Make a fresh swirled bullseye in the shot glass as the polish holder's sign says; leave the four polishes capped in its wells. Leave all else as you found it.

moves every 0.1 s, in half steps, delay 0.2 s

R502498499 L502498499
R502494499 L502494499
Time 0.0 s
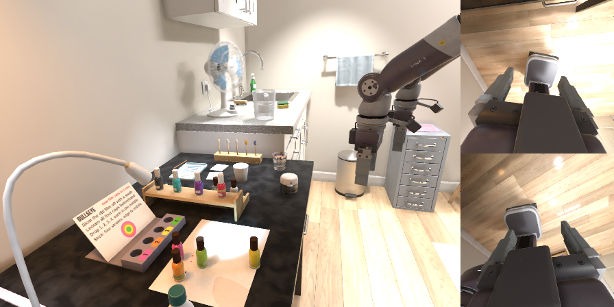C520 R643581472500600501558499582094e685485434 L583580410500600500558500581094e624488366

R501486497e500486500 L502486499e500486500
R501472497e498472501 L501472497e500472500
R502460499e500460500 L501460497e500460500
R502450499e504458498 L502450499e501456497
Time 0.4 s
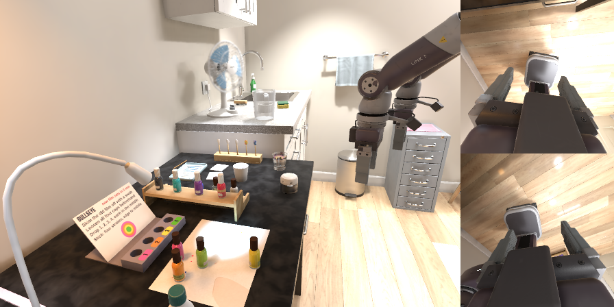C520 R643579472500600501558500582094e685484434 L583578410500600500558500581094e624487366

R502446499e503456497 L502448499e501456497
R499450498e501456497 L502450499e501456497
R499456498e500458500 L501454497e500458500
R502458499e500458500 L499458498e500460500
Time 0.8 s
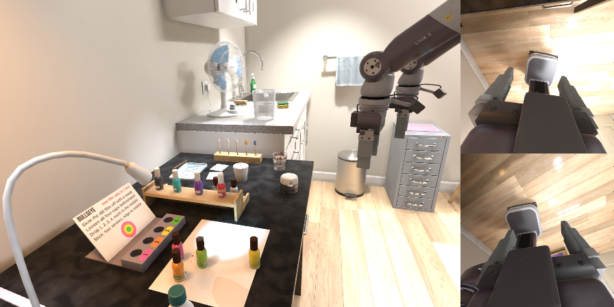C520 R643569472500600501558500582094e685475434 L583568410500600500558500581094e625478365

R502456499e500458500 L500458500e500460500
R502458499e500458500 L502458499e500458500
R501458497e500458500 L502458499e500456500
R501458497e500458500 L501458497e500458500
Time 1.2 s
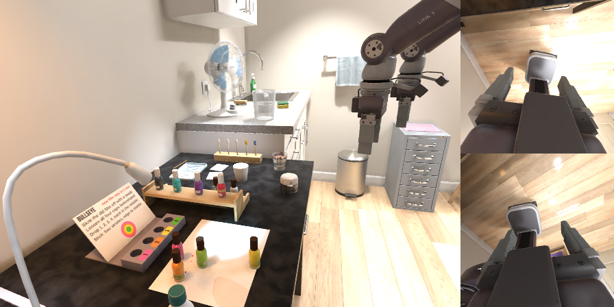C520 R643561472500600501558500582094e685466434 L583560410500600500558500581094e625469365

R502456499e500458500 L501456497e500458500
R502458499e500458500 L502456499e500458500
R502458499e498458501 L502458499e500458500
R501462497e496458502 L502464499e498458501
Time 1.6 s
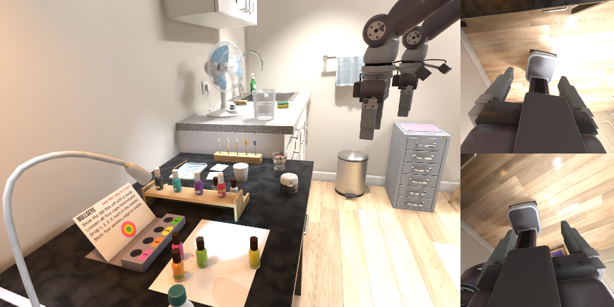C520 R643551472500600501558499582094e685457434 L583549410500600500558500581094e625460365

R501472497e494464505 L501474497e495464504
R500486500e495478504 L501486497e497478503
hold
hold
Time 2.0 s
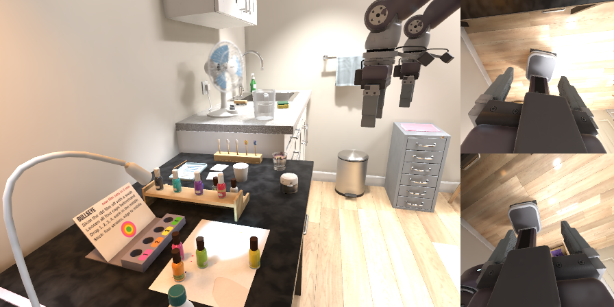C520 R643544472500600501558499582094e685448434 L583543410500600500558500581094e624451366

R501496497 L502496499
hold
hold
R487498506503496507500 L488496503502494505500
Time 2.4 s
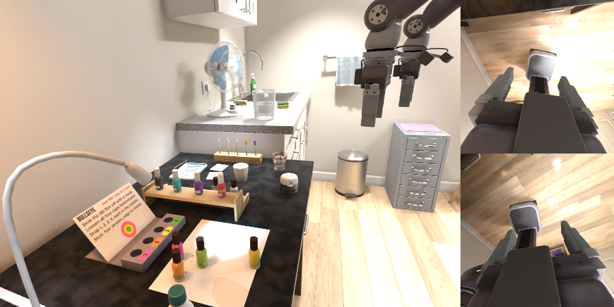C520 R643544472500600501558500582094e684447434 L583543410500600500558500581094e624450366

R467496515508492518500 L470496507505488515500
R443490524515488528500 L449494510507480525500
R424484530519484537500 L434490510510472533500
R413476531520482544500 L425482508513468538500
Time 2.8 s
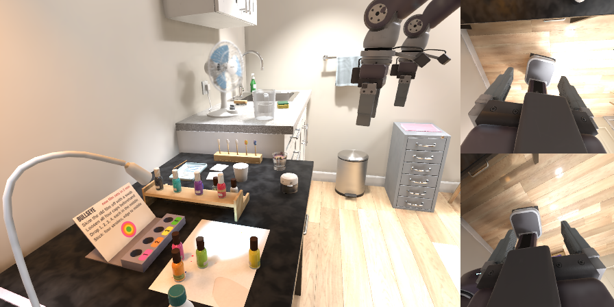C520 R640544474494600503555501583094e684447434 L580542411495600501555502584094e624450366

R412466529521482546500 L423476504512466541500
R415456525523482547500 L425470499512466541500
R420450521522482545500 L428464495512468541500
R432450515520484539500 L429460488512468541500
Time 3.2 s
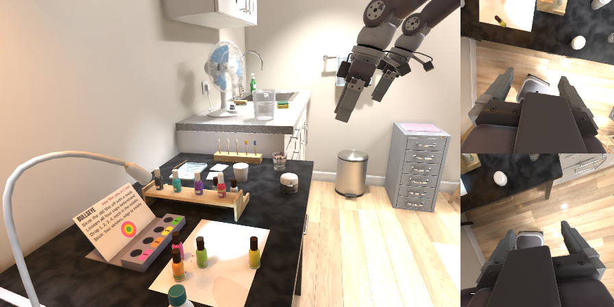C520 R620538481461591515542503591094e684447434 L563539413466594505530506595094e624451366

R449458510516488530500 L433456484512468541500
R471472504511494519500 L446458483511472534500
R491486500504498509500 L460464485508478527500
R499494498 L477476488506486517500
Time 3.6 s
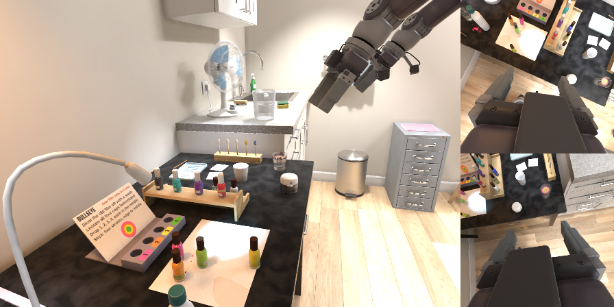C520 R607530484440577520533500595094e685449434 L549532412443582502509504600094e624451365

L491490495501494508500
L499496498
hold
hold
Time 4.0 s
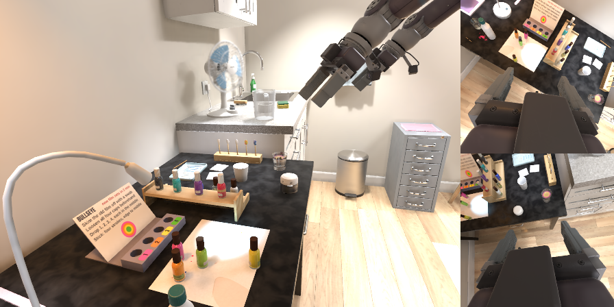C520 R606529484437574521532500595094e686449433 L544527410433574499498500600094e625452365

hold
R503498497
R502496495 L503498497
hold
L503498497
hold
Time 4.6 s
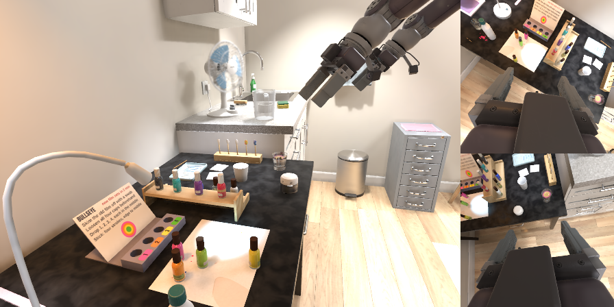C520 R606529484437574521532500595094e686449433 L544527410433574498498500600094e625452365

hold
B501500500
B506500501
R502498499 B514500503
B522500505
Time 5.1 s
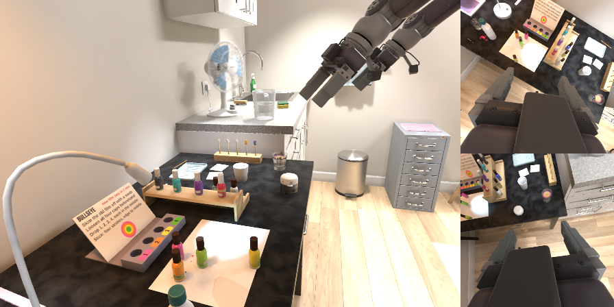C520 R606529484437574521532500595094e686449433 L544527409433574498498500600094e625452365

B531500506
B539501508
B546501510
B552501511
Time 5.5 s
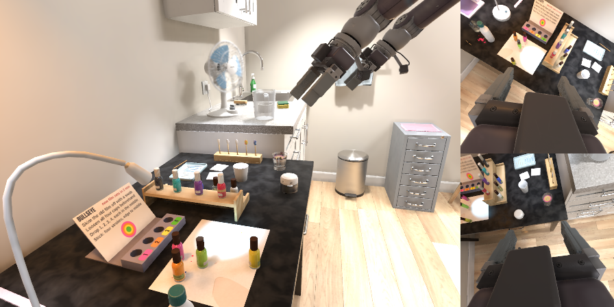C520 R598528488436574521530500595094e678449438 L537527412433574498497500600094e618452370

B558501512
B562501513
B567501514
B568501514
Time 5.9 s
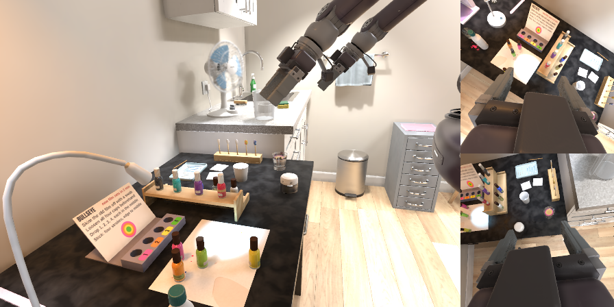C520 R576528497436574518527500596094e658449450 L517527420433574496493500600094e600452380

B570501514
B571501514
B569501514
B568501514
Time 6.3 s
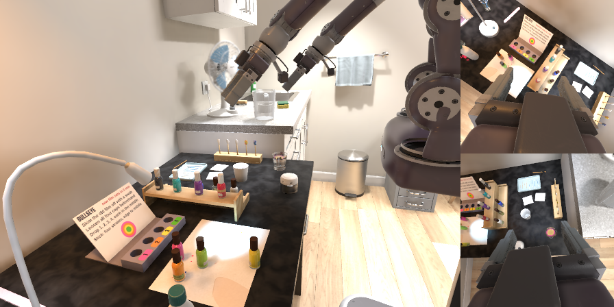C520 R546528510435574516523500597094e630449466 L491527430433574493489500599094e575452393

B565501514
B561501513
B555501512
B549501510
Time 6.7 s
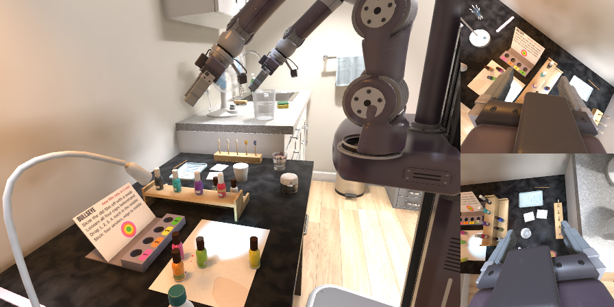C520 R516529520434574513519500598094e603449480 L464527439434574490485500599094e551452405

B542501509
B535500507
B527500505
B519500504
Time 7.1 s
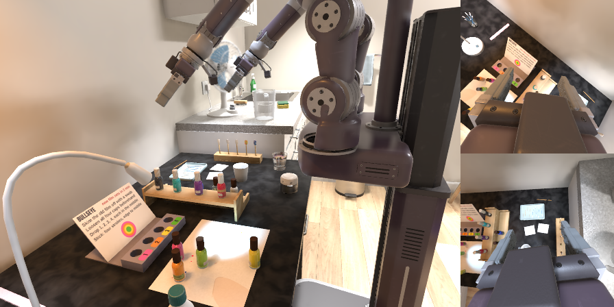C520 R494529527434574511516500599094e582449490 L445527444434574488482500598094e532452413

B510500502
hold
hold
hold
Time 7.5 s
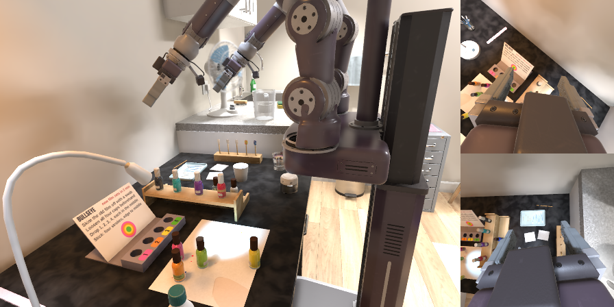C520 R485529530434574510515500599094e573449493 L436528446434574487481500598094e525452416

hold
hold
R488520497495500494460
R480544494491502489460
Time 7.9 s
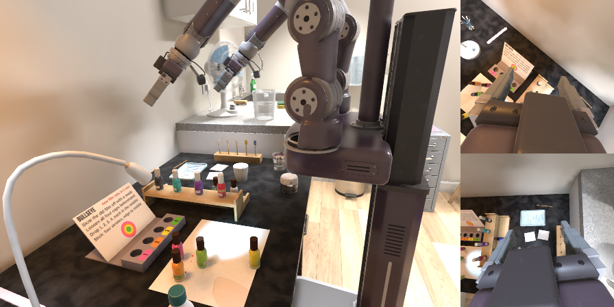C520 R486528530434574510515500599094e573449494 L437527446434574487481500598094e524452416

R465566491486502484460
R456580491484502479460
R454588490486504478462
R454590490488506479500
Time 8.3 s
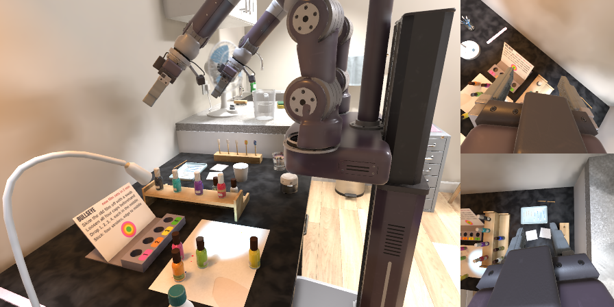C520 R481537529440580506516505599052e564452498 L437527446434574487481500598094e524452416

R454588490492506482500
R453588493494508483500
R451586494497508484500
R451586494500508485500
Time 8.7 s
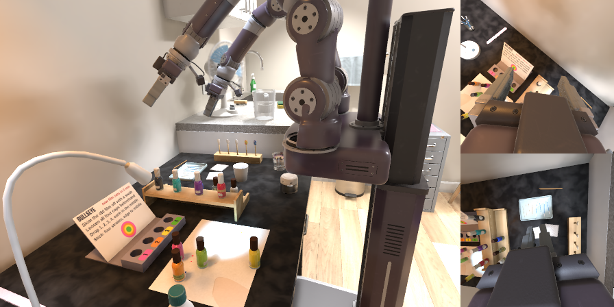C520 R470557528454589499521512597014e544461506 L437527446434574487481500598094e524452416

R451586494501510488500
R451586494503512492500
R449586494506512493500
R450584496508512494500
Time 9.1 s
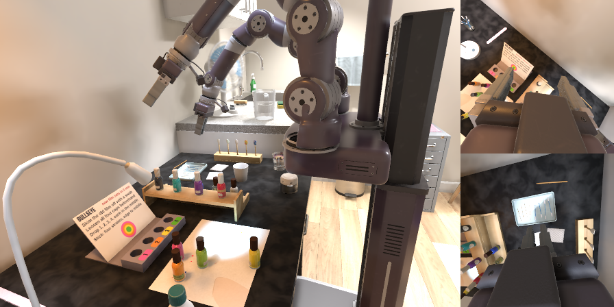C520 R459576527465594501529510595014e527476508 L437527446434574487481500598094e525452416

R450584496510512498500
R450582496510512502500
R459566497508510503500
R471546498506508504500
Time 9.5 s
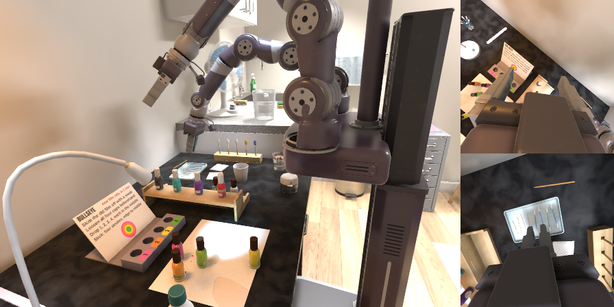C520 R448594526471595508537504593014e515494507 L437527446434574487481500598094e525452416

R485522500504504505500
R496504500
hold
hold
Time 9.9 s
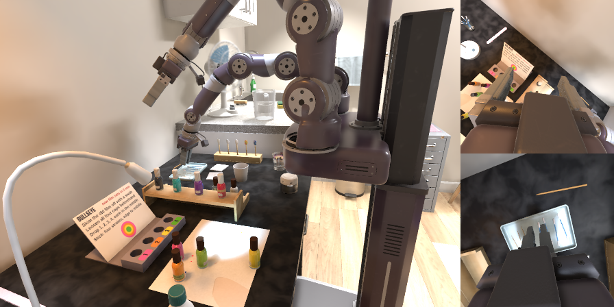C520 R441606526470594514543500590014e510507505 L437527446434574487481500598094e525452416

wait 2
R501498502
hold
R501498502
hold
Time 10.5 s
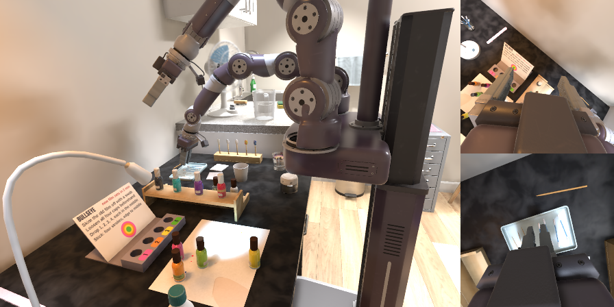C520 R441605526469594514542500591014e510507505 L437527446434574487481500598094e525452416

hold
hold
R501512502502500499496
R500528504
R501534502
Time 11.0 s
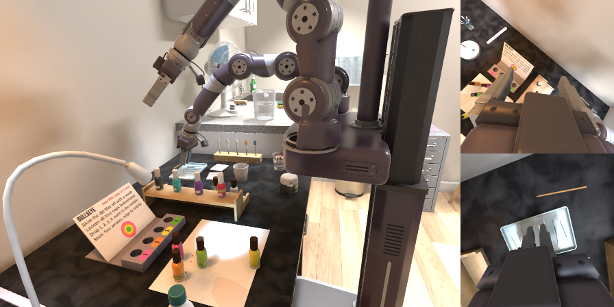C520 R440606526469594514543500591012e510508505 L437527446434574487481500598094e525452416

R501530502
R502524499
R502516499
R502508499
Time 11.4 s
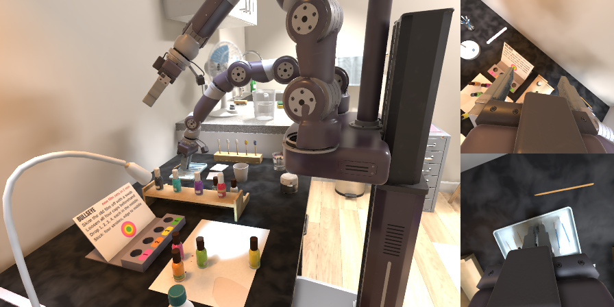C520 R440613527470594515543499591010e509514505 L437527446434574487481500598094e525452416

hold
hold
R504504500
R504502500500500500490
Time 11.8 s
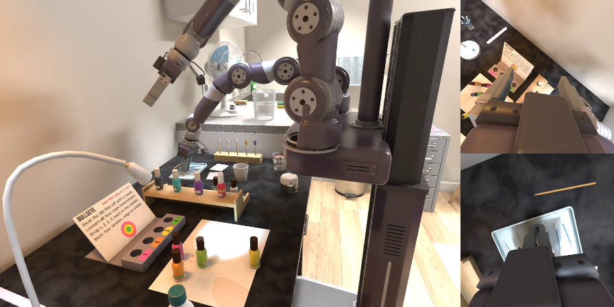C520 R440614527469594515543499590010e509516505 L437527446434574487481500598094e525452416

hold
R504502498
hold
R504500498
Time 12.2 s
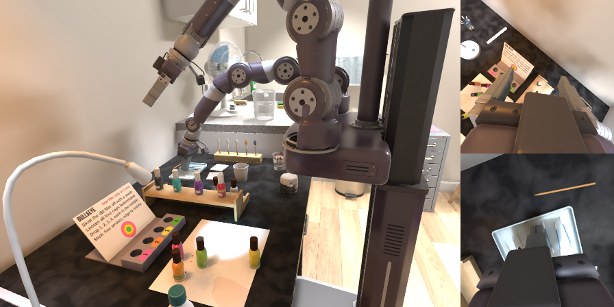C520 R440613527469594515543500590001e509515505 L437527446434574487481500598094e524452416

R506480499500498500500
R514456496500494500500
R536440488504478500500
R565442479508460499500
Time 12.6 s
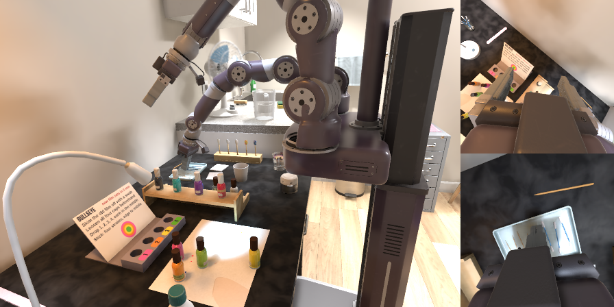C520 R441611527469594515542500591001e509513505 L437528446434574487481500598094e525452416

R585448475511450500500
R594454475515446500500
R589466478517450499500
R578476478517458499500e548458489 Le498498501
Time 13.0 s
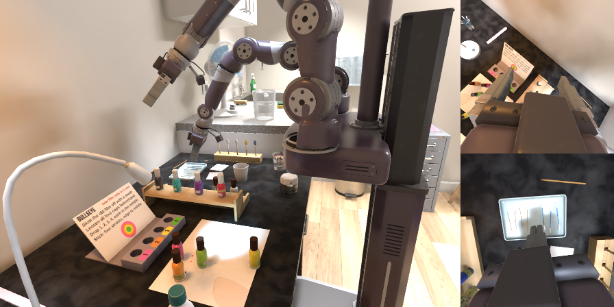C520 R455600523464593511513493599001e515495505 L437527446434574487481500598094e525452416

R576482479515460500500 L502498499
R592486476516456502500
R609488475516452502500
R620492479509454505500
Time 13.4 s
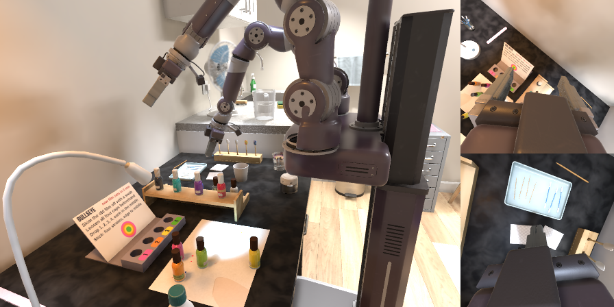C520 R472595518460591510481481596001e525483503 L437527446434574487481500598094e524452416

R620494483499460507500
R616492489488472512500
R615486496481484515500
R612482504474498520500
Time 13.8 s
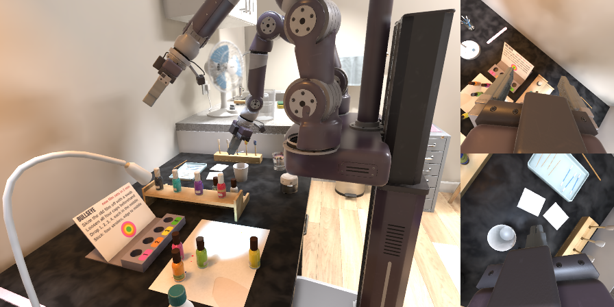C520 R497593514453588501454475585001e537476506 L437527446434574487481500598094e524452416

R611478511468510526500
R609474523462528533500
R605474529461542535500
R588478530465546535500
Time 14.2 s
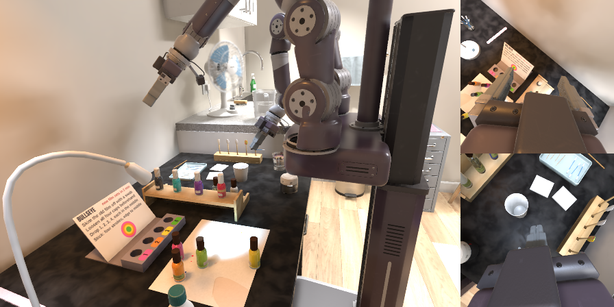C520 R520589516439578486459484590001e551475523 L437527446434574487481500598094e524452416

R567482527475542531500
R538490516486528517500
R513496505496510506500
hold
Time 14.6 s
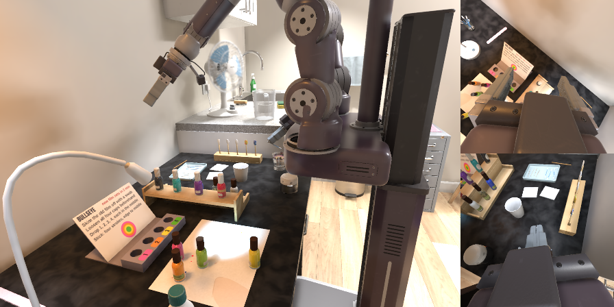C520 R537585522419558493490499600001e582485543 L437527446434574487481500598094e524452416

hold
hold
hold
hold
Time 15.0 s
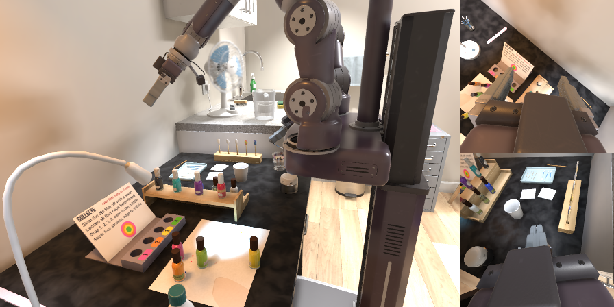C520 R537585522418557494492500600001e586486544 L437527446434574487481500598094e524452416

R501500497
hold
hold
R501498497
hold
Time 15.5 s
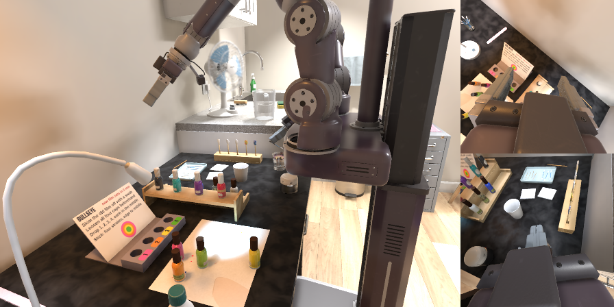C520 R538585522418557494492500600001e586486544 L437527446434574487481500598094e524452416

R501498497499500503500
R502496495499498507500
R505494491499498512500
R507490490499496518500
R508488490497498523500
R509488487497498528500
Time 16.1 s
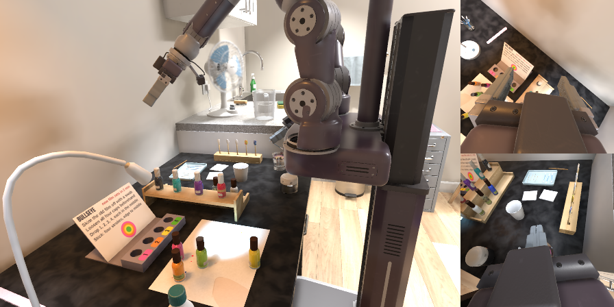C520 R538585521416553492491500600001e589489545 L437527446434574487481500598094e524452416

R511490486499500531500
R514492487500502533500
R513498490498504529500
R507508492497504523500
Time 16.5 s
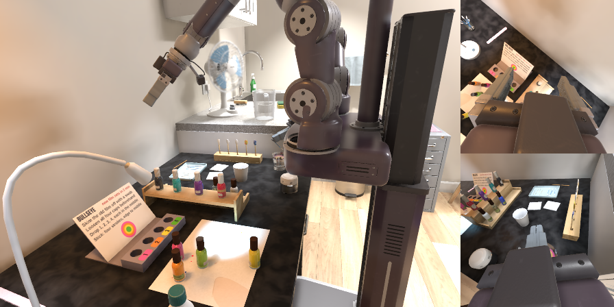C520 R540583519407536490489499599001e601498548 L437527446434574487481500598094e524452416

R504516494498502514500
R503520497499500507500
R501524497499500503500
R499524498
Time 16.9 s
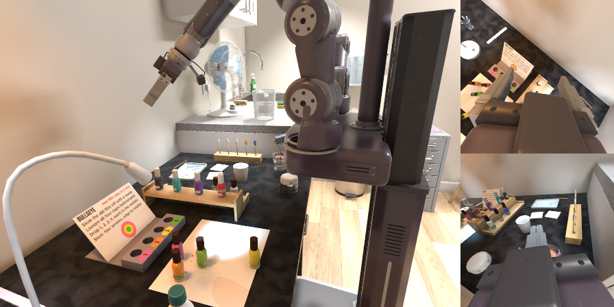C520 R542584518402519492492499600001e610512548 L437527446434574487481500598094e524452416

R500522500
R502520499
R502514504
R504506509
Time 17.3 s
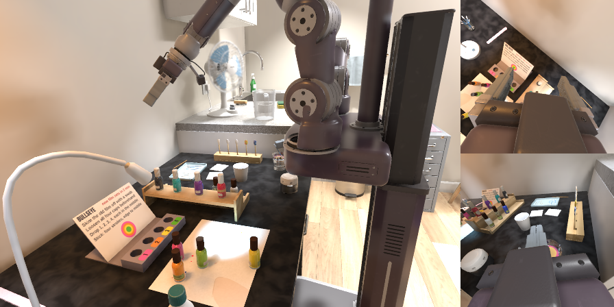C520 R542589518402517492492500600001e611518549 L437527446434574487481500598094e524452416

R503500516
R499498518
R492498517
R489500514
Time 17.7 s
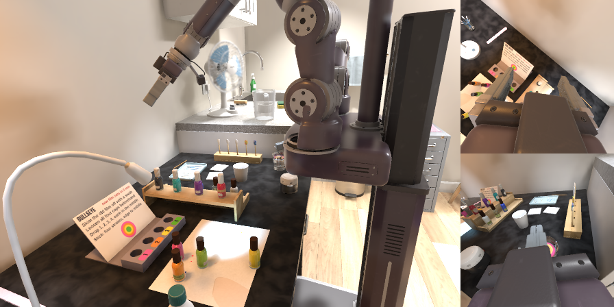C520 R543591520402517492492500600001e611519549 L437527446434574487481500598094e524452416

R484500509
R482500504
R481498497
R482498490
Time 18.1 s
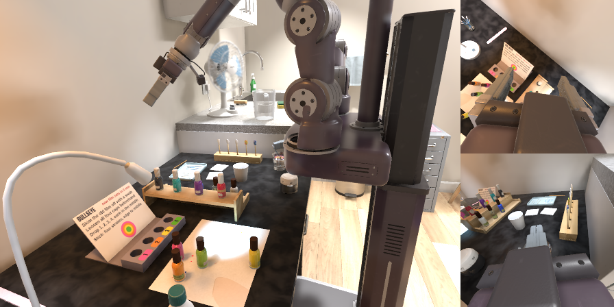C520 R541592523402517492492500600001e606519551 L437527446434574487481500598094e524452416

R486498484
R493498479
R499498478
R506498480
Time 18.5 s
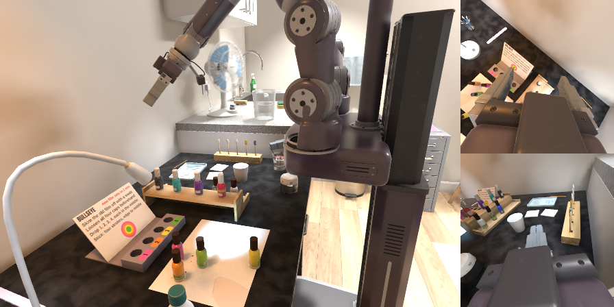C520 R537592522402517492492500600001e601519552 L437527446434574487481500598094e524452416

R511498482
R517498488
R520498495
R520498504
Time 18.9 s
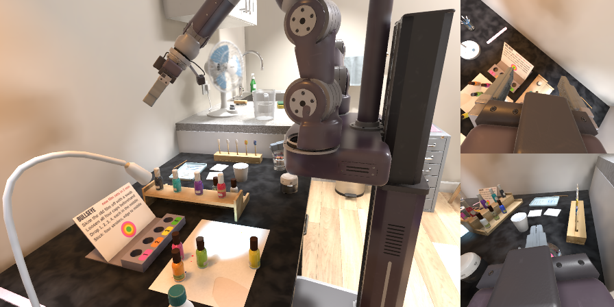C520 R538592518402517492492500600001e603521551 L437527446434574487481500598094e524452416

R514498511
R506498517
R497500517
R489500514
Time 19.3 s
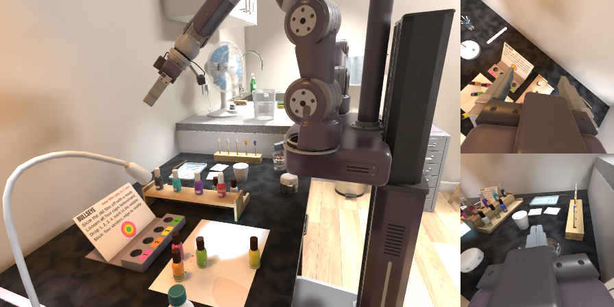C520 R542591519402517492492500600001e609520550 L437527446434574487481500598094e524452416

R487498506
R491498495
R496498486
R497498484
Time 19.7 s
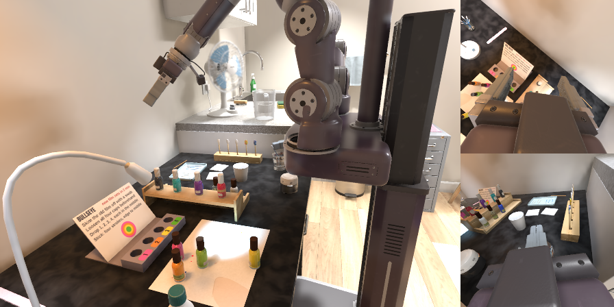C520 R540592522402517492492500600001e605519551 L437527446434574487481500598094e524452416

R497498484
R495498485
R498498490
R502500499
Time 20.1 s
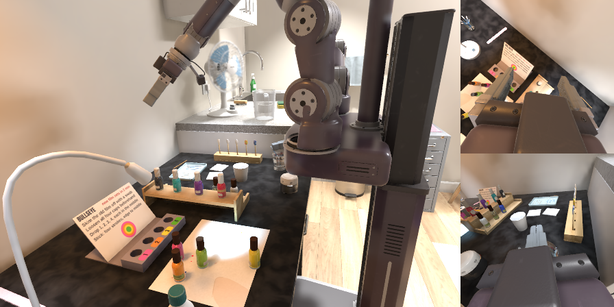C520 R539591520402517492492500600001e605520551 L437527446434574487481500598094e524452416

R508500507
R509498511
R508498512
R508498512
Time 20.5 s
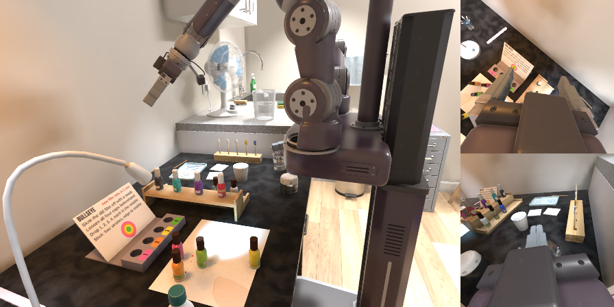C520 R539592520402517492492500600001e605520551 L437527446434574487481500598094e524452416

R502498505
R497498497
R491498491
R490498487
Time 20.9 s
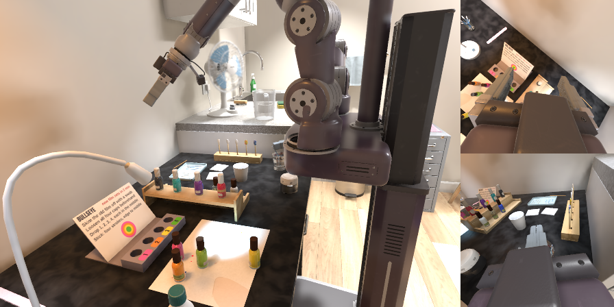C520 R541591522402517492492500600001e606519551 L437527446434574487481500598094e524452416

R489498485
R490500487
R494488492
R498464495
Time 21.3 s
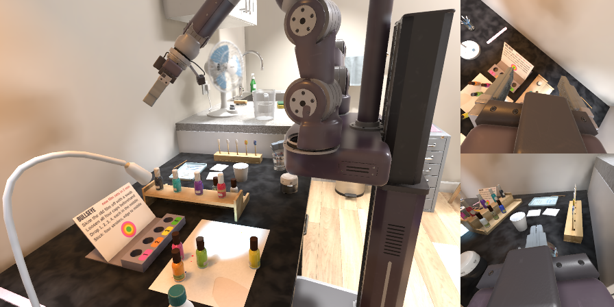C520 R538591520402517492492500600001e604520551 L437527446434574487481500598094e524452416

R499456498500500491500
R501466502501500478500
R503484503502500466500
R506500504504500454500
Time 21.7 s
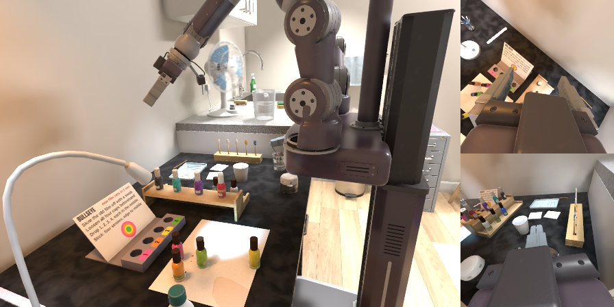C520 R537586519402520492492500600001e602513551 L437527446434574487481500598094e524452416

R506508504504498454500
R505508502503498463500
R504506500503500477500
hold
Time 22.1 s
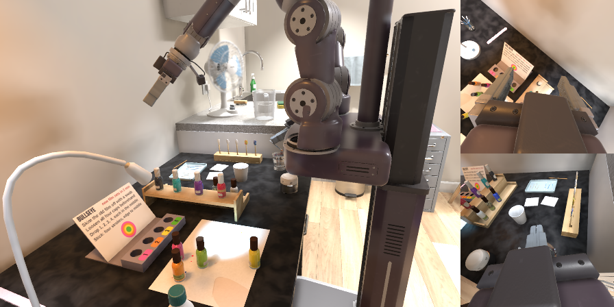C520 R538585520413548493492501600001e592493546 L437527446434574487481500598094e524452416

R502500499501500497500
R502498499
hold
R485502491506488493500
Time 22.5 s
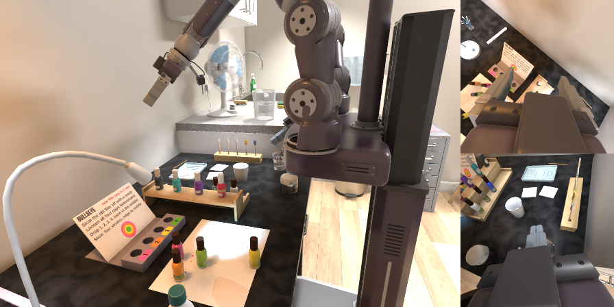C520 R539586520418557494492500600001e588488544 L437527446434574487481500598094e524452416

R460510479514470483500
R433518469524456471500
R414522464535450465500
R402522468539456465500
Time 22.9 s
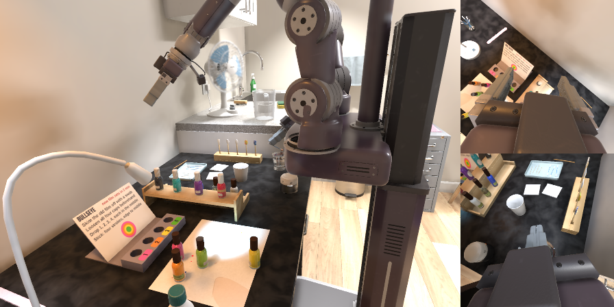C520 R535587519423563488482496598001e578485542 L438527446434574487481500598094e524452416

R399520475536470468500
R399516484532488474500
R394514493528502479500
R391510501521514484500
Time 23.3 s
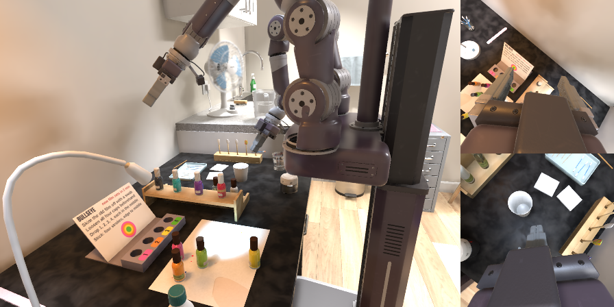C520 R515593513446583486450482585001e547476520 L437527446434574487481500598094e524452416

R388508509515528489500
R392504514506536493500
R404502517496538495500
R411502522490542498500
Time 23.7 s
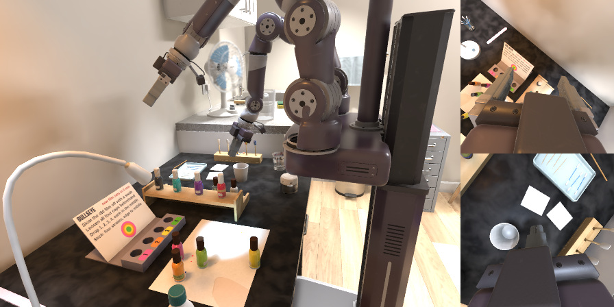C520 R494595512456590502453475584001e534478504 L437527446434574487481500598094e524452416

R407506527485548500500e447532509 Le498502501
R399510528478554501500
R398520533478556501500
R401526534483558501500
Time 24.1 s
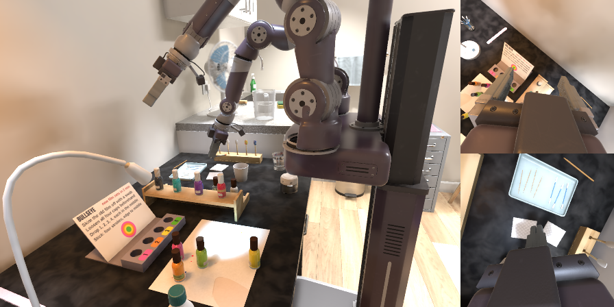C520 R470596517462592510483482597001e525484502 L437527446434574487481500598094e524452416

R412530533486556502500
R422534531488554503500
R447538524493538503500
R472542517498522501500
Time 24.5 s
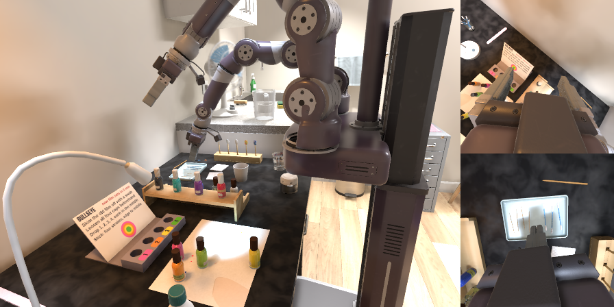C520 R449601523467594512524496597001e515498504 L437527446434574487481500598094e525452416

R490542511500510500500
R499540507
R502526505501502502500
hold
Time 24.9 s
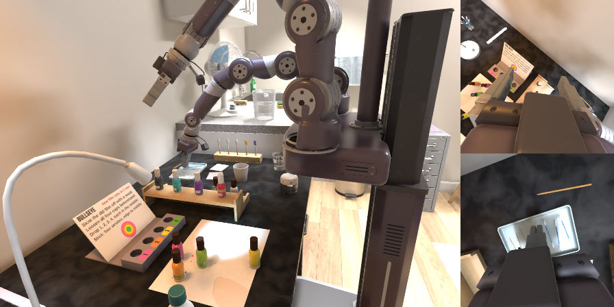C520 R441609526469594514542500591001e510512505 L437527446434574487481500598094e525452416

hold
hold
R503502501500500500510
R503502501500500500509
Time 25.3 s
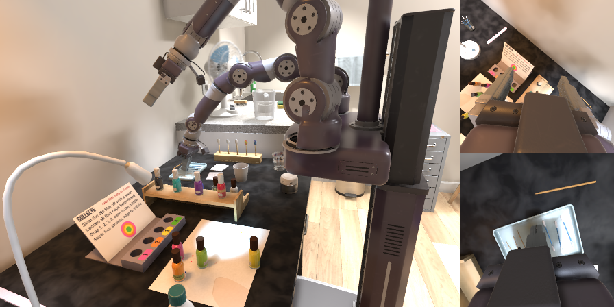C520 R440613526469594515543500590001e510515505 L437527446434574487481500598094e525452416

hold
hold
R503488503
R505466502
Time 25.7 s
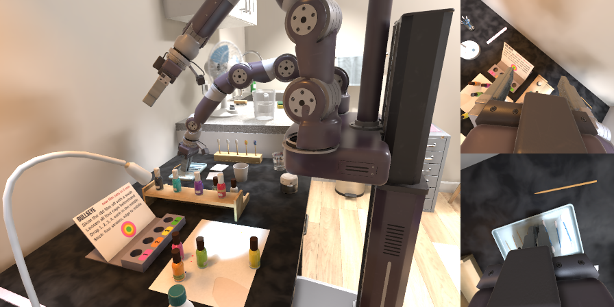C520 R440614526469594515543500590009e510516505 L437527446434574487481500598094e525452416

R523450503500496496500
R556448503501492487500
R586456505500488480500
R602464507499484478500
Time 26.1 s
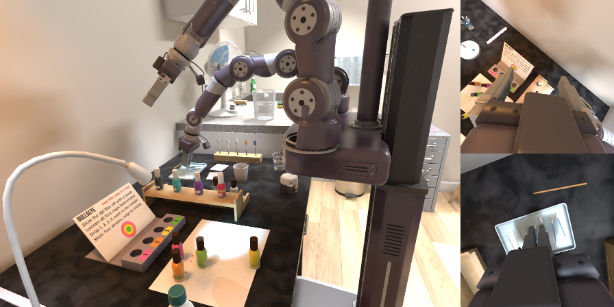C520 R444607527471595514541499591009e511509505 L437527446434574487481500598094e525452416

R609468508498484477500
R611470507497484475500
R611470507496486476500
R611470507495486478500
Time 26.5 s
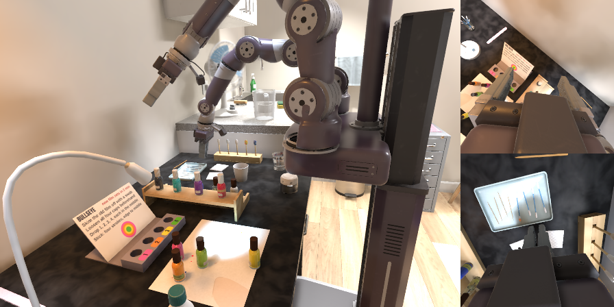C520 R465599528484598511530494595009e518494507 L437527446434574487481500598094e525452416

R608470506494486481500
R611470507494488481500
R609470508494490481500
R610470505492490482500
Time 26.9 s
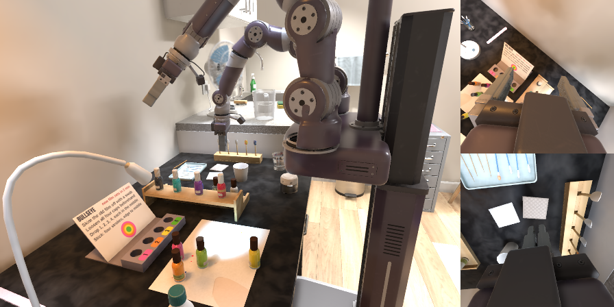C520 R488593530497600506519494598009e526482510 L437527446434574487481500598094e525452416

R610470505491492484500
R608470506490494487500
R608470506490496487500 L505506491498502496460
R608468506491500489500 L509522476493504490460
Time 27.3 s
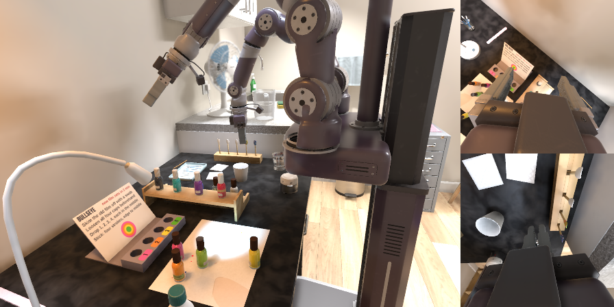C520 R511587531507600501513498599009e537473512 L437527446434574487481500598094e524452416

R607468504490502492500 L516542458489506481460
R605470505489504494500 L521560440487508471475
R607470504489508494500 L525570429487510466500
R605468505491512495500 L527572429489510466500
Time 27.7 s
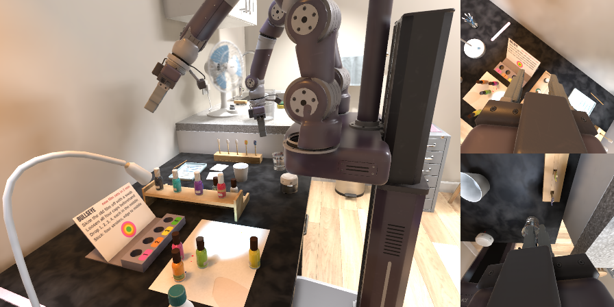C520 R534581532513599493513506599009e549465515 L439534440442580485485508599038e523452415

R604468506493516499500 L527572429491510467500
R604470506496520502500 L527574429496510467500
R604470506497526503500 L527572429499508468500
R604470506500530504500 L527572429502508471500
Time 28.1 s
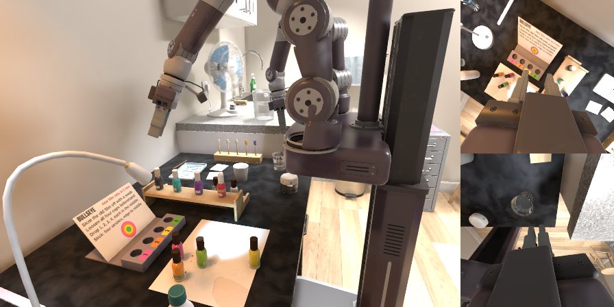C520 R556575533512598485523512597009e564458515 L444550424462591482496517598036e517453413

R604470508503532503500 L525570429503506472500
R603470510506532504500 L525570429506506475500
R603470510510534502500 L523570430507506477500
R604470512512534501500 L524570432509504481500
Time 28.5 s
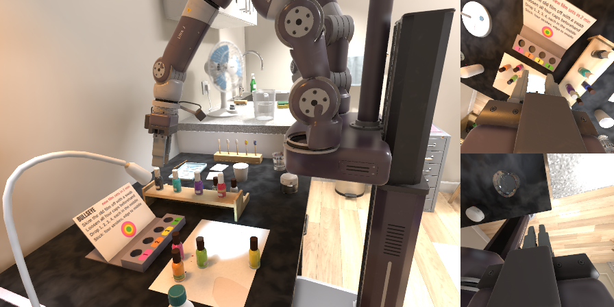C520 R577569535504599484543513589009e579453511 L450566409482597486504515599036e507457409

R604470512513532501500 L522570433512502483500
R606472511514530498500 L522568433512502488500
R597474511515524495500 L519562439511502491500
R579478510510518493500 L514546452508500494500
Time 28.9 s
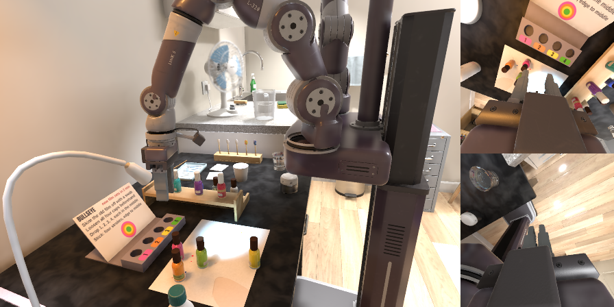C520 R599563537497600493563507577009e589450503 L455581395496600495508506599036e496464401

R554484508506512495500 L509530467505500498500
R526494504 L505512487
R510498502 L501502497
hold
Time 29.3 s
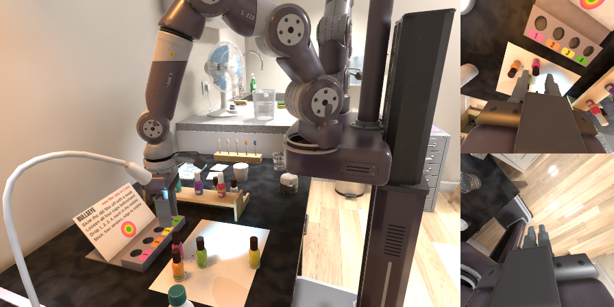C520 R613559538499600500572501570009e592449500 L457591385500600501509499600036e490471392

hold
hold
hold
R501500502 L499498503
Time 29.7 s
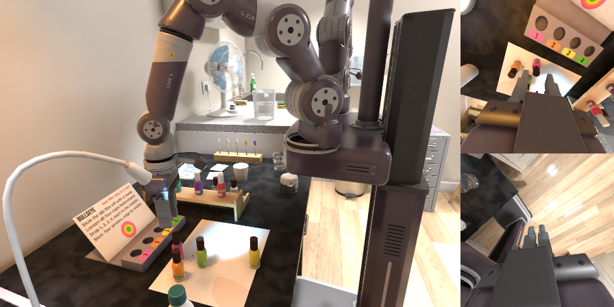C520 R613559538500600500572500570009e592449500 L457591385500600500509500600036e490471391

R499500503
hold
hold
hold
L510514498
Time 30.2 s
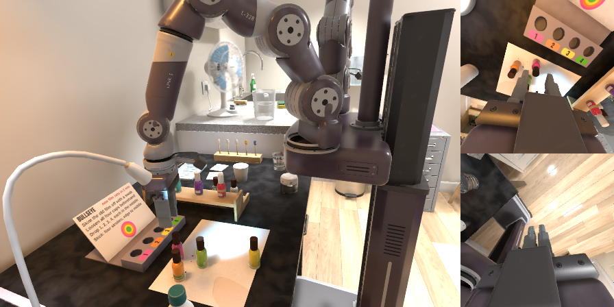C520 R613559539500600500572500570009e592449500 L457590386500600500509500600036e490471392

L516530497
L514546498
L508552499
L504548498
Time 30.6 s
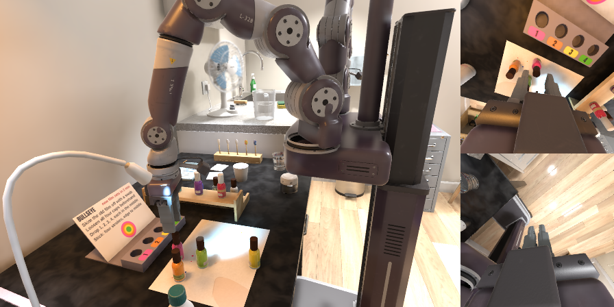C520 R613559539500600500572500570009e592449500 L459595385500600500509500600036e488473391

L502538499
L500522500
hold
hold
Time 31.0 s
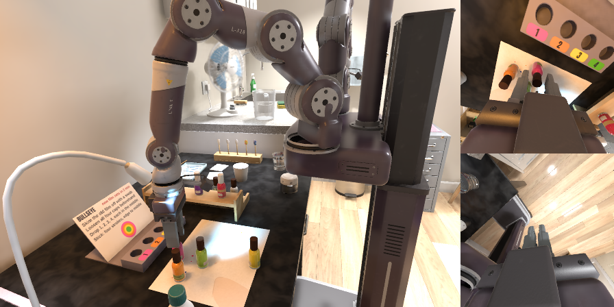C520 R613559539500600500572500570009e592449500 L460605385500600500509500600036e483480390

hold
L503498501500500500464
hold
L500498500
hold
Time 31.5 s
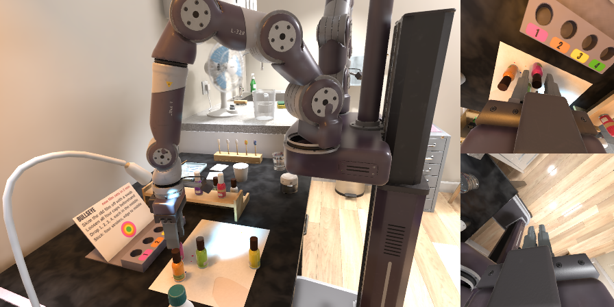C520 R613559539500600500572500570009e592449500 L460605385500600500509500600021e483481390

L500486500500514500500
L500462500500540500500
L496434500500558500500
L491412500499562498500
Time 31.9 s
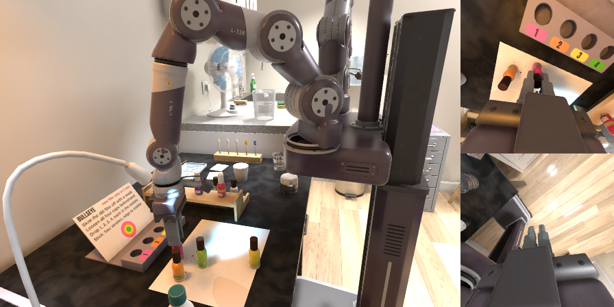C520 R613559539500600500572500570009e592449500 L460604385500600500513500599017e483480390

L489398500499564498500
L485396500500564500500
L483396501500564500500
L483394501500564500500
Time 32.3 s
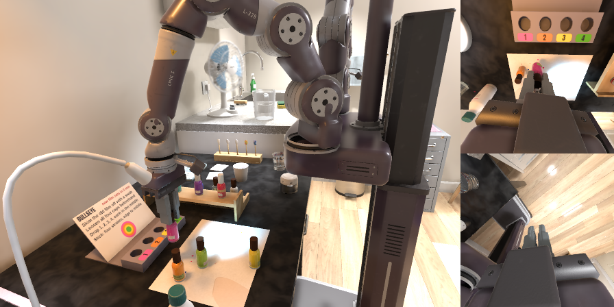C520 R613559539500600500572500570009e592449500 L458587385500600500555500584017e492468392

L483394501500562500500
L483396501499562498500
L470406501499564498500
L445428501500564500500
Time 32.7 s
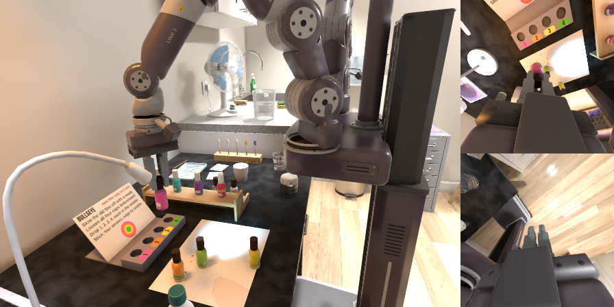C520 R613559539500600500572500570009e592449500 L454564385499600500587501550017e504458394

L432474500500564500500
L435530501500564500500
L447572500501564502500
L465594500501564502500
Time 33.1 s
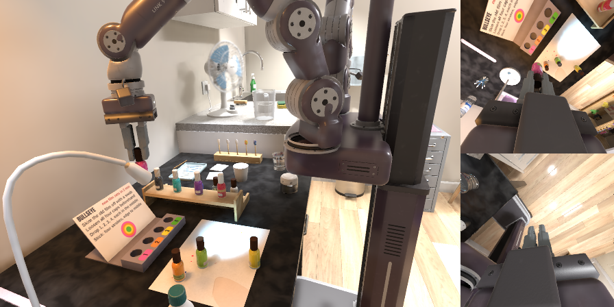C520 R613559539500600500572500570009e592449500 L444550386500600499600500505017e503457395

L478604499501564502500
L480604500499564503500
L482604499499562503500
L480604500501562502500
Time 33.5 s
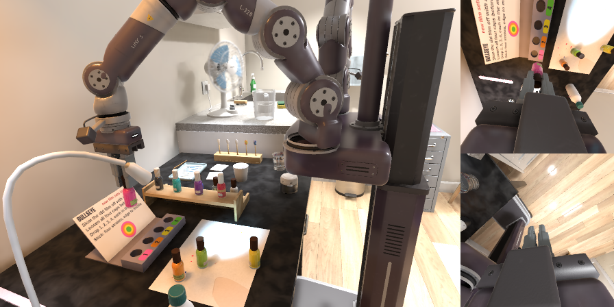C520 R613559539500600500572500570009e592449500 L436569386501600500591499458017e490468394

L483592501501564502500
L488574499501564502500
L493548499499550503500
L498520501499524503500
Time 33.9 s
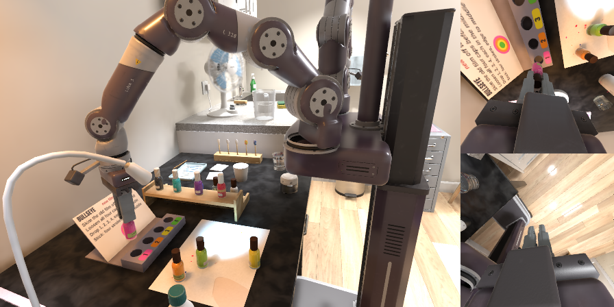C520 R613559539500600500572500570009e592449500 L432590386501600500562500421017e479481392

hold
hold
hold
hold
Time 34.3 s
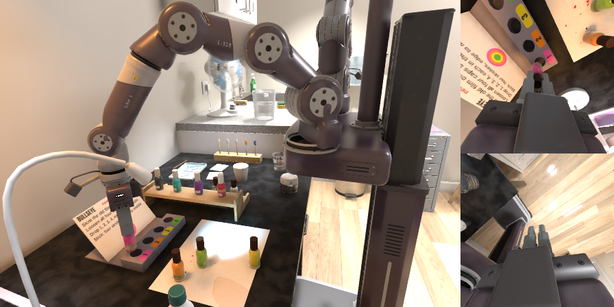C520 R613559539500600500572500570009e592449500 L431596386500600500542500409017e477486392

L512504497
L522508495
L518514496
L506518499
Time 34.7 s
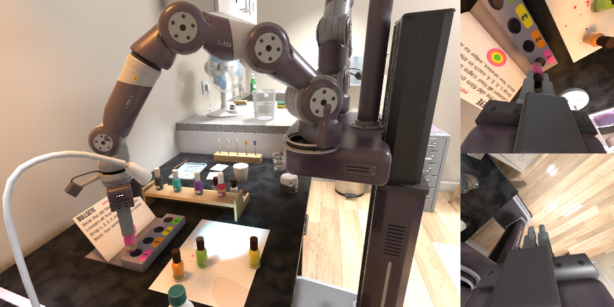C520 R613559539500600500572500570009e592449500 L432597386499600500543500410017e477486392

L502522499
L500524500
L500522500
L502516499
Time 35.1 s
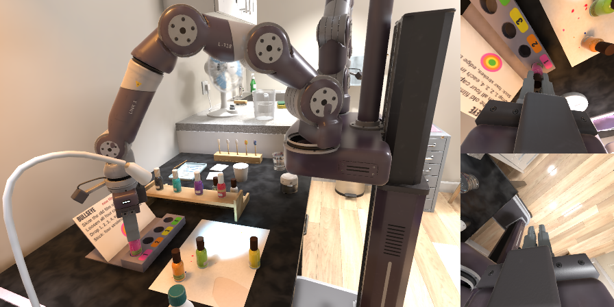C520 R613559539500600500572500570009e592449500 L434601385500600500543500410017e476488392

hold
hold
hold
L502516499
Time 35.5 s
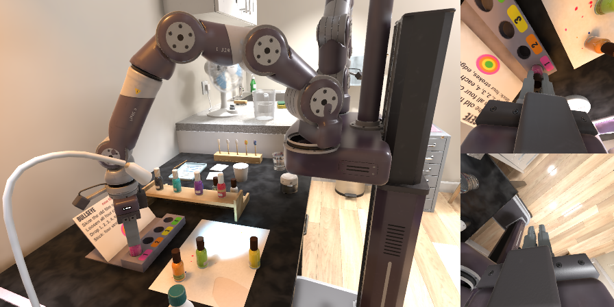C520 R613559539500600500572500570009e592449500 L434604385499600500543500410017e475490391

L502524499499500498500
L500526500499500492500
L498526501495500485500
L496526502493500479500
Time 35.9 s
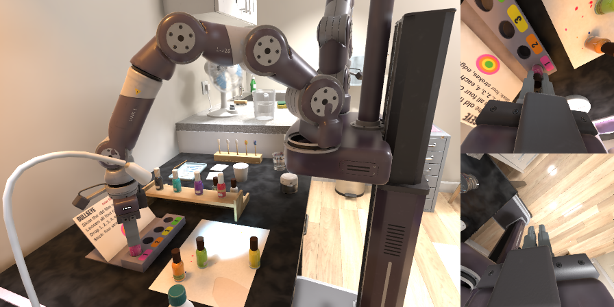C520 R614559539500600500572500570009e592449500 L434604385500600500543500410017e475491391

L498528501493492479500
L500528500490452487500
L502528499488410497500
L504528498485386500500
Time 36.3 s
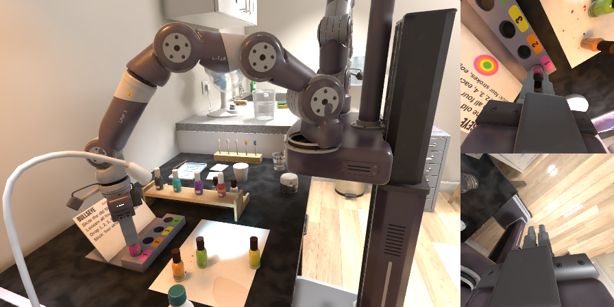C520 R614559539500600500572500570009e592449500 L433603386511599496544491411017e472495393

L504528498483382501500
L504528498483382501500
L504528498483382501500
L505528498486382504500
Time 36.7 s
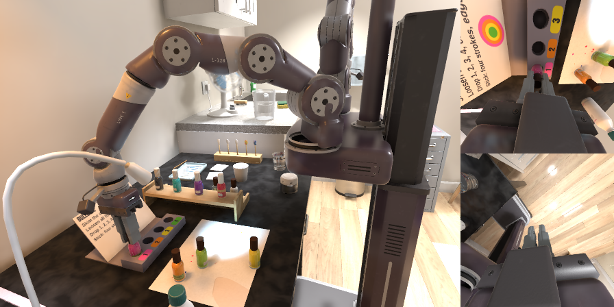C520 R614559539500600500572500570009e592449500 L432603386512599495593487465017e472496394

L505528498489382509500
L507524497492382512500
L507520497495382513500
L507516497499380513500
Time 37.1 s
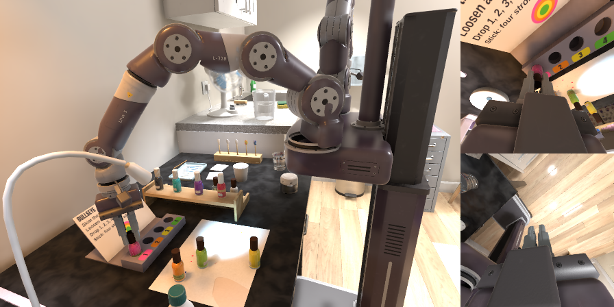C520 R614559539500600500572500570009e592449500 L432603386509599496587494550017e473495393

Re500502500 L507512497501380513500e503486492
L505510496501382506500
L504510498500382500500
L502510499500380500500
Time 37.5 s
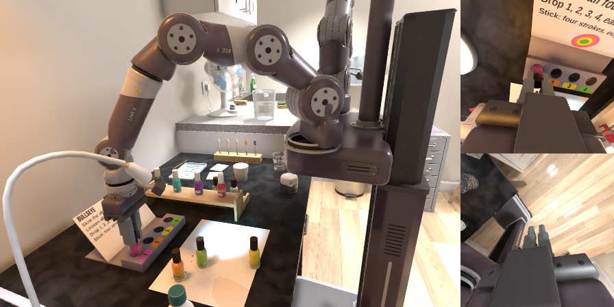C520 R614559539500600500572500570009e592450500 L434603386499600500518501598017e475490392

L502510499500380500500
L502510499502382499500
L502510499502382499500
L502510499500380500500
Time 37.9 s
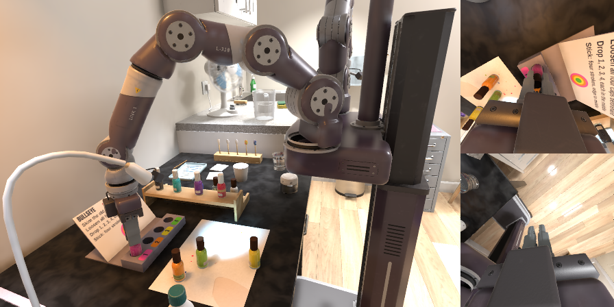C520 R613559539500600500572500570009e592450500 L434603385499600500436500577017e475490391

L502510499500382500500
L502510499502382499500
L502510499502380499500
L502510499500382500500
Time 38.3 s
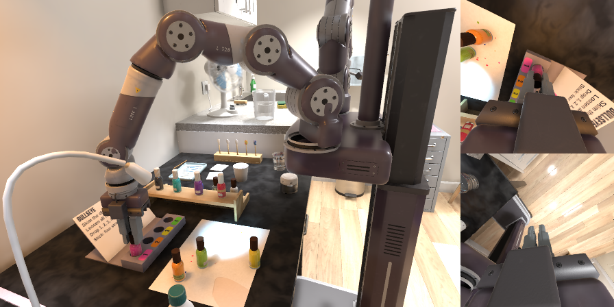C520 R613559539500600500572500570009e592450500 L434603385499600499401499512017e475490391

L503510501500382500500
L502506499502382499500
L502504499502390499500
L502504499500428500500
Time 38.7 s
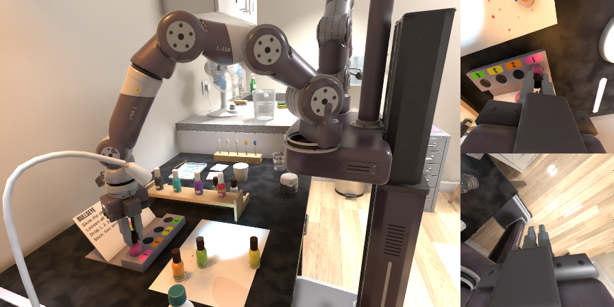C520 R613559539500600500572500570009e592450500 L434603385500600499435499424017e475490392

L503504501
hold
hold
L503502501502500499513
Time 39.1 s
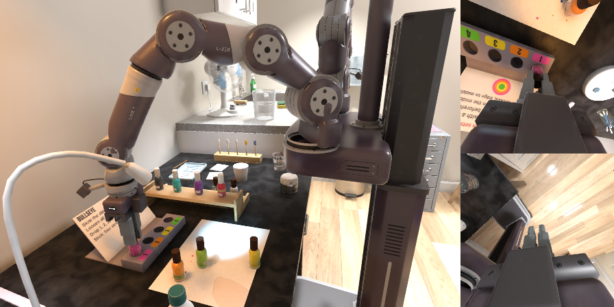C520 R613559539500600500572500570009e592450500 L434603385500600500482499402017e475489392

L503500501502506499500
L503498501500544500500
L502496499500584500500
L502498499500602500500
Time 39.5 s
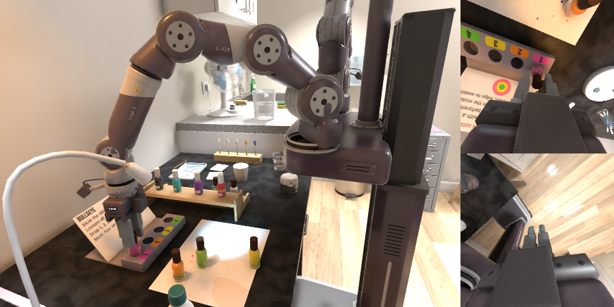C520 R613559539500600500572500570009e592450500 L434603385500600500480500402030e475490391

L502500499500606500500
L500498500500606500500
L500498500500606500500
L500498500500606500500
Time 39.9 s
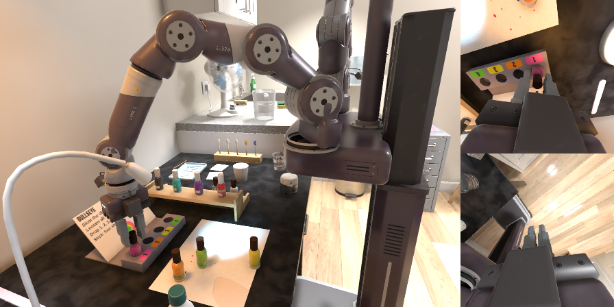C520 R613559539500600500572500570009e592450500 L434603385500600500422500437030e476489392

L502498499500608500500
L502498499500606500500
L500500500500606500500
L500500500500608500500
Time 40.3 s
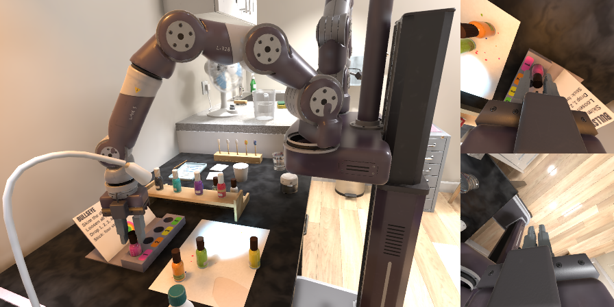C520 R613559539500600500572500570009e592450500 L434603385500600500401500511030e476489392

L502498499500606500500
L502498499500608500500
L503498501498608501500
L503500501498608501500
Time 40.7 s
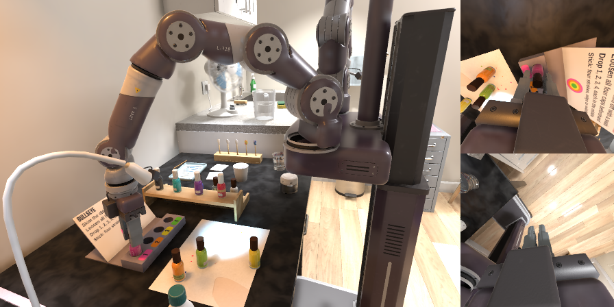C520 R613559539500600500572500570009e592450500 L434603385500600500438500579030e476489391

L500500500500606500500
L500500500500606500500
L502498499500606500500
L502498499498608501500
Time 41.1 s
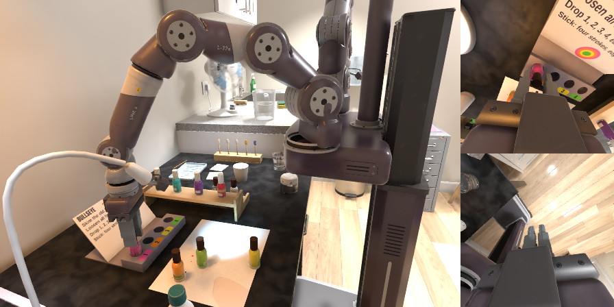C520 R613559539500600500572500570009e592450500 L434603385499600500514500599030e476489391

L502498499498608501500
L501498502500606500500
L500498500500600500470
L502500499498564501500
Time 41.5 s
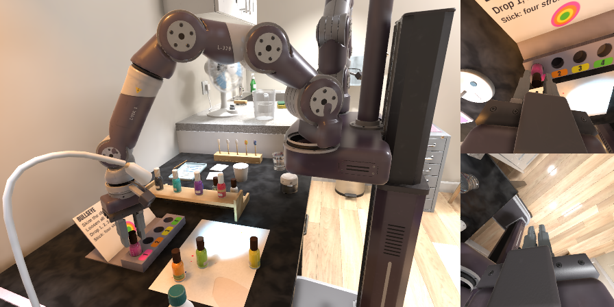C520 R613559539500600500572500570009e592450500 L434603385499600500580501560030e476489391

hold
L502500499500504500500
hold
L502504499
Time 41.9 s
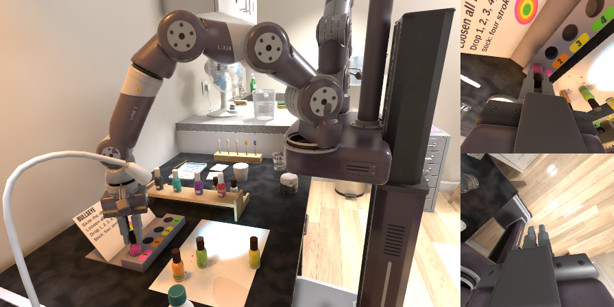C520 R613559539500600500572500570009e592450500 L434603385499600500599501516017e476489391

L502510499500492500500
L502510499500456500500
L502510499500416500500
L502510499499394498500
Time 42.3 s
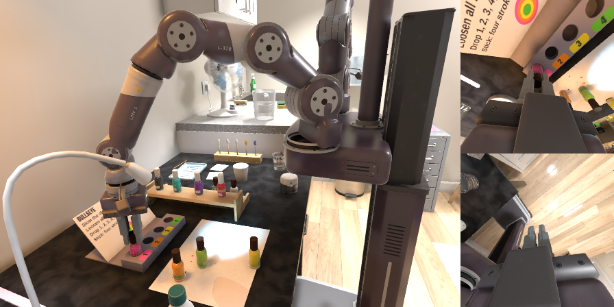C520 R613559539500600500572500570009e592450500 L434603385499600500598501518017e476490391

L502510499499392498500
L502510499500392500500
L502510499500392500500
L502510499502390499500
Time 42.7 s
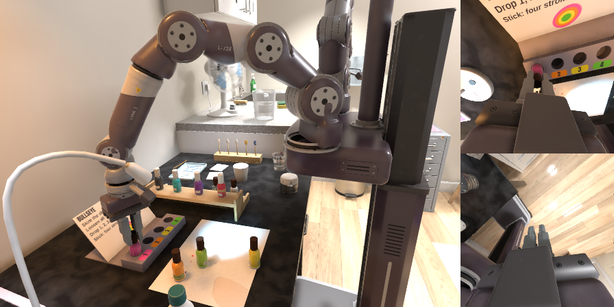C520 R613559539500600500572500570009e592450500 L434603385499600500564501576017e476490391

L502510499502392499500
L503510501500390500500
L503510501499390498500
L503510501501390497500
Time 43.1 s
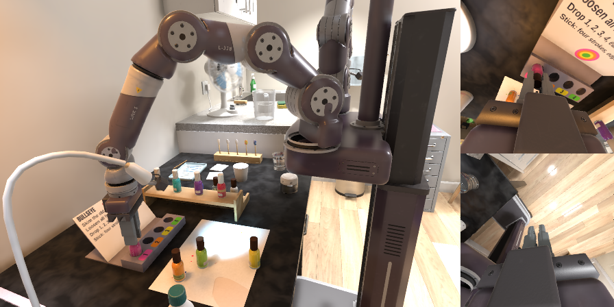C520 R613559539500600500572500570009e592450500 L434603385499600500491500600017e476490391

L503510501502392499500
L503510501500392500500
L503510501502390499500
L503510501502390499500
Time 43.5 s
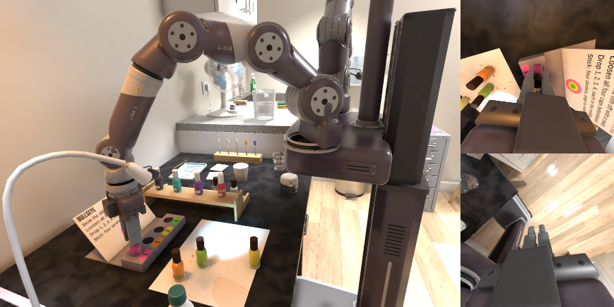C520 R613559539500600500572500570009e592450500 L434603385499600500423500564017e476490392

L503510501502392499500
L503510501502392499500
L503510501502392499500
L503510501502392499500
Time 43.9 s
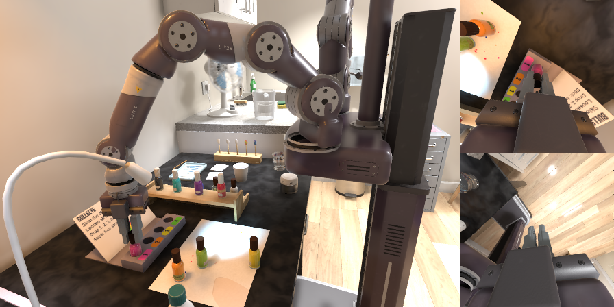C520 R613559539500600500572500570009e592450500 L434603385499600499401499489017e476490392

L503510501502390499500
L503506501502390499500
L503504501503400501500
L503504501503436501500
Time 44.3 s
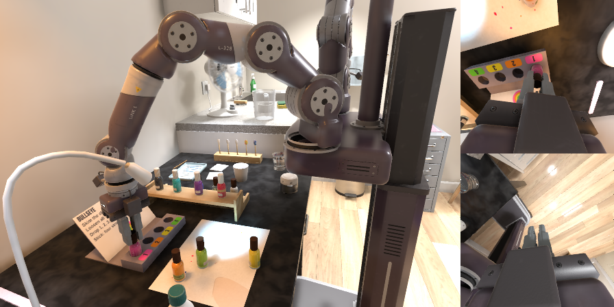C520 R613559539500600500572500570009e592450500 L434603385500600499439499421017e476490392

hold
L503504501500494500500
hold
hold
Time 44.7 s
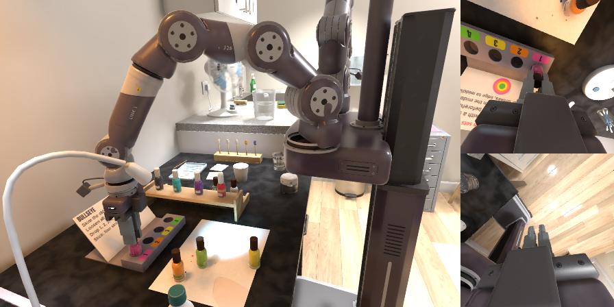C520 R613559539500600500572500570009e592450500 L434602385500600500481500402017e476490391

hold
L503502501502500499519
L503496501502508499500
L500480500500546500500
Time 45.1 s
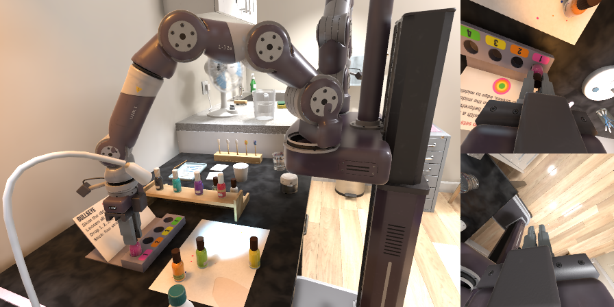C520 R613559539500600500572500570009e592450500 L434602385499600500482500402017e476489392

L503464501498588501500
L513452505500608500500
L526448510500612500500
L551466516500612500500
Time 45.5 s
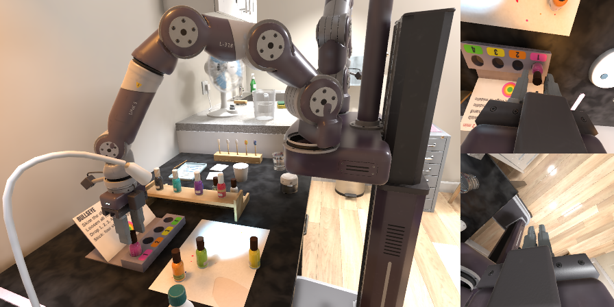C520 R613559539500600500572500570009e592450500 L434599385500600500451500413036e478487392

L575488521499612498500
L589498517499614498500
L588500506499614498500
L586500492499612498500
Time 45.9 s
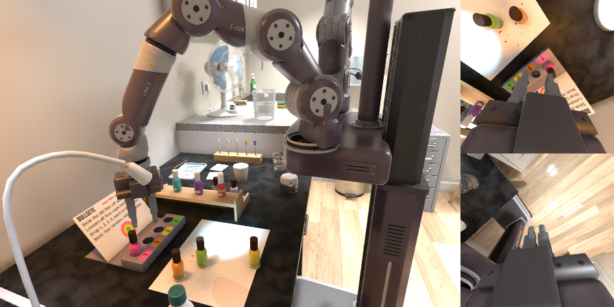C520 R613559539500600500572500570009e592450500 L444592388500600500403500477036e485477394

L584500477501612497500
L578500465501612497500
L573502458500612500500
L560502462500612500500
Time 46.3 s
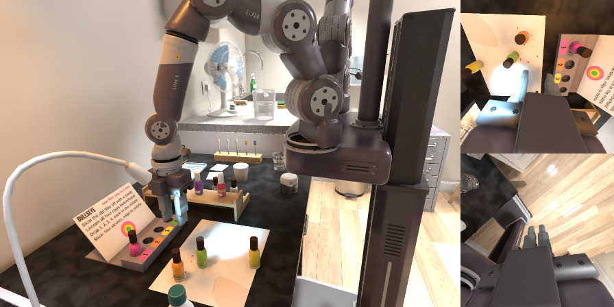C520 R613559539500600500572500570009e592450500 L462592387500600500418500557036e492471392

L541500470499606498500
L520500482497566499500
L506500493497524499500
hold
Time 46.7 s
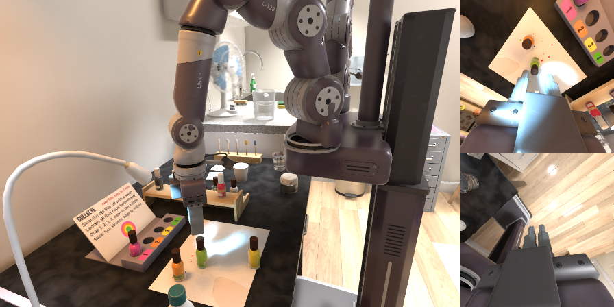C520 R613559539500600500572500570009e592450500 L475592380499600501485499599036e498469387

hold
L500524500
L500550500
L501560502
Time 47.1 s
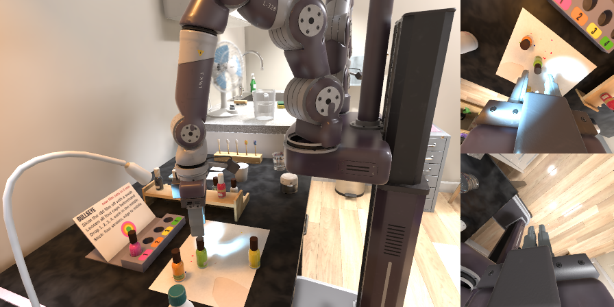C520 R613559539500600500572500570009e592450500 L475592379500600500496500600036e498469386

L498554501
L499534503
hold
hold
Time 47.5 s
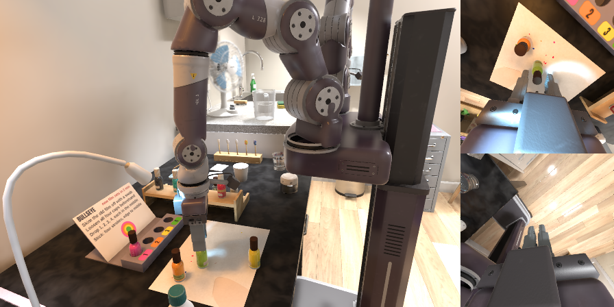C520 R613559539500600500572500570009e592450500 L475604379500600500496500600036e491478384

L502498499
hold
hold
L500498500500500500464
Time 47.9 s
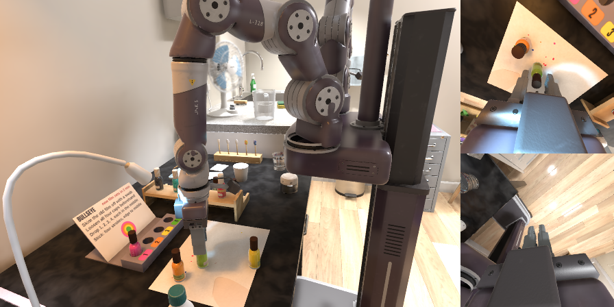C520 R613559539500600500572500570009e592450500 L475605379500600500496500600036e490479384

hold
hold
hold
L500492500500524500500
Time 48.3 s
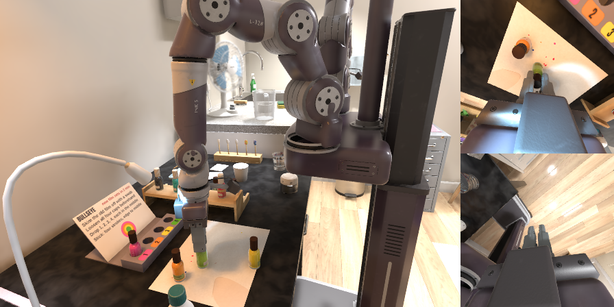C520 R613559539500600500572500570009e592450500 L475605379500600500496500600017e490479384

L499478503500564500500
L492470512500592500500
L483468525500600500500
L471476542499604498500
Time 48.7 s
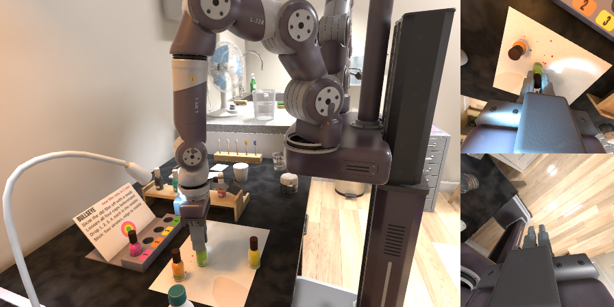C520 R613559539500600500572500570009e592450500 L475603379500600500518500598017e491477385

L459486556499604498500
L455494564502602499500
L455498564503602501500
L455498564503602501500
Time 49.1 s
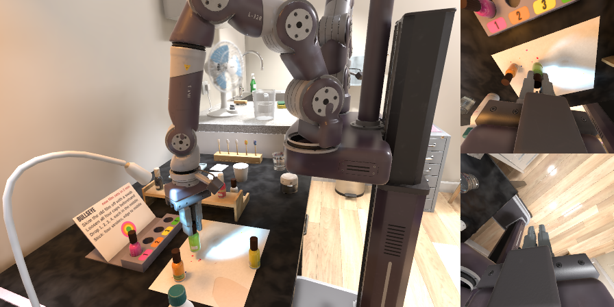C520 R613559539500600500572500570009e592450500 L469598388500600499581500559017e491474392

L455496564500602500500
L455496564501602502500
L455496564503602501500
L456496564502602499500
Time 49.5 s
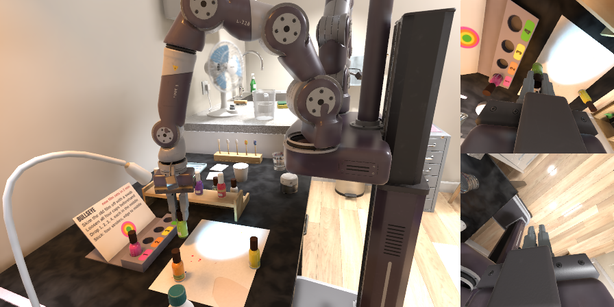C520 R613559539500600500572500570009e592450500 L460598401501600499599499487017e487476402

L456496562501602502500
L462498552503602501500
L473498538503602501500
L484498523501580502500
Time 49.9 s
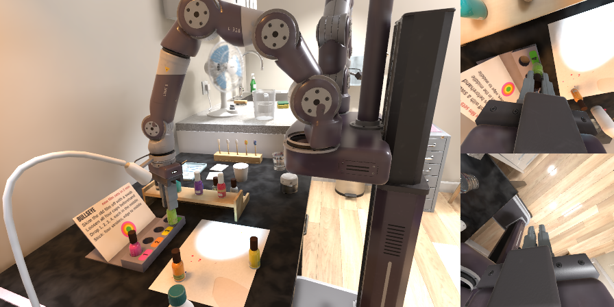C520 R613559539500600500572500570009e592450500 L450597415500600499562499422017e485479410

L493498510501538502500
hold
L501498497
hold
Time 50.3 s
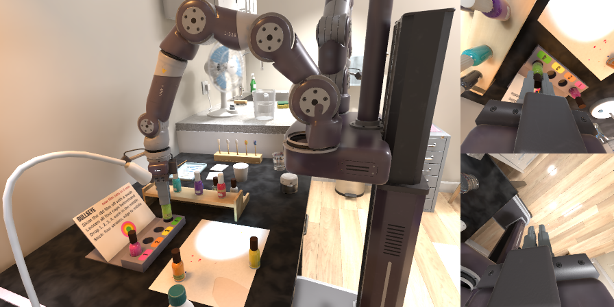C520 R613559539500600500572500570009e592450500 L446597421500600500511500401017e483481414

hold
hold
L503500497
L503508497
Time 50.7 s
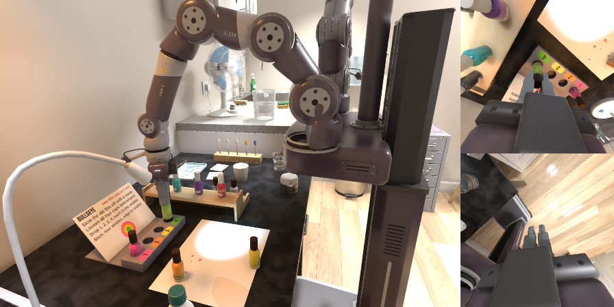C520 R613559539500600500572500570009e592450500 L446597421500600500512500401017e483480413

L502516499
L500522500
L500524500
L502522499
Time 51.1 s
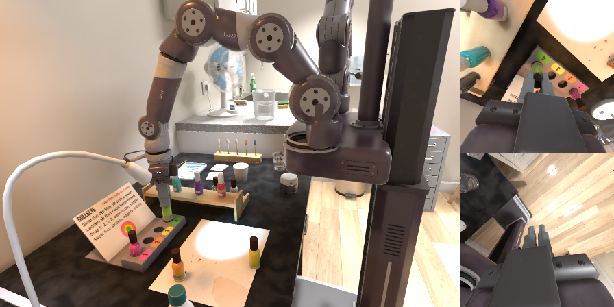C520 R613559539500600500572500570009e592450500 L446599421500600500512500401017e483482413

L502516499
L502508499
hold
hold
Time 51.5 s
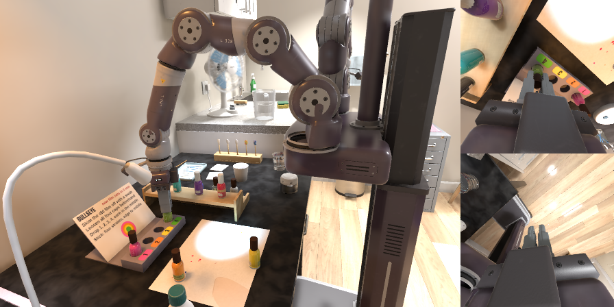C520 R613559539500600500572500570009e592450500 L446604421500600500512500401017e481485414

hold
L502514499
L502524499499500498500
L499526498496500491500
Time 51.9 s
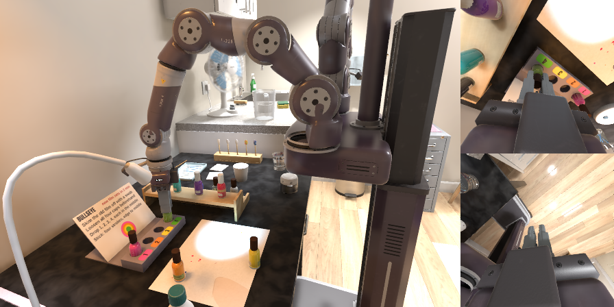C520 R613559539500600500572500570009e592450500 L446604421499600500512500401017e481485414

L497526499494500483500
L496526500493500479500
L498526501493492479500
L500528500491454489500
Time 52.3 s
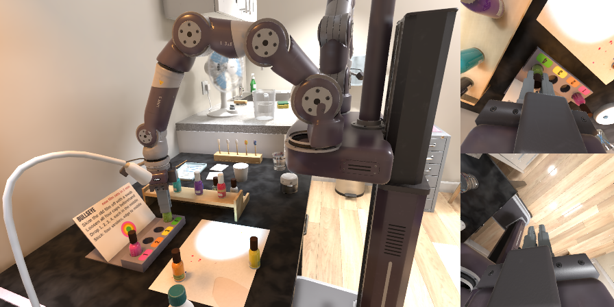C520 R614559539499600500572500570009e592450500 L445604421505600498512497401017e479488415

L502528499486410498500
L503528497484388503500
L503528497484382503500
L503528497484382503500
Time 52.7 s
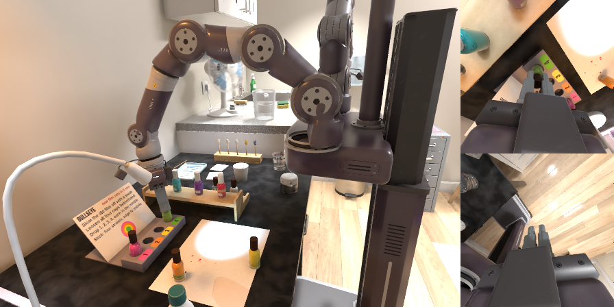C520 R614559539499600500572500570009e592450500 L445603421513599495543490410017e477491416

L503528497484382503500
L505528496485380507500
L506526495489382509500
L506524495492382512500
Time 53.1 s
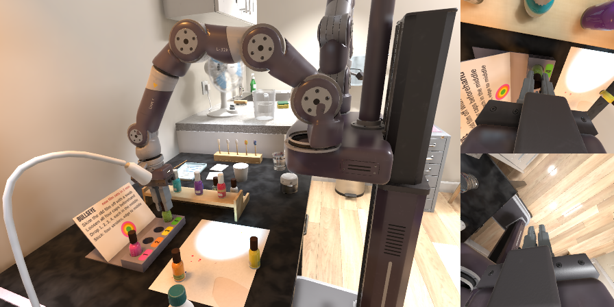C520 R614559539500600500572500570009e592450500 L445603421513599496593486465017e477490415

L506520495495382513500
L506516495498382514500
L505512496500382511500
L503510497501380506500
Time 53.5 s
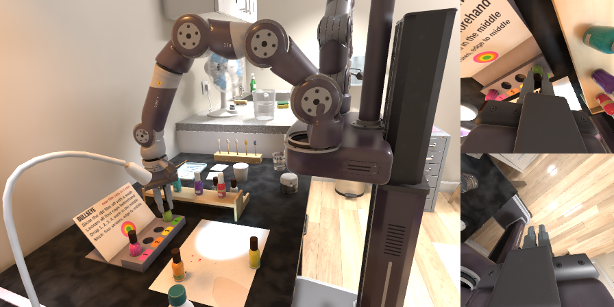C520 R614559539500600500572500570009e592450500 L445603421505600498581497558017e479488414

L501510497501380502500
L501510497500382500500
L501510497500382500500
L501510497500382500500
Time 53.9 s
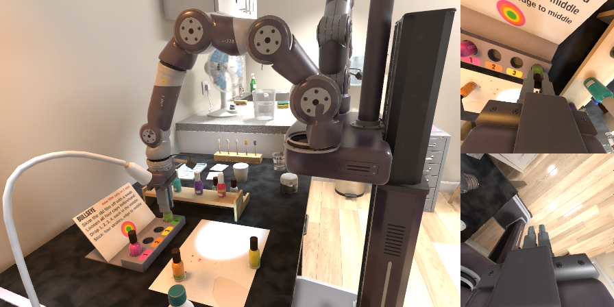C520 R613559539500600500572500570009e592450500 L446603421499600500508500600017e481486414

L501510497502382499500
L501510497502382499500
L501510497500380500500
L500510500500380500500
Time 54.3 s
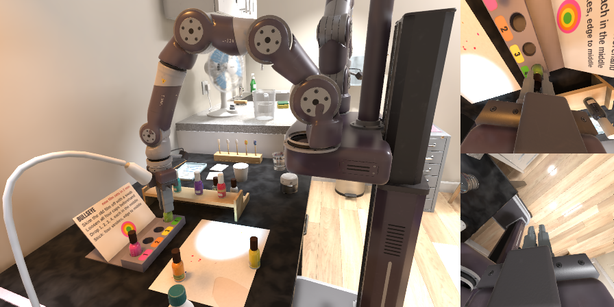C520 R613559539500600500572500570009e592450500 L446603421500600500429500571017e481486414

L500510500500380500500
L499510498501382502500
L499508498501382502500
L499506498501380502500
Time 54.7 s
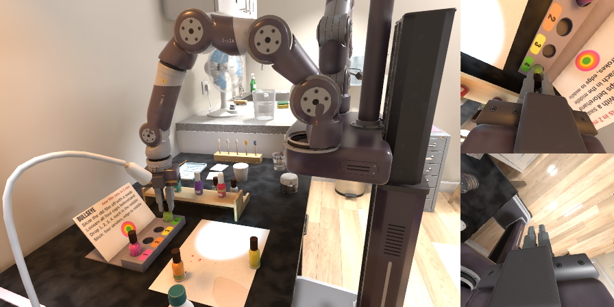C520 R613559539500600500572500570009e592450500 L446603421500600499400500490017e481486414

L499504498500390500500
L499502498500430500500
hold
L499502498501494502500
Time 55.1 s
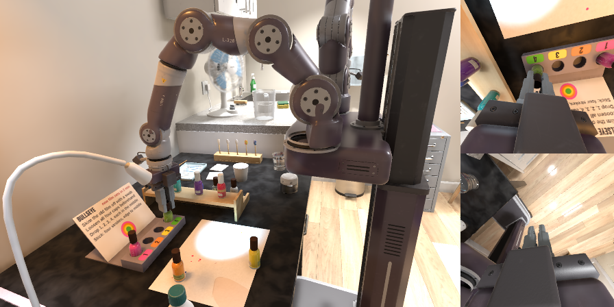C520 R613559539500600500572500570009e592450500 L446603421500600500441500419017e481485414

hold
hold
L500500500500500500513
L500498500500508500500
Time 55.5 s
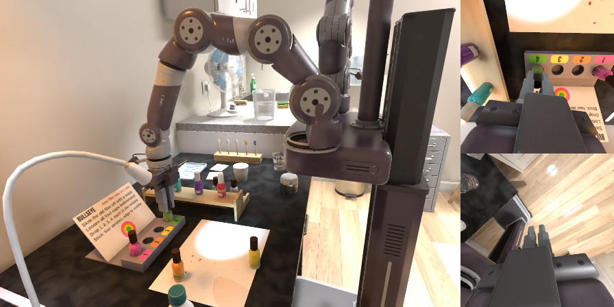C520 R613559539500600500572500570009e592450500 L446603421500600500451500413017e481485414

L499498498498544501500
L501498497498584501500
L502498499500604500500
L500500500500606500500
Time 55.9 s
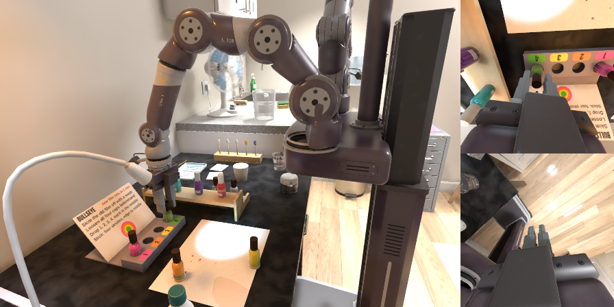C520 R613559539500600500572500570009e592450500 L446603421500600500440500420030e481485414

L500500500500606500500
L502500499500608500500
L502498499500608500500
L501498497500606500500
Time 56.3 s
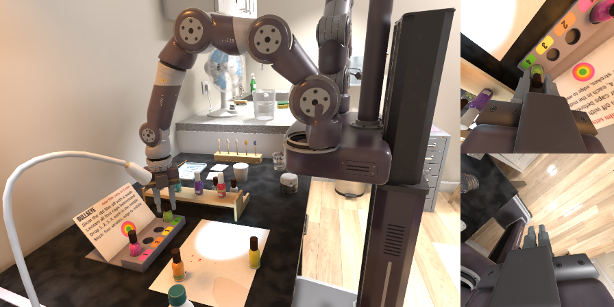C520 R613559539500600500572500570009e592450500 L446603421500600499401500486030e481485414

L499498498500606500500
L500500500500606500500
L502500499500608500500
L502500499500608500500
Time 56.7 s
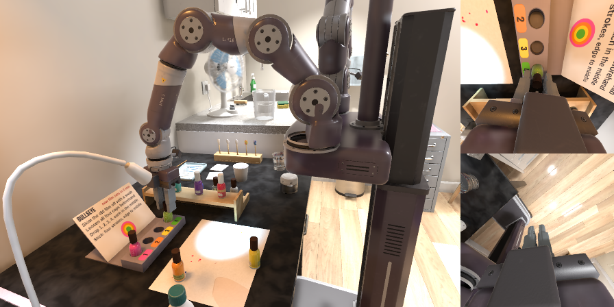C520 R613559539500600500572500570009e592450500 L446603421499600500420500560030e481485414

L502498499500606500500
L502498499500608500500
L500498500500606500500
L500500500498606501500
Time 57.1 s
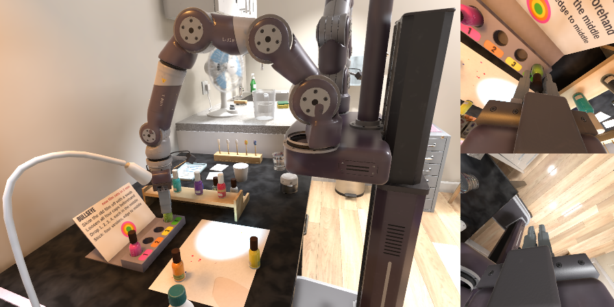C520 R613559539500600500572500570009e592450500 L446603421499600500488500599030e482485414

L502500499498608501500
L502498499500606500500
L501498497500608500500
L499500498500608500500
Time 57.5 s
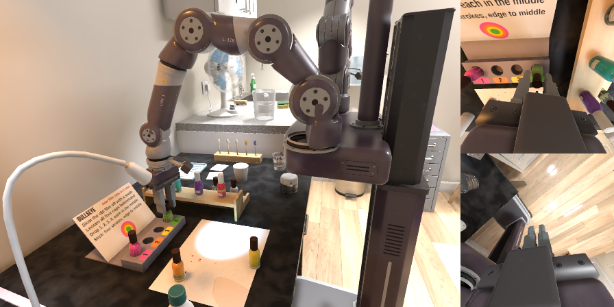C520 R613559539500600500572500570009e592450500 L446603421499600500562500578030e482485414

L500500500498608501500
L500498500498600501470
L502498499500562500500
hold
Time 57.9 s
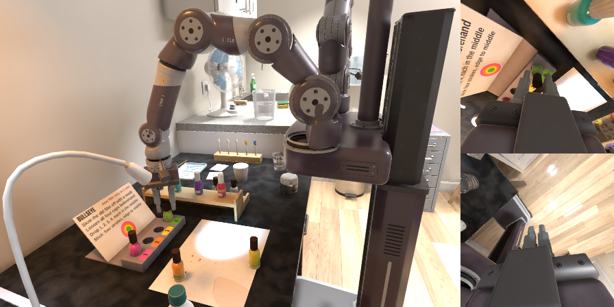C520 R613559539500600500572500570009e592450500 L446603421500600500600500509030e481485414

hold
L502500499500500500500
L502506499
L502510499500492500500
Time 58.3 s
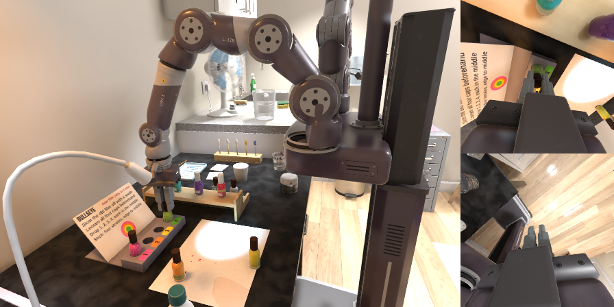C520 R613559539500600500572500570009e592450500 L446603421500600500598500481017e482485414

L502510499500456500500
L502510499500416500500
L502510499502396499500
L500510500502390499500
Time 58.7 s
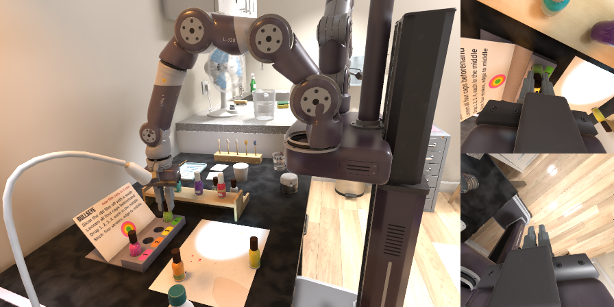C520 R613559539500600500572500570009e592450500 L446603421499600500600501495017e481485414

L500510500502390499500
L500510500502392499500
L500510500502392499500
L500510500502390499500
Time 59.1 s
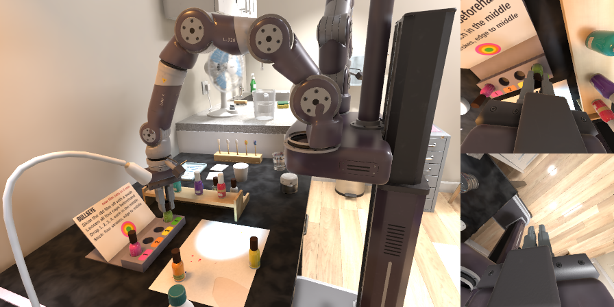C520 R613559539500600500572500570009e592450500 L446603421499600500575501566017e481485414

L500510500502390499500
L499510498503390501500
L499510498501390502500
L500510500500390500500
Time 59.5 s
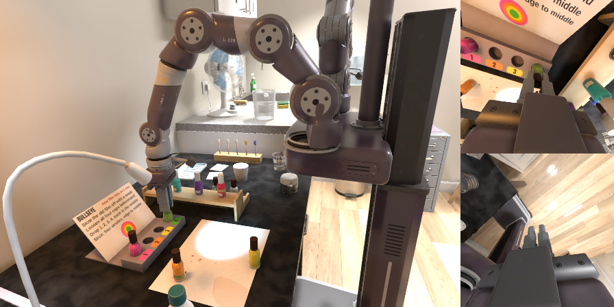C520 R613559539500600500572500570009e592450500 L446603421500600500506500600017e481485414

L499510498500392500500
L499510498501392502500
L499510498501390502500
L499510498501390502500
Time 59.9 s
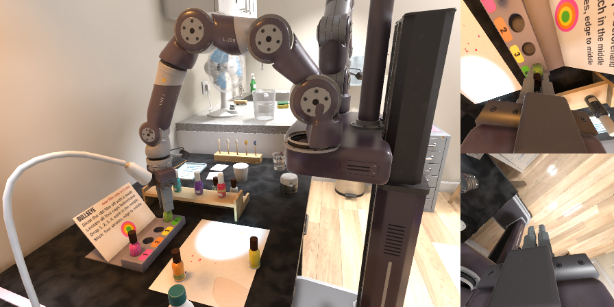C520 R613559539500600500572500570009e592450500 L446603421500600499433501574017e481485414

L499510498501390502500
L501510497500392500500
L501510497500390500500
Re500502500 L501510497500390500500e492502501
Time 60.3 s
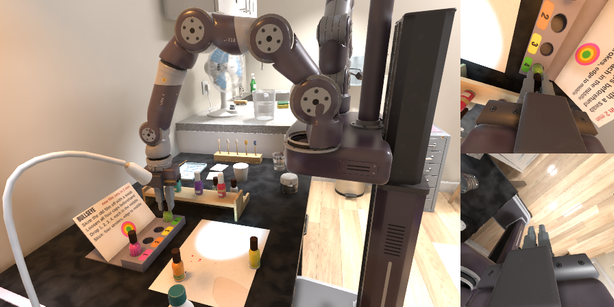C520 R613559539500600500572500570009e592450500 L446603421500600500400500503017e482485414

L501508497500392500500
L501504497500398500500
L501504497500434500500
hold
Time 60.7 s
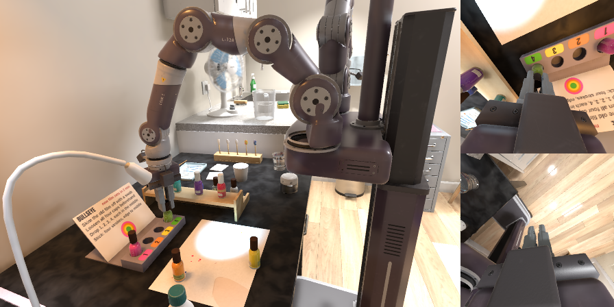C520 R613559539500600500572500570009e592450500 L446602421500600500428500431017e481485414

hold
hold
L502502499500498500519
L502496499
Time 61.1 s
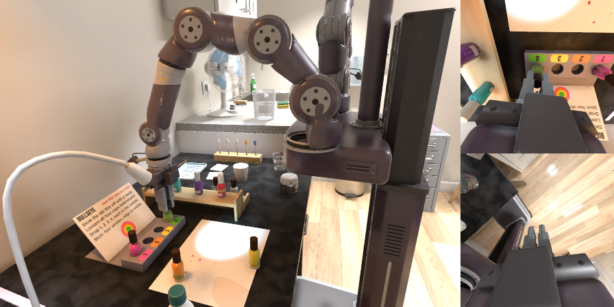C520 R613559539500600500572500570009e592450500 L446602421500600500450500413017e481485414

L499474498499500503500
L499450494498504505500
L511444471488518508500
L521448444476534504500
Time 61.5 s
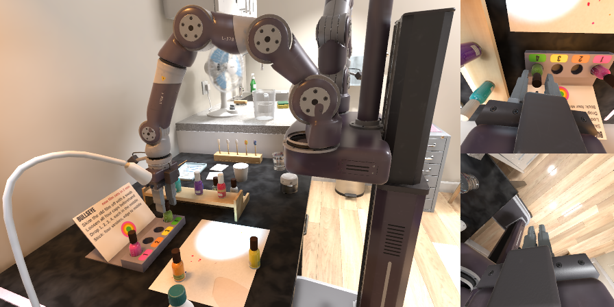C520 R613559539500600500572500570009e592450500 L446600421499600500451500413036e482483414

L526462427469548499500
L529476414464556494500
L530488412465558490500
L530494412467558486500
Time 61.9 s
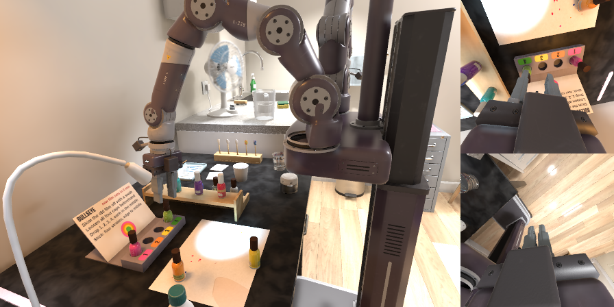C520 R613559539500600500572500570009e592450500 L449590411494599487432487428036e489474412

L532500411470558483500
L533506413476556480500
L532516415480554476500
L532522420484550474500
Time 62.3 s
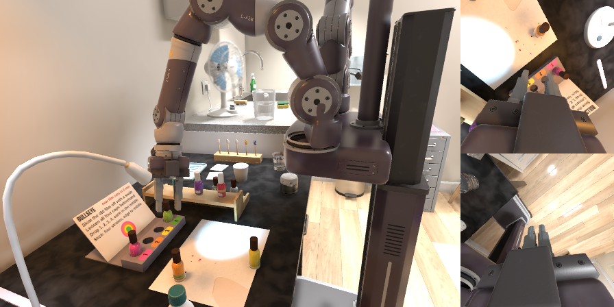C520 R613559539500600500572500570009e592450500 L456588392493594468408482466036e492472407

L527522433490540478500
L522520451495528485500
L513512475496516491500
hold
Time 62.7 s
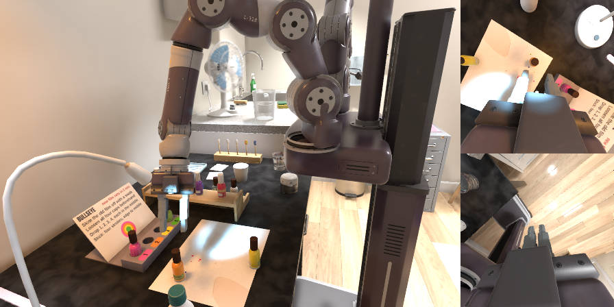C520 R613559539500600500572500570009e592450500 L462592376495592460400496503036e491475400

hold
L500498500
L501502497
L500522491
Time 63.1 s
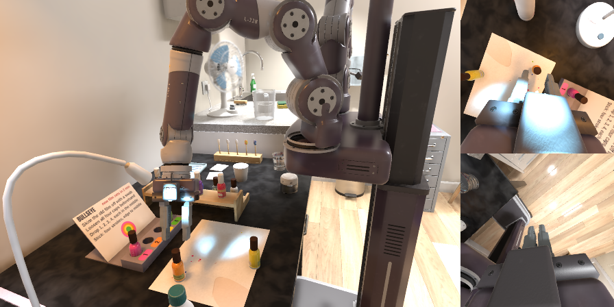C520 R613559539500600500572500570009e592450500 L463594373496591459400500510036e490476398

L498542486
L496550482
L498546481
L501526487501500502500
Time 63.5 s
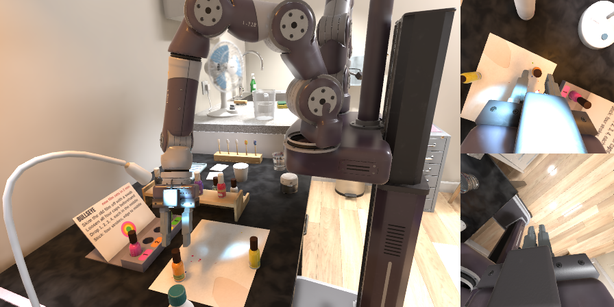C520 R613559539500600500572500570009e592450500 L463599371496591459400500510036e488480397

hold
L500498500
hold
L500500500500500500464
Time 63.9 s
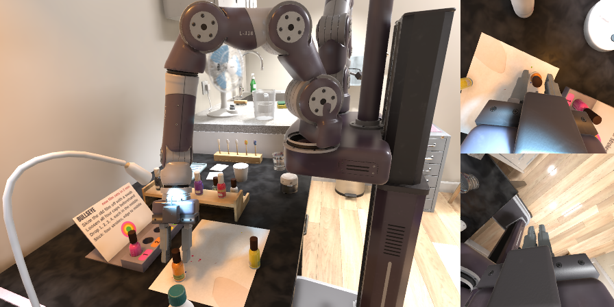C520 R613559539500600500572500570009e592450500 L463605369496591460400500510036e487486395

hold
hold
hold
L500496500
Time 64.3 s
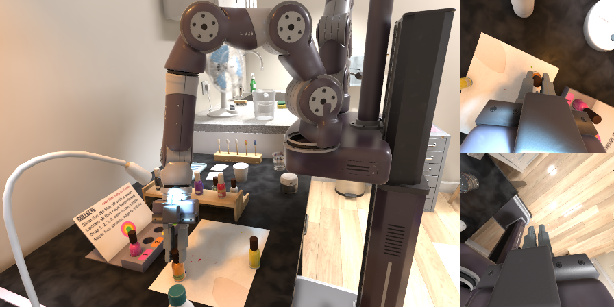C520 R613559539500600500572500570009e592450500 L463605369496591460400500510017e487486395

L501484502
L498468505499500503500
L483462521499502503500
L468464536497504499500
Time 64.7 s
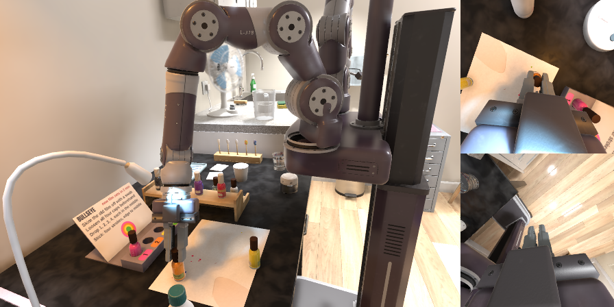C520 R613559539500600500572500570009e592450500 L463604369496591460400500510017e487485395

Re500502500 L452474548498504496500e473488537
L442486557500502496500
L439496560500502496500
L441498559
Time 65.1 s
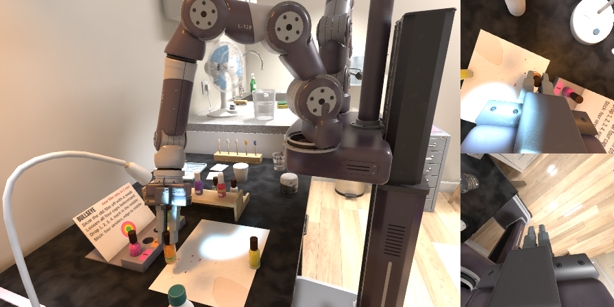C520 R613559539500600500572500570009e592450499 L457597376495591458401500512017e486480401

L445498558503498501500
L450498555503496503500
L460498542
L471498528502498504500
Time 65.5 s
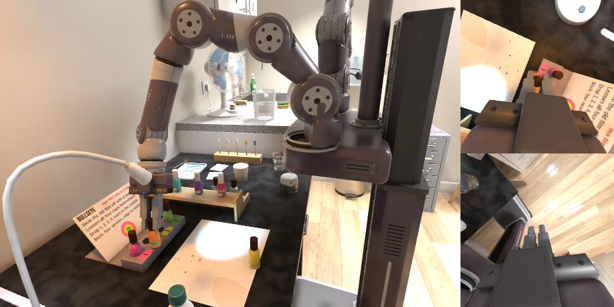C520 R613559539500600500572500570009e592450499 L444596389497591458401502512017e480483409

L487500515
L497498503
hold
hold
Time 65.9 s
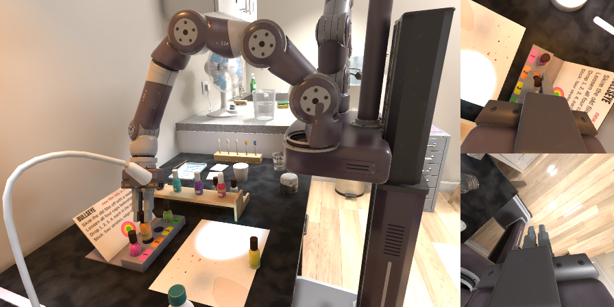C520 R613559539500600500572500570009e592450499 L437596396496591459400500510017e478486413

hold
hold
hold
L503500497
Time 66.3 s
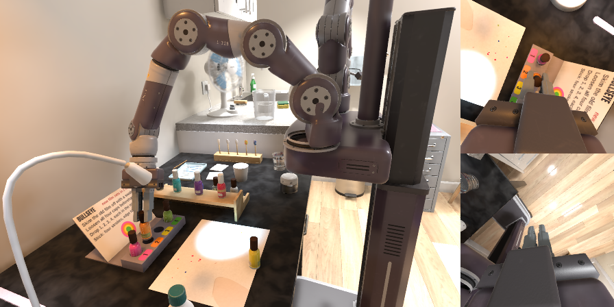C520 R613559539500600500572500570009e592450499 L437596396496591459400500510017e478486413

hold
hold
hold
L501500502
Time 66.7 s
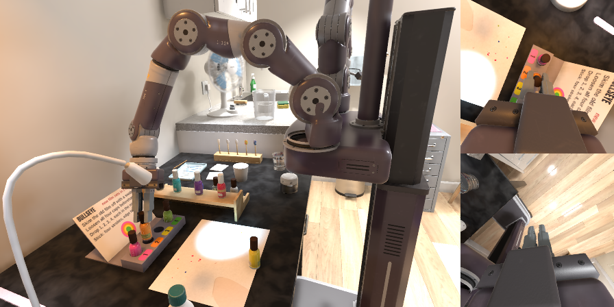C520 R613559539500600500572500570009e592450499 L437596395496591459400500510017e478486413

L501506502
L503512501
L502518499
L500522500
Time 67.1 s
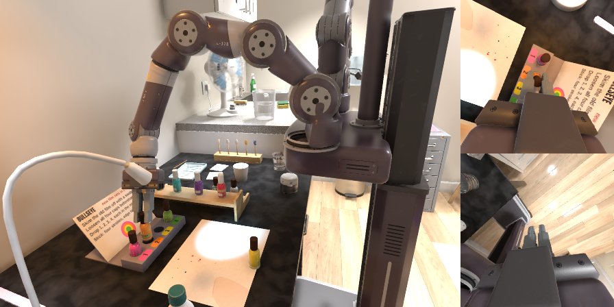C520 R613559539500600500572500570009e592450499 L437597396496591459400500510017e478486413

L502526499
L502522499
L500516500
hold
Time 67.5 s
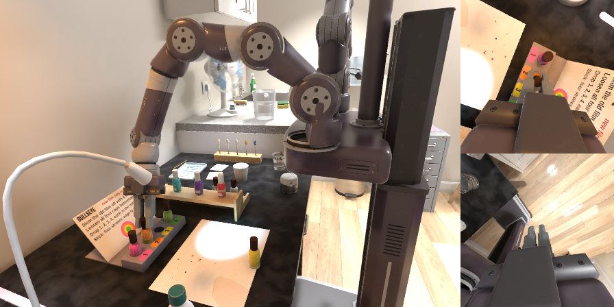C520 R613559539500600500572500570009e592450499 L438602396496591459400500510017e476490413

hold
L501502497
hold
hold
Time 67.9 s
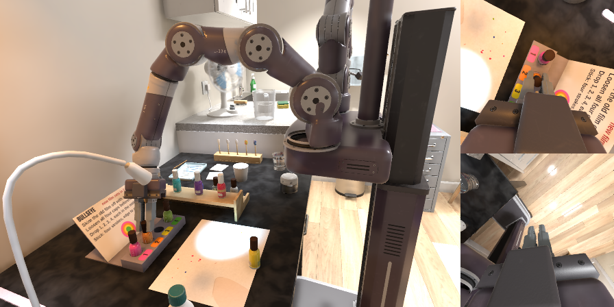C520 R613559539500600500572500570009e592450499 L437604396496591459400500510017e476492414

L502500499
L500498500500500500515
hold
hold
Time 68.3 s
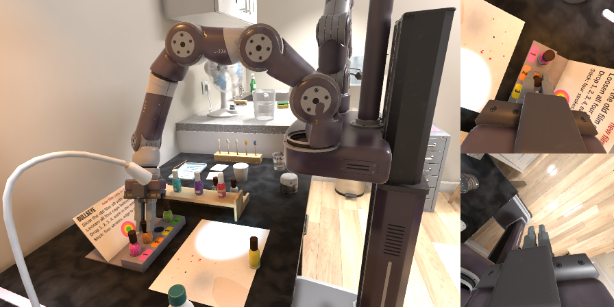C520 R613559539500600500572500570009e592450499 L437604396496591459400500510017e476492413

hold
L502498499502500499500
L502498499509500500500
L502500499517500499500
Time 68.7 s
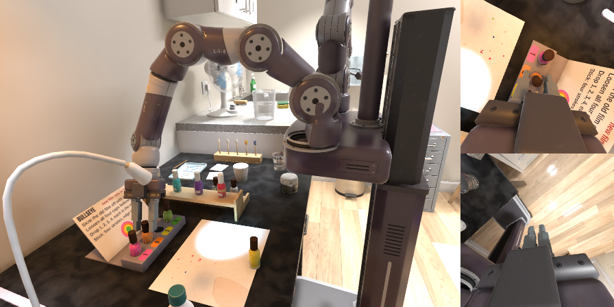C520 R613559539500600500572500570009e592450499 L437604396496591459400500510032e476492414

L503500501527500497500
L503500503535500495500
L502500504538500496500
L502500504536500497500
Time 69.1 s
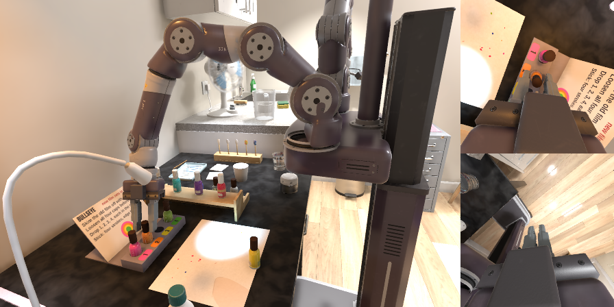C520 R613559539500600500572500570009e592450499 L438604396497595470400500510032e476489409

L502500504530500498500
L499498503523500498500
L501498502
L501498502504500500500
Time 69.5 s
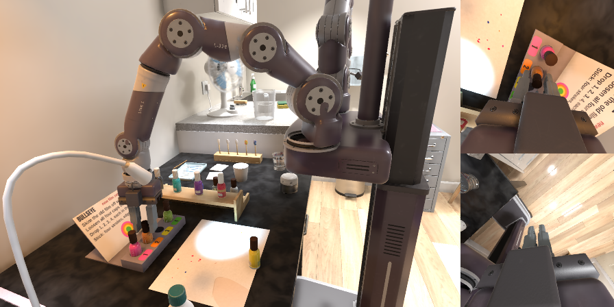C520 R613559539500600500572500570009e592450499 L438604397500600494400500509032e475487401

hold
hold
L502498499500500500497
L502496499500508500500
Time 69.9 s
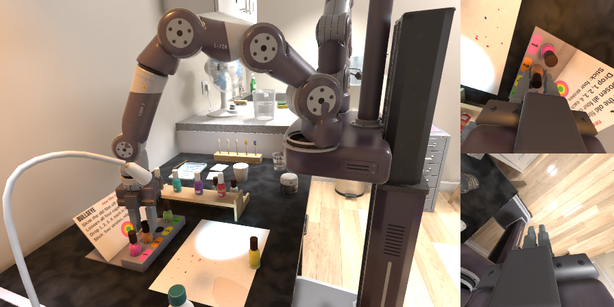C520 R613559539500600500572500570009e592450499 L438604397500600500400500510032e475487399

L502496499500548500500
L500498500500590500500
L500498500500610500500
L502498499500614500500
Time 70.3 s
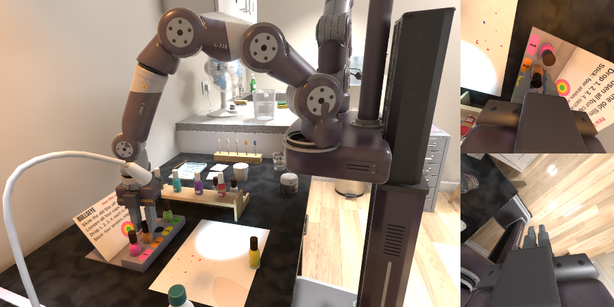C520 R613559539500600500572500570009e592450499 L438604397500600500403500524029e475487399

L502498499500614500500
L502500499500616500500
L502500499500616500500
L502498499500616500500
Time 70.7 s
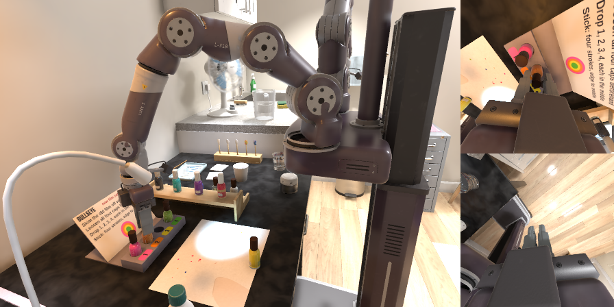C520 R613559539500600500572500570009e592450499 L438604397500600500452500588029e476487399

L500498500500616500500
L500498500500614500500
L502500499500614500500
L502498499500614500500
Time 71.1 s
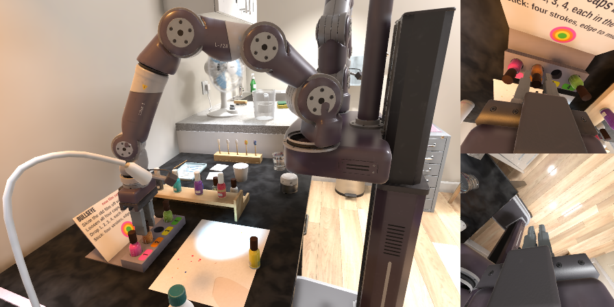C520 R613559539500600500572500570009e592450499 L438604397500600500535500594029e476487399

L502498499500614500500
L500498500500616500500
L500500500501616502500
L502500499501614502500
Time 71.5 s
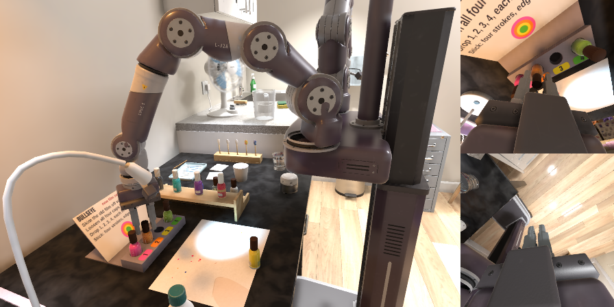C520 R613559539500600500572500570009e592450499 L438604397501600500594500535029e476487399

L502498499500614500500
L502498499500614500500
L501498502500616500500
L500498500501608502471
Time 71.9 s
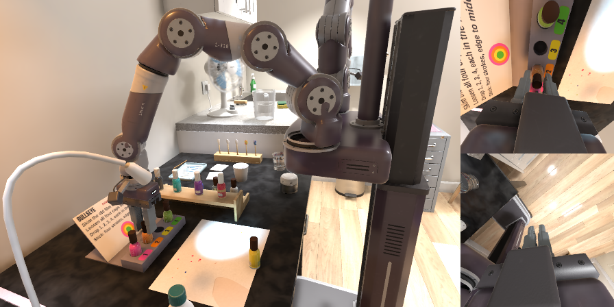C520 R613559539500600500572500570009e592450499 L438604397500600500588500452029e476488399

L502498499501568502500
L502498499500524500500
hold
L502502499
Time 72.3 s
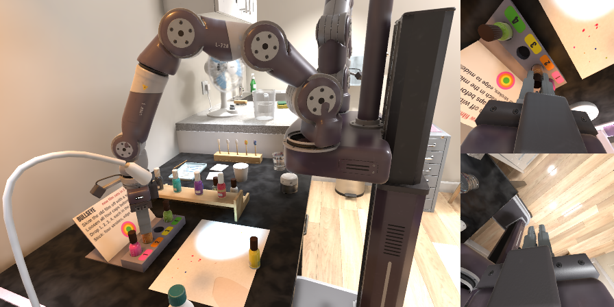C520 R613559539500600500572500570009e592450499 L438604397500600500535500406017e476487399

L502512499
L502524499
L498526501497500493500
L496526502493500484500
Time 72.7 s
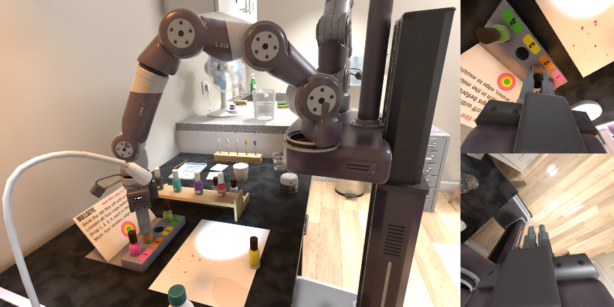C520 R613559539500600500572500570009e592450499 L438604397500600500533500406017e476488399

L496526502493498479500
L498526501493490479500
L500528500491452489500
L502528499488410497500
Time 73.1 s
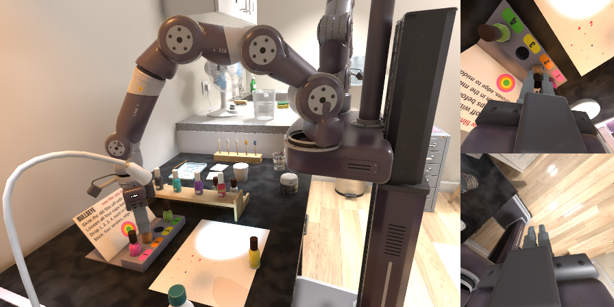C520 R614559539499600500572500570009e592450500 L437604397507600497533495406017e473491400

L503528497484388503500
L503528497482382504500
L503528497482380504500
L503528497484380503500
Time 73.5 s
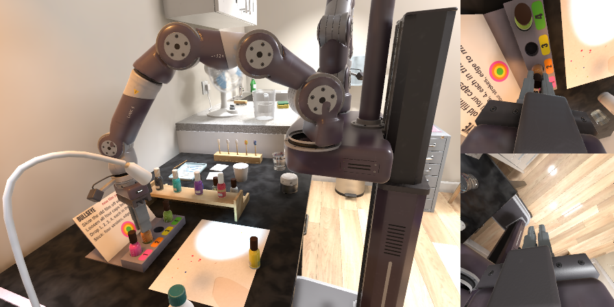C520 R614559539500600500572500570009e592450499 L436604398513599495577486438017e472493401

L505528496485382507500
L505526496488382512500
L507524497491382515500
L505520498496380515500
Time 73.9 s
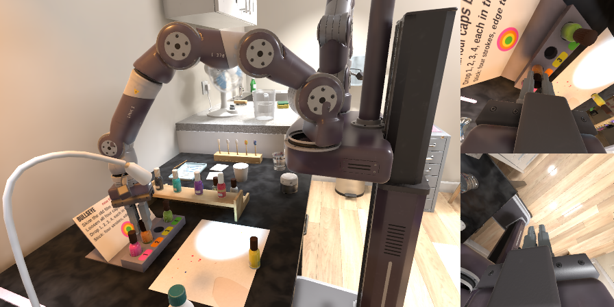C520 R614559539500600500572500570009e592450499 L436604398513599495597489520017e473493401

L505514496499380513500
L505512496501380513500
L501510497501380508500
L499510498501380502500
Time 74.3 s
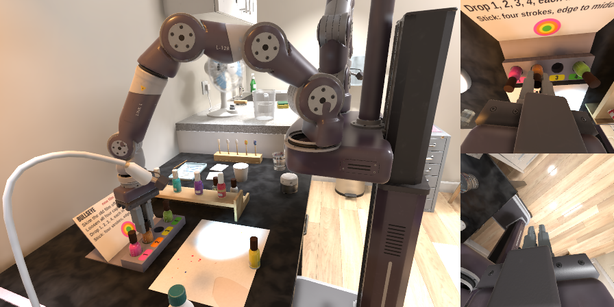C520 R614559539500600500572500570009e592450499 L438604397503600499548499588017e475489399

L499510498500382500500
L499510498500382500500
L499510498500382500500
L499510498500380500500
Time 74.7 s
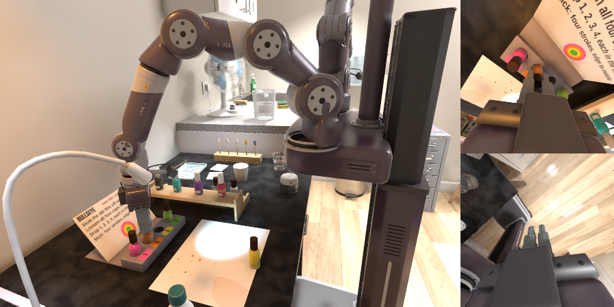C520 R613559539500600500572500570009e592450499 L438603397501600500464500593017e476488399

L499510498500380500500
L499510498500380500500
L499510498498380501500
L499510498498382501500
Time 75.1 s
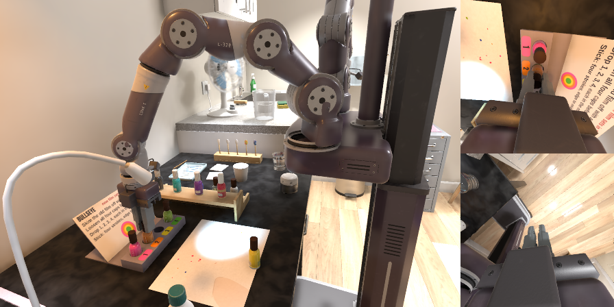C520 R613559539500600500572500570009e592450499 L438603397501600500406500533017e476488399

L499510498500382500500
L499508498500382500500
L499506498500380500500
L499502498498388501500
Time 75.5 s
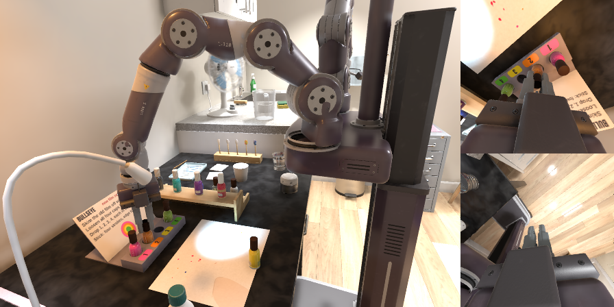C520 R613559539500600500572500570009e592450499 L438603397500600500414501450017e476488399

L499502498498428501500
hold
hold
hold
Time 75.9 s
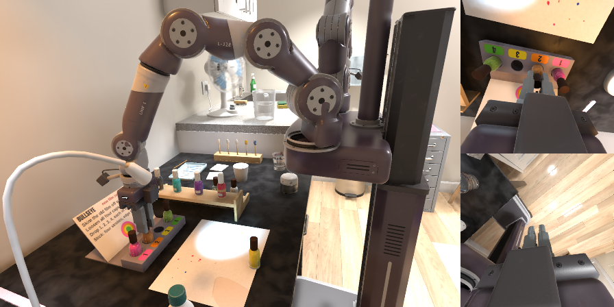C520 R613559539500600500572500570009e592450499 L438603397500600500470500405017e477488399

L499500498500498500513
L500498500500506500500
L500498500500544500500
L502498499501584502500
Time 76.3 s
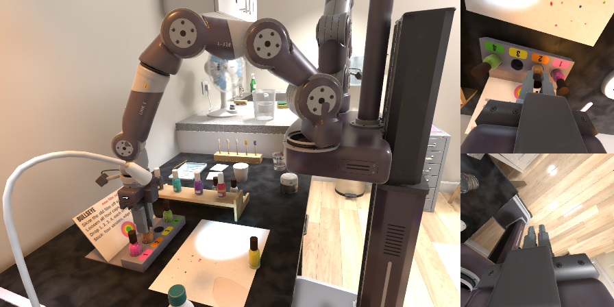C520 R613559539500600500572500570009e592450499 L438603397500600500472500404030e477488399

L502498499501602502500
L502498499498606501500
L500498500498608501500
L500498500500608500500
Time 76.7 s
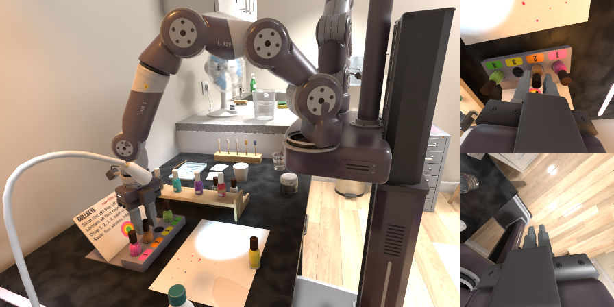C520 R613559539500600500572500570009e592450499 L438603397500600501428500430030e477487399

L500500500502608499500
L502500499500606500500
L502498499500608500500
L500498500500608500500
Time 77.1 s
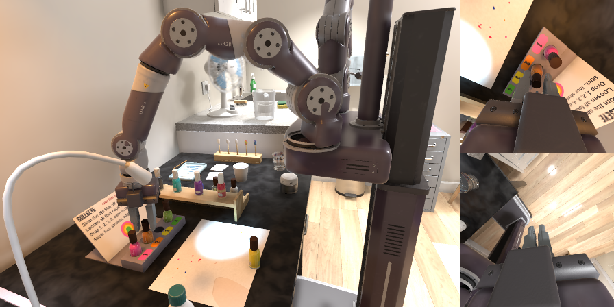C520 R613559539500600500572500570009e592450499 L438603397500600500400500502030e477488399

L500500500500606500500
L502500499500606500500
L502498499500608500500
L502498499500608500500
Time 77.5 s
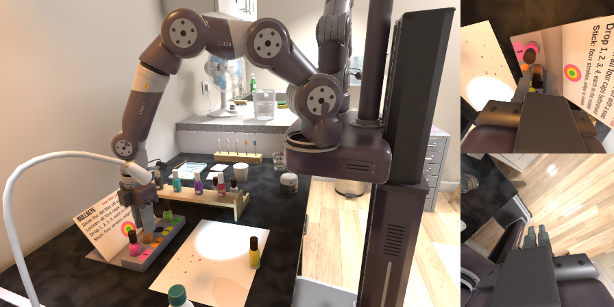C520 R613559539500600500572500570009e592450499 L438603397500600500432500573030e477488399

L502498499500606500500
L500500500500606500500
L500500500500606500500
L502500499500608500500
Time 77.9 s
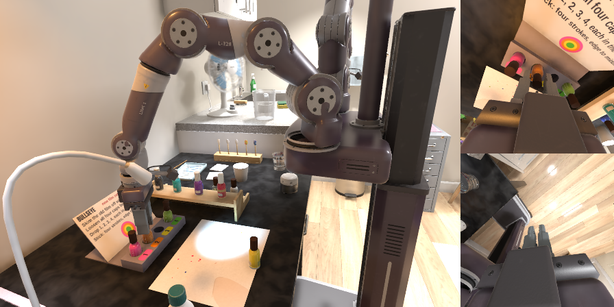C520 R613559539500600500572500570009e592450499 L438603397500600500495500600030e477487399

L502498499500608500500
L502498499500606500500
L503498501500606500500
L503498501500600500470
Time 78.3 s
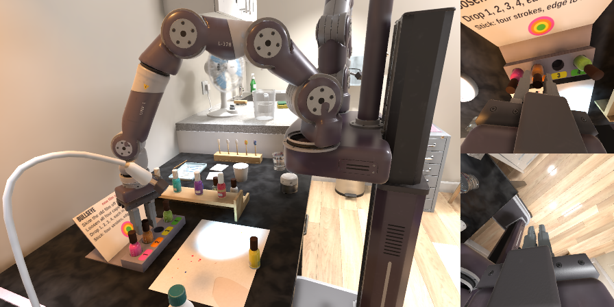C520 R613559539500600500572500570009e592450499 L438603397500600500575500566030e477488399

L502500499500562500500
L500500500500524500500
hold
hold
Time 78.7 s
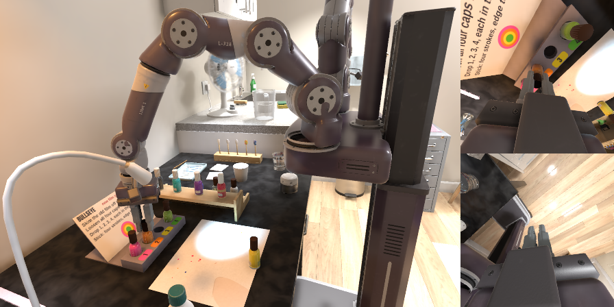C520 R613559539500600500572500570009e592450499 L438603397500600500600500507017e477488399

L502506499
L502510499501492502500
L500510500500456500500
L500510500500416500500
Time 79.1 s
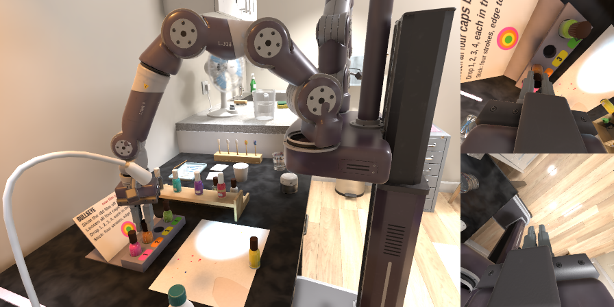C520 R613559539500600500572500570009e592450499 L438603397501600500600499505017e477488399

L500510500500396500500
L500510500502392499500
L500510500502392499500
L500510500500392500500
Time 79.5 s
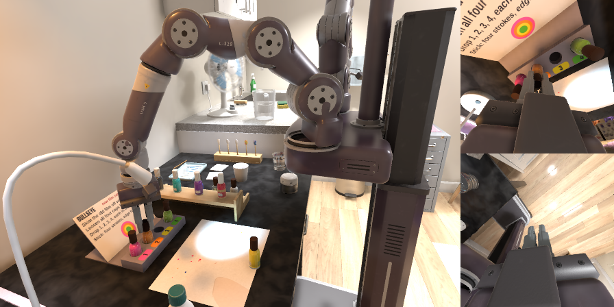C520 R613559539500600500572500570009e592450500 L438603397500600499585500553017e477488399

L500510500500390500500
L500510500502390499500
L500510500502390499500
L500510500500392500500
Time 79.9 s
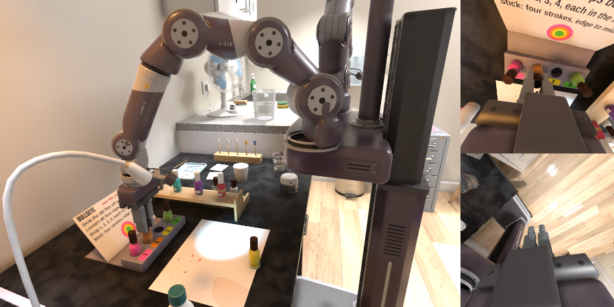C520 R613559539500600500572500570009e592450499 L438603397500600499522501597017e477488399

L500510500501392502500
L500510500501392502500
L500510500502390499500
L500510500502390499500
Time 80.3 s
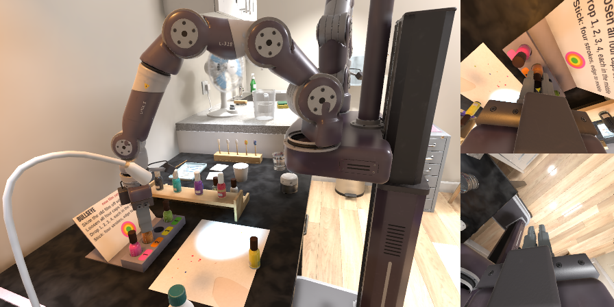C520 R613559539500600500572500570009e592450499 L438603397500600500446500584017e477488399

L500510500500392500500
L500510500500392500500
L500510500501390502500
L500510500501390502500
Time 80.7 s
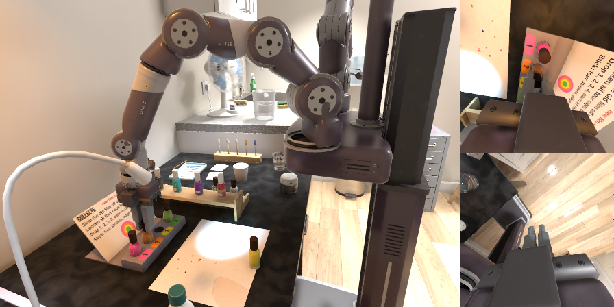C520 R613559539500600500572500570009e592450499 L438603397501600500402501520017e477488399

L499510498500390500500
L499510498500392500500
L500508500500392500500
L500504500500398500500
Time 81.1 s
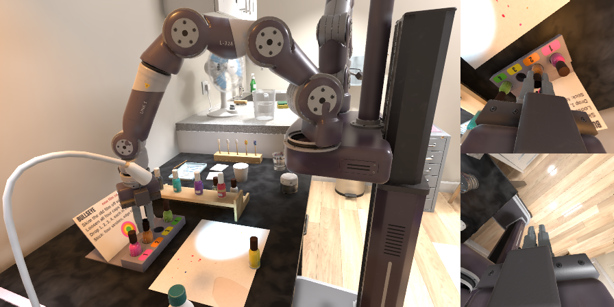C520 R613559539500600500572500570009e592450499 L438603397500600500418500443017e477488399

L499504498500436500500
L502504499500476500500
L502504499
L502504499500498500500
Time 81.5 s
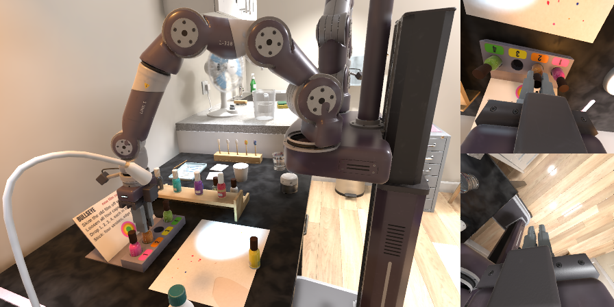C520 R613559539500600500572500570009e592450499 L438603397500600500469500405017e477488399

hold
hold
L500502500500500500519
L502494499500506500500
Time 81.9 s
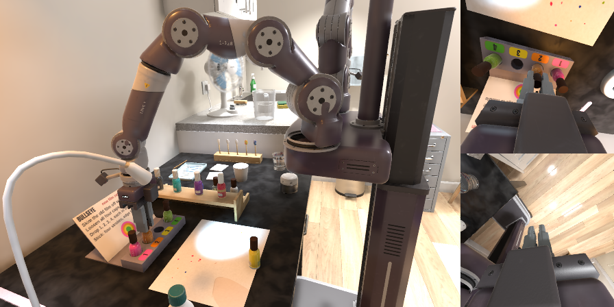C520 R613559539500600500572500570009e592450499 L438603397500600500472500404017e477487399

L502474499500542500500
L507452497500580500500
L535450491500600500500
L564462482500604500500
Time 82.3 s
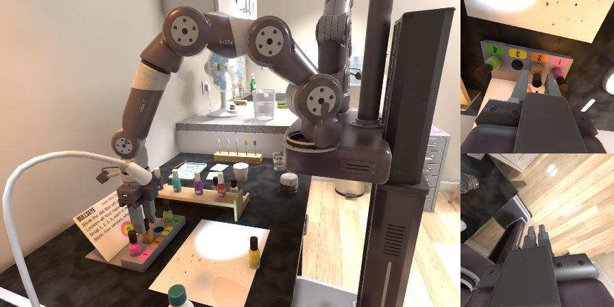C520 R613559539500600500572500570009e592450499 L438600397500600500460500408036e478486399

L587478474500602500500
L601492470500602500500
L604500468500602500500
Re500502500 L606502467499604498500e535470475
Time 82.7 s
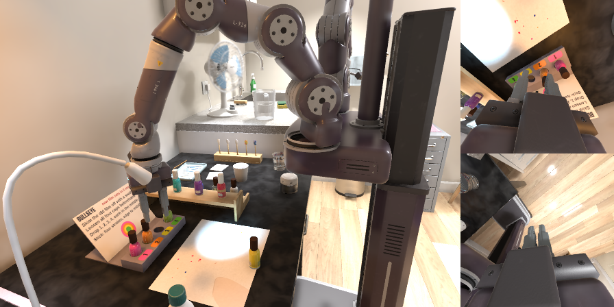C520 R613559539500600500572500570009e592450499 L449592394500600500408500461036e487475397

L606500467499604498500
L605500470499604498500
L607500469499604498500
L607500469499604498500
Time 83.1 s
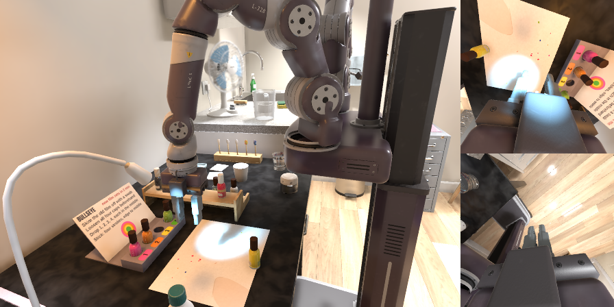C520 R613559539500600500572500570009e592450499 L471592387499600500407499536036e495469391

Re500498500 L606500467497602499500e557492472
L602500469497604499500e557494472
L585500475499604498500e547496472
L560498482501596497500
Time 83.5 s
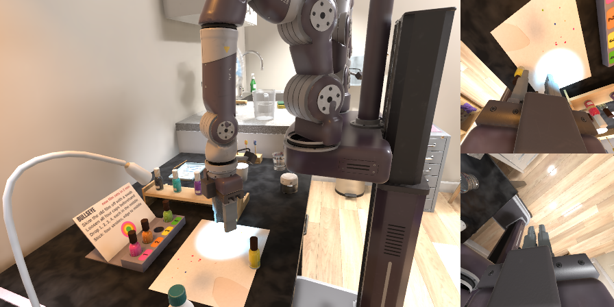C520 R613559539500600500572500570009e592450499 L493592380499600500457500591036e506466385

L532498488499560498500
hold
L501498497499504498500
L497498499499500498500
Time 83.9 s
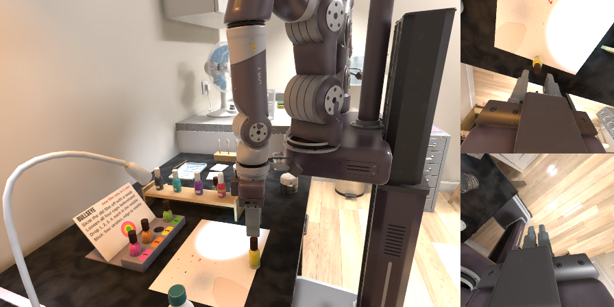C520 R613559539500600500572500570009e592450499 L507592377499600501518499598036e514465380

hold
hold
hold
hold
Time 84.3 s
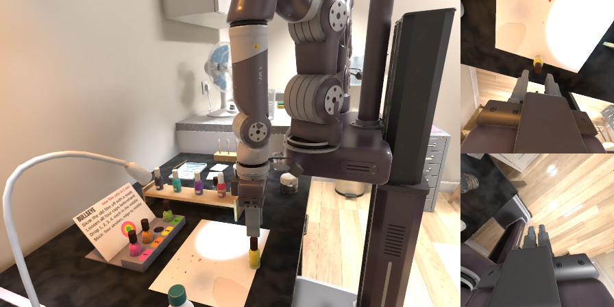C520 R613559539500600500572500570009e592450499 L507592376500600500522500598036e515465381

hold
L498500501
hold
hold
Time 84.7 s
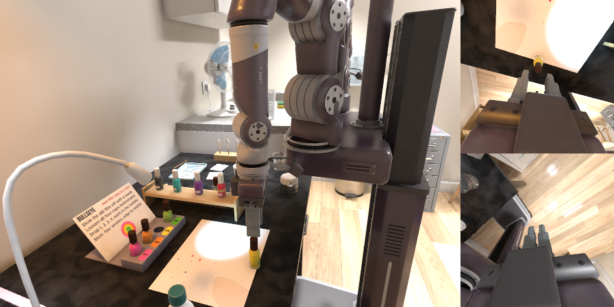C520 R613559539500600500572500570009e592450499 L507592376500600500522500598036e515465381

hold
L497524503
L495550504
L495558502
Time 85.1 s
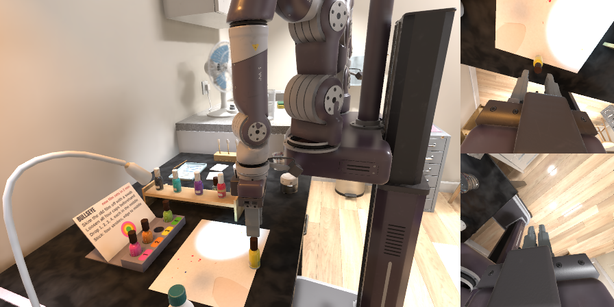C520 R613559539500600500572500570009e592450499 L507592376500600500522500598036e515465382

L498552501
L500532500
L500510500
hold
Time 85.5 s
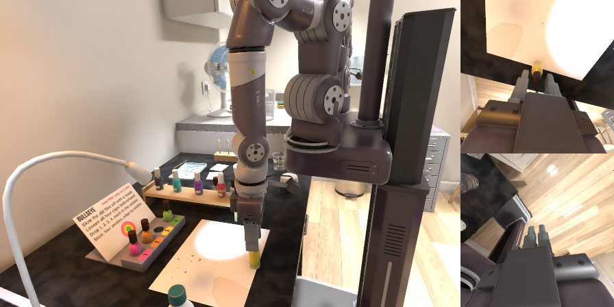C520 R613559539500600500572500570009e592450499 L507603377500600500522500598036e514477382

hold
L500498500500500500464
hold
hold
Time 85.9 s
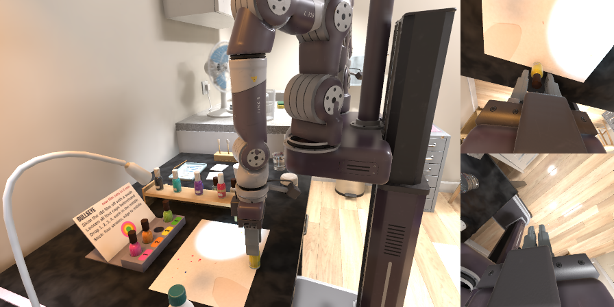C520 R613559539500600500572500570009e592450499 L507605377500600500522500598036e514478382

hold
L496490502500520500500
L493472503500556500500
L475464513500582500500
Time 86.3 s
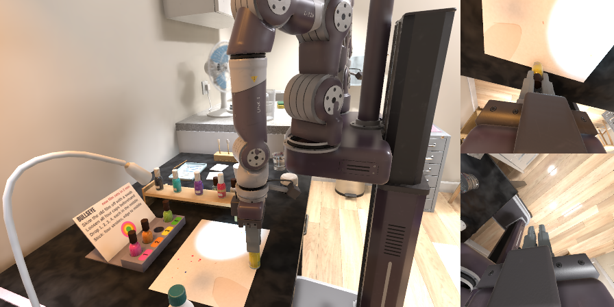C520 R613559539500600500572500570009e592450499 L507605377500600500522500598017e514478382

L446472527500588500500
L421484538500590500500
L410494543500590500500
L412498542500584500500
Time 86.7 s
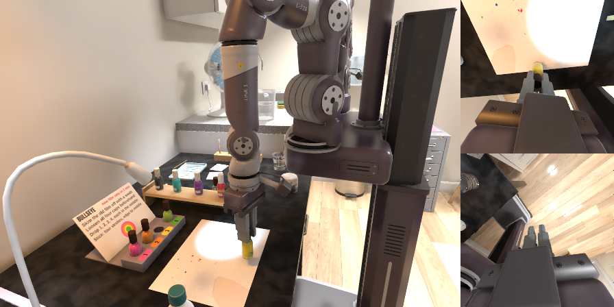C520 R613559539500600500572500570009e592450499 L501599380500600500567500574017e509472384

L424498536501572502500
L435498531501562502500
L446496527501552502500
L463498519502536499500
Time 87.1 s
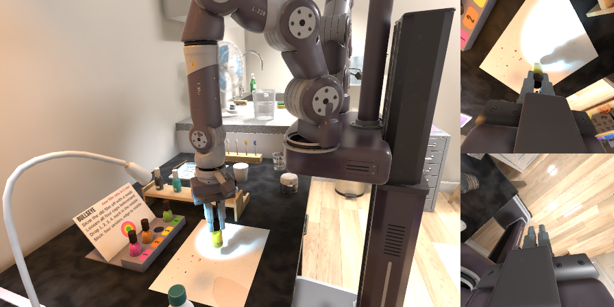C520 R613559539500600500572500570009e592450499 L483598389500600499598500522017e492471391

L475500513500524500500
L479500512501522502500
L476496511503522501500
Re501498502 L474496512502522499500e494500507
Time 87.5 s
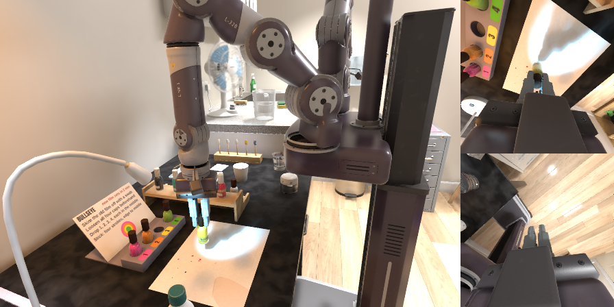C520 R613559539500600500572500570009e592450499 L475598393500600499600500492017e484471395

L474496512502520499500
L477494517504524498500
L467492519502532499500
L444498527500556500500
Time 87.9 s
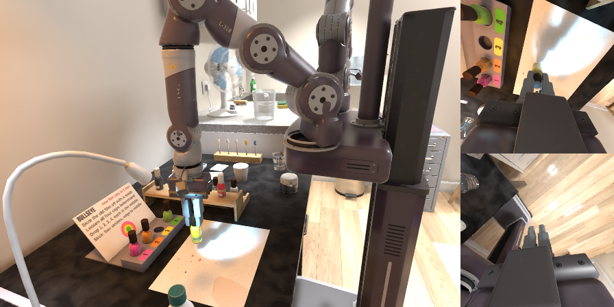C520 R613559539500600500572500570009e592450499 L470598395500600499597500477017e483472397

L419496539501578502500
L409496546501588502500
L414496543501590502500
L430496534501590502500
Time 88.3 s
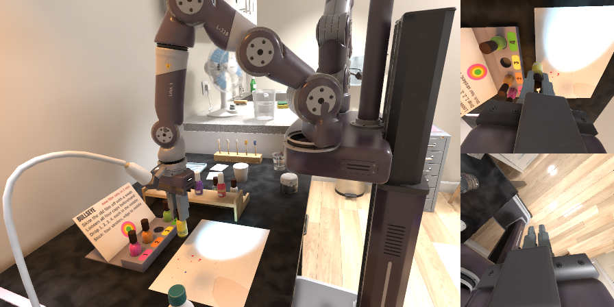C520 R613559539500600500572500570009e592450499 L458597401500600500581499441017e481474401

L451496522501580502500
L476498511501546502500
hold
L502498499
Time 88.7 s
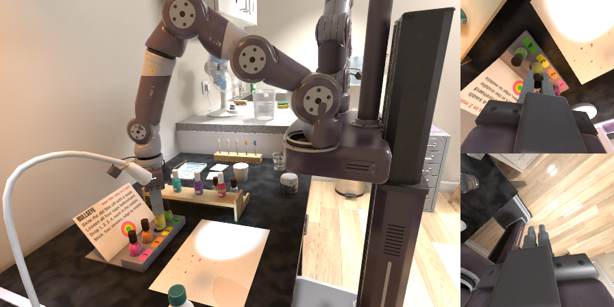C520 R613559539500600500572500570009e592450499 L443597409500600500529500404017e477479406

L504498498500500500500
hold
L502498499
hold
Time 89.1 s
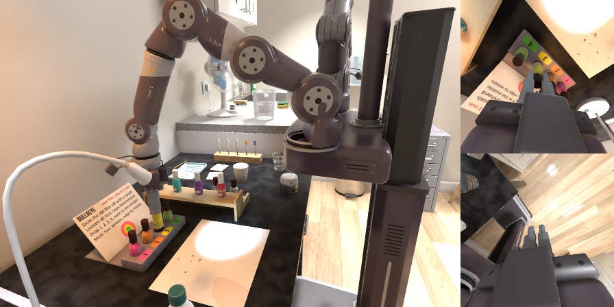C520 R613559539500600500572500570009e592450499 L442597409500600500523500403017e477479406

L501496497
L501500497
L499508498
L500518500
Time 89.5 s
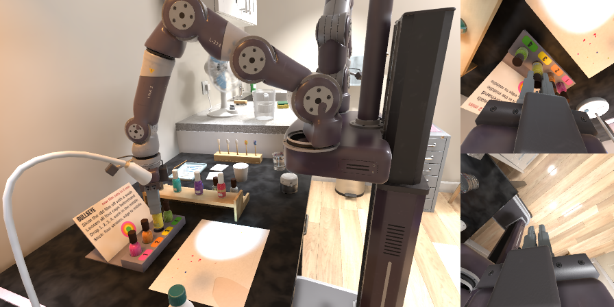C520 R613559539500600500572500570009e592450499 L442597409500600500523500403017e477479406

L502524499
L502524499
L500520500
L500514500
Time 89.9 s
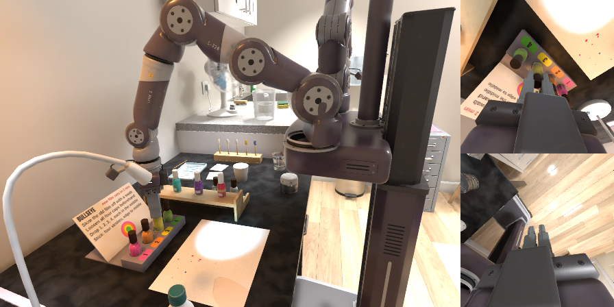C520 R613559539500600500572500570009e592450499 L442600409500600500523500403017e476481406

hold
hold
hold
hold
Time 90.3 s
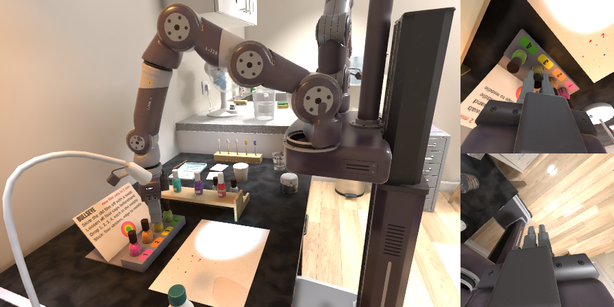C520 R613559539500600500572500570009e592450499 L442604409500600500523500403017e474484407

hold
L504500498
hold
hold
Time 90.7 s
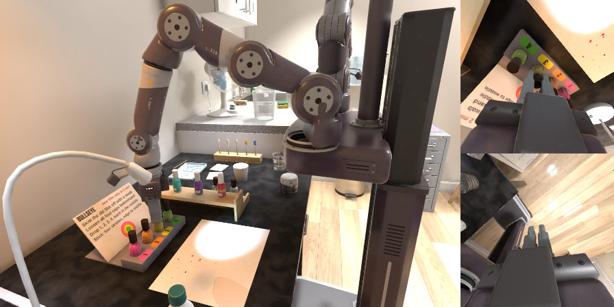C520 R613559539500600500572500570009e592450499 L442604409500600500523500403017e474484407

hold
L502512499
L502524499499500498500
L500526500498500490500
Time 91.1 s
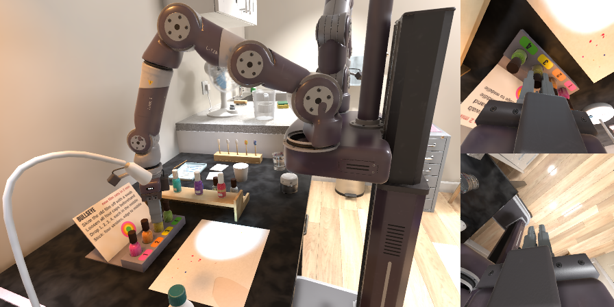C520 R613559539500600500572500570009e592450499 L442604409499600500523500403017e474484406

L497524499494500483500
L497526499493500479500
L499526498493492479500
L502526499490452487500
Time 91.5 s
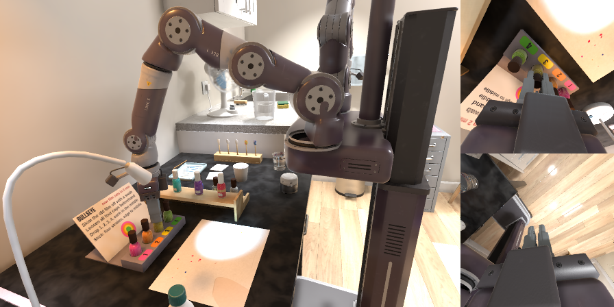C520 R614559539499600500572500570009e592450500 L441604409503600499523498403017e473486407

L504526498485410496500
L505528496483388501500
L505528496484382503500
L505528496483380501500
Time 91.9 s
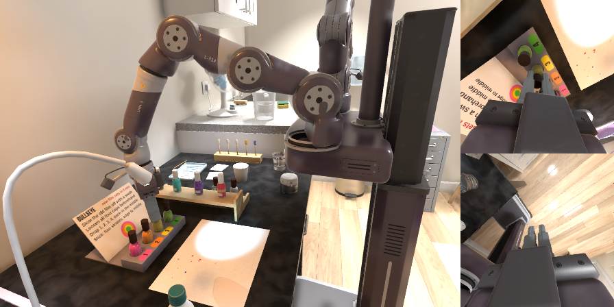C520 R614559539500600500572500570009e592450500 L440604410513599495553489416017e472489409

L505528496483382501500
L505526496487384506500
L506526495490384511500
L506522495492382512500
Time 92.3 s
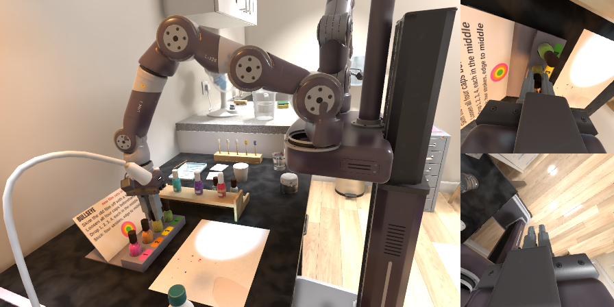C520 R614559539500600500572500570009e592450499 L440604409513599495598487488017e472489408

L506518495495380513500
L505514496499382512500
L505510496500382511500
L503510497501382506500
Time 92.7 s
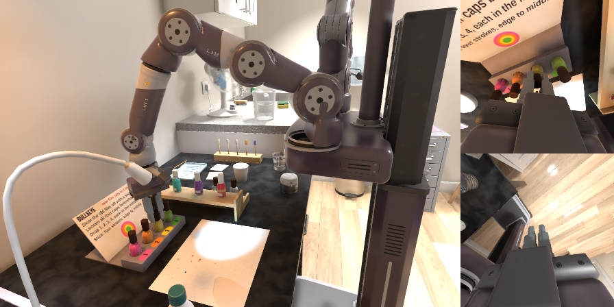C520 R614559539500600500572500570009e592450499 L442604409505600499573498568017e473486407

L501510497501382502500
L499510498500382500500
L501510497500382500500
L501510497500382500500
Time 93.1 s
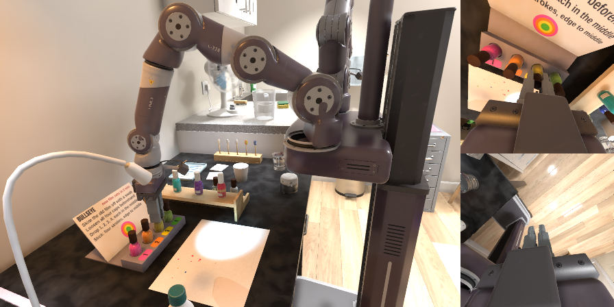C520 R613559539500600500572500570009e592450499 L442603409499600500496500600017e474484406

L500510496500380500500
L500510496500380500500
L501510497500382500500
L501510497499382498500
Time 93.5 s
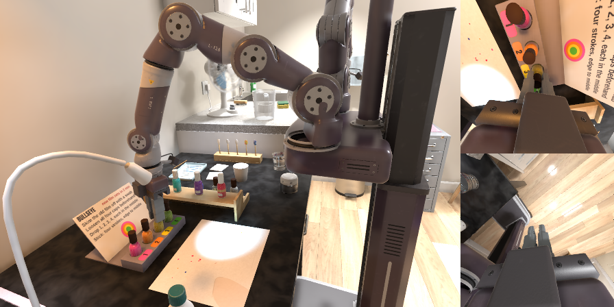C520 R613559539500600500572500570009e592450499 L442603409499600500421499562017e474484406

L501510497499380498500
L501510497500382500500
L501508497500382500500
L501506497500382500500
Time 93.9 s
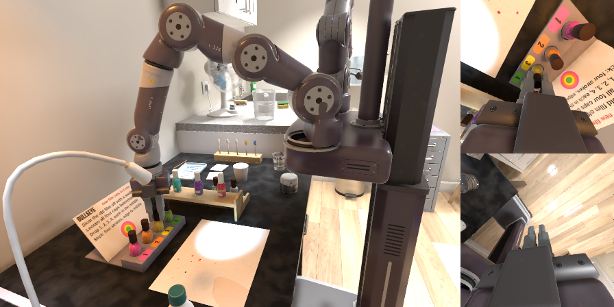C520 R613559539500600500572500570009e592450499 L442603409500600500402500479017e475484406

L501502497499390498500
L501502497499430498500
L501502497500472500500
hold
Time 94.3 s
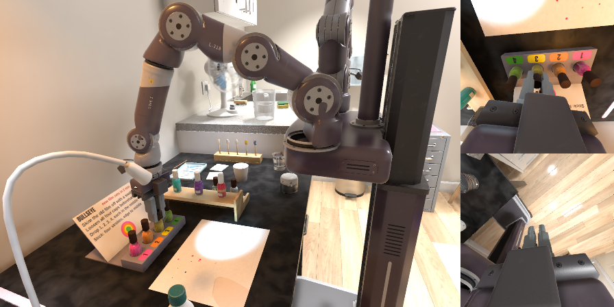C520 R613559539500600500572500570009e592450499 L442603409500600500451500413017e475484406

hold
L501500497499500498513
L501498497499508498500
L501498497498546501500
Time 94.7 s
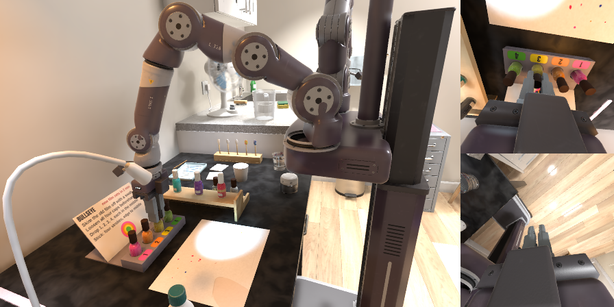C520 R613559539500600500572500570009e592450499 L442603409500600501462500408017e475484406

L500498500499584503500
L501498502500602500500
L500498500500606500500
L502498499500608500500
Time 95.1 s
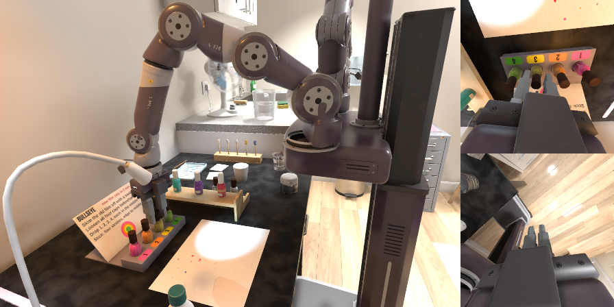C520 R613559539500600500572500570009e592450499 L442603408500600500442500419030e475484406

L502498499500608500500
L502500499500608500500
L500500500500606500500
L500498500500606500500
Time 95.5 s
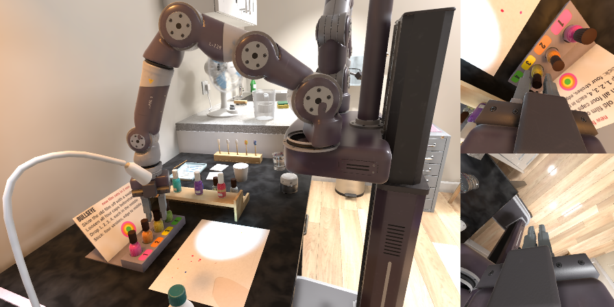C520 R613559539500600500572500570009e592450499 L442603409500600500400500494030e475483406

L500498500500608500500
L502500499500608500500
L502500499500606500500
L502498499500606500500
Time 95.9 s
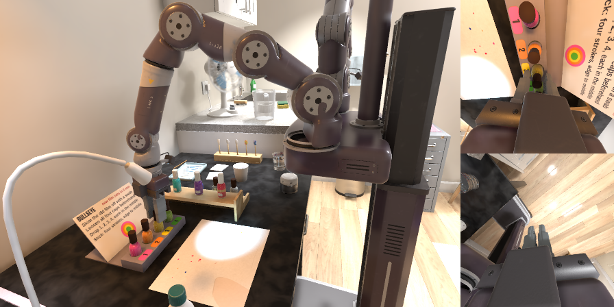C520 R613559539500600500572500570009e592450499 L442603409500600500426500567030e475484406

L502498499500606500500
L501498497500606500500
L499498498498608501500
L500500500498606501500
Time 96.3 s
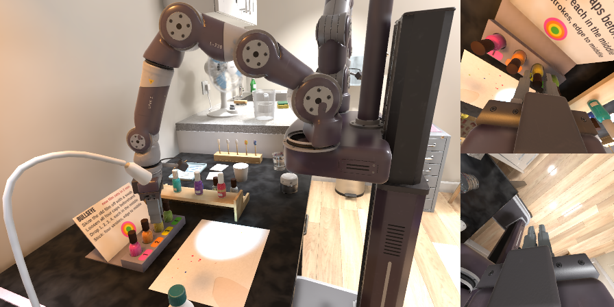C520 R613559539500600500572500570009e592450499 L442603409500600500496500600030e475484406

L503500501500606500500
L502498499500608500500
L502498499500608500500
L502500499500606500500
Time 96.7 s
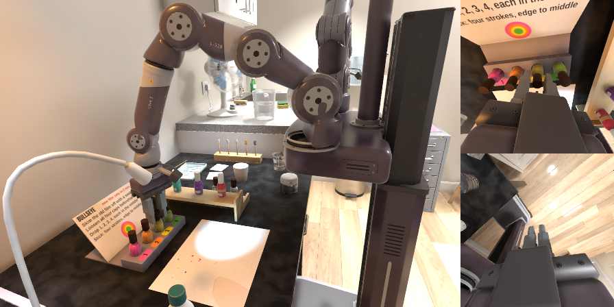C520 R613559539500600500572500570009e592450499 L442603409500600500569500573030e475484406

L500500500500600500470
L500498500500564500500
hold
hold
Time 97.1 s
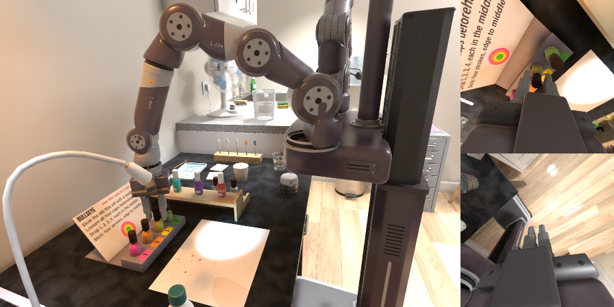C520 R613559539500600500572500570009e592450499 L442603409500600500600500503018e475484406

hold
L502504499
L502510499500492500500
L502510499500456500500
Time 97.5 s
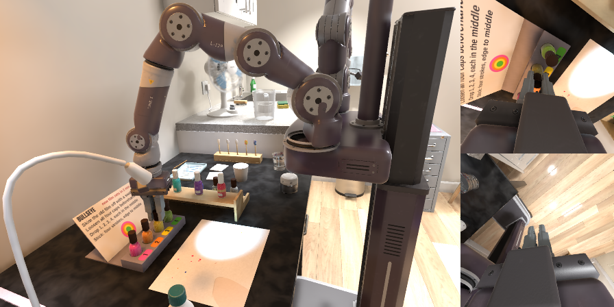C520 R613559539500600500572500570009e592450499 L442603409500600500600500493017e475484406

L502510499500416500500
L502510499500396500500
L501510497502392499500
L499510498502392499500
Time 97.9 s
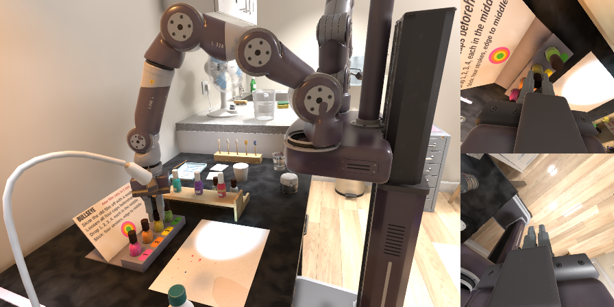C520 R613559539500600500572500570009e592450499 L442603409500600500597500524017e475484406

L499510498500392500500
L499510498500392500500
L499508498500390500500
L499508498500390500500
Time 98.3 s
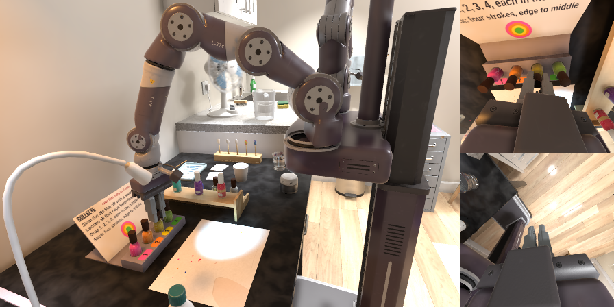C520 R613559539500600500572500570009e592450499 L442603409500600500551500586017e475484406

L499510498500390500500
L501510497500390500500
L501510497500392500500
L501510497500392500500
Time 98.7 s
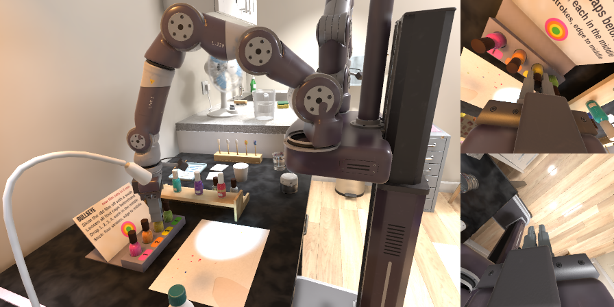C520 R613559539500600500572500570009e592450499 L442603409500600500474500596017e476484406

Re500502500 L501510497500392500500e491502500
L501510497500390500500
L500510496500390500500
L501510497500390500500
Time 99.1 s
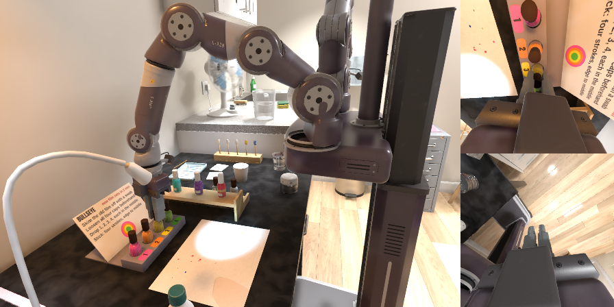C520 R613559539500600500572500570009e592450499 L442603409500600500418500558017e475484406

L501510497500392500500
L501510497499392498500
L503508497499392498500
L503506497500390500500
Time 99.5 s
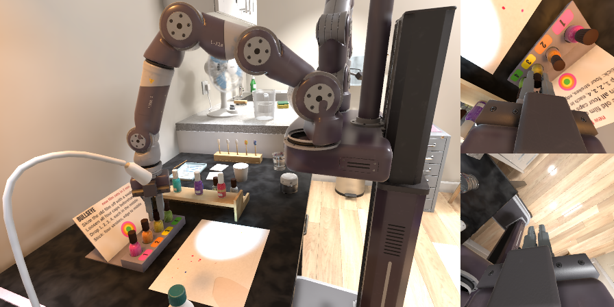C520 R613559539500600500572500570009e592450499 L442603409499600500404500471017e475484406

L503504497500398500500
L503502497500436500500
L502504499499476498500
L502504499
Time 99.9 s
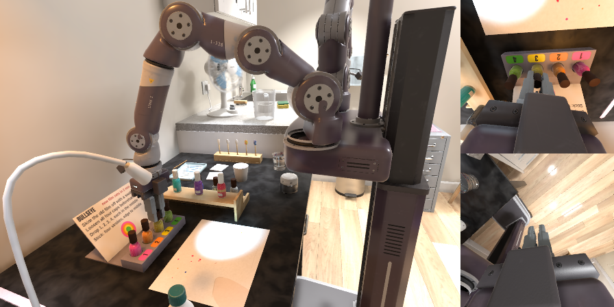C520 R613559539500600500572500570009e592450499 L442603409500600500452500412017e475483406

hold
hold
hold
hold
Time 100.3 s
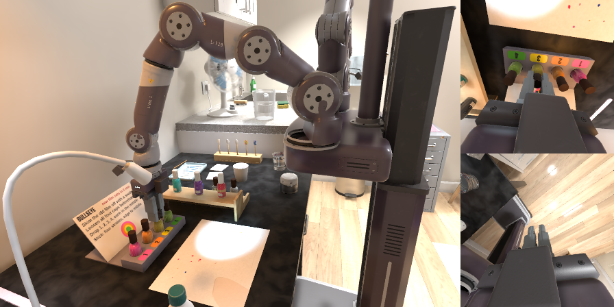C520 R613559539500600500572500570009e592450499 L442603409500600500461500408017e475484406

hold
hold
L504500498500498500519
L504496498500506500500
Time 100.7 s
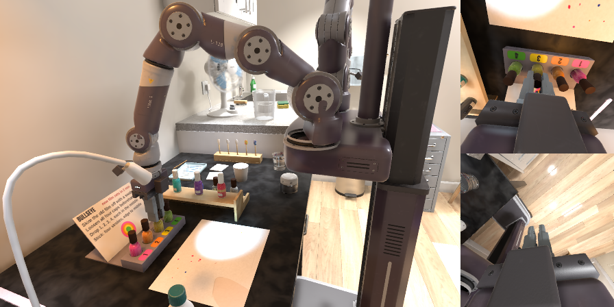C520 R613559539500600500572500570009e592450499 L442603409500600500461500408017e475484406

L502486499500548500500
L499472498500592500500
L500458496500612500500
L500452489500616500500
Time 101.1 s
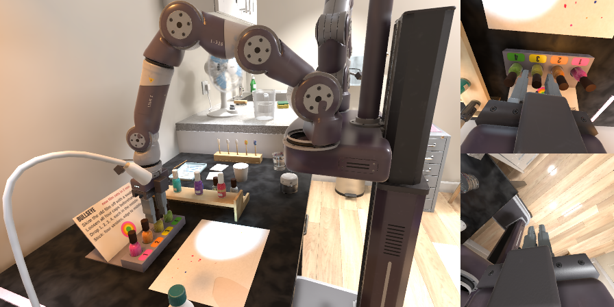C520 R613559539500600500572500570009e592450499 L442602409500600500448500414036e476482406

L492466468500616500500
L483482448500618500500
L478494437500618500500
L479498435500616500500
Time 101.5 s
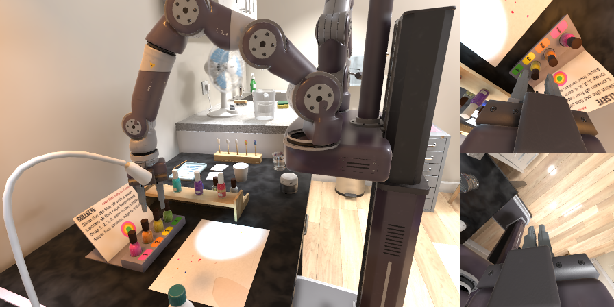C520 R613559539500600500572500570009e592450499 L441593406500600500402500482036e479477404

L480500437498616501500
L483498442498618501500
L487498456498618501500
L493500470498610501500
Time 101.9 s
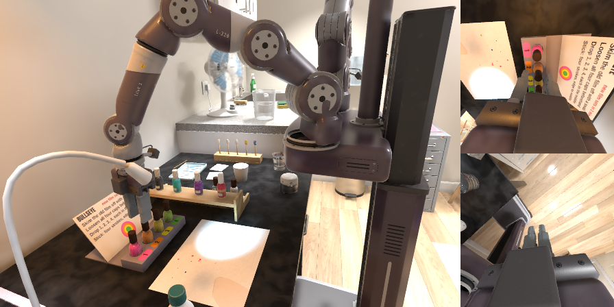C520 R613559539500600500572500570009e592450499 L436593392500600500423500563036e478479396

L497500484498570501500
L499498494500526500500
L500498500
hold
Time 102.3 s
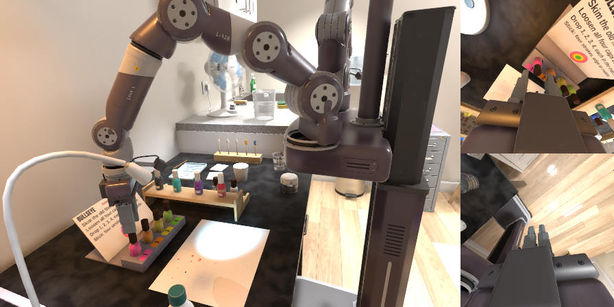C520 R613559539500600500572500570009e592450499 L434593385500600500485500599036e477480391

hold
hold
L500518500
L500538500
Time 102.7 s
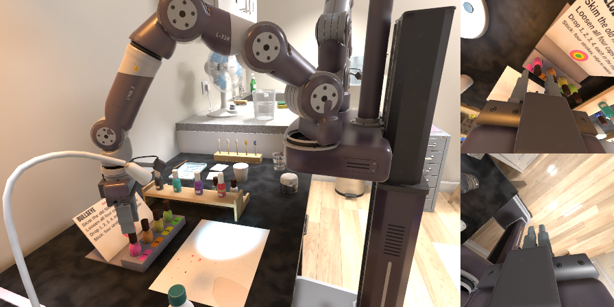C520 R613559539500600500572500570009e592450499 L434593385500600500487500599036e477480391

L500548500
L498542501
L500526500
hold
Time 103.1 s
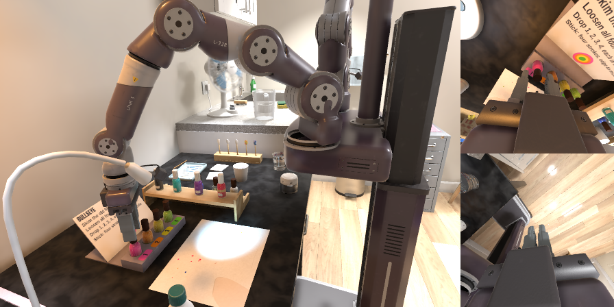C520 R613559539500600500572500570009e592450499 L434599385500600500487500599036e475485391

hold
hold
hold
hold
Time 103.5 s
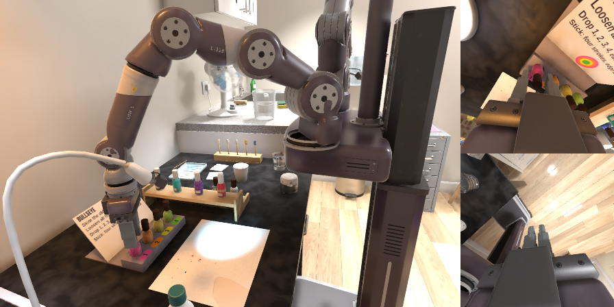C520 R613559539500600500572500570009e592450499 L434603385500600500487500599036e473488391

L500496500
hold
L501498502
hold
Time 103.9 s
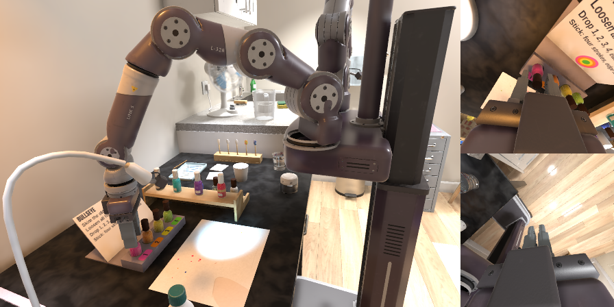C520 R613559539500600500572500570009e592450499 L434603385500600500487500599036e474488391

hold
L502498499500500500464
hold
hold
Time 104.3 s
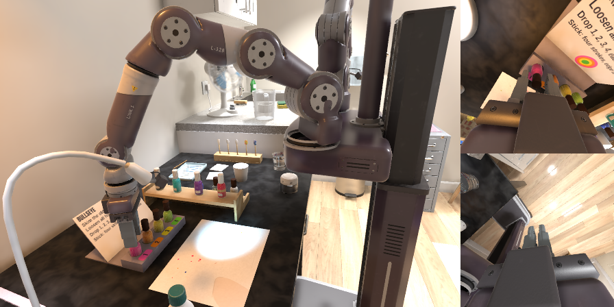C520 R613559539500600500572500570009e592450499 L434603385500600500487500599036e474488391

hold
L500494500
L500476500
L502452499
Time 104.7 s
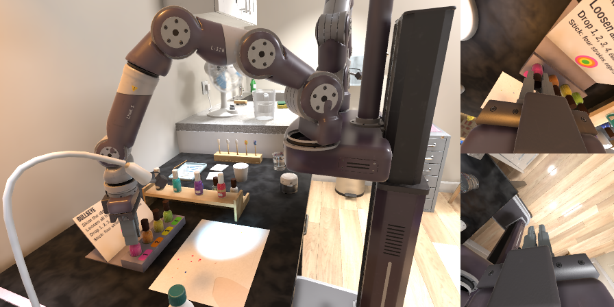C520 R613559539500600500572500570009e592450499 L434603385500600500487500599017e474488391

L503434501
L505426502
L513432514
L527442532
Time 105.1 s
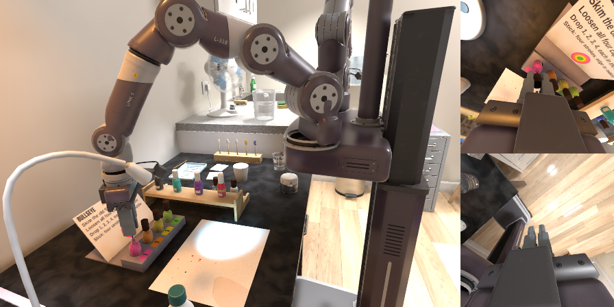C520 R613559539500600500572500570009e592450499 L433594385499600500487500599017e477481391

L556446567
L586446602
L600446619
L604446622
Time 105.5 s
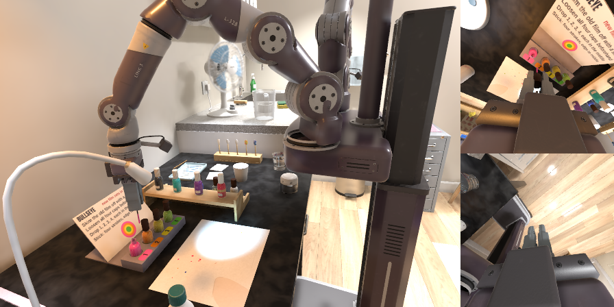C520 R613559539500600500572500570009e592450499 L439581392499600500487500599017e485470396

L603450620
L603458620
L604472624
L605486626
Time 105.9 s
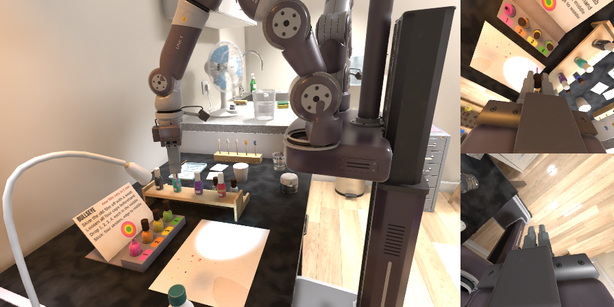C520 R613559539500600500572500570009e592450499 L458571415498600499487501599017e503456410

L605494626
L608498627
L608500627
L606500628503500497500
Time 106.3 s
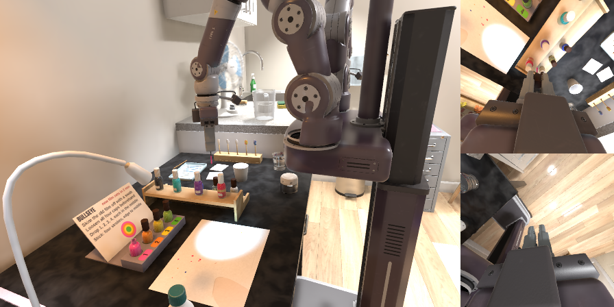C520 R613559539500600500572500570009e592450499 L483565444498600499487501599017e517451421

L606506628
L605514626
L604530622
L602544623
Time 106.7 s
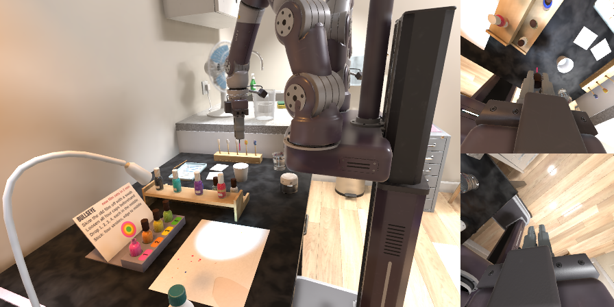C520 R613559539500600500572500570009e592450499 L505566471498600499486501599017e527453434

L601554621
L597558618
L594560611
L587556601
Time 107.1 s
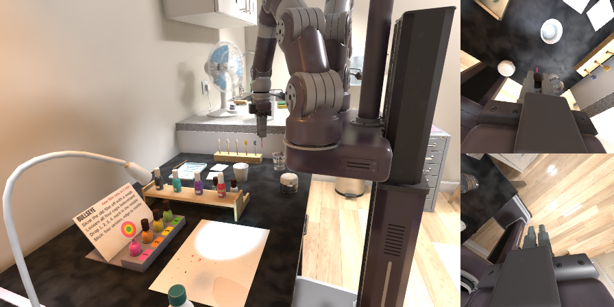C520 R613559539500600500572500570009e592450499 L524573494499600498487502599017e535464453

L566542578
L544530553
L523516527
hold
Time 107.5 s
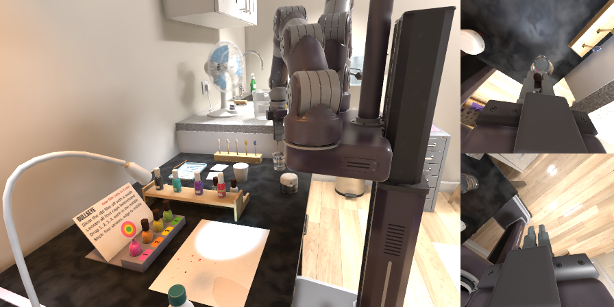C520 R613559539500600500572500570009e592450499 L545585518499600499486501599017e545480468

hold
hold
hold
hold
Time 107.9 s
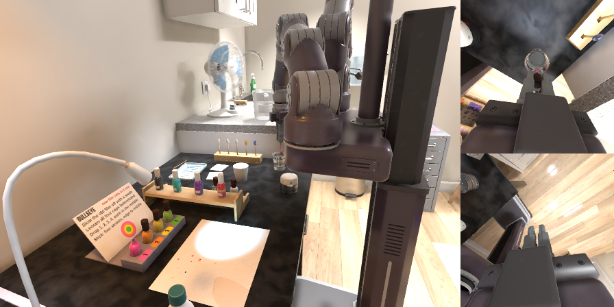C520 R613559539500600500572500570009e592450499 L548588522500600500487500599017e546483470

hold
L497500499
hold
hold
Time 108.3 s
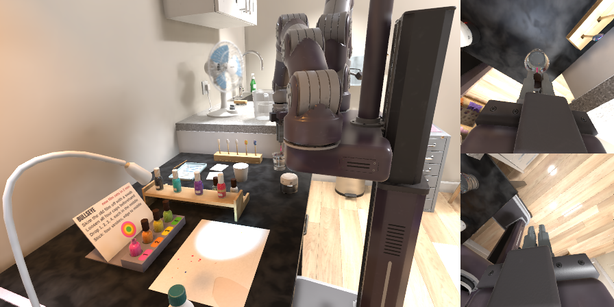C520 R613559539500600500572500570009e592450499 L548588522500600500487500599017e546483470

hold
L496508495
L492518493
L492522493
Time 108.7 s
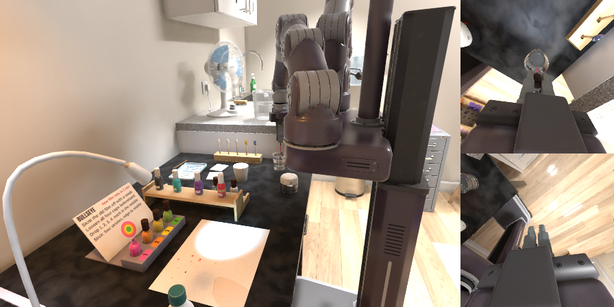C520 R613559539500600500572500570009e592450499 L547588522500600500487500599017e546483470

L497518497
L499510498
hold
hold
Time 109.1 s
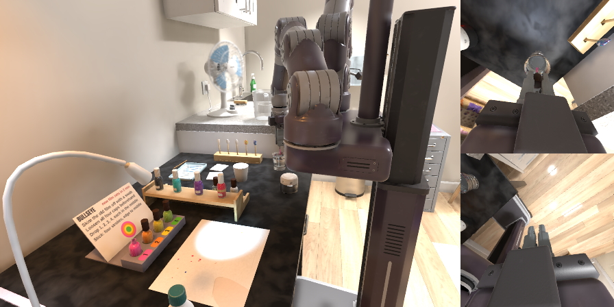C520 R613559539500600500572500570009e592450499 L546592521500600500487500599017e546485471

hold
L499500498
hold
hold
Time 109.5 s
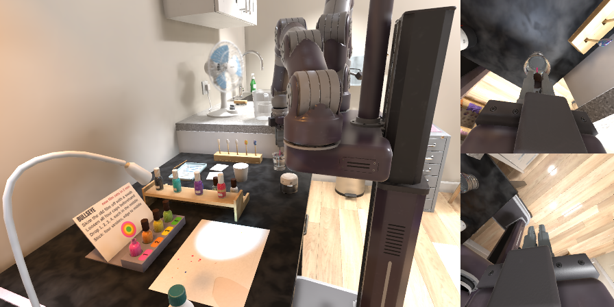C520 R613559539500600500572500570009e592450499 L546592521500600500487500599017e546486471

hold
hold
hold
hold
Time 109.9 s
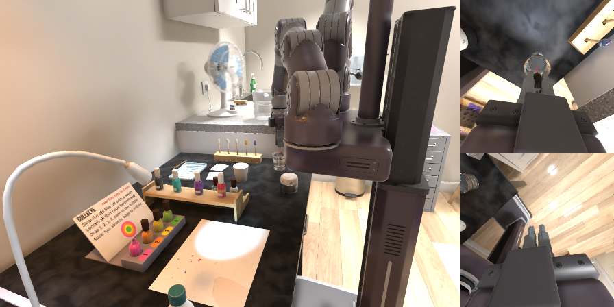C520 R613559539500600500572500570009e592450499 L546593521500600500487500599017e546486471

hold
hold
hold
hold
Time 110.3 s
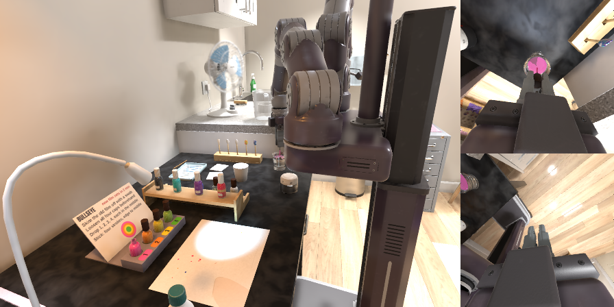C520 R613559539500600500572500570009e592450499 L546593521500600500487500599017e546486471

L498474496
L494446492
L477424469
L457416445
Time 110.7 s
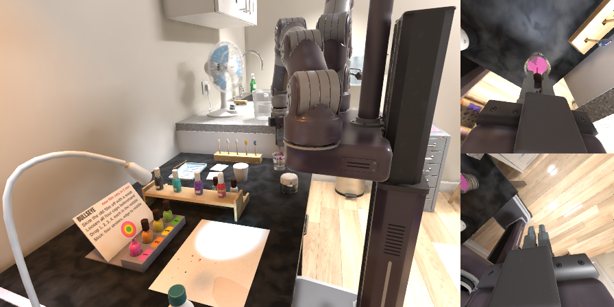C520 R613559539500600500572500570009e592450499 L546591521500600500487500599017e546484470

L440416426
L431426415
L422444406
L417466399
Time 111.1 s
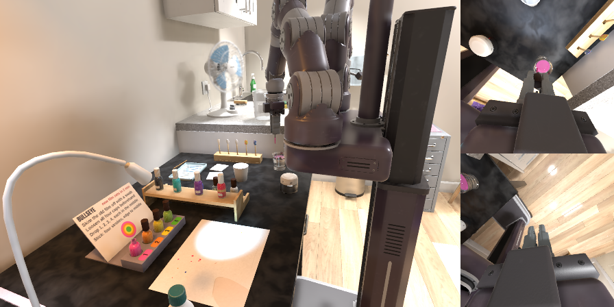C520 R613559539500600500572500570009e592450499 L538574511500600501487499599017e541469459

L415484394
L412494393
L412500393
L412500393
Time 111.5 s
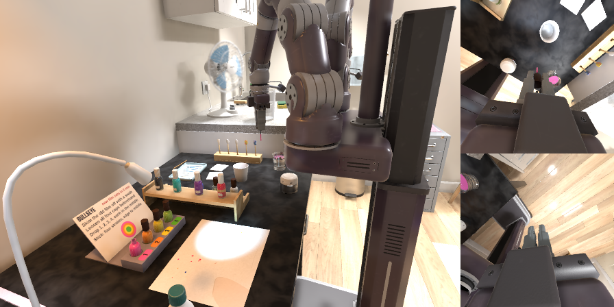C520 R613559539500600500572500570009e592450499 L523566494500600501487499599017e533457443

L414502392
L414500392
L413500390
L412500393
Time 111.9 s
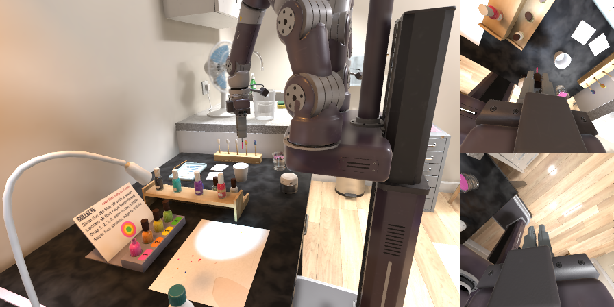C520 R613559539500600500572500570009e592450499 L503565469501600501487499599017e525453431

L412500393
L412500393
L414500392
L412500393
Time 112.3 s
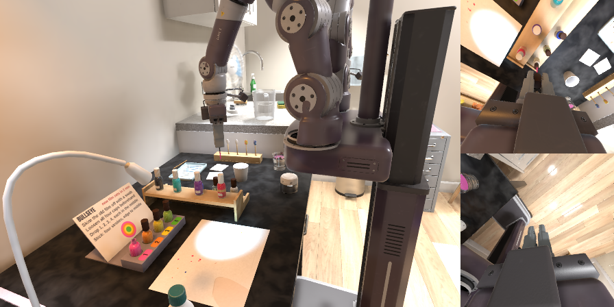C520 R613559539500600500572500570009e592450499 L484565446501600501487499599017e518452420

L412500393
L412500393
L414506392
L415516394
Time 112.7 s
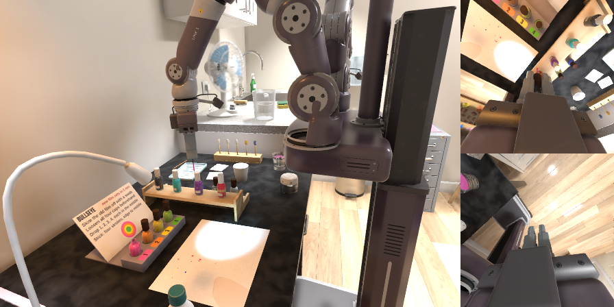C520 R613559539500600500572500570009e592450499 L468565427501600501487499599017e508454411

L418536401
L423558407
L432578417
L441586428
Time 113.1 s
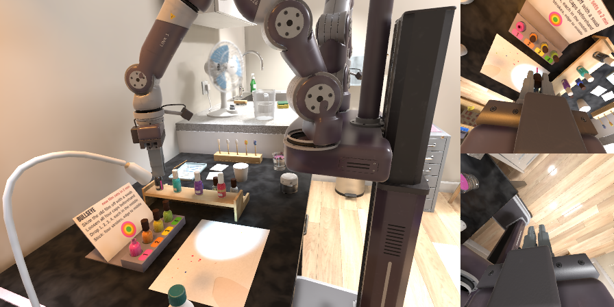C520 R613559539500600500572500570009e592450499 L448569402501600501487499599017e495461401

L457572445
L472552462
L487526482
L498508495
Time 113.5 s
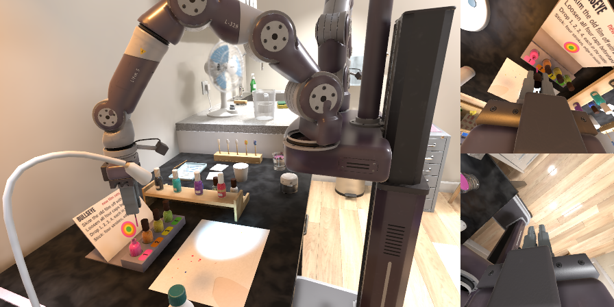C520 R613559539500600500572500570009e592450499 L435585387501600500486500599017e482476393

hold
hold
hold
hold
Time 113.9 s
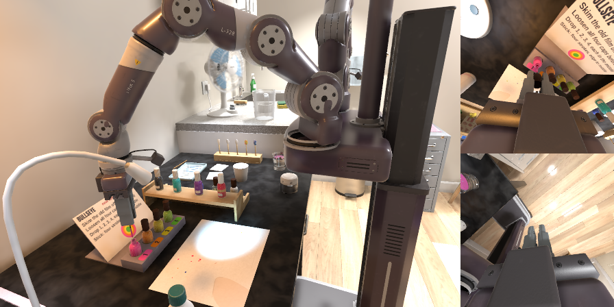C520 R613559539500600500572500570009e592450499 L434589385500600500487500599017e479479392

L500518500500500500507
L500540500
L500550500
L500548500501500502500
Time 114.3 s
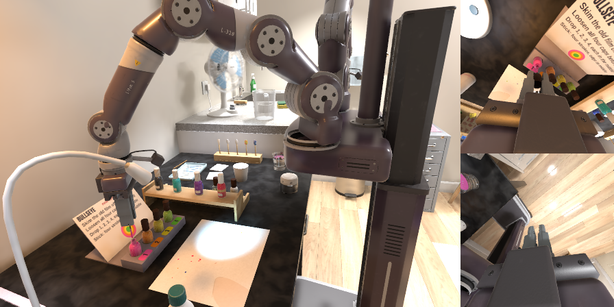C520 R613559539500600500572500570009e592450499 L433590385500600500487500599017e479480392

L500538500
L503526501
L503512501
hold
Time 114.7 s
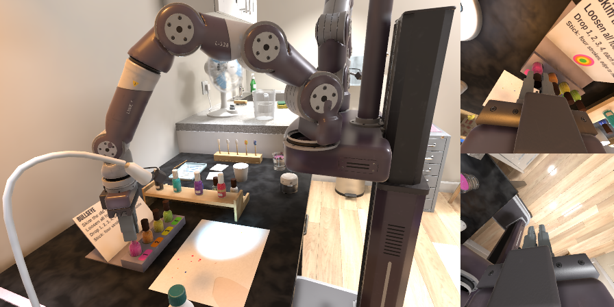C520 R613559539500600500572500570009e592450499 L433600385500600500487500599017e475487391

hold
hold
hold
hold
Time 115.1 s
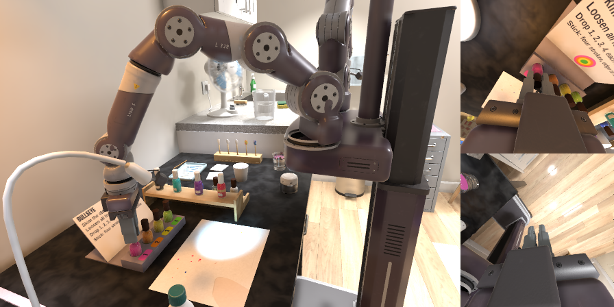C520 R613559539500600500572500570009e592450499 L433601385499600500487500599017e475488391

hold
L502504499
L502500499502500499510
L502500499502500499505
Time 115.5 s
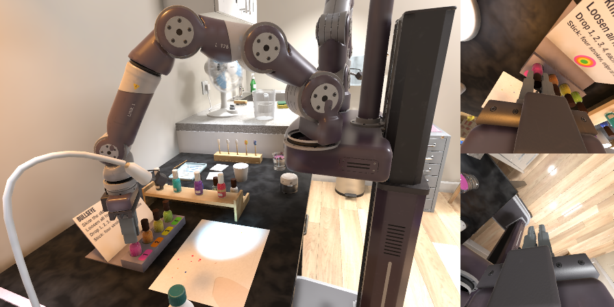C520 R613559539500600500572500570009e592450499 L433601385499600500487500599017e475488391

hold
hold
L501496502500500500514
hold
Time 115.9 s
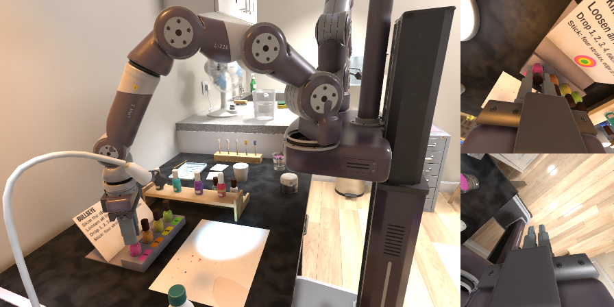C520 R613559539500600500572500570009e592450499 L433602385500600501487499599022e475488391

hold
L502498499
L502494499500502500500
L502476499498504501500
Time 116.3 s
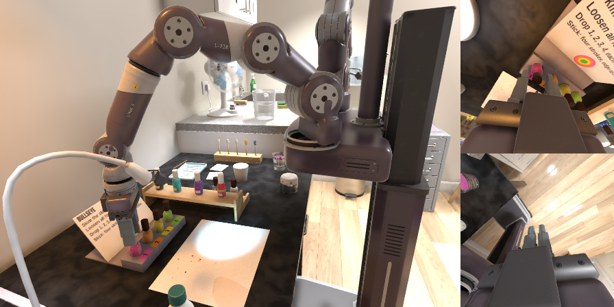C520 R613559539500600500572500570009e592450499 L433601385500600501487499599036e475488391

L504458505498508501500
L511454528500510500500
L518464549500508500500
L519480557499508498500
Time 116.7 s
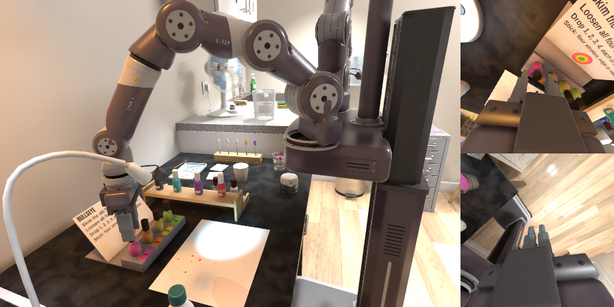C520 R613559539500600500572500570009e592450499 L434597385500600500490500599036e477484392

L516496550499508498500
L511502528502506499500
L504500509
hold
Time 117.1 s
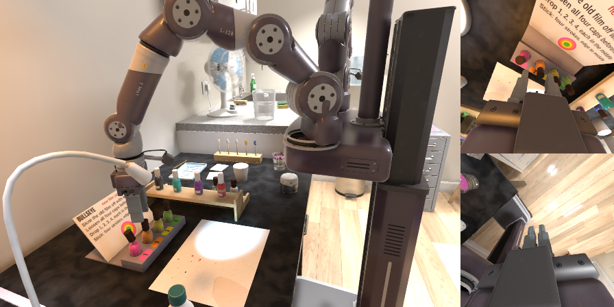C520 R613559539500600500572500570009e592450499 L437592396500600499496501600036e479479398

hold
hold
hold
L503498501
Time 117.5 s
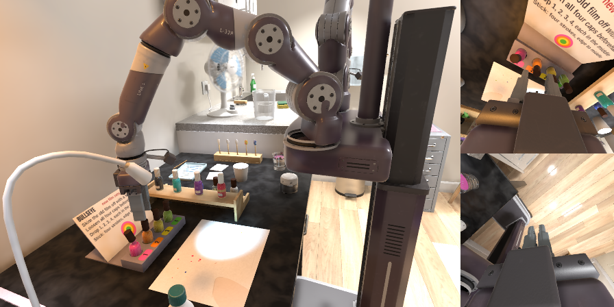C520 R613559539500600500572500570009e592450499 L437592397500600500497500600036e479479399

hold
hold
hold
L502520499
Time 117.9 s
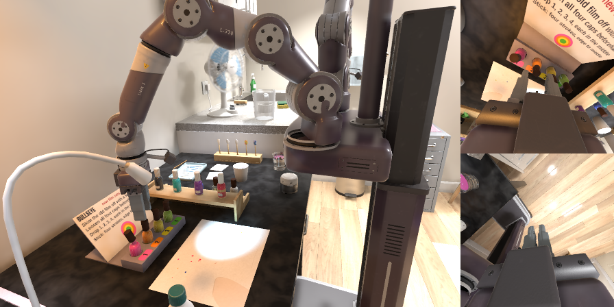C520 R613559539500600500572500570009e592450499 L438592397500600500497500600036e480479399

L502540499
L501548497
L499542498
L502526499
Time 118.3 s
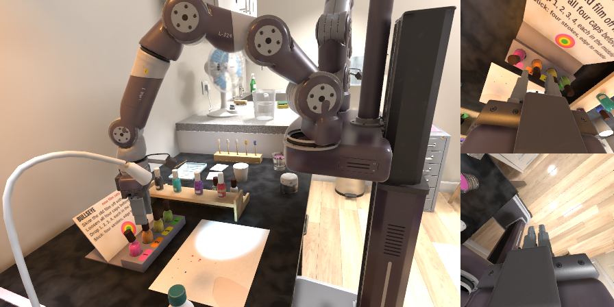C520 R613559539500600500572500570009e592450499 L438597397500600501497500600036e478482399

L502508499
hold
hold
L502498499500500500464
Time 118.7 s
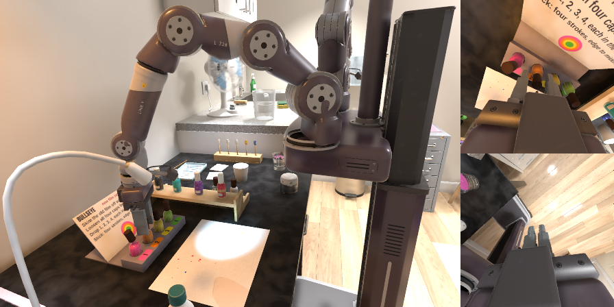C520 R613559539500600500572500570009e592450499 L438603397500600501497499600036e475486398

hold
hold
hold
L500494500
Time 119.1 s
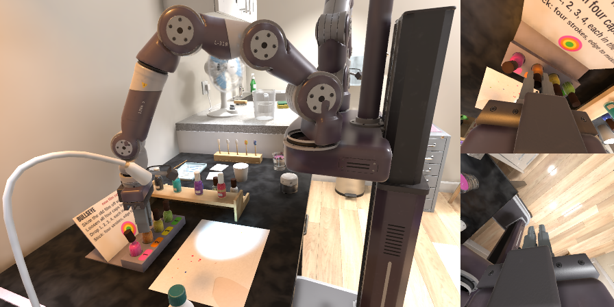C520 R613559539500600500572500570009e592450499 L438603397500600500497500600017e475486398

L500476500
L503452501
L503434501
L503424501
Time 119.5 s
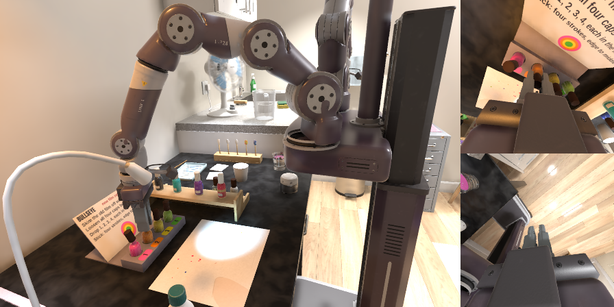C520 R613559539500600500572500570009e592450499 L437601397500600501497499600017e476485398

L510428507
L520432520
L544420548
L569408579
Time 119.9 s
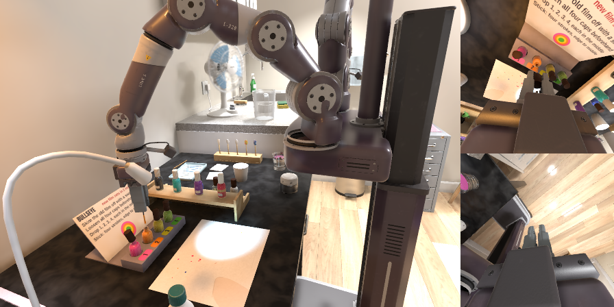C520 R613559539500600500572500570009e592450499 L438586398500600500497500600017e483474399

L589420600
L599444611
L604472618
Re500502500 L607490621e557470553
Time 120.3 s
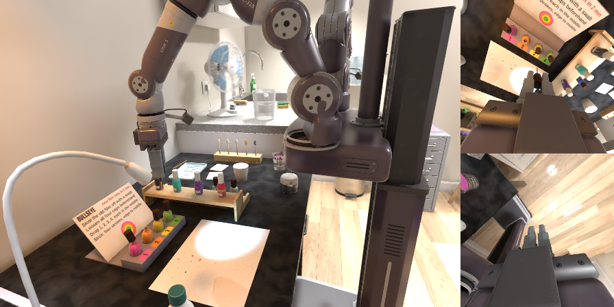C520 R613559539500600500572500570009e592450499 L451569413499600500497500600017e498460407

L607500621
L607502621
L608502622
L607500621
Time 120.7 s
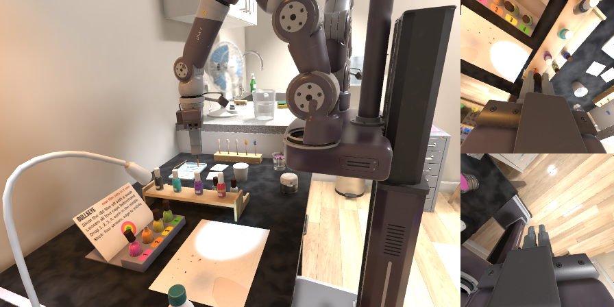C520 R613559539500600500572500570009e592450499 L473565438499600499497501600017e512453418

L607500621
L607500621
L608500622
L607500621
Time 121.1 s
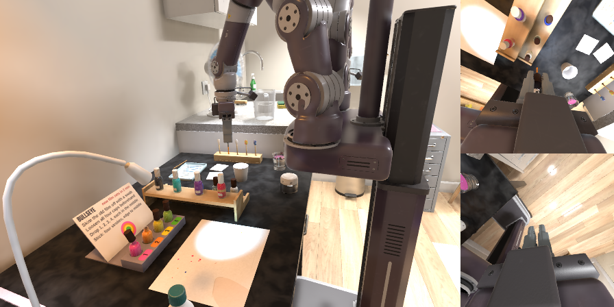C520 R613559539500600500572500570009e592450499 L496565463499600499497501600017e522453430

L608500622
L605506621
L604526618
L599552611
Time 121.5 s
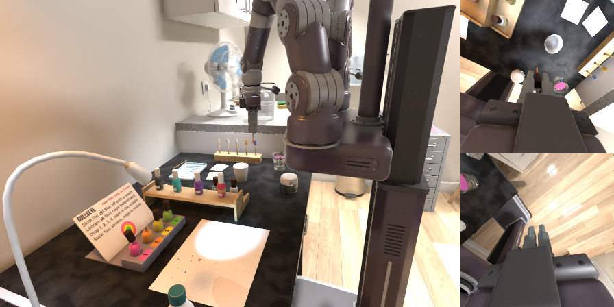C520 R613559539500600500572500570009e592450499 L518565489499600499497501600017e532457443

L585576596
L568588577
L547576556
L532554536
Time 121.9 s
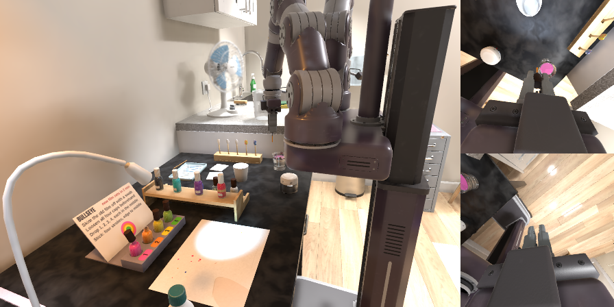C520 R613559539500600500572500570009e592450499 L539575512499600499497501600017e542471461

L517528519
hold
hold
hold
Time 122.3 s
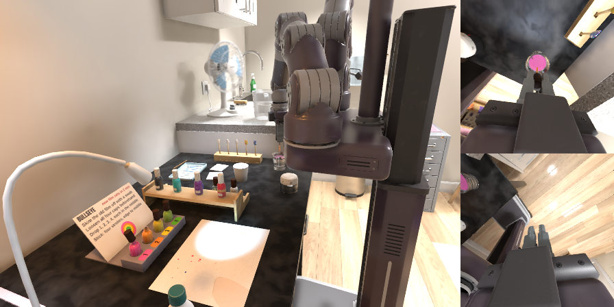C520 R613559539500600500572500570009e592450499 L546587521500600500497500600017e546482469

L499500498
hold
L498500496
L498500496
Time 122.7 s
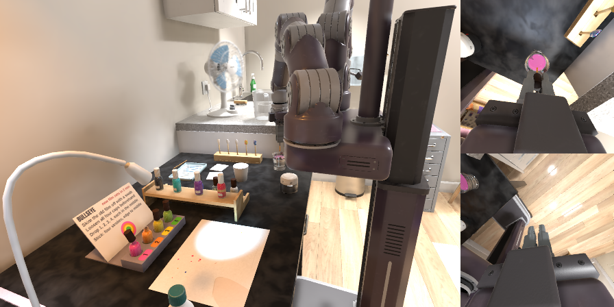C520 R613559539500600500572500570009e592450499 L546588521500600501497499600017e546483469

hold
hold
L499510498
L499520498
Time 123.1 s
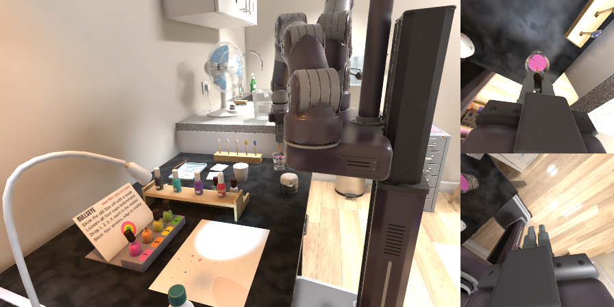C520 R613559539500600500572500570009e592450499 L546588521500600500497500600017e545483469

L500524500
L500522500
L499514498
hold
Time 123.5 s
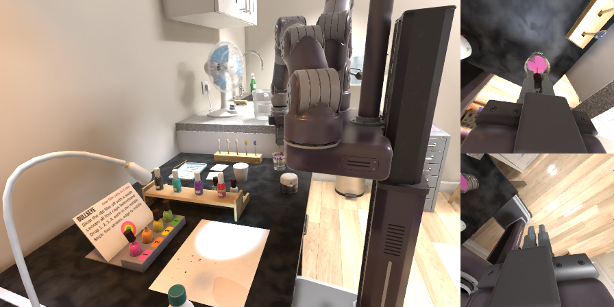C520 R613559539500600500572500570009e592450499 L546591521500600500497500600017e545485470

hold
hold
hold
hold
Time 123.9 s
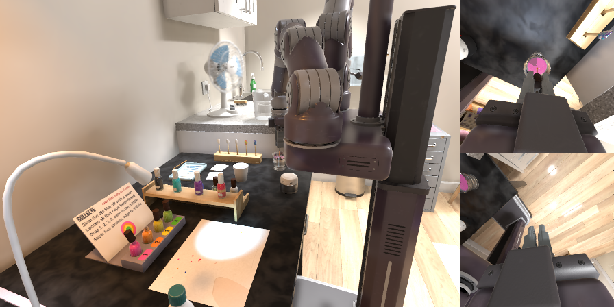C520 R613559539500600500572500570009e592450499 L546593521500600500497500600017e545486471

hold
L499496498
hold
L499498498
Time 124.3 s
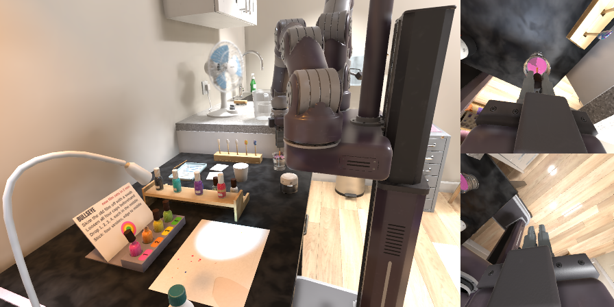C520 R613559539500600500572500570009e592450499 L546593521500600500497500600017e545486471

hold
hold
hold
hold
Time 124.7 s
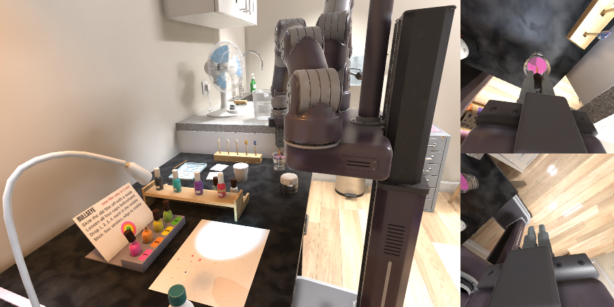C520 R613559539500600500572500570009e592450499 L546593521500600500497500600017e545486471

hold
hold
L498474496
L494446492
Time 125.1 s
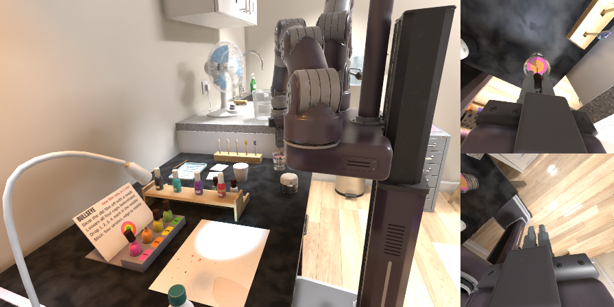C520 R613559539500600500572500570009e592450499 L546593521500600500497500600017e545486471

L476422471
L456412447
L438412427
L428424414
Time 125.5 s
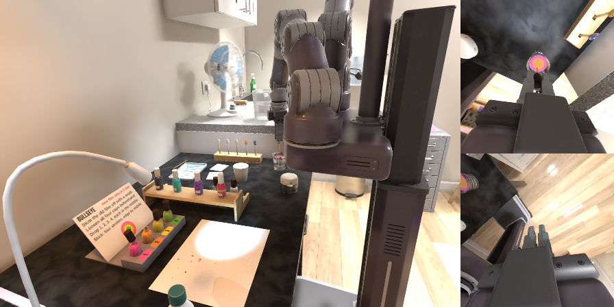C520 R613559539500600500572500570009e592450499 L544583519500600501497499600017e544478466

L420446405
L413470399
L408488394
L408498394
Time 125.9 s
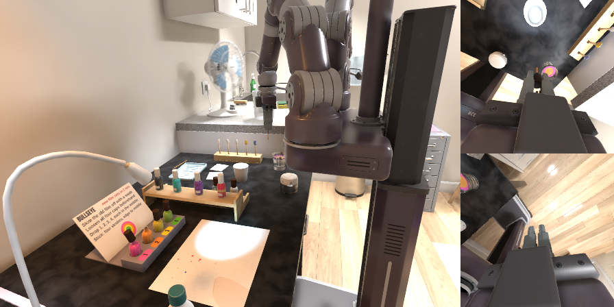C520 R613559539500600500572500570009e592450499 L530567502500600502497498600017e537462451

L410500394
L408500393
L408500393
L408500393
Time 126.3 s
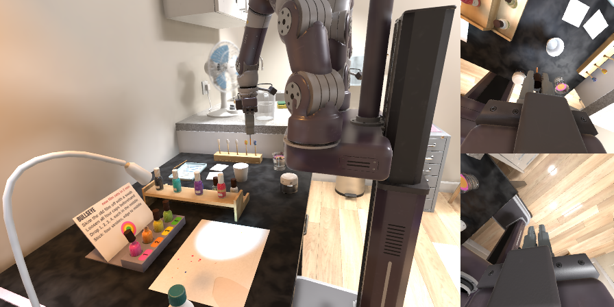C520 R613559539500600500572500570009e592450499 L510566480501600502497498600017e528455437

L409500392
L408500393
L408502394
L408502394
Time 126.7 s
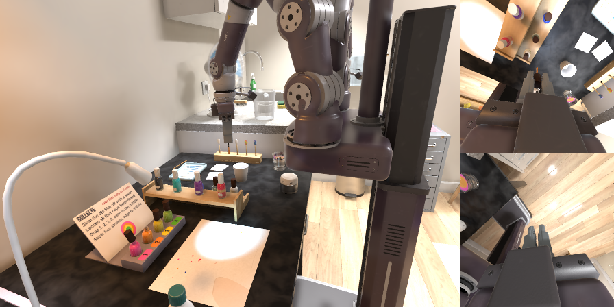C520 R613559539500600500572500570009e592450499 L491566458501600502497498600017e520453426

L408500393
L408500393
L410504394
L410510394
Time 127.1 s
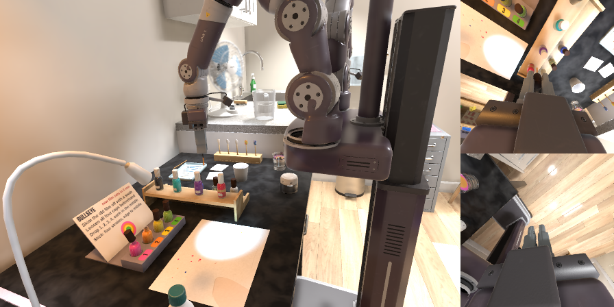C520 R613559539500600500572500570009e592450499 L471566436501600502497498600017e511454416

L413530399
L418554405
L427576417
L439586429
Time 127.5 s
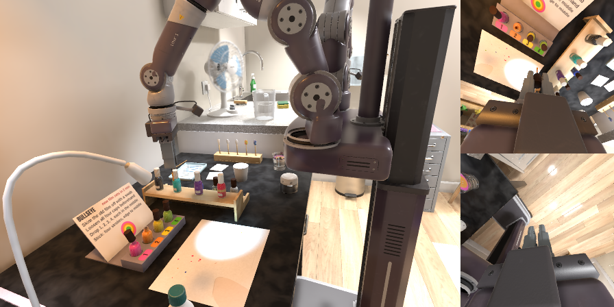C520 R613559539500600500572500570009e592450499 L453569414501600501497499600017e498459407

L456574445
L468552464
L485526481
hold
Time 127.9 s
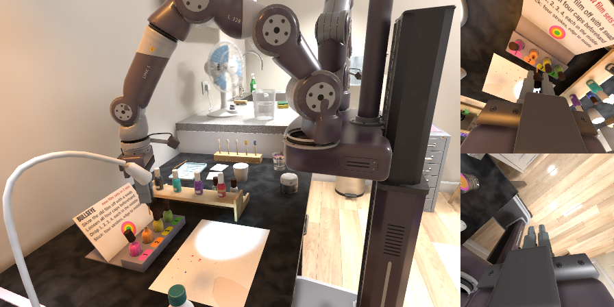C520 R613559539500600500572500570009e592450499 L439585399501600501497499600017e484473400

hold
hold
hold
L500514500
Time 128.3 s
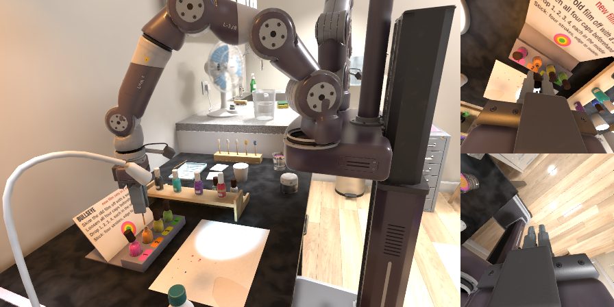C520 R613559539500600500572500570009e592450499 L437588397500600500497500600017e481477399

L503532501498500501507
L503548501
L501554502
L502546499
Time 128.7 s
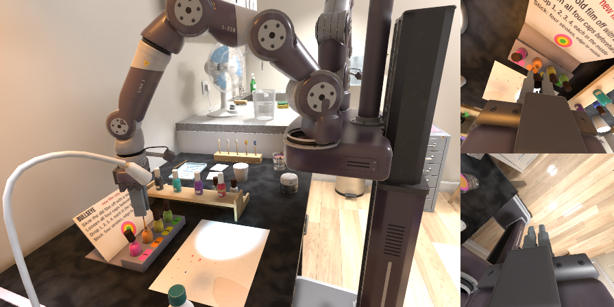C520 R613559539500600500572500570009e592450499 L438592397500600500497500600017e480479399

L502530499
L502514499
hold
hold
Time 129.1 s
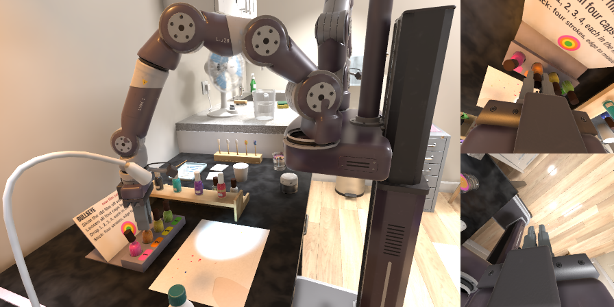C520 R613559539500600500572500570009e592450499 L438602397500600500497500600017e476486399

hold
hold
L500498500
hold
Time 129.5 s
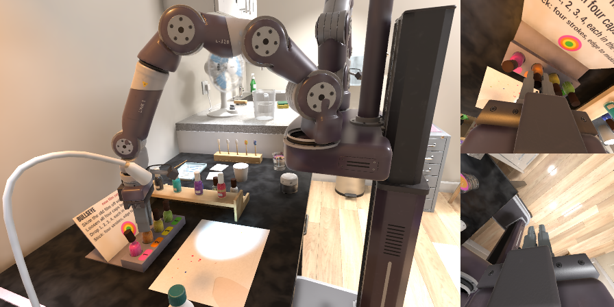C520 R613559539500600500572500570009e592450499 L438602397500600500497500600017e476486399

hold
L502500499
L502502499500500500519
hold
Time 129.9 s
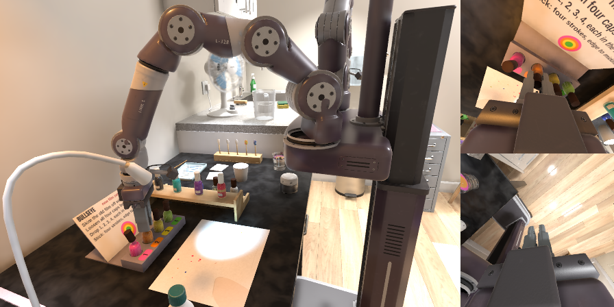C520 R613559539500600500572500570009e592450499 L438602397500600500497500600017e476486399

hold
L500498500
L500490500
L502466499500504500500
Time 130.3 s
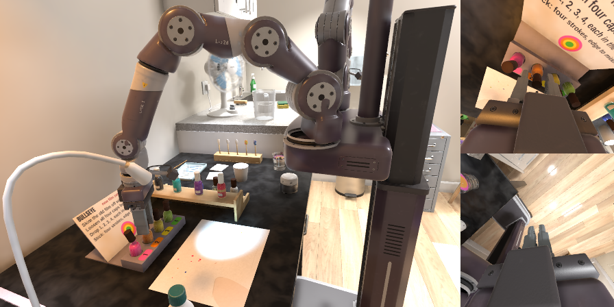C520 R613559539500600500572500570009e592450499 L438603397500600500497500600036e476486399

L506444508500508500500
L513436534500510500500
L519446553500510500500
L520482555500510500500
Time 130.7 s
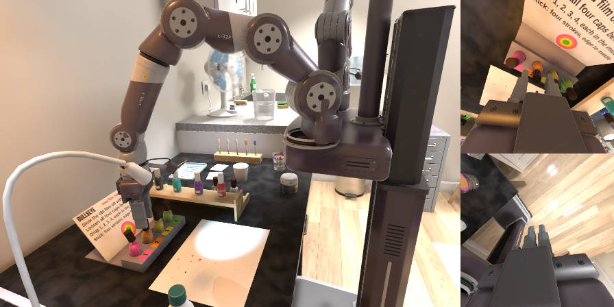C520 R613559539500600500572500570009e592450499 L438596398500600500500500600036e478482399

L515514544500510500500
L508518523
hold
hold
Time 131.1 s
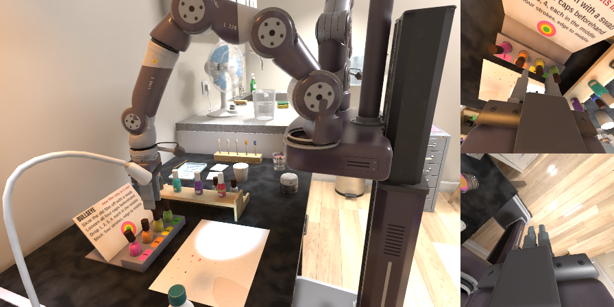C520 R613559539500600500572500570009e592450499 L441592408499600499508501600036e482477406

hold
hold
L499518498
L499540498
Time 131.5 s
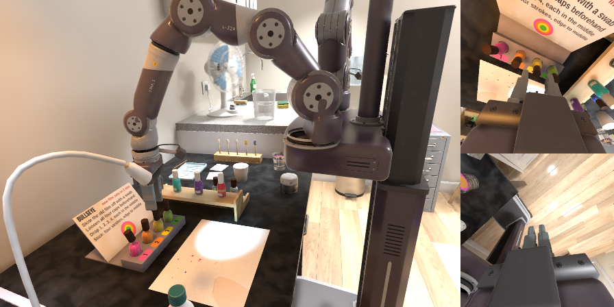C520 R613559539500600500572500570009e592450499 L442593409500600499508501600036e482477406

L499548498
L501542497
L502524499
hold
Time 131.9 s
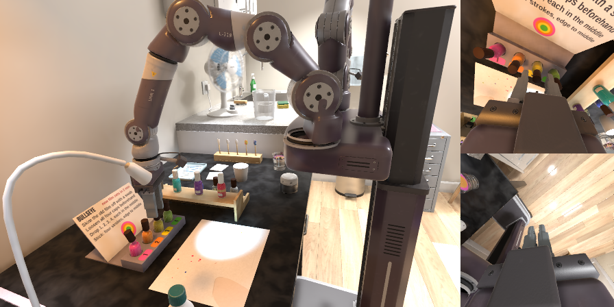C520 R613559539500600500572500570009e592450499 L442599409500600499508501600036e479482406

hold
L502498499
hold
hold
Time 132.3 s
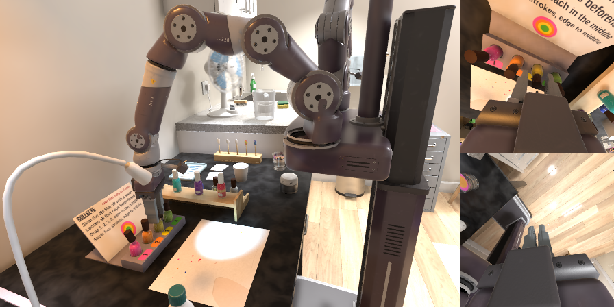C520 R613559539500600500572500570009e592450499 L442603409500600499508501600036e477485406

hold
L502498499500500500464
hold
hold
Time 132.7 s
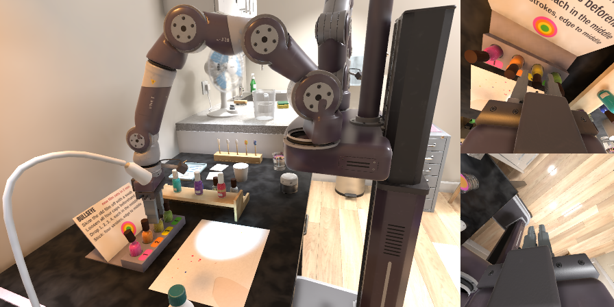C520 R613559539500600500572500570009e592450499 L442603409500600499508501600036e477485406

hold
L500486500
L500464500
L502444499
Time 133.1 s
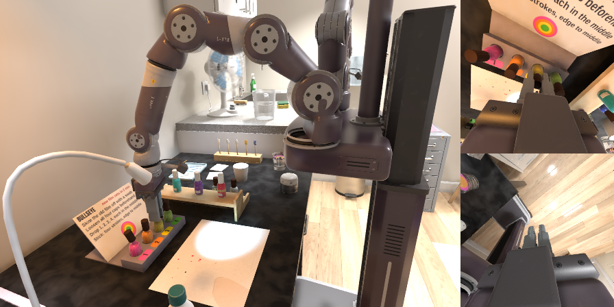C520 R613559539500600500572500570009e592450499 L442603409500600499508501600017e477485406

L502428499
L505428502
L510438507
L525434526
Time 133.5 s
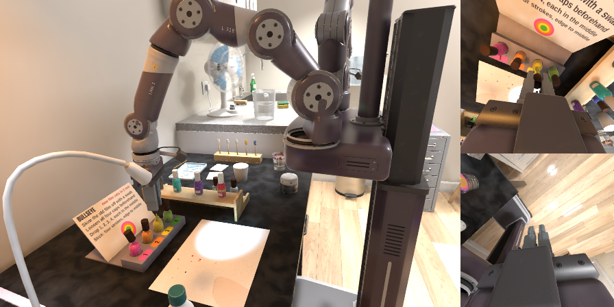C520 R613559539500600500572500570009e592450499 L442592409499600499508501600017e482477406

L550414552
L572410577
L589424594501500497500
L600452604
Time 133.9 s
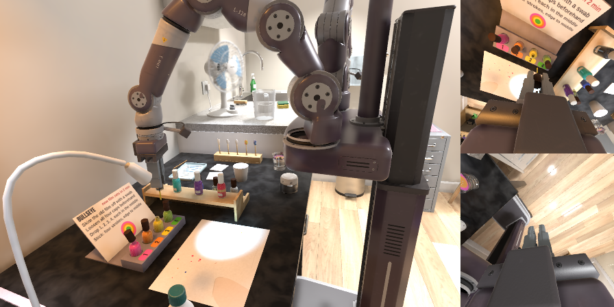C520 R613559539500600500572500570009e592450499 L447577415499600499508501600017e492465409

L604478609
L603494611
L605500615
L606502612
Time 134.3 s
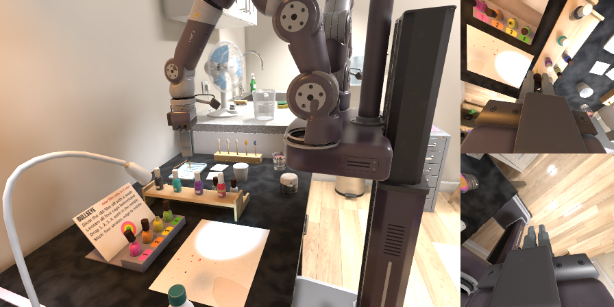C520 R613559539500600500572500570009e592450499 L467565436499600498508502600017e509455417

L606500612
L606500612
L606500612
L606500612
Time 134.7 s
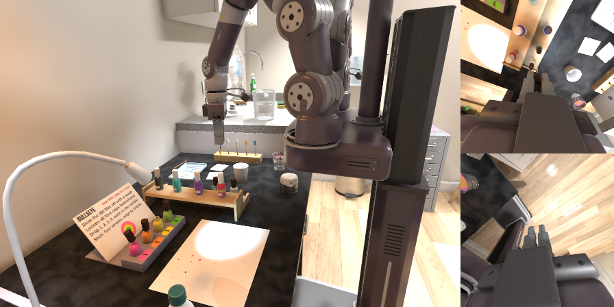C520 R613559539500600500572500570009e592450499 L489565460499600498508502600017e520454428

L607500614
L607500614
L606502612
L604518609
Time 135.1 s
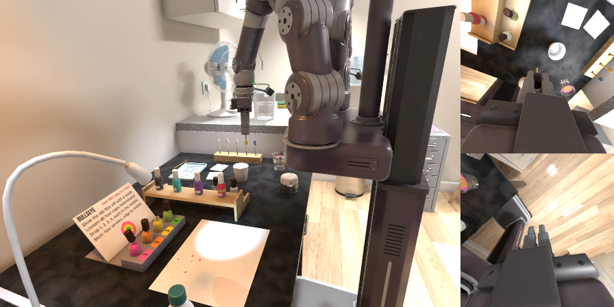C520 R613559539500600500572500570009e592450499 L511565484499600498508502600017e529457440

L597542603
L585568591
L572584577
L554582557
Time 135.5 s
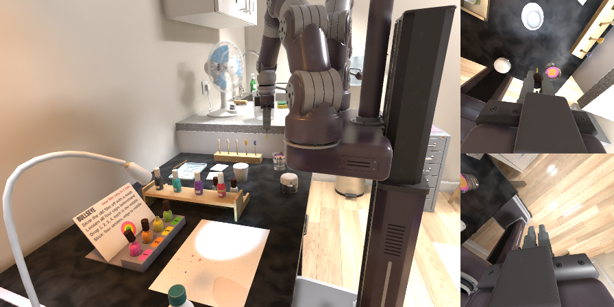C520 R613559539500600500572500570009e592450499 L533570507499600498508502600017e539466455

L537564538
L521538523
L509516509
hold
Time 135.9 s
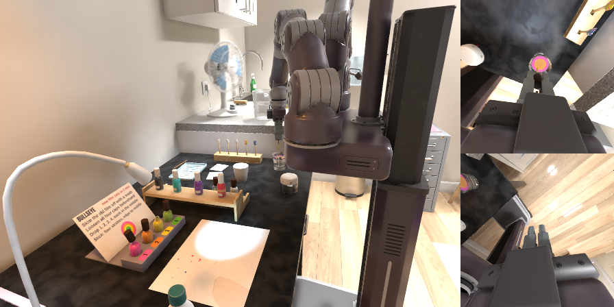C520 R613559539500600500572500570009e592450499 L545586520499600499508501600017e545482468

hold
hold
L500510500
L500520500
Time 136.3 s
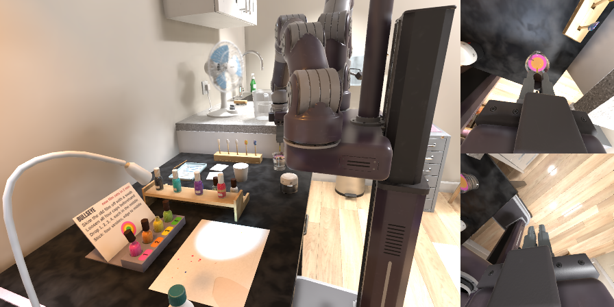C520 R613559539500600500572500570009e592450499 L546588521500600500508500600017e546484469

L499524498
L499522498
L498514496
hold
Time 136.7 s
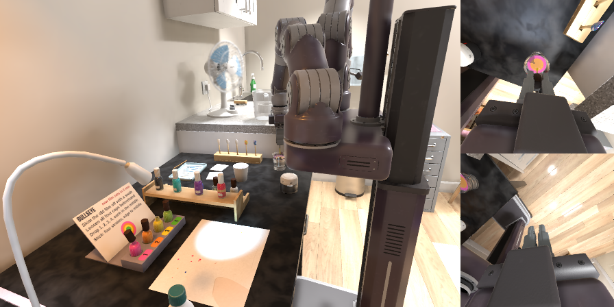C520 R613559539500600500572500570009e592450499 L546591521500600499508501600017e546486470

hold
hold
hold
hold
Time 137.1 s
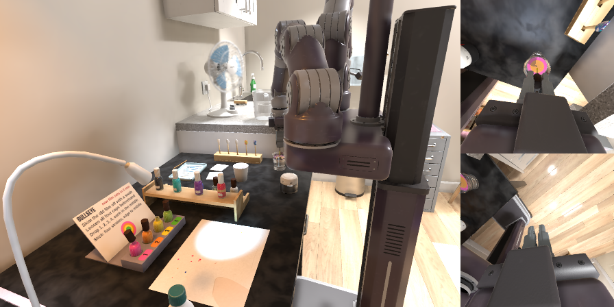C520 R613559539500600500572500570009e592450499 L546593521500600500508500600017e546487471

hold
hold
hold
hold
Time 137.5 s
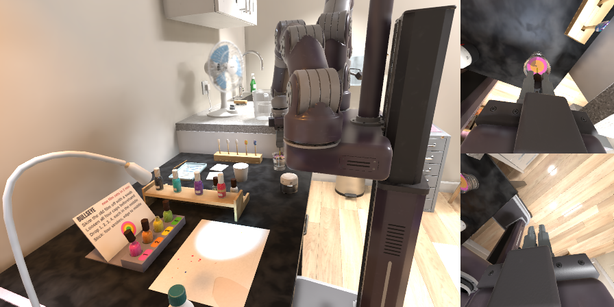C520 R613559539500600500572500570009e592450499 L546593521500600500508500600017e546487471

hold
hold
hold
hold
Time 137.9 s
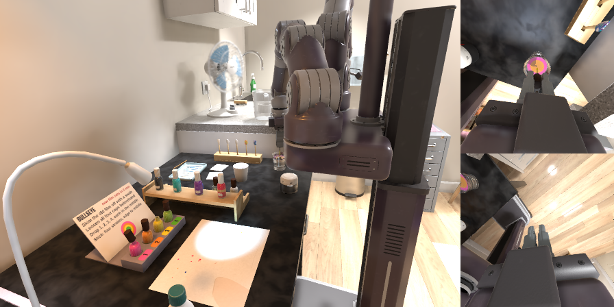C520 R613559539500600500572500570009e592450499 L546593521500600500508500600017e546487471

hold
hold
hold
hold
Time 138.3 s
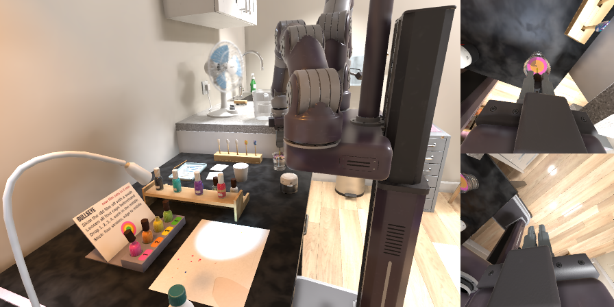C520 R613559539500600500572500570009e592450499 L546593521500600500508500600017e546487471

hold
hold
hold
hold
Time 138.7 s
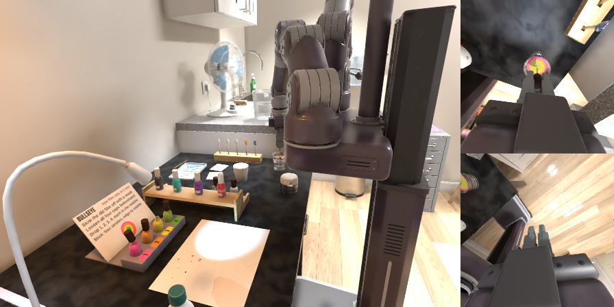C520 R613559539500600500572500570009e592450499 L546593521500600500508500600017e546487471

hold
hold
L498472496
L494444492
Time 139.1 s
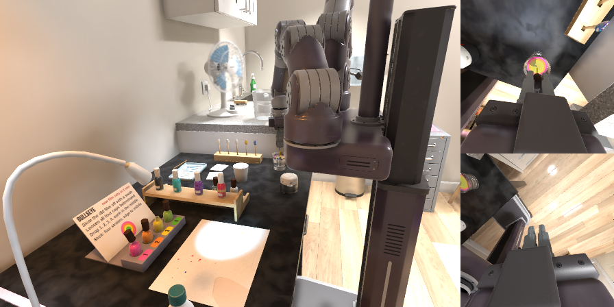C520 R613559539500600500572500570009e592450499 L546593521500600500508500600017e546487471

L476420471
L455408448
L435410429
L422424415
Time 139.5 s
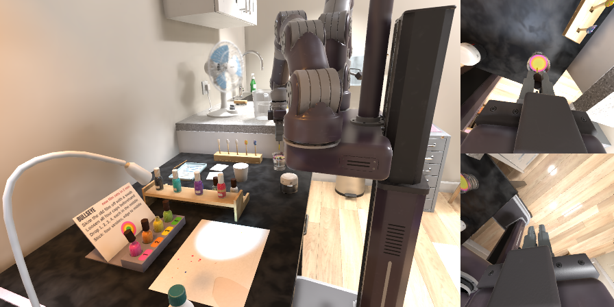C520 R613559539500600500572500570009e592450499 L544583519500600500508500600017e544479466

L413450405
L408474399
L405490396
L404498394
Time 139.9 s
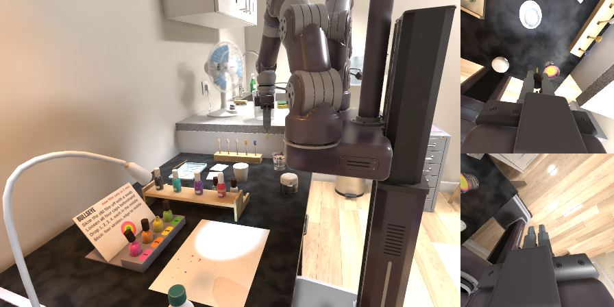C520 R613559539500600500572500570009e592450499 L529567502500600501508499600017e536463450

L404500394
L403500392
L403500392
L401502393
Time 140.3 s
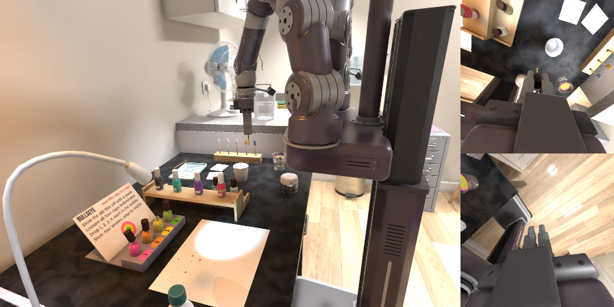C520 R613559539500600500572500570009e592450499 L508566480501600501508499600017e527456437

L403500392
L404500394
L403500392
L401500393
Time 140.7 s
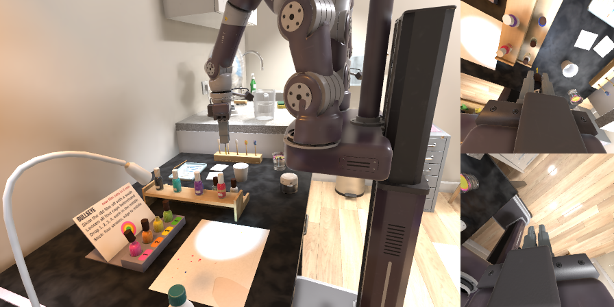C520 R613559539500600500572500570009e592450499 L488566458501600501508499600017e519455426

L401502393
L404508394
L408528399
L413550405
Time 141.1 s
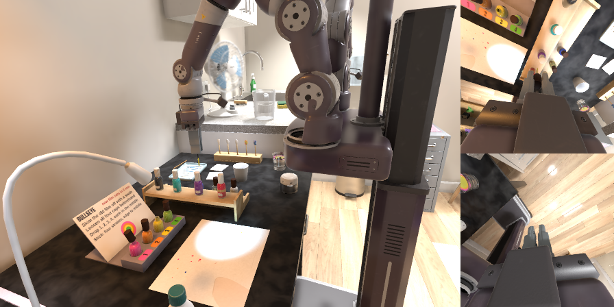C520 R613559539500600500572500570009e592450499 L467566436501600501508499600017e509456417

L423574416
L435588429
L452578447
L468556464
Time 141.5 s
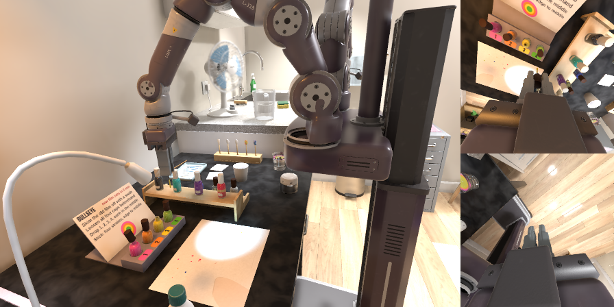C520 R613559539500600500572500570009e592450499 L449576417501600500508500600017e493465409

L485528481
L495508494
hold
hold
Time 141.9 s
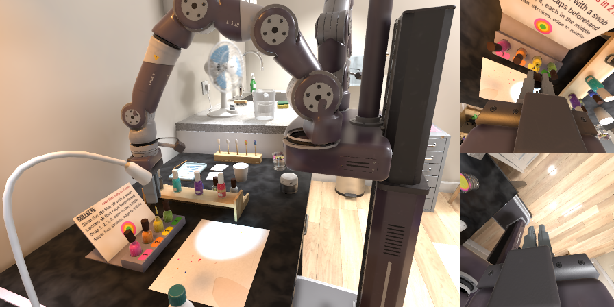C520 R613559539500600500572500570009e592450499 L442589409500600500508500600017e484475406

hold
hold
L502520499500500500507
L502540499
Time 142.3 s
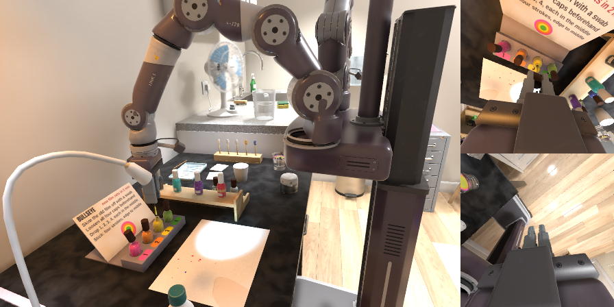C520 R613559539500600500572500570009e592450499 L442589409500600500508500600017e484475406

L500550500
L500548500
L502538499501500502500
L502526499
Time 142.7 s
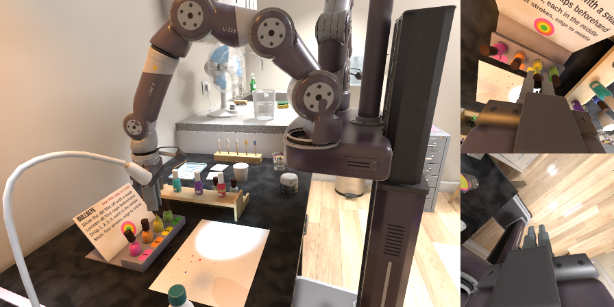C520 R613559539500600500572500570009e592450499 L442596409500600500508500600017e481480406

L502512499
hold
hold
hold
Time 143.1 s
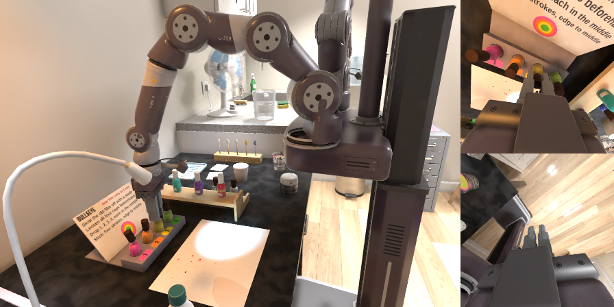C520 R613559539500600500572500570009e592450499 L442602409500600500508500600017e478485406

hold
hold
hold
hold
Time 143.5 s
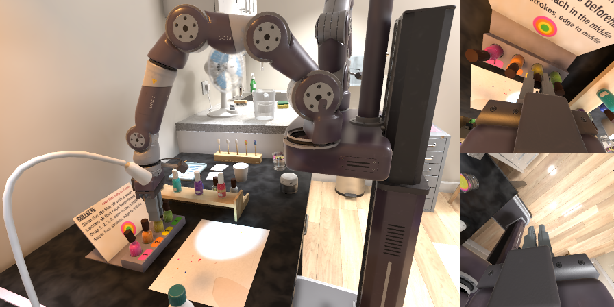C520 R613559539500600500572500570009e592450499 L442602409500600500508500600017e478485406

L502500499
L502502499500500500519
hold
hold
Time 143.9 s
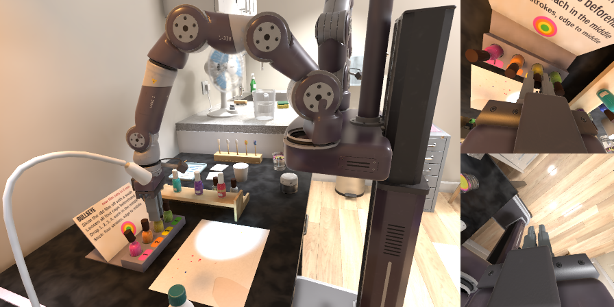C520 R613559539500600500572500570009e592450499 L442602409500600500508500600017e478485406

hold
L500494500
L503472501500504500500
L504448505500508500500
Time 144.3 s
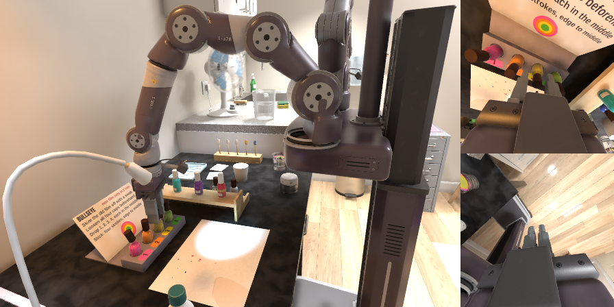C520 R613559539500600500572500570009e592450499 L442603409500600500508500600036e478485406

L512436527500510500500
L519440553500512500500
L521474556500512500500
L517510547502510499500
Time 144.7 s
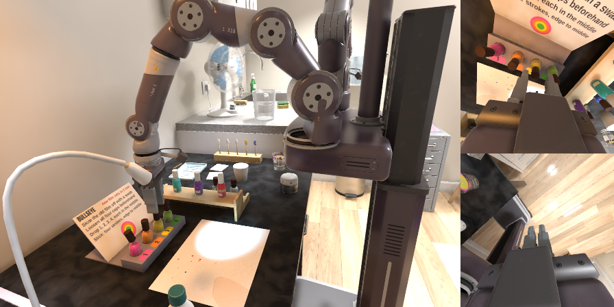C520 R613559539500600500572500570009e592450499 L443594411500600500513500599036e482478407

L510518526
hold
hold
hold
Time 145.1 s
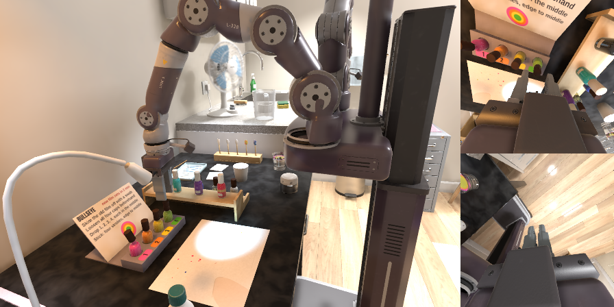C520 R613559539500600500572500570009e592450499 L446592421500600500520500598036e485476413

L500520500
L500540500
L499548498
L499542498
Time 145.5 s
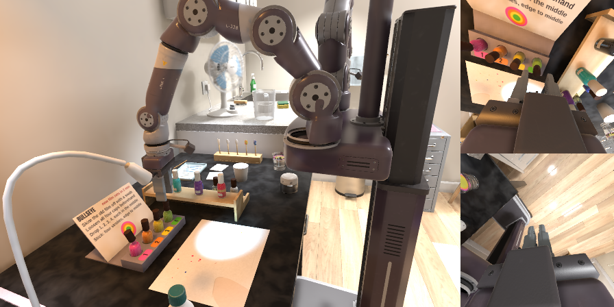C520 R613559539500600500572500570009e592450499 L446594421500600500520500598036e484478413

L499524498
hold
hold
hold
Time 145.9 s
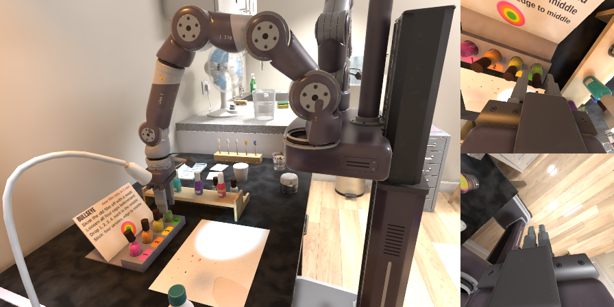C520 R613559539500600500572500570009e592450499 L446603421500600500520500598036e480484414

L502500499500502500464
hold
hold
hold
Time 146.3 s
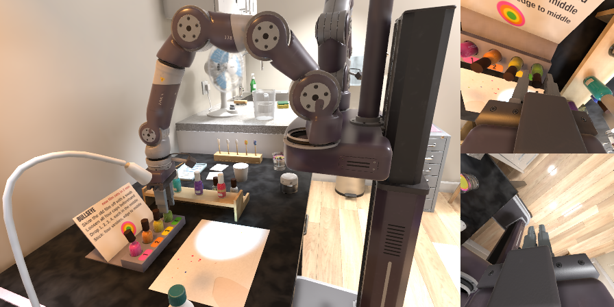C520 R613559539500600500572500570009e592450499 L446603421500600500520500598018e480484414

L502494499
L502472499
L502442499
L502404499
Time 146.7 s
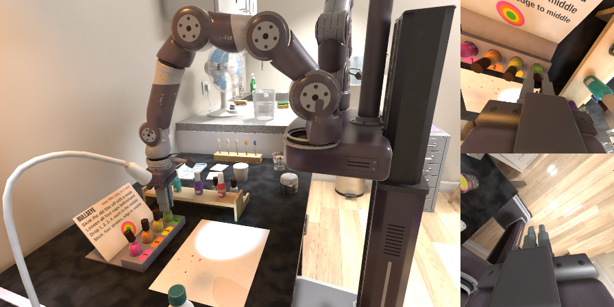C520 R613559539500600500572500570009e592450499 L446602421500600500520500598017e480484414

L504374500
L514364511
L529372526
L562416560
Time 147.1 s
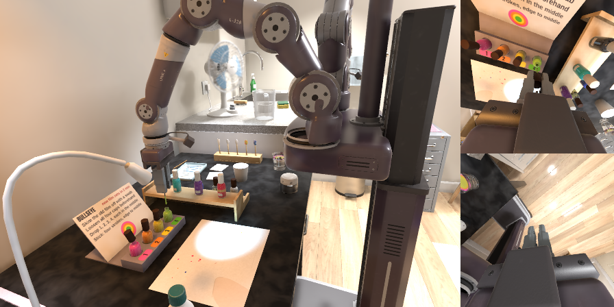C520 R613559539500600500572500570009e592450499 L446584421499600501520500598017e489471412

L593462594
Re500502500 L609490611e557470549
L615498615501500497500
L615500615
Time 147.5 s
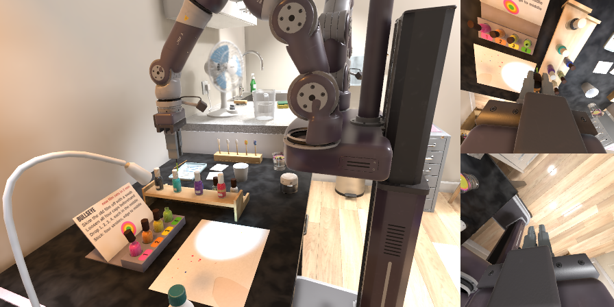C520 R613559539500600500572500570009e592450499 L458565433499600500520501598017e505458416

L615502615
L617500614
L615500613
L615500615
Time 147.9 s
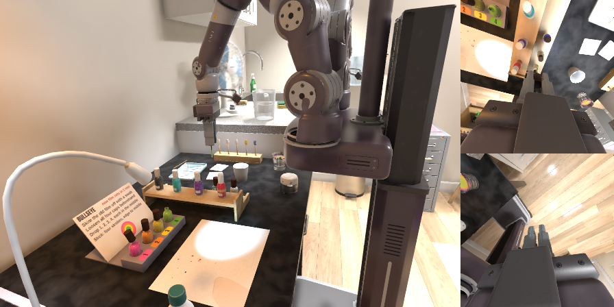C520 R613559539500600500572500570009e592450499 L482565457498600499520501598017e517455427

L615500615
L618498616
L617498614
L615500615
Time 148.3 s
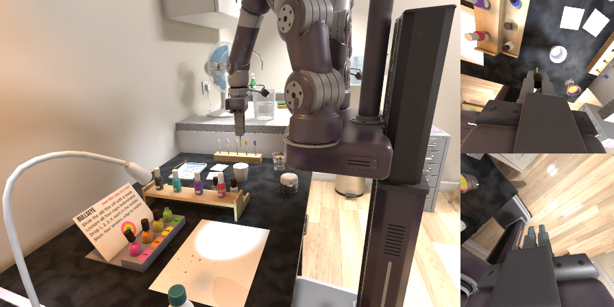C520 R613559539500600500572500570009e592450499 L507565481498600499520501598017e527456439

L613502614
L608516607
L597536594
L567568566
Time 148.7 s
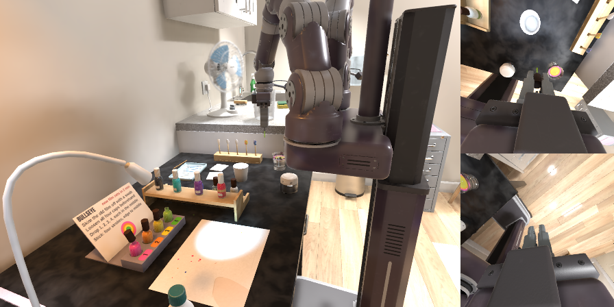C520 R613559539500600500572500570009e592450499 L531565506499600499520501598017e538463453

L536590536
L515586513
L503566503
L500536500
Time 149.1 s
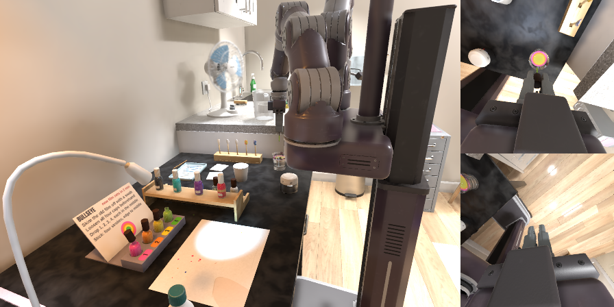C520 R613559539500600500572500570009e592450499 L545576520499600499520501598017e545478466

hold
hold
L501500497
L499502498
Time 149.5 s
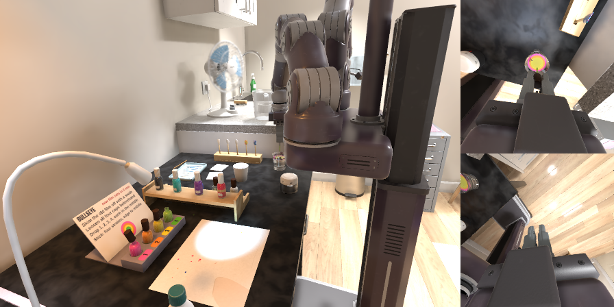C520 R613559539500600500572500570009e592450499 L546588521500600500520500598017e546483469

L499510498
L499518498
L498524496
L499522498
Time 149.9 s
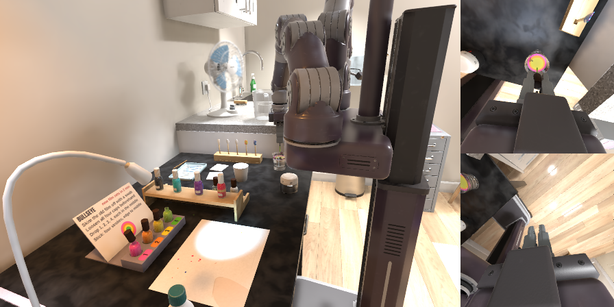C520 R613559539500600500572500570009e592450499 L547588521500600500520500598017e546484469

L499514498
hold
hold
hold
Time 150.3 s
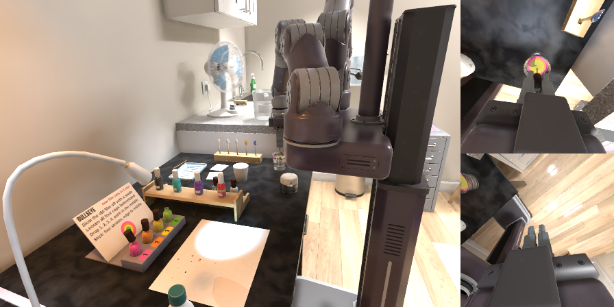C520 R613559539500600500572500570009e592450499 L546593521500600500520500598017e546487470

L499498498499498498500
hold
L499498498500500500500
hold
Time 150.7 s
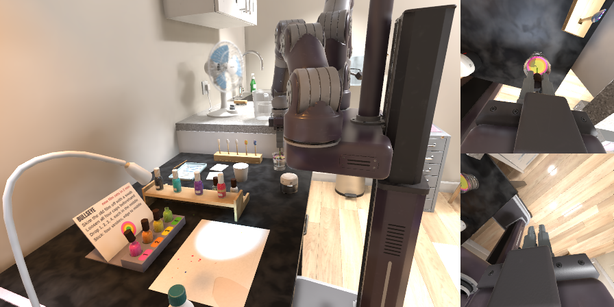C520 R613559539500600500572500570009e592450499 L546593521500600500520500598017e546487470

hold
hold
hold
hold
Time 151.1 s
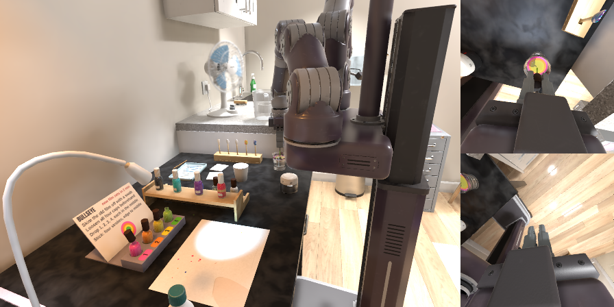C520 R613559539500600500572500570009e592450499 L546593521500600500520500598017e546487470

hold
hold
hold
hold
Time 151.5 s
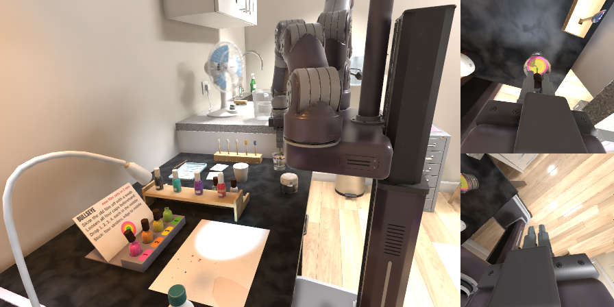C520 R613559539500600500572500570009e592450499 L546593521500600500520500598017e546487470

hold
hold
hold
hold
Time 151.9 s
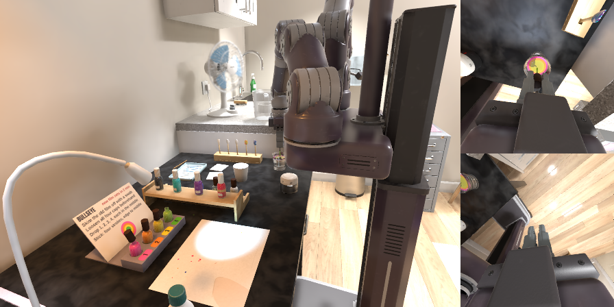C520 R613559539500600500572500570009e592450499 L546593521500600500520500598017e546487470

hold
hold
hold
hold
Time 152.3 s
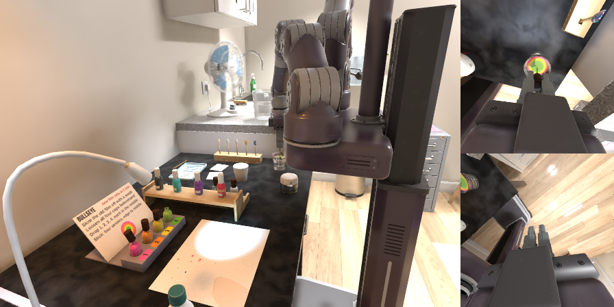C520 R613559539500600500572500570009e592450499 L546593521500600500520500598017e546487470

hold
hold
hold
hold
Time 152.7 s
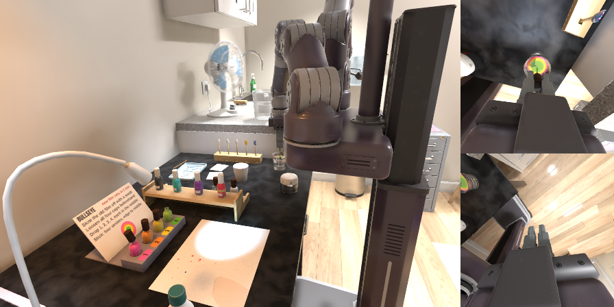C520 R613559539500600500572500570009e592450499 L546593521500600500520500598017e546487470

hold
hold
hold
hold
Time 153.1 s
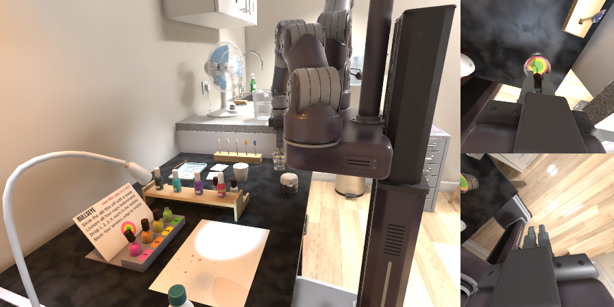C520 R613559539500600500572500570009e592450499 L546593521500600500520500598017e546487470

hold
hold
hold
hold
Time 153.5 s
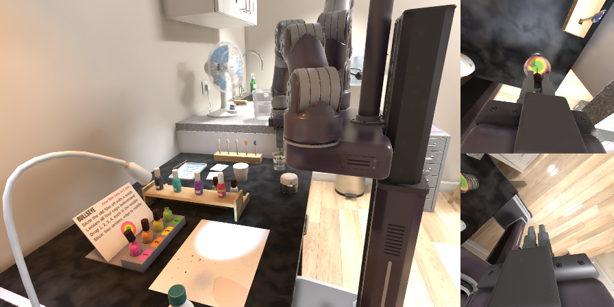C520 R613559539500600500572500570009e592450499 L546593521500600500520500598017e546487470

hold
hold
hold
hold
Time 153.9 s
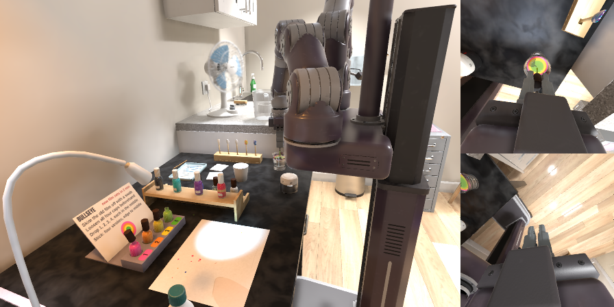C520 R613559539500600500572500570009e592450499 L546593521500600500520500598017e546487470

hold
hold
hold
hold
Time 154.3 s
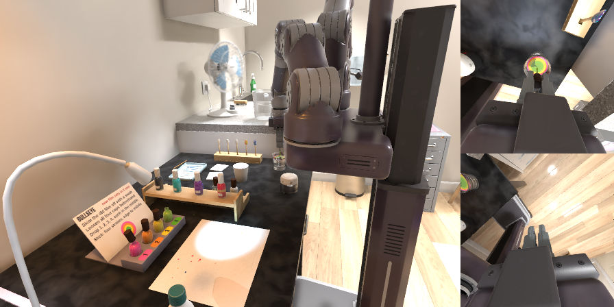C520 R613559539500600500572500570009e592450499 L546593521500600500520500598017e546487470

hold
hold
hold
hold
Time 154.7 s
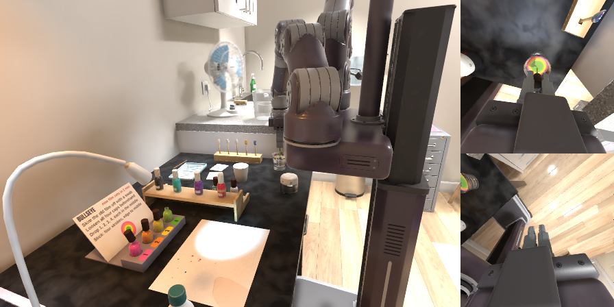C520 R613559539500600500572500570009e592450499 L546593521500600500520500598017e546487470

hold
hold
hold
hold
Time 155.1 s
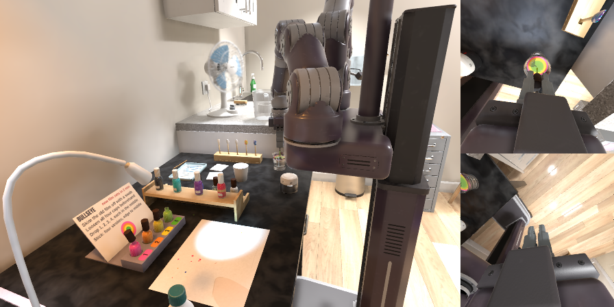C520 R613559539500600500572500570009e592450499 L546593521500600500520500598017e546487470

hold
hold
hold
hold
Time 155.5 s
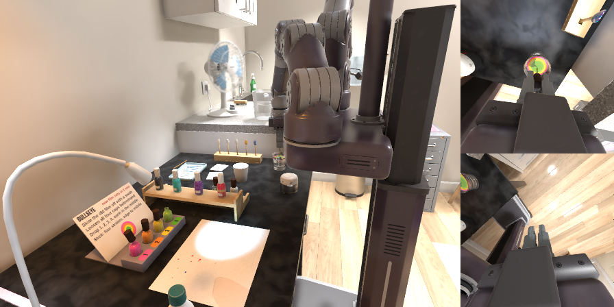C520 R613559539500600500572500570009e592450499 L546593521500600500520500598017e546487470

hold
hold
hold
hold
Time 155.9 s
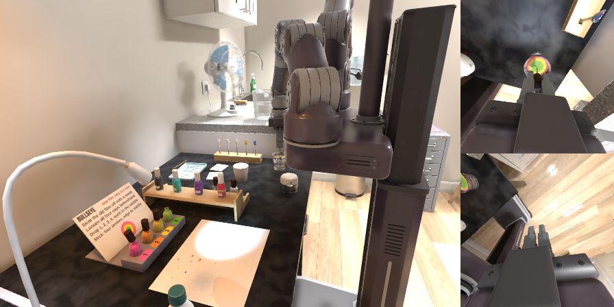C520 R613559539500600500572500570009e592450499 L546593521500600500520500598017e546487470

hold
L499474498
L499444498
L499410498
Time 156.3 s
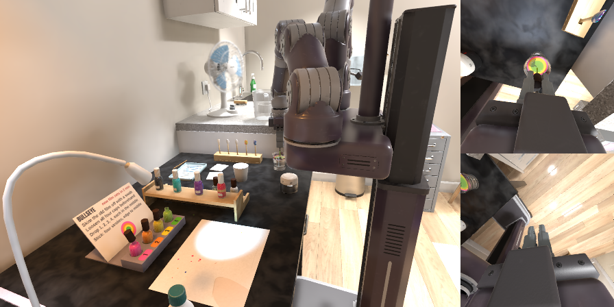C520 R613559539500600500572500570009e592450499 L546593521500600500520500598017e546487470

L494390492
L473398468
L445426441
L422460419
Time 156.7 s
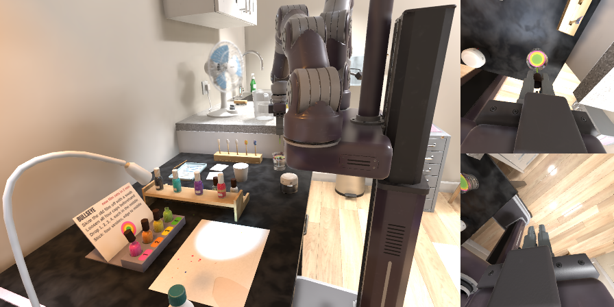C520 R613559539500600500572500570009e592450499 L546576521500600501520499598017e545476464

L407486406
L404498403
L403500401
L402502399
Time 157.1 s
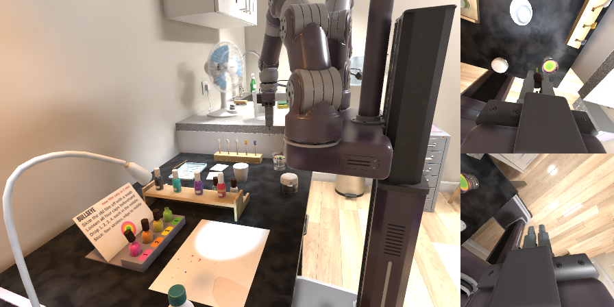C520 R613559539500600500572500570009e592450499 L531566506501600501520499598017e538463452

L402502399
L403500401
L405500400
L402500399
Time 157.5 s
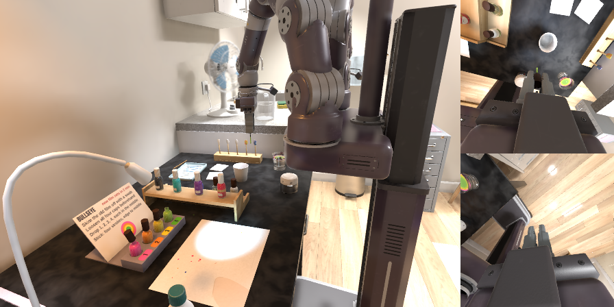C520 R613559539500600500572500570009e592450499 L511566485501600501520499598017e528457440

L402500399
L405500400
L405500400
L402500399
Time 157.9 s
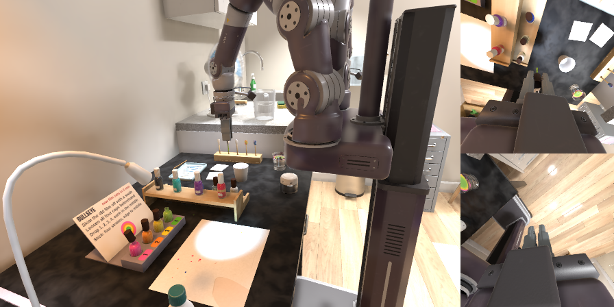C520 R613559539500600500572500570009e592450499 L490566465501600501520499598017e519455430

L402502399
L402500399
L405502400
L409518405
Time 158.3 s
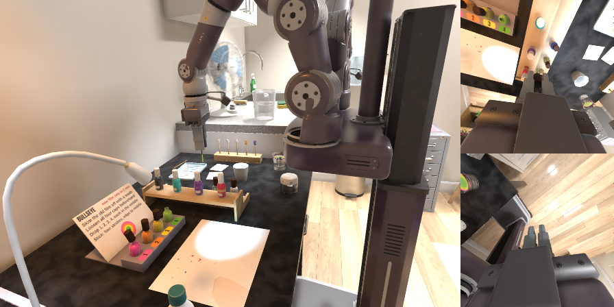C520 R613559539500600500572500570009e592450499 L470566444501600501520499598017e509456421

L417540414
L440572439
L466594465
L486586484
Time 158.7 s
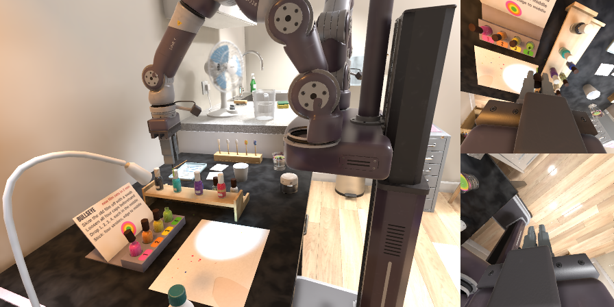C520 R613559539500600500572500570009e592450499 L451570425501600501520499598017e497462413

L496564495
L502534499
hold
hold
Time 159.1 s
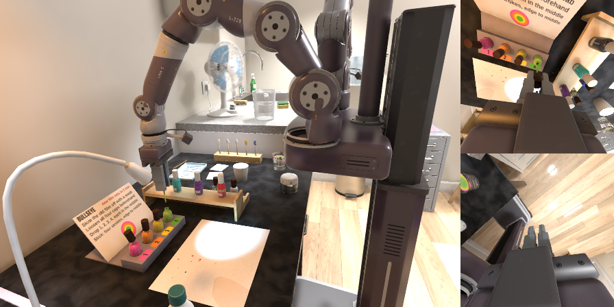C520 R613559539500600500572500570009e592450499 L446587421501600500520500598017e486473413

hold
L500520500500500500507
L500542500
L499552498501500502500
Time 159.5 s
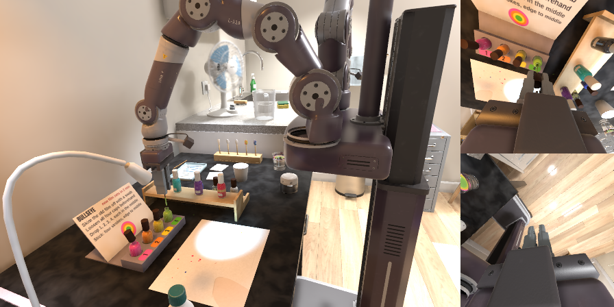C520 R613559539500600500572500570009e592450499 L446588421500600500520500598017e486474413

L499550498
L500538500
L502524499
L502512499
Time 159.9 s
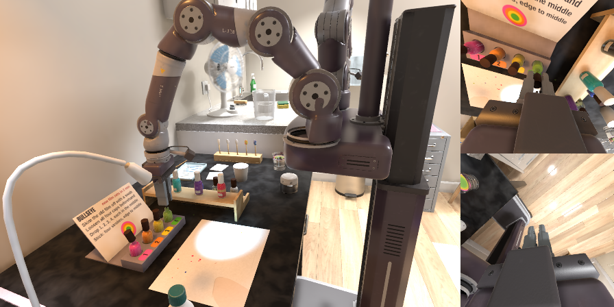C520 R613559539500600500572500570009e592450499 L446599421500600500520500598017e482481414

hold
hold
hold
hold
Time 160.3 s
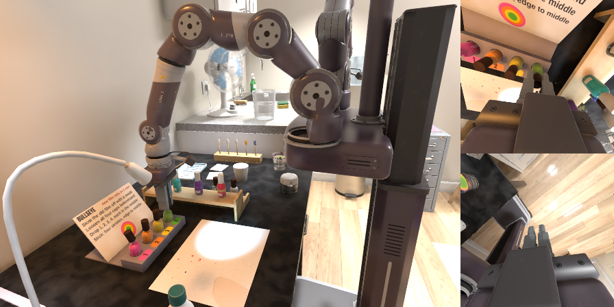C520 R613559539500600500572500570009e592450499 L446601421499600500520500598017e480483414

hold
hold
hold
hold
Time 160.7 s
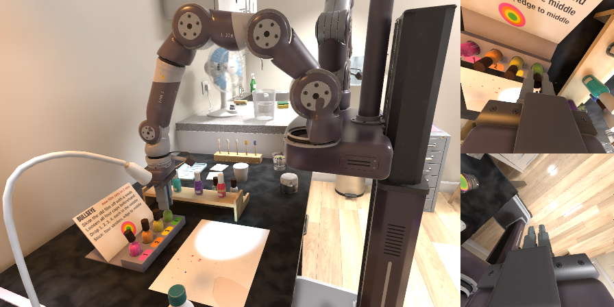C520 R613559539500600500572500570009e592450499 L446601421499600500520500598017e481483414

L502504499
L502500499500500500510
L502500499500500500505
hold
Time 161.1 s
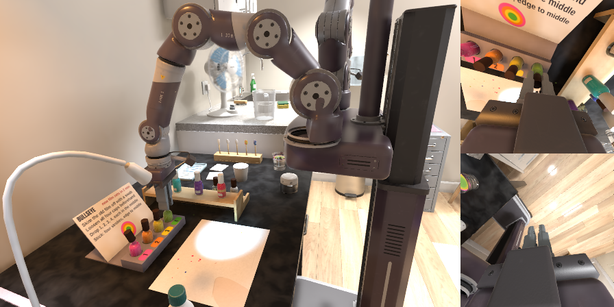C520 R613559539500600500572500570009e592450499 L446601421499600500520500598017e481483414

hold
L502496499500500500514
hold
L499498498
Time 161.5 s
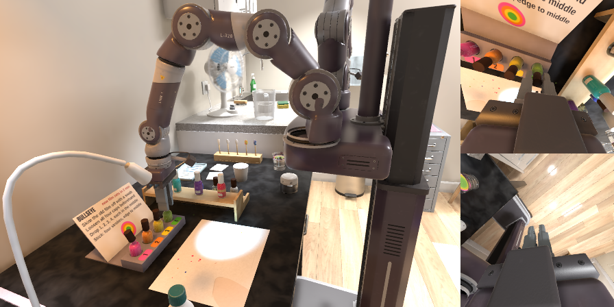C520 R613559539500600500572500570009e592450499 L446601421500600500520500598022e481483414

hold
L500494500
L503472501
L503444503500502500500
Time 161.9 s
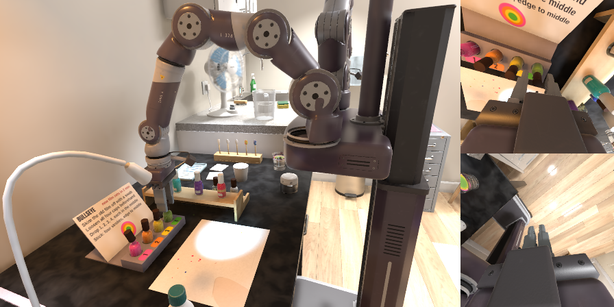C520 R613559539500600500572500570009e592450499 L446601421500600500520500598036e481483414

L509420516500504500500
L517406532500504500500
L524402548499504498500
L529412559
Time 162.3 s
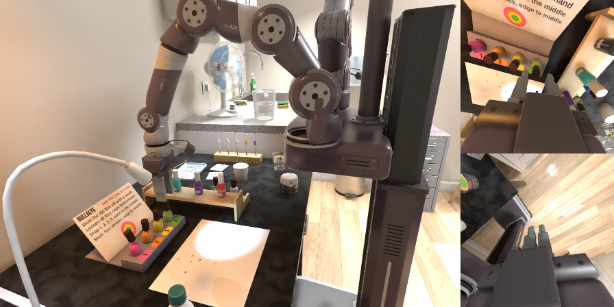C520 R613559539500600500572500570009e592450499 L446591422499600500521500598036e486475414

L532434576501504497500
L539462590
L543482601502504499500
L543494599
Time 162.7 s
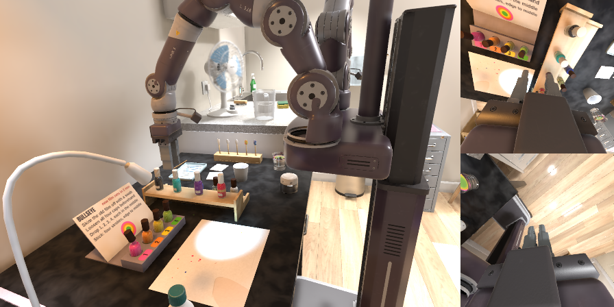C520 R613559539500600500572500570009e592450499 L451574432499600500523501597036e497464418

L538498584502504499500
L528500562
L516500535
hold
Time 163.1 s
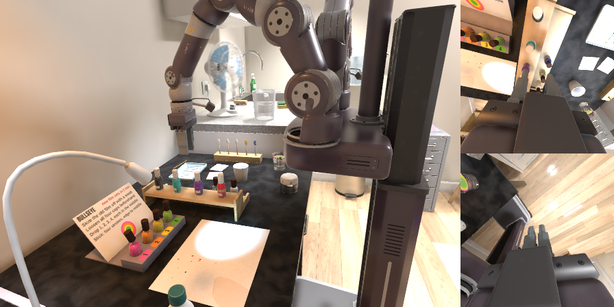C520 R613559539500600500572500570009e592450499 L460570455499600500526500597036e502463428

hold
L502500499
B500500501
B503500509
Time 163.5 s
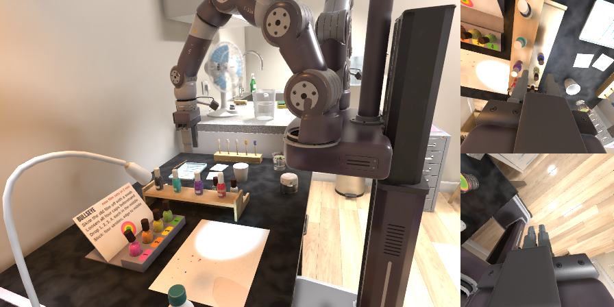C520 R613559539500600500572500570009e592450499 L462570459500600500526500596036e503464430

B509500523
B515500539
B519500553
B523500563
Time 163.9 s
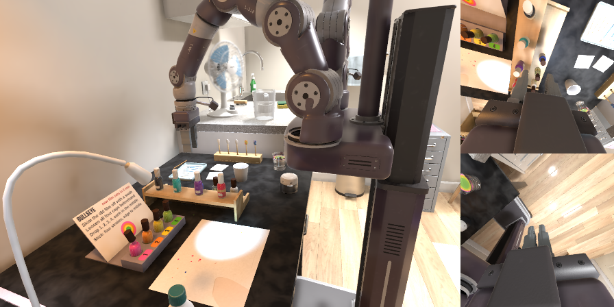C520 R611559540500600500570500571009e589450500 L462570457500600501525500597036e502464429

B525501569
B525501569
B523501565
B520500557
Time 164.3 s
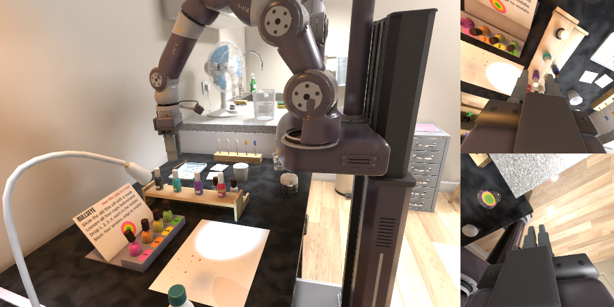C520 R581559548500600500556500583009e569450505 L450571439500600500506500600036e496464419

B516500544
B511500528
B505500512
hold
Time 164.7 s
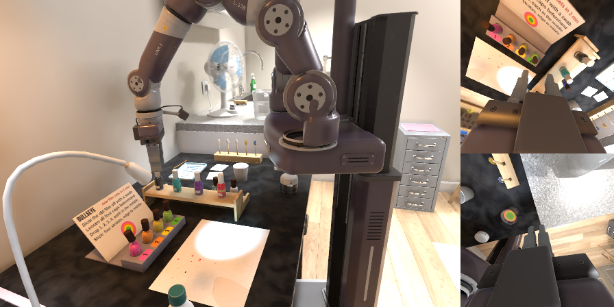C520 R554559551500600500541500591009e549450505 L443571421500600501489499599036e492463409

hold
hold
hold
hold
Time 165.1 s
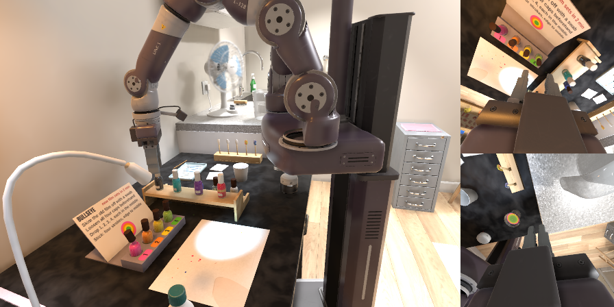C520 R551559550500600500539500592009e547450505 L443570418500600500487499599036e492463407

hold
hold
R478498499500514500505e493496503
R447498500500528500500
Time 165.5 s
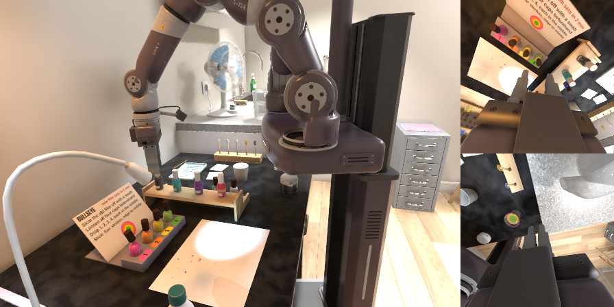C520 R551559551500600500539500592009e547450505 L443571418500600500487500599036e492464407

R420500499500532500500
R403500498500534500500
R392498498500534500500
R392498498501534502500
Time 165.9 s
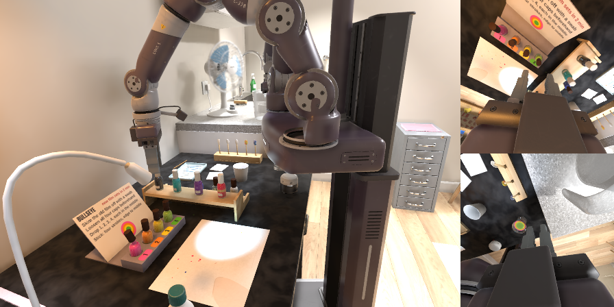C520 R541559551501600500553500585014e544450506 L443571418500600500487500599036e491463408

R392500498501532502500
R394500498499532503500
R391500497499534503500
R391500497502534504500
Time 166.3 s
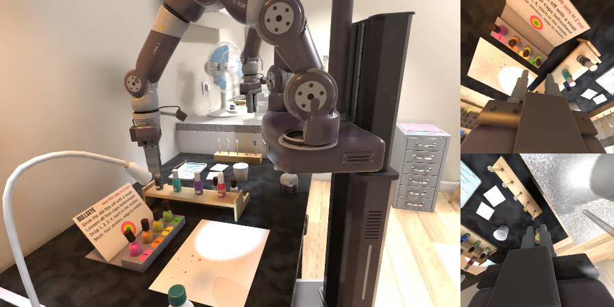C520 R518559551502600500572499569014e537451509 L443571418500600500487500599036e491463408

R392498498502534504500
R392498498499534503500
R394502498499534503500
R394508498501532502500
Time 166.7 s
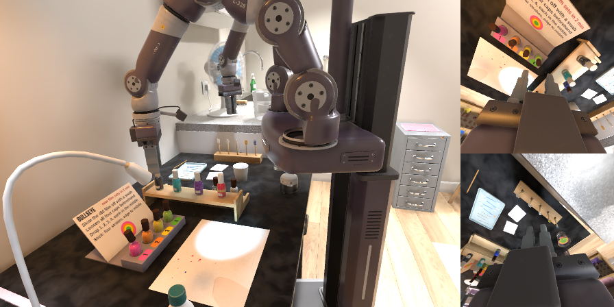C520 R495559551501600501587499549014e526454514 L443571418500600500487500599036e491463408

R398522498501532502500
R403540498502534504500
R414558499502534504500
R423570500499534503500
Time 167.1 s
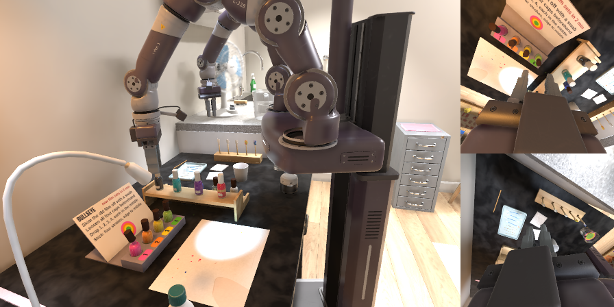C520 R472561551502600500596498527014e512460518 L443571418499600500487500599036e491463408

R431578498499534503500
R435584497501534502500
R437584498502532504500
R436586498502532504500
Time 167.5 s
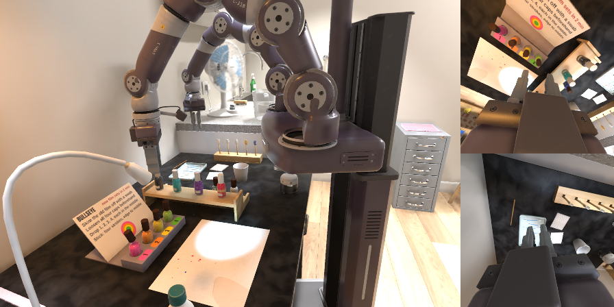C520 R455576552501600499600499502014e497474523 L443571418500600500487500599036e492463407

R436584498501534502500
R439582497501534502500
R450568496502534504500
R464548499503532503500e467550504 Le498504501
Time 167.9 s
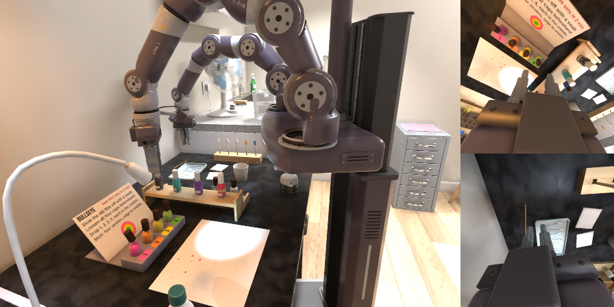C520 R441594552501600499597499477014e485492526 L443571418499600500487500599036e492463407

R482524499501520502500
R495508498501506502500
hold
hold
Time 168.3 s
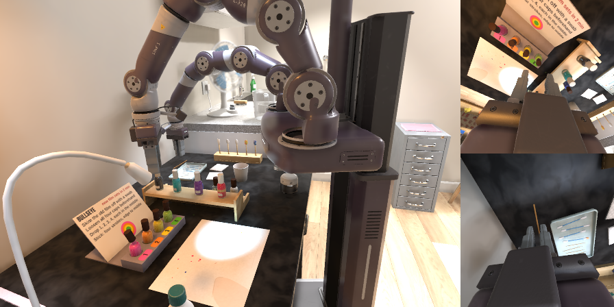C520 R432605552501600500590499457014e478503527 L443571419500600500487500599036e492463407

hold
hold
hold
R501496497
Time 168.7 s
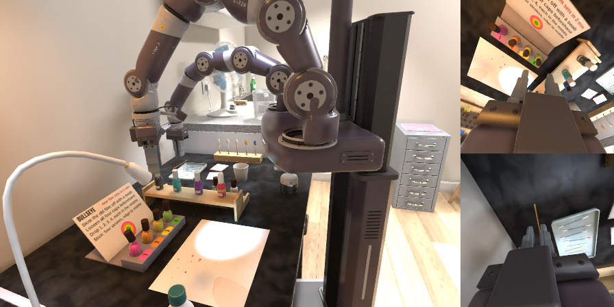C520 R432605552500600500590500457014e478504527 L443571418500600500487500599036e492463407

hold
hold
hold
R505520498500500500495
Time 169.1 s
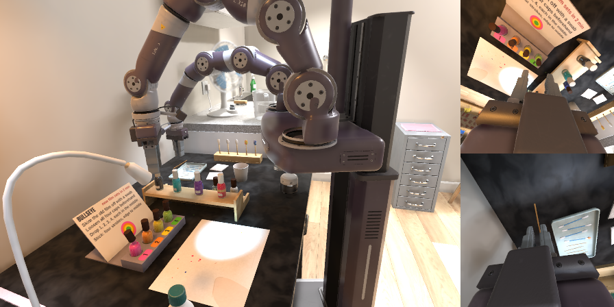C520 R432605552500600500590500457014e478504527 L443571418500600500487500599036e492463407

R508542499500502500500
R506548499
R503542501
R502528499
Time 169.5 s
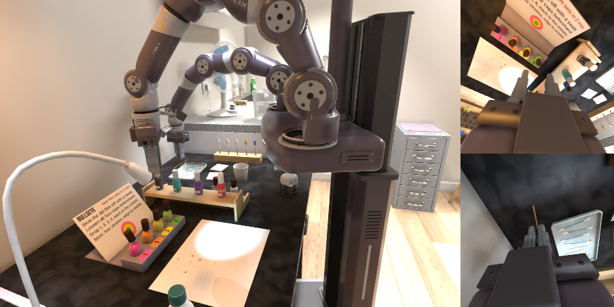C520 R433610551501600500590499457009e478507527 L443571418500600500487500599036e492463407

R504516498
hold
hold
R501506497
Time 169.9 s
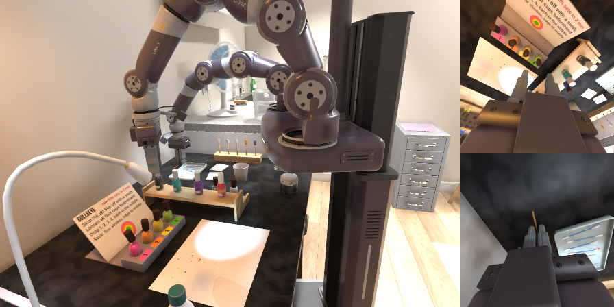C520 R433616552500600500590500457008e477512528 L443570418500600500487500599036e492463407

hold
hold
R503504497
R503500497498500501492
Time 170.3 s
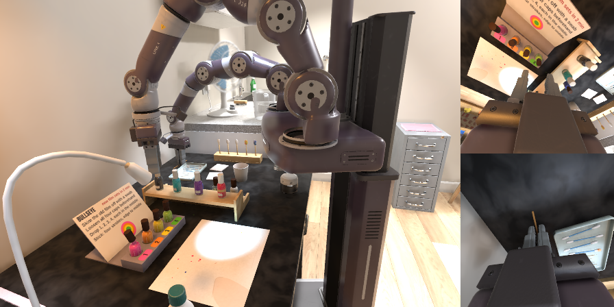C520 R433616552500600500590500457008e477512527 L443571418500600500487499599036e492463407

hold
R504496498500500500500
R505478498
R509456496501504502500
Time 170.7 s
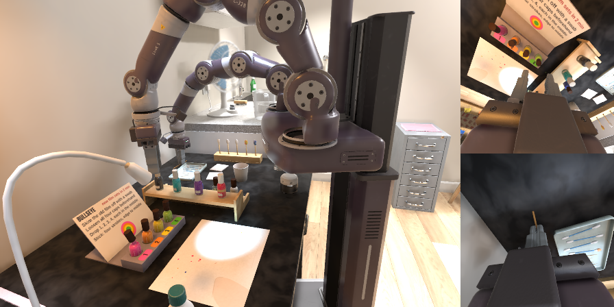C520 R433616552500600500590500456002e477512528 L443571418500600500487500599036e492463407

R532448492502516505500
R555452486503528507500
R569460482504536509500
R574468480504538509500
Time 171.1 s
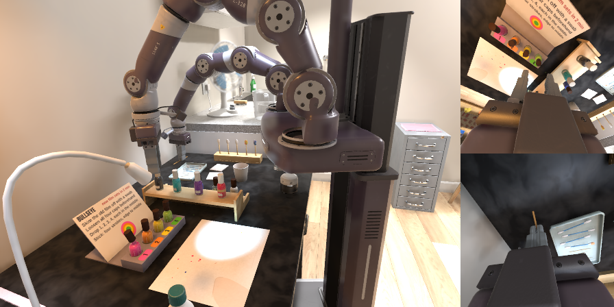C520 R436609551498600501588502452002e479503527 L443571419500600500487500599036e492463407

R575474477503538512500
R574476475504538514500
R572476474504538514500
R565476475502536514500
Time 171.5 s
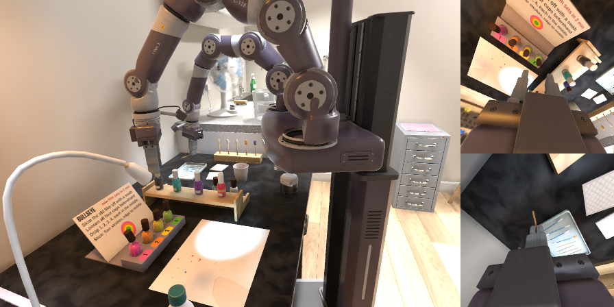C520 R451603547490599506571511431002e488487525 L443571418500600500487500599036e492463407

R542480481503526512500
R528488489504514505500
R525494493507508501500
R524494494509508500500
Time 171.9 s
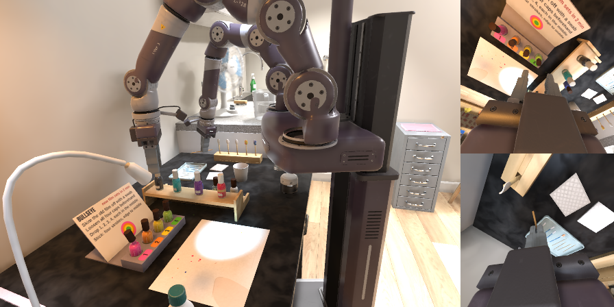C520 R463599542482598511552519416002e495478522 L443571418500600500487500599036e492463407

R524492496507508501500
R524490494505508502500
R527488492507508501500
R548476489521508493500
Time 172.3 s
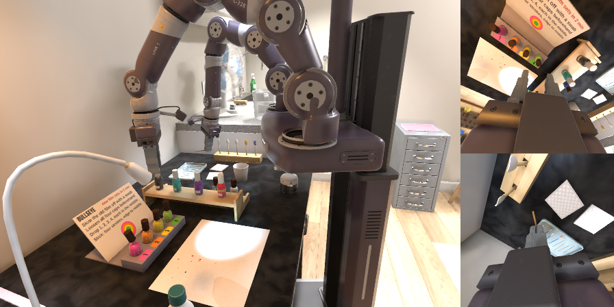C520 R468597540481597517545524414002e494475522 L443571419500600500487500599036e492463407

R573464487535508480500
R596460485537506470500
R606464483531504462500
R605468481525502458500
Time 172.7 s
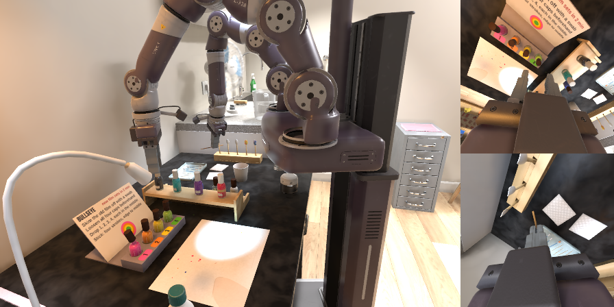C520 R477592538487594531541534415002e493470516 L443571419500600500487500599036e492463407

R605472481520504456500e489500457
R603476480513506457500e494506463
R602476478511510456500e493510470
R599478477506514455500
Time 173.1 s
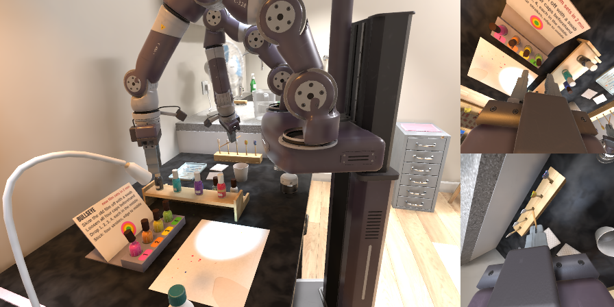C520 R499585535513586548549537421002e491467506 L443571418500600500487500599036e492464407

R599484475500518456500
R596490474496522458500
R596494474493528459500
R596496474491538465500
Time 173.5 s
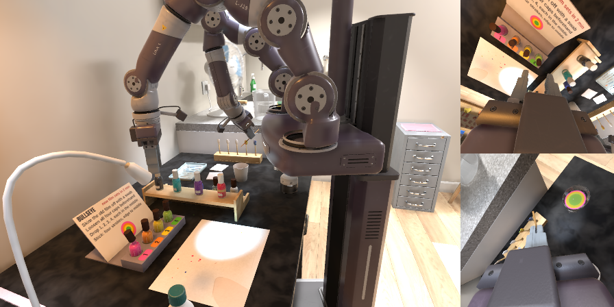C520 R520581530544575549552524418002e488470502 L443571418500600500487499599036e492464407

R597500472488548468500
R584502473487552475500
R565502475491550484500
R536502484495532494500
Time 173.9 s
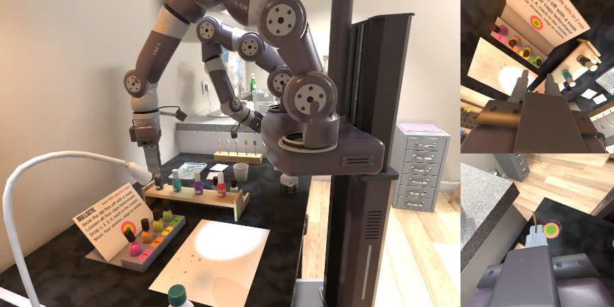C520 R541580524573562529532506405002e484478512 L443571418500600501487499599036e492464407

hold
R501500497500502500500
hold
R502498499
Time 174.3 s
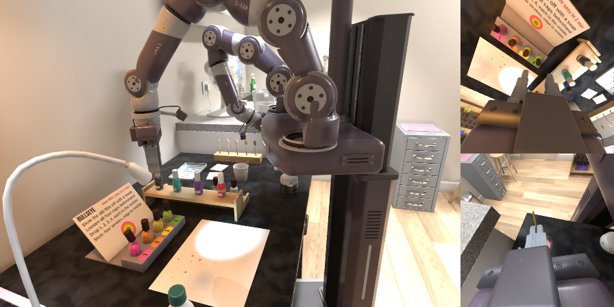C520 R549581521581558507508500400002e487481525 L443571419500600500487500599036e492464407

R504498498501500497500
R503498497499500494500
R499496494500502489500
R499496492501502487500
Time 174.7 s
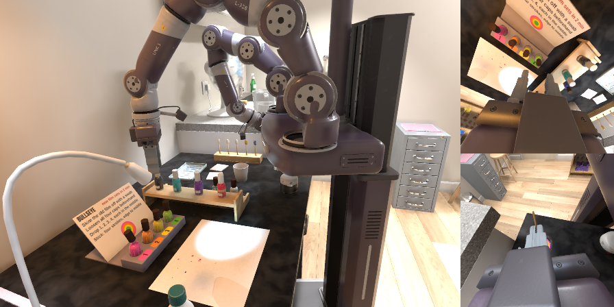C520 R549581521582557507508500400002e487482525 L443571418500600500487500599036e492464407

R500496491501500487500
R500494489502500484500
R499496487503500481500
R499498487503500481500
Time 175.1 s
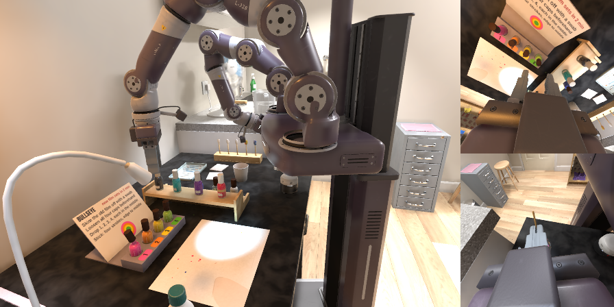C520 R549580520586550506507499400002e484486524 L443571418500600500487500599036e492464407

R500504489503500483500
R501508493503500488500
R502512495502500490500
R502514495
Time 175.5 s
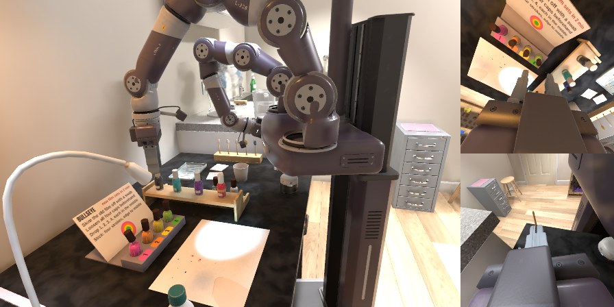C520 R548580517593537507508500400002e478493520 L443571418500600500487500599036e492464407

R501516497501498497500
R501516497499500498500
R502514499499500498500
R502512499
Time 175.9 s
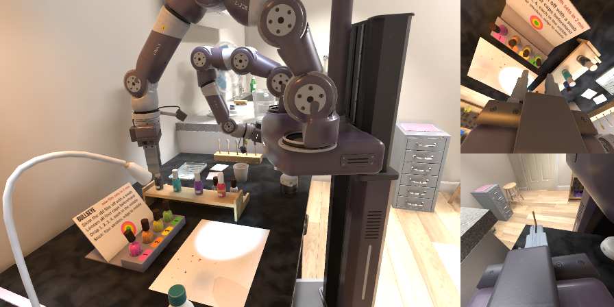C520 R548583517595532508508501400002e475500519 L443571418500600500487500599036e492464407

R503518501
R503526503
R507520506
R510510508
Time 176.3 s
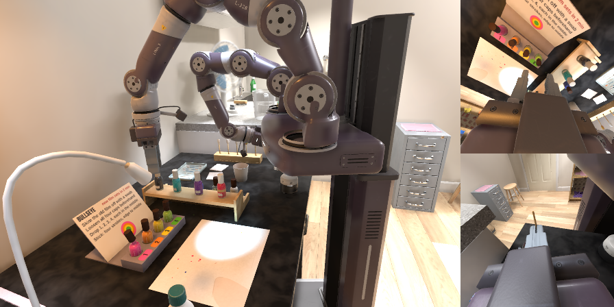C520 R548587517595531508508500400002e474504519 L443571418500600500487500599036e492464407

R512502512
R513498514
R512498512
R512498512
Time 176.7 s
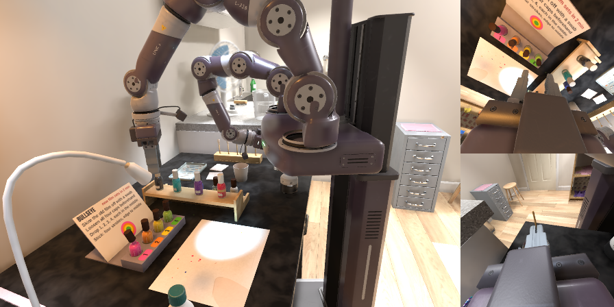C520 R550590519595531507508500400002e475508523 L443571418500600500487500599036e492464407

R508486507
R505472502
R515474489
R531486477
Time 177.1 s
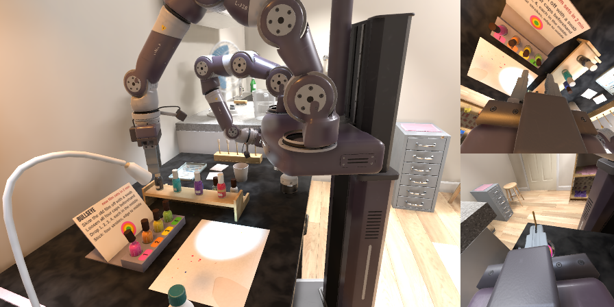C520 R552589521595531508508500400002e477507527 L443571419500600500487500599036e492464407

R531496477
R520502486
R506512495
R498524501
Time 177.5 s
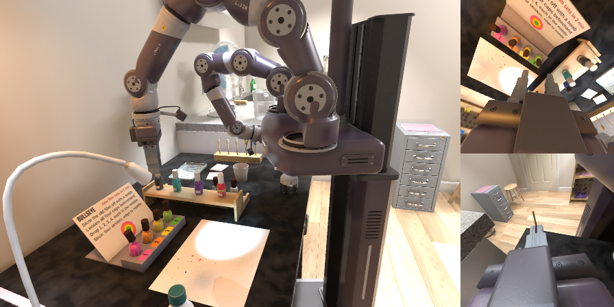C520 R556586518595531508508501400002e477505525 L443571418500600500487500599036e492464407

R492522506
R491510509
R489500509
R489498509
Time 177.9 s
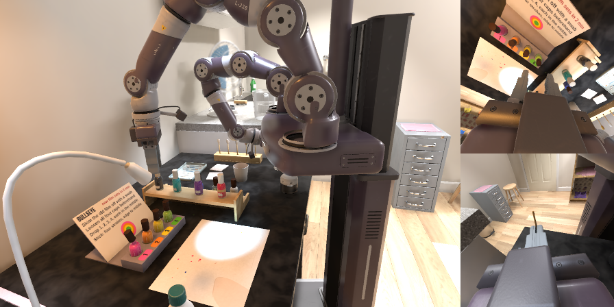C520 R556589518595531508508500400002e477510526 L443571418500600500487500599036e492464407

R487500510
R487498510
R492486506
R499472503
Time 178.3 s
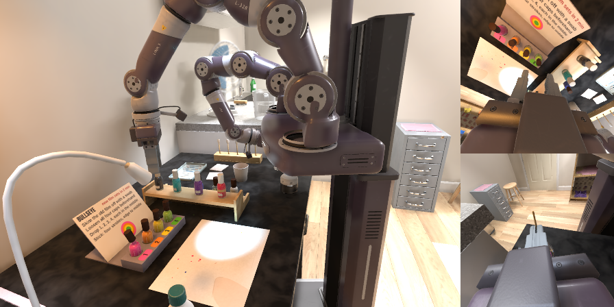C520 R553590521595531508508500400002e477508527 L443571418500600500487500599036e492464407

R514476511
R527488525
R525498526
R515502518
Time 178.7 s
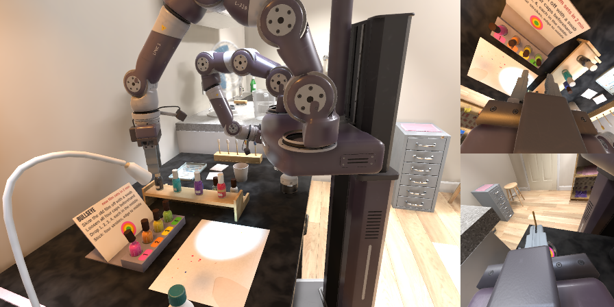C520 R552586522595531508508501400002e479504529 L443571418500600500487500599036e492464407

R504512505
R499524494
R495520489
R492508486
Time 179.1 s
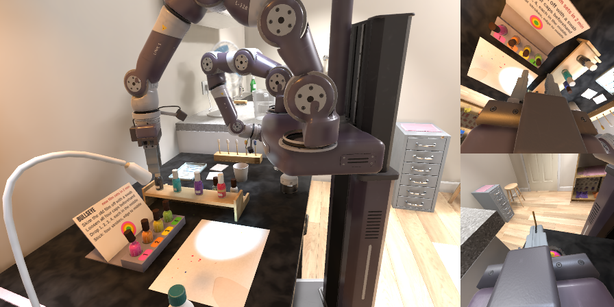C520 R556587527595531508508500400002e483505534 L443571419500600500487500599036e492464407

R492502486
R491500484
R490498487
R490496487
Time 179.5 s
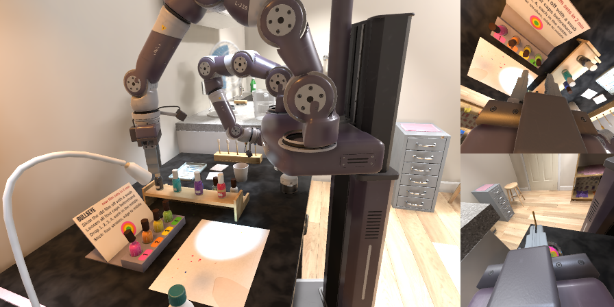C520 R554590524595531508508501400002e480508531 L443571418500600500487500599036e492464407

R493486490
R498472496
R491476509
R477490521
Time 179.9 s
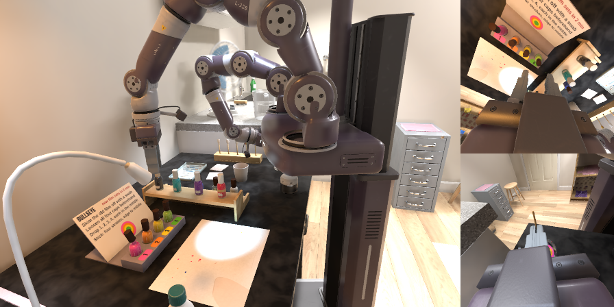C520 R552589522595531508508501400002e478506527 L443571418500600500487500599036e492464407

R476498520
R484502514
R495512504
R503524497
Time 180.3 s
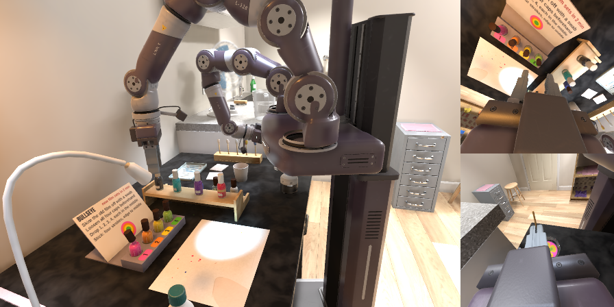C520 R548586525595531508508500400002e479502528 L443571418500600500487500599036e492464407

R509520491
R513510490
R515500489
R514498487
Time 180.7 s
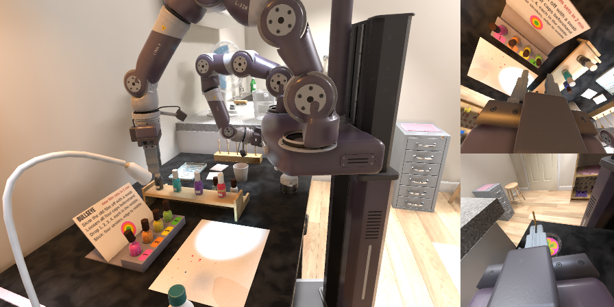C520 R548589525595531508508501400002e478506528 L443571418500600500487500599036e492464407

R514498487
R514496487
R509484491
R505470496
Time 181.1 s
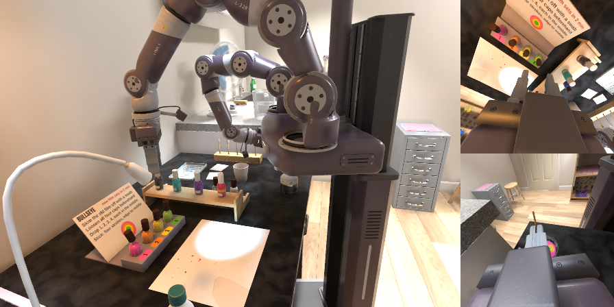C520 R551590523595531508508501400002e478507527 L443571418500600500487500599036e492464407

R504460498
R502460499
R502474499
R501488497499500498500
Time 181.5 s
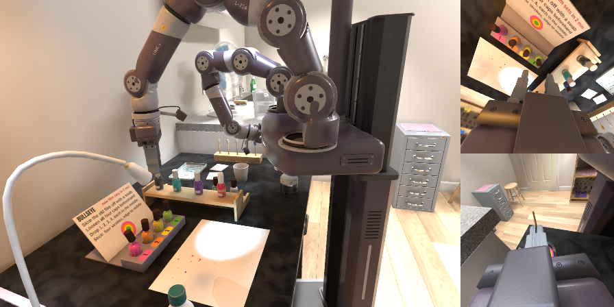C520 R552584522595531508508501400002e479502527 L443571418500600500487500599036e492464407

hold
hold
hold
hold
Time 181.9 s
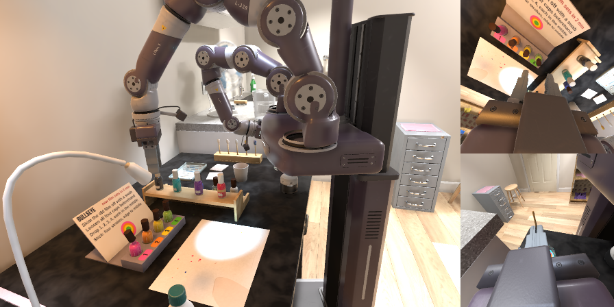C520 R552581522595531508508500400002e479498526 L443571418500600500487500599036e492464407

hold
R498498501500496500500e487502495 Le500502500
R475496509501470502500
R451496518503442507500
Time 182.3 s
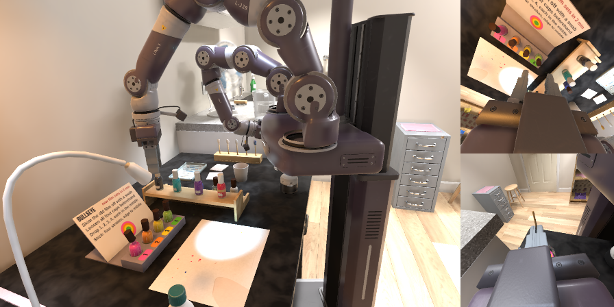C520 R552581522595531508508500400002e479498526 L443571418500600500487500599036e492464407

R428494520506432517500
R412494520503438527500
R411498521503452536500
R414502523501466541500
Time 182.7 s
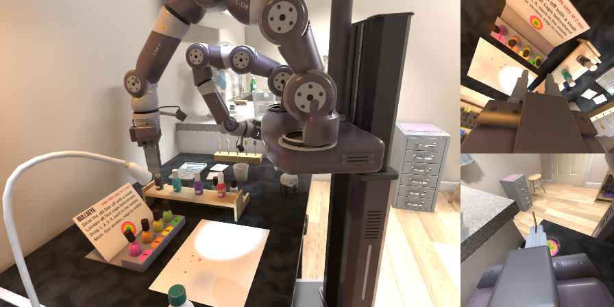C520 R541580525585535540541504409002e472495505 L443571418500600500487500599036e492464407

R412508524497474547500
R411512522495480548500
R413516522492486550500
R411522521489488553500
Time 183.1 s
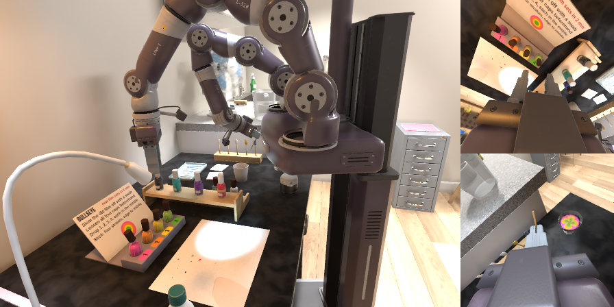C520 R522581530556556561562521424002e477481495 L443571418500600500487500599036e493464407

R409526521484492553500
R406528520481496550500
R403528519478498549500
R403532518475500546500
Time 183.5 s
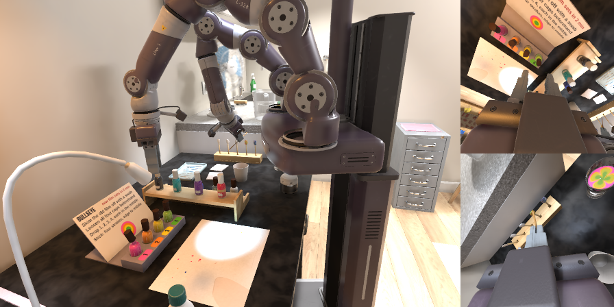C520 R502585534526576559557538427002e484473500 L443571418500600501487499599036e492464407

R404538515468500545500
R407540513460500542500
R424538512455498531500
R440534512456494520500
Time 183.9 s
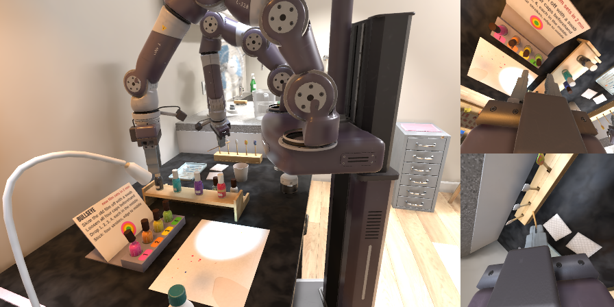C520 R481593538497590544544541420002e488473510 L443571418500600501487499599036e493464407

R449526514468486506500
R453516517480480496500
R456510515489480494500
R466508511494482496500
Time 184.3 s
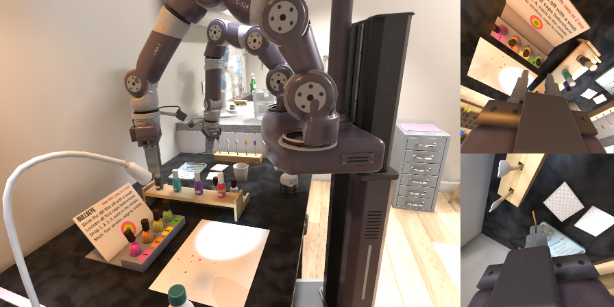C520 R467600541482597516544523413002e493478522 L443571419500600500487500599036e493464407

R472504511498484496500
R474502510501484493500
R466506511500478489500
R452510515500472489500
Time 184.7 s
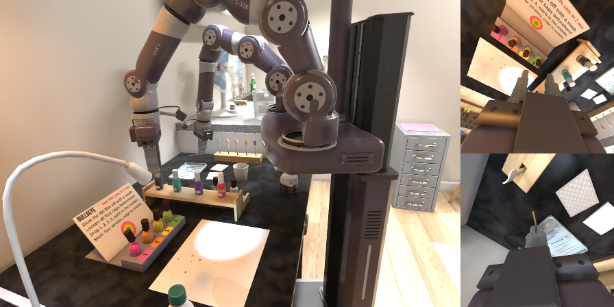C520 R459602544484598508557516419002e487481527 L443571419500600500487500599036e493464407

R442512517498468490500
R440512518498466490500
R439514516496466491500
R439514515496466491500
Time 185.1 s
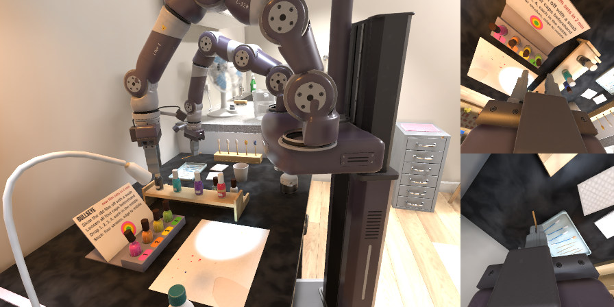C520 R449604547492600505572510432002e483487527 L443571418500600500487500599036e493464407

R446522511497470493500
R459530507498478496500
R476536504499486498500
R492538501
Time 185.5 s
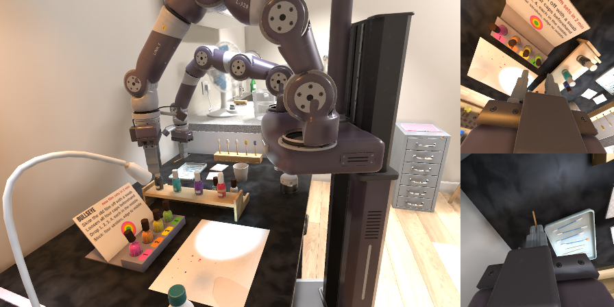C520 R436608551499600501587501451002e477500528 L443571419500600500487500599036e493464407

R499526498
hold
R503498497500500500500
R504498498
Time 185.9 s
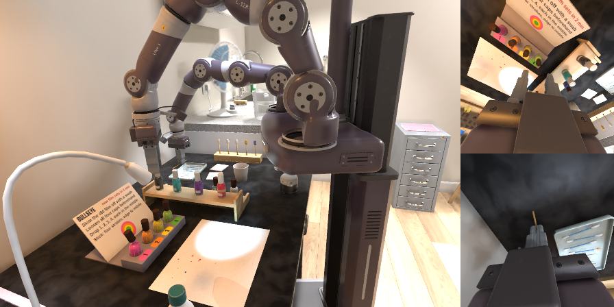C520 R432616552500600500590500457002e475510528 L443571419500600500487500599036e493464407

R502498499500500500510
R502498499500500500508
R502496499 L502500499500498500500
R502482499 L504510498500470500500
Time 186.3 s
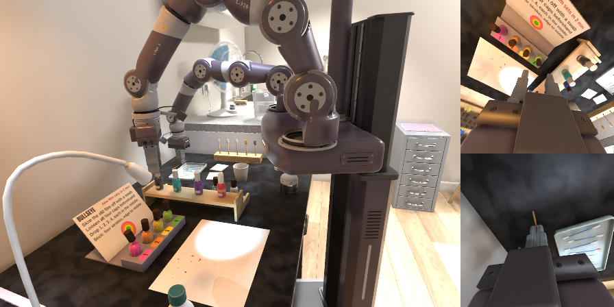C520 R433616552500600500590500457012e475510528 L443571418500600500487500599036e493464407

R501464497 L504524500500434500500
R501440497 L508544503500414500500
R499420498 L511558504500410500500
R500412500 L511564506500410500500
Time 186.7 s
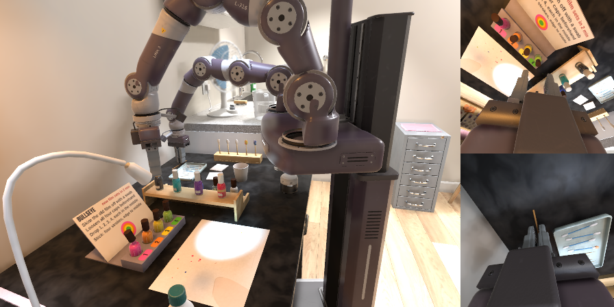C520 R433613552500600500590500457010e476507528 L443573419500600500464500593036e492465408

R502412499 L511564506500408500500
R502426499 L509554505501408502500
R502444499 L507538501501410502500
R501468497 L504520500501440502500
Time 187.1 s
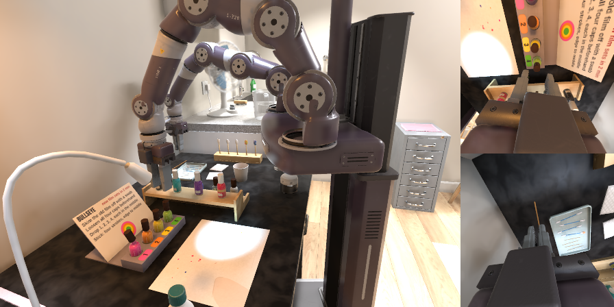C520 R433595552500600500590500457010e479494527 L445587420501600499414501550036e486473410

L502506499500476500500
hold
R502498499
hold
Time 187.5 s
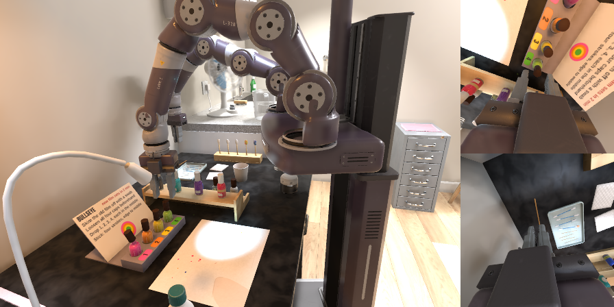C520 R432588552500600500590500457010e480489526 L446592421500600500400500508036e484476411

hold
hold
L503498497
hold
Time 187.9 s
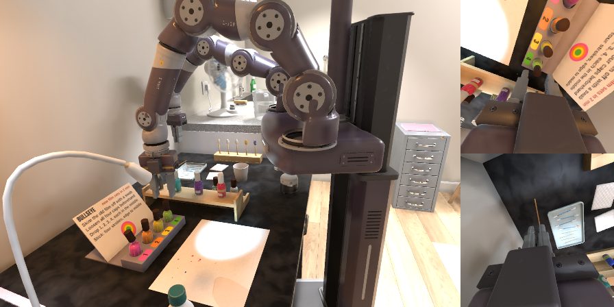C520 R432588552500600500590500457010e480489526 L446592421500600500400500508036e484476411

hold
L502510499501460502500
L502522499501420502500
L502532499500406500500
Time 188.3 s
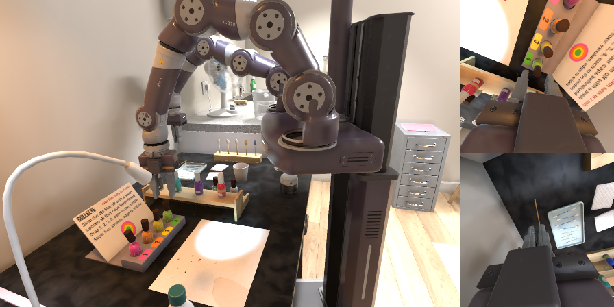C520 R432588552500600500590500457010e480489526 L446592420500600500400500508036e484476411

L500536500500402500500
L500532500500402500500
L502524499501410502500
L502512499501444502500
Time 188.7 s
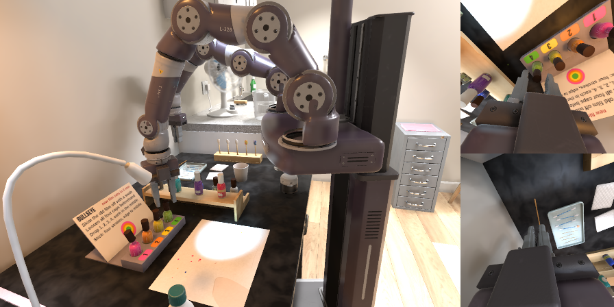C520 R432588552500600500590500457010e480489526 L446599421500600500415500447036e481481412

L502502499500480500500
L501498497500496500500
hold
L502500499500500500464
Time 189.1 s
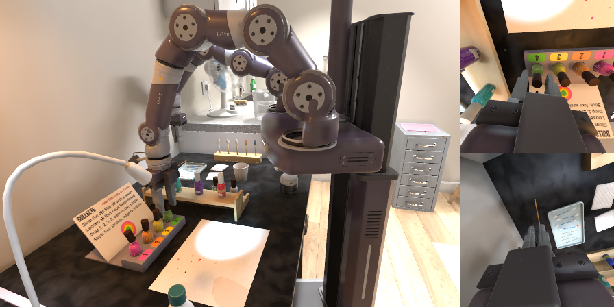C520 R433588552500600500590500457010e480489526 L446602421500600500446500416036e480484412

hold
hold
L503498497
hold
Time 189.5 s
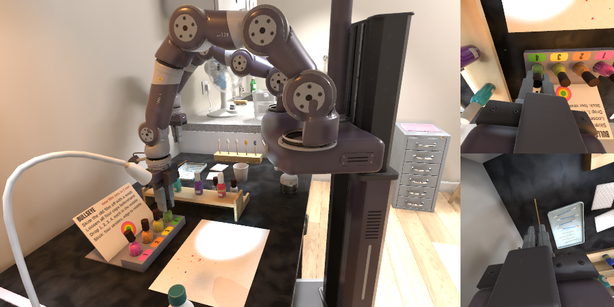C520 R432588552500600500590500457010e480489526 L446602421500600500446500416017e480484412

L502504499
L502508499500508500500
L502510499501550502500
L502510499501592502500
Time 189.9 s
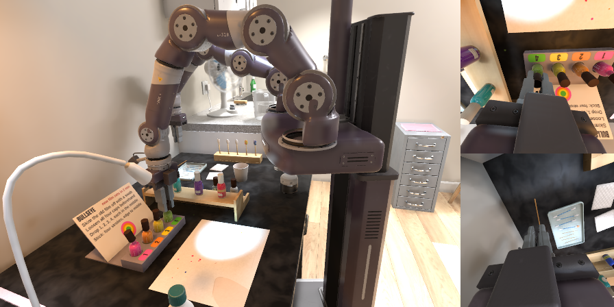C520 R433588552500600500590500457010e480489526 L446602421500600500446500416017e480484412

L502510499500612500500
L502510499500618500500
L502510499502620499500
L502510499502618499500
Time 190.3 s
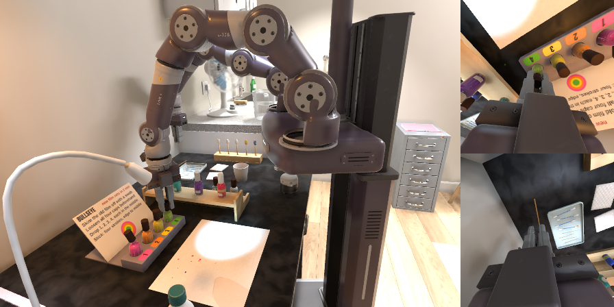C520 R433588552500600500590500457010e480489526 L446603421500600499410500457017e480484412

L502510499503618501500
L502510499503620501500
L500510500502620499500
L500510500502618499500
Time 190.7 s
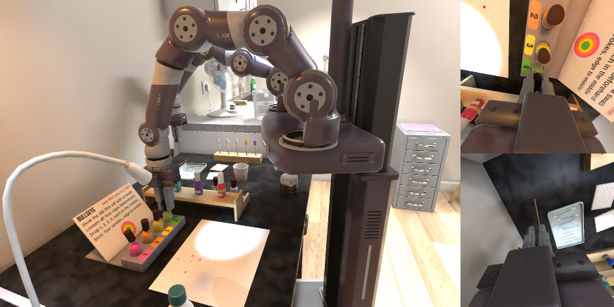C520 R433588552500600500590500457010e480489526 L446603421500600499409501541017e479484412

L502510499503618501500
L502510499503618501500
L500510500503620501500
L500510500502620499500
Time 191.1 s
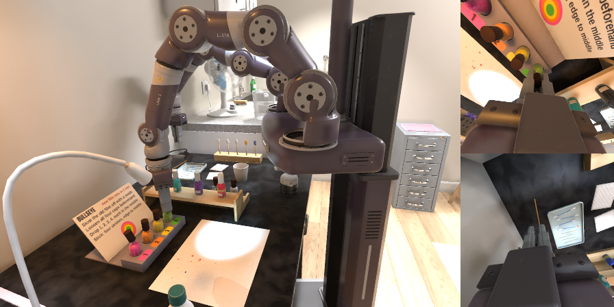C520 R433588552500600500590500457010e480489526 L446603421501600499462501593017e479484412

L503510501502618499500
L503510501503618501500
L503510501502620499500
L503510501502618499500
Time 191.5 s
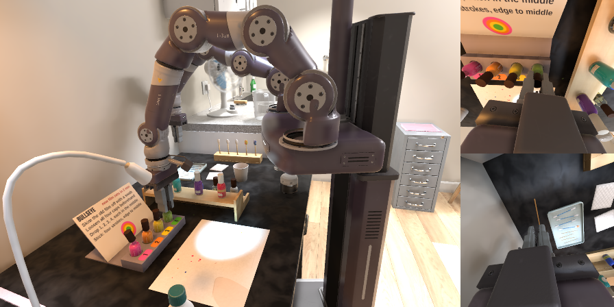C520 R433588552500600500590500457010e480489526 L446603421501600499556500583017e479484412

L503510501502618499500
L504510500502618499500
L504510500502620499500
L504510500502620499500
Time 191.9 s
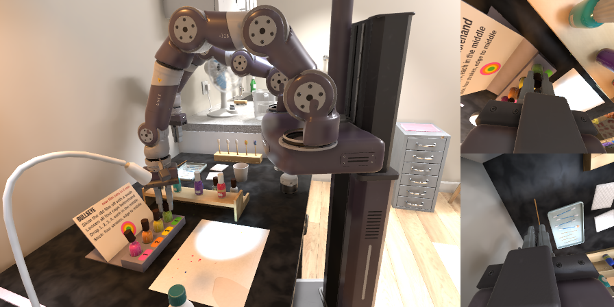C520 R433588552500600500590500457010e480489526 L446603421501600499599499511017e479485412

L504510498500618500500
L504510498500618500500
L504506498500618500500
L504504498502610499500
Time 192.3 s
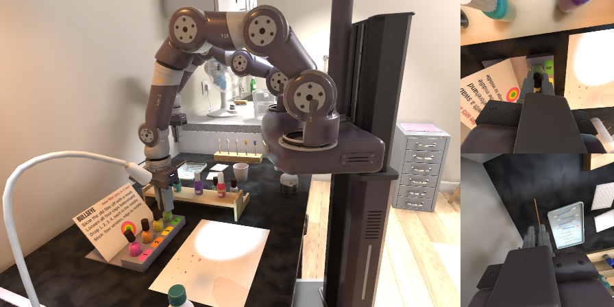C520 R433588552500600500590500457010e480489526 L446603421500600499572499431017e479485413

L504502498500572500500
L504502498500528500500
hold
hold
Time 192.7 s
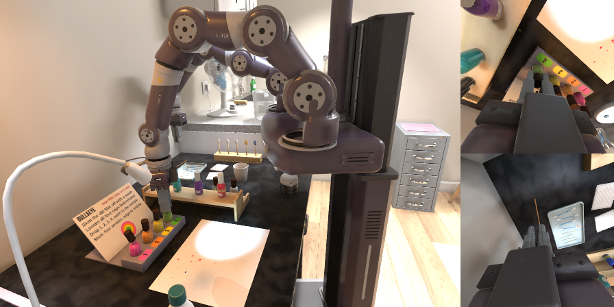C520 R432588552500600500590500457010e480489526 L446603421500600499508499400017e479484413

L504500498500500500513
L504498498500492500500
L502498499500452500500
L501498497500408500500
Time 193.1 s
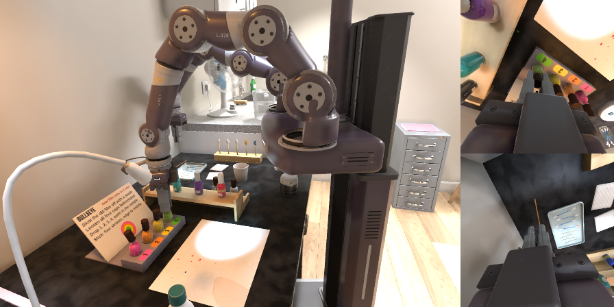C520 R432588552500600500590500457010e480489526 L446603421500600499506499400029e480484413

L501498497500388500500
L504498498500382500500
L504498498500384500500
L502500499500384500500
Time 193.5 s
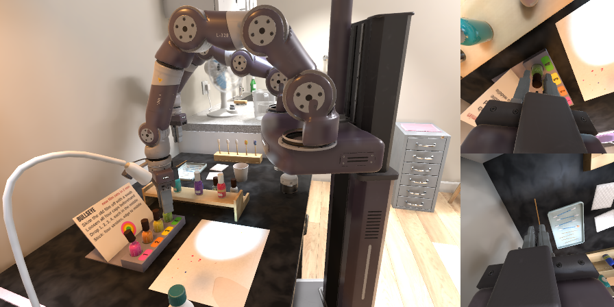C520 R432588552500600500590500457010e480489526 L446603421500600499558499419030e480484412

L501500497500384500500
L501498497500384500500
L502498499500382500500
L502498499500382500500
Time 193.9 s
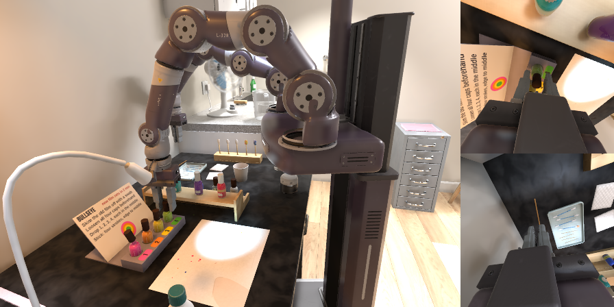C520 R433588552500600500590500457010e480489526 L446603421500600499598499481030e479484412

L502500499500384500500
L502500499500382500500
L502498499500384500500
L501498497500382500500
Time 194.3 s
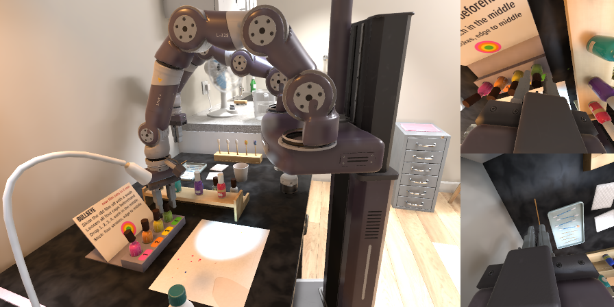C520 R432588552500600500590500457010e480489526 L446603421501600500570500571030e479484412

L503498497500384500500
L504500498500384500500
L502500499500384500500
L502498499500382500500
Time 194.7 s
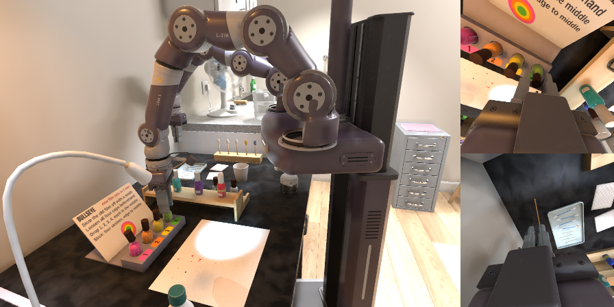C520 R432588552500600500590500457010e480489526 L446603421501600500492500600030e479484412

L501498497501382502500
L501498497501384502500
L502498499500384500500
L502498499500392500470
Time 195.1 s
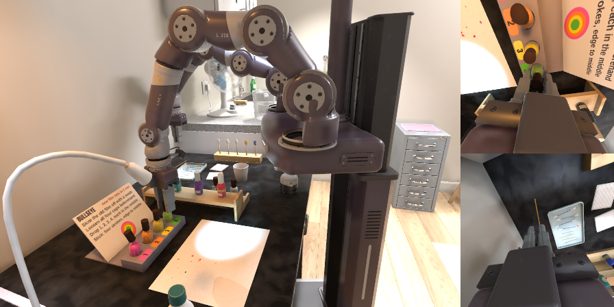C520 R432588552500600500590500457010e480489526 L446603421500600500418500558030e480484412

L502500499500432500500
L501500497500474500500
hold
hold
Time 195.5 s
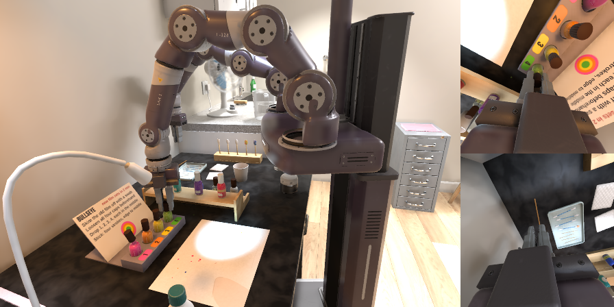C520 R432588552500600500590500457010e480489526 L446603421500600500401500489017e480484412

L502504499
L502510499500508500500
L502510499501548502500
L502510499501592502500
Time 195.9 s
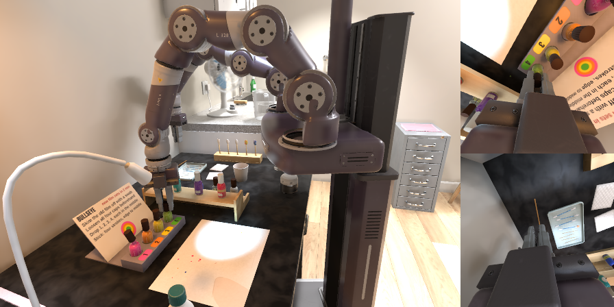C520 R433588552500600500590500457010e480489526 L446603421500600500401500487017e479484412

L502512499500614500500
L502512499500618500500
L502510499502620499500
L502510499502620499500
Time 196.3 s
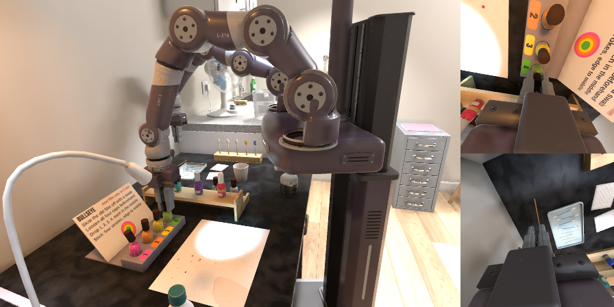C520 R433588552500600500590500457010e480489526 L446603421500600500405500531017e479484412

L502512499503620501500
L502512499503618501500
L502510499502618499500
L502510499502618499500
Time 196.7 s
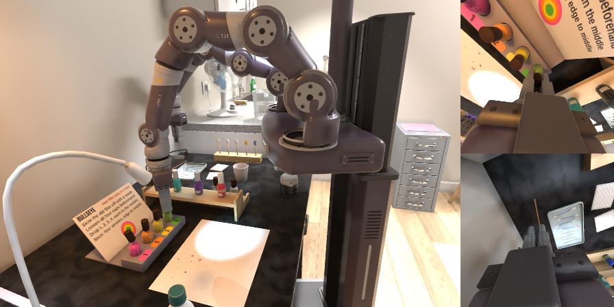C520 R433588552500600500590500457010e480489526 L446603421500600499473501596017e479485412

L503510501502618499500
L503510501502620499500
L503512501502620499500
L503512501502620499500
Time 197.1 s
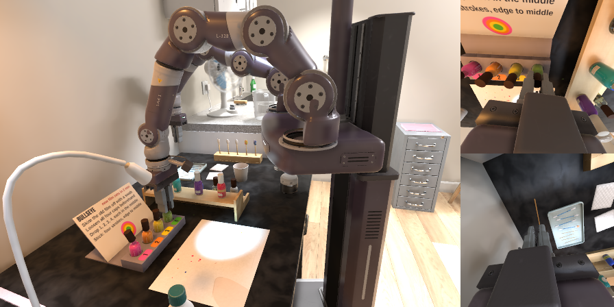C520 R433588552500600500590500457010e480489526 L446603421501600499556500583017e479485412

L504516500502618499500
L504522500502620499500
L504526498502618499500
L504530498502618499500
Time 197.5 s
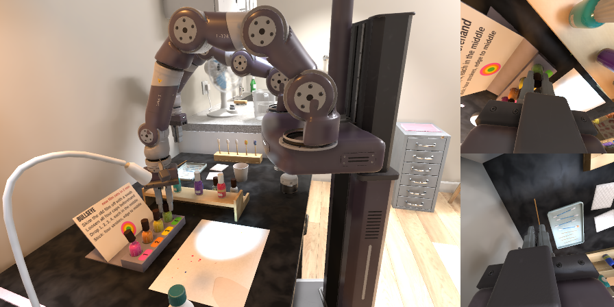C520 R433588552500600500590500457010e480489526 L446603421500600499599500510017e479485413

L504532498502620499500
L504532498499620498500
L506530499499620498500
L506532499501614497500
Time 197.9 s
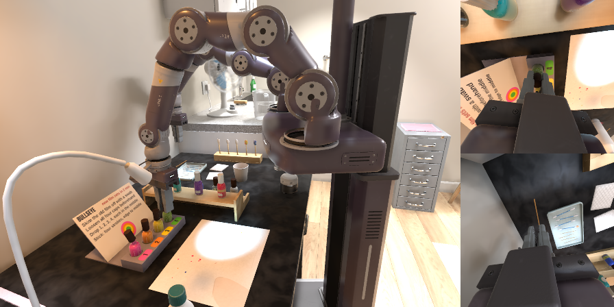C520 R433588552500600500590500457010e480489526 L445603421500600499580500440017e479485412

L505532498501574497500
L505532498502530499500
hold
hold
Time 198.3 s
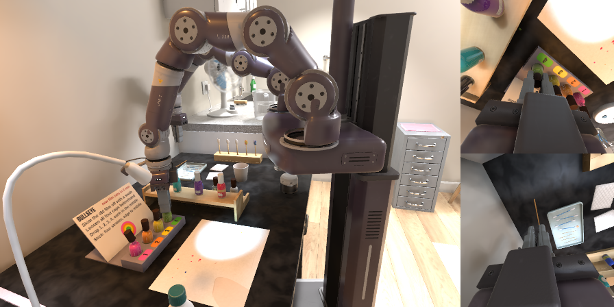C520 R433588552500600500590500457010e480490526 L445603421500600499510499400017e479485413

L505528498
L506516499
L506502499499502498519
L505500498
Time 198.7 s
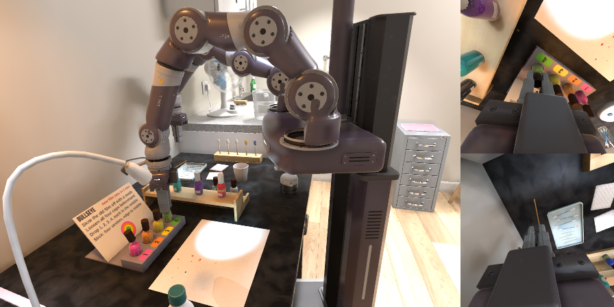C520 R433588552500600500590500457010e480490526 L445603421499600499507500400017e479485412

L505500498
hold
L504496498501494502500
L502494499501456502500
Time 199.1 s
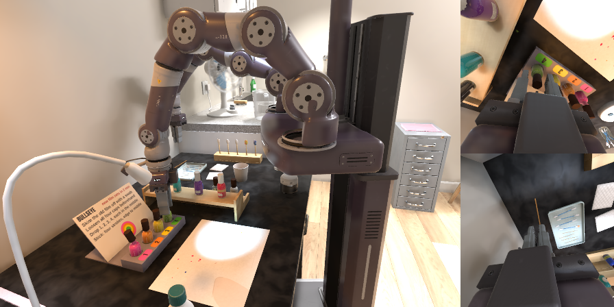C520 R432588552500600500590500457010e480489526 L446604421500600499506499400036e479485413

L500490500500416500500
L502488499500396500500
L502484499500394500500
L502480499500394500500
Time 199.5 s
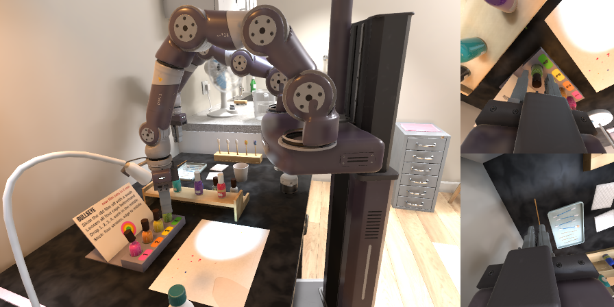C520 R432588552500600500590500457010e480489526 L446602421500600499537499407036e480484413

L501478497500392500500
L503476497500392500500
L502474495500392500500
L500476489500394500500
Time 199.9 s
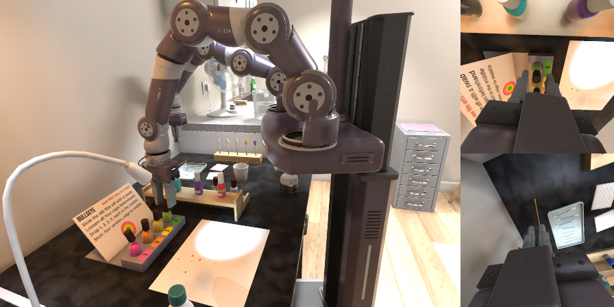C520 R433588552500600500590500457010e480489526 L446599421500600499592499461036e481481412

L495478485500392500500
L495484478500392500500
L495490474500392500500
L495494474500392500500
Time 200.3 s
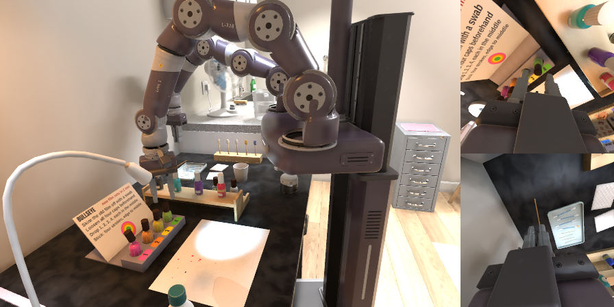C520 R433588552500600500590500457010e480489526 L445593419500600500592500539036e483477410

L494496472500394500500
L493498475500394500500
L495498478500392500500
L496500482500392500500
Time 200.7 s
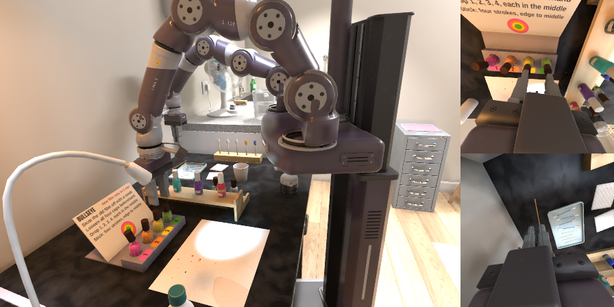C520 R432588552500600500590500457010e480489526 L444592414501600500536500593036e483477407

L497500484501392502500
L498498486501394502500
L500498489500402500500
L499498494500436500500
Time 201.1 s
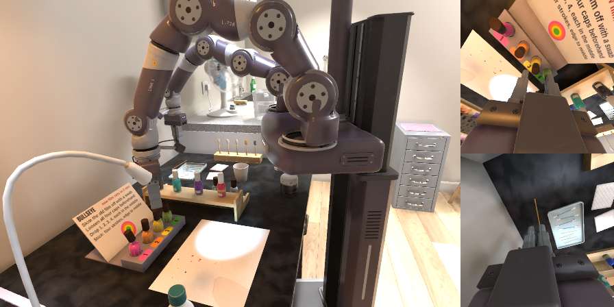C520 R432588552500600500590500457010e480489526 L442592410500600500457500590036e482477404

hold
hold
hold
L502504499500462500500
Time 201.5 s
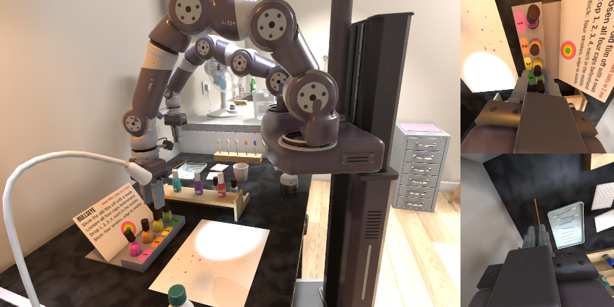C520 R432588552500600500590500457010e480489526 L442592409500600500420500561036e482477404

L502512499500422500500
L502518499500406500500
L502520499500404500500
L502524499500404500500
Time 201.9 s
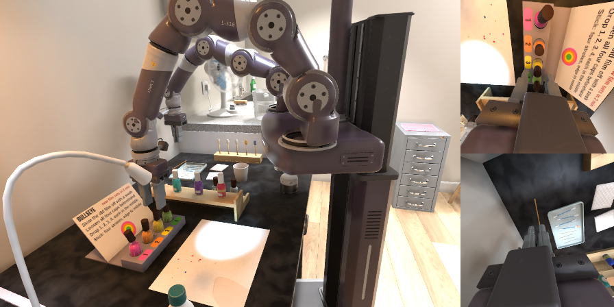C520 R433588552500600500590500457010e480489526 L442593409500600500407500537036e481478404

L502526499500404500500
L500524500500404500500
L502522499500404500500
L502516499501406502500
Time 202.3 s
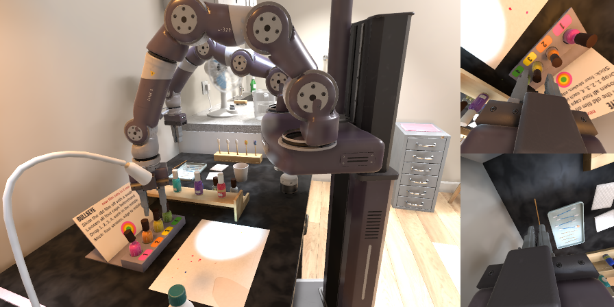C520 R432588552500600500590500457010e480489526 L442599409500600500406500467036e479481404

L502512499501410502500
L501506497500444500500
L501500497500480500500
hold
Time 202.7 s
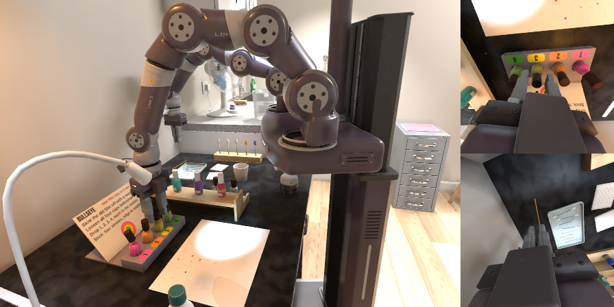C520 R432588552500600500590500457010e480489526 L442603409500600500449500414036e477484404

L502498499
L502498499500500500464
hold
hold
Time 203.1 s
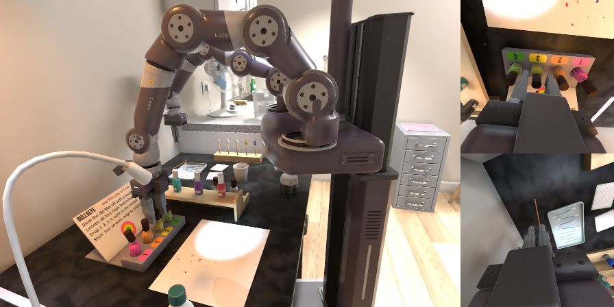C520 R432588552500600500590500457010e480489526 L442603409500600500457500410036e477485404

hold
L502500499
L502504499
L502510499500508500500
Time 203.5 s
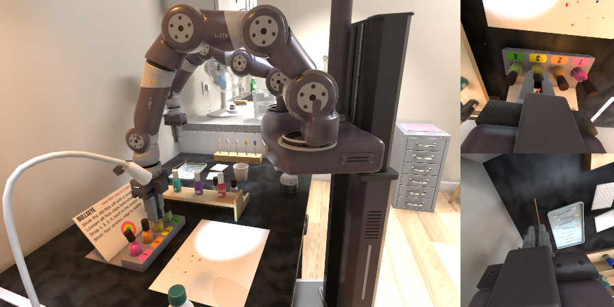C520 R432588552500600500590500457010e480489526 L442603409500600500457500410017e477485404

L502510499500550500500
L502510499503592501500
L501512497503612501500
L501512497500618500500
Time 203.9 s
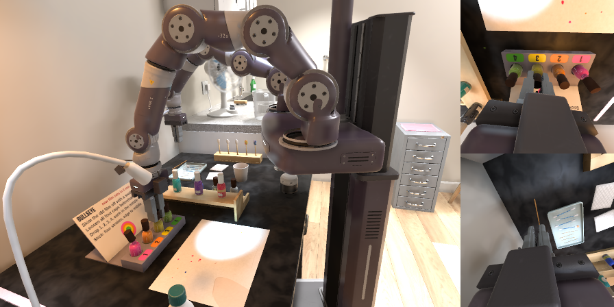C520 R433588552500600500590500457010e480489526 L442603409500600500444500417017e477485405

L502510499500620500500
L504510498501620502500
L503512497501618502500
L501510497500618500500
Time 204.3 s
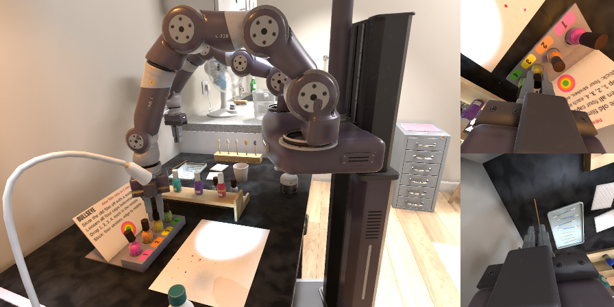C520 R433588552500600500590500457010e480489526 L442603409500600500401500487017e477485405

L501510497500620500500
L501512497500618500500
L501510497501620502500
L501510497501618502500
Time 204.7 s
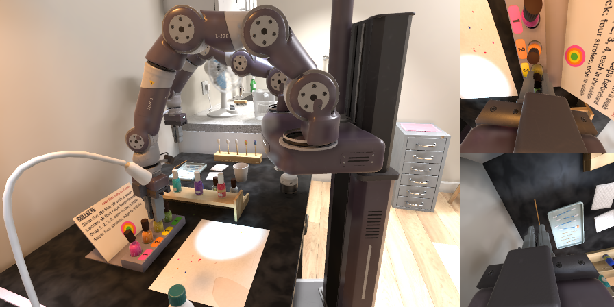C520 R433588552500600500590500457010e480489526 L442603409500600500426500567017e477485404

L501512497499618503500
L501512497499618503500
L501512497501618502500
L501512497500620500500
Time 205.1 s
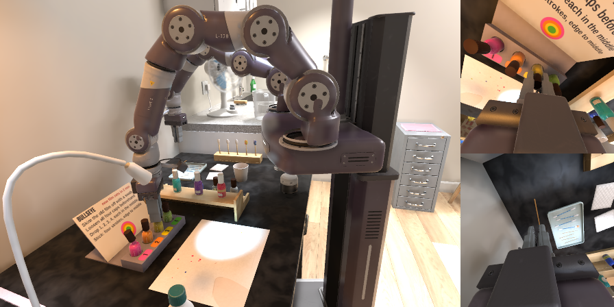C520 R433588552500600500590500457010e480489526 L442603409500600500504500600017e477485404

L501512497499620503500
L501512497501618502500
L501512497501618502500
L502512499501618502500
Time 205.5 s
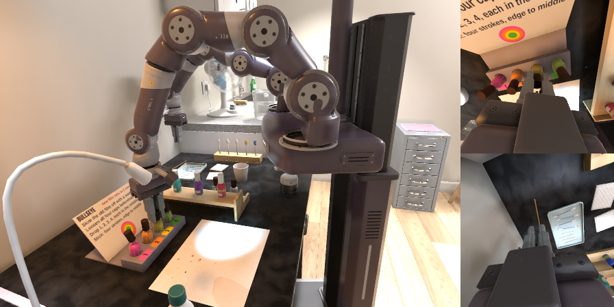C520 R433588552500600500590500457010e480489526 L442603409500600500579500562017e477485404

L502512499501620502500
L502512499501620502500
L502512499501620502500
L502510499501618502500
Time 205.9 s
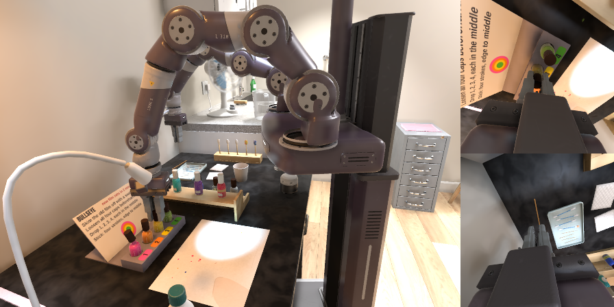C520 R433588552500600500590500457010e480489526 L442603409501600500598499480017e477486404

L502508499501618502500
L502504499501610502500
L502504499503570501500
hold
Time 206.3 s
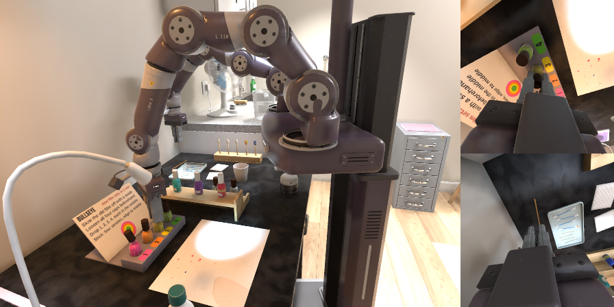C520 R433588552500600500590500457010e480489526 L442603409500600500547500412017e477486405

hold
L502504499500502500500
hold
hold
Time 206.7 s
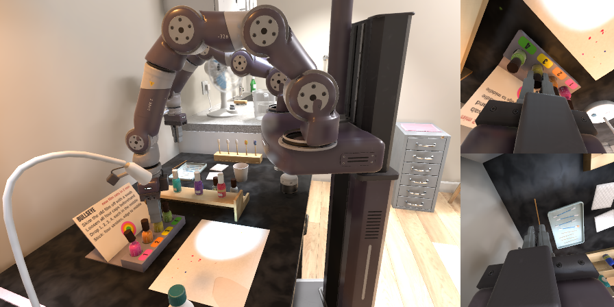C520 R433588552500600500590500457010e480489526 L442603409500600500519500402017e477485404

L504502498501500502513
L504500498501492502500
L504500498502452499500
L502500499502408499500
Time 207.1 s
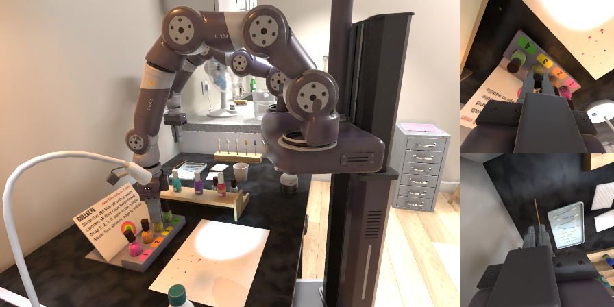C520 R433588552500600500590500457010e480489526 L442603409500600500518500402029e477485404

L502500499500386500500
L504500498500382500500
L504500498500382500500
L502498499502382499500
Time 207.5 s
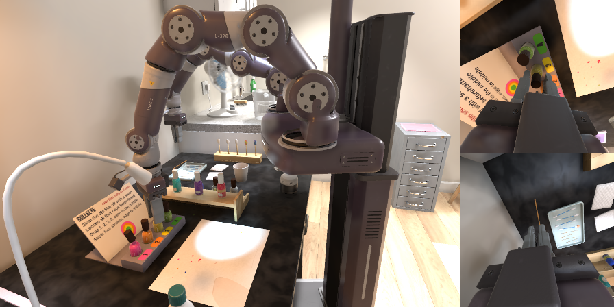C520 R432588552500600500590500457010e480489526 L442603409500600500567500426030e477485404

L502498499502384499500
L501498497500382500500
L501500497500384500500
L502500499500384500500
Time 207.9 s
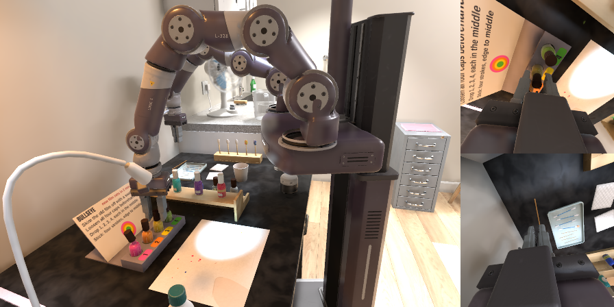C520 R432588552500600500590500457010e480489526 L442603409500600501600500505030e477485404

L502498499502382499500
L502498499502384499500
L502498499502384499500
L502500499499384498500
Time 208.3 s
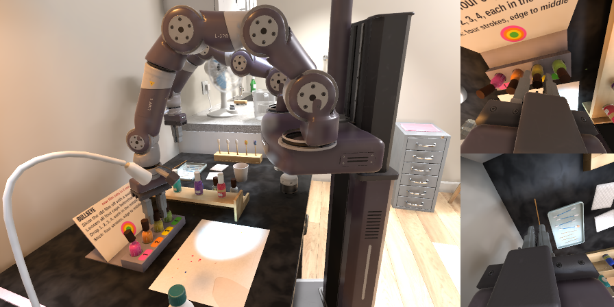C520 R432588552500600500590500457010e480489526 L442604409500600500561500579030e477485404

L501500497499382498500
L502498499500384500500
L502498499501382502500
L502498499500382500500
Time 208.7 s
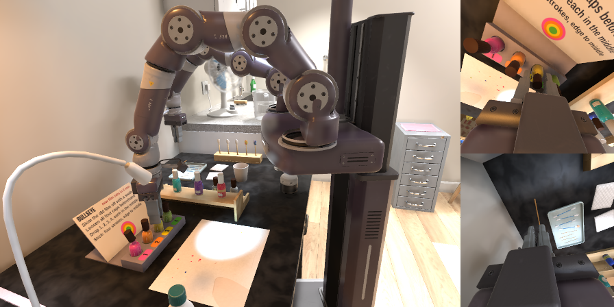C520 R432588552500600500590500457010e480489526 L442604409500600500480500598030e477485405

L502498499502384499500
L502500499500382500500
L503500497500384500500
L501498497500392500470
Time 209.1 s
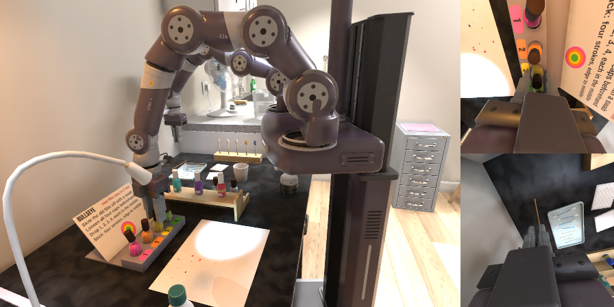C520 R433588552500600500590500457010e480489526 L442603409500600500412500547030e477485404

L502498499500432500500
L502498499501474502500
hold
L502500499
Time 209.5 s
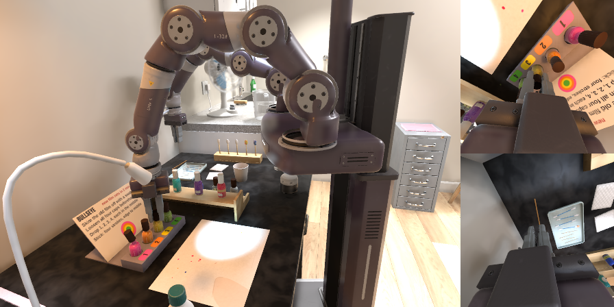C520 R432588552500600500590500457010e480489526 L442603409500600500403500477017e477485404

L502504499
L502510499500510500500
L502510499500550500500
L501510497500592500500
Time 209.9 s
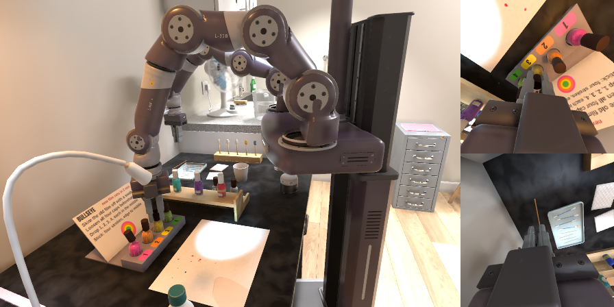C520 R433588552500600500590500457010e480489526 L442604409500600500403500475017e477485404

L501510497500614500500
L504510498500618500500
L504510498500620500500
L504510498500618500500
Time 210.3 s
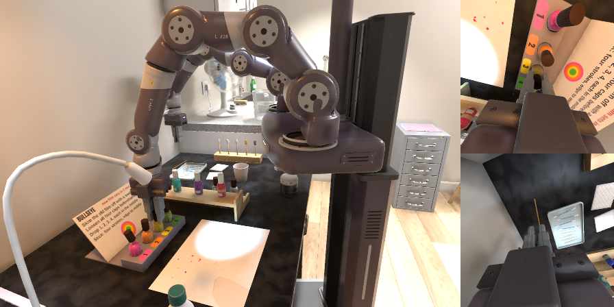C520 R433588552500600500590500457010e480489526 L442604409500600500405500530017e477486404

L504510498500618500500
L505510498500618500500
L505510496500620500500
L505510496500620500500
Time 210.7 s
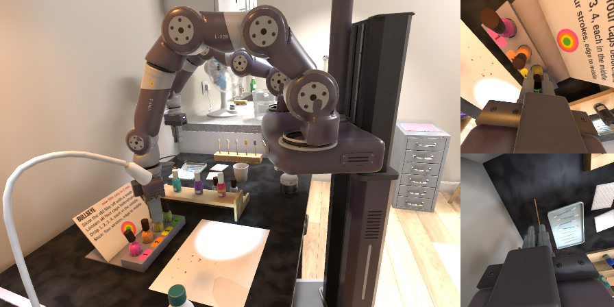C520 R433588552500600500590500457010e480489526 L441604409500600500461499592017e477486404

L505510496498618501500
L505510496498620501500
L505512496498618501500
L505512496498618501500
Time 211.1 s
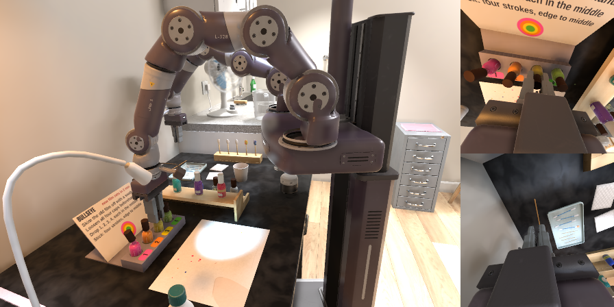C520 R433588552500600500590500457010e480489526 L441604409500600501546499589017e477486404

L502516495498620501500
L502522495498620501500
L502526495498618501500
L502530495499620503500
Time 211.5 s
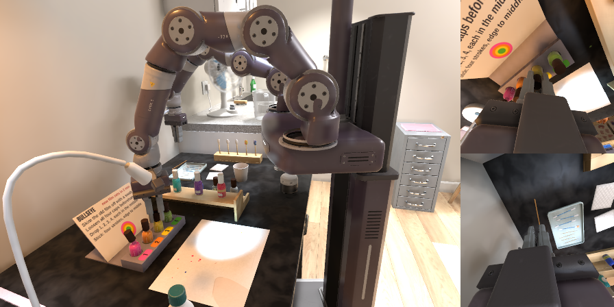C520 R433588552500600500590500457010e480489526 L442604409500600501594500533017e477486404

L502532495501620502500
L502530495500620500500
L502530495500622500500
L503530497501614502500
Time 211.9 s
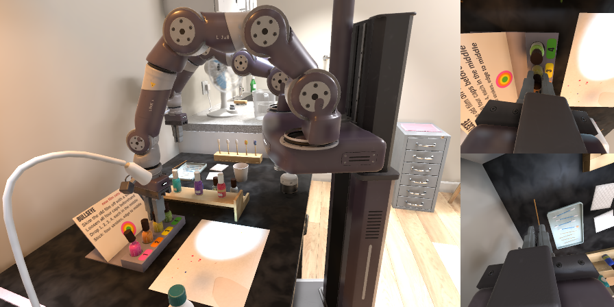C520 R433588552500600500590500457010e480489526 L442604409500600501581500441017e476487404

L503530497501572502500
L501530497500530500500
hold
hold
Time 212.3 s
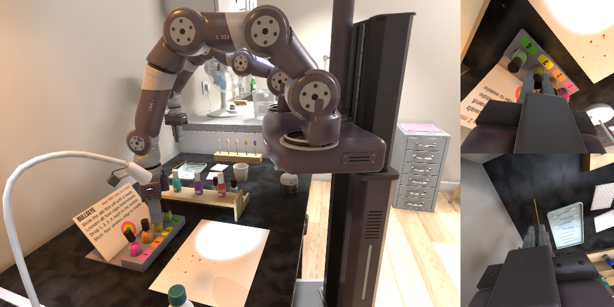C520 R433588552500600500590500457010e480489526 L442604409500600500522500402017e477486404

L502528499
L502516499
L501502497500502500519
L501500497
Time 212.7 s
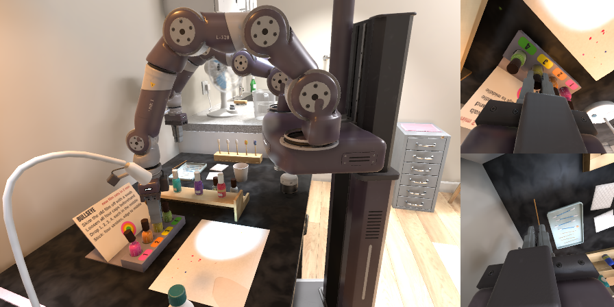C520 R433588552500600500590500457010e480489526 L442604409500600500518500402017e477487404

hold
L506496499501500502500
L506496499501492502500
L502494499500456500500
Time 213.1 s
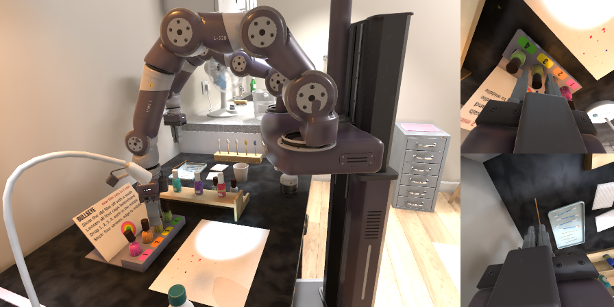C520 R432588552500600500590500457010e480489526 L441604409500600500518500402036e477486404

L499490498502416499500
L502488499502396499500
L504484498500394500500
L504480498500394500500
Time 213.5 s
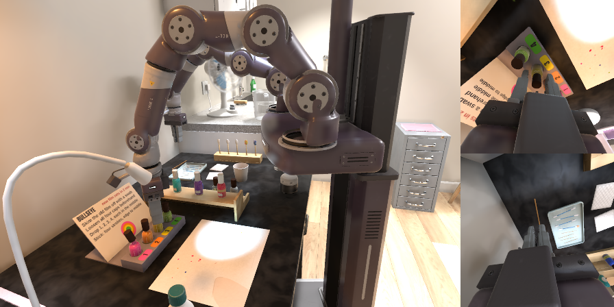C520 R432588552500600500590500457010e480489526 L442603409500600500548500412036e478485404

L501478497500392500500
L501476497499392498500
L500476496499394498500
L499476492500392500500
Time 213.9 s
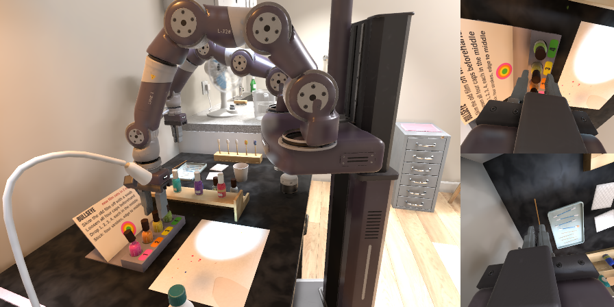C520 R433588552500600500590500457010e480489526 L442599409499600500596501473036e479482404

L498478486500394500500
L497484479502392499500
L494490476500392500500
L493494475500392500500
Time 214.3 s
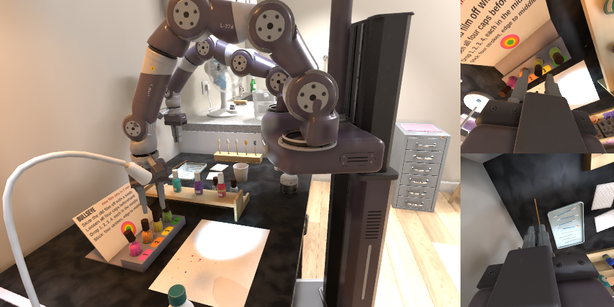C520 R432588552500600500590500457010e480489526 L441594407500600500587500550036e481479403

L493496475500394500500
L494498476500394500500
L495498478500392500500
L495500480500392500500
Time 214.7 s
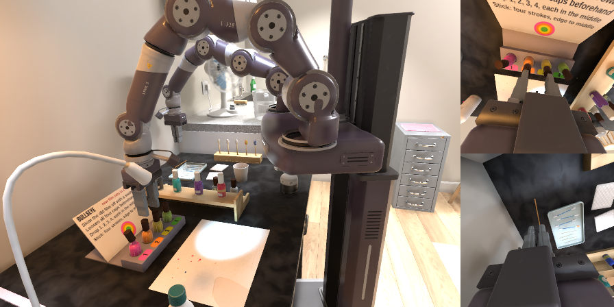C520 R432588552500600500590500457010e480489526 L440593402500600500525500597036e481478400

L497500484500394500500
L499498487500392500500
L499498492500400500500
L500498496500438500500
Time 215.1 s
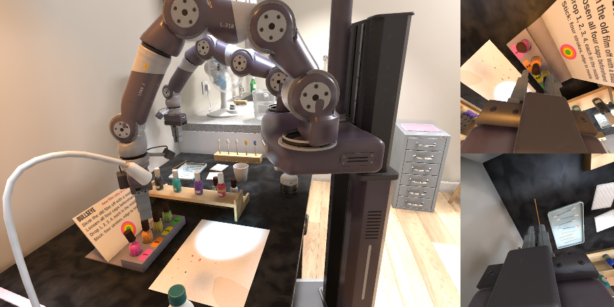C520 R432588552500600500590500457010e480489526 L438593398500600500448500585036e480479398

L501500497501478502500
hold
L504498498500500500500
L502498499
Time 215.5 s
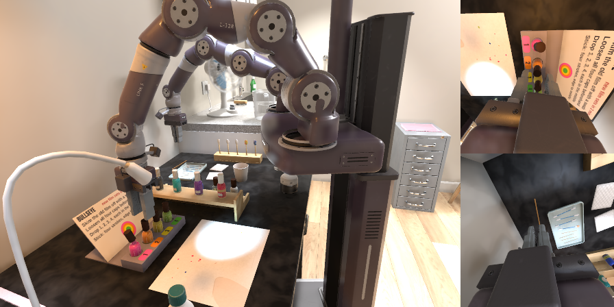C520 R432588552500600500590500457010e480489526 L438593397500600500414500551036e480479397

hold
L502500499500494500500
L502504499500462500500
L502510499500426500500
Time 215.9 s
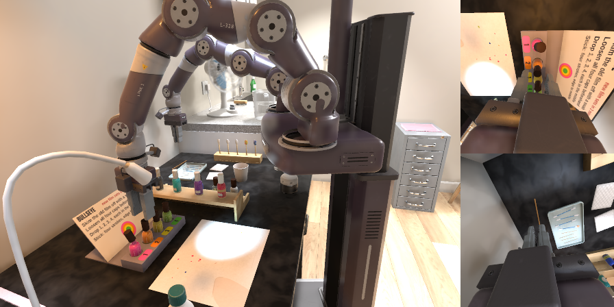C520 R432588552500600500590500457010e480489526 L438593397500600500414500551036e480479397

L502514499500408500500
L502518499500404500500
L502522499500404500500
L499522498501404502500
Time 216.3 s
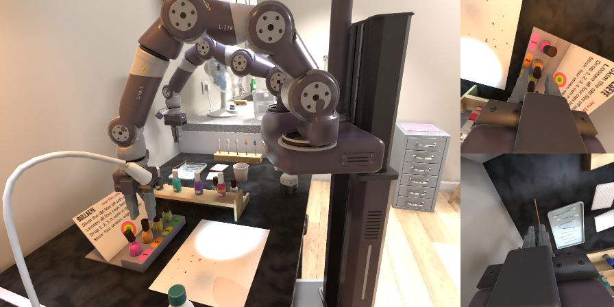C520 R432588552500600500590500457010e480489526 L438595397501600500400501508036e479480397

L501522497501406502500
L502518499500406500500
L502514499498406501500
L502510499498412501500
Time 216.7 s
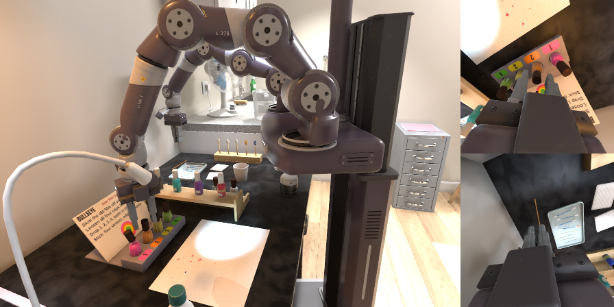C520 R432588552500600500590500457010e480489526 L438599397500600500415500448036e477484397

L502504499500444500500
L502500499500478500500
hold
hold
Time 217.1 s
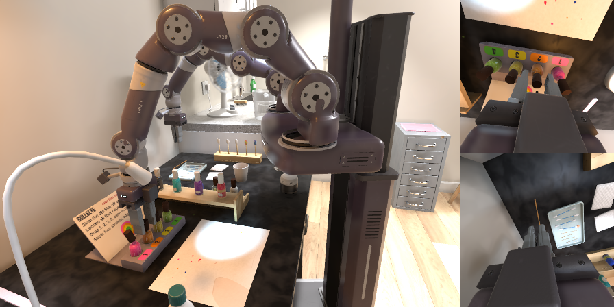C520 R432588552500600500590500457010e480489526 L438603397500600500466500406036e476486397

L502498499500502500464
hold
hold
hold
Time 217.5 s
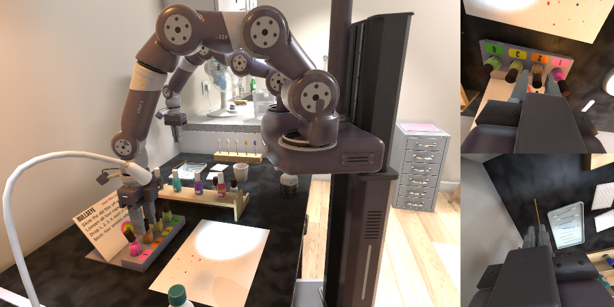C520 R432588552500600500590500457010e480489526 L438603397500600500467500405030e476486397

L502500499
L502504499
L502510499501508502500
L502510499501548502500
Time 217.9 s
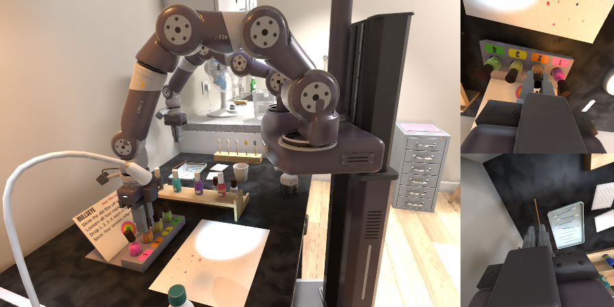C520 R432588552500600500590500457010e480489526 L438603397500600500467500406017e476486397

L502510499500592500500
L500510500500614500500
L502510499502618499500
L502510499503618501500
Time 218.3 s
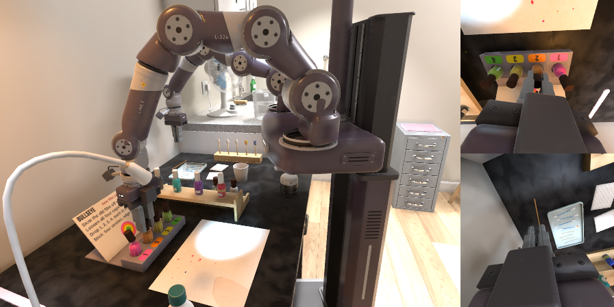C520 R433588552500600500590500457010e480489526 L438603397500600499438500422017e476486397

L502510499503620501500
L502510499500620500500
L502510499500618500500
L502510499503618501500
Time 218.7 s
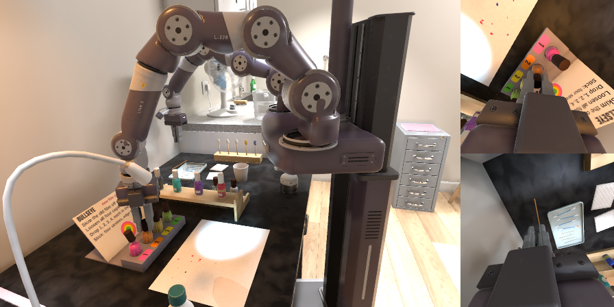C520 R433588552500600500590500457010e480489526 L438603397500600500400500497017e476486397

L502510499503618501500
L502510499500618500500
L502510499500618500500
L502510499500618500500
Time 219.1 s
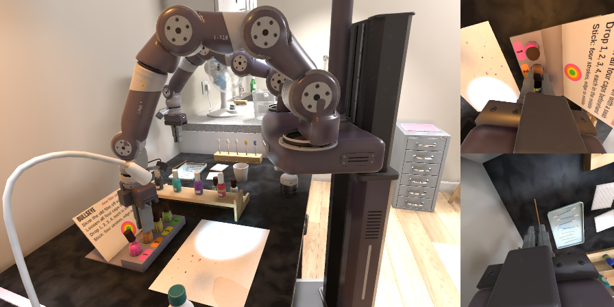C520 R433588552500600500590500457010e480489526 L438603397500600500433500575017e476486397

L502510499502618499500
L502510499502620499500
L502510499501620502500
L502510499501618502500
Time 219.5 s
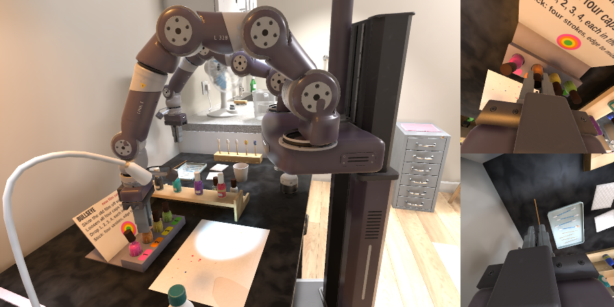C520 R433588552500600500590500457010e480489526 L437603397500600500514500599017e475487397

L502510499500618500500
L502510499500618500500
L504510498500620500500
L504510498500618500500
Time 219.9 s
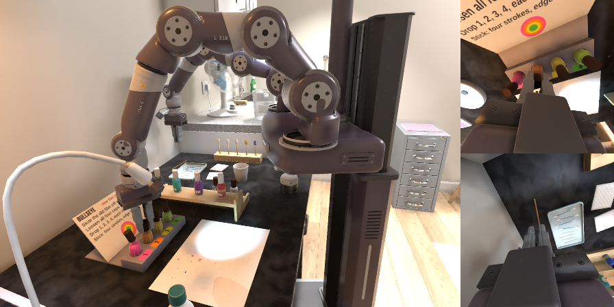C520 R433588552500600500590500457010e480489526 L437603397500600500585500553017e475487397

L504510498500618500500
L504510498500618500500
L504510498500620500500
L504508498500618500500
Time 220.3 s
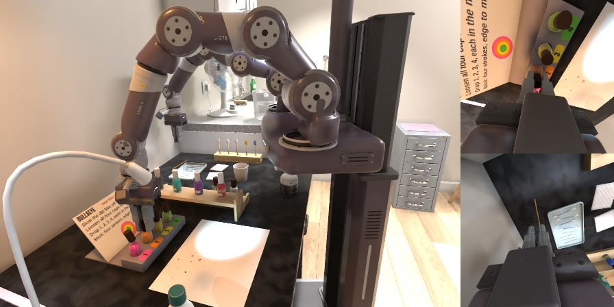C520 R433588552500600500590500457010e480489526 L437603397500600500598500480017e475487397

L504504498500610500500
L502504499500572500500
hold
hold
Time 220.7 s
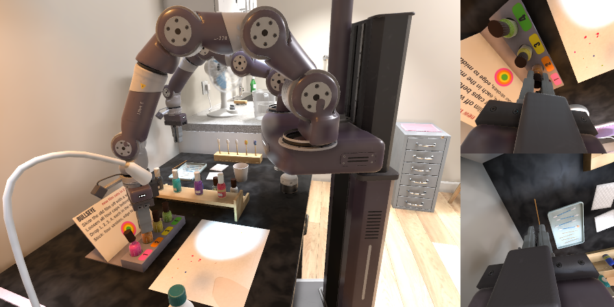C520 R433588552500600500590500457010e480489526 L437603397500600500540500409017e475487397

hold
hold
L504502498501500502513
L504500498501492502500
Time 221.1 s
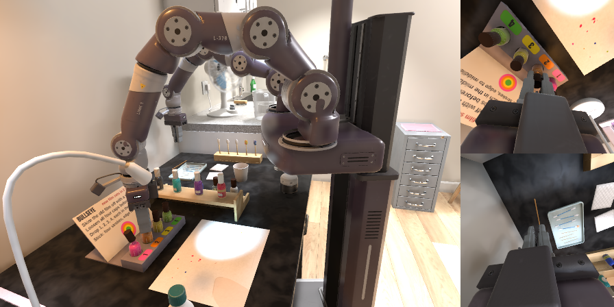C520 R433588552500600500590500457010e480489526 L437603397500600500529499404017e475487397

L501498497500452500500
L502496499500410500500
L502498499500388500500
L502498499500384500500
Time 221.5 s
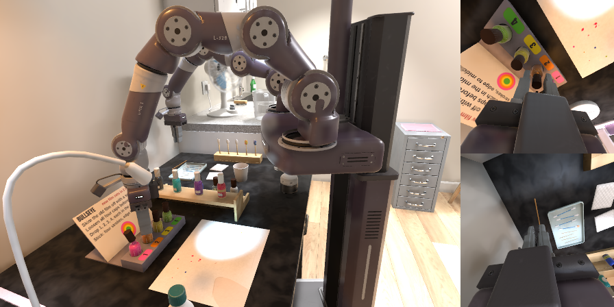C520 R432588552500600500590500457010e480489526 L438603397500600500543500410030e476487397

L502498499500382500500
L502498499500382500500
L502500499500384500500
L502500499500384500500
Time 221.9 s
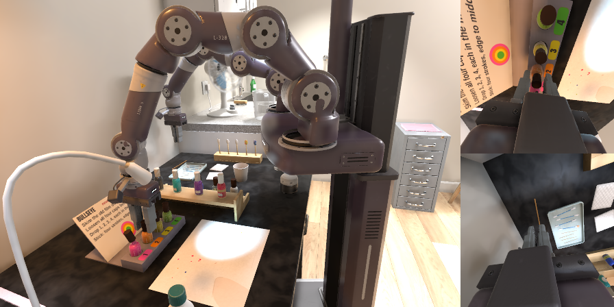C520 R432588552500600500590500457010e480489526 L438603397500600500596500473030e476486397

L502498499500382500500
L502498499500382500500
L502498499500384500500
L502500499500384500500
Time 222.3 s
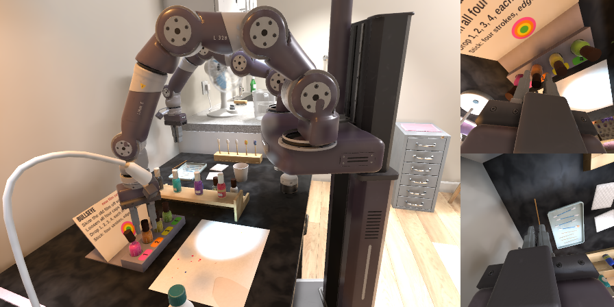C520 R432588552500600500590500457010e480489526 L438603397500600500583500556030e476486397

L501500497500384500500
L501498497500384500500
L502498499500384500500
L502498499500384500500
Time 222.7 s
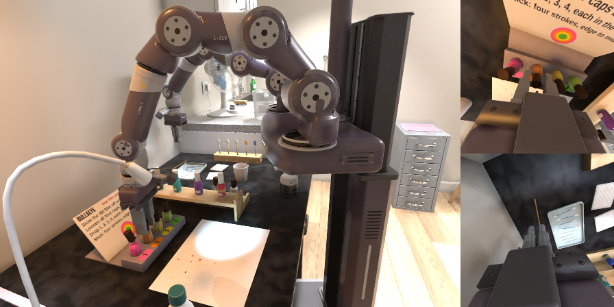C520 R432588552500600500590500457010e480489526 L438603397500600500511500599030e475487397

L502498499501382502500
L502498499501382502500
L502500499500382500500
L502500499500384500500
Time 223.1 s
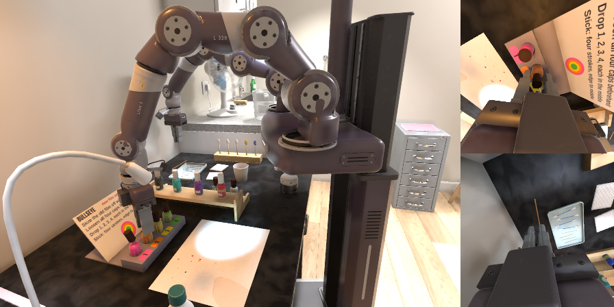C520 R432588552500600500590500457010e480489526 L438603397500600500432500573030e476486397

L502498499500384500500
L502498499500390500470
L502498499500432500500
L502498499500476500500
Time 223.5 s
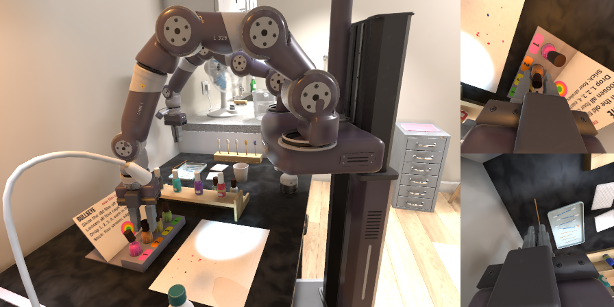C520 R432588552500600500590500457010e480489526 L438603397500600500400500494030e476486397

hold
L502500499
L502504499
L502510499501508502500
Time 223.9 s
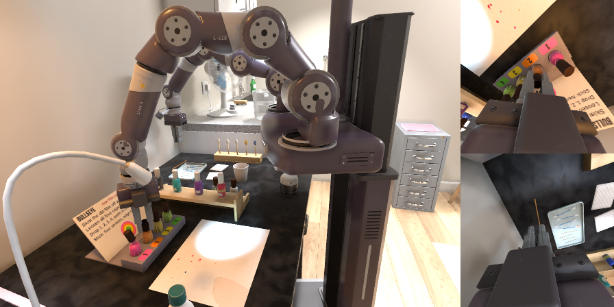C520 R432588552500600500590500457010e480489526 L438603397501600500407500464017e476486397

L502510499501548502500
L502510499500592500500
L501510497500614500500
L502510499502620499500
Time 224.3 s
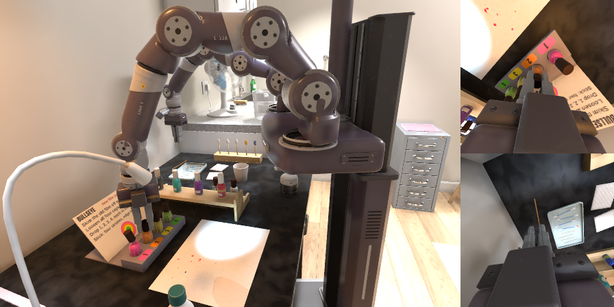C520 R433588552500600500590500457010e480489526 L438603397500600500403500478017e475487397

L502510499503620501500
L502510499501618502500
L502510499501618502500
L502510499500620500500
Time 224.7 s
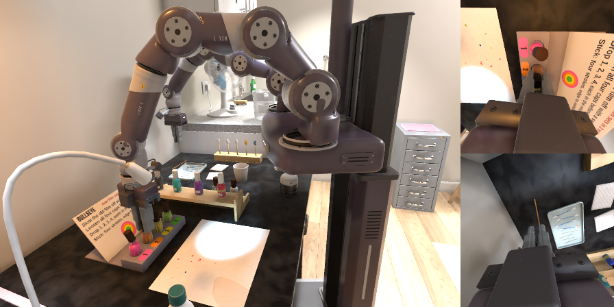C520 R433588552500600500590500457010e480489526 L437603397501600500413501550017e475487397

L502510499500620500500
L502510499502618499500
L504510498502620499500
L504510498500620500500
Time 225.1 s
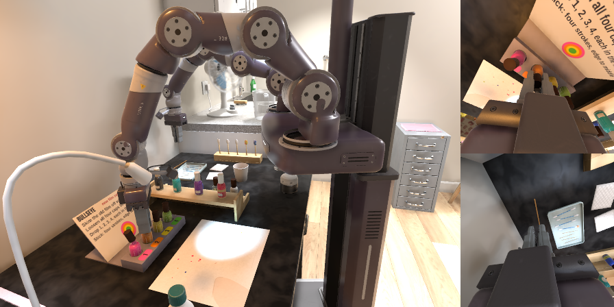C520 R433588552500600500590500457010e480489526 L437604397500600499492501600017e475487397

L504510498500618500500
L504512498500618500500
L504516498502618499500
L504522498500618500500
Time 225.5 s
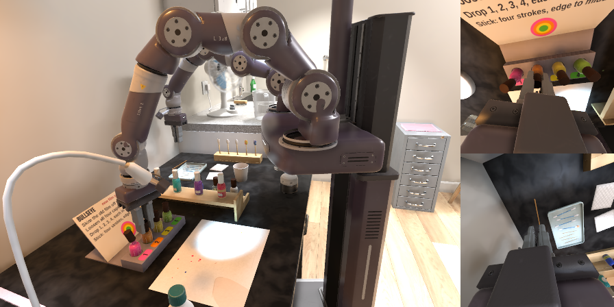C520 R433588552500600500590500457010e480489526 L437604397500600500572500570017e475487397

L504526498500618500500
L504530498500620500500
L504530498500620500500
L504530498500620500500
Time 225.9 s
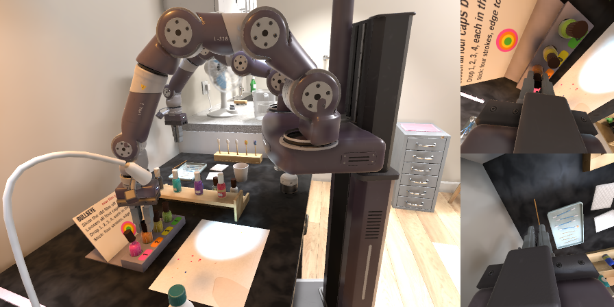C520 R433588552500600500590500457010e480489526 L437604397500600500600500491017e475488397

L504530498501620497500
L504530500501612497500
L504530500500574500500
hold
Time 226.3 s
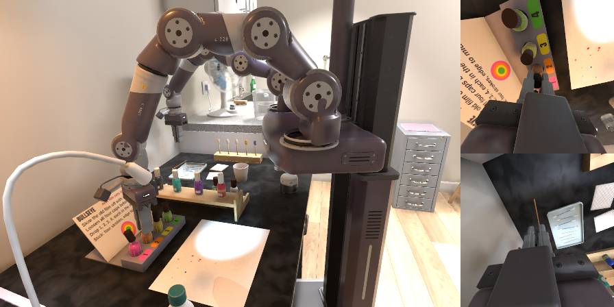C520 R433588552500600500590500457010e480489526 L437604397500600500558500419017e475488397

L504530498502508499500
hold
hold
hold
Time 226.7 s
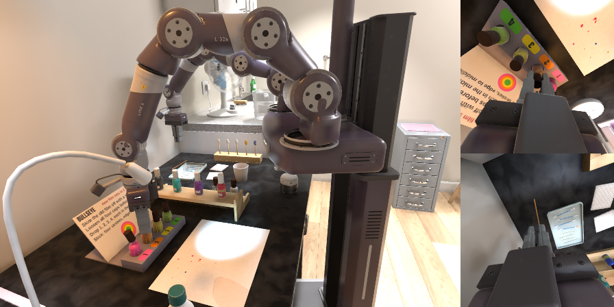C520 R433588552500600500590500457010e480490526 L437604397500600499530499405017e475488397

hold
L504528500
L504516500
L504502500502502499519
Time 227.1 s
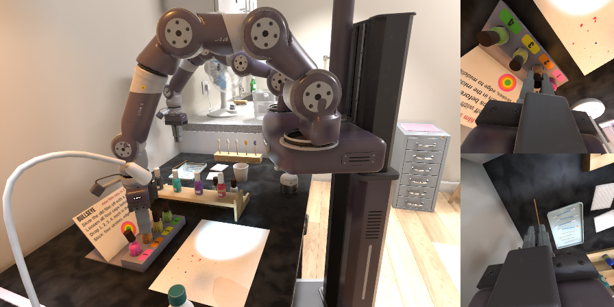C520 R433588552500600500590500457010e480489526 L437604397500600499530499404017e475488397

L504500500
hold
hold
L504496498501492502500
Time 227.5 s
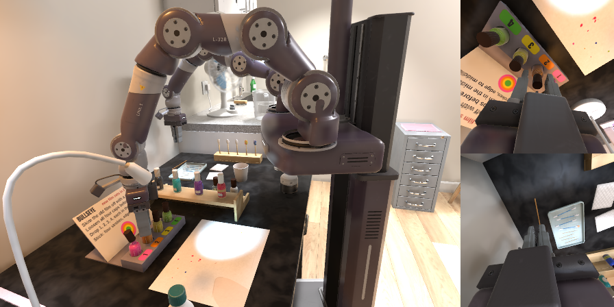C520 R432588552501600500590500457010e480489526 L437604397501600500529500404036e475487397

L502494499500456500500
L501492497500416500500
L499488498500396500500
L502484499500394500500
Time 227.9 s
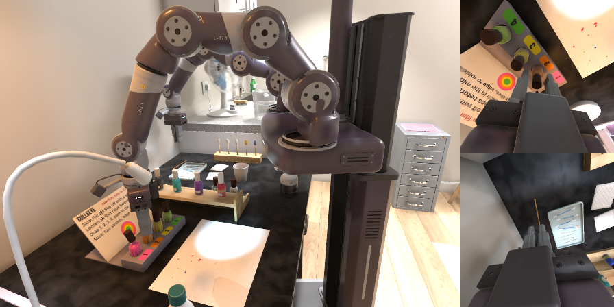C520 R433588552500600500590500457010e480489526 L438604397500600500535500406036e475487397

L502478499500394500500
L502476499500394500500
L501476497500392500500
L500476496500392500500
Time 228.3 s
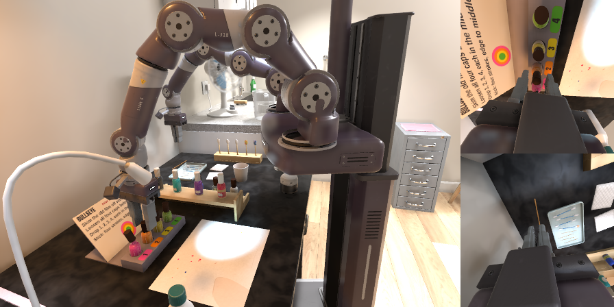C520 R432588552500600500590500457010e480489526 L437600397500600500593500464036e477484397

L500476491500392500500
L498478486502394499500
L497484479502392499500
L495490474499392498500
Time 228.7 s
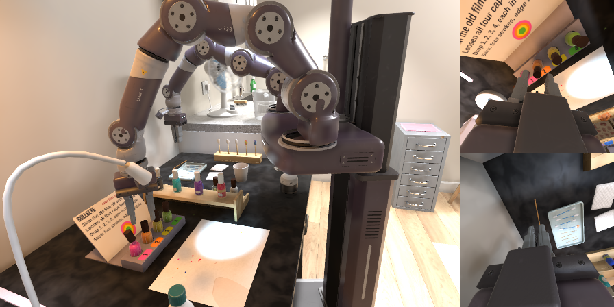C520 R432588552500600500590500457010e480489526 L437595396499600500591501542036e479480397

L494494472499392498500
L493496475500394500500
L494498476501394502500
L495498478500392500500
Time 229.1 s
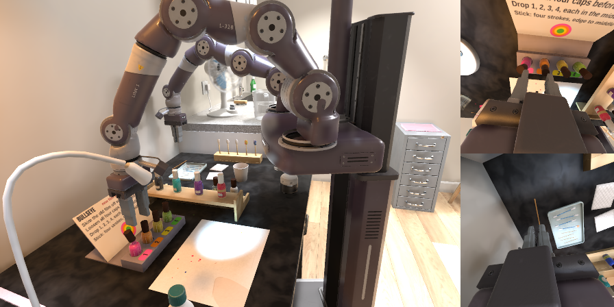C520 R432588552500600500590500457010e480489526 L436593392500600500533500594036e479480394

L497498479500392500500
L497498484500394500500
L499498487500394500500
L498498490500400500500
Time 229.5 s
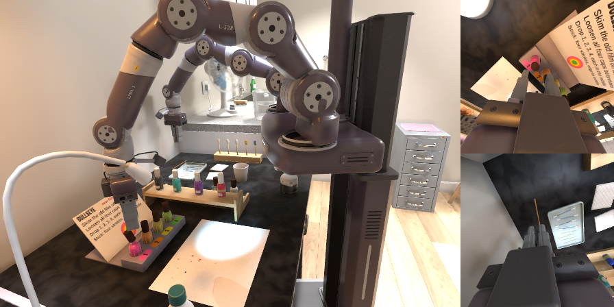C520 R432588552500600500590500457010e480489526 L434592387500600500455500590036e478480391

L499498494500436500500
hold
hold
L502500499501500502500
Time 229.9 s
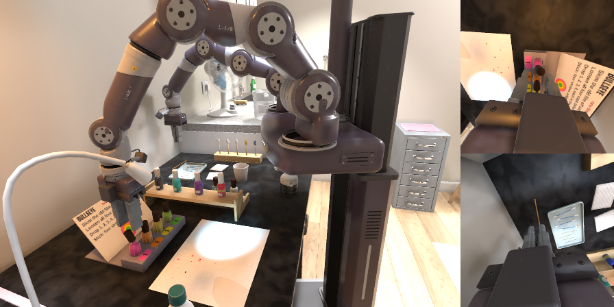C520 R432588552500600500590500457010e480489526 L433592385500600500410500543036e478481390

hold
hold
hold
hold
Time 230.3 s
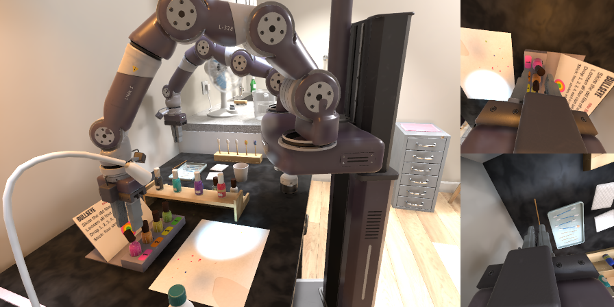C520 R432588552500600500590500457010e480489526 L434592385500600500409500542036e478481390

hold
L503498501
hold
hold
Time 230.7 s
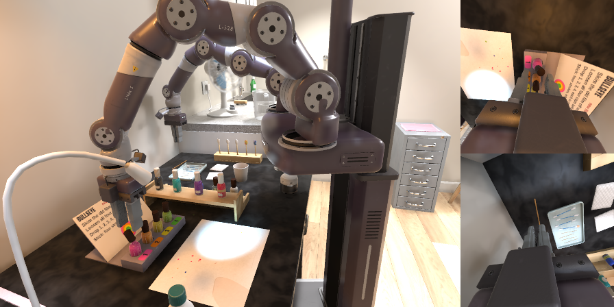C520 R432588552500600500590500457010e480489526 L434592385500600500409500542036e478481390

hold
L500520500500548500500
L499542498500596500500
L501550497498616501500
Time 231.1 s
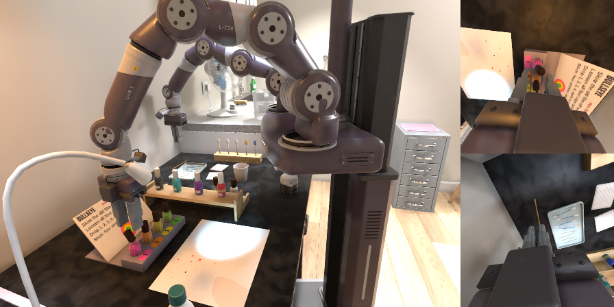C520 R432588552500600500590500457010e480489526 L434592385500600500409500542036e478480390

L501544497498610501500
L504524498500568500500
L504506498501526502500
L502498499
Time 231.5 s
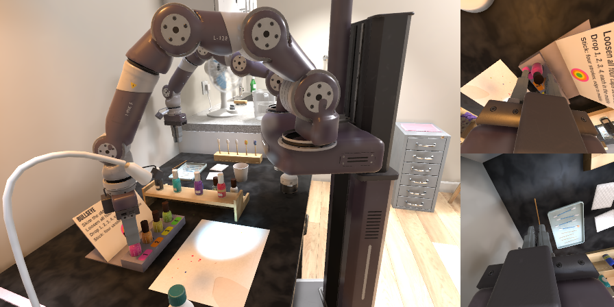C520 R432588552500600500590500457010e480489526 L433602385500600500463500593036e475487390

hold
hold
L502498499500500500486
hold
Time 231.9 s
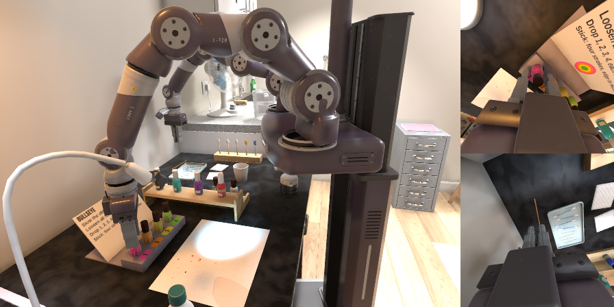C520 R433588552500600500590500457010e480489526 L434603385499600500474500596036e474488389

L502498499
hold
L502498499500490500500
L502498499500454500500
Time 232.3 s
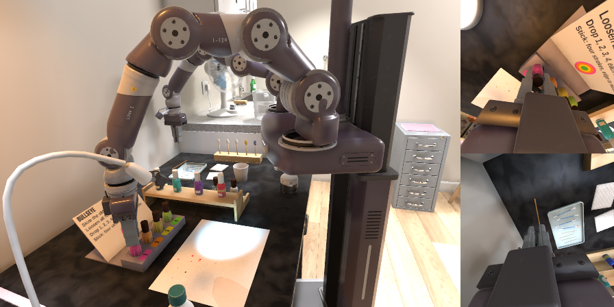C520 R432588552500600500590500457010e480489526 L434603385500600500474500596022e474488389

L502498499500418500500
L502498499500402500500
L502498499502398499500
L502498499502396499500
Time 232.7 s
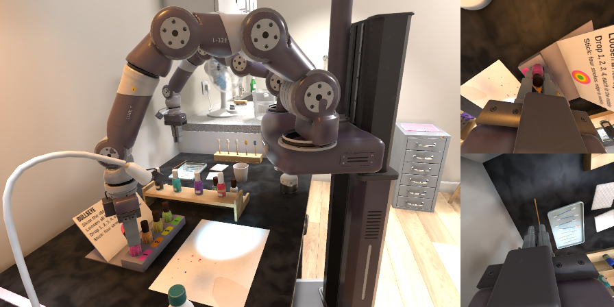C520 R432588552500600500590500457010e480489526 L434603385500600500444500583022e474488390

L502500499500398500500
L500500500500398500500
L502498499500400500500
L502498499500398500500
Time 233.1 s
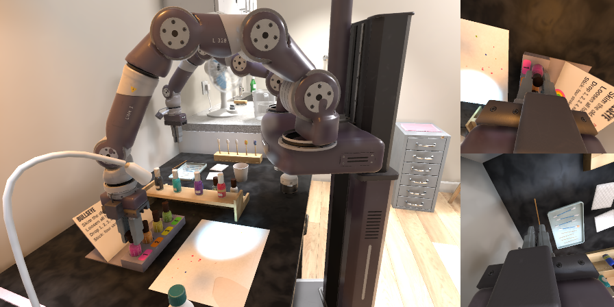C520 R432588552500600500590500457010e480489526 L434603385500600500405500531022e474488389

L502498499500398500500
L502498499500398500500
L502498499500398500500
L502498499500398500500
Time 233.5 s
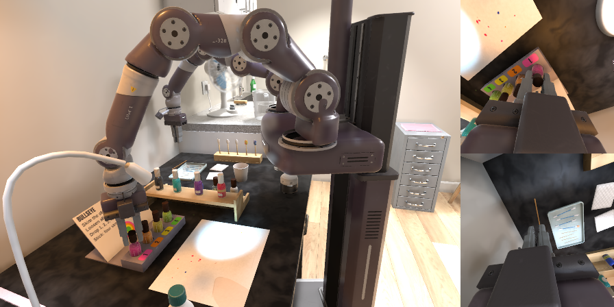C520 R432588552500600500590500457010e480489526 L434603385501600500414501449022e474488389

L502500499500408500490
L502500499500444500490
L502498499500480500490
hold
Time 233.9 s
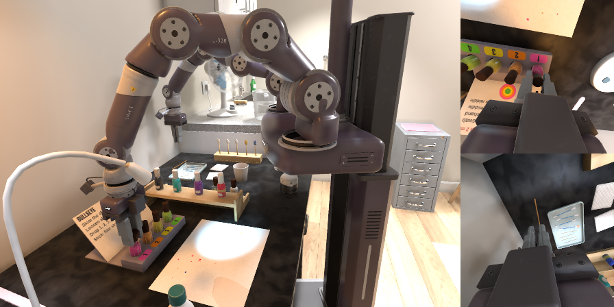C520 R432588552500600500590500457010e480489526 L434603385500600501470501405022e474488389

L502500499
L502506499
L502510499500512500500
L502510499500554500500
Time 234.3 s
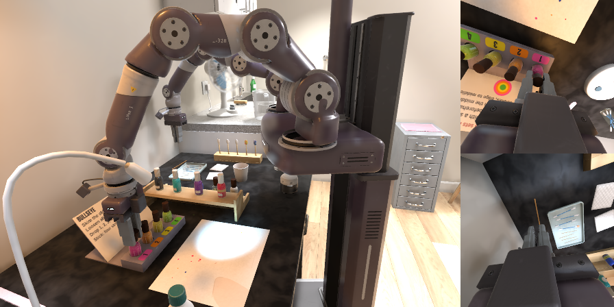C520 R432588552500600500590500457010e480489526 L434603385501600500479501402021e474488389

L502510499500596500500
L504510498500614500500
L504510498503618501500
L504506498503618501500
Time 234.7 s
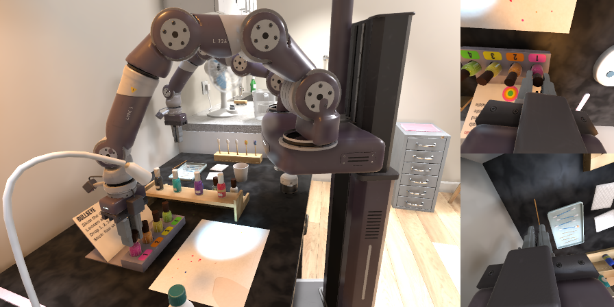C520 R433588552500600500590500457010e480489526 L433603385500600500445500417021e474489390

L504506498500618500500
L502506499500618500500
L504506498500618500500
L504506498500618500500
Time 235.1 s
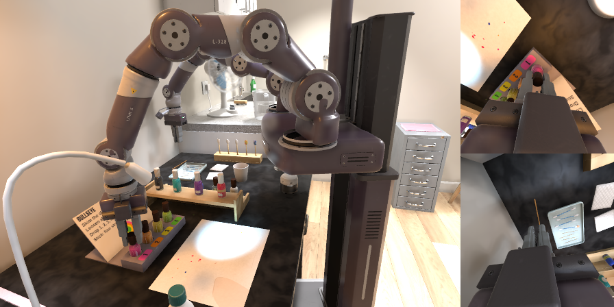C520 R433588552500600500590500457010e480489526 L433604385500600500401500488021e474489390

L504506498500618500500
L503506497499618498500
L503506497499618498500
L503506497499618498500
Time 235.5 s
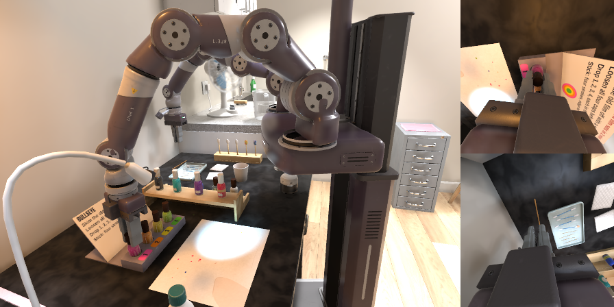C520 R433588552500600500590500457010e480489526 L433604385499600500427499568021e474489390

L503506497499618498500
L503506497498618501500
L503506497498620501500
L503506497498618501500
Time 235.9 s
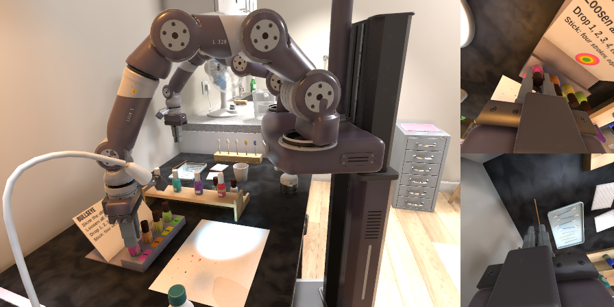C520 R433588552500600500590500457010e480489526 L433604385500600501505499600021e474489389

L501506497497618499500
L501506497498618501500
L501506497498620501500
L501506497499618503500
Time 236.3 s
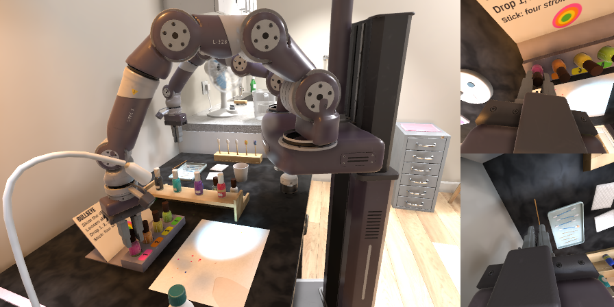C520 R433588552500600500590500457010e480489526 L433604385500600501579499561021e474489389

L501506497499618503500
L501506497499618503500
L501506497499620503500
L502502499499618503500
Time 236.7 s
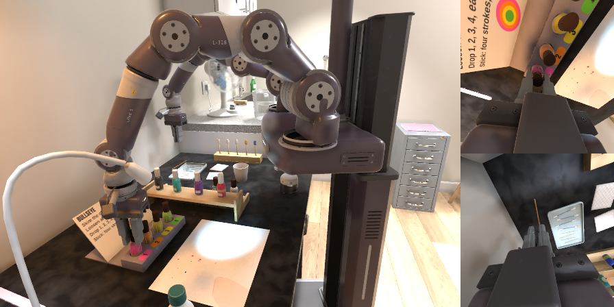C520 R433588552500600500590500457010e480489526 L434604385501600501598500479021e474489389

L502500499499606503500
L502500499499564503500
L501500497500524500500
L501500497500504500500
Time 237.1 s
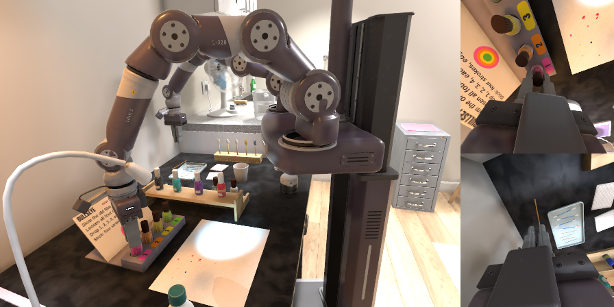C520 R432588552500600500590500457010e480489526 L434604385500600501556500417021e474489389

hold
hold
L502496499498500501510
L502494499498492501509
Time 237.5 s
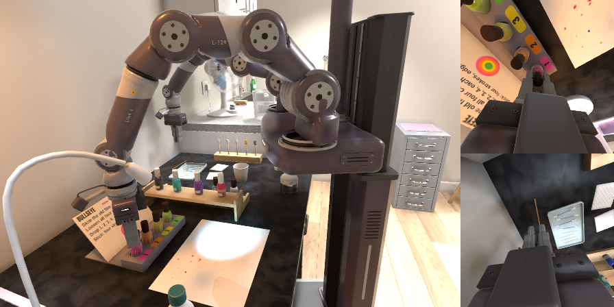C520 R432588552500600500590500457010e480489526 L433604385501600501540501408021e474489389

L502496499500452500500
L502498499501410502500
L502498499500388500500
L502498499500384500500
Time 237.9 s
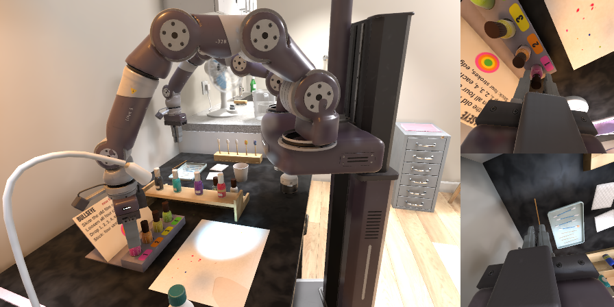C520 R432588552500600500590500457010e480489526 L434604385500600500553500415030e474489389

L502498499500382500500
L502498499500382500500
L502498499502382499500
L502500499502384499500
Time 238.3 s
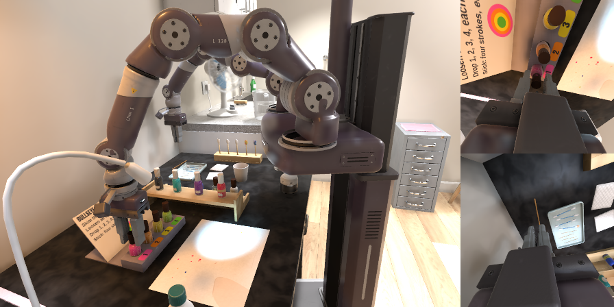C520 R432588552500600500590500457010e480489526 L433604385500600500599500483030e474489389

L502500499500384500500
L502498499500384500500
L502498499500382500500
L502498499500382500500
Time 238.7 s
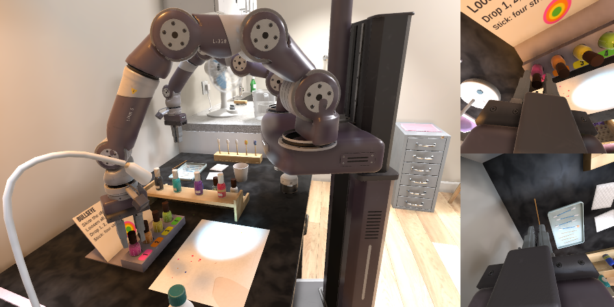C520 R432588552500600500590500457010e480489526 L433604385500600500576500565030e474489389

L502498499502382499500
L502498499502384499500
L502498499500384500500
L502498499500384500500
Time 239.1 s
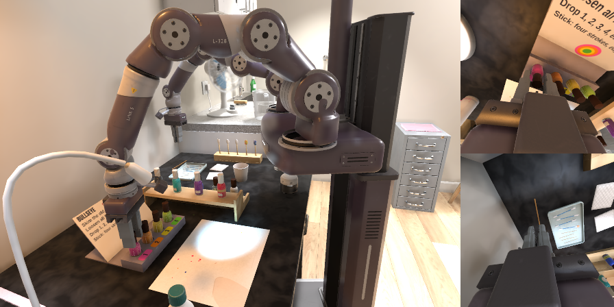C520 R432588552500600500590500457010e480489526 L434604385500600500499500600030e474489390

L502498499500384500500
L502500499500382500500
L502500499500382500500
L502498499501384502500
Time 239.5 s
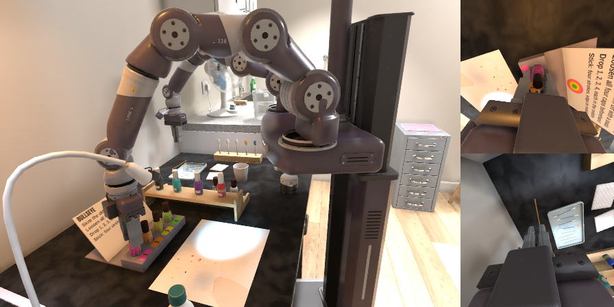C520 R432588552500600500590500457010e480489526 L434603385500600500424500565030e474489390

L502498499501384502500
L502498499502390499470
L502498499502430499500
L502498499500476500500
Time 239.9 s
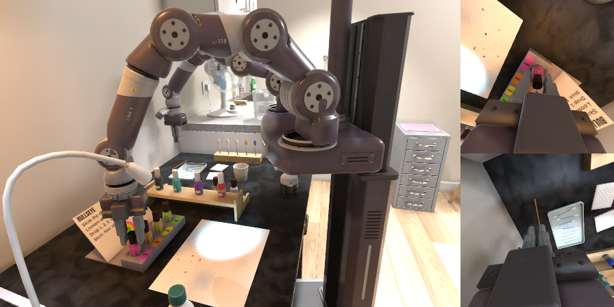C520 R432588552500600500590500457010e480489526 L434604385500600500401500483030e474489390

hold
L502500499
L502504499
L502510499500508500500
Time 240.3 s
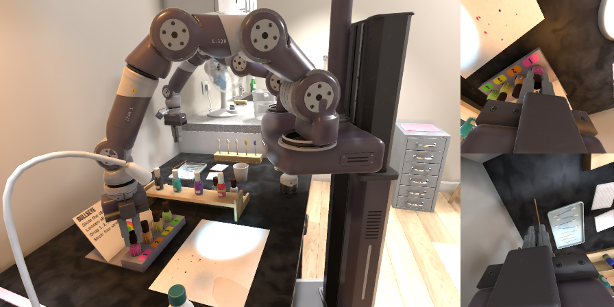C520 R432588552500600500590500457010e480489526 L434604385500600500411500454017e474489389

L502510499500548500500
L502510499500592500500
L502510499500614500500
L502510499501618502500
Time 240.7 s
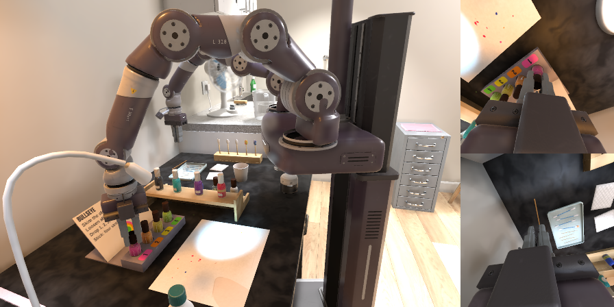C520 R433588552500600500590500457010e480489526 L433604385500600500406500467017e474489389

L504510498501618502500
L504510498500620500500
L504510498500618500500
L504510500500618500500
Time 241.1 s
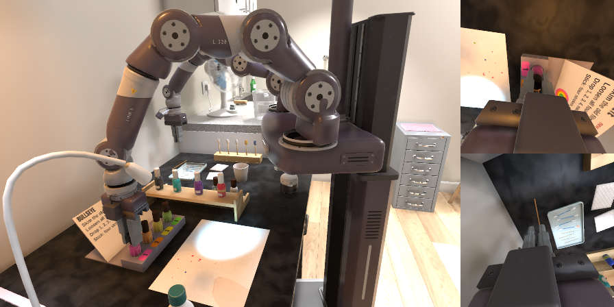C520 R433588552500600500590500457010e480489526 L433604385500600500413500549017e474489389

L504510500500620500500
L504510500500620500500
L504510498500618500500
L504510498500618500500
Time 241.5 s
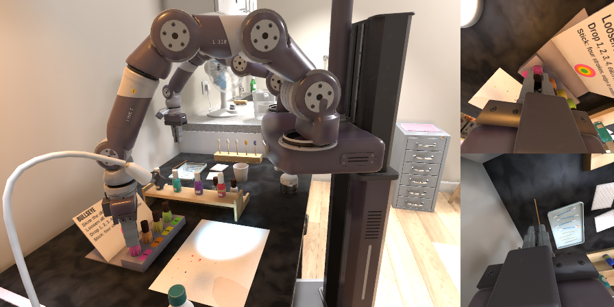C520 R433588552500600500590500457010e480489526 L433604385500600500481500598017e474489390

L505510498500618500500
L505512498500620500500
L505516498500620500500
L504520498500618500500
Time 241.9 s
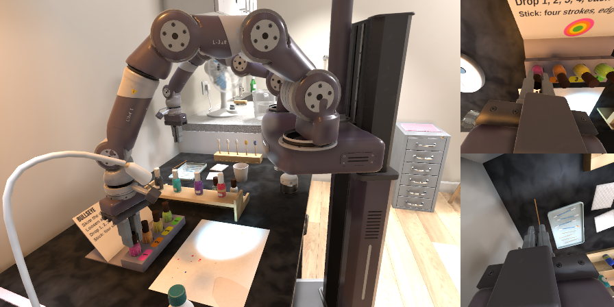C520 R433588552500600500590500457010e480489526 L433604385499600500563500578017e474489389

L504526498500618500500
L505530498500620500500
L505530498500620500500
L505530496500620500500
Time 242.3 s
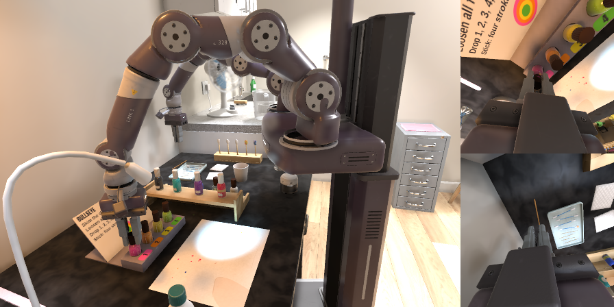C520 R433588552500600500590500457010e480489526 L433604385500600501600500503017e474490389

L503530497500618500500
L503530497500610500500
L503530497500572500500
hold
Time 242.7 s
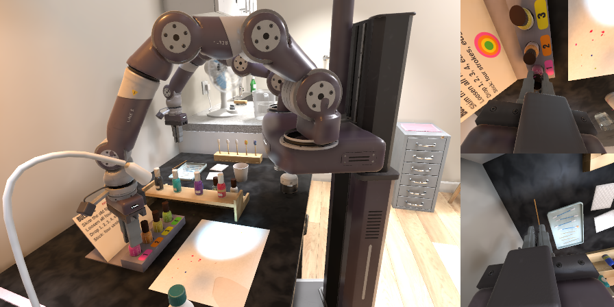C520 R433588552500600500590500457010e480489526 L433604385500600501566501425017e473490389

hold
hold
R498498496500500500540 L504516498
R498498496500500500540 L504504498500502500519
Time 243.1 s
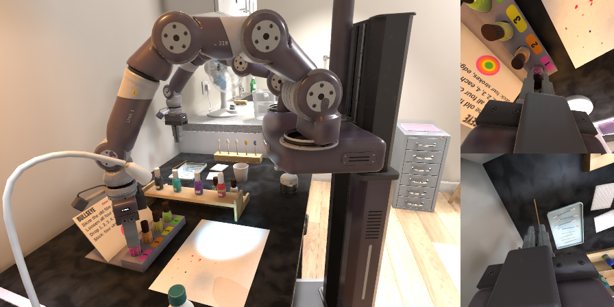C520 R433588552500600500590500457010e480489526 L433604385500600501541501409017e473490389

R499498498500500500540 L504500498
R502498499500500500540
R504496500500500500540
R504498500500500500540 L504494498
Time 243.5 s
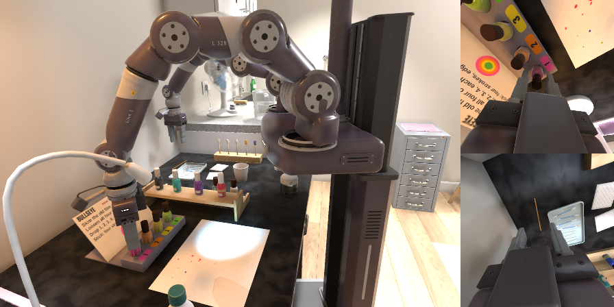C520 R432588552500600500590500457050e480489526 L433605385500600501540501408036e474490389

R502498499500500500540 L504478498
R501500497500500500523 L502456499500500500540
L502432499500500500540
L502416499500500500540
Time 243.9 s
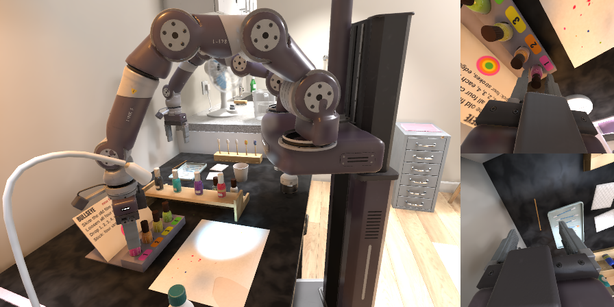C520 R432588552500600500590500457090e480489526 L434603385500600501540501408036e475488389

L502426499500500500518
L502446499
R502498499 L502472499
hold
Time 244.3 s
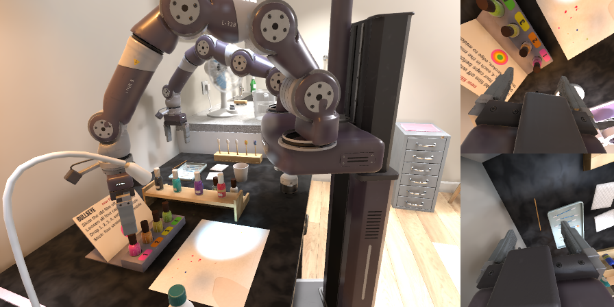C520 R433588552500600500590500457094e480489526 L434587385500600500540501408094e480477390

L502498499
hold
L502500499500494500460
L502512499500464500460
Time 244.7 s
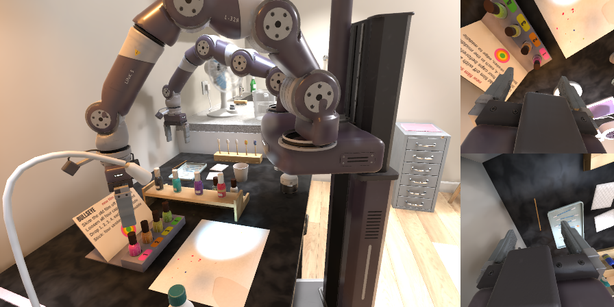C520 R432588552500600500590500457094e480489526 L433584385500600500540500408094e482475390

L502524499500432500460
L502532499500416500468
L502534499500412500500
L499546498500412500500
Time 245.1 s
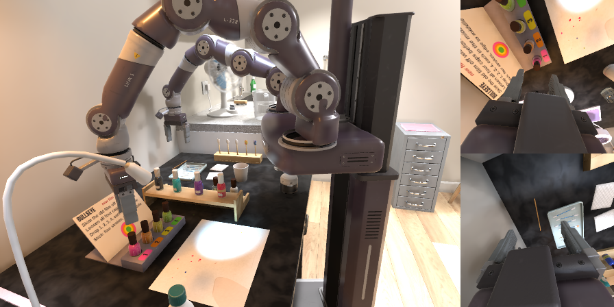C520 R433588552500600500590500457094e480489526 L434586385500600500562500421054e481477390

L499556498500412500500
L502558499500410500500
L502550499500410500500
L502530499501400502500
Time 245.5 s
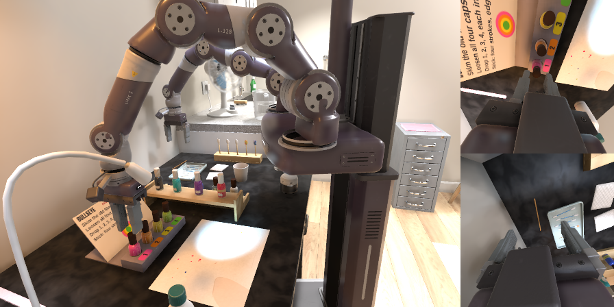C520 R433588552500600500590500457094e480489526 L433595385500600500595500468032e477484390

L502508499501390502500
L502498499500386500500
L502498499499384498500
L502498499500382500500
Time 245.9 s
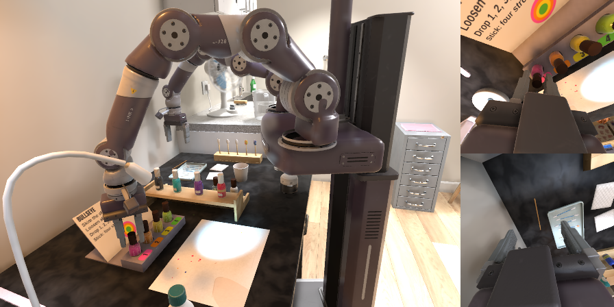C520 R432588552500600500590500457094e480489526 L433604385499600501588500547032e474489389

L502498499500382500500
L502498499500384500500
L502498499500384500500
L502498499502384499500
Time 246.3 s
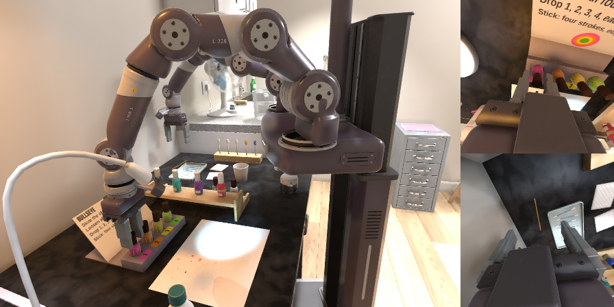C520 R432588552500600500590500457094e480489526 L433603385500600500521500598032e474489390

L502498499502382499500
L502498499500382500500
L502498499500382500500
L502498499500384500500
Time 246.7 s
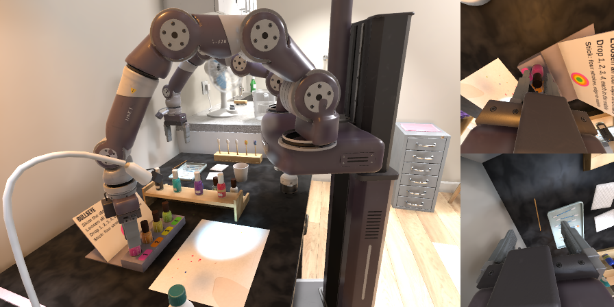C520 R433588552500600500590500457094e480489526 L433603385500600500439500579032e474489389

L502500499500382500500
L500500500500382500500
L500498500500384500500
L502498499500384500500
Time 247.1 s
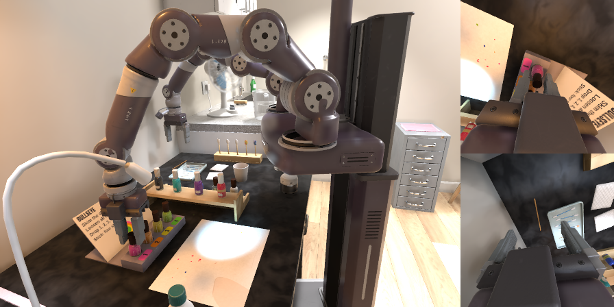C520 R433588552500600500590500457094e480489526 L433603385501600500400501504032e474489389

L504498498500384500500
L502498499500382500500
L502498499500390500468
L502500499500432500500
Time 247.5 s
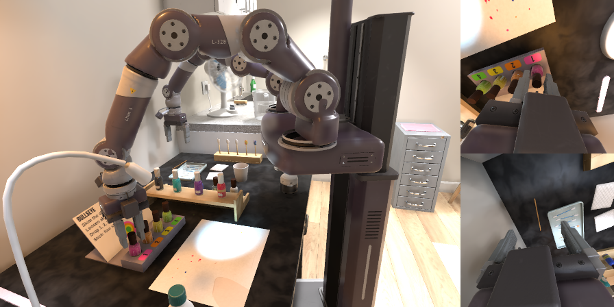C520 R433588552500600500590500457094e480489526 L433603385501600500432501427032e474489389

hold
L502500499500496500500
hold
L502504499
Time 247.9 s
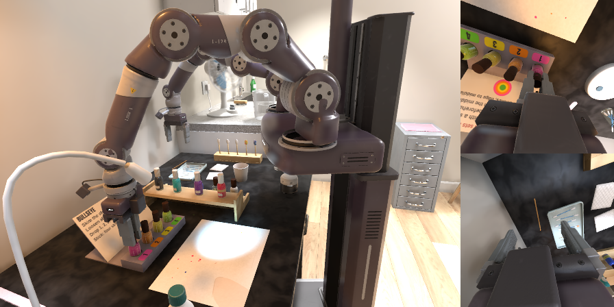C520 R433588552500600500590500457094e480489526 L433603385500600501478501402017e474489389

L502510499500510500500
L502510499500550500500
L502512499501592502500
L502512499501612502500
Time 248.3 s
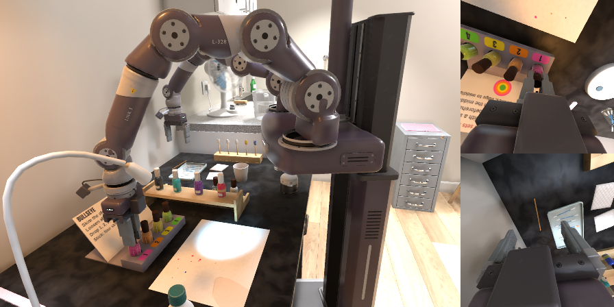C520 R433588552500600500590500457094e480489526 L433603385500600500478501402017e474489389

L502512499500618500500
L502512499500620500500
L502512499500620500500
L502512499501620502500
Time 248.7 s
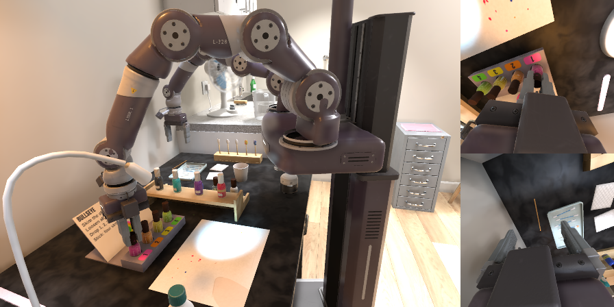C520 R433588552500600500590500457094e480489526 L433603385500600500417500445017e474489390

L502512499500620500500
L502512499500620500500
L502512499500620500500
L504512498500620500500
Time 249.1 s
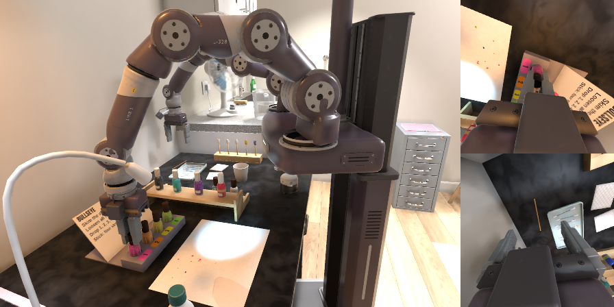C520 R433588552500600500590500457094e480489526 L433603385500600499404500529017e474489390

L504514498500620500500
L502514499500620500500
L504514498500620500500
L504514498500620500500
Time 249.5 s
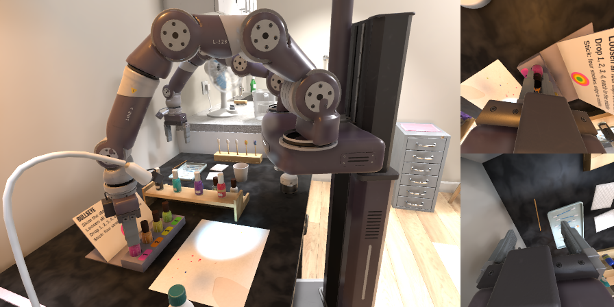C520 R433588552500600500590500457094e480489526 L433603385500600499450500587017e474489390

L502514499500620500500
L502514499500620500500
L504516498500620500500
L504520498501618502500
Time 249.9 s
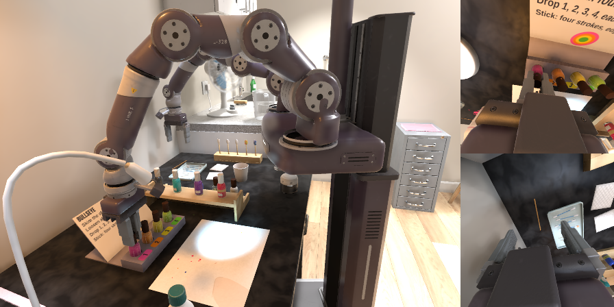C520 R433588552500600500590500457094e480489526 L433603385500600500544500590017e474489390

L504524498501620502500
L502530499500622500500
L502534499500620500500
L504534498500620500500
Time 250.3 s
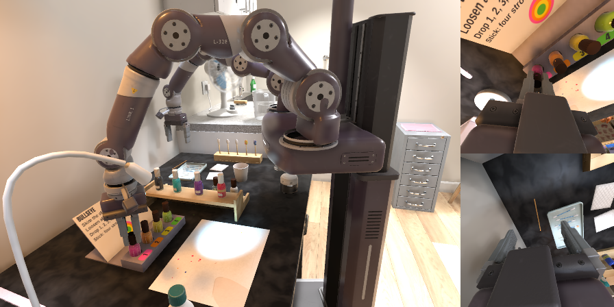C520 R433588552500600500590500457094e480489526 L433603385499600500597500525017e474489389

L503534497501620502500
L503534497502620499500
L502534499500614500500
L502534499500574500500
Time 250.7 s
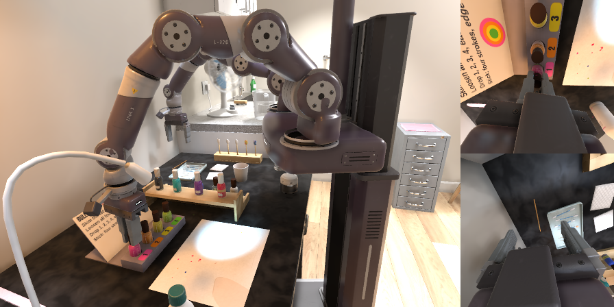C520 R433588552500600500590500457094e480489526 L433603385500600500581500442017e474490389

L502534499500530500500
hold
hold
hold
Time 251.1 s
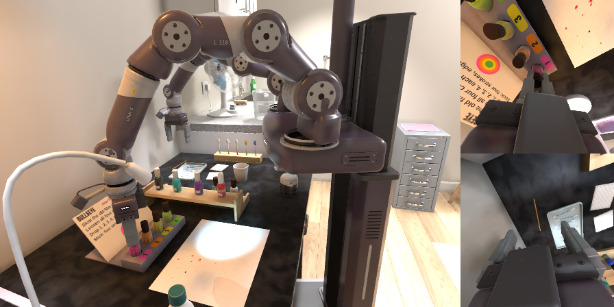C520 R433588552500600500590500457094e480489526 L433603385500600500541500409017e473490389

hold
hold
hold
L504532498
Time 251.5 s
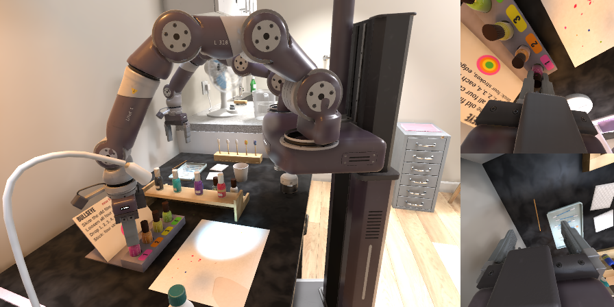C520 R433588552500600500590500457094e480489526 L433603385500600500540500408017e473490390

L504518498
L504504498502500499519
L502500499
hold
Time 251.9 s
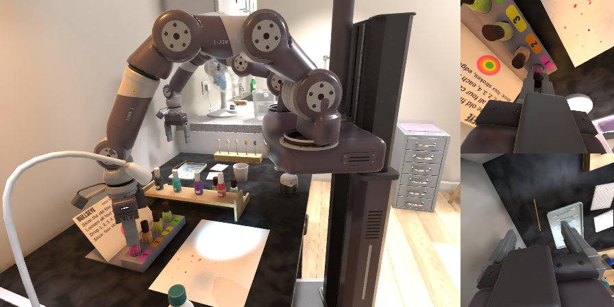C520 R433588552500600500590500457094e480490526 L433603385500600500540500408017e474489390

hold
L504494498
L502478499
L502456499501500502540
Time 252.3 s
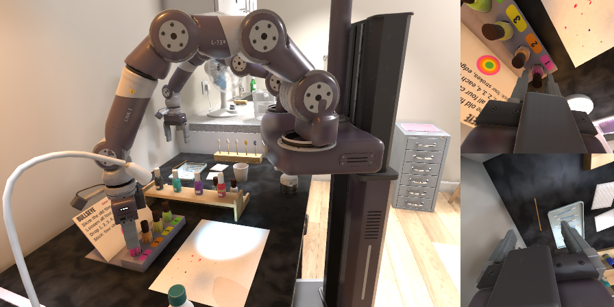C520 R432588552500600500590500457094e480489526 L433604385501600500540500408036e474489389

L502432499500500500540
L504418498500500500540
L504426498500500500518
L504446498
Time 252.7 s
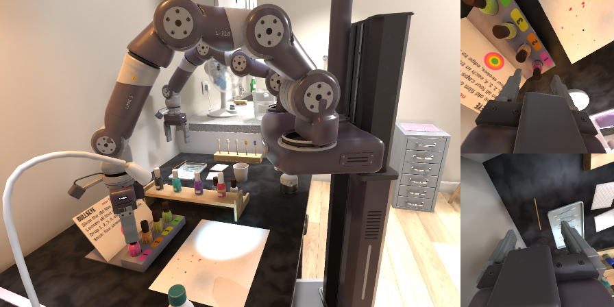C520 R432588552501600500590500457094e480489526 L433595385500600500540500408076e477482390

L500472500
L500492500
hold
hold
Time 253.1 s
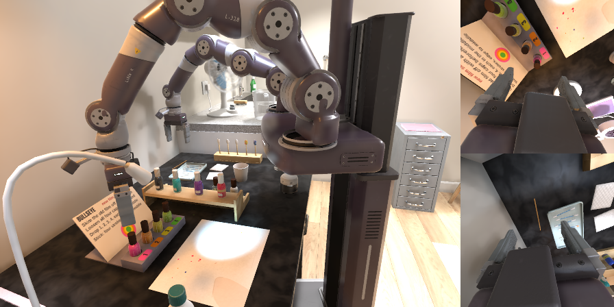C520 R433588552500600500590500457094e480489526 L433583385500600500540500408094e482475390

hold
hold
hold
hold
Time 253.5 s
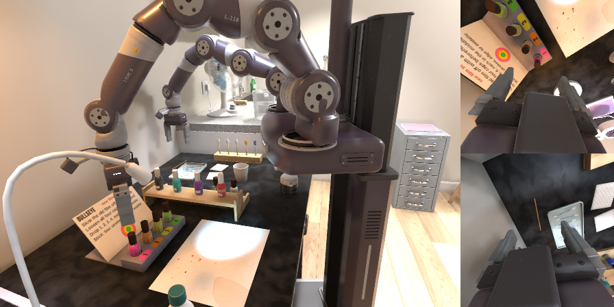C520 R433588552500600500590500457094e480489526 L433583385500600500540500408094e482475390

hold
hold
hold
hold
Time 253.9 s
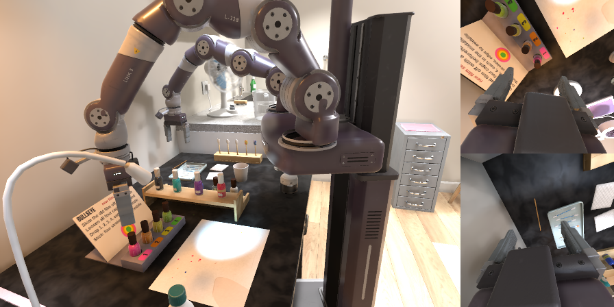C520 R432588552500600500590500457094e480489526 L433583385500600500540500408094e482475390

hold
hold
hold
hold
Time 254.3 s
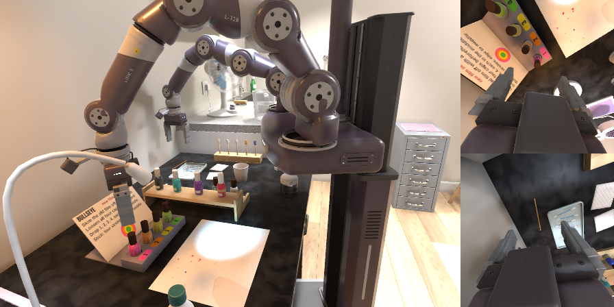C520 R433588552500600500590500457094e480489526 L433583385500600500540500408094e482475390

hold
hold
hold
hold
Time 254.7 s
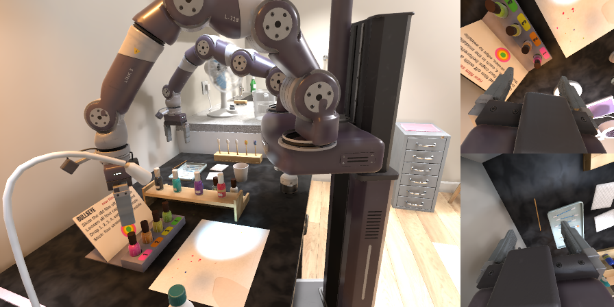C520 R433588552500600500590500457094e480489526 L433583385500600500540500408094e482475390

done
